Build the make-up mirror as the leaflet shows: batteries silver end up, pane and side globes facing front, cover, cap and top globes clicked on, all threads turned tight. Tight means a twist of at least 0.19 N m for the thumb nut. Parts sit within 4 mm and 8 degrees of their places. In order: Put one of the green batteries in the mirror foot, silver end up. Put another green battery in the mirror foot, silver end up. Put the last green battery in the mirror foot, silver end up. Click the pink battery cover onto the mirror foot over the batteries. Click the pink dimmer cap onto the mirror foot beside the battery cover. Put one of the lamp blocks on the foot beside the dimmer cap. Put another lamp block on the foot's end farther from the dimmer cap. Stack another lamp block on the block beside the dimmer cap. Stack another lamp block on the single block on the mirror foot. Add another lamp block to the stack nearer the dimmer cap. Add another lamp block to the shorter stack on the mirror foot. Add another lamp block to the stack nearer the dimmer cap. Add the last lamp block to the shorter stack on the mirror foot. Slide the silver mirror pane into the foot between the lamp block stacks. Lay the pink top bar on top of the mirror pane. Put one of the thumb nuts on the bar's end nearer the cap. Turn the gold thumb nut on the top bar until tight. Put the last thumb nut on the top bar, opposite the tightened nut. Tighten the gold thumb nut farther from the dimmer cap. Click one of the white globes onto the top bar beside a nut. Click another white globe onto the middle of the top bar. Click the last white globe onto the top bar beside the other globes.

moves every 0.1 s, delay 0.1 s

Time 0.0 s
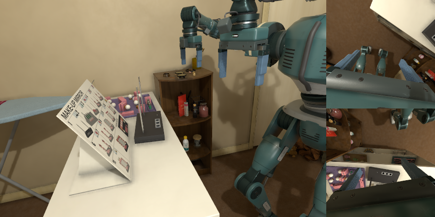C522 R531541473500600500547500412110e576506530 L550538374501600500452500588110e604488322

hold
R500498500 L500498500
R500491500e500491500 L500491500e500491500
R500483500e500482500 L500483500e500482500
R500477500e500478500 L500476500e500477500
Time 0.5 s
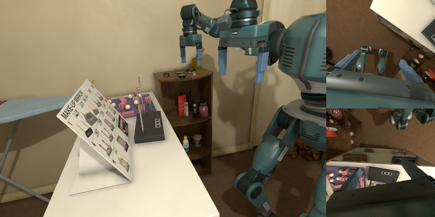C522 R531539473500600500547500412110e576505530 L550535374501600500452500588110e604487322

R500473500e498478499 L500473500e500477501
R500474500e498478499 L500474500e500477501
R500478500e499479500 L500478500e500478500
R500479500e500478500 L500480500e500478500
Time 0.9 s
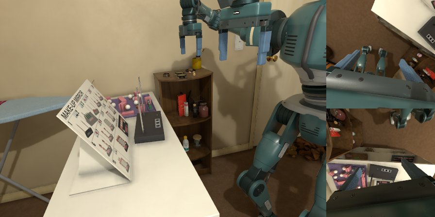C522 R531528473500600500547500412110e575495530 L550524374501600500452500588110e604477323

R500479500e500478500 L500479500e500478500
R500481500e501478500 L500481500e500479499
R500488500e502482501 L500488500e500484499
hold
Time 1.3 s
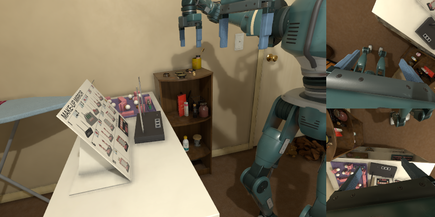C522 R531519473500600500547500412110e576486530 L550515374501600500452500588110e604467323

hold
hold
R500499500
hold
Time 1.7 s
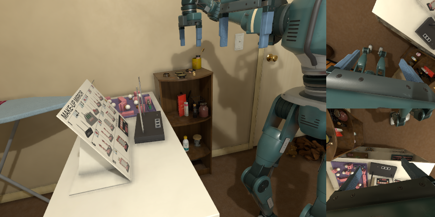C522 R531519473500600500547500412110e576484530 L550515374501600500452500588110e604466322

hold
R500501499
R499502499498501499500
R498503498497501499500e498507501
R497503497496502499500e496511501
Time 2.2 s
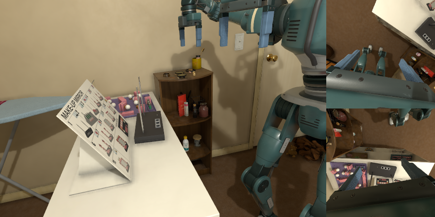C522 R530519473501600498546498411110e576484530 L550515374501600500452500588110e604466322

R496505496495502498500e495514501
R496506494494502497500e493517500
R495507492494502497500e491519499
R494508489493502496500e489518497
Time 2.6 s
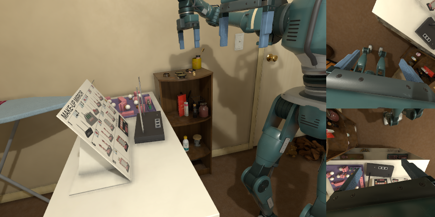C522 R529522471504599490544490411110e574490531 L550515374501600500452500588110e604465322

R493508485493502496500e486519495
R493507482493501496500e483518493
R492506479494500496500e481518489
R492505476495499496500e478515486 Le500500500
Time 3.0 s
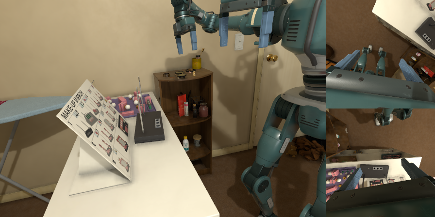C522 R526525465509597480541478411110e568498529 L550515374501600500452500588110e604466322

R492503473496498496500e476512484
R492499470496497497500e474508481
R493498469498496498500e476502479 Le500499501
R493496470500496499500e476496478 Le501499501
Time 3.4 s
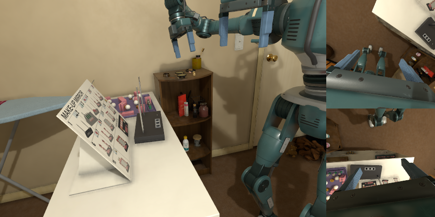C522 R522526453515595474542470414110e558503522 L550515374501600500452500588110e604465322

R493493470502497500500e477492476 Le501498501
R494492472503497501500e479488476 Le501499500
R494490474504497503500e482485477
R494488477505498504500e484481477
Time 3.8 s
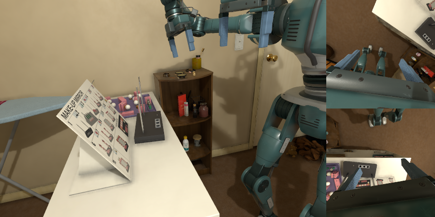C522 R519523441516596478547473416110e547500512 L550515374501600500452500588110e604465323

R494487480506499504500e487477478 Le499503499
R495486483507499505500e491475481
R495485486507500505500e493475481
R495486489506501505500e496477485
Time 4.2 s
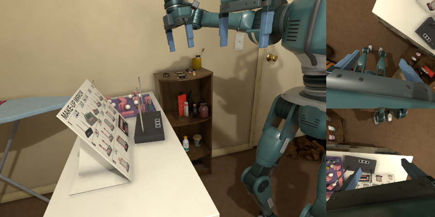C522 R516517432511599488550484415110e542491503 L550515374501600500452500588110e604466322

R495487492506501505500e498479487
R495488494505501505500e499481488
R496490496505501505500e501483491
R497492497504502504500e502485494
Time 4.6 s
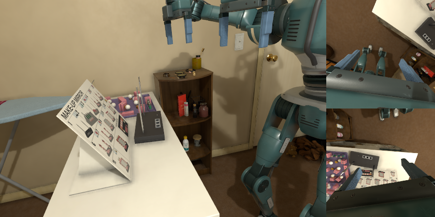C522 R514512429504600497549495413110e540482496 L550515374501600500452500588110e604465322

R497493498502501503500
R498496499501501502500
hold
R500500500500500500500
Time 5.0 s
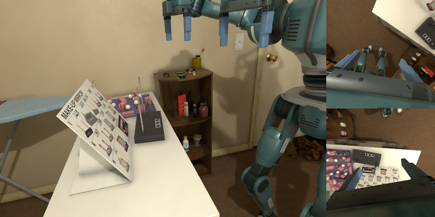C522 R513510428500600500547500412110e540477494 L550515374501600500452500588110e604465322

hold
hold
R501499504501500500500 L508500493500499500500
R502499508502501499500 L516501485500497500500
R504498511502502499500 L526501476500495500500
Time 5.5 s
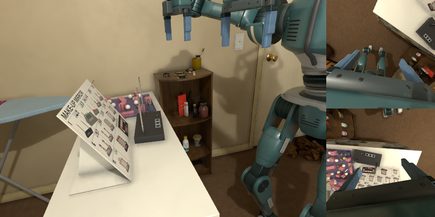C522 R513509429500600501547501412110e541477494 L552515372501600500451500587110e605465321

R505497514503503500500 L532502470500494500500
R506496516503503500500 L535502467500494500500
R506497516503502499500e507496509 L536502467500494500500e538501469
R505497516503502499500e508492509 L536502467500494500500e540502472
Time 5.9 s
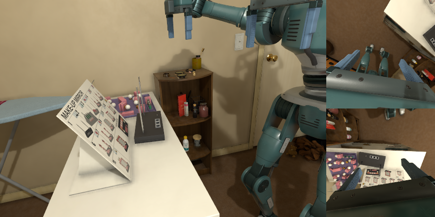C522 R516508435501600505544504410110e542478498 L565516359500600500444500583110e617466308

R504497516503503499500e509492509 L536502467500493500500e541505474
R505497516503503499500e509493509 L536502466500493499500e542508476
R505497516504503499500e509492508 L536502467500493499500
R505497516504503500500e509493508 L536502467499494499500
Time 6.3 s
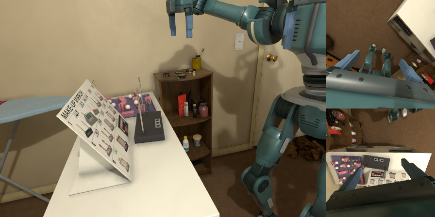C522 R518507442503600509541507409110e546475502 L580517345500600501436499577110e635468296

R505497516503502499500e507497508 L536502467499494499500
R505497516503502499500e507498508 L536502467500494500500
R505497516503503499500e508496508 L536502467500493500500
R506496516504503500500e507497507 L536502466500493499500
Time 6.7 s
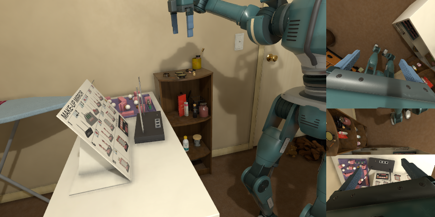C522 R520506449504599514537511408110e549473505 L596518330500600501429499570110e654475288

R505496516504502499500e507497507 L536502467499494499500
R505497516503502499500e509495508 L536502467499494499500
R505497515503503499500e511492508 L535502468500494500500
R504497513503502500500e510493506 L529502473500495500500
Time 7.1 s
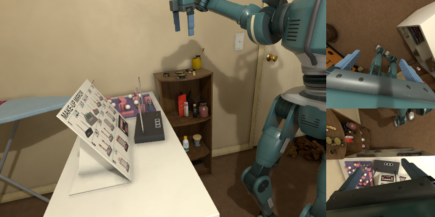C522 R523504456506598518534515407110e553471509 L611519316500600500423500563110e674485286

R503498509502502500500e507495504 L520501481500496499500
R501500505e504497502 L510500490
hold
R500500500 L500500499499500500500
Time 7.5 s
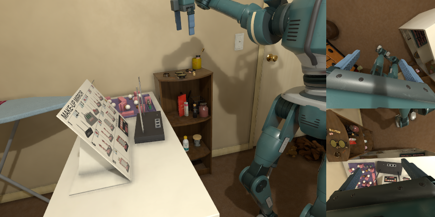C522 R524504459507598520532517407110e556469511 L618519309500600501420499560110e685492287

hold
hold
hold
B501498500
B502495500
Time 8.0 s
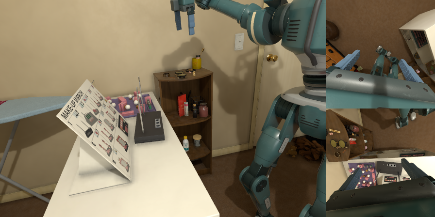C522 R524504459507598520532517407110e556469511 L618519309500600500420500560110e685492287

B504491501
B505487502
B507483502
B508480502
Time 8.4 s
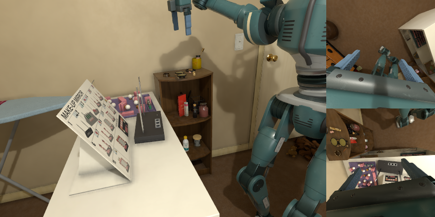C522 R520504461507598520532517407110e553469513 L615519311500600500419500559110e682492290

B510477502
B511474502
B512472502
B513469503
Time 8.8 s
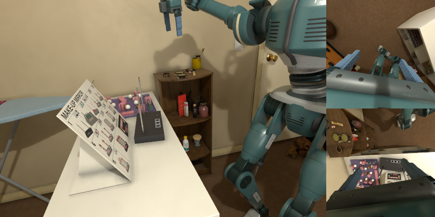C522 R511504468507598520533517407110e544469519 L607519318500600500419500559110e675492297

B514467503
B515465503
B516464503
B516462504
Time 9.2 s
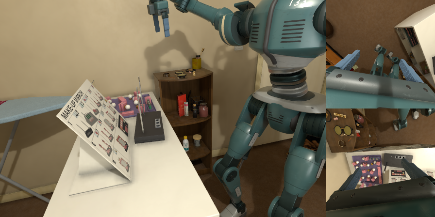C522 R498504476506598520534517407110e532469527 L595519328500600500419500558110e664492306

B516461504
B516461504
B517461504
B517461504
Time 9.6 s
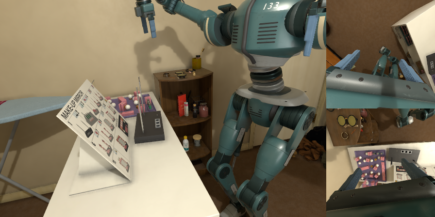C522 R483504486506598520535517408110e516469537 L582519338500600500418500557110e651492318

B516462503
B515463503
B515464503
B515466503
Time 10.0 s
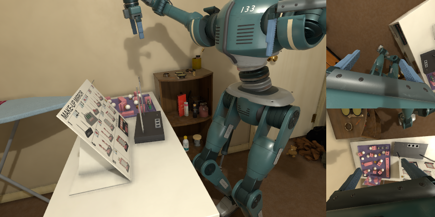C522 R469504495506598520536517408110e501469547 L569519349500600500417500556110e638492329

B514468503
B512470503
B511473503
B510476502
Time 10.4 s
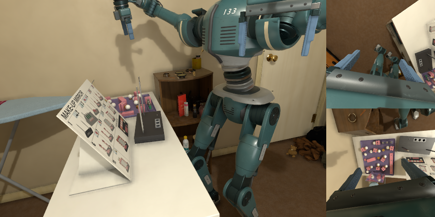C522 R456504503506598520536517408110e488469555 L558519357500600500417500556110e627492339

B509479502
B507483502
B506486501
B505490501
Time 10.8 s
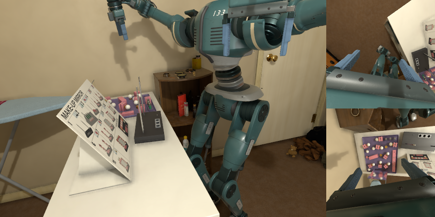C522 R449504508506598520537517409110e479469561 L551519363500600500417500555110e620492345

B503493501
hold
hold
hold
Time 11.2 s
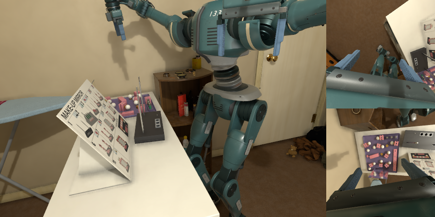C522 R446504509506598521537517409110e476469562 L549519364500600500416500555110e617492347

hold
hold
hold
hold
R507517501493499501460e500524515
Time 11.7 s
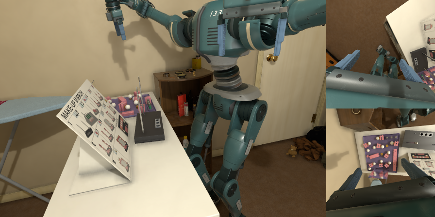C522 R447504509506598521537517409110e476469562 L549519364500600500416500555110e617492347

R512534501486498503460e502547528
R510540502485498503460e506551529
R507535501488498503460
R504521499493499502460
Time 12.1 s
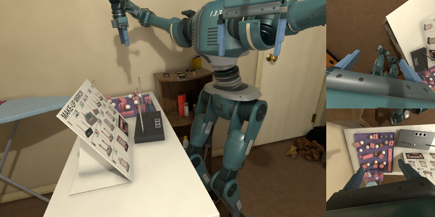C522 R450515510502600506538505408089e478484571 L549519364500600500416500555110e617492347

R501507499498500500460
R500500500500500500460
R500500500500500500464
hold
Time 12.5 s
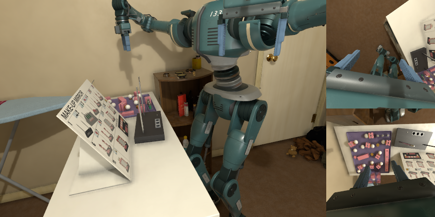C522 R451521509500600500539500408053e479490574 L549519364500600500416500555110e617492347

hold
hold
hold
B500500499
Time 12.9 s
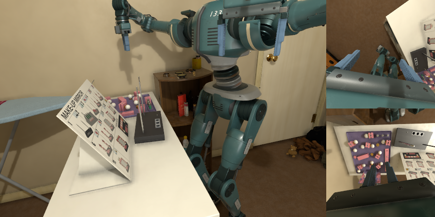C522 R451521509500600500539500408026e479490574 L549519364500600500416500555110e617492347

B500502490
B501504474
B502506457
B502508444
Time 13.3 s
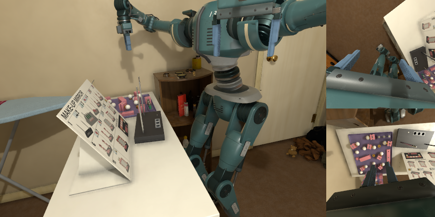C522 R453521514500600500534500406026e483490577 L544519364500600500419500559110e613492345

B502509436
B502509435
B502508439
B502507450
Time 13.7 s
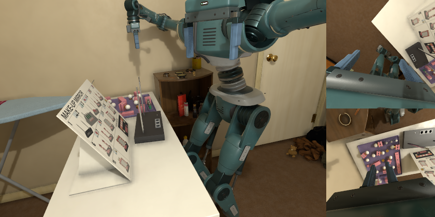C522 R464521531500600500516500401026e504490587 L525519367500600500432500573110e590492335

B501505465
B500503483
hold
hold
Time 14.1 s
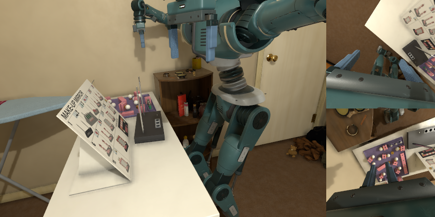C522 R470521539500600500507500400026e518490591 L517519370500600500438500579110e576492332

hold
hold
hold
R492511488500499500500
R484523475500498500500
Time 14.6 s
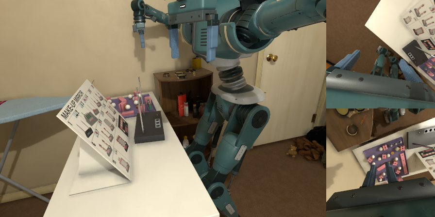C522 R470521538500600500508500400026e518490591 L517519370500600500438500579110e576492332

R483537467500497500500
R488548465500496500500
R501556472500496500500
R512560479499497500500e487517496
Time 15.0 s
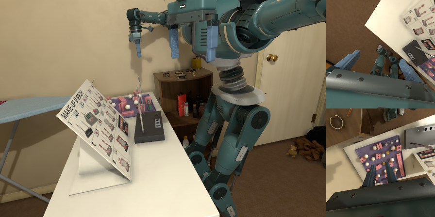C522 R464535526500600501512500401026e508484586 L517519369500600500438500579110e576492332

R516561486499497501500e490523498
R514563491499497501500e491525498
R510564494499497500500
R507563496499497500500e489522495
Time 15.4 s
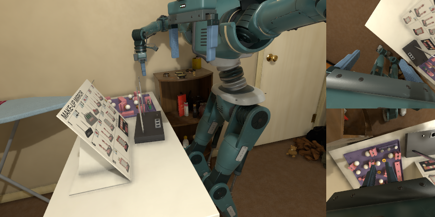C522 R468561519500600501516501401026e503492584 L517519370500600500438500579110e576492332

R504554498e489520493
R502542500
R501523500
R501507500500499500500
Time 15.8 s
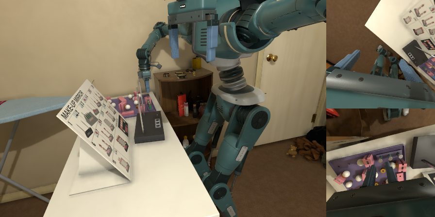C522 R470585518500600500519500402026e498500581 L517519370500600500438500579110e576492332

R500500500
hold
hold
hold
R497504501
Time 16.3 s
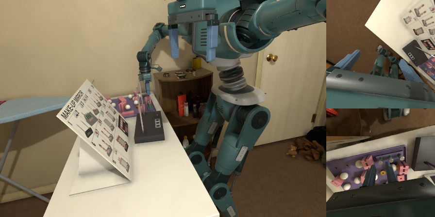C522 R471587518500600501520500402026e497500581 L517519370500600500438500579110e576492332

R494509501499501500500
R496519500
R499526500
R501525500e495512495
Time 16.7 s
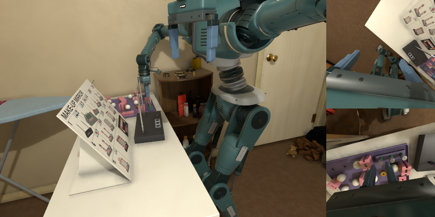C522 R469592518500600500519500402026e496502580 L517519370500600500438500579110e576492332

R500517500e498511498
R500509500
R500504500
hold
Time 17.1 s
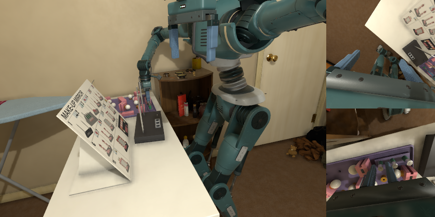C522 R469599519500600500519500402026e495506578 L517519370500600500438500579110e576492332

hold
R500500500500500500495
hold
R500500500500500500495
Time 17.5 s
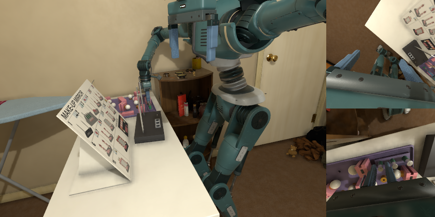C522 R469599518500600500519500402021e494506578 L517519370500600500438500579110e576492332

R500500500500500500495
R500500500500500500495
R500500500500500500495
R500500500500500500495
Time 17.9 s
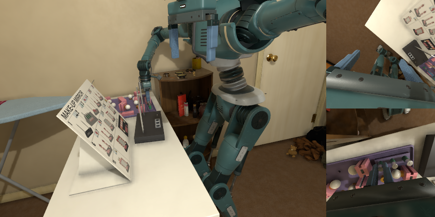C522 R469599518500600500519500402014e494506578 L517519370500600500438500579110e576492332

hold
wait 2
R500487500
R500473499
R503461496
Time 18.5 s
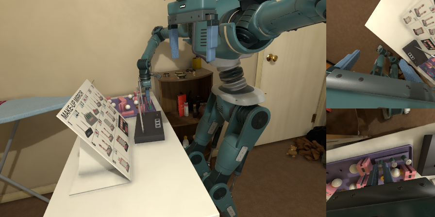C522 R469595518500600500519500402013e495505579 L517519370500600500438500579110e576492332

R508458490500501500500
R518466476501502500500
R527480463501502500500
R528494453500502500500e466495465
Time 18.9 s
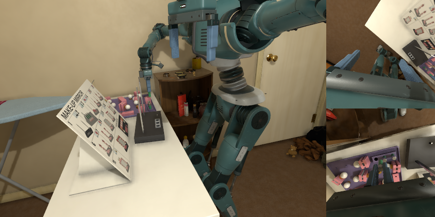C522 R474580511500600500517500401013e497501580 L517519370500600500438500579110e576492332

R524504448500503499500
R518507444500503499500
R512507443499503500500
R508507442
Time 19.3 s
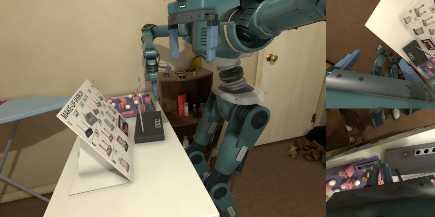C522 R483581488500600501513501401013e480501561 L517519370500600500438500579110e576492332

R505507441499502500500e478509439
R503507441499503500500e484507439
R502507442499503500500
R502506444500502501500
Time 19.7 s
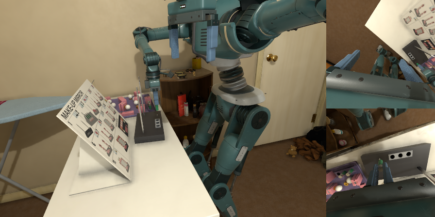C522 R485584463500600500509500400013e470505535 L517519369500600500438500579110e576492332

R501506446500502501500
R500504456499502500500
R500503470499501500500
R500502485
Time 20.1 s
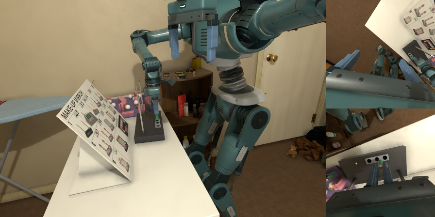C522 R485587442501600500506500400013e469509513 L517519369500600500438500579110e576492332

hold
hold
hold
hold
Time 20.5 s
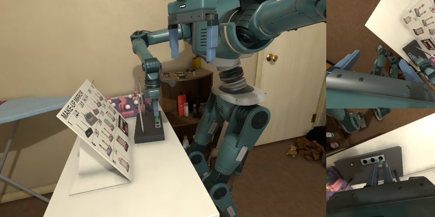C522 R485587440500600500506500400013e469510510 L517519370500600500438500579110e576492332

R500506500
R501512500499501499500
R501516500
R500516500
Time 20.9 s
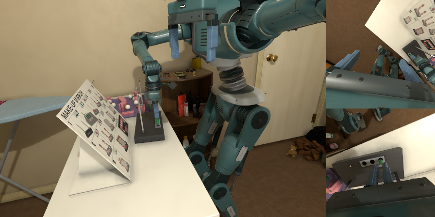C522 R486590440501600499506499400013e470512510 L517519370500600500438500579110e576492332

R500514500
R500512500
R500510500
R500509500
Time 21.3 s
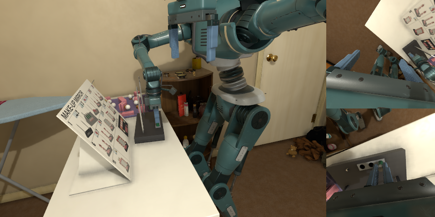C522 R485596440501600499505499400013e470515509 L517519370500600500438500579110e576492332

R500508500
R500506500
hold
hold
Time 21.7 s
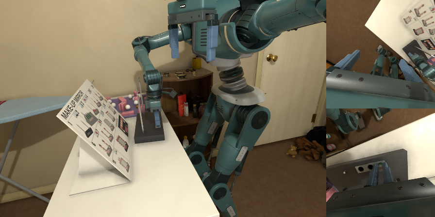C522 R486599440501600499505499400013e471517509 L517519370500600500438500579110e576492332

R500501500500500500510
R500501500500500500508
hold
hold
R500493501
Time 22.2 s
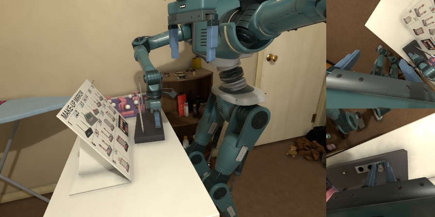C522 R486599440501600499506499400021e471518509 L517519370500600500438500579110e576492332

R499480502
R500473514500499500500
R502476535500498500500
R502483552500497500505
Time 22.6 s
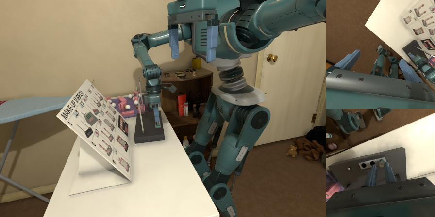C522 R486592442501600499506499400021e469513512 L517519369500600500438500579110e576492332

R502491559501497500500
R499497560501497500500
R494500561501496500500e511490561
R488500561500496499500e517487561
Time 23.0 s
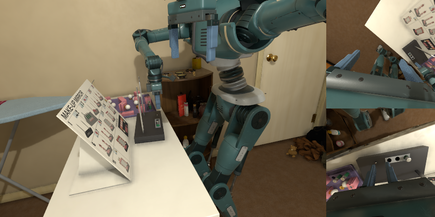C522 R486587466500600499510499401026e470508535 L517519370500600500438500579110e576492332

R482499559500497500500
R478499557501497500500
R475499556501497500500
R475500550501497500500
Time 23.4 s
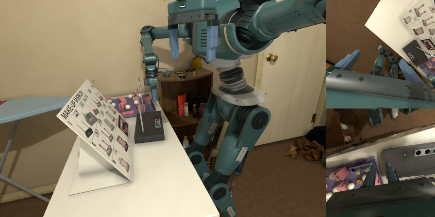C522 R480587491500600499516499401026e480503561 L517519370500600500438500579110e576492332

R478500540
R485500525501499500500
R493500511
hold
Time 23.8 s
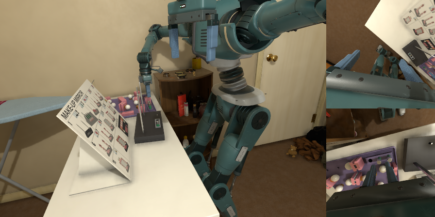C522 R471587509500600499519499402026e491502575 L517519370500600500438500579110e576492332

R499500500500500500500
hold
hold
R500506500
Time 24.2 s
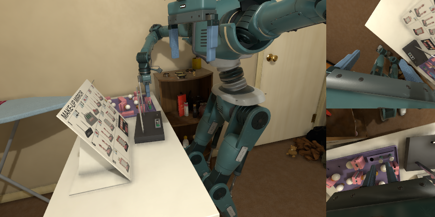C522 R471587510500600499519499402026e492502575 L517519370500600500438500579110e576492332

R500514499
R500520500
R500521500e494505493
R500519500
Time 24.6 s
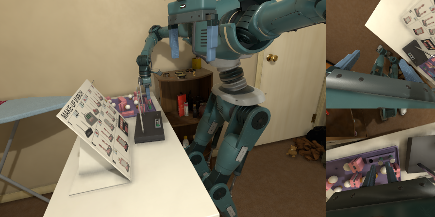C522 R471592510500600500519500402026e490504574 L517519370500600500438500579110e576492332

R501515500
R500509500
R500504500
hold
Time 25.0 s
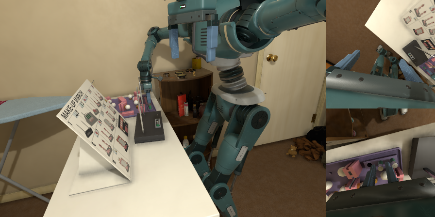C522 R471599510500600500519500402026e489506572 L517519370500600500438500579110e576492332

hold
R500500500500500500495
hold
hold
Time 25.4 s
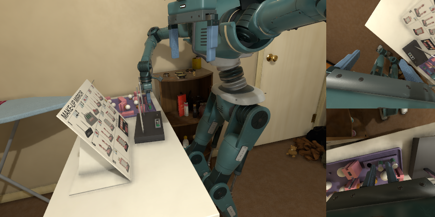C522 R471599510500600500519500402022e488506572 L517519370500600500438500579110e576492332

R500500500500500500495
hold
R500500500500500500495
hold
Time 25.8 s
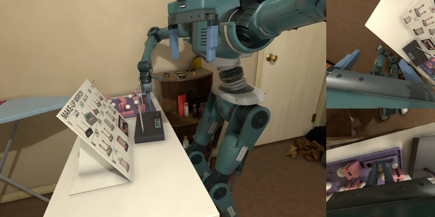C522 R471599510500600500519500402014e488506572 L517519370500600500438500579110e576492332

R500500500500500500496
hold
R500500500500500500496
R500500500500500500505
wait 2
R500486500
R501471499
R505460492500501500500
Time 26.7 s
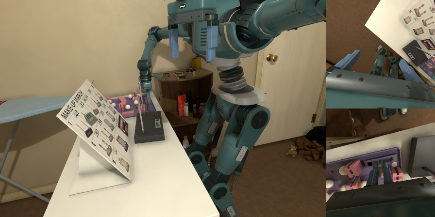C522 R471595510500600499519499402013e489505573 L517519370500600500438500579110e576492332

R511458482
R520469467500502500500e484488480
R527485454500503500500e471492462
R528499447501504499500
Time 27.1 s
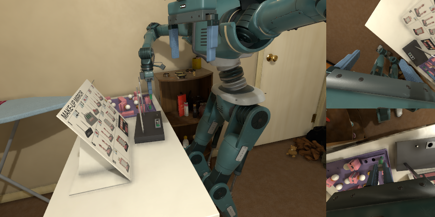C522 R477580499500600499516500401013e488500571 L517519370500600500438500579110e576492332

R525507443500504499500
R518510441499503500500
R511510439499503500500
R504509439499503500500e486511436
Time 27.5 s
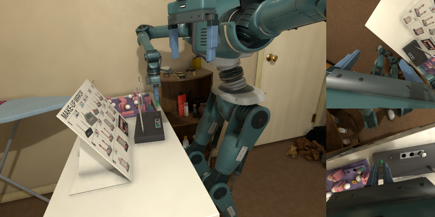C522 R486583474500600500511500401013e473502547 L517519370500600500438500579110e576492332

R500509440499503500500e492510440
R498507449499503500500
R497505462499502500500
R497503479
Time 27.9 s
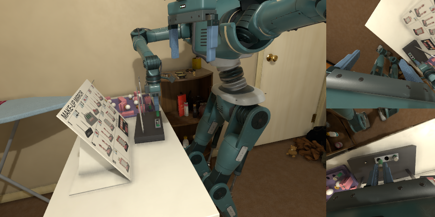C522 R486586451501600500507500400013e468507521 L517519369500600500438500579110e576492332

R498501493
hold
hold
R500506500
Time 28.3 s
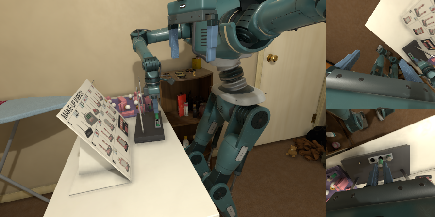C522 R485587447501600499506499400013e468508517 L517519370500600500438500579110e576492332

R500512500
R500515500
R499516500
R499515500
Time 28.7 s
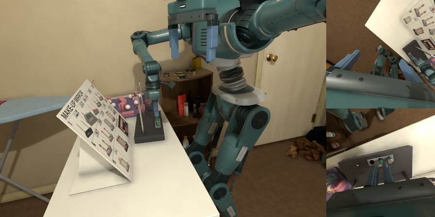C522 R485592447501600499507499400013e469510516 L517519370500600500438500579110e576492332

R500512500
R500510500
R500509500
R500508500
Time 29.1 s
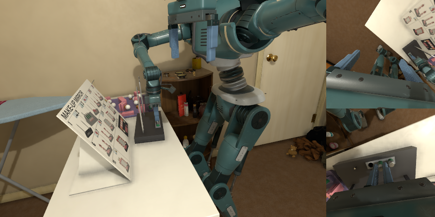C522 R485597447501600499506499400013e469514515 L517519370500600500438500579110e576492332

R500506500
hold
hold
R500501500500501500510
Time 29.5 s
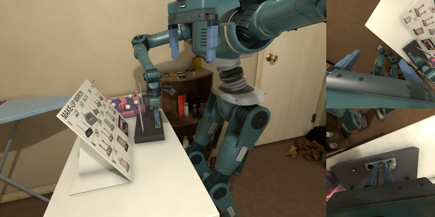C522 R485599447501600499506499400013e469515515 L517519370500600500438500579110e576492332

R500501500500501500508
hold
hold
R500497500
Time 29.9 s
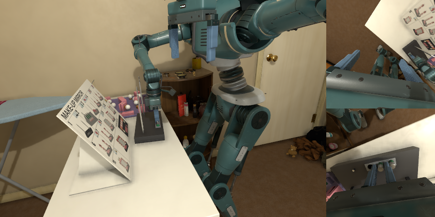C522 R485599447501600499506499400021e469515515 L517519370500600500438500579110e576492332

R500486501
R500475505500499500500
R502474522500498500500
R504479541500497500505
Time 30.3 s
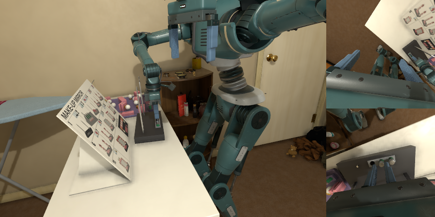C522 R485592449500600499507499400021e469512517 L517519369500600500438500579110e576492332

R504488554500496500500
R501495558500496500500
R493498558501497500500e512488558
R485499557501496499500e518488558
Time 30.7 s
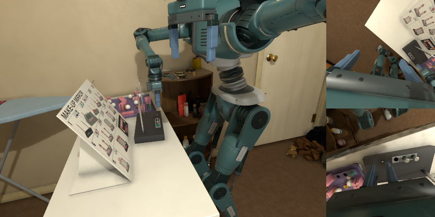C522 R486587472500600499512499401026e470506538 L517519370500600500438500579110e576492332

R477500554501496499500e522490555
R473500550501496500500e524493549
R474500541e523494538
R479499530500498500500e517494525
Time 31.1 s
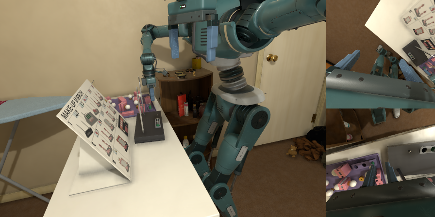C522 R477587495500600499518499402026e480502561 L517519370500600500438500579110e576492332

R488500516e509497513
R496500505
hold
hold
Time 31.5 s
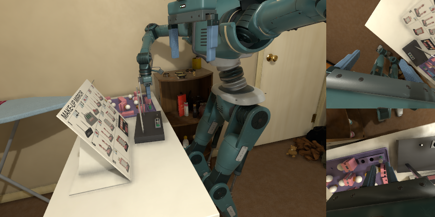C522 R472587501500600499519499402026e485501568 L517519370500600500438500579110e576492332

hold
R500507500
R500514500
R500519500
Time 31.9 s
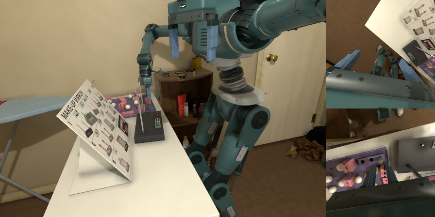C522 R472589501500600499519499402026e485501568 L517519370500600500438500579110e576492332

R500521500
R500519500
R500515500
R500509500
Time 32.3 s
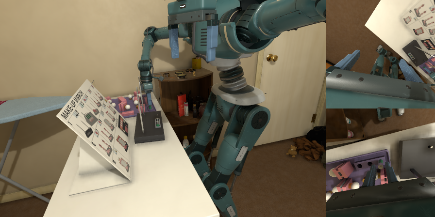C522 R472597501500600500519500402026e483505566 L517519370500600500438500579110e576492332

R501504500
R500501500
hold
R500500500500500500495
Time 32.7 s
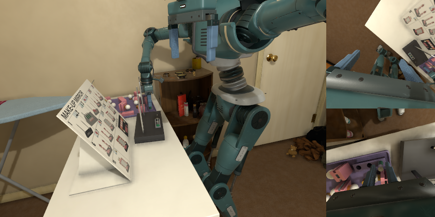C522 R472599501500600499519499402026e483507565 L517519370500600500438500579110e576492332

hold
R500500500500500500495
hold
R500500500500500500495
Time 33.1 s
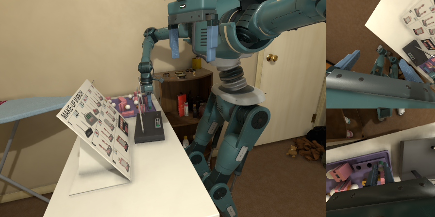C522 R472599501500600499519499402017e483507565 L517519370500600500438500579110e576492332

hold
R500500500500500500496
hold
R500500500500500500496
R500500500500500500505
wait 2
R500487500
R502474498
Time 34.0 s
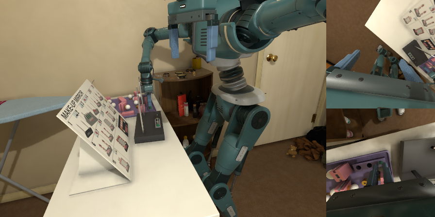C522 R472599501500600499519499402013e483507565 L517519370500600500438500579110e576492332

R510468487500501500500
R519470475501503500500e489487484 Le500500500
R528478463501503500500e480492469
R532486454500504500500e477498456
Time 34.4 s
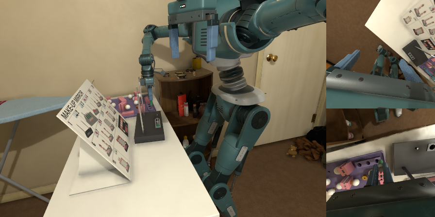C522 R476587495500600500517500401013e482502564 L517519370500600500438500579110e576492332

R527491447500504500500e475501446
R517492444500504500500e479503441
R504495442499504500500e484503444
R495500445499504499500e491506447
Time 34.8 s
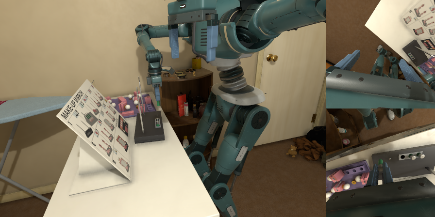C522 R487582473500600500511501401013e471501542 L517519370500600500438500579110e576492332

R492510459499503499500e496510460
R494518476499502500500
R497515491
hold
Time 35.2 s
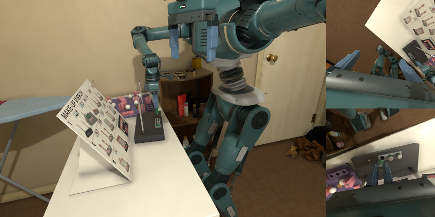C522 R485586455501600500507500400013e468505524 L517519369500600500438500579110e576492332

R499501500
hold
R500501500
R500506500
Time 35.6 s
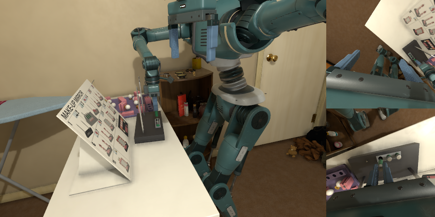C522 R484587455500600499506499400013e468506524 L517519370500600500438500579110e576492332

R500511500
R500514501
R500514501
R501514500
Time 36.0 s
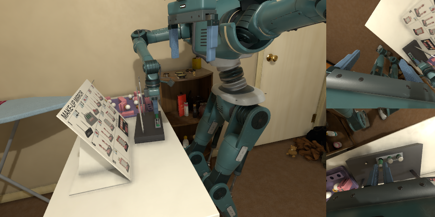C522 R484592455500600500506499400013e469509523 L517519370500600500438500579110e576492332

R500512499
R500510500
R500509500
R500508500
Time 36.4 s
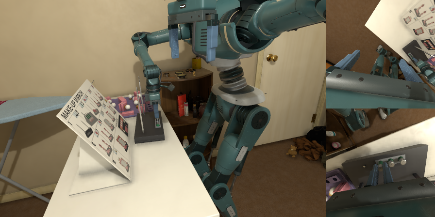C522 R484597455500600499506499400013e469512522 L517519370500600500438500579110e576492332

R500506500
hold
hold
hold
R500500500500500500510
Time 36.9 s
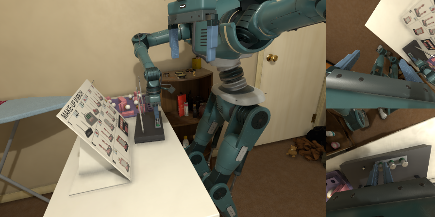C522 R484599455500600499506499400013e469513522 L517519370500600500438500579110e576492332

R500500500500501500508
hold
hold
R500492500
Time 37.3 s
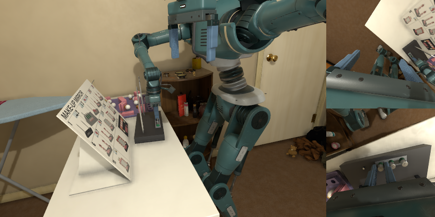C522 R484599455500600499506499400021e469513522 L517519370500600500438500579110e576492332

R500479500
R500465506500503500500
R501455516500508500500
R503455529500512500524
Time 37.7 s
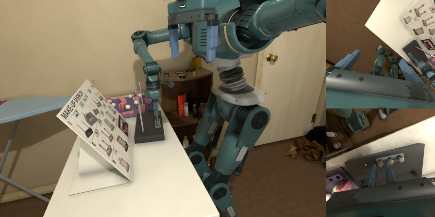C522 R484591456500600499504499400021e469509524 L517519369500600500438500579110e576492332

R504465544501514500500
R499479554501516500500e513483557
R490489558500518500500e521490563
R480498557500518499500e526495561
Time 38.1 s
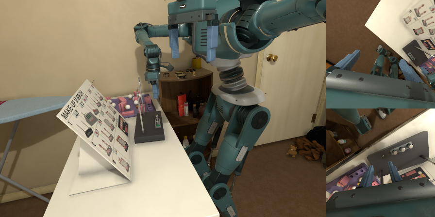C522 R485575473499600499484499401044e472499544 L517519370500600500438500579110e576492332

R471505554501518499500e528501553
R463509549501518500500
R459512545501517500500
R456513543500517500500
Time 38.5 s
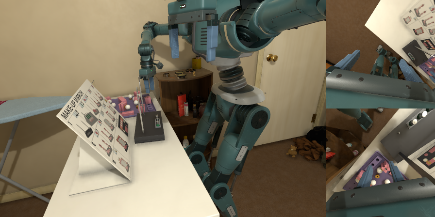C522 R474576496500600499458499409045e484499567 L517519370500600500438500579110e576492332

R455514541500516500500
R454514540501516500500
R454514538501516500500
R454514538500516501500
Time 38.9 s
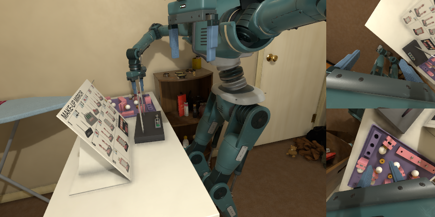C522 R455582514501600500437500422045e491501575 L517519370500600500438500579110e576492332

R454514539500516501500
R453514539500516501500e493504493
R455514537501515500500e488504487
R460511531501513501500
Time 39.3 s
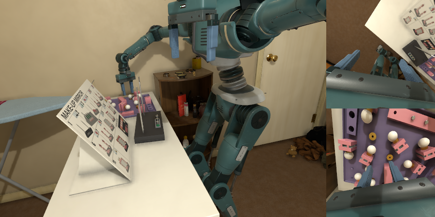C522 R436588532501600499420500439045e490504574 L517519370500600500438500579110e576492332

R470509525500510501500
R481505515500506501500
R492502506
hold
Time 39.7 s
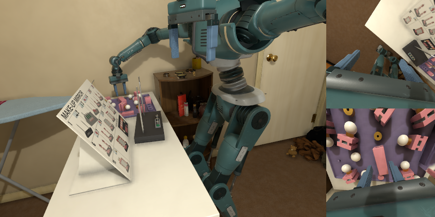C522 R423592543500600499412500452045e486507569 L517519370500600500438500579110e576492332

hold
hold
R501507499500501500500
R501513499500502500500
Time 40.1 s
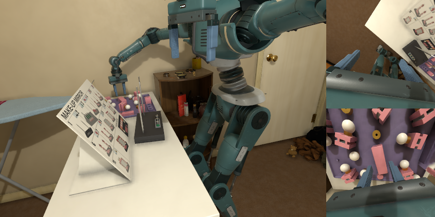C522 R423592543500600500412500452045e486507569 L517519370500600500438500579110e576492332

R501519500
R501522500
R500520500
R500515499
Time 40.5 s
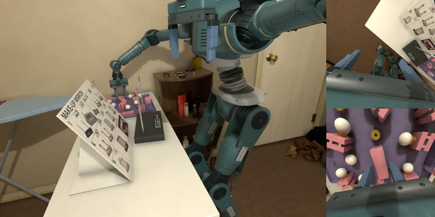C522 R423600543500600500411500454045e485510567 L517519370500600500438500579110e576492332

R500509500
R500504500
hold
hold
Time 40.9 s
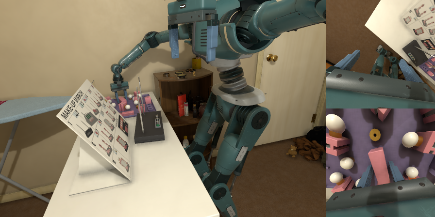C522 R423604543500600500411500454045e484512566 L517519370500600500438500579110e576492332

R500500500500500500460
R500500500500500500460
R500500501500500500460
R500500501500500500466
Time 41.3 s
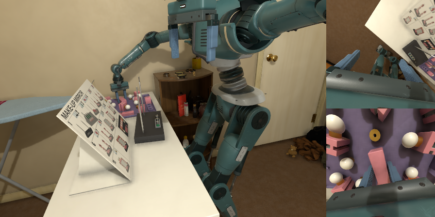C522 R423604543500600500411500454034e484513566 L517519370500600500438500579110e576492332

R500500500
hold
hold
R502487498
R507472494500501500500
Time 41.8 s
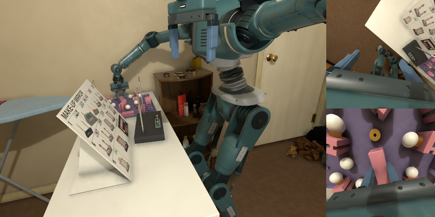C522 R423604543500600500411500454032e484513566 L517519370500600500438500579110e576492332

R519464485500503500500
R531464476500504500500
R537466470500505499500
R540469467500505499500e511484512
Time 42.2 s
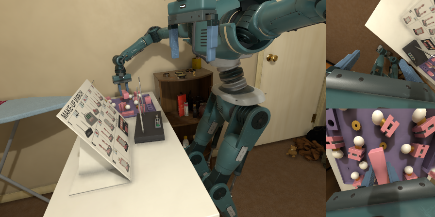C522 R432589535499600500409499458032e489505573 L517519370500600500438500579110e576492332

R542471466500505499500e509486508
R542472465499505499500e507488507
R542473465500505499500
R542472465500506499500
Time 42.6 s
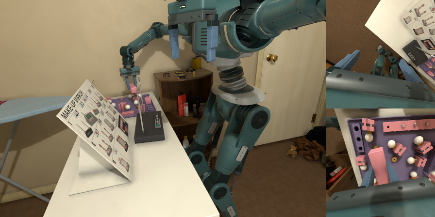C522 R449576520500600499406499465032e493500577 L517519370500600500438500579110e576492332

R542475463500506499500
R541477461500505499500
R538480457500505499500e481487477
R536485454500506499500
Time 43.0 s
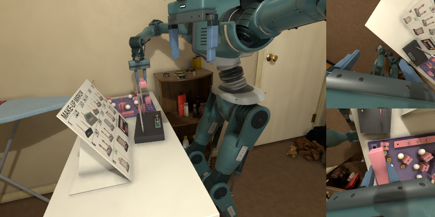C522 R467565503500600500404500473032e491496574 L517519370500600500438500579110e576491332

R532491450500506500500
R528496446499506500500
R521503444499505499500e472496443
R516510442499505499500e475501439
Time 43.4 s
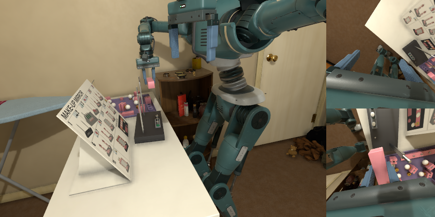C522 R479562481500600500402500481032e479492558 L517519370500600500438500579110e576492332

R511518444499506500500e481508438
R509525445499506500500e486515440
R507533451499505500500e492520445
R505539459499505500500
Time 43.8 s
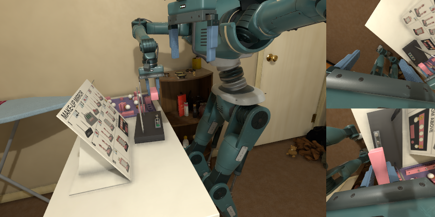C522 R484571457501600500401501489032e469494531 L517519370500600500438500579110e576492332

R503539473499504501500
R501533488
R499519496
R499507499500501500500
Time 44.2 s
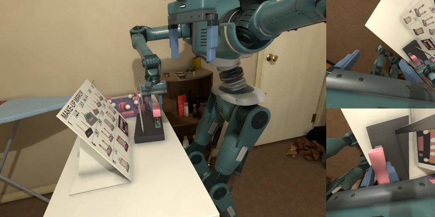C522 R485586447501600500400500494032e468504516 L517519370500600500438500579110e576492332

hold
hold
R499506500
R499512500500499500500
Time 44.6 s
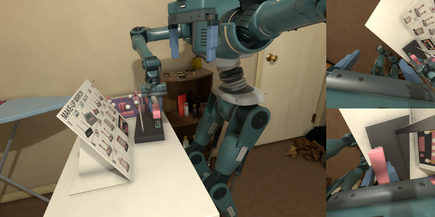C522 R485586447500600500400500494032e468505516 L517519370500600500438500579110e576492332

R500515500
R500515500
R500515500
R500514500
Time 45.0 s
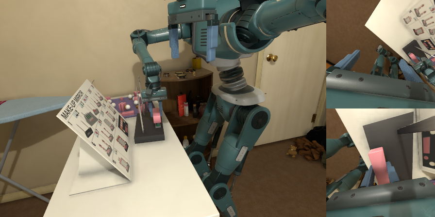C522 R485593447501600500400501494032e469509515 L517519370500600500438500579110e576492332

R500513499
R500512500
R501511500
R500509500
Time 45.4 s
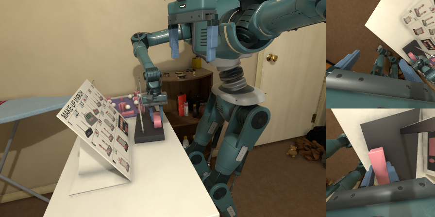C522 R485598447501600500400501494032e469512514 L517519370500600500438500579110e576492332

R500510500
R500512500
R500512500
hold
hold
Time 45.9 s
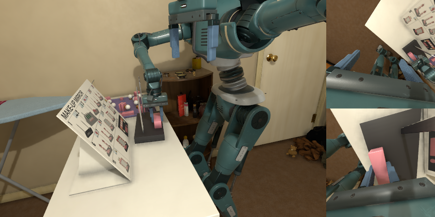C522 R485599447500600500400500494032e469513513 L517519370500600500438500579110e576492332

R500508500
R500504500
R500501500
R500498500
R500497500
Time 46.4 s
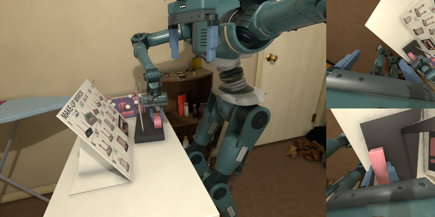C522 R485599447500600500400500494032e469513514 L517519369500600500438500579110e576492332

hold
hold
R500497499500500500512
hold
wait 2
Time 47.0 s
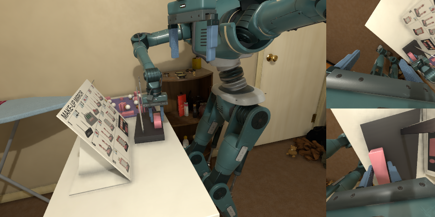C522 R485598447500600500400500494043e469513514 L517519370500600500438500579110e576492332

R499494501
R500480501
R500468508
R501461521e497472524
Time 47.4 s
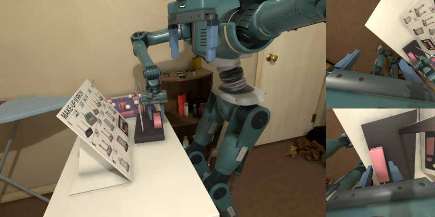C522 R485594447500600500400500494044e469510515 L517519370500600500438500579110e576492332

R501460535500500500494
R501461545500499500500
R500466551
R496470554501499500500
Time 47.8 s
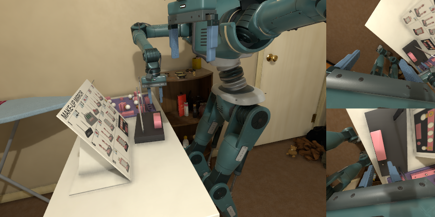C522 R485577460500600499400500493038e469498530 L517519370500600500438500579110e576492332

R490476556
R482484557501499499500
R475493556e531497558
R469500554501499500500
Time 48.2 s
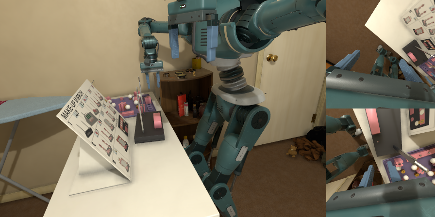C522 R482566484500600499400500492038e478493557 L517519370500600500438500579110e576492332

R465505551
R462510548501499500500
R459514547
R458515546500499500500
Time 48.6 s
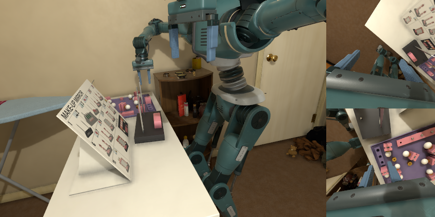C522 R468568506500600500400500490038e492495575 L517519370500600500438500579110e576492332

R458515545500499500500
R458516544e505503504
R458516543
R458515543500499501500
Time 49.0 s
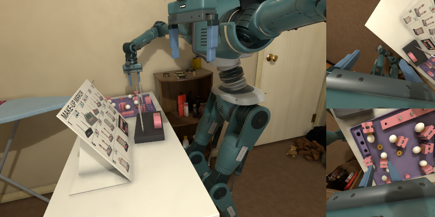C522 R450575526501600499401500489038e497498580 L517519370500600500438500579110e576492332

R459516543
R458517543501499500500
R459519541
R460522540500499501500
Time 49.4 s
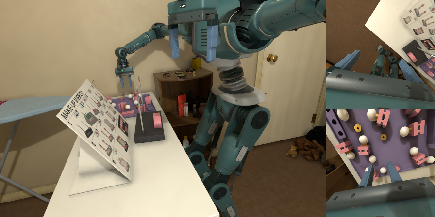C522 R433582545501600499401501488038e495501578 L517519370500600500438500579110e576492332

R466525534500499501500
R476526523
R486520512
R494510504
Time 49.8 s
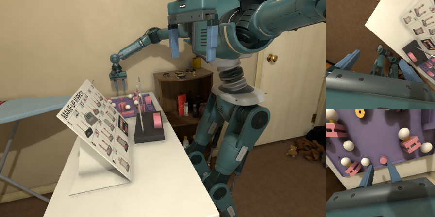C522 R419592561501600499401501487038e487508571 L517519370500600500438500579110e576492332

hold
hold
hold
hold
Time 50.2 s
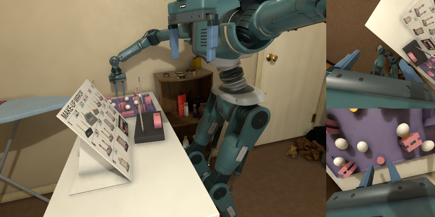C522 R418594562500600499401500487038e486509569 L517519370500600500438500579110e576492332

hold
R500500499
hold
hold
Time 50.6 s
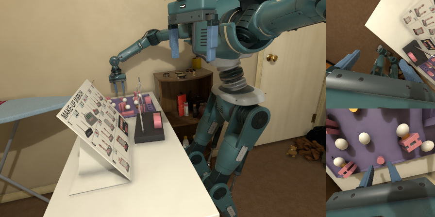C522 R418594561500600500401500487038e486509569 L517519370500600500438500579110e576492332

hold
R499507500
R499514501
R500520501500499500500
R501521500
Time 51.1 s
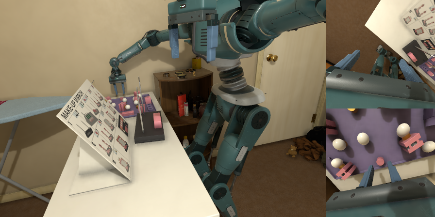C522 R418597562500600500401500487038e485511568 L517519370500600500438500579110e576492332

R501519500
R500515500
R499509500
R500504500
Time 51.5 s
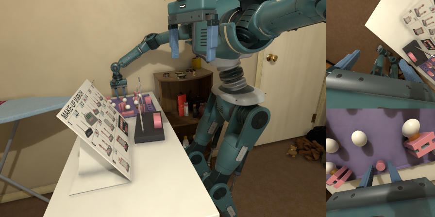C522 R418605562500600500401500486038e484515565 L517519370500600500438500579110e576492332

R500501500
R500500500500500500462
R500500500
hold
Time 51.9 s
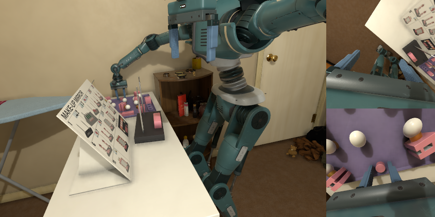C522 R418606562500600500401500486034e484516565 L517519370500600500438500579110e576492332

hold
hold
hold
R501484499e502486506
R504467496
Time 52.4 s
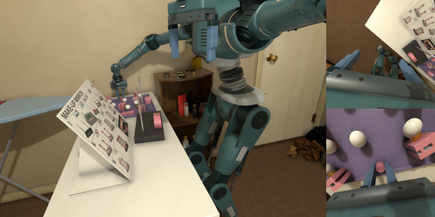C522 R418606562500600499401500486025e484516565 L517519370500600500438500579110e576492332

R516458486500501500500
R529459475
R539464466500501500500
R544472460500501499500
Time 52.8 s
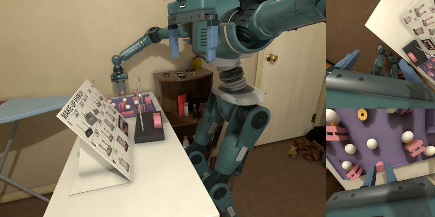C522 R424590556499600500401499487025e490505574 L517519370500600500438500579110e576492332

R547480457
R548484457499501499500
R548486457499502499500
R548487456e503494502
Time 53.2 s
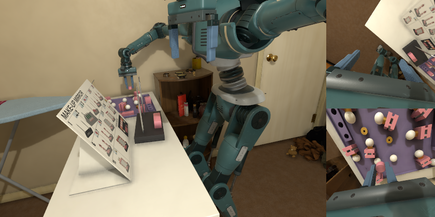C522 R443580538499600500401499488025e499500582 L517519370500600500438500579110e576492332

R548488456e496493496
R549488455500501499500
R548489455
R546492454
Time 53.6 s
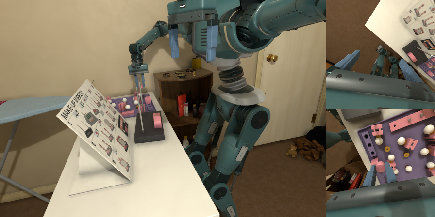C522 R463575518499600500401499490025e498498581 L517519370500600500438500579110e576492332

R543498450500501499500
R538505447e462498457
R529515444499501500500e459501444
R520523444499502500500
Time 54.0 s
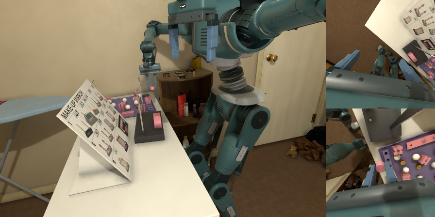C522 R481574497500600500400500491025e485497568 L517519370500600500438500579110e576492332

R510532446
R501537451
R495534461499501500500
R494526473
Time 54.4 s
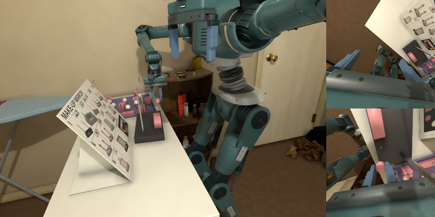C522 R486586474501600500400501493025e472504543 L517519370500600500438500579110e576492332

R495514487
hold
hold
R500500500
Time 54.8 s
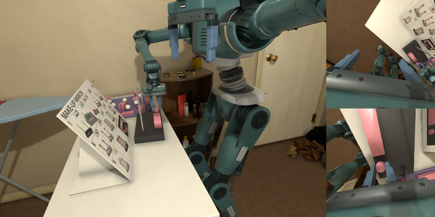C522 R484593467500600499400500494025e470509535 L517519370500600500438500579110e576492332

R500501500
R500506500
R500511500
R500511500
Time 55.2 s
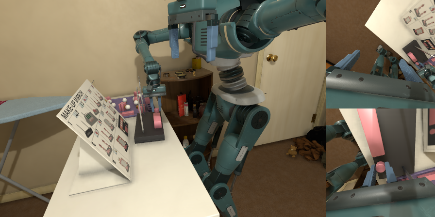C522 R484595467500600499400500494025e470510535 L517519370500600500438500579110e576492332

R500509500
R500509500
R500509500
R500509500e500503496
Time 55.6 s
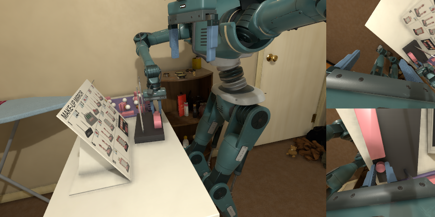C522 R484599467500600499400500494025e470512534 L517519370500600500438500579110e576492332

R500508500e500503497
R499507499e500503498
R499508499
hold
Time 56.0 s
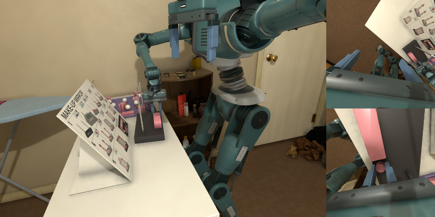C522 R484601467500600500400500494025e470513533 L517519370500600500438500579110e576492332

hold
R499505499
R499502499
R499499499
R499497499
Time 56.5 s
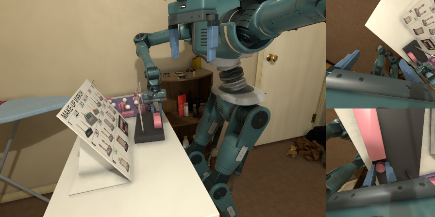C522 R484601467500600500400500494025e470513533 L517519370500600500438500579110e576492332

hold
hold
R499497499499500500512
hold
R500498500500500500500
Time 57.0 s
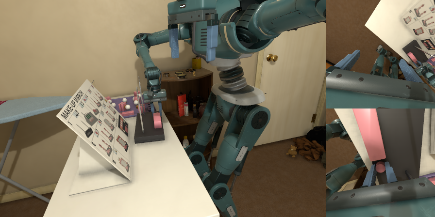C522 R484600467500600499400500494029e470513534 L517519370500600500438500579110e576492332

hold
R502493502
R503480505
R507474517500501500500
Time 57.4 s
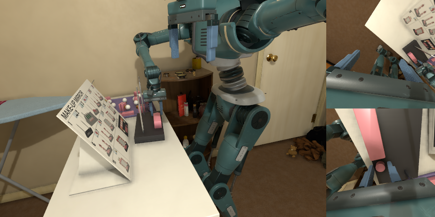C522 R484599467500600499400500494037e470512534 L517519370500600500438500579110e576492332

R516479536500503500500
R515489550501504500511
R505496557501503500500e521489555
R490499557500503499500
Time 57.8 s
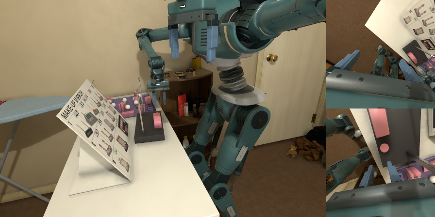C522 R489590480500600499400500497038e474507549 L517519370500600500438500579110e576492332

R476500553500504499500
R467500549501504500500
R460500546501503500500
R457500544501503500500
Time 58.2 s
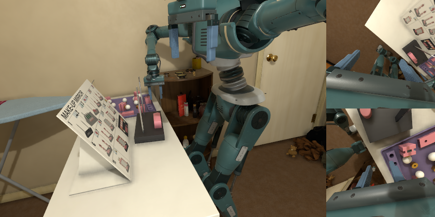C522 R481590504500600499400500502048e488503572 L517519370500600500438500579110e576492332

R455500542500503500500e520495517
R456500540500503500500e514495512
R456499539
R461499534501502501500
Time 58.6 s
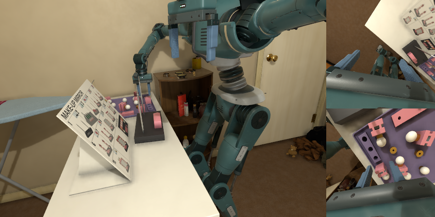C522 R462590523500600499400501507048e497501580 L517519370500600500438500579110e576492332

R470499526501502501500
R482500516
R492500507
hold
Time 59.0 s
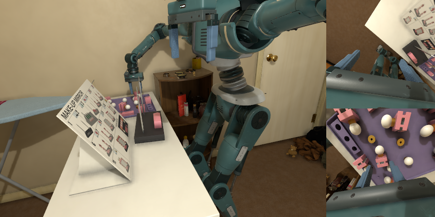C522 R450589534500600499400500509048e498501581 L517519370500600500438500579110e576492332

hold
R500507499500501500500
R500515499
R501520499
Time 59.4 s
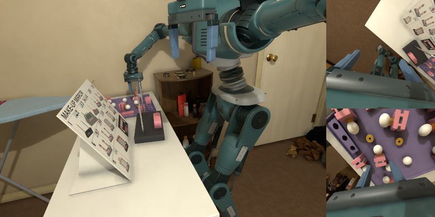C522 R449590535500600500400500510048e498502581 L517519370500600500438500579110e576492332

R500521500
R500519501
R500515500
R500509500
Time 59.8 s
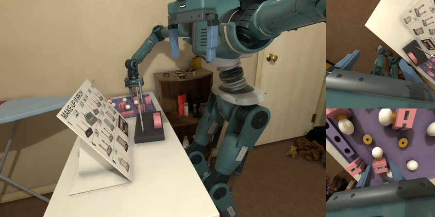C522 R449599535500600500401500510048e495504579 L517519370500600500438500579110e576492332

R501504500
R500501500
hold
R500500500500500500460
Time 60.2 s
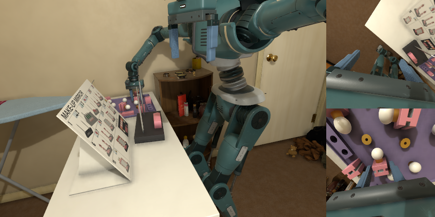C522 R450601535500600500401500510048e495505578 L517519370500600500438500579110e576492332

R500500500500500500460
R500500500500500500460
R500500500500500500464
hold
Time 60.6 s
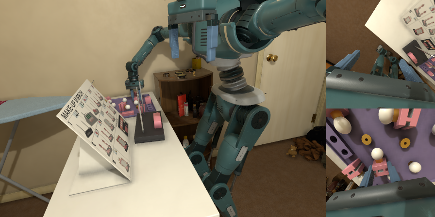C522 R450601535500600500401500510036e495505578 L517519370500600500438500579110e576492332

hold
R500485499500497500500e502491503
R501468496500493500500
R504454487500485500500
R507447479500476500500
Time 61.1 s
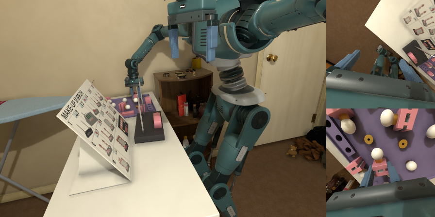C522 R449595534500600500400500505035e496502579 L517519370500600500438500579110e576492332

R508445471500470499500
R510447467500467499500
R511450463500466499500
R512453460500466500500e486479484
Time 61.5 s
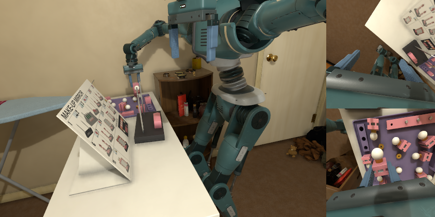C522 R453572522500600499406500465035e497496580 L517519370500600500438500579110e576492332

R513455457500466500500e482476477
R514458455500467499500
R515461453500467499500
R514463452500466500500
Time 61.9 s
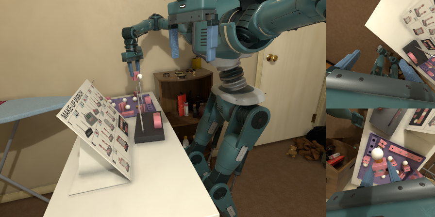C522 R458552504500600499436500424035e490487571 L517519370500600500438500579110e576492332

R515465450500465500500
R515470450500465499500e482481459
R512486460499469499500e486489466
R508500472499474499500e490497476
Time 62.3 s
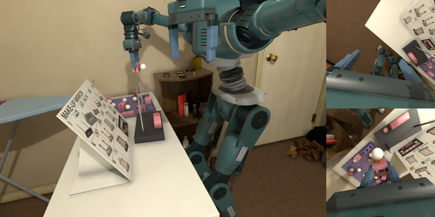C522 R464538483501600500482500402035e481479555 L517519370500600500438500579110e576492332

R504504486499485500500
hold
hold
hold
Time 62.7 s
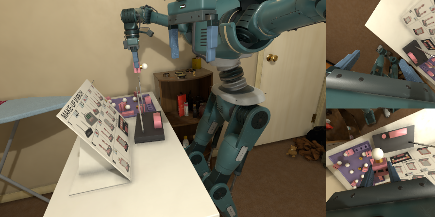C522 R466538475501600499507499400035e478478549 L517519370500600500438500579110e576492332

hold
hold
R500501501
hold
hold
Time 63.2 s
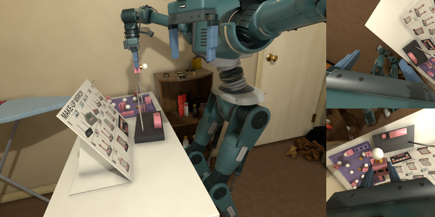C522 R466538475501600499506499400035e478478549 L517519370500600500438500579110e576492332

hold
R500505500501500499509
R500511501
R500515501
R500515500
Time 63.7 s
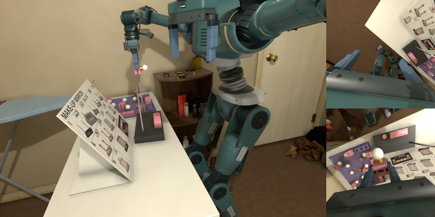C522 R466540475502600500506500400036e478479549 L517519370500600500438500579110e576492332

R501517500
R500519500
R500518500
R500514500
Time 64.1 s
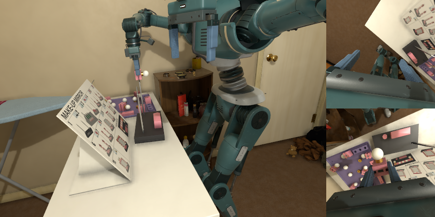C522 R466548475502600500506500400036e476482549 L517519370500600500438500579110e576492332

R500514500
R500516500500500502500
R499516500499500510500
R498515500498500520500
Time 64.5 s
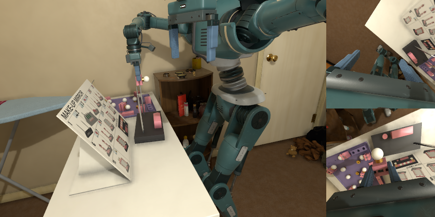C522 R466554475501600500506500400036e476486548 L517519370500600500438500579110e576492332

R497515500498500524500e500495497
R497517500498500525500
R496519500498500525500
R496521501498500525500
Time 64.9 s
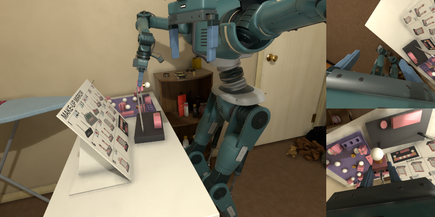C522 R465561475469595498506500400036e475485547 L517519370500600500438500579110e576492332

R497524501498500525500
R497526500498500524500
R498529500499500515500
R499531500
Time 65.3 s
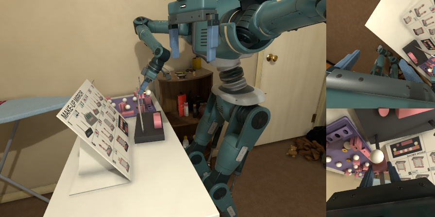C522 R464572475437578496506500400036e471494537 L517519370500600500438500579110e576492332

R499532500500500501500
R499532500
R500532500
R500531500
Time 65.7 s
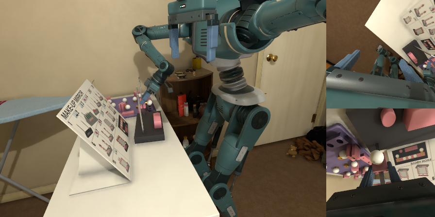C522 R464585475433574496506500400036e469504533 L517519370500600500438500579110e576492332

R500522500
R500511500
R500504500
hold
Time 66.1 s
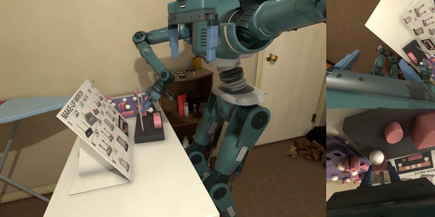C522 R464595475433574496506500400036e469511531 L517519370500600500438500579110e576492332

hold
R500501500500500500510
hold
hold
hold
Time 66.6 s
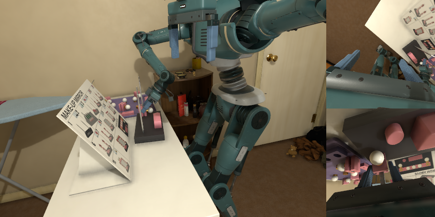C522 R464595475433574496506500400046e469512531 L517519370500600500438500579110e576492332

R505494500
R514484501
R520478502500500496500
R522478502500501488500
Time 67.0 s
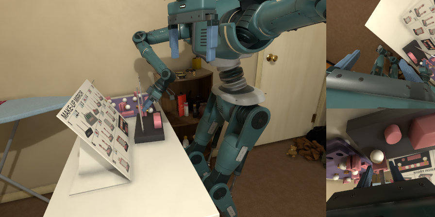C522 R467592475433574496506500400046e469510530 L517519370500600500438500579110e576492332

R522478503501502481500
R522477505502503476500
R518472509501505474500
R509466516500507474500
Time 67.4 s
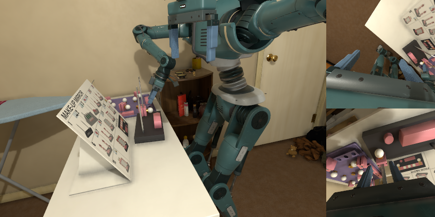C522 R476582477454589498503499400046e470501537 L517519370500600500438500579110e576492332

R493464524499509479503
R475466531499511488500
R460475533499513494500e524487542
R451488531499514496500
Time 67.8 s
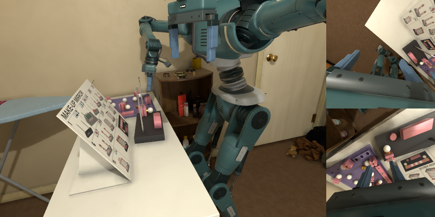C522 R474568486481598500490498400049e479490557 L517519370500600500438500579110e576492332

R445501526500515497500
R444511520500514498500
R443518516500513499500
R444523512500513499500
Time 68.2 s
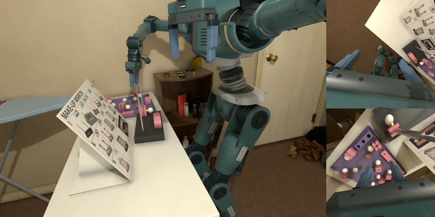C522 R452567498486599502470498405049e484491565 L517519370500600500438500579110e576492332

R444527510500513499500e485513478
R445529508500512499500e483514472
R446530507500512499500
R447529507500512499500
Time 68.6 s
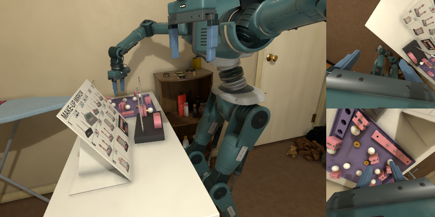C522 R428578504490599504452498412049e478496557 L517519370500600500438500579110e576492332

R454526505500510500500
R465520504501508500500
R478512502501505501500
R491505500500502501500
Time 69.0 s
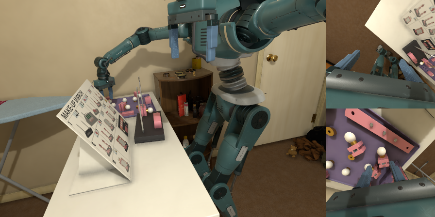C522 R409588507493600505439500421049e472506543 L517519370500600500438500579110e576492332

R498501499
hold
hold
hold
R500507499
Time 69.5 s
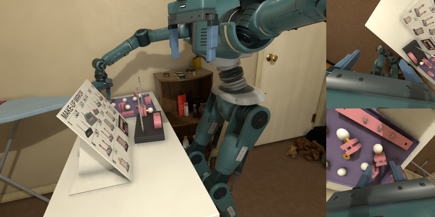C522 R407590507492600505438499422049e471508540 L517519370500600500438500579110e576492332

R500515499
R500520499
R499521500
R500519500
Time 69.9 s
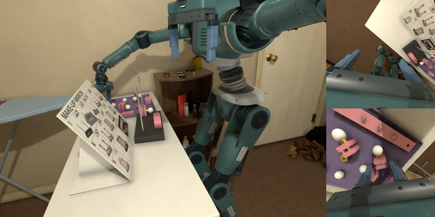C522 R407595507492600506438499422049e471511539 L517519370500600500438500579110e576492332

R500515500
R500509500
hold
R500501500
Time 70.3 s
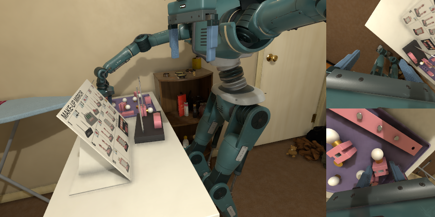C522 R407602507492600506438499422049e471515536 L517519370500600500438500579110e576492332

R500500500500500500460
R500500500500500500460
R500500500500500500460
R500500500500500500463
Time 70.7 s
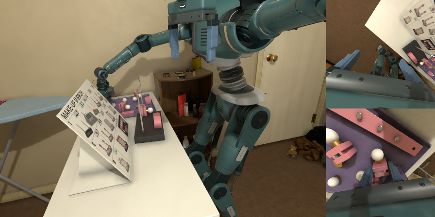C522 R407602507492600506438499422037e471515536 L517519370500600500438500579110e576492332

hold
hold
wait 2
R502486497500499500500
R506470492500497500500
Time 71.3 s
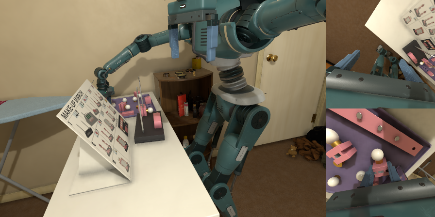C522 R407601507492600506438500422035e471515536 L517519370500600500438500579110e576492332

R516461481500494500500
R526460470500491499500
R531462463500490499500e500471503 Le501500500
R533463460500490499500
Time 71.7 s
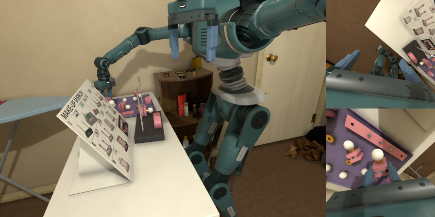C522 R415585497491600505446499416035e471505541 L517519370500600500438500579110e576492332

R535465458500489499500
R536466457500489499500
R536468458500489499500
R536467458500489499500
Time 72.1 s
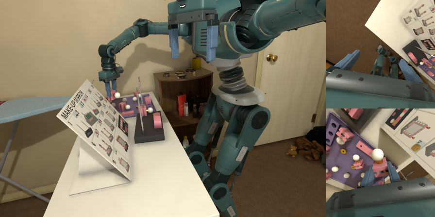C522 R429570479491600503461499408035e471495539 L517519370500600500438500579110e576492332

R535467458500489499500
R534467458500490499500
R535467457500490499500e501480472
R535467458500489500500
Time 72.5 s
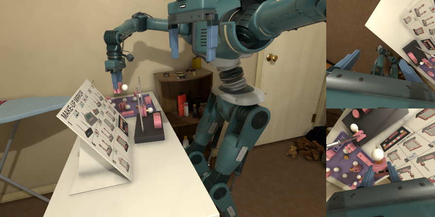C522 R444555460492600502476500403035e470487531 L517519370500600500438500579110e576492332

R536468458500489500500
R536469457500489500500
R536471456500488500500
R535475458500488500500
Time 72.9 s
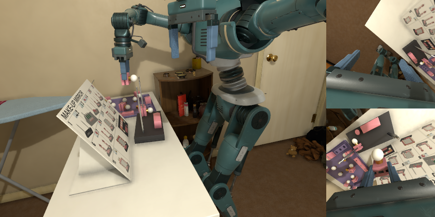C522 R459542442491600500492500400035e472479517 L517519370500600500438500579110e576492332

R529488466499490500500
R520501476499492500500
R510505487
hold
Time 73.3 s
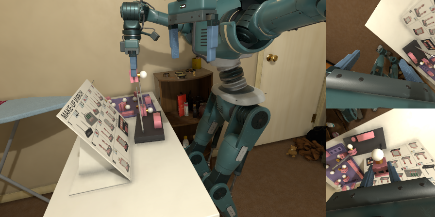C522 R470538428491600499506499400035e474477504 L517519370500600500438500579110e576492332

hold
hold
R501505500500499500509e500499500
R501511500499499500500e499501500
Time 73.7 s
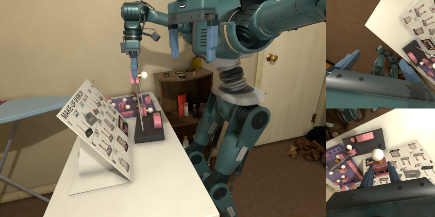C522 R470538428491600498506499400035e474477503 L517519370500600500438500579110e576492332

R501514500
R500514500
R500516500
R500519500
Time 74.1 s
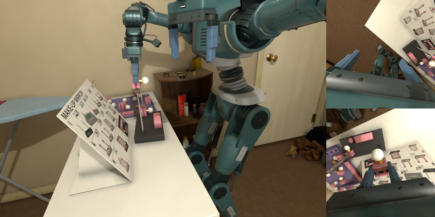C522 R470544428491600498507498400036e474479503 L517519370500600500438500579110e576492332

R500517500
R500514500
R500515500
R500516500500500502500
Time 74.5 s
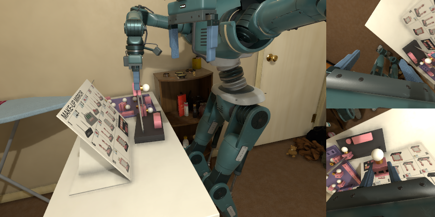C522 R470551428491600498507498400036e473482503 L517519370500600500438500579110e576492332

R499515500499500509500
R499514500498500516500
R498515500498500520500
R498517500498500521500
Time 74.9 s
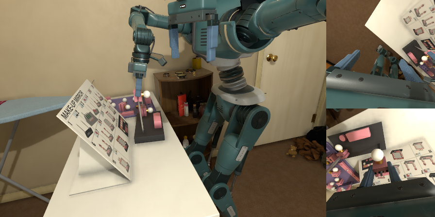C522 R470558428475597497507498400036e473483501 L517519370500600500438500579110e576492332

R498520500498500522500
R498522500498500521500
R498524500499500521500
R498526500499500519500e508519473
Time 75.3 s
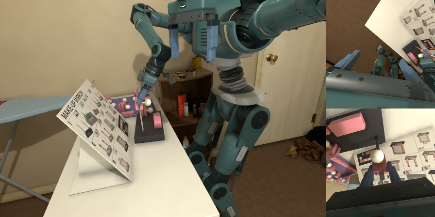C522 R469567428446584495507499400036e476482492 L517519370500600500438500579110e576492332

R500528499499499512500e500533486
R500530499499499504500e495541497
R501533500e495537501
R501533500e497535500
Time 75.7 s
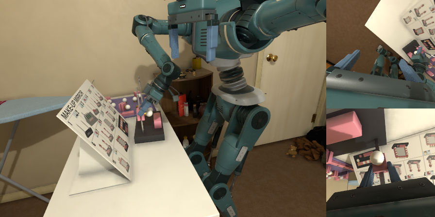C522 R469580428434575494507499400036e477494485 L517519370500600500438500579110e576492332

R501532499e499535502
R501531500
R501522500
R501512499500500500500
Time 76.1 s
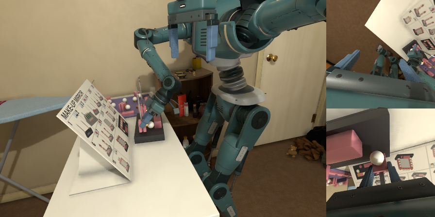C522 R469593428434575495507499400036e477508485 L517519370500600500438500579110e576492332

R501505499
hold
hold
hold
R501500500500500499510
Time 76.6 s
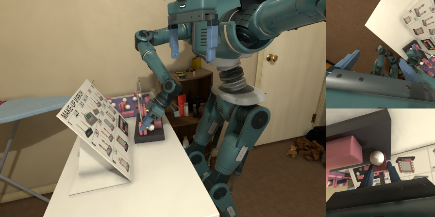C522 R469595428434575495507499400036e477510485 L517519370500600500438500579110e576492332

hold
hold
hold
R504494501
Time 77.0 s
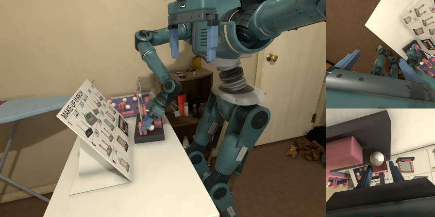C522 R469595428434575495507499400046e477510485 L517519370500600500438500579110e576492332

R513484502
R520479502499501496500
R524480502499503488500
R526483504499505481500
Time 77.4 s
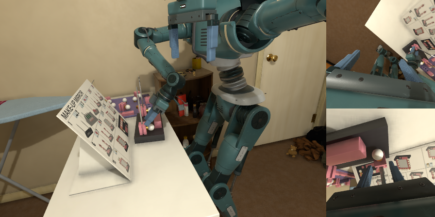C522 R475589428438578495506498400046e477507485 L517519370500600500438500579110e576492332

R528483504500506476500
R528482504500507474500
R528481505499509473500
R520480510499515474500
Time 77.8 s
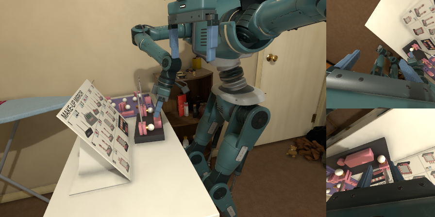C522 R487581430468595497495496400046e473504493 L517519370500600500438500579110e576492332

R506477518498522477500
R486478526498529484503
R466482533497534493500
R453486536497537500500
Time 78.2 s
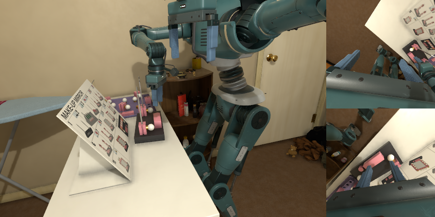C522 R487571438496600499460497408049e469504508 L517519370500600500438500579110e576492332

R449487537497537503500
R449488537498537503500
R449488537497537503500
R449489538496537503500
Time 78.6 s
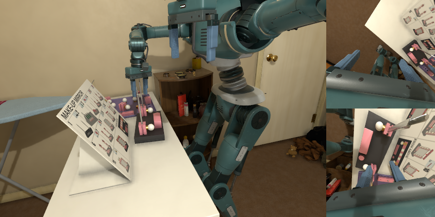C522 R465566455492600498418492444049e469501528 L517519370500600500438500579110e576492332

R450492539495537503500
R451497540495538503500
R452502541494539503500
R454507542494539503500
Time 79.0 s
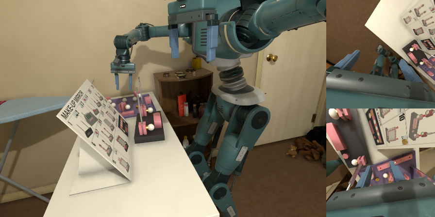C522 R444563473486599497401486498049e472501544 L517519370500600500438500579110e576492332

R456511543493539503500
R458516543492539502500
R460521544492538502500
R462526544492537503500
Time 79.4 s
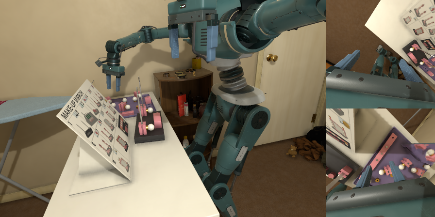C522 R426569492481598496417486555049e477505555 L517519370500600500438500579110e576492332

R465529544492536503500e508511513
R467531543492536502500
R468532542491535502500
R472528536492530502500
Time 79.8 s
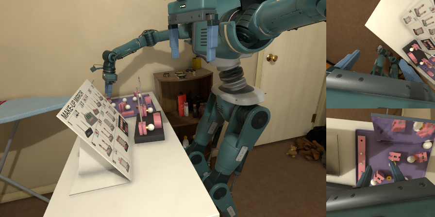C522 R411582511476597496459493591049e480510560 L517519370500600500438500579110e576492332

R479521528494523502500
R486513517496514502500
R494505507498506501500
hold
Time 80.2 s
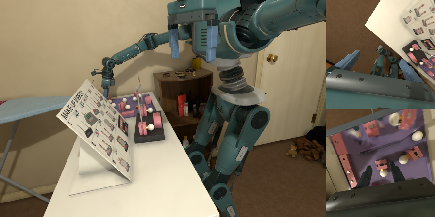C522 R403590522473596496488501599049e481515560 L517519370500600500438500579110e576492332

hold
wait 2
R500500499
R500499499
hold
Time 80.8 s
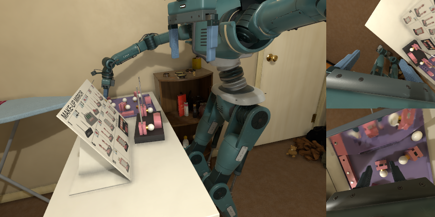C522 R403590522473596496488501599049e481515560 L517519370500600500438500579110e576492332

hold
hold
R500507500
R500515500
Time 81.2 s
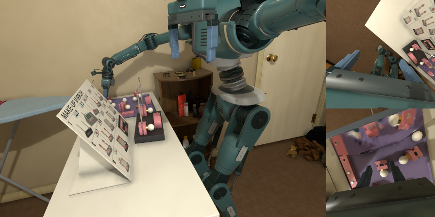C522 R403589522473596496488501599049e481515560 L517519370500600500438500579110e576492332

R500520500
R500521500
R500519500
R501515500
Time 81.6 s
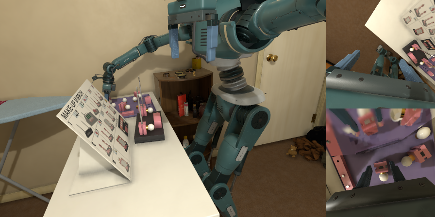C522 R403598522473596496488501599049e480519558 L517519370500600500438500579110e576492332

R500509500
R500505500
hold
hold
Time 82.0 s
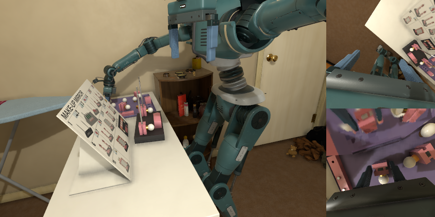C522 R403602522473596496488501599049e480521557 L517519370500600500438500579110e576492332

R500500500500501500460
R500500500500501500460
R500500500500500500460
R500500500500500500464
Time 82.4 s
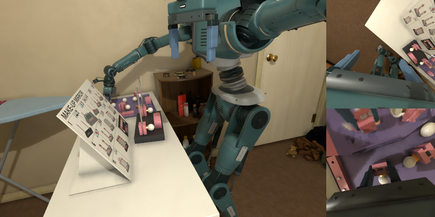C522 R403602522473596496489501599036e480521557 L517519370500600500438500579110e576492332

hold
hold
R502486498
R506471496
R516460488
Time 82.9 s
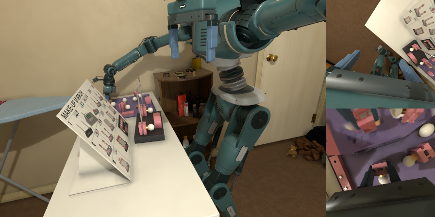C522 R404598522472596496489500599035e480520557 L517519370500600500438500579110e576492332

R527458481
R534457476e507476517
R537459474500501499500e506479513
R539461472
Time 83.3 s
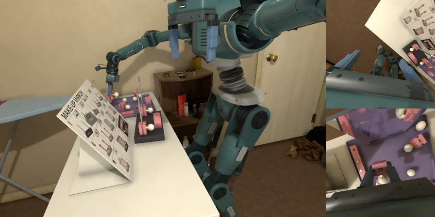C522 R415580513472596496489500599035e483511565 L517519370500600500438500579110e576492332

R539462472500501499500
R539462472
R539463472500501499500
R540463472
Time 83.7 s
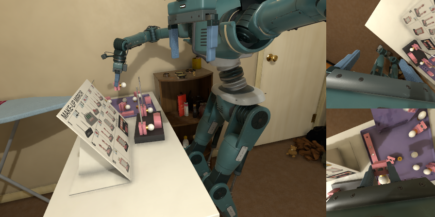C522 R432563501472596497490501600035e484505567 L517519370500600500438500579110e576492332

R540463471500501499500
R540463471e491482486
R540463471500501499500e489481480
R541465470e488480476
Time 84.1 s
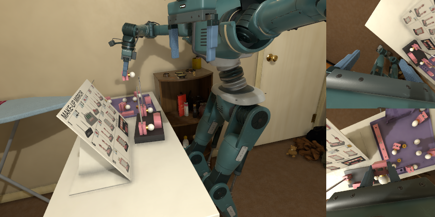C522 R448547488473596497492501600035e482499564 L517519370500600500438500579110e576492332

R540471471500501500500
R534484476500501500500
R525497482
R513502490
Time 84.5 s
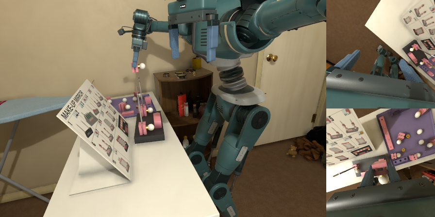C522 R464537477472596498493501600035e477492554 L517519369500600500438500579110e576492332

hold
hold
hold
R500506500500501500509
R500511500
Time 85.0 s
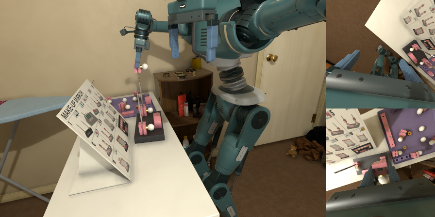C522 R465538475473596497493501600035e476491551 L517519370500600500438500579110e576492332

R500514500499500500500
R500514500
R500517501
R500519500
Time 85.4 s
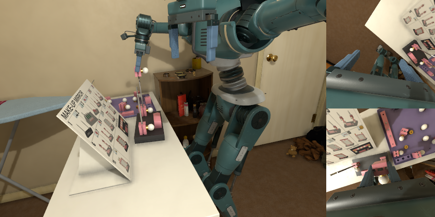C522 R465543475473596497494502600036e475494552 L517519370500600500438500579110e576492332

R500517500
R500514500
R500514500
R500517500500500501500
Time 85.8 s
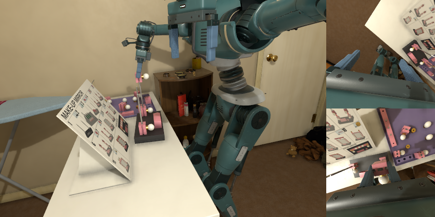C522 R465550475473596497494502600036e475498552 L517519370500600500438500579110e576492332

R499516500500500506500
R499514500499500510500e499505497
R498515500499500512500e498505497
R498518500499500513500e498508496 Le500501500
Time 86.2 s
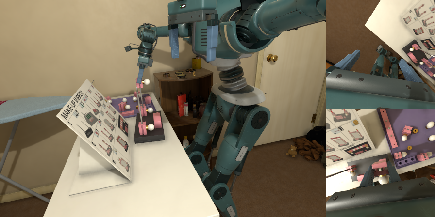C522 R465557475465594497494501600036e475501551 L517519370500600500438500579110e576491332

R498520500499500513500
R499521499498500513500
R499524499498500513500
R500526500499500512500
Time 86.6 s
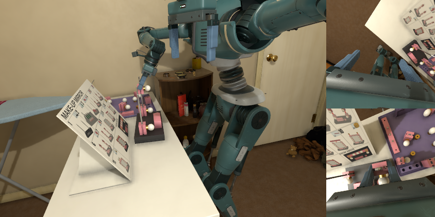C522 R465566475448585496494501600036e474506549 L517519370500600500438500579110e576492332

R500525500499500507500
R500523500
R500522500e501509495
R500521500
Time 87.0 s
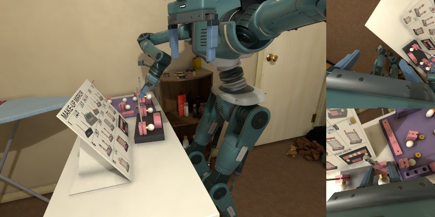C522 R464576475439579495494501600036e474514547 L517519370500600500438500579110e576492332

R500516500
R500509500
R501504500
hold
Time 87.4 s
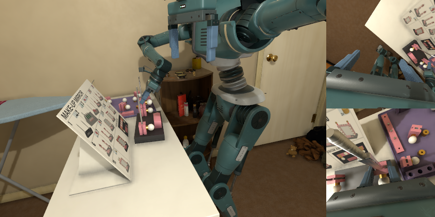C522 R464583475439579495494501600036e474517546 L517519370500600500438500579110e576491332

hold
R500500500501500500510
hold
R500500500500500500500
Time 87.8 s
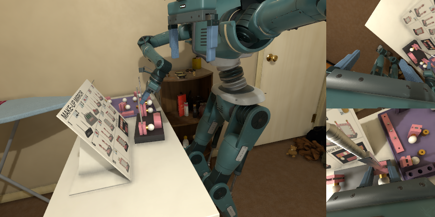C522 R464584475439579496494501600041e474518545 L517519370500600500438500579110e576491332

R500500500
R502498500
R508489501
R515480502500500499500
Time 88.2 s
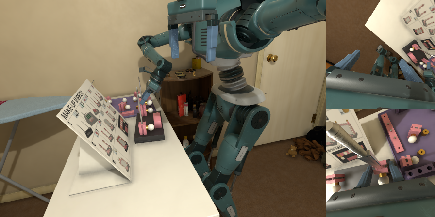C522 R465583476439579496494501600046e474518545 L517519370500600500438500579110e576491332

R520480504500501492500
R520485508501502485500
R514489519501504479500
R504493532499507477503
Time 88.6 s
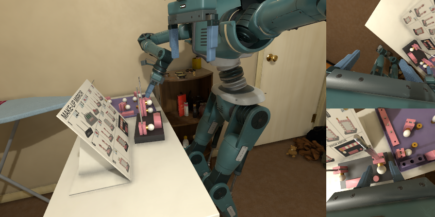C522 R473575478451587497496502600046e474514548 L517519369500600500438500579110e576491332

R489497542498509480500e528484556
R474502548498510486500e533486553
R463507546498511489500e530491540
R457512540498512490500
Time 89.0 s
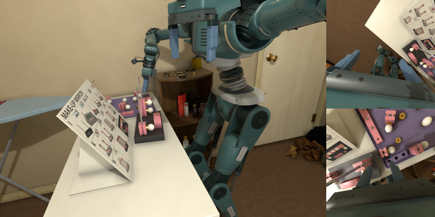C522 R467575497475597498510504599049e486508569 L517519370500600500438500579110e576492332

R452517531499512490500
R449521524499512490500
R448522516500512490500
R449522511501511491500
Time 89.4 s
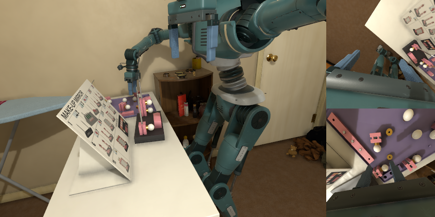C522 R446582510490600499529504596049e490508573 L517519370500600500438500579110e576491332

R458518506501509493500
R470514503500506496500
R484507501500503498500
hold
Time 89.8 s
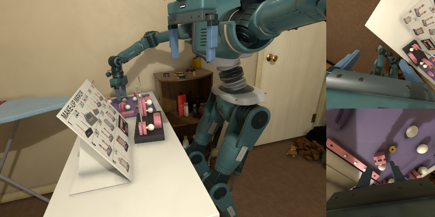C522 R430589513500600499540501592049e482512564 L517519370500600500438500579110e576491332

hold
hold
R500507500
R500514500501501501500
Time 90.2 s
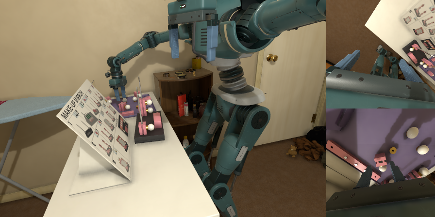C522 R430590513500600499540501592049e482513562 L517519370500600500438500579110e576491332

R500520500e498506495
R500521500500500500500e498506495
R500519500e498506495
R500515500
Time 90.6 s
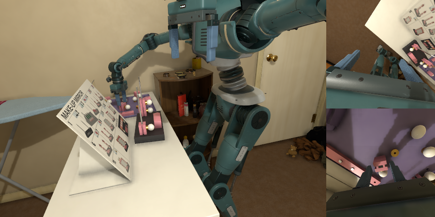C522 R430598513500600500541500591049e481515561 L517519370500600500438500579110e576492332

R499509500
R500505500
hold
hold
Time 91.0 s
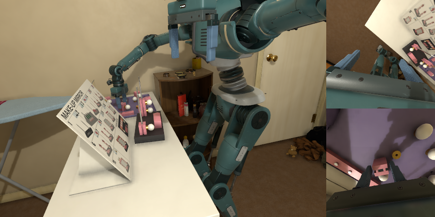C522 R430602513500600500541500591049e481517559 L517519370500600500438500579110e576492332

R500500500500500500460
R500500500500500500460
R500500500500500500460
R500500500500500500463
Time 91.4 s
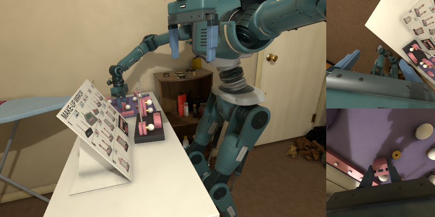C522 R430602513500600500541500591036e481517559 L517519370500600500438500579110e576492332

hold
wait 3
R501486498
R504472493500499500500
R510462480500496500500
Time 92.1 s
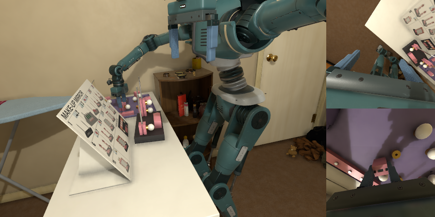C522 R430600512500600500541500591035e481516560 L517519370500600500438500579110e576492332

R516461468500494500500
R519461459500493500500
R521463457500493499500
R522464455500493499500
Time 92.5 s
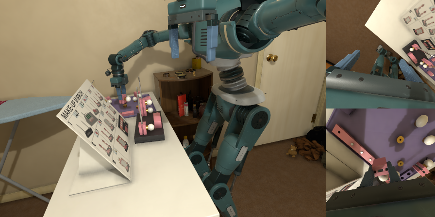C522 R436583500499600500533501594035e479510559 L517519370500600500438500579110e576492332

R522466455500493500500
R522467455500493500500e488485473
R523467455500493499500e488483470
R522467455500493500500
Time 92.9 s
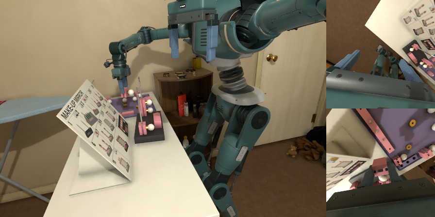C522 R445568480500600500523500597035e474504549 L517519370500600500438500579110e576491332

R523467454500493500500
R523467454499493500500
R522467454500493499500
R522467454500493499500
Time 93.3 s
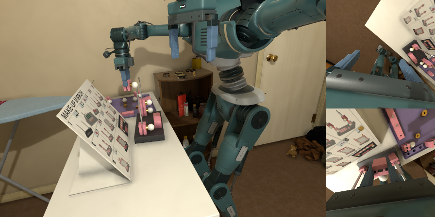C522 R454554460500600500513500599035e470498534 L517519370500600500438500579110e576491332

R523468454500493500500
R523471454499493500500
R523476454499492500500
R519488462500493500500
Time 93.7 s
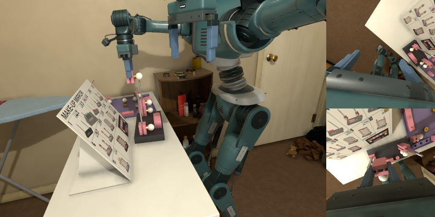C522 R464540440501600499502501600035e469491515 L517519370500600500438500579110e576491332

R513500473500495500500
R506504487499497500500
R502502496
hold
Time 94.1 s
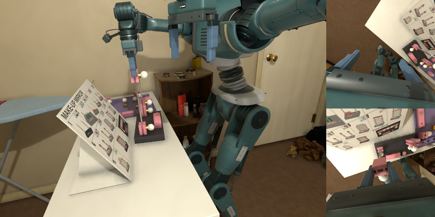C522 R470538428501600500494501600035e471489503 L517519369500600500438500579110e576491332

hold
R500506500500500500509
R500512501
R500514501
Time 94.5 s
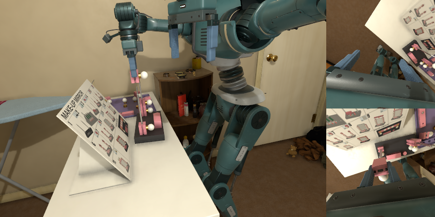C522 R470539428501600499494501600035e471490503 L517519370500600500438500579110e576491332

R499514500
R500517500
R500519500
R500517500
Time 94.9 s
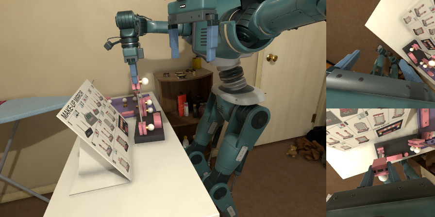C522 R470545428501600499494501600036e471493503 L517519370500600500438500579110e576491332

R500514500
R500514500
R500516500500500502500
R499516500499500509500
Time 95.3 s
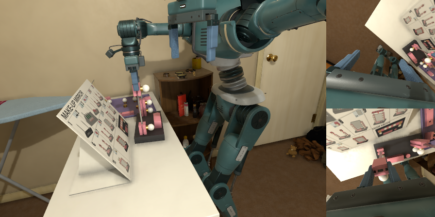C522 R470552428501600499494501600036e470497503 L517519370500600500438500579110e576491332

R498515500498500517500
R497515500498500522500
R497517500498500522500
R497519499498500522500
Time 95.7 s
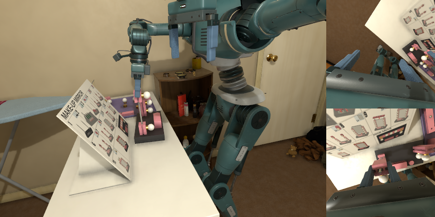C522 R469559428480598498494501600036e470497503 L517519370500600500438500579110e576491332

R498521499498500523500e505499483
R498524500498500523500e506503480
R498526500498500521500e507507479
R499525500499500513500e505511485
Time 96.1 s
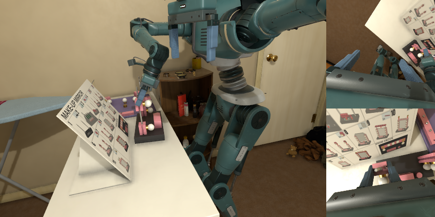C522 R468568428448586496494501600036e472497496 L517519370500600500438500579110e576491332

R499522500
R500521500
R500522500
R500517500
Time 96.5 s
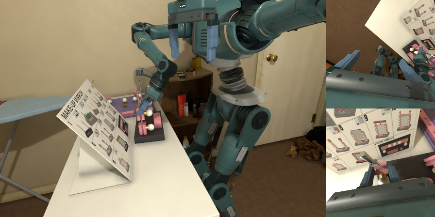C522 R468578428439579496494501600036e474502491 L517519370500600500438500579110e576492332

R500509500
R500504500
hold
hold
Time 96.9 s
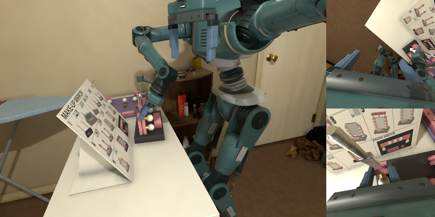C522 R468583428439579496494501600036e474505491 L517519370500600500438500579110e576492332

R500501500500500500510
hold
hold
hold
R505494500
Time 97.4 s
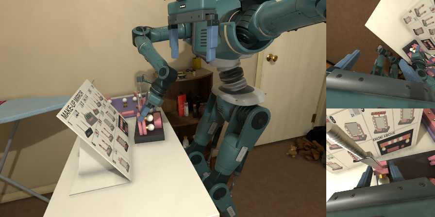C522 R468584428439579496494501600046e474505491 L517519370500600500438500579110e576492332

R513483501
R519476509502496498500
R520474522507491496500
R518476537512485493500
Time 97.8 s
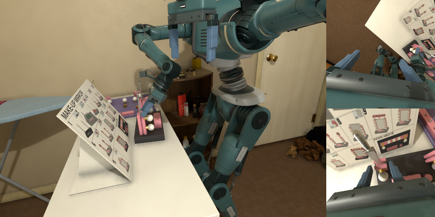C522 R473578429440580495492500600046e474502492 L517519369500600500438500579110e576492332

R514481550514480491500e489470544
R510486560515477490495e491470555
R508489563515476489500
R506491564515475489500
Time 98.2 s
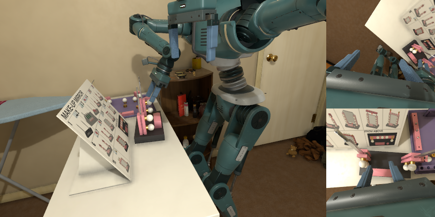C522 R479569448451587495464485592044e470490509 L517519370500600500438500579110e576491332

R503492564514473488500
R498496562513472488500e516485578
R491500558511471487500e524490577
R481506550510470487500e526498566
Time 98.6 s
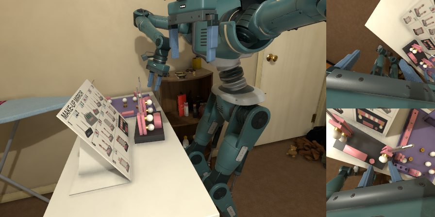C522 R481565475468595497429478567041e474482540 L517519370500600500438500579110e576492332

R468514539508470487500
R460523528507471488500e511515528
R461536519505472489500e500530512
R470543513503475490500e494538502
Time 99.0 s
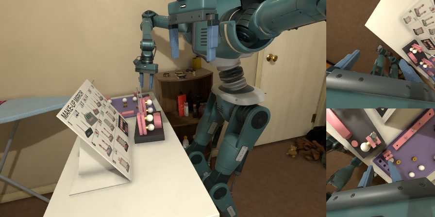C522 R469571493487599498405488528041e483484561 L517519370500600500438500579110e576492332

R482542507502481493500e492531495
R493533503501487496500
R499518500501493498500
R500505500
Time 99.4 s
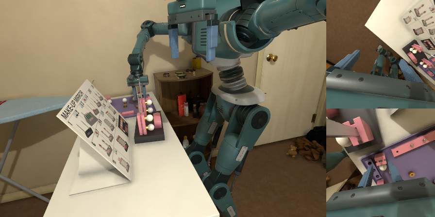C522 R461588497500600499400500499041e480497560 L517519370500600500438500579110e576491332

hold
hold
R500507500
R500514500
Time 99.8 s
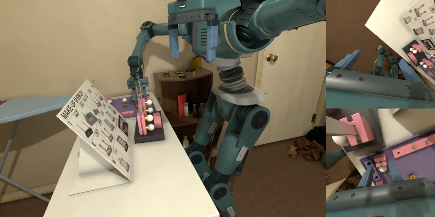C522 R461590497500600499400500497041e479498560 L517519370500600500438500579110e576491332

R500520501
R500521500
R500519500
R500515500
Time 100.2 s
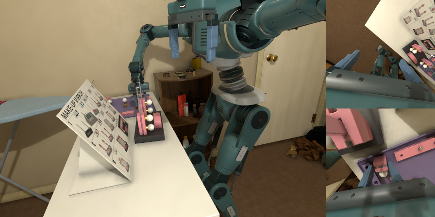C522 R461598497500600500400500497041e478502558 L517519370500600500438500579110e576491332

R500509500
R500504499
Re501503502
R500500500
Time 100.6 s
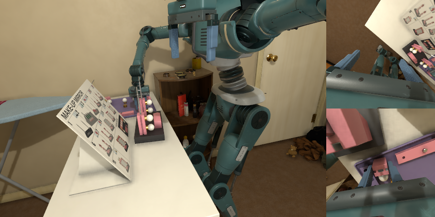C522 R461602497500600500400500497041e478504557 L517519370500600500438500579110e576491332

hold
R500500500500500500460
hold
hold
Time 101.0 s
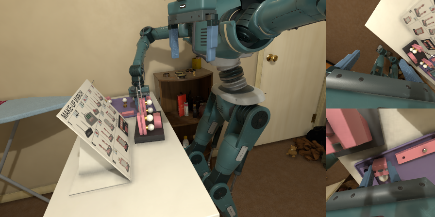C522 R461601497500600500400500497036e478505557 L517519370500600500438500579110e576491332

hold
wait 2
R500485500500503500500
R500468500500507500500
R500452500500513500500
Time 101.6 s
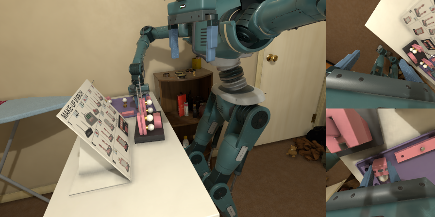C522 R461597497500600499400500501035e478504558 L517519370500600500438500579110e576491332

R500442500500519500500
R500437498500523500500e510471512
R501438496500525500500
R502438494501528499500
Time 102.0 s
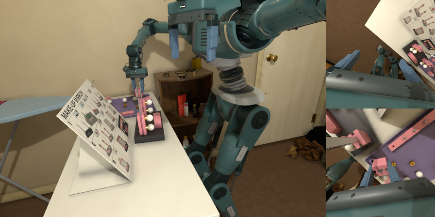C522 R461573496499600499404500529035e482494564 L517519370500600500438500579110e576492332

R502438491500532499500
R504441485500537500500e502471491
R506447478500542500500e499468483
R507460471500545500500
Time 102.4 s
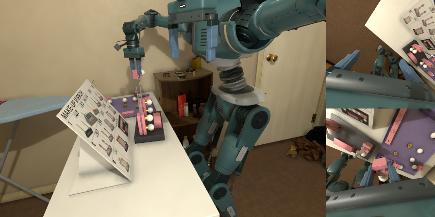C522 R462546491499600499430500572035e485483564 L517519370500600500438500579110e576492332

R508474467500546499500
R508489468500539499500
R507499472500530500500
R504502484500517500500
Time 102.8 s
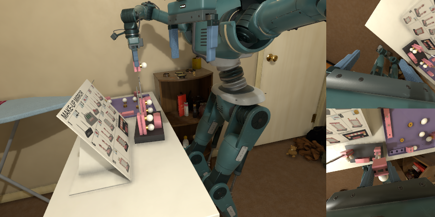C522 R465537478500600500484500599035e481473552 L517519370500600500438500579110e576492332

R501501495
hold
hold
R501506500499500500509
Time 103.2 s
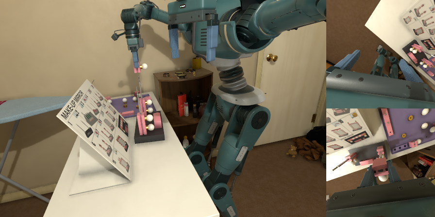C522 R466538475500600500494500600035e480472548 L517519370500600500438500579110e576492332

R501512500
R500515501
R500515500
R500517500
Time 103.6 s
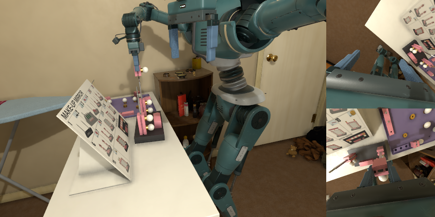C522 R466543475500600499494501600036e479474548 L517519370500600500438500579110e576492332

R500519500500499500500e497505498
R500517500
R501514500
R500514500
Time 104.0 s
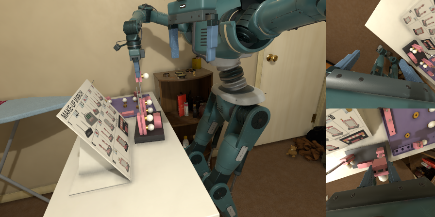C522 R466550475500600499493501600036e478476547 L517519370500600500438500579110e576491332

R499516500500500501500
R499516500499500509500
R498515500498500518500
R497515500498500523500
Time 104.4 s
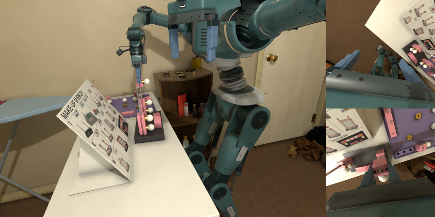C522 R466557475491600498493501600036e477478547 L517519370500600500438500579110e576492332

R497518500498500523500
R497521500498500523500e494503483
R498522500498500521500
R499520500498500513500
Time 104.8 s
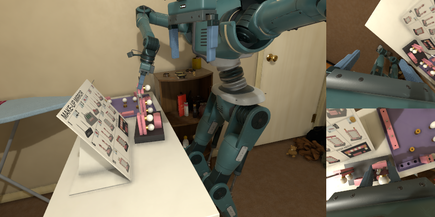C522 R465565475459591496493501600036e476478543 L517519370500600500438500579110e576492332

R500517500499500505500
R500513500
R500508500
R500504500
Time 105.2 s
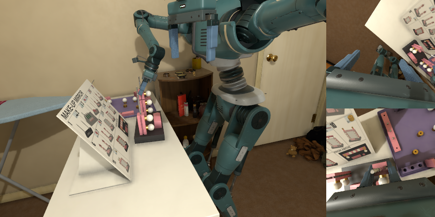C522 R465572475451587496493501600036e473484538 L517519370500600500438500579110e576492332

hold
hold
R500501500500500500510
hold
hold
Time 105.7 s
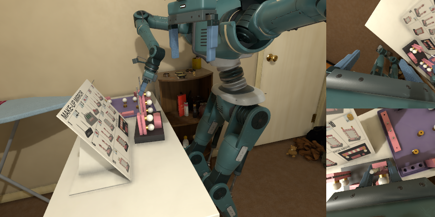C522 R465572475451587496493501600043e473484538 L517519370500600500438500579110e576492332

hold
R503494501
R509484501e503486503
R515478502500501496500
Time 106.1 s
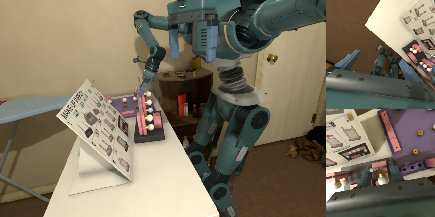C522 R466571475451587496493501600046e473484538 L517519370500600500438500579110e576492332

R520479503500502491500
R522483511500505485500
R522486523499509480500
R512489534498513480503
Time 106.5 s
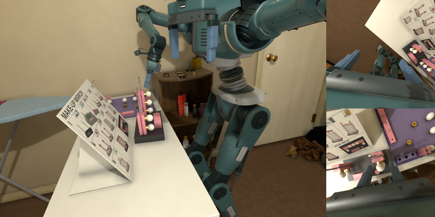C522 R474562478466594497499503600046e476478544 L517519369500600500438500579110e576492332

R494493542497518483500e526507554
R477497543498520486500e526509547
R464498538499521487500
R462498529500519489500
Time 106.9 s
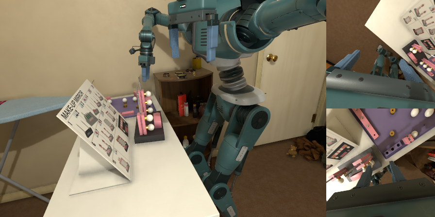C522 R470559496489599498526504597049e487480565 L517519370500600500438500579110e576492332

R467499520501514491500
R477500512501509495500
R490500505
R498500501500501500500
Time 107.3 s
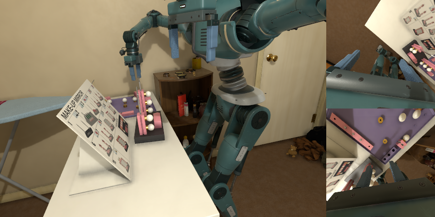C522 R458559504500600499543501590049e489483569 L517519370500600500438500579110e576492332

hold
hold
R500500500 B500500504
B500500515
B500499531
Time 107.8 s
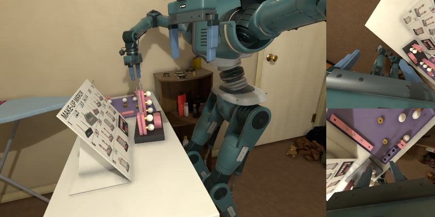C522 R458559503500600499543501590049e489483569 L517519369500600500438500578110e577492332

B499499547
B499498559
B499498566
B499498570
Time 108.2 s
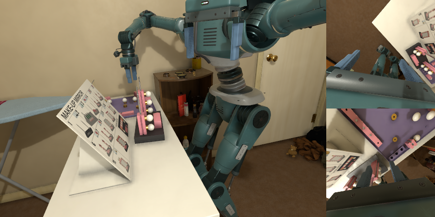C522 R454559489500600499531501595049e477483558 L530519364500600500428500570110e594492334

B499499569
B500498565
B500498555
B500499543
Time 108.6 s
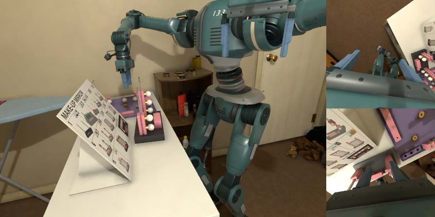C522 R453559466500600499511501599049e460483538 L552519358500600500416500554110e621492342

B499500528
hold
hold
hold
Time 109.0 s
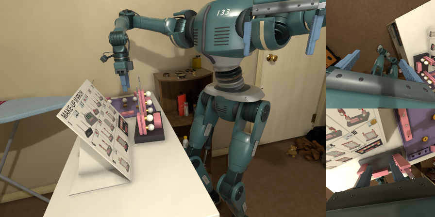C522 R453559455500600500502500600049e454483528 L563519357500600500411500546110e632492348

hold
hold
hold
hold
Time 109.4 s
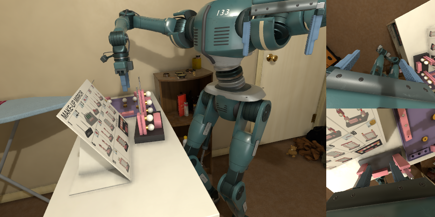C522 R453559456500600499503501600049e454483528 L562519358500600500411500546110e632492347

R491505513500504500500
R482509527500508500500e505519528
R474514540500512500500
R469517548500515500500
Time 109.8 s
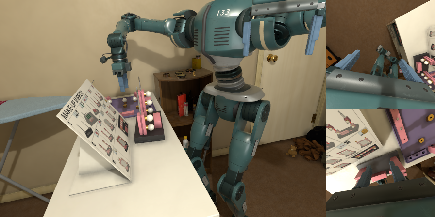C522 R448561463500600499511501599049e456486534 L562519358500600500411500546110e632492347

R467518551500516500500
R466517552500516500500
R466518553501516500500
R466518552501516500500
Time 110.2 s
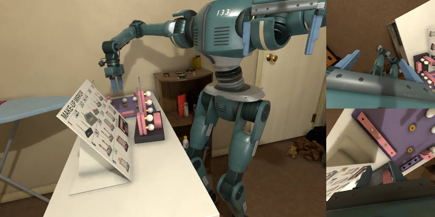C522 R434569486501600499534501594049e463495551 L562519358500600500411500546110e632492347

R466518551500516500500
R466517551500516501500
R466517551501516501500
R466517551501516500500
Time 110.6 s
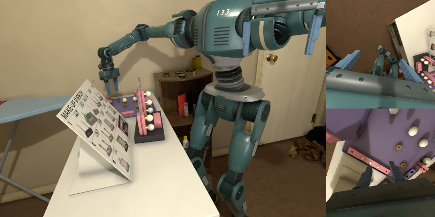C522 R420577509500600499556500583049e470501560 L562519358500600500411500546110e632492347

R466518551500516500500
R466518551500516501500
R466517551501516501500
R468516548501515500500
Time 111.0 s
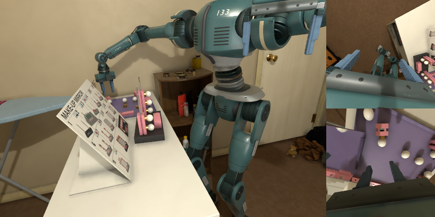C522 R406585532501600499574500567049e471502560 L562519358500600500411500546110e632492347

R474513538500512501500
R481509527500509501500
R490504514
R496501503
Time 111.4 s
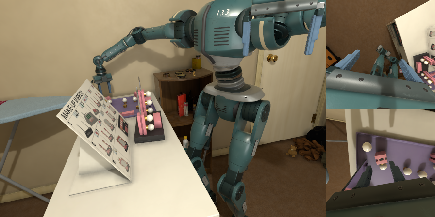C522 R397590547500600499584500554049e465504554 L562519358500600500411500546110e632492347

hold
hold
R501504502
R502509504500501500500
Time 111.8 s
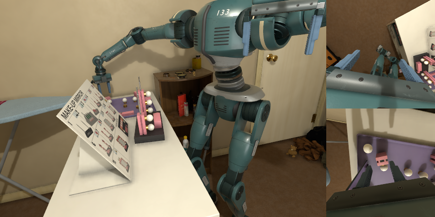C522 R396590547500600499584500555049e465504554 L562519358500600500411500546110e632492347

R502518503
R501525501
R500524500
R500517500
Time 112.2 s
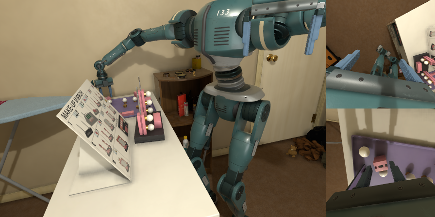C522 R397598548500600499584500554049e463507551 L562519358500600500411500546110e632492347

R500509500
R500504500
hold
hold
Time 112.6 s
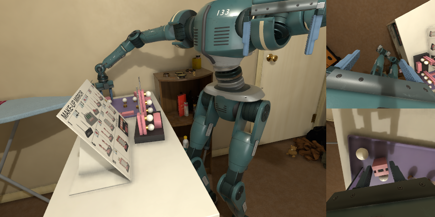C522 R397602548500600499584500554049e462509549 L562519358500600500411500546110e632492347

R500500500500500500460
R500500500500500500460
R500500500500500500460
R500500500500500500460
hold
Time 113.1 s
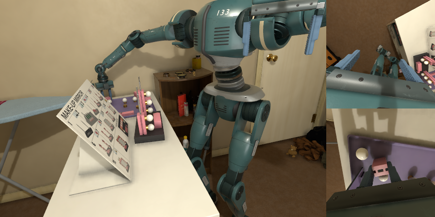C522 R397602548500600499584500554036e462509549 L562519358500600500411500546110e632492347

hold
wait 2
R502486497500499500500
R505472492500497500500
R514465479500494500500
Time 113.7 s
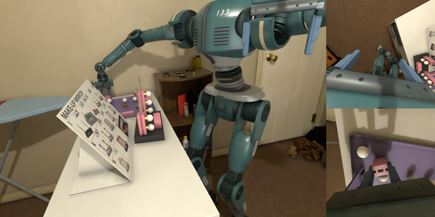C522 R397598547500600500584500555035e463508550 L562519358500600500411500546110e632492347

R522466465500491500500
R527469457500489500500
R529472454500488499500
R530474453500488499500
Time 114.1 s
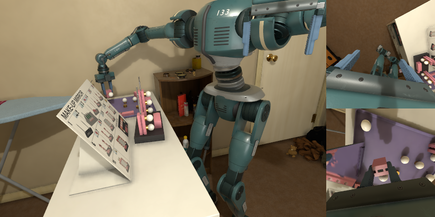C522 R407584532499600500575501566035e471503560 L562519358500600500411500546110e632492347

R531475452500488499500
R531475451500488499500
R531476452500488499500
R530476452499488499500
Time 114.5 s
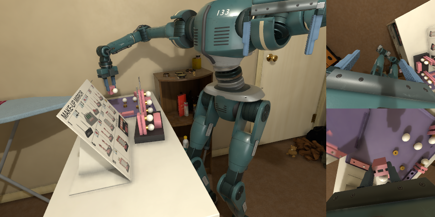C522 R419573511500600500562500578035e472502562 L562519358500600500411500546110e632492347

R530476452499488499500
R531476452500488499500
R531476451500488499500
R530476451500488499500e482485475
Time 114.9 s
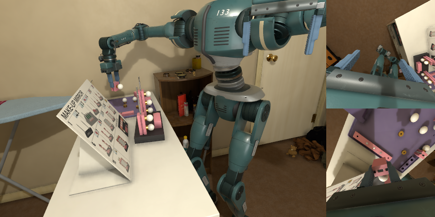C522 R432562490500600500547500588035e468500557 L562519358500600500411500546110e632492347

R530476452500488499500
R530475452500489500500
R531476452500489499500
R531475452499488499500
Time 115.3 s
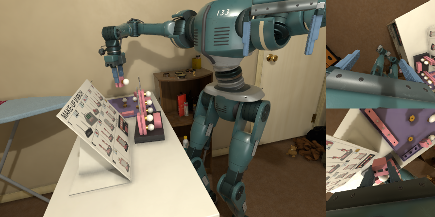C522 R444552469500600500532500595035e459494544 L562519358500600500411500546110e632492347

R531475452499488500500e487480456
R530476452499488500500e490479452
R530478451500488500500e493480450
R531481451500487499500e497482447
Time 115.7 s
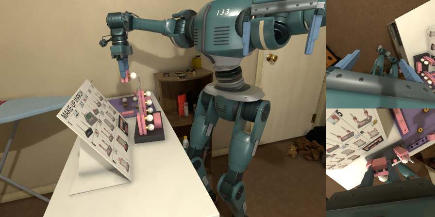C522 R457541448501600500514500599035e453486526 L562519358500600500411500546110e632491347

R530484452499487499500
R524495462499489500500
R517506474499491500500
R508507487
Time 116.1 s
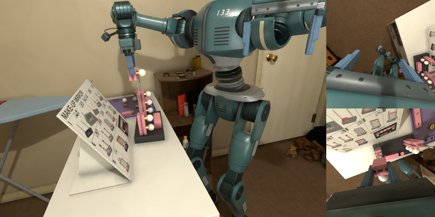C522 R468537430501600500496500600035e452480504 L562519357500600500411500546110e632491347

hold
R500500500500500500500
hold
R500501500500500500509
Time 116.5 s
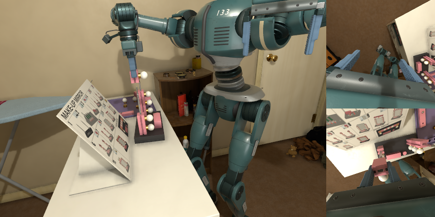C522 R470538428501600499494501600035e452481501 L562519358500600500411500546110e632491347

R500506501
R500511501
R500513501
R499514500
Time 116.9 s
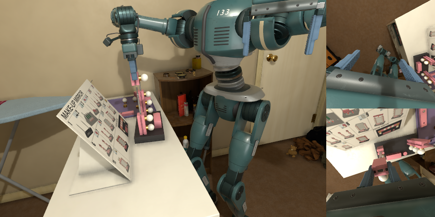C522 R470541428501600499494501600036e452482501 L562519358500600500411500546110e632492347

R500517500
R500519500
R500517500
R500515500
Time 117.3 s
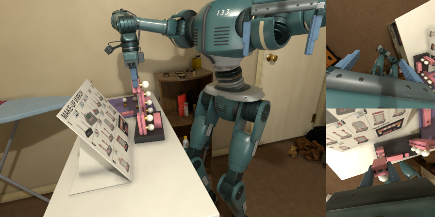C522 R470549428501600499494501600036e451485500 L562519358500600500411500546110e632492347

R500514500
R499516500500500502500
R498516500499500510500
R498515500498500518500
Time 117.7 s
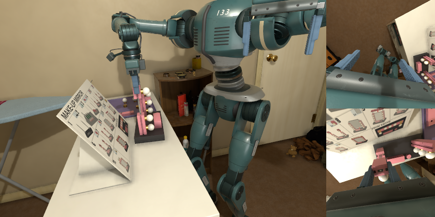C522 R470555428499600500494500600036e451488500 L562519358500600500411500546110e632492347

R497515499497499522500
R497518500498500523500
R497521500498500523500e507497471
R497522500498500521500
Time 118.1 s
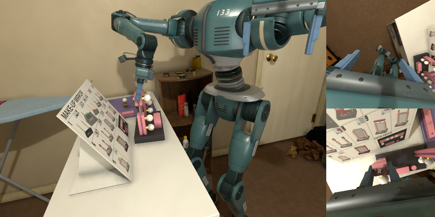C522 R469563428467594497494501600036e452487493 L562519358500600500411500546110e632492347

R498520500499500514500
R499517500
R499513500
R499509500
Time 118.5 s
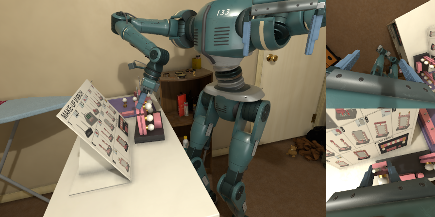C522 R468571428452588497494500600036e454489483 L562519358500600500411500546110e632492347

hold
R500501500
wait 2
R500501500500500500510
hold
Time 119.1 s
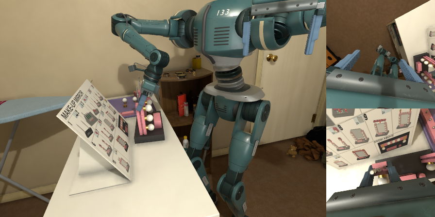C522 R468573428452588497494501600036e454490483 L562519358500600500411500546110e632492347

hold
hold
R503493500
R510482501
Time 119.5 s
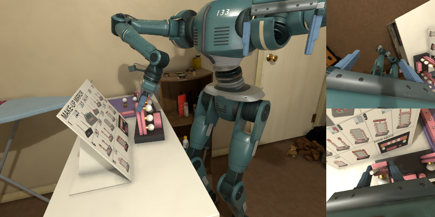C522 R468573428452588497494501600046e454491483 L562519358500600500411500546110e632492347

R517473502500500496500
R523470502500501489500
R525468507501503482500
R524463514501505477500e495488532
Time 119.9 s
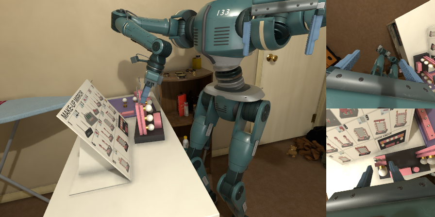C522 R475563428458591496494501600046e454486485 L562519358500600500411500546110e632492347

R512464525500507478503e494488547
R493470538500509485500e494494561
R479477548499511492500
R472482552499511496500
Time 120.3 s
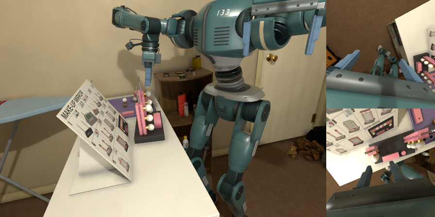C522 R480548438485599498504502600049e452482504 L562519358500600500411500546110e632492347

R471488553499511498500
R472494554500512498500
R474502556500512498500
R477509557500512498500
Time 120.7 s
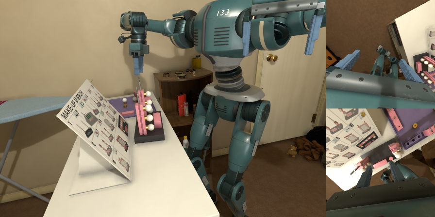C522 R468542461489599498521504598049e456487535 L562519358500600500411500546110e632492347

R480515558500512498500
R483520558500512498500
R485523556500511499500
R487526555500511499500
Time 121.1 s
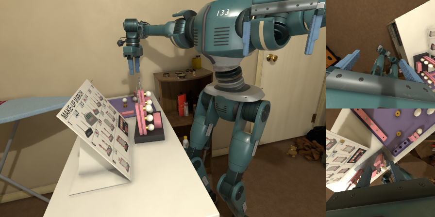C522 R460548486492600498538504593049e471499561 L562519358500600500411500546110e632492347

R488528555501511499500e550524535
R489529555501511498500e550522529
R489529554500511498500e548519522
R489529554500511499500e545513517
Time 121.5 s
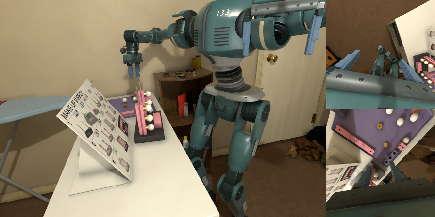C522 R455559510495600499552504585049e493510576 L562519358500600500411500546110e632492347

R489529554501511499500e538508512
R489528553501511499500e532507508
R489529554500511499500e527507505
R489528553500510499500e519504503
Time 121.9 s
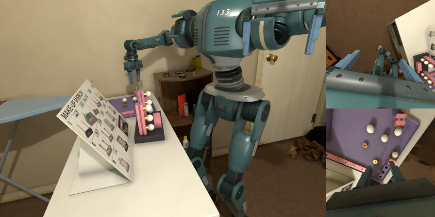C522 R451572533497600500566502575049e510514581 L562519358500600500411500546110e632491347

R489528553500510499500e514503502
R489527552501510499500e508502501
R491524546501509499500e503503500
R493518535501507499500e499504499
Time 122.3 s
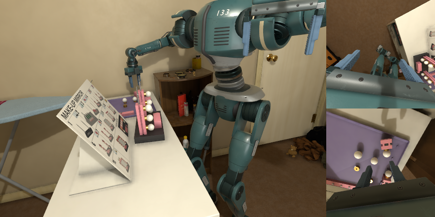C522 R447584556499600500576501565049e517516582 L562519358500600500411500546110e632492347

R496511521500505500500e499503499
R498504508
hold
hold
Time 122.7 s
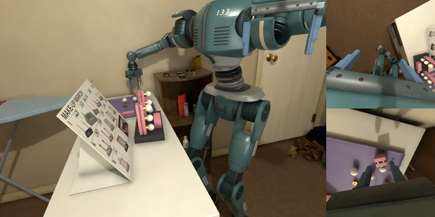C522 R446590566500600500581500559049e517517582 L562519358500600500411500546110e632491347

R500506500
R500514500501501500500
R500519500
R500521500
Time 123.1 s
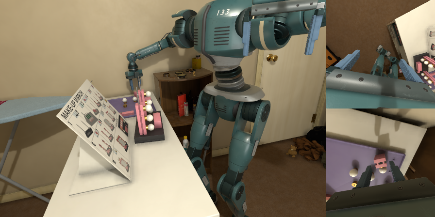C522 R446592566500600500581500558049e516517582 L562519358500600500411500546110e632491347

R500519500e495505498
R500515500e496506498
R499509499
R500504500
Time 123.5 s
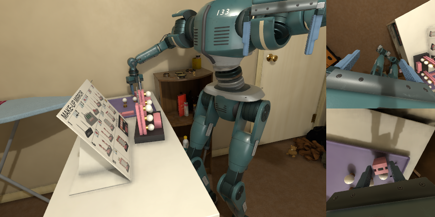C522 R446600566500600501581500558049e514519581 L562519358500600500411500546110e632491347

R500501500
hold
R500500500500500500460
R500500500500500500460
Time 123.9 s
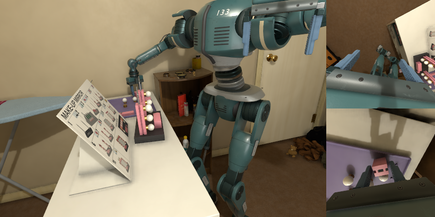C522 R446601566500600501581500558049e514519581 L562519358500600500411500546110e632491347

R500500500500500500460
R500500500500500500463
hold
hold
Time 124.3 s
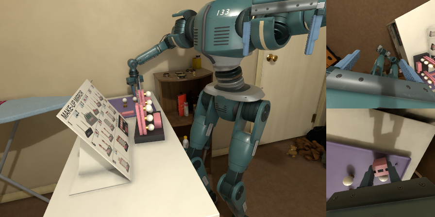C522 R446601566500600501581500558035e514519581 L562519358500600500411500546110e632491347

R500486497500499500500
R502472492500497500500
R506463479500493499500e508494503
R509461466500488499500e505495502
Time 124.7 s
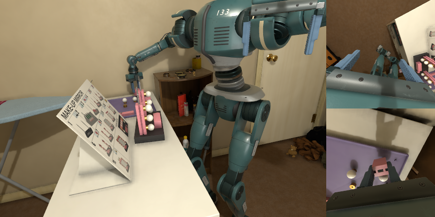C522 R446594564500600501579500561035e515517582 L562519358500600500411500546110e632491347

R510461457500486500500e500495501
R512463453499485500500e493494499
R513465452499485499500e489495499
R512467451500485499500e481496497
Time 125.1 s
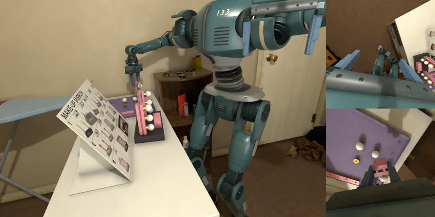C522 R450577545499600501565500576035e516515582 L562519358500600500411500546110e632491347

R512467450500485499500e475496495
R512467451500485500500e471494493
R512467451499485500500e466491490
R512467450499485499500e459491485
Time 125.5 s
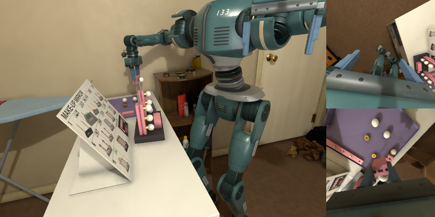C522 R455563524499600501547500588035e506513581 L562519358500600500411500546110e632491347

R512467451500485499500
R512467451500485500500
R512468451499485500500
R512468450499484499500
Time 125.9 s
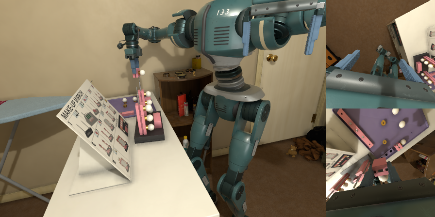C522 R460548502499600501526500597035e487507573 L562519358500600500411500546110e632491347

R512471449500484499500
R512475449500484500500
R511488459499485500500
R507500471499488500500
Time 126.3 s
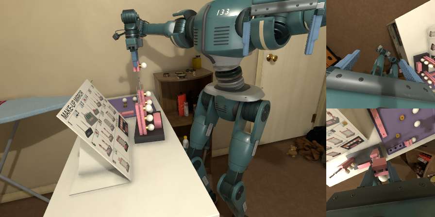C522 R465537481500600501502499600035e467495556 L562519358500600500411500546110e632491347

R504504486
R501502496
hold
hold
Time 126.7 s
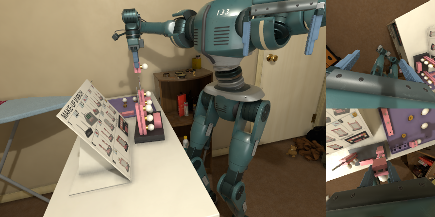C522 R466538475500600500494500600035e462492549 L562519358500600500411500546110e632491347

hold
hold
R499500500
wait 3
R500505501500499500509
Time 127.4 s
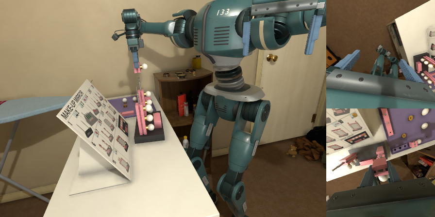C522 R466538475500600500494500600035e463493550 L562519358500600500411500546110e632491347

R500511501499499500500
R500514500
R500514500
R500517500
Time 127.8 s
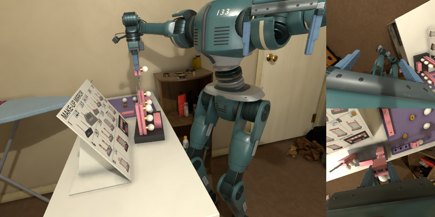C522 R466542476500600499493501600036e463494550 L562519358500600500411500546110e632491347

R500519500
R500517500e500502499
R500514500
R500514500
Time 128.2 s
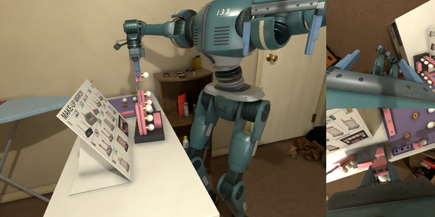C522 R466549476500600499493501600036e463496551 L562519358500600500411500546110e632491347

R499517500
R499520500
R499520500
R499516500
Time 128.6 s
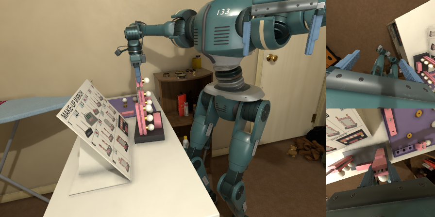C522 R466557476500600499493501600036e463497551 L562519358500600500411500546110e632491347

R499510500
R499504500
hold
hold
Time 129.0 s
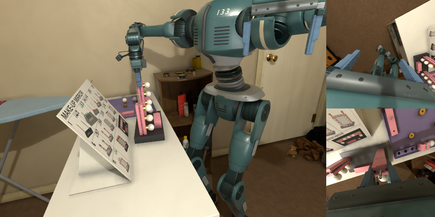C522 R466561476500600499493501600036e462499550 L562519358500600500411500546110e632491347

R499500500500500500510
hold
hold
hold
R500492500
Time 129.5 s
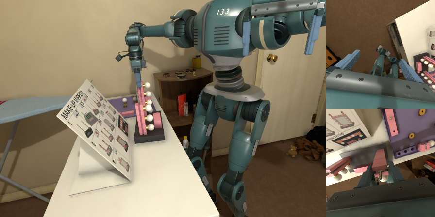C522 R466561476500600499493501600046e462499550 L562519358500600500411500546110e632491347

R500479500
R501465504500494500500
R501453509500486500500
R500461523501476500503
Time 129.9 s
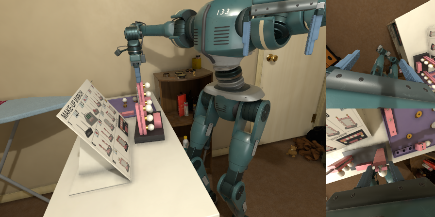C522 R466553476500600499490501599046e463497552 L562519358500600500411500546110e632491347

R500483541501466500500
R500508552501461500500
R500527553501460500500e552528545
R500538549501460499500e554529538
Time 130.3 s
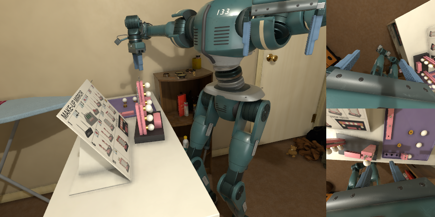C522 R466545491499600499447500585049e476501565 L562519358500600500411500546110e632491347

R500542545500460500500
R500544543500460500500
R501546543501461500500
R500547541501462500500e543501514
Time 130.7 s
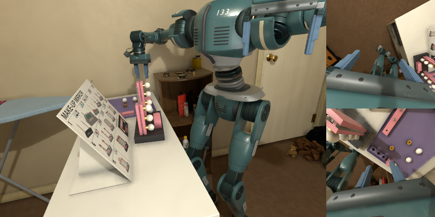C522 R466562512500600499409500542049e500510579 L562519358500600500411500546110e632491347

R500547538501463501500e534498509
R500545531500467501500e522496505
R500539521500474500500e509496503
R500526511500484500500
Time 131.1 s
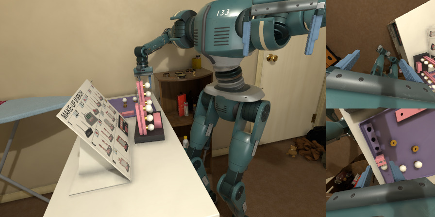C522 R467583528500600500401500490049e515510583 L562519358500600500411500546110e632492347

R500511504500493500500
hold
hold
hold
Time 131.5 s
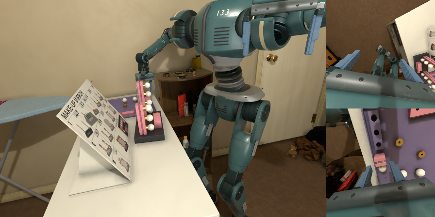C522 R467590531500600500403500475049e515509583 L562519358500600500411500546110e632492347

hold
R500499499
hold
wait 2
R500507500
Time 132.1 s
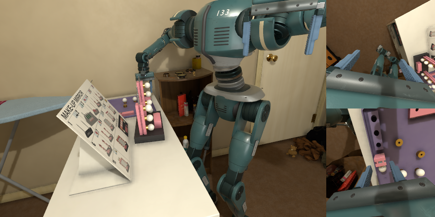C522 R467589531500600500403500475049e514509583 L562519358500600500411500546110e632492347

R500514500
R501519500501501500500
R501521500e481492496
R500519500500500500500e481490496
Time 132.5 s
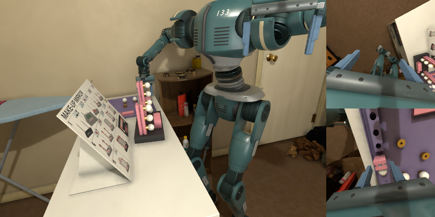C522 R467596531500600501403500476049e511509582 L562519358500600500411500546110e632492347

R500515500e485493496
R500509500e491495498
R500504500e494497498
R500501500e498497500
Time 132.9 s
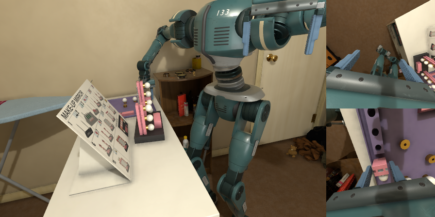C522 R467601531500600501403500476049e505506581 L562519358500600500411500546110e632492347

hold
hold
R500500500500500500460
R500500500500500500460
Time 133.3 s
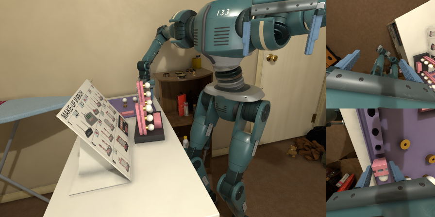C522 R467601531500600501403500476049e504505581 L562519358500600500411500546110e632492347

R500500500500500500460
R500500500500500500464
hold
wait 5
R500485499500502500500
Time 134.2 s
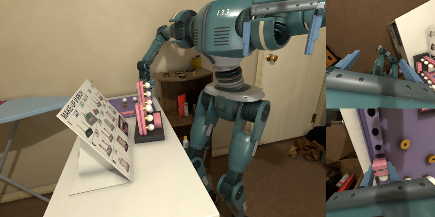C522 R467601531500600501403500476035e504505581 L562519358500600500411500546110e632492347

R499468496500504500500
R496455488500510500500e514502504
R492449478500516500500
R489448468500520500500
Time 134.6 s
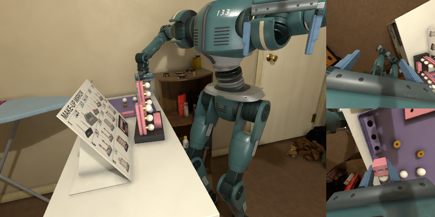C522 R466587527500600500401500486035e509505582 L562519358500600500411500546110e632492347

R488452461500521500500
R486455456500523500500
R485457454500524499500
R484459452500524499500
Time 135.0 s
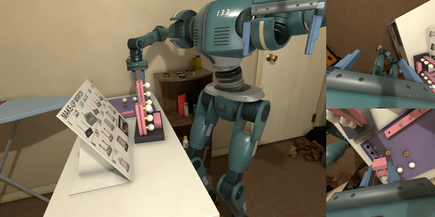C522 R460566510500600500402500519035e497506578 L562519358500600500411500546110e632492347

R485461451500524500500
R487462449500525501500
R489464448500525500500
R494468446500526500500e460478451
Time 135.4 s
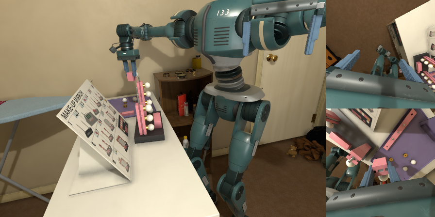C522 R454549489500600500415500552035e474501564 L562519358500600500411500546110e632492347

R499472444500527500500e466474449
R506478442500528501500e471477446
R512483440500528500500e476480443
R518490440499527500500
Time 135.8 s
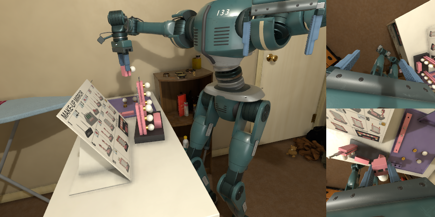C522 R454538464500600500442500581035e458492542 L562519358500600500411500546110e632492347

R522495441499527500500
R527500443499526500500
R528503447499523500500
R524504458499518500500
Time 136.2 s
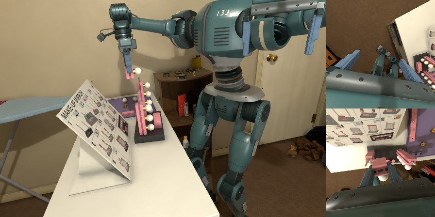C522 R464537439501600500477500597035e451485516 L562519358500600500411500546110e631492347

R517503471500513500500
R509502485500507500500
R503501495
hold
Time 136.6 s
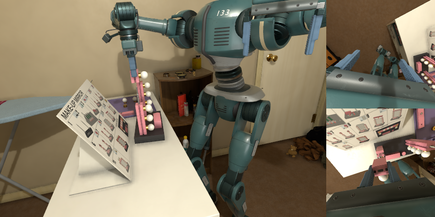C522 R470538428501600500493500600035e451484501 L562519358500600500411500546110e631492347

R499500501499500500500
R500500500
hold
R500501500500500500509
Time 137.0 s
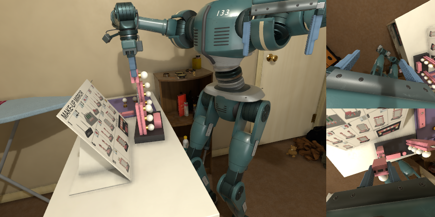C522 R470538428501600499493501600035e451484501 L562519358500600500411500546110e632492347

R500506500
R500511500e499502501
R500513500e499502500
R500514500
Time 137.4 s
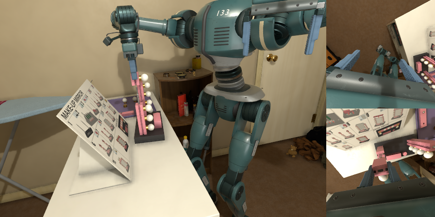C522 R470541428501600499493501600036e451484501 L562519358500600500411500546110e632492347

R500517500
R499519500
R500517501
R500514500
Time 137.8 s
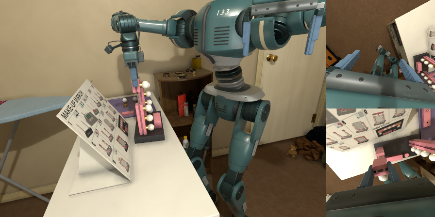C522 R469548428501600500493501600036e450487501 L562519358500600500411500546110e632491347

R500515500
R500517500
R500519500
R500520500
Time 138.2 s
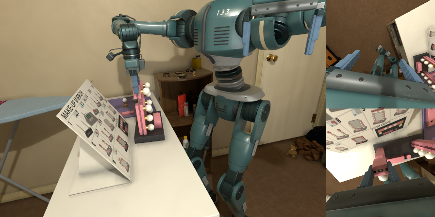C522 R469555428501600499493501600036e450490500 L562519358500600500411500546110e632491347

R500516500
R500509500
R500504500
hold
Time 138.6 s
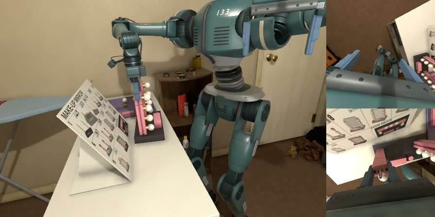C522 R469561428501600499493501600036e450494500 L562519358500600500411500546110e632491347

hold
R500500500500500499510
hold
hold
hold
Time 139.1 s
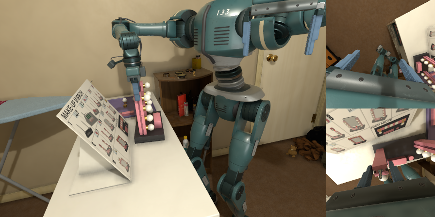C522 R469561428501600499493501600046e450494500 L562519358500600500411500546110e632491347

R500498500
R500487500
R499473501500499500500
R495460506500494501500
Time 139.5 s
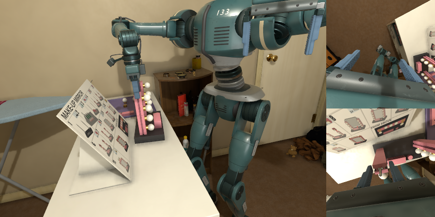C522 R469558428502600499493501600046e450493500 L562519358500600500411500546110e632491347

R489455512500487500500
R478459523500481500500e502484529
R467469533500478500478
R461481541500476500500
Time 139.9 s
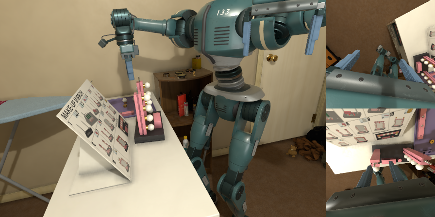C522 R463540435501600499472501596046e450486508 L562519357500600500411500546110e632491347

R459491543501475500500
R458498544501475501500
R458503544500475500500
R458507544500475500500
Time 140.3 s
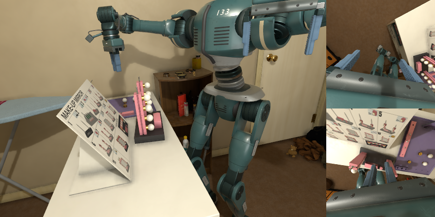C522 R445536454501600499440501580024e453489527 L562519358500600500411500546110e632491347

R459509544500475501500
R459511543500475501500
R459513542501475500500e510505522
R459515542501475500500
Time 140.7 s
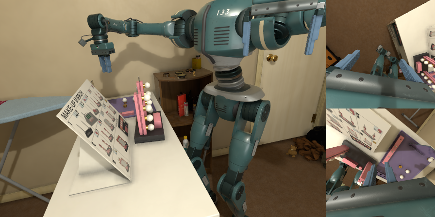C522 R428541474501600499415501553024e457494541 L562519358500600500411500546110e632491347

R460515542500475501500
R459517543500475501500
R460517542500475501500
R460516542500475501500
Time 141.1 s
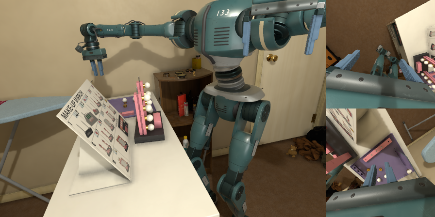C522 R411548493501600499402501519024e461497548 L562519358500600500411500546110e632492347

R460516542500475501500
R460516541500476501500
R462515538501477501500
R469511530501481501500
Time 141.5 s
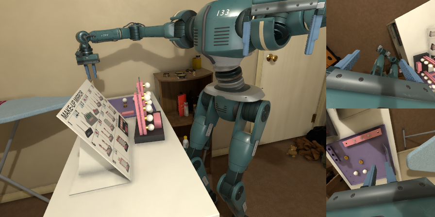C522 R394555511500600499401500483024e461499548 L562519358500600500411500546110e632492347

R478508521500486501500
R489504510
R497501502500498500500
hold
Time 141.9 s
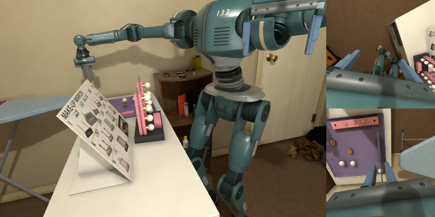C522 R387558520500600499406500467024e458500544 L562519358500600500411500546110e632492347

hold
hold
hold
R500500500500508500500
R500500500500515500500e501496500
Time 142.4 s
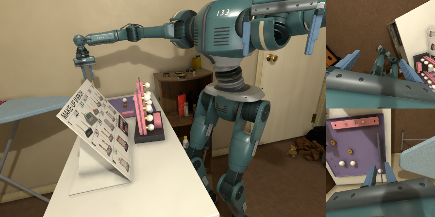C522 R387558519500600499406500467024e458500543 L562519358500600500411500546110e632492347

R501500500500511500500
hold
hold
hold
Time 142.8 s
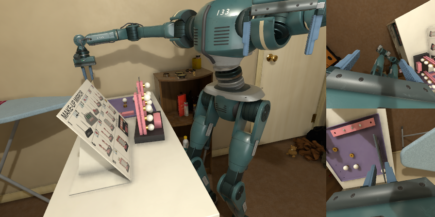C522 R387558519500600499402500481024e458499543 L562519358500600500411500546110e632491347

R499507501
R499513502501500500500
R500515501
R500514500
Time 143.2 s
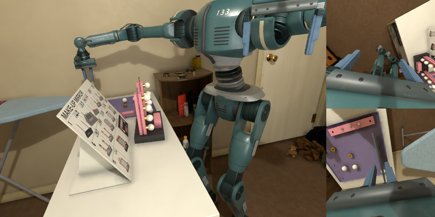C522 R387561520500600500402500481024e458500543 L562519358500600500411500546110e632491347

R500514500
R500514500
R500509499
R500504500
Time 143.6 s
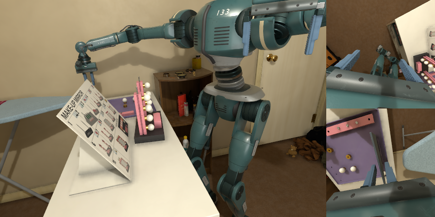C522 R387567520500600500402500481024e458502543 L562519358500600500411500546110e632491347

R500501500
hold
R500500500500500500476
R500500500
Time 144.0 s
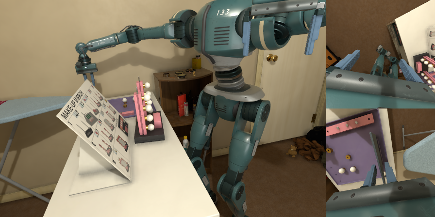C522 R387568520500600500402500481023e458502542 L562519358500600500411500546110e632491347

hold
hold
hold
hold
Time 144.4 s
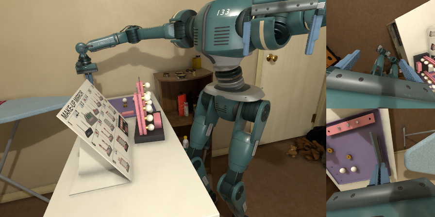C522 R388568520501600500402501481004e458502542 L562519358500600500411500546110e632491347

hold
hold
R498486499499500502500
R499471498
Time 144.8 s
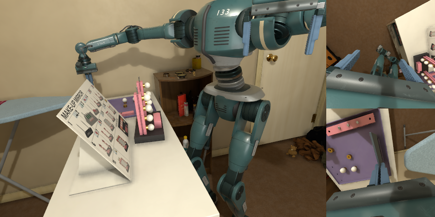C522 R388567520502600500402502481003e457502542 L562519358500600500411500546110e632491347

R505460493
R514456487500501502500
R526457479
R536458472500502500500
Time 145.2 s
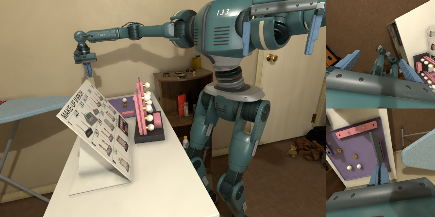C522 R391551516500600500402500482003e459499546 L562519358500600500411500546110e632491347

R541460468
R543462467500502499500
R543463466500502499500
R543464465499502499500e500490498
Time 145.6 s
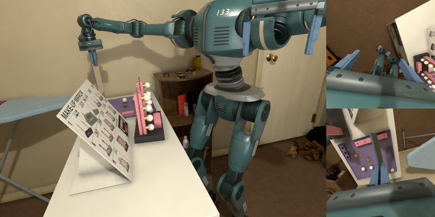C522 R408534502499600500401499484003e463496551 L562519358500600500411500546110e632491347

R544464464499502499500e498487494
R544465465500502499500e496486490
R544465465500502499500
R544465464500502499500
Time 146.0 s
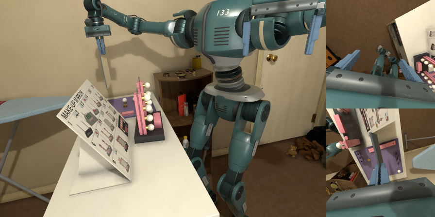C522 R427519487500600500401500487003e462491548 L562519358500600500411500546110e632492347

R544466464
R545467464500501499500e496470476
R546470463500502499500e501462476
R547474463500503500500e502464473
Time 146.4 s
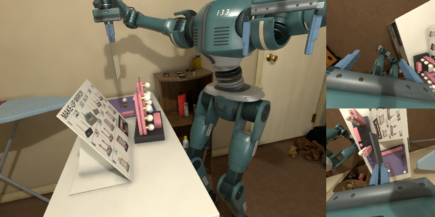C522 R445505471500600500401500489003e459482540 L562519358500600500411500546110e632491347

R548486462e500473469
R547498462500502499500e499479468
R535512471
R521521483
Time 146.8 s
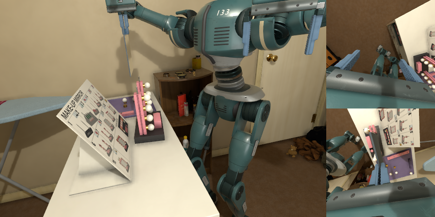C522 R464501455500600500400500492003e459469527 L562519358500600500411500546110e632491347

R509517493
R503507498
R501500499500501500500
hold
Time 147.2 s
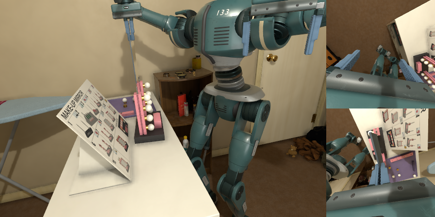C522 R468506452501600500400501493003e458470524 L562519358500600500411500546110e632491347

hold
R499505501
R499512501
R500518500
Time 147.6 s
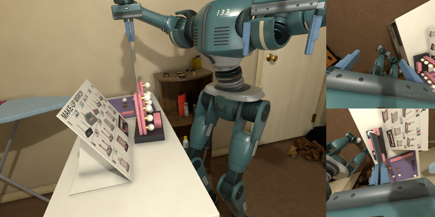C522 R468508452501600500400501494003e458470524 L562519358500600500411500546110e632491347

R500521500
R500518500
R500513500
R500510500
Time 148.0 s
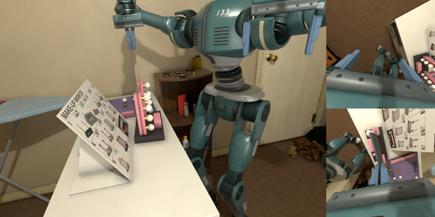C522 R468516452501600500400501494003e457473525 L562519358500600500411500546110e632491347

R500512500
R500517500
R500523501e498507503
R500529500e498507503
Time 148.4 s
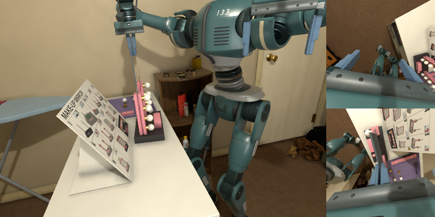C522 R468522452501600500400501494003e456476525 L562519358500600500411500546110e632491347

R500534500
R500538500
R500542500
R500544500
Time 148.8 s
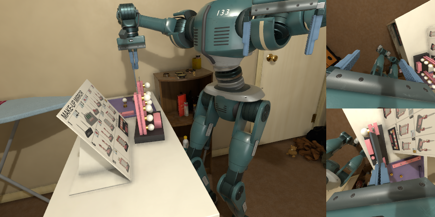C522 R468538452501600500400501494003e454481525 L562519358500600500411500546110e632492347

R500542500
R501537501
R500531500e497509498
R500522500
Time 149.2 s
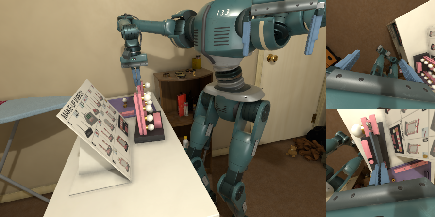C522 R468556452501600500400501494003e452488524 L562519358500600500411500546110e632492347

R500514500
R500508500
R500505500
hold
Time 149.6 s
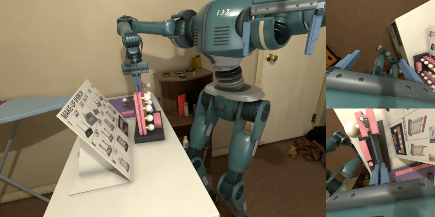C522 R467562452501600500400501494003e452490523 L562519358500600500411500546110e632491347

hold
R500500500
hold
R500501500500500500517
hold
R500500500
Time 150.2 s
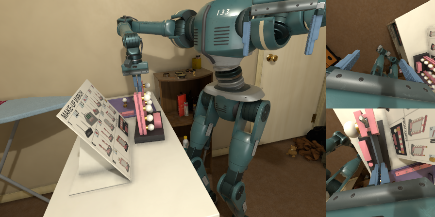C522 R467562452500600500400501494009e452491523 L562519358500600500411500546110e632491347

hold
R500498500
R500487500
R498476502500502500500
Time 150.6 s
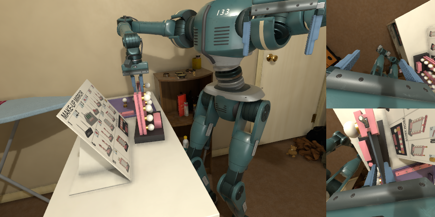C522 R467562452501600500400501494020e452491523 L562519358500600500411500546110e632491347

R488472510500510500500
R476478519500520500522
R466496526500527500500
R460516530500531500500
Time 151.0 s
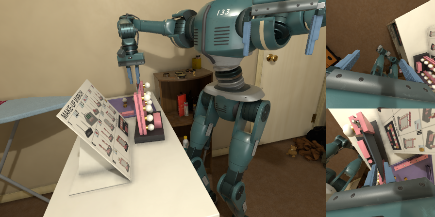C522 R462552456500600500400500509021e454488530 L562519358500600500411500546110e632491347

R461530531500531500500e510513529
R463535529500531501500
R464538527500531501500
R465540527500531500500
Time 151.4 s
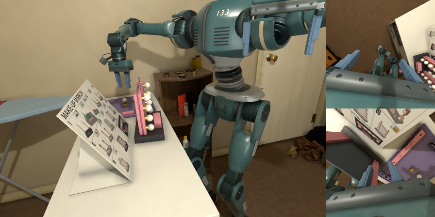C522 R446562469501600500415501552042e458494542 L562519358500600500411500546110e632492347

R467540526500530500500
R468540525500529501500
R468541525500529501500
R470538523500528501500
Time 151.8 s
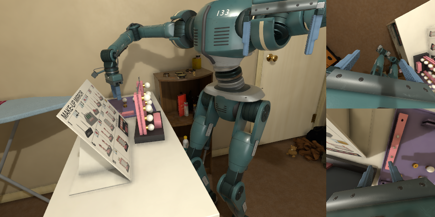C522 R432579481501600500447501585042e460500546 L562519358500600500411500546110e632492347

R476530518500522501500
R483521513500515500500
R491511507500508500500
hold
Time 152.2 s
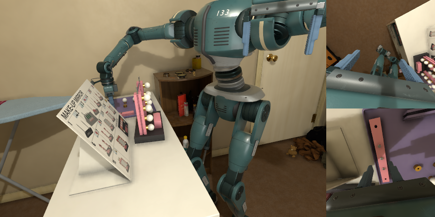C522 R421593490501600500478500597042e459504545 L562519358500600500411500546110e632492347

hold
hold
hold
R500507499e497498495
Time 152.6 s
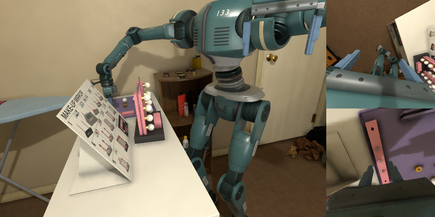C522 R421594490500600500480500598042e459504545 L562519358500600500411500546110e632492347

R500514499
R500519499
R501522500
R501519500
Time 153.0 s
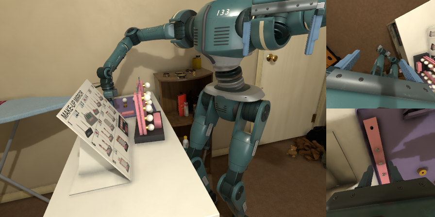C522 R421600490500600500480500598042e458505542 L562519358500600500411500546110e632492347

R500515501
R500509500
R500504500
hold
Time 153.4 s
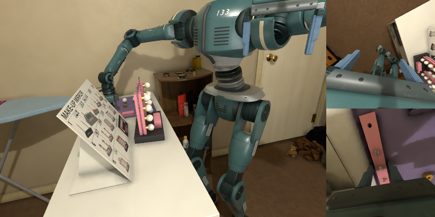C522 R421606490500600500480500598042e456507540 L562519358500600500411500546110e632492347

hold
R500500500500500500460
R500500500500500500460
R500500500500500500463
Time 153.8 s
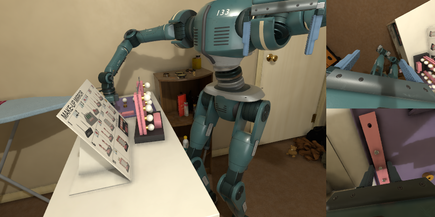C522 R421606490500600500480500598033e456507540 L562519358500600500411500546110e632492347

hold
hold
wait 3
R500486500500499500500
R500470500500497500500
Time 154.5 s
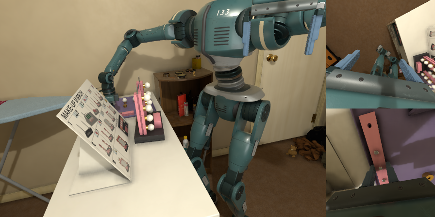C522 R421605490501600500480500598029e456507540 L562519358500600500411500546110e632492347

R500455500500494500500
R501446500500491500500
R504442499500489500500
R508441498500488500500
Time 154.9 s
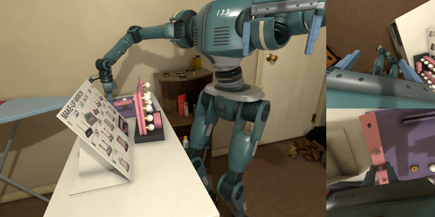C522 R421585490500600499469501595029e460502546 L562519358500600500411500546110e632492347

R512442498501486499500
R516443497501484499500e509489512
R523446496500482500500e508490510
R530449495500479500500
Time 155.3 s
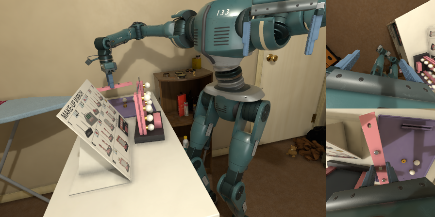C522 R427560489500600499449500586029e464498553 L562519358500600500411500546110e632492347

R536455493501477499500
R541460490501476499500
R544467483500473499500
R546475474500470499500
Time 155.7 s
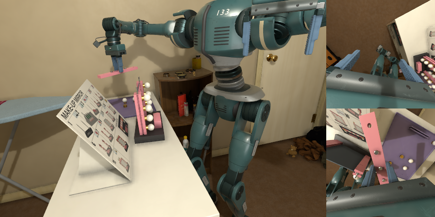C522 R443541485499600500423500564029e467495556 L562519358500600500411500546110e632491347

R543487463501469499500e484479473
R539497455501468499500
R533505451500470499500
R529512451499472499500
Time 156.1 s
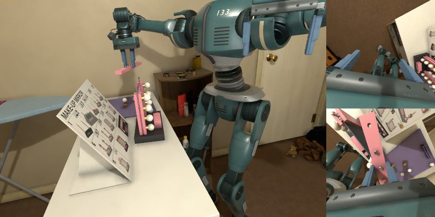C522 R460537468500600501403500523029e461488545 L562519358500600500411500546110e632492347

R522513458499478499500
R515512467499484499500
R508507481499491499500
hold
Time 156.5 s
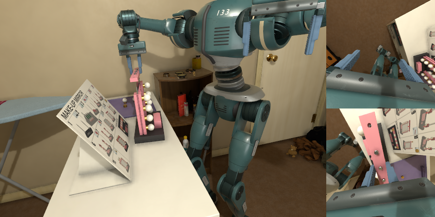C522 R468542452501600500400501494029e454484527 L562519358500600500411500546110e632491347

R500500499
hold
hold
hold
R500506500
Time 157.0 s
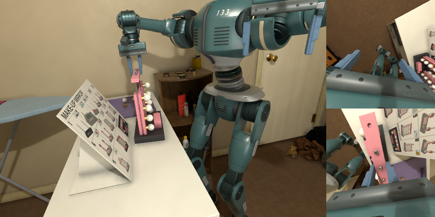C522 R468542452501600499400501493029e453484526 L562519358500600500411500546110e632492347

R500512500499500500500
R500515500
R500514500e499503501
R500513500e499502500
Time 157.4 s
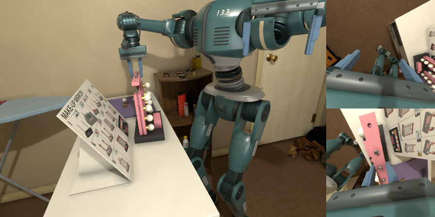C522 R468546452501600499400501493029e453486526 L562519358500600500411500546110e632492347

R500512500e499503500
R500511500e499503500
R500509500
R500507500
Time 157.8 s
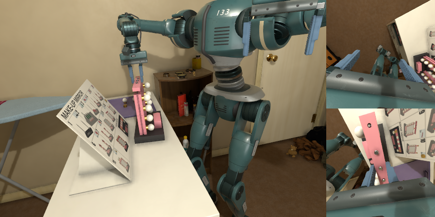C522 R468551452501600499400501494029e453487525 L562519358500600500411500546110e632492347

R500506500
R501504501
hold
hold
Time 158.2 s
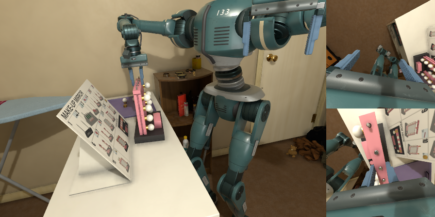C522 R468554452501600499400501494029e452488525 L562519358500600500411500546110e632491347

hold
R500500500499500500513
hold
hold
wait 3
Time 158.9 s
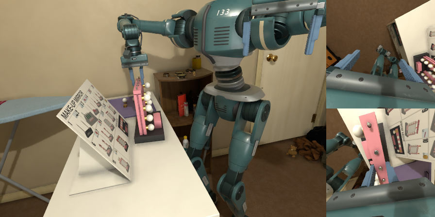C522 R468554452500600499400500493030e452488525 L562519358500600500411500546110e632491347

hold
hold
R499493500
R498480502
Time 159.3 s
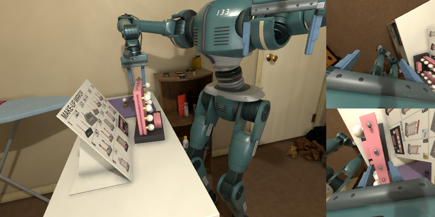C522 R468554452501600498400500493042e452488525 L562519358500600500411500546110e632491347

R489477512500499500500
R474487529500497500500
R464500542500496500494
R460509546501495500500
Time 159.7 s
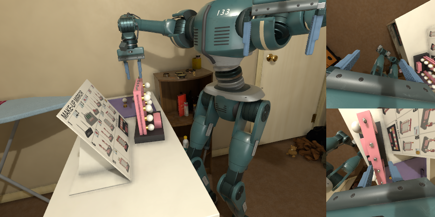C522 R463547458501600498400500491042e455488533 L562519357500600500411500546110e632491347

R461515547501495500500
R463519547501496500500
R466523548501496500500
R470526549501495501500
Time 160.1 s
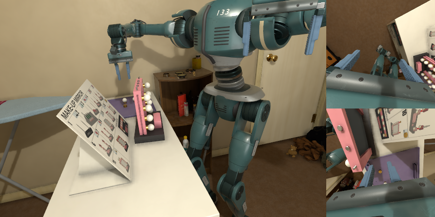C522 R446552478501600499401501485036e464496552 L562519358500600500411500546110e632491347

R475529548500495501500
R479533548500496501500
R484537548501496500500
R488540547501495500500
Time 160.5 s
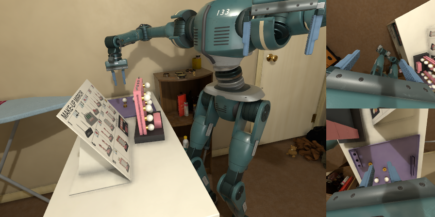C522 R436565500500600499402500478036e474502564 L562519358500600500411500546110e632491347

R491542544500495501500e518507514
R492544541500496501500e514506509
R494542534500497500500e506504504
R496536522500497500500
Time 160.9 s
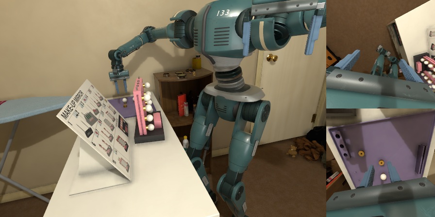C522 R432583519500600500404500472036e482505570 L562519358500600500411500546110e632492347

R498526511
R499512504
hold
hold
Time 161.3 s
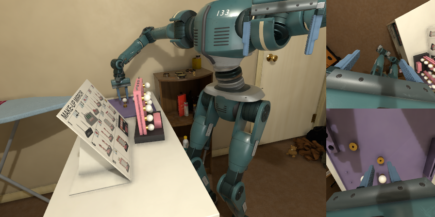C522 R430595526500600500405500469036e481505569 L562519358500600500411500546110e632492347

hold
hold
R500506499
R500514499501500501500
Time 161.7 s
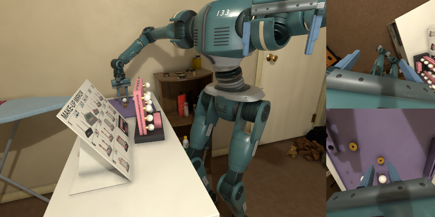C522 R430595526500600500405500469036e481505569 L562519358500600500411500546110e632492347

R500519500
R500521500500500500500
R500519501
R500515500
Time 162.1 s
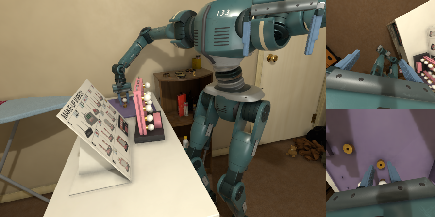C522 R430603526500600500405500469036e477505567 L562519358500600500411500546110e632492347

R500509500
R500504500
R500501500
hold
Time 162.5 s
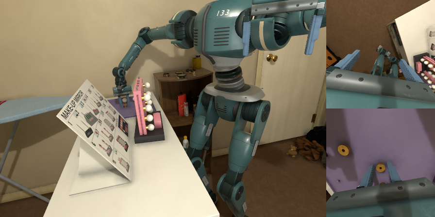C522 R430606526500600500405500469036e475506565 L562519358500600500411500546110e632492347

R500500499500500500464
R500500500
R500500500
hold
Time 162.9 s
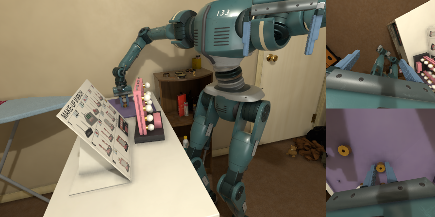C522 R430606526500600500405500469024e475506565 L562519358500600500411500546110e632492347

hold
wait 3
R500485499500497500500
R502469498500492500500
R507457491500480500500
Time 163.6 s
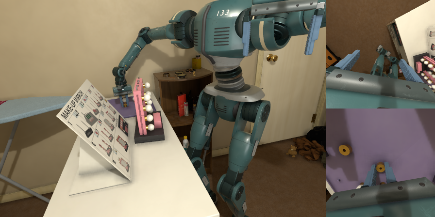C522 R430604525500600500405500468023e476505566 L562519358500600500411500546110e632492347

R513450483500468500500
R518449476500460500500
R522453472500456499500
R524456468500453499500
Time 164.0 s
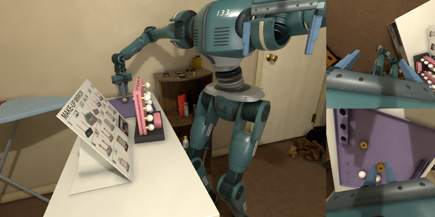C522 R435584519499600500426499432023e484505571 L562519358500600500411500546110e632492347

R525458467501453499500
R526461465500453500500
R526463465500453500500
R526464466500453499500
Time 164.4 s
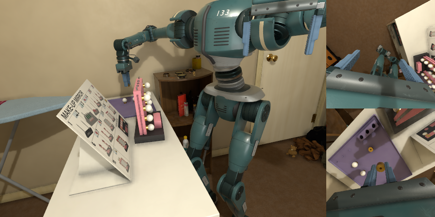C522 R445566505499600499486499401023e482504570 L562519358500600500411500546110e631492347

R526465465500453499500
R525467465500454500500
R524469467500454500500
R524473469500454499500e477487473
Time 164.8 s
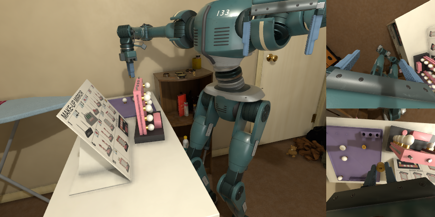C522 R456551490499600499553500415023e473501563 L562519358500600500411500546110e631492347

R522480471500456499500e479485473
R516492478500464500500
R511502485500473500500
R505504493500486500500
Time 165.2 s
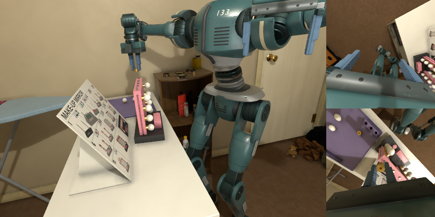C522 R465542477500600499593500463023e464496552 L562519358500600500411500546110e632492347

hold
hold
R500506501500500500500
R500511501
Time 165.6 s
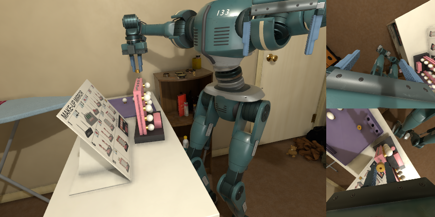C522 R466543475500600499597500475023e462496550 L562519358500600500411500546110e632492347

R500511500
R500509500
R500508500
R500508500
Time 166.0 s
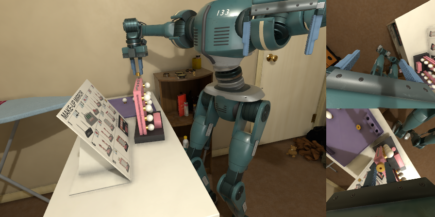C522 R466548476500600500597500475023e463497550 L562519358500600500411500546110e632492347

R500507500
R500506500
hold
hold
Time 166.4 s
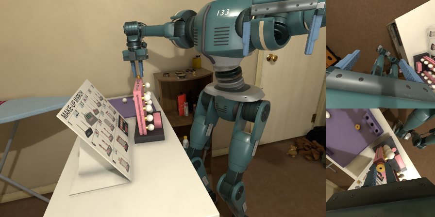C522 R466551476500600500597500475023e463498551 L562519358500600500411500546110e632492347

hold
R500501500500507500500
R500501500500516500500
R500501500500534500500
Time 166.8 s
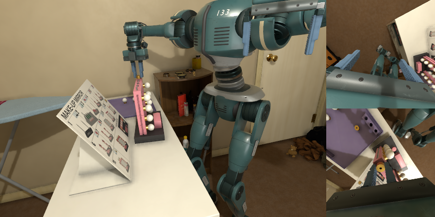C522 R466551476500600499595500468023e463498551 L562519358500600500411500546110e632492347

R500501500500550500500
R500501500500558500500
R499501500500559500500e500498499
R499501500500560500500
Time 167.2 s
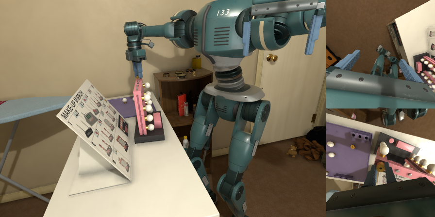C522 R466551476500600500550500414023e463499551 L562519358500600500411500546110e632492347

R499501500500560500500
R499501500500560500500
R499501500500560500500e500498499
R499501501500560500500
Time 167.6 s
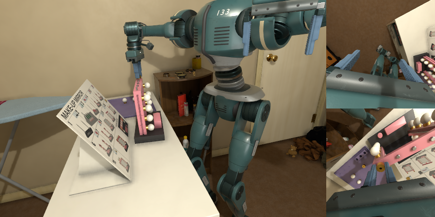C522 R466551475500600500466500406023e462498550 L562519358500600500411500546110e632491347

R499501501500559500500
R499501501500559500500
R499501501500559500500e501497500
R500501501500559500500
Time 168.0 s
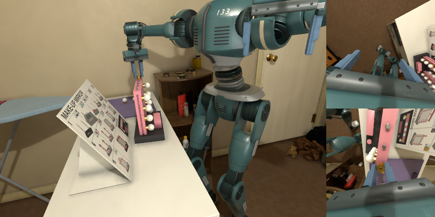C522 R466551475500600500406500466023e462498550 L562519358500600500411500546110e632491347

R500501501500560500500
R500501501500560500500
R500501501501559500500
R500501501501559500500
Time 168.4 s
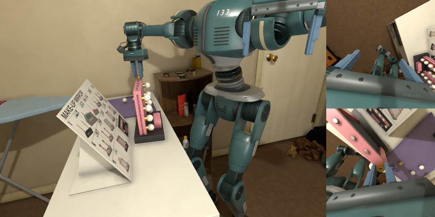C522 R466551475500600500414500551023e463498550 L562519358500600500411500546110e632492347

R500501501500559500500e501497501
R500501501500559500500
R500501501500560500500
R500501501500559500500
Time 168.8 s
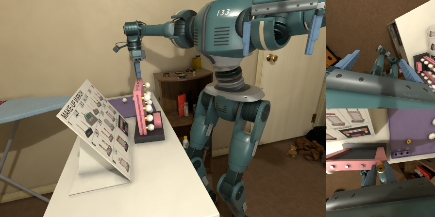C522 R466551475500600500484500599023e463497550 L562519358500600500411500546110e632492347

R501501501500559500500
R500501500500559500500
R500501500500558499500e500498499
R500501500500550500500
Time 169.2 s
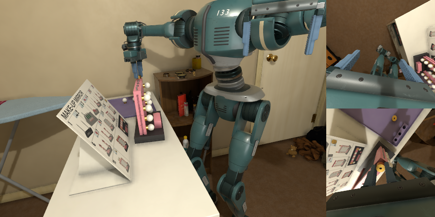C522 R466551476500600500565500576023e463498551 L562519358500600500411500546110e632492347

R500501500500539500500
R500501500500521500500
R500501500500507500500
hold
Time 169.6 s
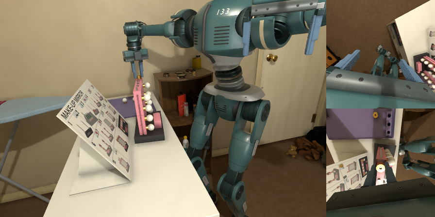C522 R466551476500600500593500538023e463497551 L562519358500600500411500546110e632491347

hold
R500501500500493500510
R500501500500484500500
R500500500500467500500
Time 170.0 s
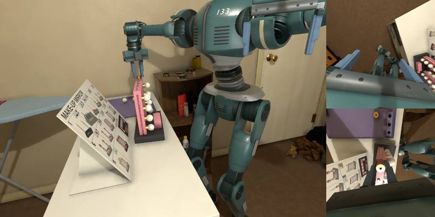C522 R466551476500600500590500544030e463497551 L562519358500600500411500546110e632491347

R500499500500453500500
R500500500500446500500e500499499
R500500500500444500500
R500500500500444500500
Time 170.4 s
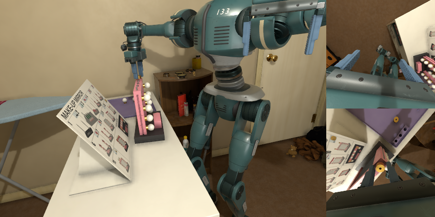C522 R466551476500600500542500591033e463498551 L562519358500600500411500546110e632491347

R500500500500445500500
R500500500500445500500e500499499
R500500500500444500500
R500500500500445500500
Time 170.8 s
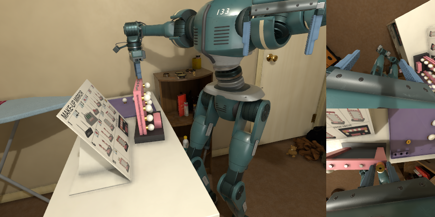C522 R466551476500600500462500592033e463498550 L562519358500600500411500546110e632491347

R500500500500445500500
R500500500500445500500
R500500500500444500500e501497500
R500500500500444500500
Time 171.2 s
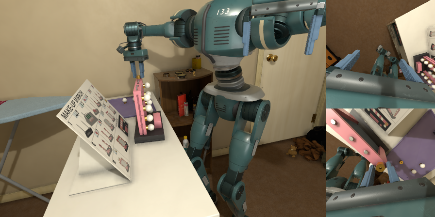C522 R466551476500600500406500535033e462498550 L562519358500600500411500546110e632491347

R500499500500444500500
R500500500500445499500
R500501500500445500500
R500501500500445500500
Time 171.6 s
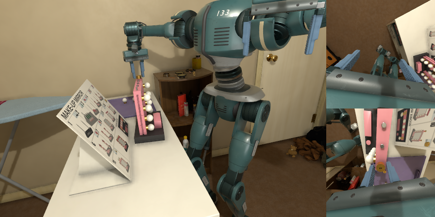C522 R466551476500600500411500455033e463498550 L562519358500600500411500546110e631492347

R500500500500445500500e500499499
R500500500500445500500
R500500500500445500500
R500500500500445500500
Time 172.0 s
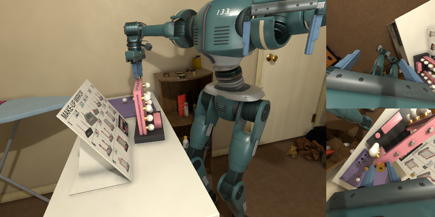C522 R466551476500600500472499404033e463498551 L562519358500600500411500546110e632491347

R500500500500445500500
R500500500500444500500e501496500
R500500500500444500500
R500499500500444500500
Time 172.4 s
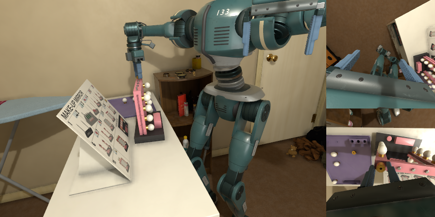C522 R466551476500600499551499414033e463498551 L562519358500600500411500546110e632491347

R500500500500446500500
R500500500500453500500
R500500500500463500500
R500500500500479500500
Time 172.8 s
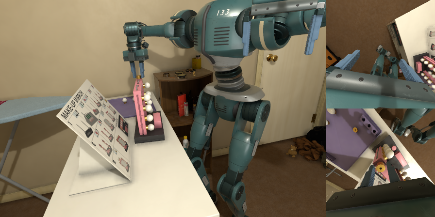C522 R466551476500600499596499471033e463498551 L562519358500600500411500546110e632492347

R500500500500493500500
hold
hold
R500500500500507500467
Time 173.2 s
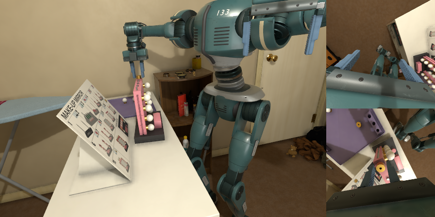C522 R466551476501600499599499483033e463499551 L562519358500600500411500546110e632492347

R500500500500516500500
R500500500500532500500
R500500500500547500500
R500500500500554500500e500498498
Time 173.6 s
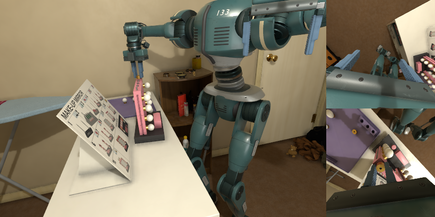C522 R466551476500600499587499451023e463499551 L562519358500600500411500546110e632492347

R500500500500556500500
R500500500500555500500
R500500500500555500500
R500500500500555500500e500498498
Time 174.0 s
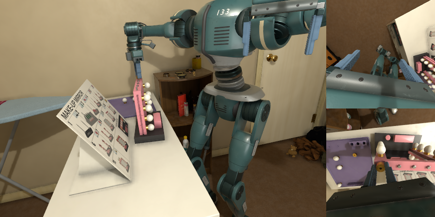C522 R466551475500600499523499403023e463498551 L562519358500600500411500546110e632491347

R499500500500556500500
R499500500500556500500
R500500501500555500500
R500501501500555500500e501496500
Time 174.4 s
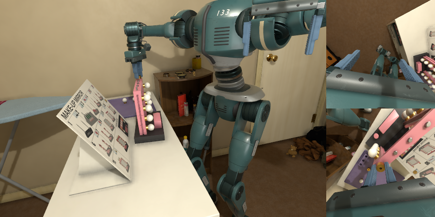C522 R466551475500600500444499417023e463498550 L562519358500600500411500546110e632492347

R500501501500556500500
R500501501500556500500
R500501501500556500500
R500501501500555500500
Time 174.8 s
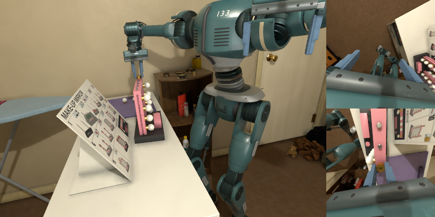C522 R466551475500600500401500484023e463497550 L562519358500600500411500546110e631492347

R500501501500556500500
R500501501500556500500
R500501501500555500500e500499500
R500501501500555500500
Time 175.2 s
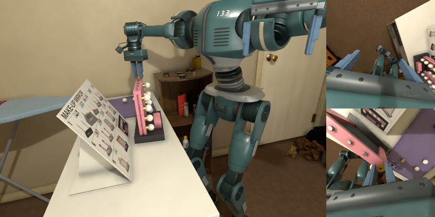C522 R466551475500600500421500562023e462498550 L562519358500600500411500546110e631492347

R500501501500556500500
R500501501500556500500
R500501501500556500500e501497501
R500501501500555500500
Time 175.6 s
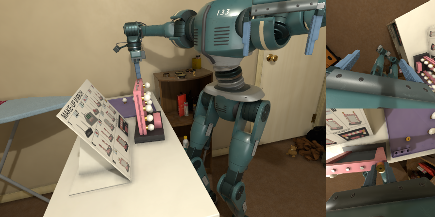C522 R466551475500600500491500600023e462498550 L562519358500600500411500546110e632492347

R500501500500556500500
R500501500500555500500
R500501500500554500500
R500501500500547500500
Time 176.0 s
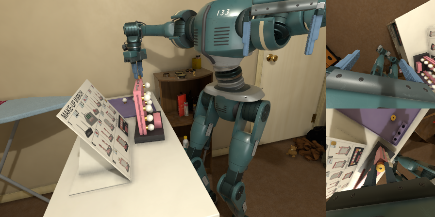C522 R466551476501600500567500574023e463497550 L562519358500600500411500546110e632492347

R500501500500537500500
R500501500500521500500
R500501500500508500500
hold
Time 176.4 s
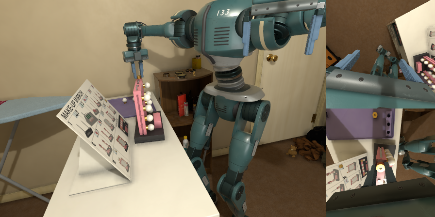C522 R466551476501600500593499537023e463498550 L562519358500600500411500546110e632492347

hold
R500501500500493500510
R500501500500483500500e500498501
R500500500499467500500
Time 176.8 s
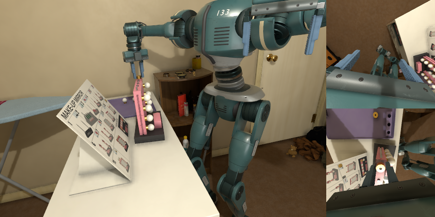C522 R466551476501600500590499543032e463498550 L562519358500600500411500546110e632492347

R500500500499453500500
R500500500500446500500
R500500500500445500500e500498499
R500500500500444500500
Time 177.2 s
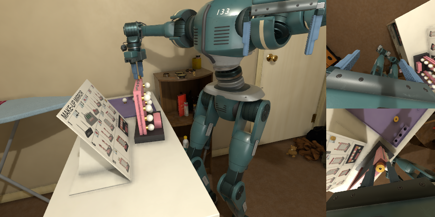C522 R466551476501600500543500590033e463498551 L562519358500600500411500546110e632491347

R500499500500444500500
R500500500500444500500
R500500500500444500500
R500500500500444500500e500498500
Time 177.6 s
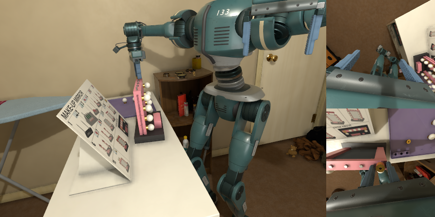C522 R466551476501600500462500593033e462498550 L562519358500600500411500546110e632491347

R500500500500444500500
R500500500500445500500
R500500500500445500500
R500500500500444500500
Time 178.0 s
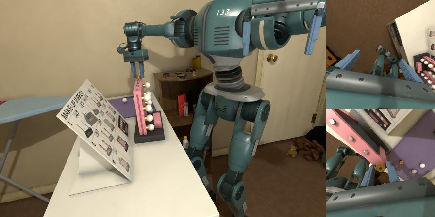C522 R466551476500600501406500535033e462498550 L562519358500600500411500546110e632491347

R500500500500445500500
R500500500500445500500e501497501
R500500500500445500500
R500500500500444499500
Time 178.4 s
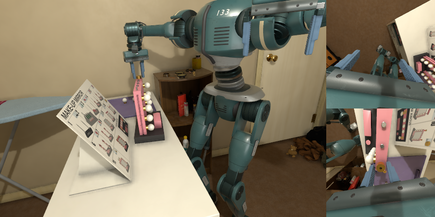C522 R466551476499600500410500456033e462498550 L562519358500600500411500546110e632492347

R500500500500444499500
R499500500500445500500
R500500500500445500500
R500500500500445500500e501497502
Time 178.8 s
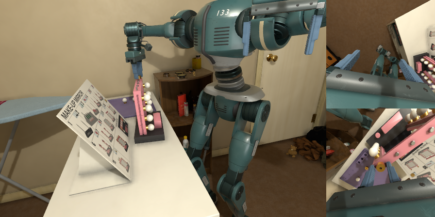C522 R466551476500600500472500404033e463498550 L562519358500600500411500546110e632492347

R500500500500445500500
R500500500500444500500
R500500500500444500500
R500500500500444500500
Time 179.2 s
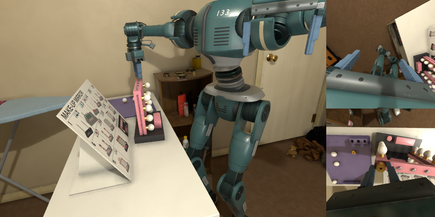C522 R466551476500600499551500414033e463498551 L562519358500600500411500546110e632492347

R500500500500446500500
R500500500500453500500
R500500500500463500500
R500500500500479500500
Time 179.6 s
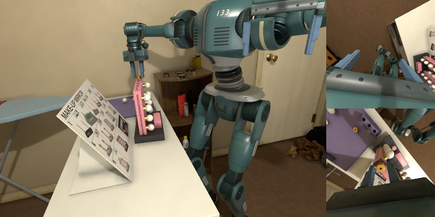C522 R466551476500600499596499471033e463499551 L562519358500600500411500546110e632492347

hold
R500500500500499500500
hold
hold
R500500500500507500467
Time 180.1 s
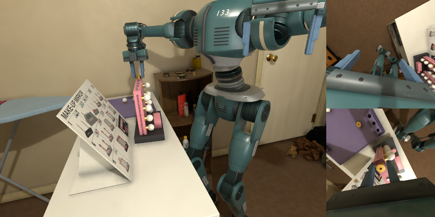C522 R466551476500600499599499483033e463499551 L562519358500600500411500546110e632492347

R500500500500516500500e500497498
R500500500500532500500
R500500500500547500500
R500500500500555500500
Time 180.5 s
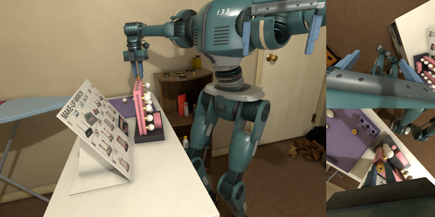C522 R466551476500600499587499451021e463498551 L562519358500600500411500546110e632491347

R500500500500555500500
R499500500500555500500e500498498
R499500500500556500500
R499500500500556500500
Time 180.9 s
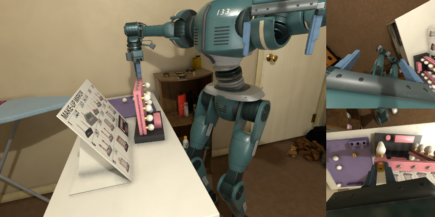C522 R466551476500600499523499403021e463499551 L562519358500600500411500546110e632491347

R499500500500555500500
R499500500500555500500e500498499
R499500501500556500500
R499500501500555500500
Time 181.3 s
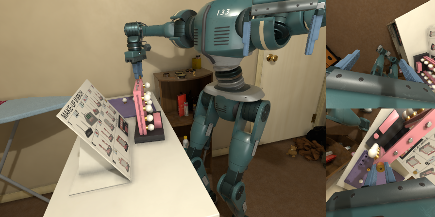C522 R466551475500600500444499417021e463498550 L562519358500600500411500546110e632491347

R499500501500555500500
R499501501500555500500e500498499
R500501501500556500500
R500501501500556500500
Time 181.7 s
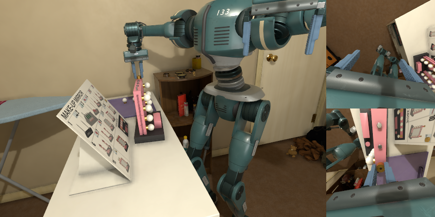C522 R466551475500600500401500484021e462498550 L562519358500600500411500546110e632491347

R500501501500556500500
R500501501500555500500
R500501501500555500500e501497501
R500501501500556500500
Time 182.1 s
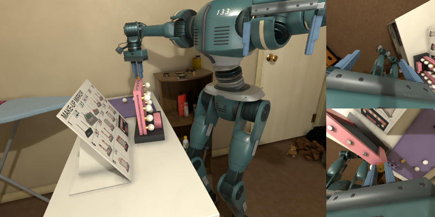C522 R466551475500600500421500561021e462498550 L562519358500600500411500546110e632491347

R500501501500556500500
R500501501500556500500
R500501501500556500500
R501501501500556500500
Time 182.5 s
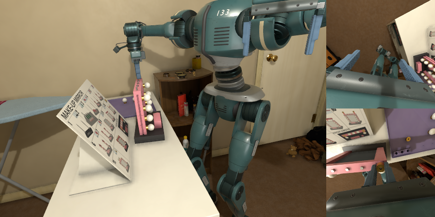C522 R466551475500600500492500600021e462498550 L562519358500600500411500546110e632492347

R501501501500555500500e501497501
R501501500500555500500
R500501500500554500500
R500501500500547500500
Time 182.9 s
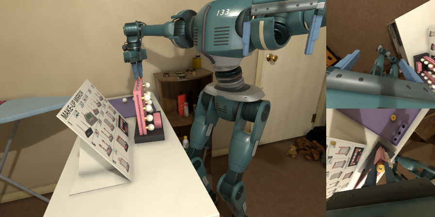C522 R466551476501600500567500574021e463497550 L562519358500600500411500546110e632491347

R500501500500537500500
R500501500500522500500
hold
hold
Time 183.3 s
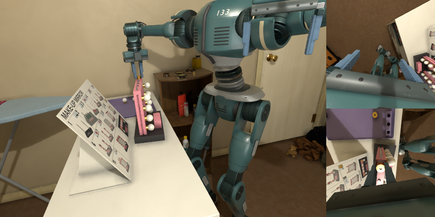C522 R466551476501600500593499537021e463498551 L562519358500600500411500546110e632492347

hold
R500501500500493500512
R500501500500483500500
R500500500500467500500
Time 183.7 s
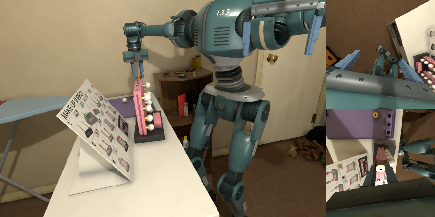C522 R466552476501600500590499543030e463498551 L562519358500600500411500546110e632492347

R500499500500453500500e500498500
R500500500500446500500
R500500499499444500500
R500500500500445500500
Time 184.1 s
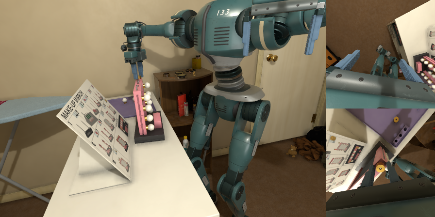C522 R466552476501600500542500591033e463497550 L562519358500600500411500546110e632492347

R500500500500445500500
R500500500500445500500e500499499
R500500500500444500500
R500500500500445500500
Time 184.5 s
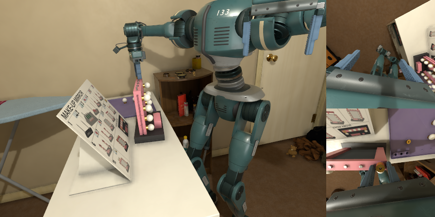C522 R466552476500600500462500593033e462498550 L562519358500600500411500546110e632492347

R500500500500444500500
R500500500500444500500e500499500
R500500500500444500500
R500500500500445500500
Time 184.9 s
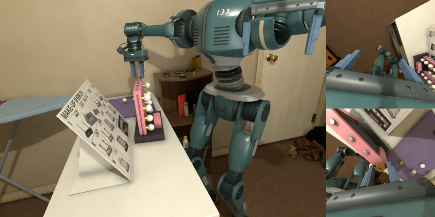C522 R466551476500600500406500535033e462498550 L562519358500600500411500546110e632491347

R500500500500444500500
R500500500500445500500e501498500
R500500500500445499500
R500500500500445499500
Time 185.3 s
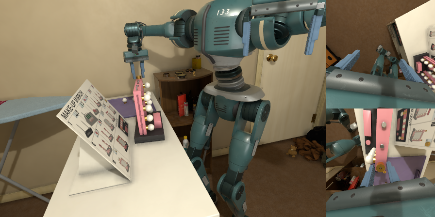C522 R466552476500600500411500455033e462498550 L562519358500600500411500546110e632491347

R500500500500445500500
R500500500500445500500
R500500500500444500500
R500500500500444500500e501497502
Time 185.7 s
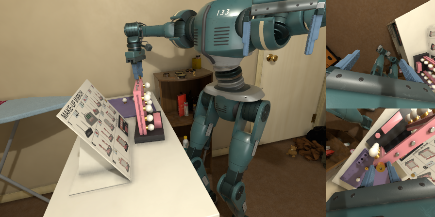C522 R466552476500600500472500404033e463499550 L562519358500600500411500546110e632492347

R500500500500445500500
R500500500500445500500
R500500500500445500500
R500500500500445500500
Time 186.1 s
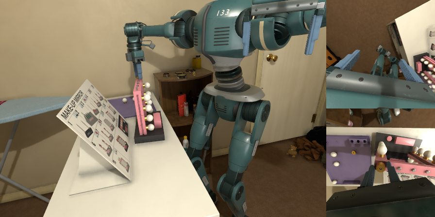C522 R466552476500600499551499414033e463498551 L562519358500600500411500546110e632492347

R500500500500446500500
R500500500500453500500
R500500500500462500500e500498499
R500500500500478500500
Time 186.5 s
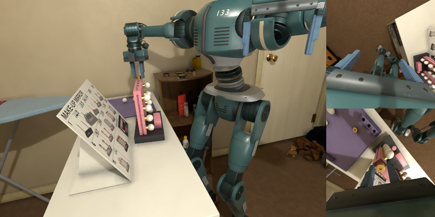C522 R466552476500600499596499470033e463499551 L562519358500600500411500546110e632492347

hold
hold
hold
R500500500500507500467
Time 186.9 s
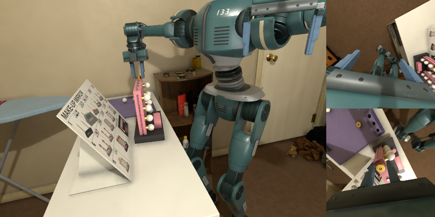C522 R466552476500600499599499483033e463498551 L562519358500600500411500546110e632491347

R500500500500516500500
R500500500500532500500
R500500500500547500500
R500500500500554500500
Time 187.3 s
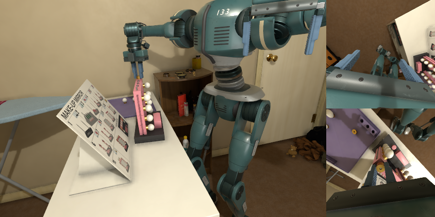C522 R466552476500600499587499450022e463499551 L562519358500600500411500546110e632491347

R500500500500555500500e500498499
R499500500500556500500
R499500500500556500500
R499500500500555500500
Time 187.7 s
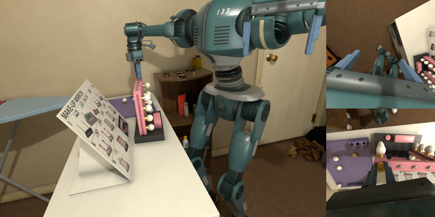C522 R466552476500600499523499403021e463498551 L562519358500600500411500546110e632491347

R499500500500556500500e500498499
R499500500500556500500
R499500501500556500500
R499501501500556500500
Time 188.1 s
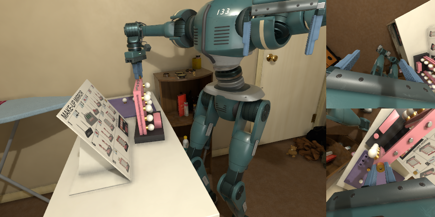C522 R466552475500600500444500417021e463498550 L562519358500600500411500546110e632491347

R499501501500555500500
R500501501500555500500e501496500
R500501501500555500500
R500501501500556500500
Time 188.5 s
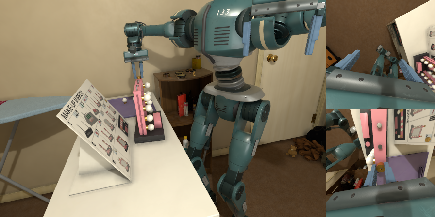C522 R466552475500600500401500484021e462498550 L562519358500600500411500546110e632491347

R500501501500555500500
R500501501500555500500
R500501501500555500500
R500501501500556500500
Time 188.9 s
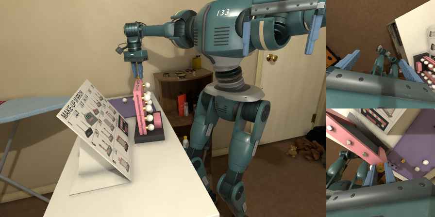C522 R466552475500600500421500561021e462498550 L562519358500600500411500546110e632492347

R500501501500556500500e501496500
R500501501500556500500
R500501501500556500500
R500501501500556500500
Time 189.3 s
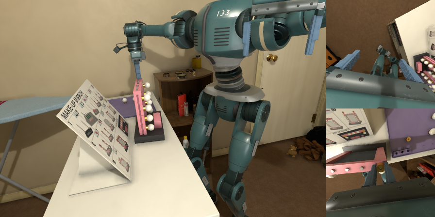C522 R466552475500600500492500600021e463497550 L562519358500600500411500546110e631492347

R500501501500555500500
R500501500500555500500
R500501500500554500500
R500501500500547500500
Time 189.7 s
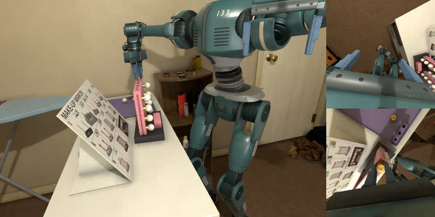C522 R466552476500600500567500574021e463498550 L562519358500600500411500546110e631492347

R500501500500537500500e500498501
R500501500500522500500
hold
hold
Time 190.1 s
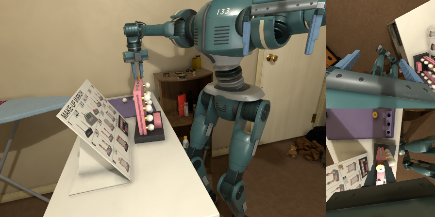C522 R466552476500600500593500537021e463497551 L562519358500600500411500546110e632491347

hold
R500501500500493500512
R500501500500484500500
R500500500500467500500
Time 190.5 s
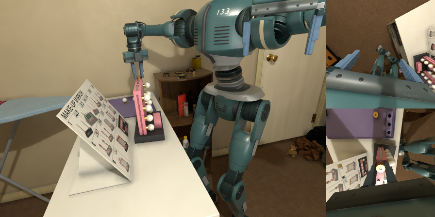C522 R466552476501600500590500543028e463497551 L562519358500600500411500546110e632491347

R500499500500451500500
R500500500500444500500
R500500500500443500500e500499499
R500500500500443500500
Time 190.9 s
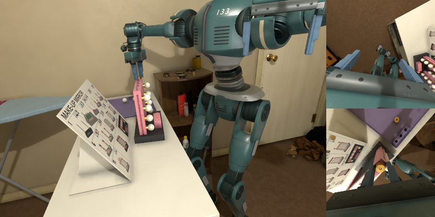C522 R466552476500600500541500591033e463498550 L562519358500600500411500546110e632491347

R500499500500442500500
R500500500500443500500
R500500500500443499500e500499499
R500500500500443499500
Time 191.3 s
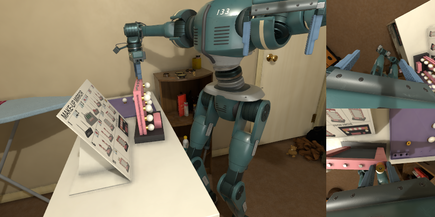C522 R466552476500600500458500591033e462498550 L562519358500600500411500546110e632491347

R500500500500443500500
R500500500499443500500
R500500500500443500500e501497502
R500500500500443500500
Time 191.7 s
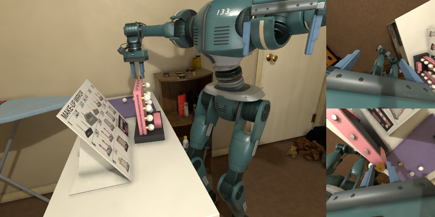C522 R466552476500600500404500529033e462498550 L562519358500600500411500546110e632491347

R500499499500442500500
R500500500500443500500
R500500500500443500500
R500500500500443500500
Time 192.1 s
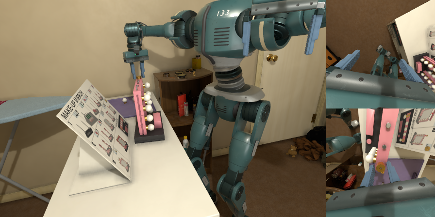C522 R466552476500600500415500447033e462498550 L562519358500600500411500546110e631492347

R500500500500442500500e501497502
R500500500500442500500
R500500500500443500500
R500500500500443500500
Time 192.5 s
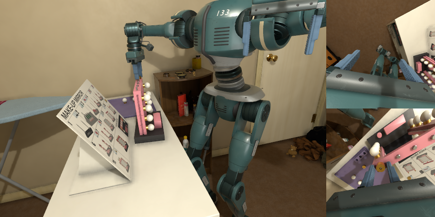C522 R466552475500600499484499401033e463498551 L562519358500600500411500546110e632492347

R499500500500444500500
R500500500500451500500
R500500500500462500500
R500500500501478500500
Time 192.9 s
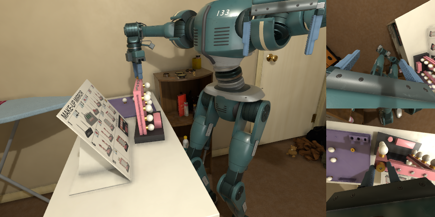C522 R466552476500600499556499417033e463499551 L562519358500600500411500546110e632492347

hold
hold
hold
R500500500500507500467
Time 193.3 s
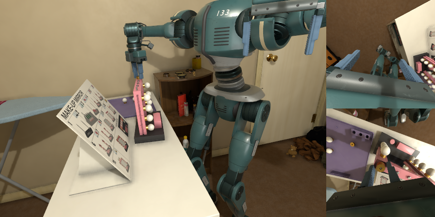C522 R466552476500600500566500425033e463499550 L562519358500600500411500546110e632492347

R500500500500516500500
R500500500500532500500e500498501
R500500500500546500500
R500500500500553500500
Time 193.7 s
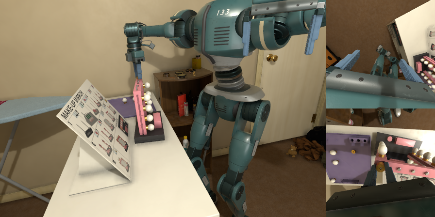C522 R466552475500600500537500407023e463499550 L562519358500600500411500546110e632491347

R500500500500554500500
R500500500500554500500e501496502
R500500500500553500500
R500500500500554500500
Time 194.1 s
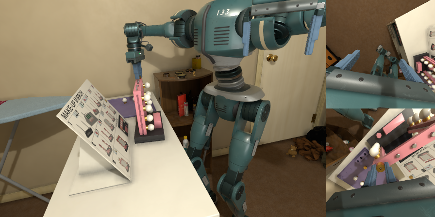C522 R466552475500600500459500409023e462498550 L562519358500600500411500546110e632491347

R500500501500554500500
R500500501500554500500
R500500501500554500500
R500500501500554500500
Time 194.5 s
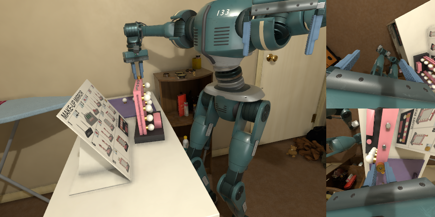C522 R466552475500600500406500466023e463498551 L562519357500600500411500546110e632492347

R500500501501554500500e500496500
R500500501501554500500
R500500499500554501500
R499500499500555501500
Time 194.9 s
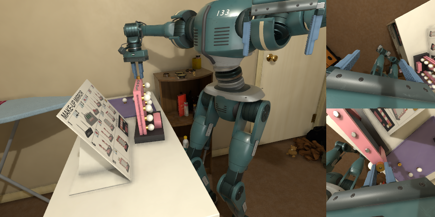C522 R466552476501600500410501543022e463497550 L562519358500600500411500546110e632492347

R499500500500555500500
R499500500500554500500
R499500500500555500500
R499500500500555500500e501496500
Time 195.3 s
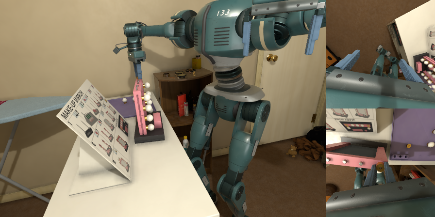C522 R466552476501600500467500594022e463498550 L562519358500600500411500546110e632492347

R499500500500555500500
R500500501501549500500
R500500501501538500500
R500500500500522500500
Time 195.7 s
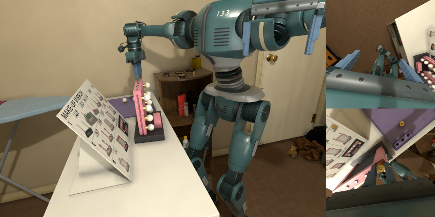C522 R466552475501600500539500592022e463497551 L562519358500600500411500546110e631492347

R500500500500508500500
hold
hold
R500500500500501500513
hold
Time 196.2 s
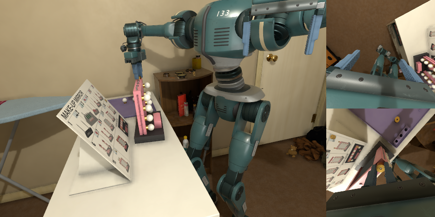C522 R466552476501600500549500587021e463497551 L562519358500600500411500546110e631492347

hold
hold
R500493501500499500500
R500479502500496500500
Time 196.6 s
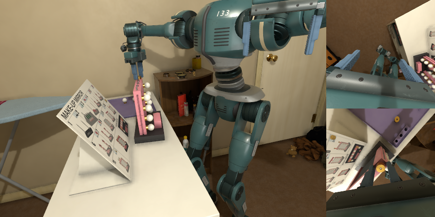C522 R466552476501600499550500587034e463497551 L562519358500600500411500546110e631492347

R495476513500486500500
R488486532500471500500
R484506545500460500500
R484527546500456500500
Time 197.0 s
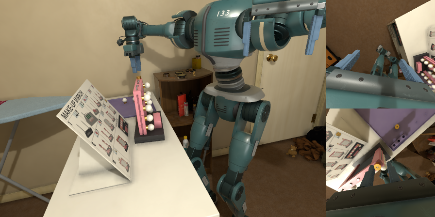C522 R464544482501600499529500596034e467498557 L562519357500600500411500546110e631492347

R485540541501456500500
R485546538501456501500
R487548536500457501500
R489550533500458500500
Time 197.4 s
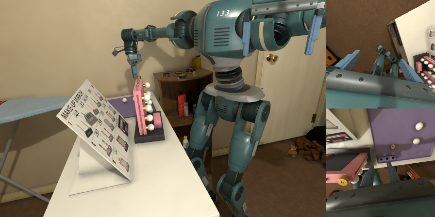C522 R457559501501600500466500594034e483504571 L562519358500600500411500546110e631492347

R490552529500460500500
R491554524500462501500
R493550517500468501500
R496542510500475500500
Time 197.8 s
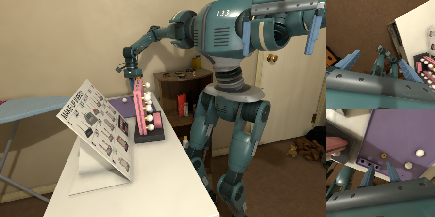C522 R453582514500600501419500559034e489504575 L562519358500600500411500546110e631492347

R499527504500485500500
R500512501
hold
hold
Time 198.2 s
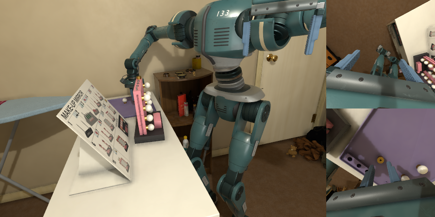C522 R452595517500600501407500537034e486504573 L562519358500600500411500546110e631492347

hold
hold
R500506499499500500500
R499513499
R499519500
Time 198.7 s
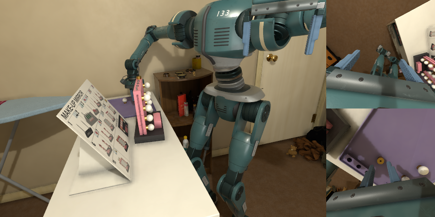C522 R452596516500600500407500538034e485504572 L562519358500600500411500546110e631492347

R500521501
R501519500
R501515500
R500509500
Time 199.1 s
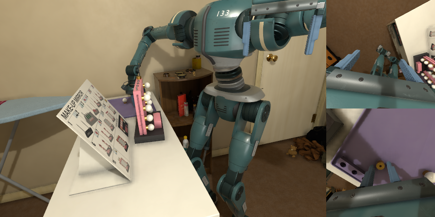C522 R452605516500600500407500538034e481505569 L562519358500600500411500546110e631492347

R500504500
R500502500
hold
hold
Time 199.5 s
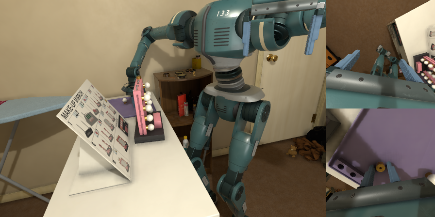C522 R452607516500600500407500538034e479505568 L562519358500600500411500546110e631492347

R500499500500500500466
hold
R500500500
hold
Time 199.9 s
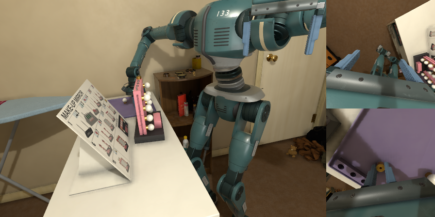C522 R452606516500600500407500538022e480505568 L562519358500600500411500546110e631492347

hold
hold
R500485499500496500500
R500467496500490500500
R500453486500477500500
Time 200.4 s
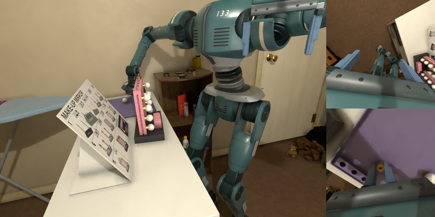C522 R452602516500600500406500534021e481505569 L562519358500600500411500546110e631492347

R500448476500464500500
R499448467500456500500
R499453461501453500500
R499457457501450500500
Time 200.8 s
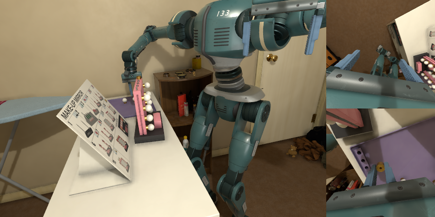C522 R452580505499600500402499481021e483504571 L562519358500600500411500546110e631492347

R500461455500451499500e470497473
R500464454500451499500e468492469 Le501498501
R501466455500451500500
R503467455500451500500
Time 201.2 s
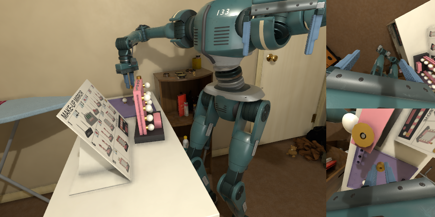C522 R451564486500600500440500420021e470502560 L562519358500600500411500546110e632491347

R505469454500451500500
R507471453499451500500e476486457
R510473453500451500500e479483456
R514475453500451500500
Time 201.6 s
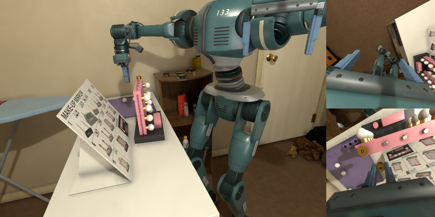C522 R453551466500600500509500400021e458497543 L562519358500600500411500546110e632491347

R517477453500452499500
R520481453500452499500
R523485453499452500500
R524490454499451500500e496492450
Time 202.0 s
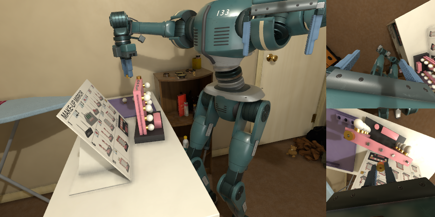C522 R461542445501600500573499431021e451492522 L562519358500600500411500546110e632491347

R522496458499453500500e499495455
R516506469499461500500e501501465
R510513481500471500500
R504510492500484500500
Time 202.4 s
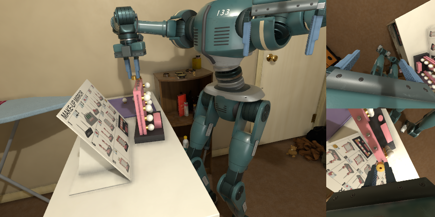C522 R469542429501600500599499487021e450490503 L562519357500600500411500546110e632491347

R501504498
hold
hold
R500505500
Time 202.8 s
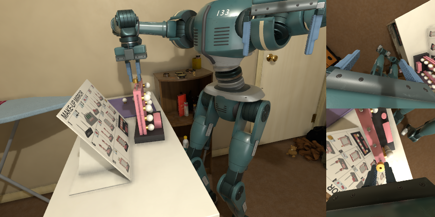C522 R469543428501600500600499497021e450491500 L562519358500600500411500546110e632492347

R500510500
R500511500
R500508500
R500508500
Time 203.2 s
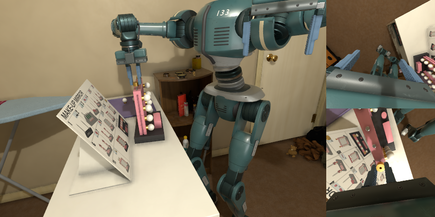C522 R469547428501600500600499496021e450493500 L562519358500600500411500546110e632492347

R500508500
R500508500
R500506500
hold
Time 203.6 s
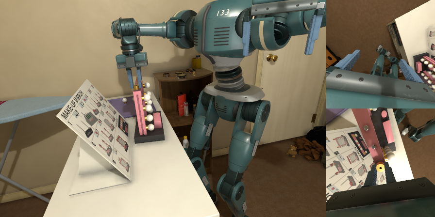C522 R469550428501600500600499496021e450495500 L562519358500600500411500546110e632492347

hold
hold
R500502500500507500500
R500502500500516500500
R500502500500534500500
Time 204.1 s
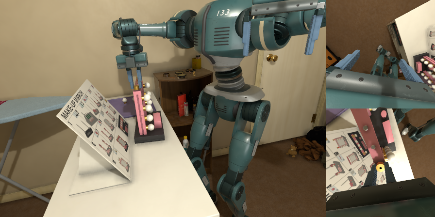C522 R469550428501600500600499493021e449495500 L562519358500600500411500546110e632492347

R500502500500550500500e500497501
R499502500500558500500
R499502500500559500500
R499501500500560500500
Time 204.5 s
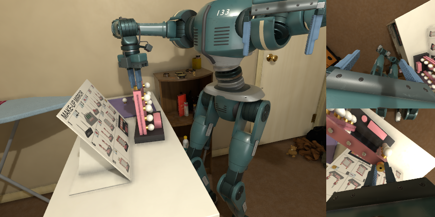C522 R470550428501600500576499435021e450494500 L562519358500600500411500546110e632491347

R499501500500560500500e500495502
R499501500500560500500
R499501500500559500500
R499501500500560500500
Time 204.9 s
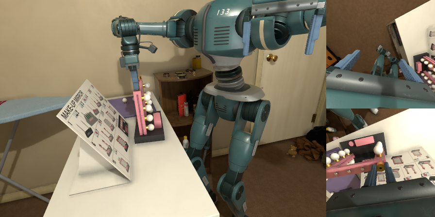C522 R470550428501600500498500400021e450493500 L562519358500600500411500546110e632491347

R499501500500560501500e501494500
R499501500500559501500
R499501500500559500500
R499501500500559500500
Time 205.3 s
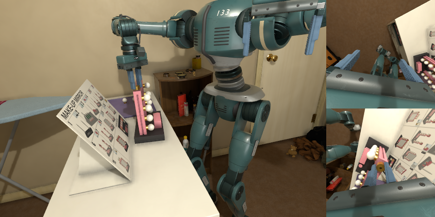C522 R470550428501600499422500438021e450491500 L562519358500600500411500546110e632492347

R499501500500560500500e501494499
R499501500500560500500
R499501500500559500500
R499501500500559500500
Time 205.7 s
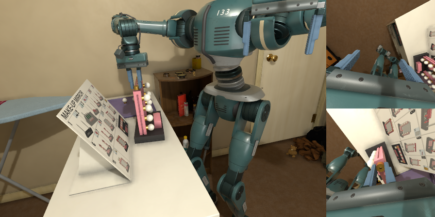C522 R470550428501600499402501521021e450489500 L562519358500600500411500546110e632491347

R499501500500559500500e501495500
R499501500500559500500
R499501500500560500500
R499501500500559500500e502493498
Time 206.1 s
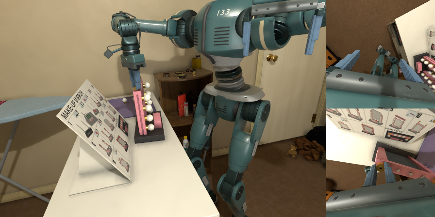C522 R470550428501600499453501588021e451487500 L562519358500600500411500546110e632491347

R499501500500559500500
R499501500500559500500
R499501500500557500500
R499501500500550500500
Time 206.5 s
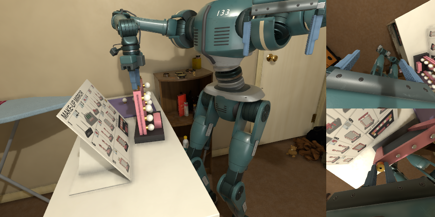C522 R470550428501600499537500593021e451485500 L562519358500600500411500546110e632492347

R499501500500539500500
R499501500500522500500
Re501496500
hold
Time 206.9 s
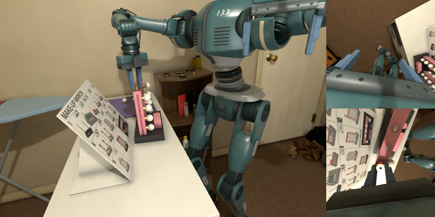C522 R470551428501600499581500558021e451484500 L562519358500600500411500546110e632491347

hold
R499501500500493500512
R499501500500483500500
R500500500500466499500
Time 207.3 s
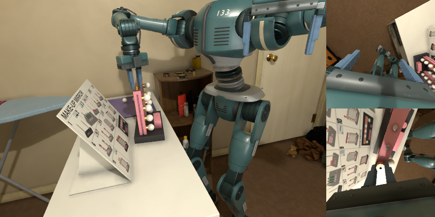C522 R469551428500600499580500560026e452483500 L562519358500600500411500546110e632492347

R500500500500450500500
R500500500500441500500
R500500500500440500500
R500500500500441500500e499503501
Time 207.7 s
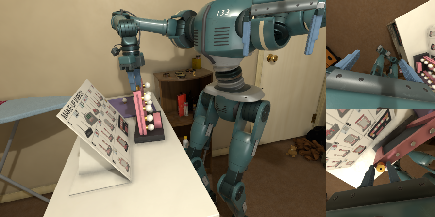C522 R469551428501600500526500597033e451486500 L562519358500600500411500546110e632492347

R500500500500441500500
R501500500500440500500
R500500500500440500500
R500500500500441500500e499503501
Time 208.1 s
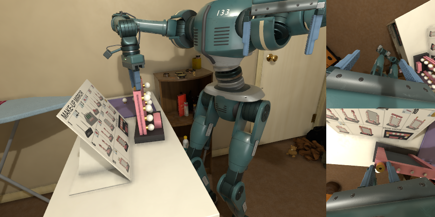C522 R469551428501600500442501581033e450488500 L562519358500600500411500546110e632491347

R500500500500441500500
R500500500500440500500
R500500500500440500500
R500500500499440500500e500501501
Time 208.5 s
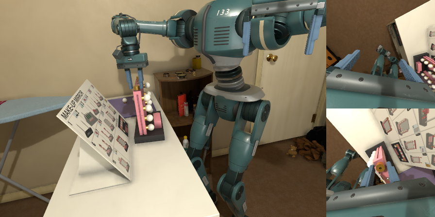C522 R469551428501600500400501506033e450490500 L562519358500600500411500546110e632491347

R500500500499440500500
R500500500500440500500
R500500500500440500500
R500500500500441500500
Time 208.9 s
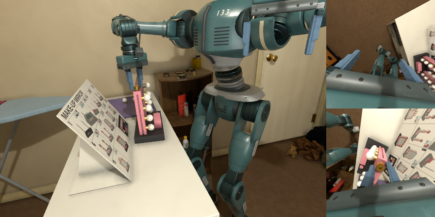C522 R469551428500600499432500426033e450491501 L562519358500600500411500546110e632491347

R500500500500440500500
R500500500500440500500e500501499
R500500500500440500500
R500500500500440500500
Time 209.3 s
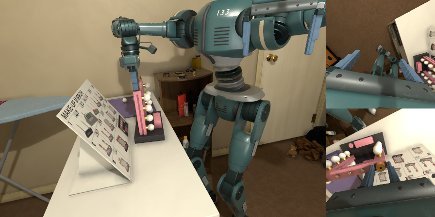C522 R469551428501600499514499401033e450493501 L562519358500600500411500546110e632491347

R500501500500441500500
R500500500500440500500
R500500500500442500500e500500500
R500500500500451500500
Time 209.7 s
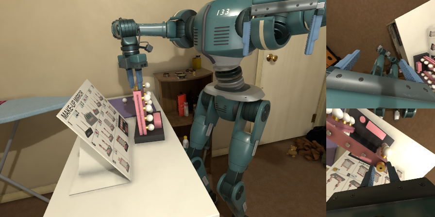C522 R469551428501600499586499448033e449495501 L562519358500600500411500546110e632491347

R500500500500462500500
R500500500500478500500
hold
hold
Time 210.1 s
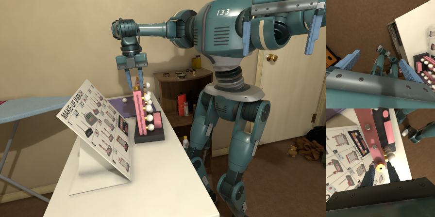C522 R469551428501600500600499502033e449495501 L562519358500600500411500546110e632491347

hold
R500500500500507500467
R500500500500516500500
R500500500500532500500
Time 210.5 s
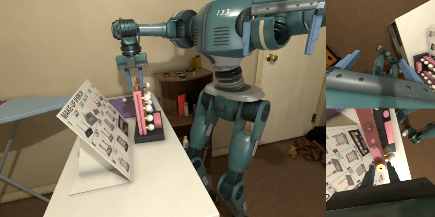C522 R469551428501600500600499499029e449495501 L562519358500600500411500546110e632491347

R499500500500547501500
R499500500500554500500e501494499
R499500500500555500500
R499500500500555500500
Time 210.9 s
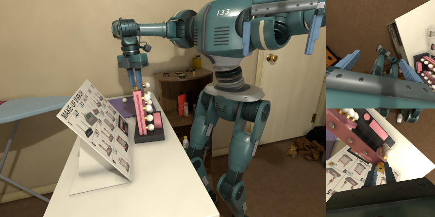C522 R470551428501600499581499442021e450494501 L562519358500600500411500546110e632491347

R499500500500555500500
R499500500500555500500
R499500500500555500500
R499500500501556500500e501494498
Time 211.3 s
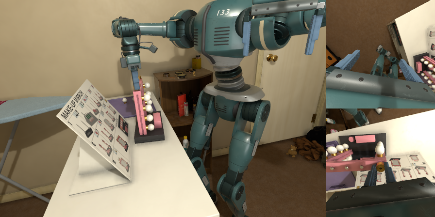C522 R470551428501600499513499401021e450493501 L562519358500600500411500546110e632491347

R499500500501555500500
R499500501500555500500
R499500501500555500500
R499500501501556500500e501495499
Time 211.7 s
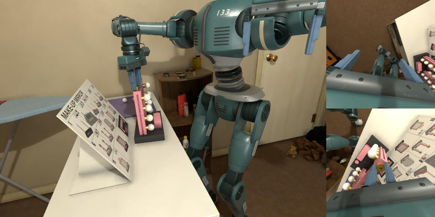C522 R470551428501600499437500423021e450492501 L562519358500600500411500546110e632491347

R499500501501556500500
R499500501501555500500
R499500501500555500500
R499500501500555500500e501494500
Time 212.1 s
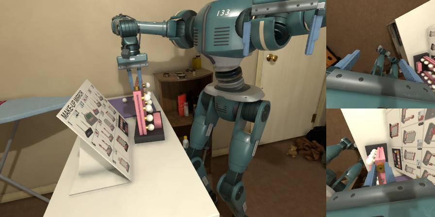C522 R470551428501600499400501494021e450490500 L562519358500600500411500546110e632492347

R499500501501555500500
R499500501501555500500
R499500501500555500500
R499501501500556500500e501494500
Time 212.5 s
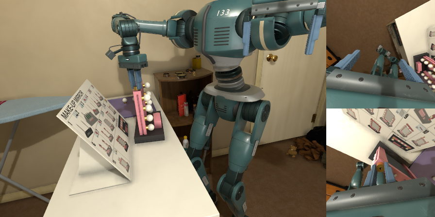C522 R469551428501600499427501568021e450489500 L562519358500600500411500546110e632491347

R499501501500555500500
R499501501500556500500
R499501501500556500500
R500501501500555500500e502494498
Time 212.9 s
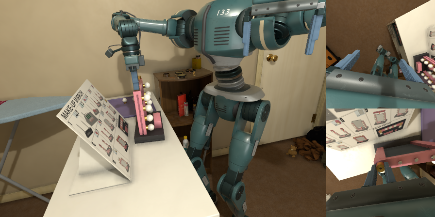C522 R469551428501600499501501600021e451486500 L562519358500600500411500546110e632491347

R500501500500554500500
R499501500500547500500
R499501500500537500500
R499501500500522500500
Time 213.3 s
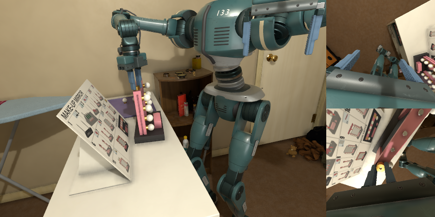C522 R470551428501600499570500572021e451484500 L562519358500600500411500546110e632491347

hold
hold
hold
R499501500500493500512
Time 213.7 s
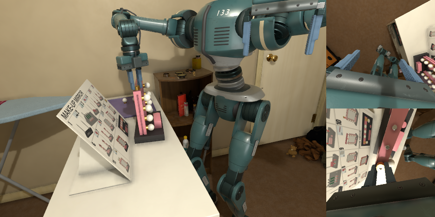C522 R470551428501600499582500557021e451484500 L562519358500600500411500546110e632491347

R499501500500483500500
R500500500500467500500
R501500500500453500500e499503501
R501500500500446500500
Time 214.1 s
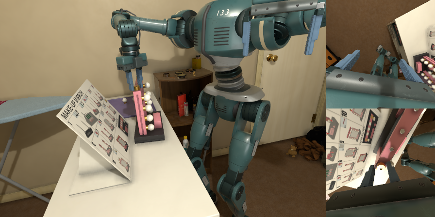C522 R469551428500600499565500576033e451485500 L562519358500600500411500546110e632491347

R500500500500445500500
R499500500500445500500
R500500500500445500500e500501499
R500500500500445500500
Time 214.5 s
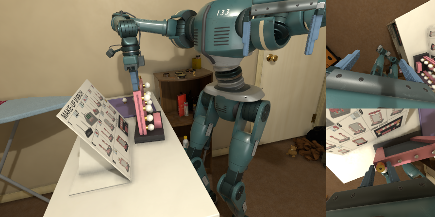C522 R469551428501600499490501600033e451487500 L562519358500600500411500546110e632491347

R500499500500444500500
R500500501500445500500
R500500500500445500500
R500501500500445500500
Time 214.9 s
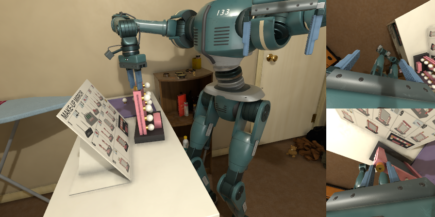C522 R469551428501600500421501561033e450489500 L562519358500600500411500546110e632491347

R500500500500445500500
R500500500500445500500e500501500
R500500500500445500500
R500500499500445500500
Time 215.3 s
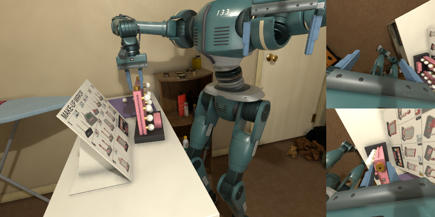C522 R469551428501600500401501483033e450491500 L562519358500600500411500546110e632491347

R500500500500445500500
R500500500500445500500
R500500500500445500500e500500500
R500500500500445500500
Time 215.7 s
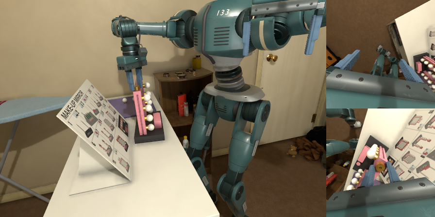C522 R469551428500600500445500417033e450492501 L562519358500600500411500546110e632491347

R500500500500445500500
R500500500500445500500
R500500500500444500500
R500500500500445500500
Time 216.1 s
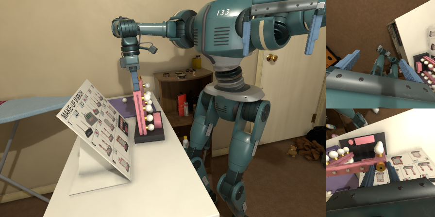C522 R469551428501600499523499403033e450493501 L562519358500600500411500546110e632491347

R500500500500445500500e500501500
R500500500500445500500
R500500500500446500500
R500500500501453500500
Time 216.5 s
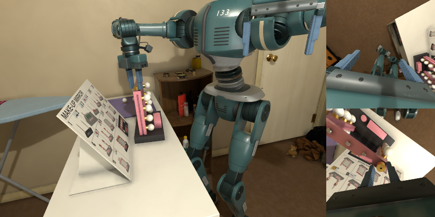C522 R469551428501600499587499450033e449494501 L562519358500600500411500546110e632492347

R500500500500463500500
R500500500500479500500
R500500500500493500500
hold
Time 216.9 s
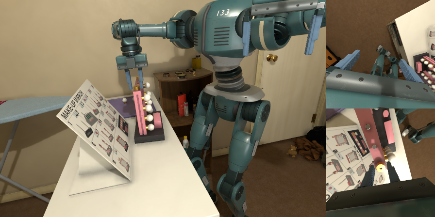C522 R469551428501600500600499502033e449496501 L562519358500600500411500546110e632492347

hold
R500500500500507500467
R500500500500516500500
R500500500500532500500e500496501
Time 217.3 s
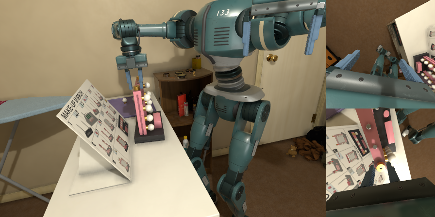C522 R469551428501600500600499499028e449496501 L562519358500600500411500546110e632492347

R499500500500547500500
R499500500500554500500
R499500500500556500500e501495499
R499500500500556500500
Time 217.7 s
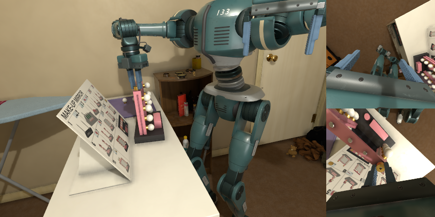C522 R470551428501600499582499443021e449495501 L562519358500600500411500546110e632491347

R499501500500556500500
R499501500500555500500
R499501500500555500500
R499501500500556500500e501494499
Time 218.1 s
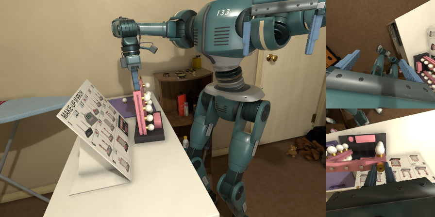C522 R470551428501600499514499401021e450493501 L562519358500600500411500546110e632491347

R499501501501555500500
R499501501501555500500
R499501501500556500500
R499501501500556500500
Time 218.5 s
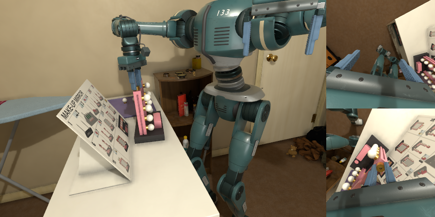C522 R470551428501600499437500422021e450492501 L562519358500600500411500546110e632491347

R499501501500555500500e501495499
R499501501500555500500
R499501501500556500500
R499501501500555500500
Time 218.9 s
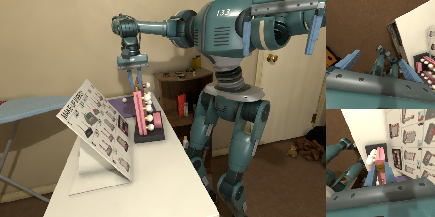C522 R470551428500600499400500494021e450490500 L562519358500600500411500546110e632491347

R499501501500555500500e501495500
R499501501500555500500
R499501501500555500500
R499501501500556499500
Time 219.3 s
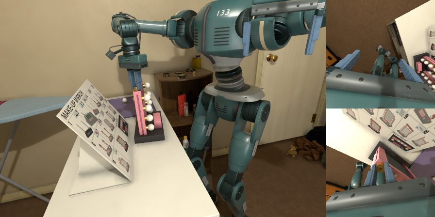C522 R469551428500600500427500568021e450489500 L562519358500600500411500546110e632492347

R499501501500556499500e501494500
R499501501500555500500
R499501501500555500500
R499501501500556500500
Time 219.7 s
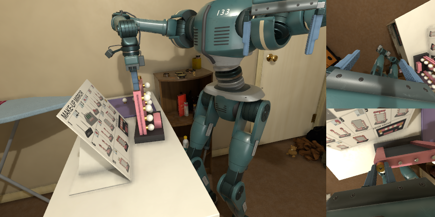C522 R469551428501600499500501600021e451486500 L562519358500600500411500546110e632491347

R499501501500554500500
R499501501500547500500
R499501501501537500500e502493498
R499501500501522500500
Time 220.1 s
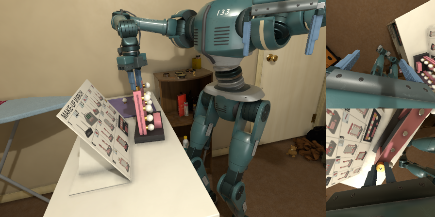C522 R470551428501600499570500572021e451485500 L562519358500600500411500546110e632491347

hold
R499501500500501500500
hold
R499501501500499500512
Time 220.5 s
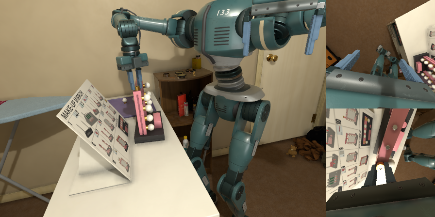C522 R470551428501600499582500557021e451484500 L562519358500600500411500546110e632491347

R499501500500493500500
R500501500500484500500
R501500500500468500500
R501500500500453500500
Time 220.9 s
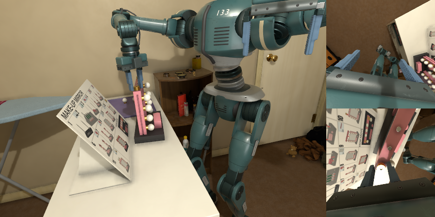C522 R469552428501600499575500566033e451484500 L562519358500600500411500546110e632491347

R500500500500446500500
R499500500500445500500
R500500500500445500500
R500500500500445500500e500502499
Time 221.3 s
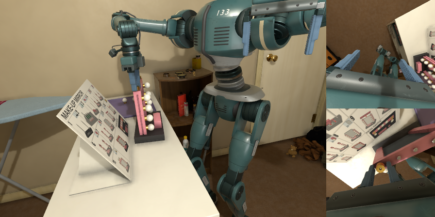C522 R469551428501600500511500599033e451487500 L562519358500600500411500546110e632491347

R500500500500445500500
R500499500500445500500
R500500500500445500500
R500500500500445500500
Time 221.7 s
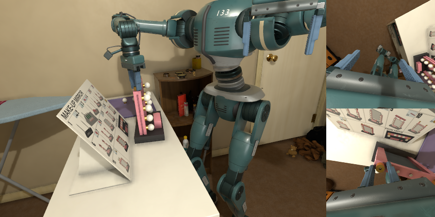C522 R469551428501600500435501576033e450489500 L562519358500600500411500546110e632492347

R500500500500445500500e499502502
R500500500500445500500
R500501500500445500500
R500500500500445500500
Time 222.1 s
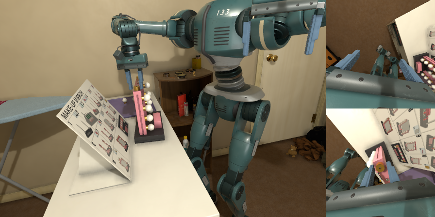C522 R469551428500600500400500504033e450490500 L562519358500600500411500546110e632491347

R500500500500445500500
R500500500500445500500e500501500
R500500500500445500500
R500500500500445500500
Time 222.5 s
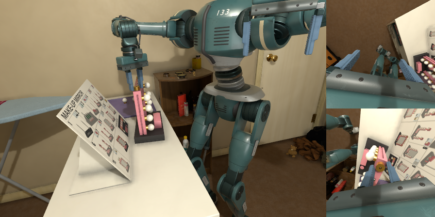C522 R469552428500600500429500430033e450492501 L562519358500600500411500546110e632491347

R500500500500445500500
R500500500500445500500
R500500500500445500500e500500500
R500500500500445500500
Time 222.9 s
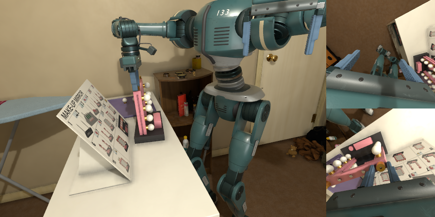C522 R469551428500600499503499400033e450494501 L562519358500600500411500546110e632491347

R500500500500445500500
R500500500500445500500
R500500500500445500500
R500500500501446500500
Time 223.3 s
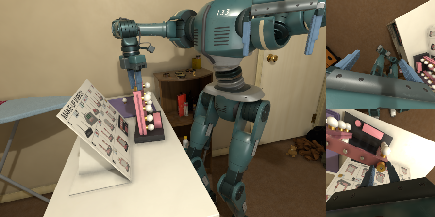C522 R469551428501600499574499433033e449495501 L562519358500600500411500546110e632491347

R500500500501453500500e500499499
R500500499500463500500
R500500500500478500500
hold
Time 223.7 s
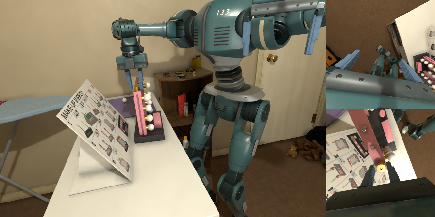C522 R469551428501600500600499496033e449495501 L562519358500600500411500546110e632491347

hold
hold
R500500500500507500467
R500500500500516500500
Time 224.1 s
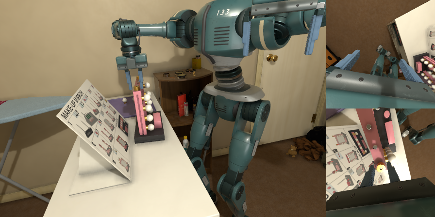C522 R469551428501600500600499503033e449495501 L562519358500600500411500546110e632491347

R500500500500532500500
R500500500500547500500
R499500499500554500500e500495502
R499500500500555501500
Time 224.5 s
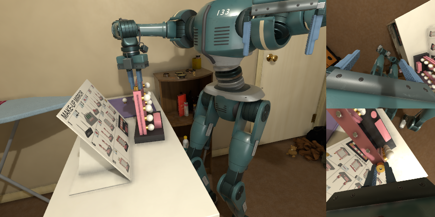C522 R470551428501600500591499459021e449495501 L562519358500600500411500546110e632491347

R498500500500556501500
R498500500500556500500
R498500500500556500500
R498500500500556500500e501494499
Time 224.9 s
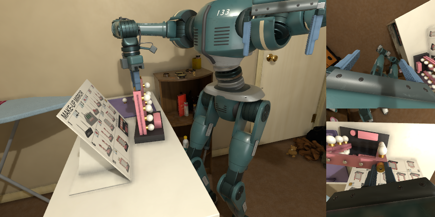C522 R470551428501600499533499406021e450494501 L562519358500600500411500546110e632491347

R498500500500555500500
R498500501500555500500
R498500501500556500500
R498500501500556500500
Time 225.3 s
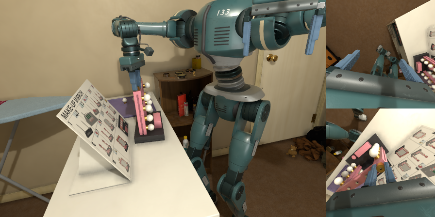C522 R470552428501600499454500411021e450492500 L562519358500600500411500546110e632491347

R498500501501556500500
R498500502501556500500e501494500
R498500502501556500500
R499500502501555500500
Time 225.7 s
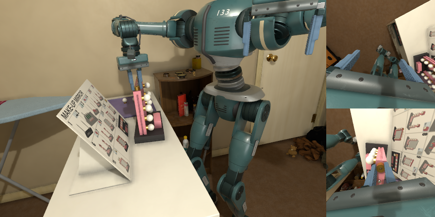C522 R470552428501600499404501474021e450491500 L562519358500600500411500546110e632491347

R499500502501555500500
R499500502501556500500
R499500502501556500500e501493500
R499501502501556500500
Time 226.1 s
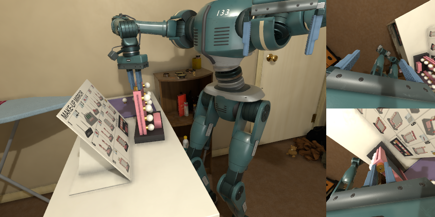C522 R469552428501600499415501552021e450490500 L562519357500600500411500546110e632491347

R500501502501555500500
R500501502501555500500
R500501501500556500500
R500501501500555500500e501493501
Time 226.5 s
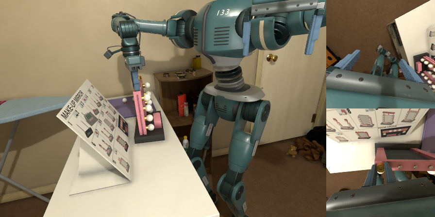C522 R469552428500600499480501598021e450488500 L562519358500600500411500546110e632491347

R500501501500555500500
R500501501500553499500
R500501501500547499500
R500501500500537500500
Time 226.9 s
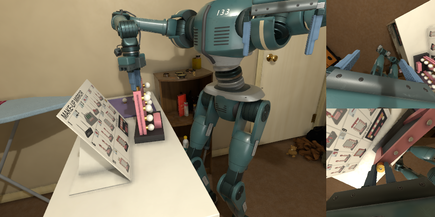C522 R469552428501600499557500582021e451486500 L562519358500600500411500546110e632491347

R500501500500522500500
hold
hold
hold
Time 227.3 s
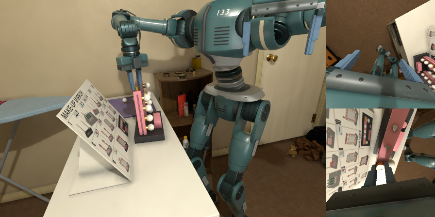C522 R469552428501600499583500556021e451485500 L562519358500600500411500546110e632491347

R500501500500493500512
R500501500500483500500
R500501500500466500500e500501500
R499499500500451500500
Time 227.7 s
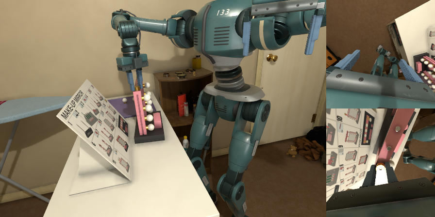C522 R469552428501600499576500565031e451486500 L562519358500600500411500546110e632491347

R500499500500443500500
R500500500500441500500
R500500500500442500500
R500500500500442500500e500501499
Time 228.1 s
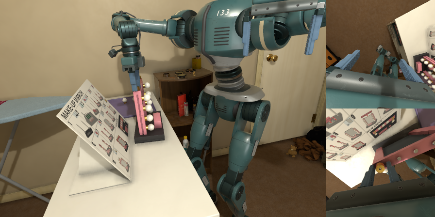C522 R469552428501600500507500600033e451487500 L562519358500600500411500546110e632491347

R500500500500442500500
R500500500500442500500
R500500500500442500500
R500500500500442500500
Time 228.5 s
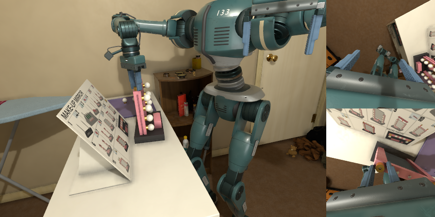C522 R469552428501600500429501570033e450489500 L562519358500600500411500546110e632491347

R500500500500442500500
R500500500500441500500e500501500
R500500500500442500500
R500500499500442500500
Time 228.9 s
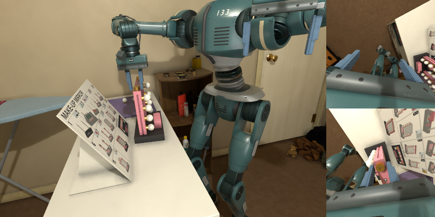C522 R469552428500600500400500492033e450491500 L562519358500600500411500546110e632492347

R500501500500442500500
R500500500500441500500
R500500500500442500500
R500500500500442500500e500501500
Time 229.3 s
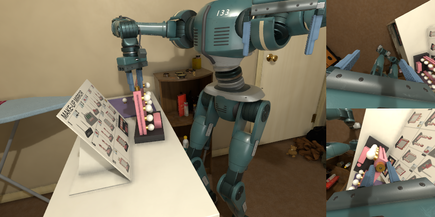C522 R469552428500600499441500419033e450493501 L562519358500600500411500546110e632492347

R500500500500443500500
R500500500500442500500
R500500500500442500500
R500500500501443500500
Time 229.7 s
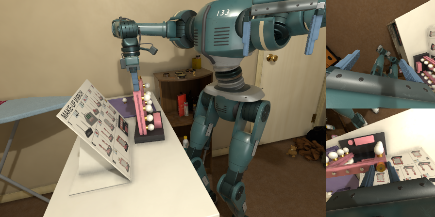C522 R469552428500600499523499403033e450494501 L562519358500600500411500546110e632492347

R500500500501452500500e500499499
R500500500500462500500
R500500500500478500500
hold
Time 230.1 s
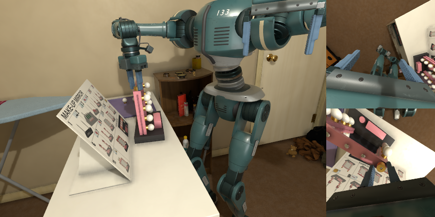C522 R469552428501600499581499442033e449494501 L562519358500600500411500546110e632491347

hold
hold
R500500500500507500467
R500500500500516500500
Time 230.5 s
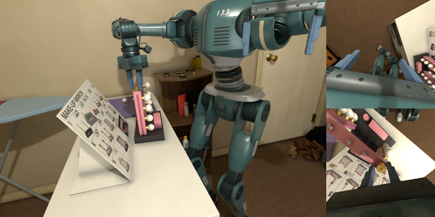C522 R469552428501600500585499447033e449495501 L562519358500600500411500546110e632491347

R500500500500532500500
R499500500500547500500
R499500500500555500500
R498500500500555500500e501493500
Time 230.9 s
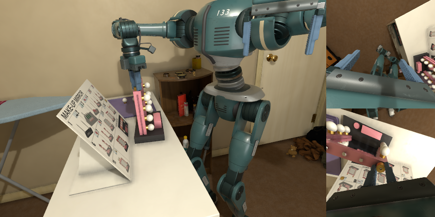C522 R470552428501600500554499416023e449495500 L562519358500600500411500546110e632491347

R498500501500556500500
R498500501500556500500
R498500501500555500500
R498500501500555501500
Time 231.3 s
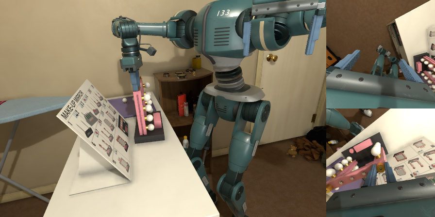C522 R470552428501600499476500403023e450493501 L562519357500600500411500546110e632492347

R498500501500556501500
R498500501500556500500e501494499
R498500501500556500500
R498500502501555500500
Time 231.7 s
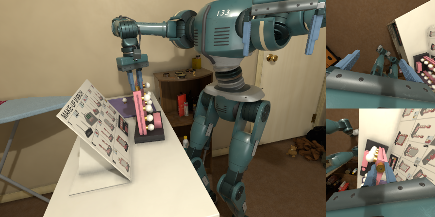C522 R470552428501600499413500451023e450492501 L562519357500600500411500546110e632491347

R499500502501555500500
R499500502501556500500
R499500502501555500500
R499500501501556500500e501493500
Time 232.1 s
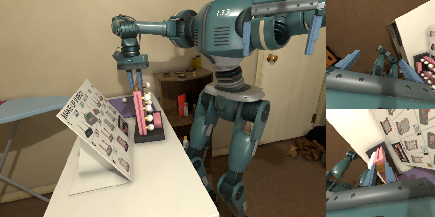C522 R469552428501600499404501530023e450491501 L562519357500600500411500546110e632491347

R498500500500555501500
R498500500500556501500
R498500500500556500500
R498500501500555500500
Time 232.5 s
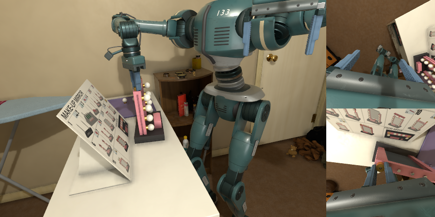C522 R470552428501600499456501590021e450489500 L562519358500600500411500546110e632491347

R498500501501549500500e501493500
R498500501501539500500
R499500501500523500500
R500500501500509500500
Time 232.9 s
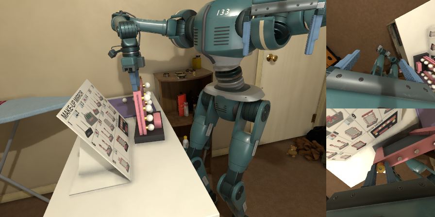C522 R469552428501600500522500597023e451487500 L562519358500600500411500546110e632491347

hold
hold
R500500501501520500500
R500500501501536500500
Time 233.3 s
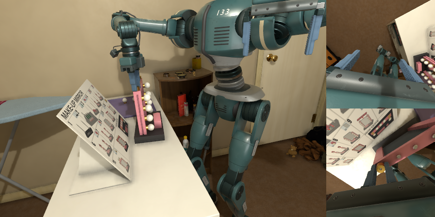C522 R469552428501600499530500595023e451487500 L562519358500600500411500546110e632491347

R500500500500527500500
R500500500500510500500
hold
hold
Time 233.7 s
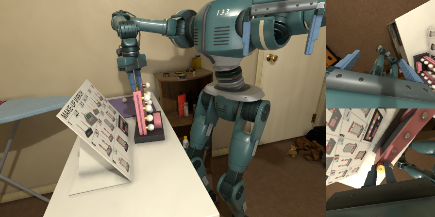C522 R469552428501600500560500580021e451486500 L562519358500600500411500546110e632491347

R500500500500501500513
hold
hold
hold
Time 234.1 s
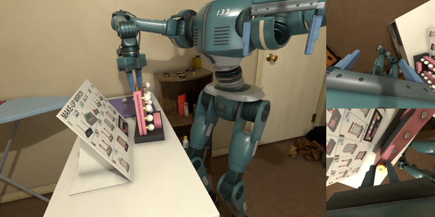C522 R469552428501600500561500579034e451486500 L562519358500600500411500546110e632491347

R500498501
R497487504
R492477510
R481485525499499498500
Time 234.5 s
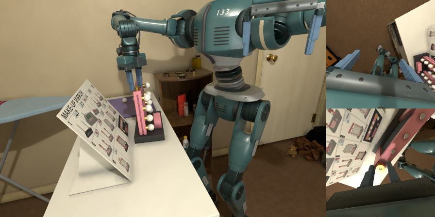C522 R469550429501600500561500579034e451485501 L562519358500600500411500546110e632491347

R469501541498498497508
R463514550
R465519551499499498500e507514555
R469521552499498497500
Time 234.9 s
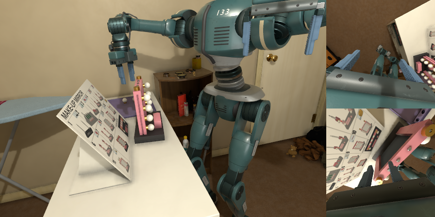C522 R457548444503600497560500580042e451488520 L562519358500600500411500546110e632491347

R472521554499498498500
R475522556499499498500
R478522557499499498500
R481522558499499498500
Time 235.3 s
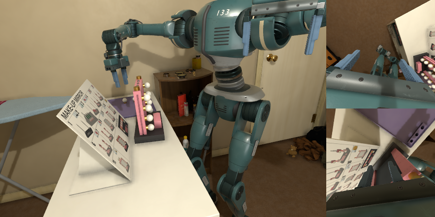C522 R446558468507600495558500582042e458495543 L562519358500600500411500546110e632491347

R482522558499499498500
R484521558499499498500
R485521558499499498500
R485522559499498498500
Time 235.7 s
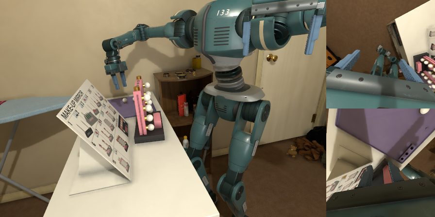C522 R438567493510599493557500582042e471502561 L562519358500600500411500546110e632491347

R485522559499498498500
R486523558499499498500
R486524557499499498500e515504510
R486527556499499498500e511505506
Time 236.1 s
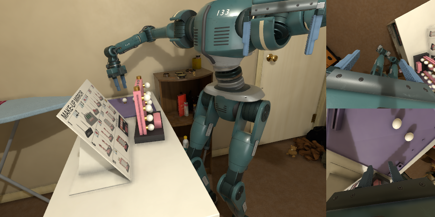C522 R433577519514599491555500584042e481504570 L562519358500600500411500546110e632491347

R487529552498499498500
R490529540499499498500
R494526526500499499500
R497516511500499500500
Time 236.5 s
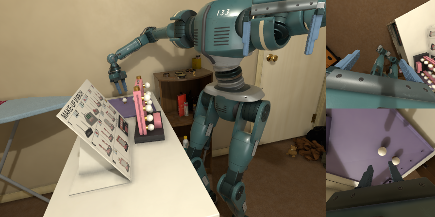C522 R428589541517598489554500584042e483505571 L562519358500600500411500546110e632491347

R499506504
hold
hold
R501506498
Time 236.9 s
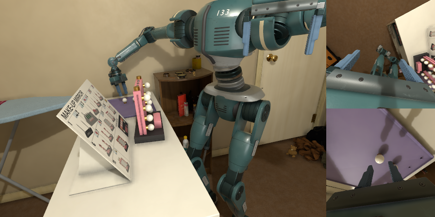C522 R427593544518598489553500585042e481505570 L562519358500600500411500546110e632491347

R501513497
R501518498
R501521500
R500519500
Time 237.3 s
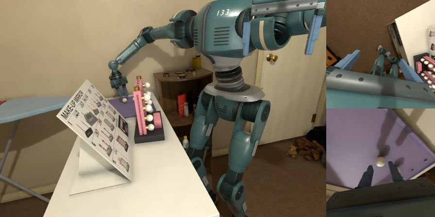C522 R428599543518598489553500585042e479505568 L562519358500600500411500546110e632491347

R499515500
R500509500
R500504500
hold
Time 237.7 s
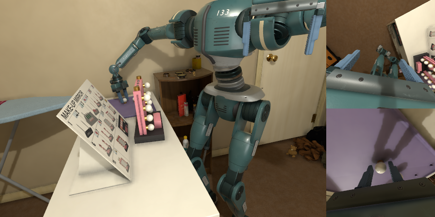C522 R427604543518598489553500585042e475505565 L562519358500600500411500546110e632491347

hold
R500500500500500500460
R500500500500500500460
R500500500500500500460
R500500500500500500467
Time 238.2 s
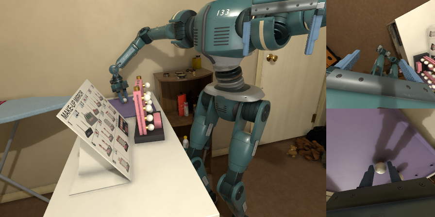C522 R427605543517598489553500585033e475505565 L562519358500600500411500546110e632491347

hold
hold
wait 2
R501486497500497501500
R502472491500493501500
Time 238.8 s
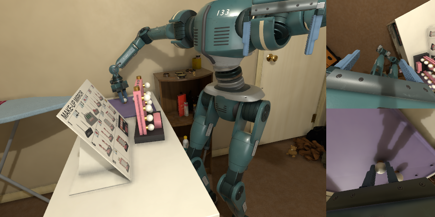C522 R428604543518598489553500585028e475505565 L562519358500600500411500546110e632491347

R506464476500485503500
R509463461499477504500
R510464453500473504500
R511467450500472503500
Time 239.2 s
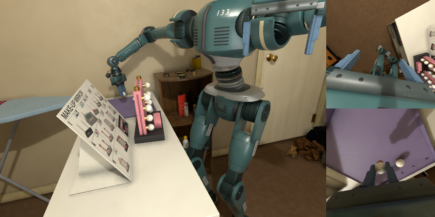C522 R430589531515599493529503596028e481505570 L562519358500600500411500546110e632491347

R511469448500471503500
R512470448500471503500
R513470447500470503500
R515471448501470502500
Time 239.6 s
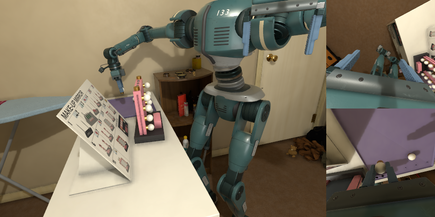C522 R435575509511599499486502599028e476504566 L562519358500600500411500546110e632491347

R517471450501471501500
R519471450501471501500
R521471450501471501500
R523472451502471500500
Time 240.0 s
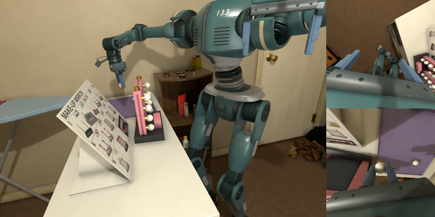C522 R442563486507600505445500583028e466501555 L562519358500600500411500546110e632491347

R525471452502471500500
R528472453503471499500e479483453
R530473455503471499500e483480449
R531474455503470499500
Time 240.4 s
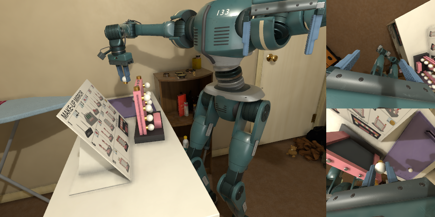C522 R453550465504599512414497552028e455495537 L562519358500600500411500546110e632491347

R532476455504469498500
R531480456504469497500
R525494465503474497500
R517505476503479497500
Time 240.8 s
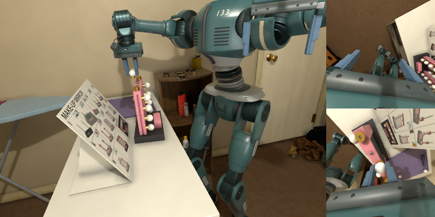C522 R466541446500598518400499508028e450488512 L562519357500600500411500546110e632491347

R508507488502488498500
R502503496
hold
hold
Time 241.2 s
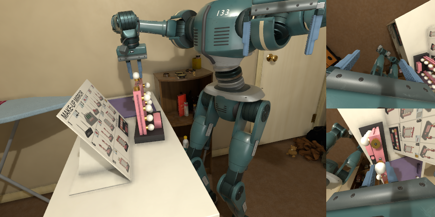C522 R469543441499598521400501493028e450488503 L562519358500600500411500546110e632492347

R500506501
R500512501
R500514501
R500512501
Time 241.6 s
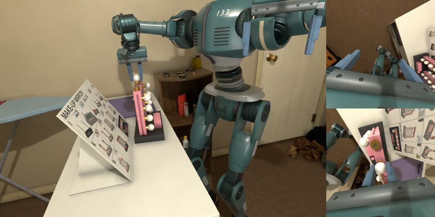C522 R469546442500598521400501494028e450490503 L562519358500600500411500546110e632492347

R500511501
R500511501
R500510501
R500513501e500502499
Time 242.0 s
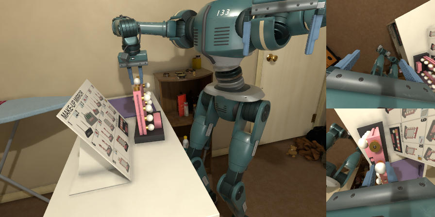C522 R469549442499598520400500494028e450492503 L562519358500600500411500546110e632491347

hold
hold
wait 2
R500508501
R500504500
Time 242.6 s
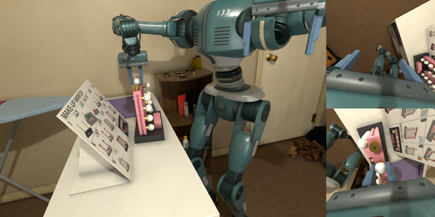C522 R469550442499598520400500494028e450491503 L562519358500600500411500546110e632492347

R501501500
R501498500
R501497500
hold
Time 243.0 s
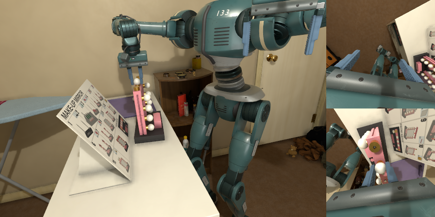C522 R469550442499598520400500494028e450491503 L562519358500600500411500546110e632492347

hold
R501497500500500499513
hold
R500498500
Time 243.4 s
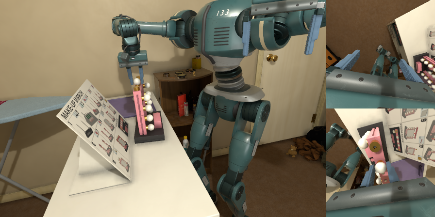C522 R469549442499598520400501494037e450491503 L562519358500600500411500546110e632491347

hold
R499494501
R500481502
R497476514
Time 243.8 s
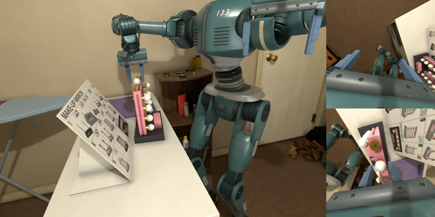C522 R469547442500598520400501494041e450490503 L562519358500600500411500546110e632491347

R491483535500499500500
R486494551
R484503559501499500500
R484508559501499500500
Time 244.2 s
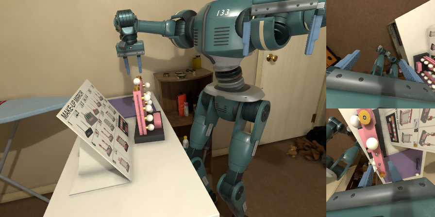C522 R465541458499598520400501493041e451489518 L562519358500600500411500546110e632492347

R485511559501499500500
R485514558500499500500
R485516559500498500500
R485518557
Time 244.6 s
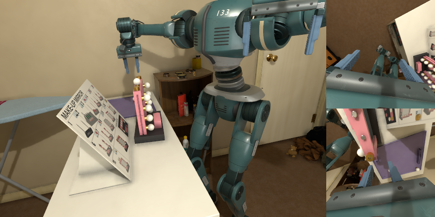C522 R459546484499598520400500491041e459495545 L562519358500600500411500546110e632492347

R485521557
R486523555501499501500
R486525554
R486528553501499500500e543512530
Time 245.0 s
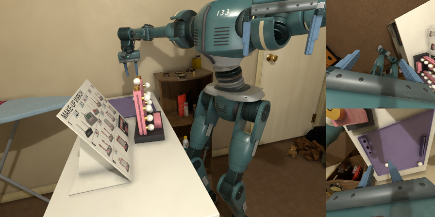C522 R453555508498598520401500489041e476502566 L562519358500600500411500546110e632492347

R486531552500499500500
R487533549
R488537548500499500500
R488541544
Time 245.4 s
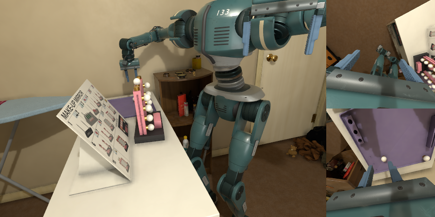C522 R448569531498598520401500488041e494506577 L562519358500600500411500546110e632491347

R489546538501498501500e512501505
R492544528
R495539516
R498527506
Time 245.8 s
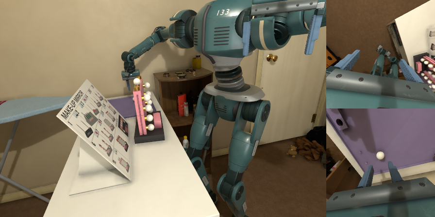C522 R444587546497598521401500487041e499506579 L562519358500600500411500546110e632491347

R499512501
R500502500
hold
hold
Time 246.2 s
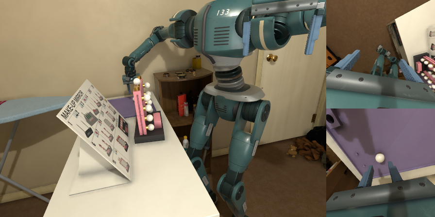C522 R444593547497598521401500486041e497506578 L562519358500600500411500546110e632491347

R500507499
R500514499
R500519500
R500521500
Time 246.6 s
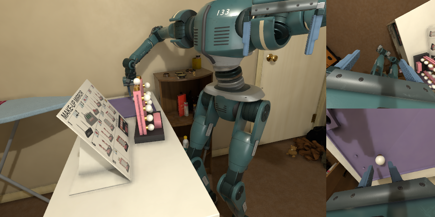C522 R444596546497598521401499487041e495505578 L562519358500600500411500546110e632491347

R500519500
R500515500
R500509500
R500504500e495497498
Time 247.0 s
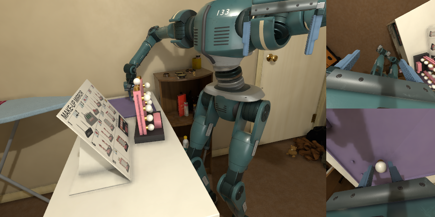C522 R444604546497598521401500487041e490505575 L562519358500600500411500546110e632491347

Re497496499
R500500500
R499500499499500500500
R500500500499500500460
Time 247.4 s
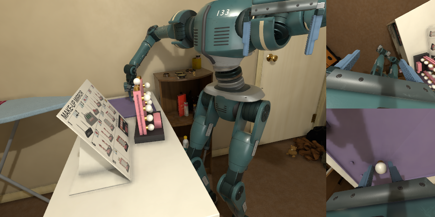C522 R444605546497598521401499487041e489504574 L562519358500600500411500546110e632492347

hold
hold
hold
hold
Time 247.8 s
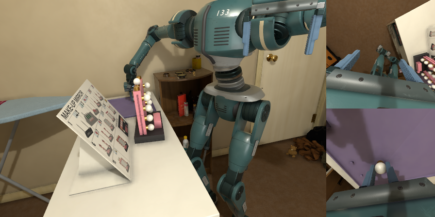C522 R444605546496598520401499486028e489504575 L562519358500600500411500546110e632491347

hold
R500485497
R500470491
R501459478
R502456465501501499500
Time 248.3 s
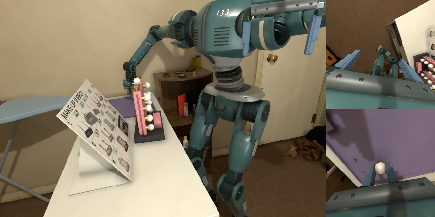C522 R444598545496598520401499486028e492503576 L562519358500600500411500546110e632491347

R502455456
R503457452500501500500
R504458450
R504459450500501500500
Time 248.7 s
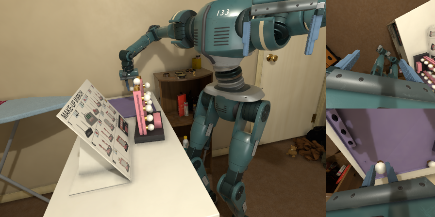C522 R444580528497598520401499488028e488503574 L562519358500600500411500546110e632491347

R504460449500502499500
R506462449
R509464448500501500500
R512465448e466487462 Le499500500
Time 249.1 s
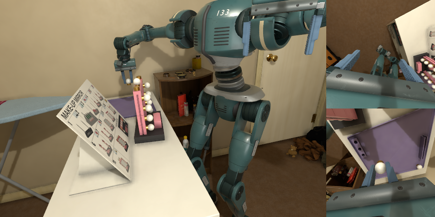C522 R446562506498598520401500490028e475503564 L562519358500600500411500546110e632491347

R516468448500501500500e468482458
R519470447
R523474447500502499500
R526477447
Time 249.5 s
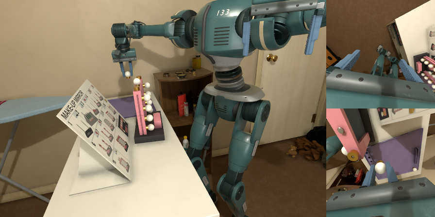C522 R452548483497598520400499491028e460496546 L562519358500600500411500546110e632492347

R529482447499501500500
R529488449499501500500e488484444
R524500459499501500500
R515511473
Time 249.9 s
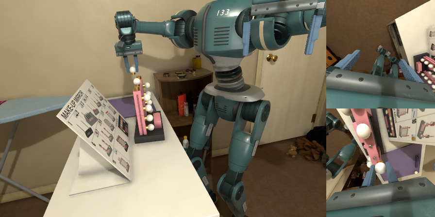C522 R464540460498598520400500493028e452489522 L562519358500600500411500546110e632492347

R507511487
hold
hold
hold
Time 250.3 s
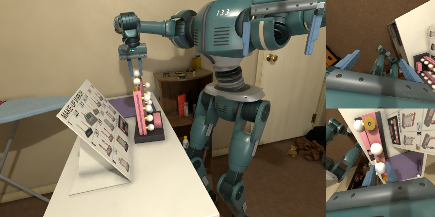C522 R468543452499598520400500493028e450489514 L562519358500600500411500546110e632492347

R500506501
R500512501500500499500
R500514501
R499513500
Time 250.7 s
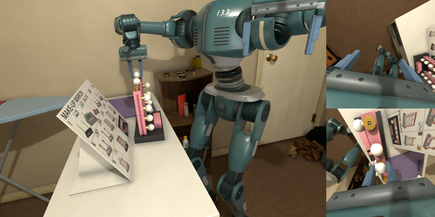C522 R468546453499598520400500493028e450491514 L562519358500600500411500546110e632492347

R500512500
R500511500
R500510501
R500513501
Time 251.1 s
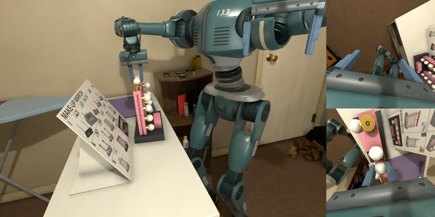C522 R468549453499598519400500493028e450493514 L562519358500600500411500546110e632492347

hold
R500513502
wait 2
R500508501
R500504501
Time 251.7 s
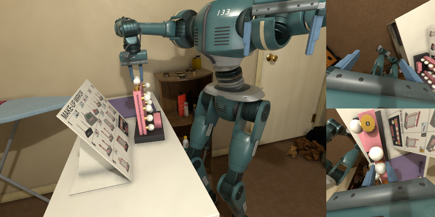C522 R468550452499598519400500493028e450493514 L562519358500600500411500546110e632492347

R500501501
R500498501
R500497501
hold
hold
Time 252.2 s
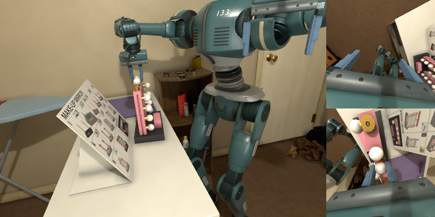C522 R468550452499598519400501493028e450493514 L562519357500600500411500546110e632492347

R500497501500500500513
hold
R500498500
hold
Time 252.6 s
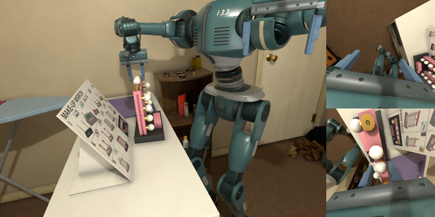C522 R468549453499598519400500493041e450493515 L562519358500600500411500546110e632492347

R500492500
R499478501
R492472512499501500500
R481476531498501500500
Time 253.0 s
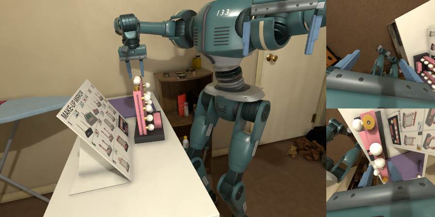C522 R467543453499598519400500493041e450491515 L562519358500600500411500546110e632492347

R472491545496501499500e512504558
R468508551496501500500e518511565
R468521551496501500500
R469528549496501500500
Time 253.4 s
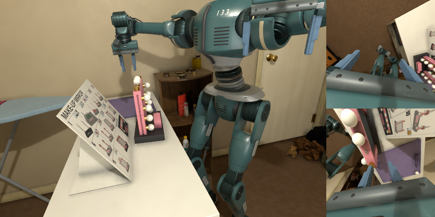C522 R456542473499599513400500495041e456492537 L562519358500600500411500546110e632492347

R470532547496501500500
R471536546497501500500
R472537545497501500500
R472537544496501500500
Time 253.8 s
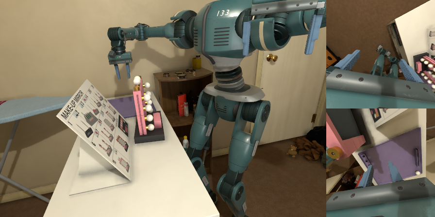C522 R443556494500600508400500497041e468501558 L562519358500600500411500546110e631492347

R472537544496501500500
R472538544496501500500
R476533538497501500500
R481525530497501501500
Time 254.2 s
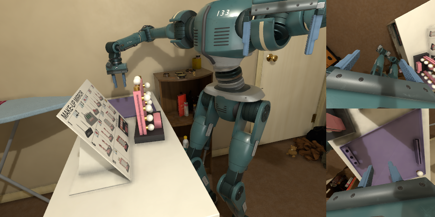C522 R432572513501600502400501499041e478504567 L562519358500600500411500546110e631492347

R488515518
R495506508
R499501501
hold
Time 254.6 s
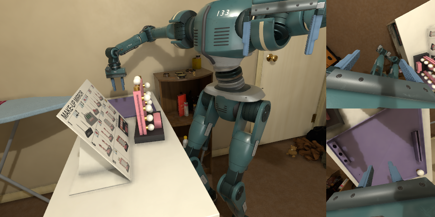C522 R428577520500600500400500499041e481504569 L562519358500600500411500546110e631492347

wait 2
B500499501
B496495511
B491488528
B486481544
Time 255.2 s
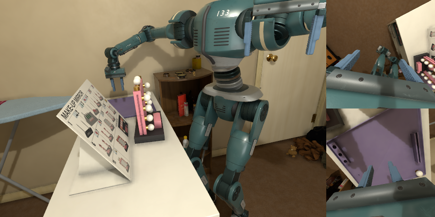C522 R426577518500600500400500497041e480504569 L564519359500600500410500544110e633492349

B485479549
B487482543
B492489526
hold
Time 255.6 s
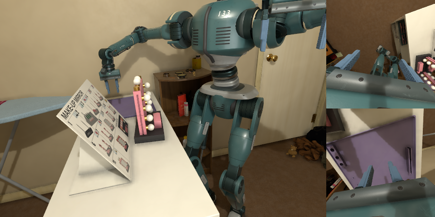C522 R421577509500600500401500484041e467504566 L578519369500600500405500532110e647492368

hold
hold
hold
hold
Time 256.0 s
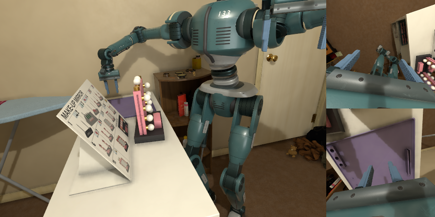C522 R421577508500600500401500484041e465504566 L579519369500600500405500532110e649492370

hold
hold
R489504513502500500500
R476509527504500501500
R465514538505501501500
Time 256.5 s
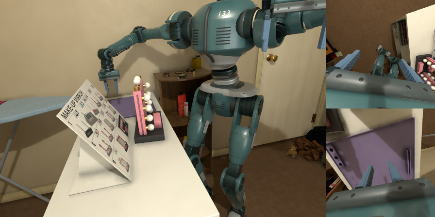C522 R419578510500600501401500484041e465504566 L579519369500600500405500532110e649492370

R460516545506501501500
R457518549507501501500
R456517549507501502500
R455517549507500502500
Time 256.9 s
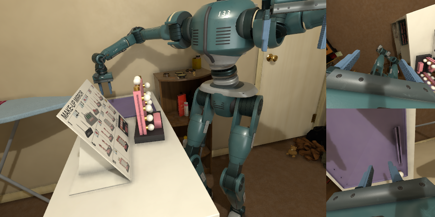C522 R403585529499600509401500485041e462504563 L579519369500600500405500532110e649492370

R458516547507500502500
R466513538506500502500
R475509527504500501500
R486505514502500501500
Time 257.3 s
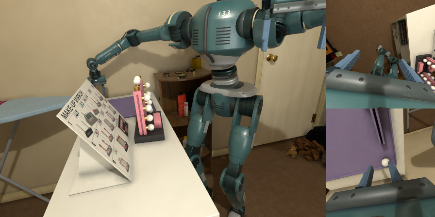C522 R387591549498598518401500486041e455507553 L578519369500600500405500532110e649492370

hold
R499500500
hold
R500501500
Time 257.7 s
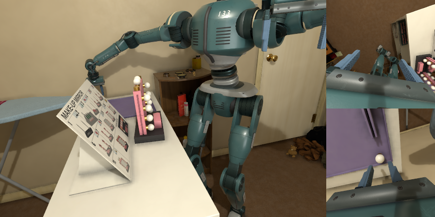C522 R383593553497598520401500486041e453509550 L579519369500600500405500532110e649492370

R500507501
R500514502e496502492
R500519501
R500520500
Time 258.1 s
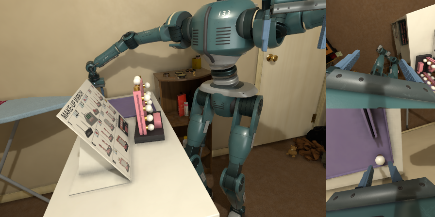C522 R383597553497598520401500486041e453510548 L579519369500600500405500532110e649492370

R501519500
R500515500
R500509500
R500504500
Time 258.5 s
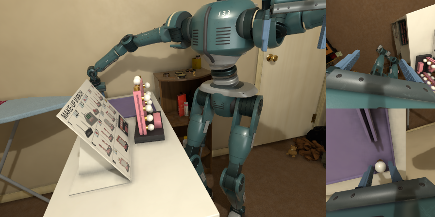C522 R383604553497598520401500486041e451514544 L579519369500600500405500532110e649492370

R500501500
hold
R500500500500500500460
hold
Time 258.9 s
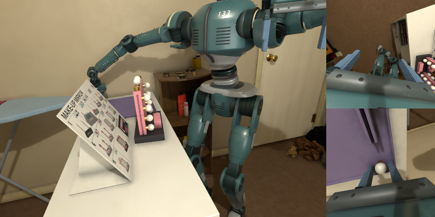C522 R383605553497598520401500486040e451514543 L579519369500600500405500532110e649492370

R500500500
hold
hold
hold
R502487497
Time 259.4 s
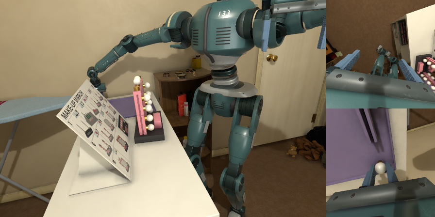C522 R383605553497598520401499486028e451514543 L579519369500600500405500532110e649492370

R505473493500501500500
R514464481
R523464468
R527466461500501500500
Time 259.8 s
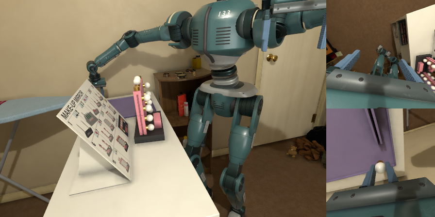C522 R387593547496598520401499486028e454508551 L579519369500600500405500532110e649492370

R530468459
R531470457500501499500
R532472457
R533472456500501499500
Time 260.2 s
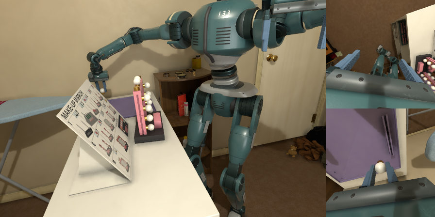C522 R400579529496598520401499487028e460504559 L579519369500600500405500532110e649492370

R534473457500502499500
R534473457
R536474458
R538474460500501499500
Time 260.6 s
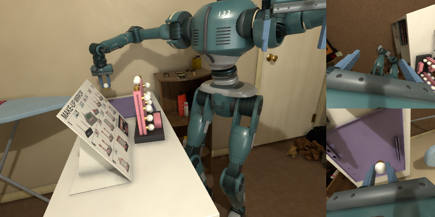C522 R414567510497598520401499489028e460503559 L579519369500600500405500532110e649492370

R539474461
R540475461500501499500
R542476461e487492478 Le499500500
R544475463500501499500
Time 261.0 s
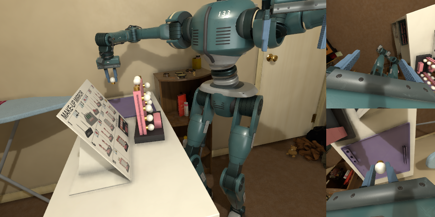C522 R430556493497598520400499490028e456502554 L579519369500600500405500532110e649492370

R544475465
R545478466500501498500
R545479465500501499500
R546481465500501499500e487485459
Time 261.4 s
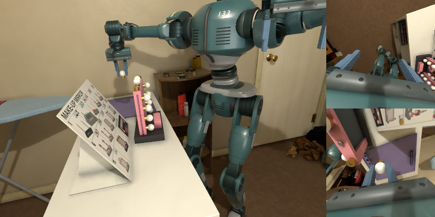C522 R448546478498598520400499492028e450498543 L579519369500600500405500532110e649492370

R545485467500501499500
R536496474500501499500
R525507482500501499500
R513508490
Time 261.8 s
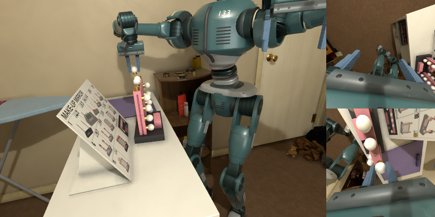C522 R465542465498598521400499493028e445493526 L579519369500600500405500532110e649492370

hold
hold
R500500500
R500501500
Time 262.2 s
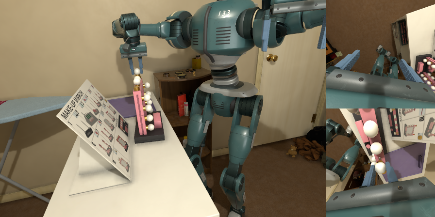C522 R467543463499598520400500493028e444493523 L579519369500600500405500532110e649492370

R500505500
R500511500
R500513499
R499513499
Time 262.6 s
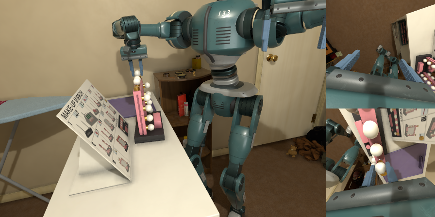C522 R467546463499598520400500493028e444494523 L579519369500600500405500532110e649492370

R499512500
R500512501
R500510501
R500512501
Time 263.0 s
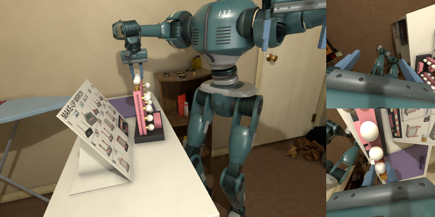C522 R467550463498598520400500493028e444496523 L579519369500600500405500532110e649492370

R500512501
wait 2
R500508501
R500504500
R500501500
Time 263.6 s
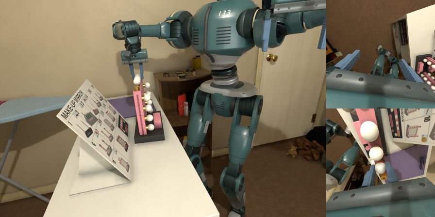C522 R467550463498598520400500493028e444496523 L579519369500600500405500532110e649492370

R500498500
R500497500
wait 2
R500497500500500500513
hold
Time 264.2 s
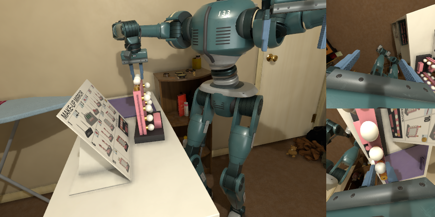C522 R467550463499598520400500493028e444496523 L578519369500600500405500532110e649492370

hold
hold
R500493500
R501478500499500500500
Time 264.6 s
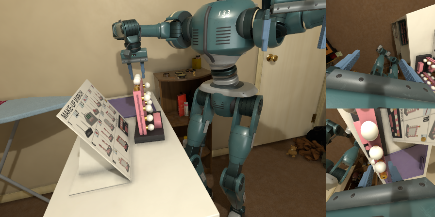C522 R467549463498598520400500493041e444496523 L579519369500600500405500532110e649492370

R508462500496500499500e503482505
R520450502490500498500
R527450503487500499540
R528459504488500499540
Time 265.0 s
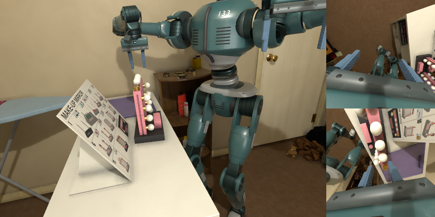C522 R471534463500599512400501493041e445490526 L579519369500600500405500532110e649492370

R520473502492500498540
R509489501496500499537
hold
hold
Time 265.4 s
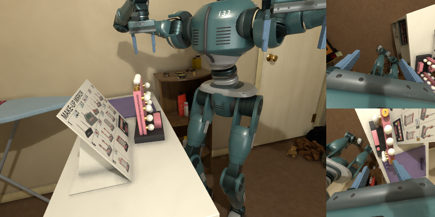C522 R479521464500600499400500493071e447486529 L579519369500600500405500532110e649492370

hold
hold
hold
hold
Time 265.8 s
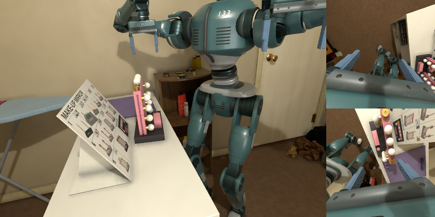C522 R479521464500600499400500493090e447486529 L579519369500600500405500532110e649492370

hold
hold
hold
hold
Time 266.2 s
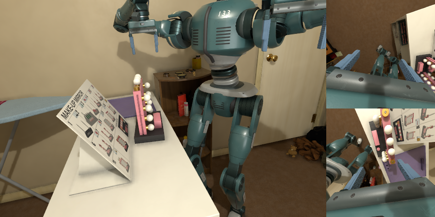C522 R479522464500600499400500493090e447486529 L579519369500600500405500532110e649492370

hold
hold
hold
hold
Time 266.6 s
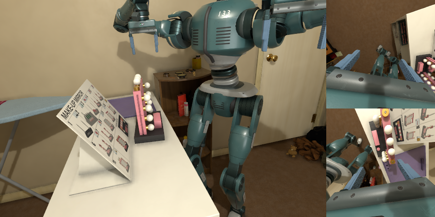C522 R479522464500600499400500493090e447486529 L579519369500600500405500532110e649492370

done
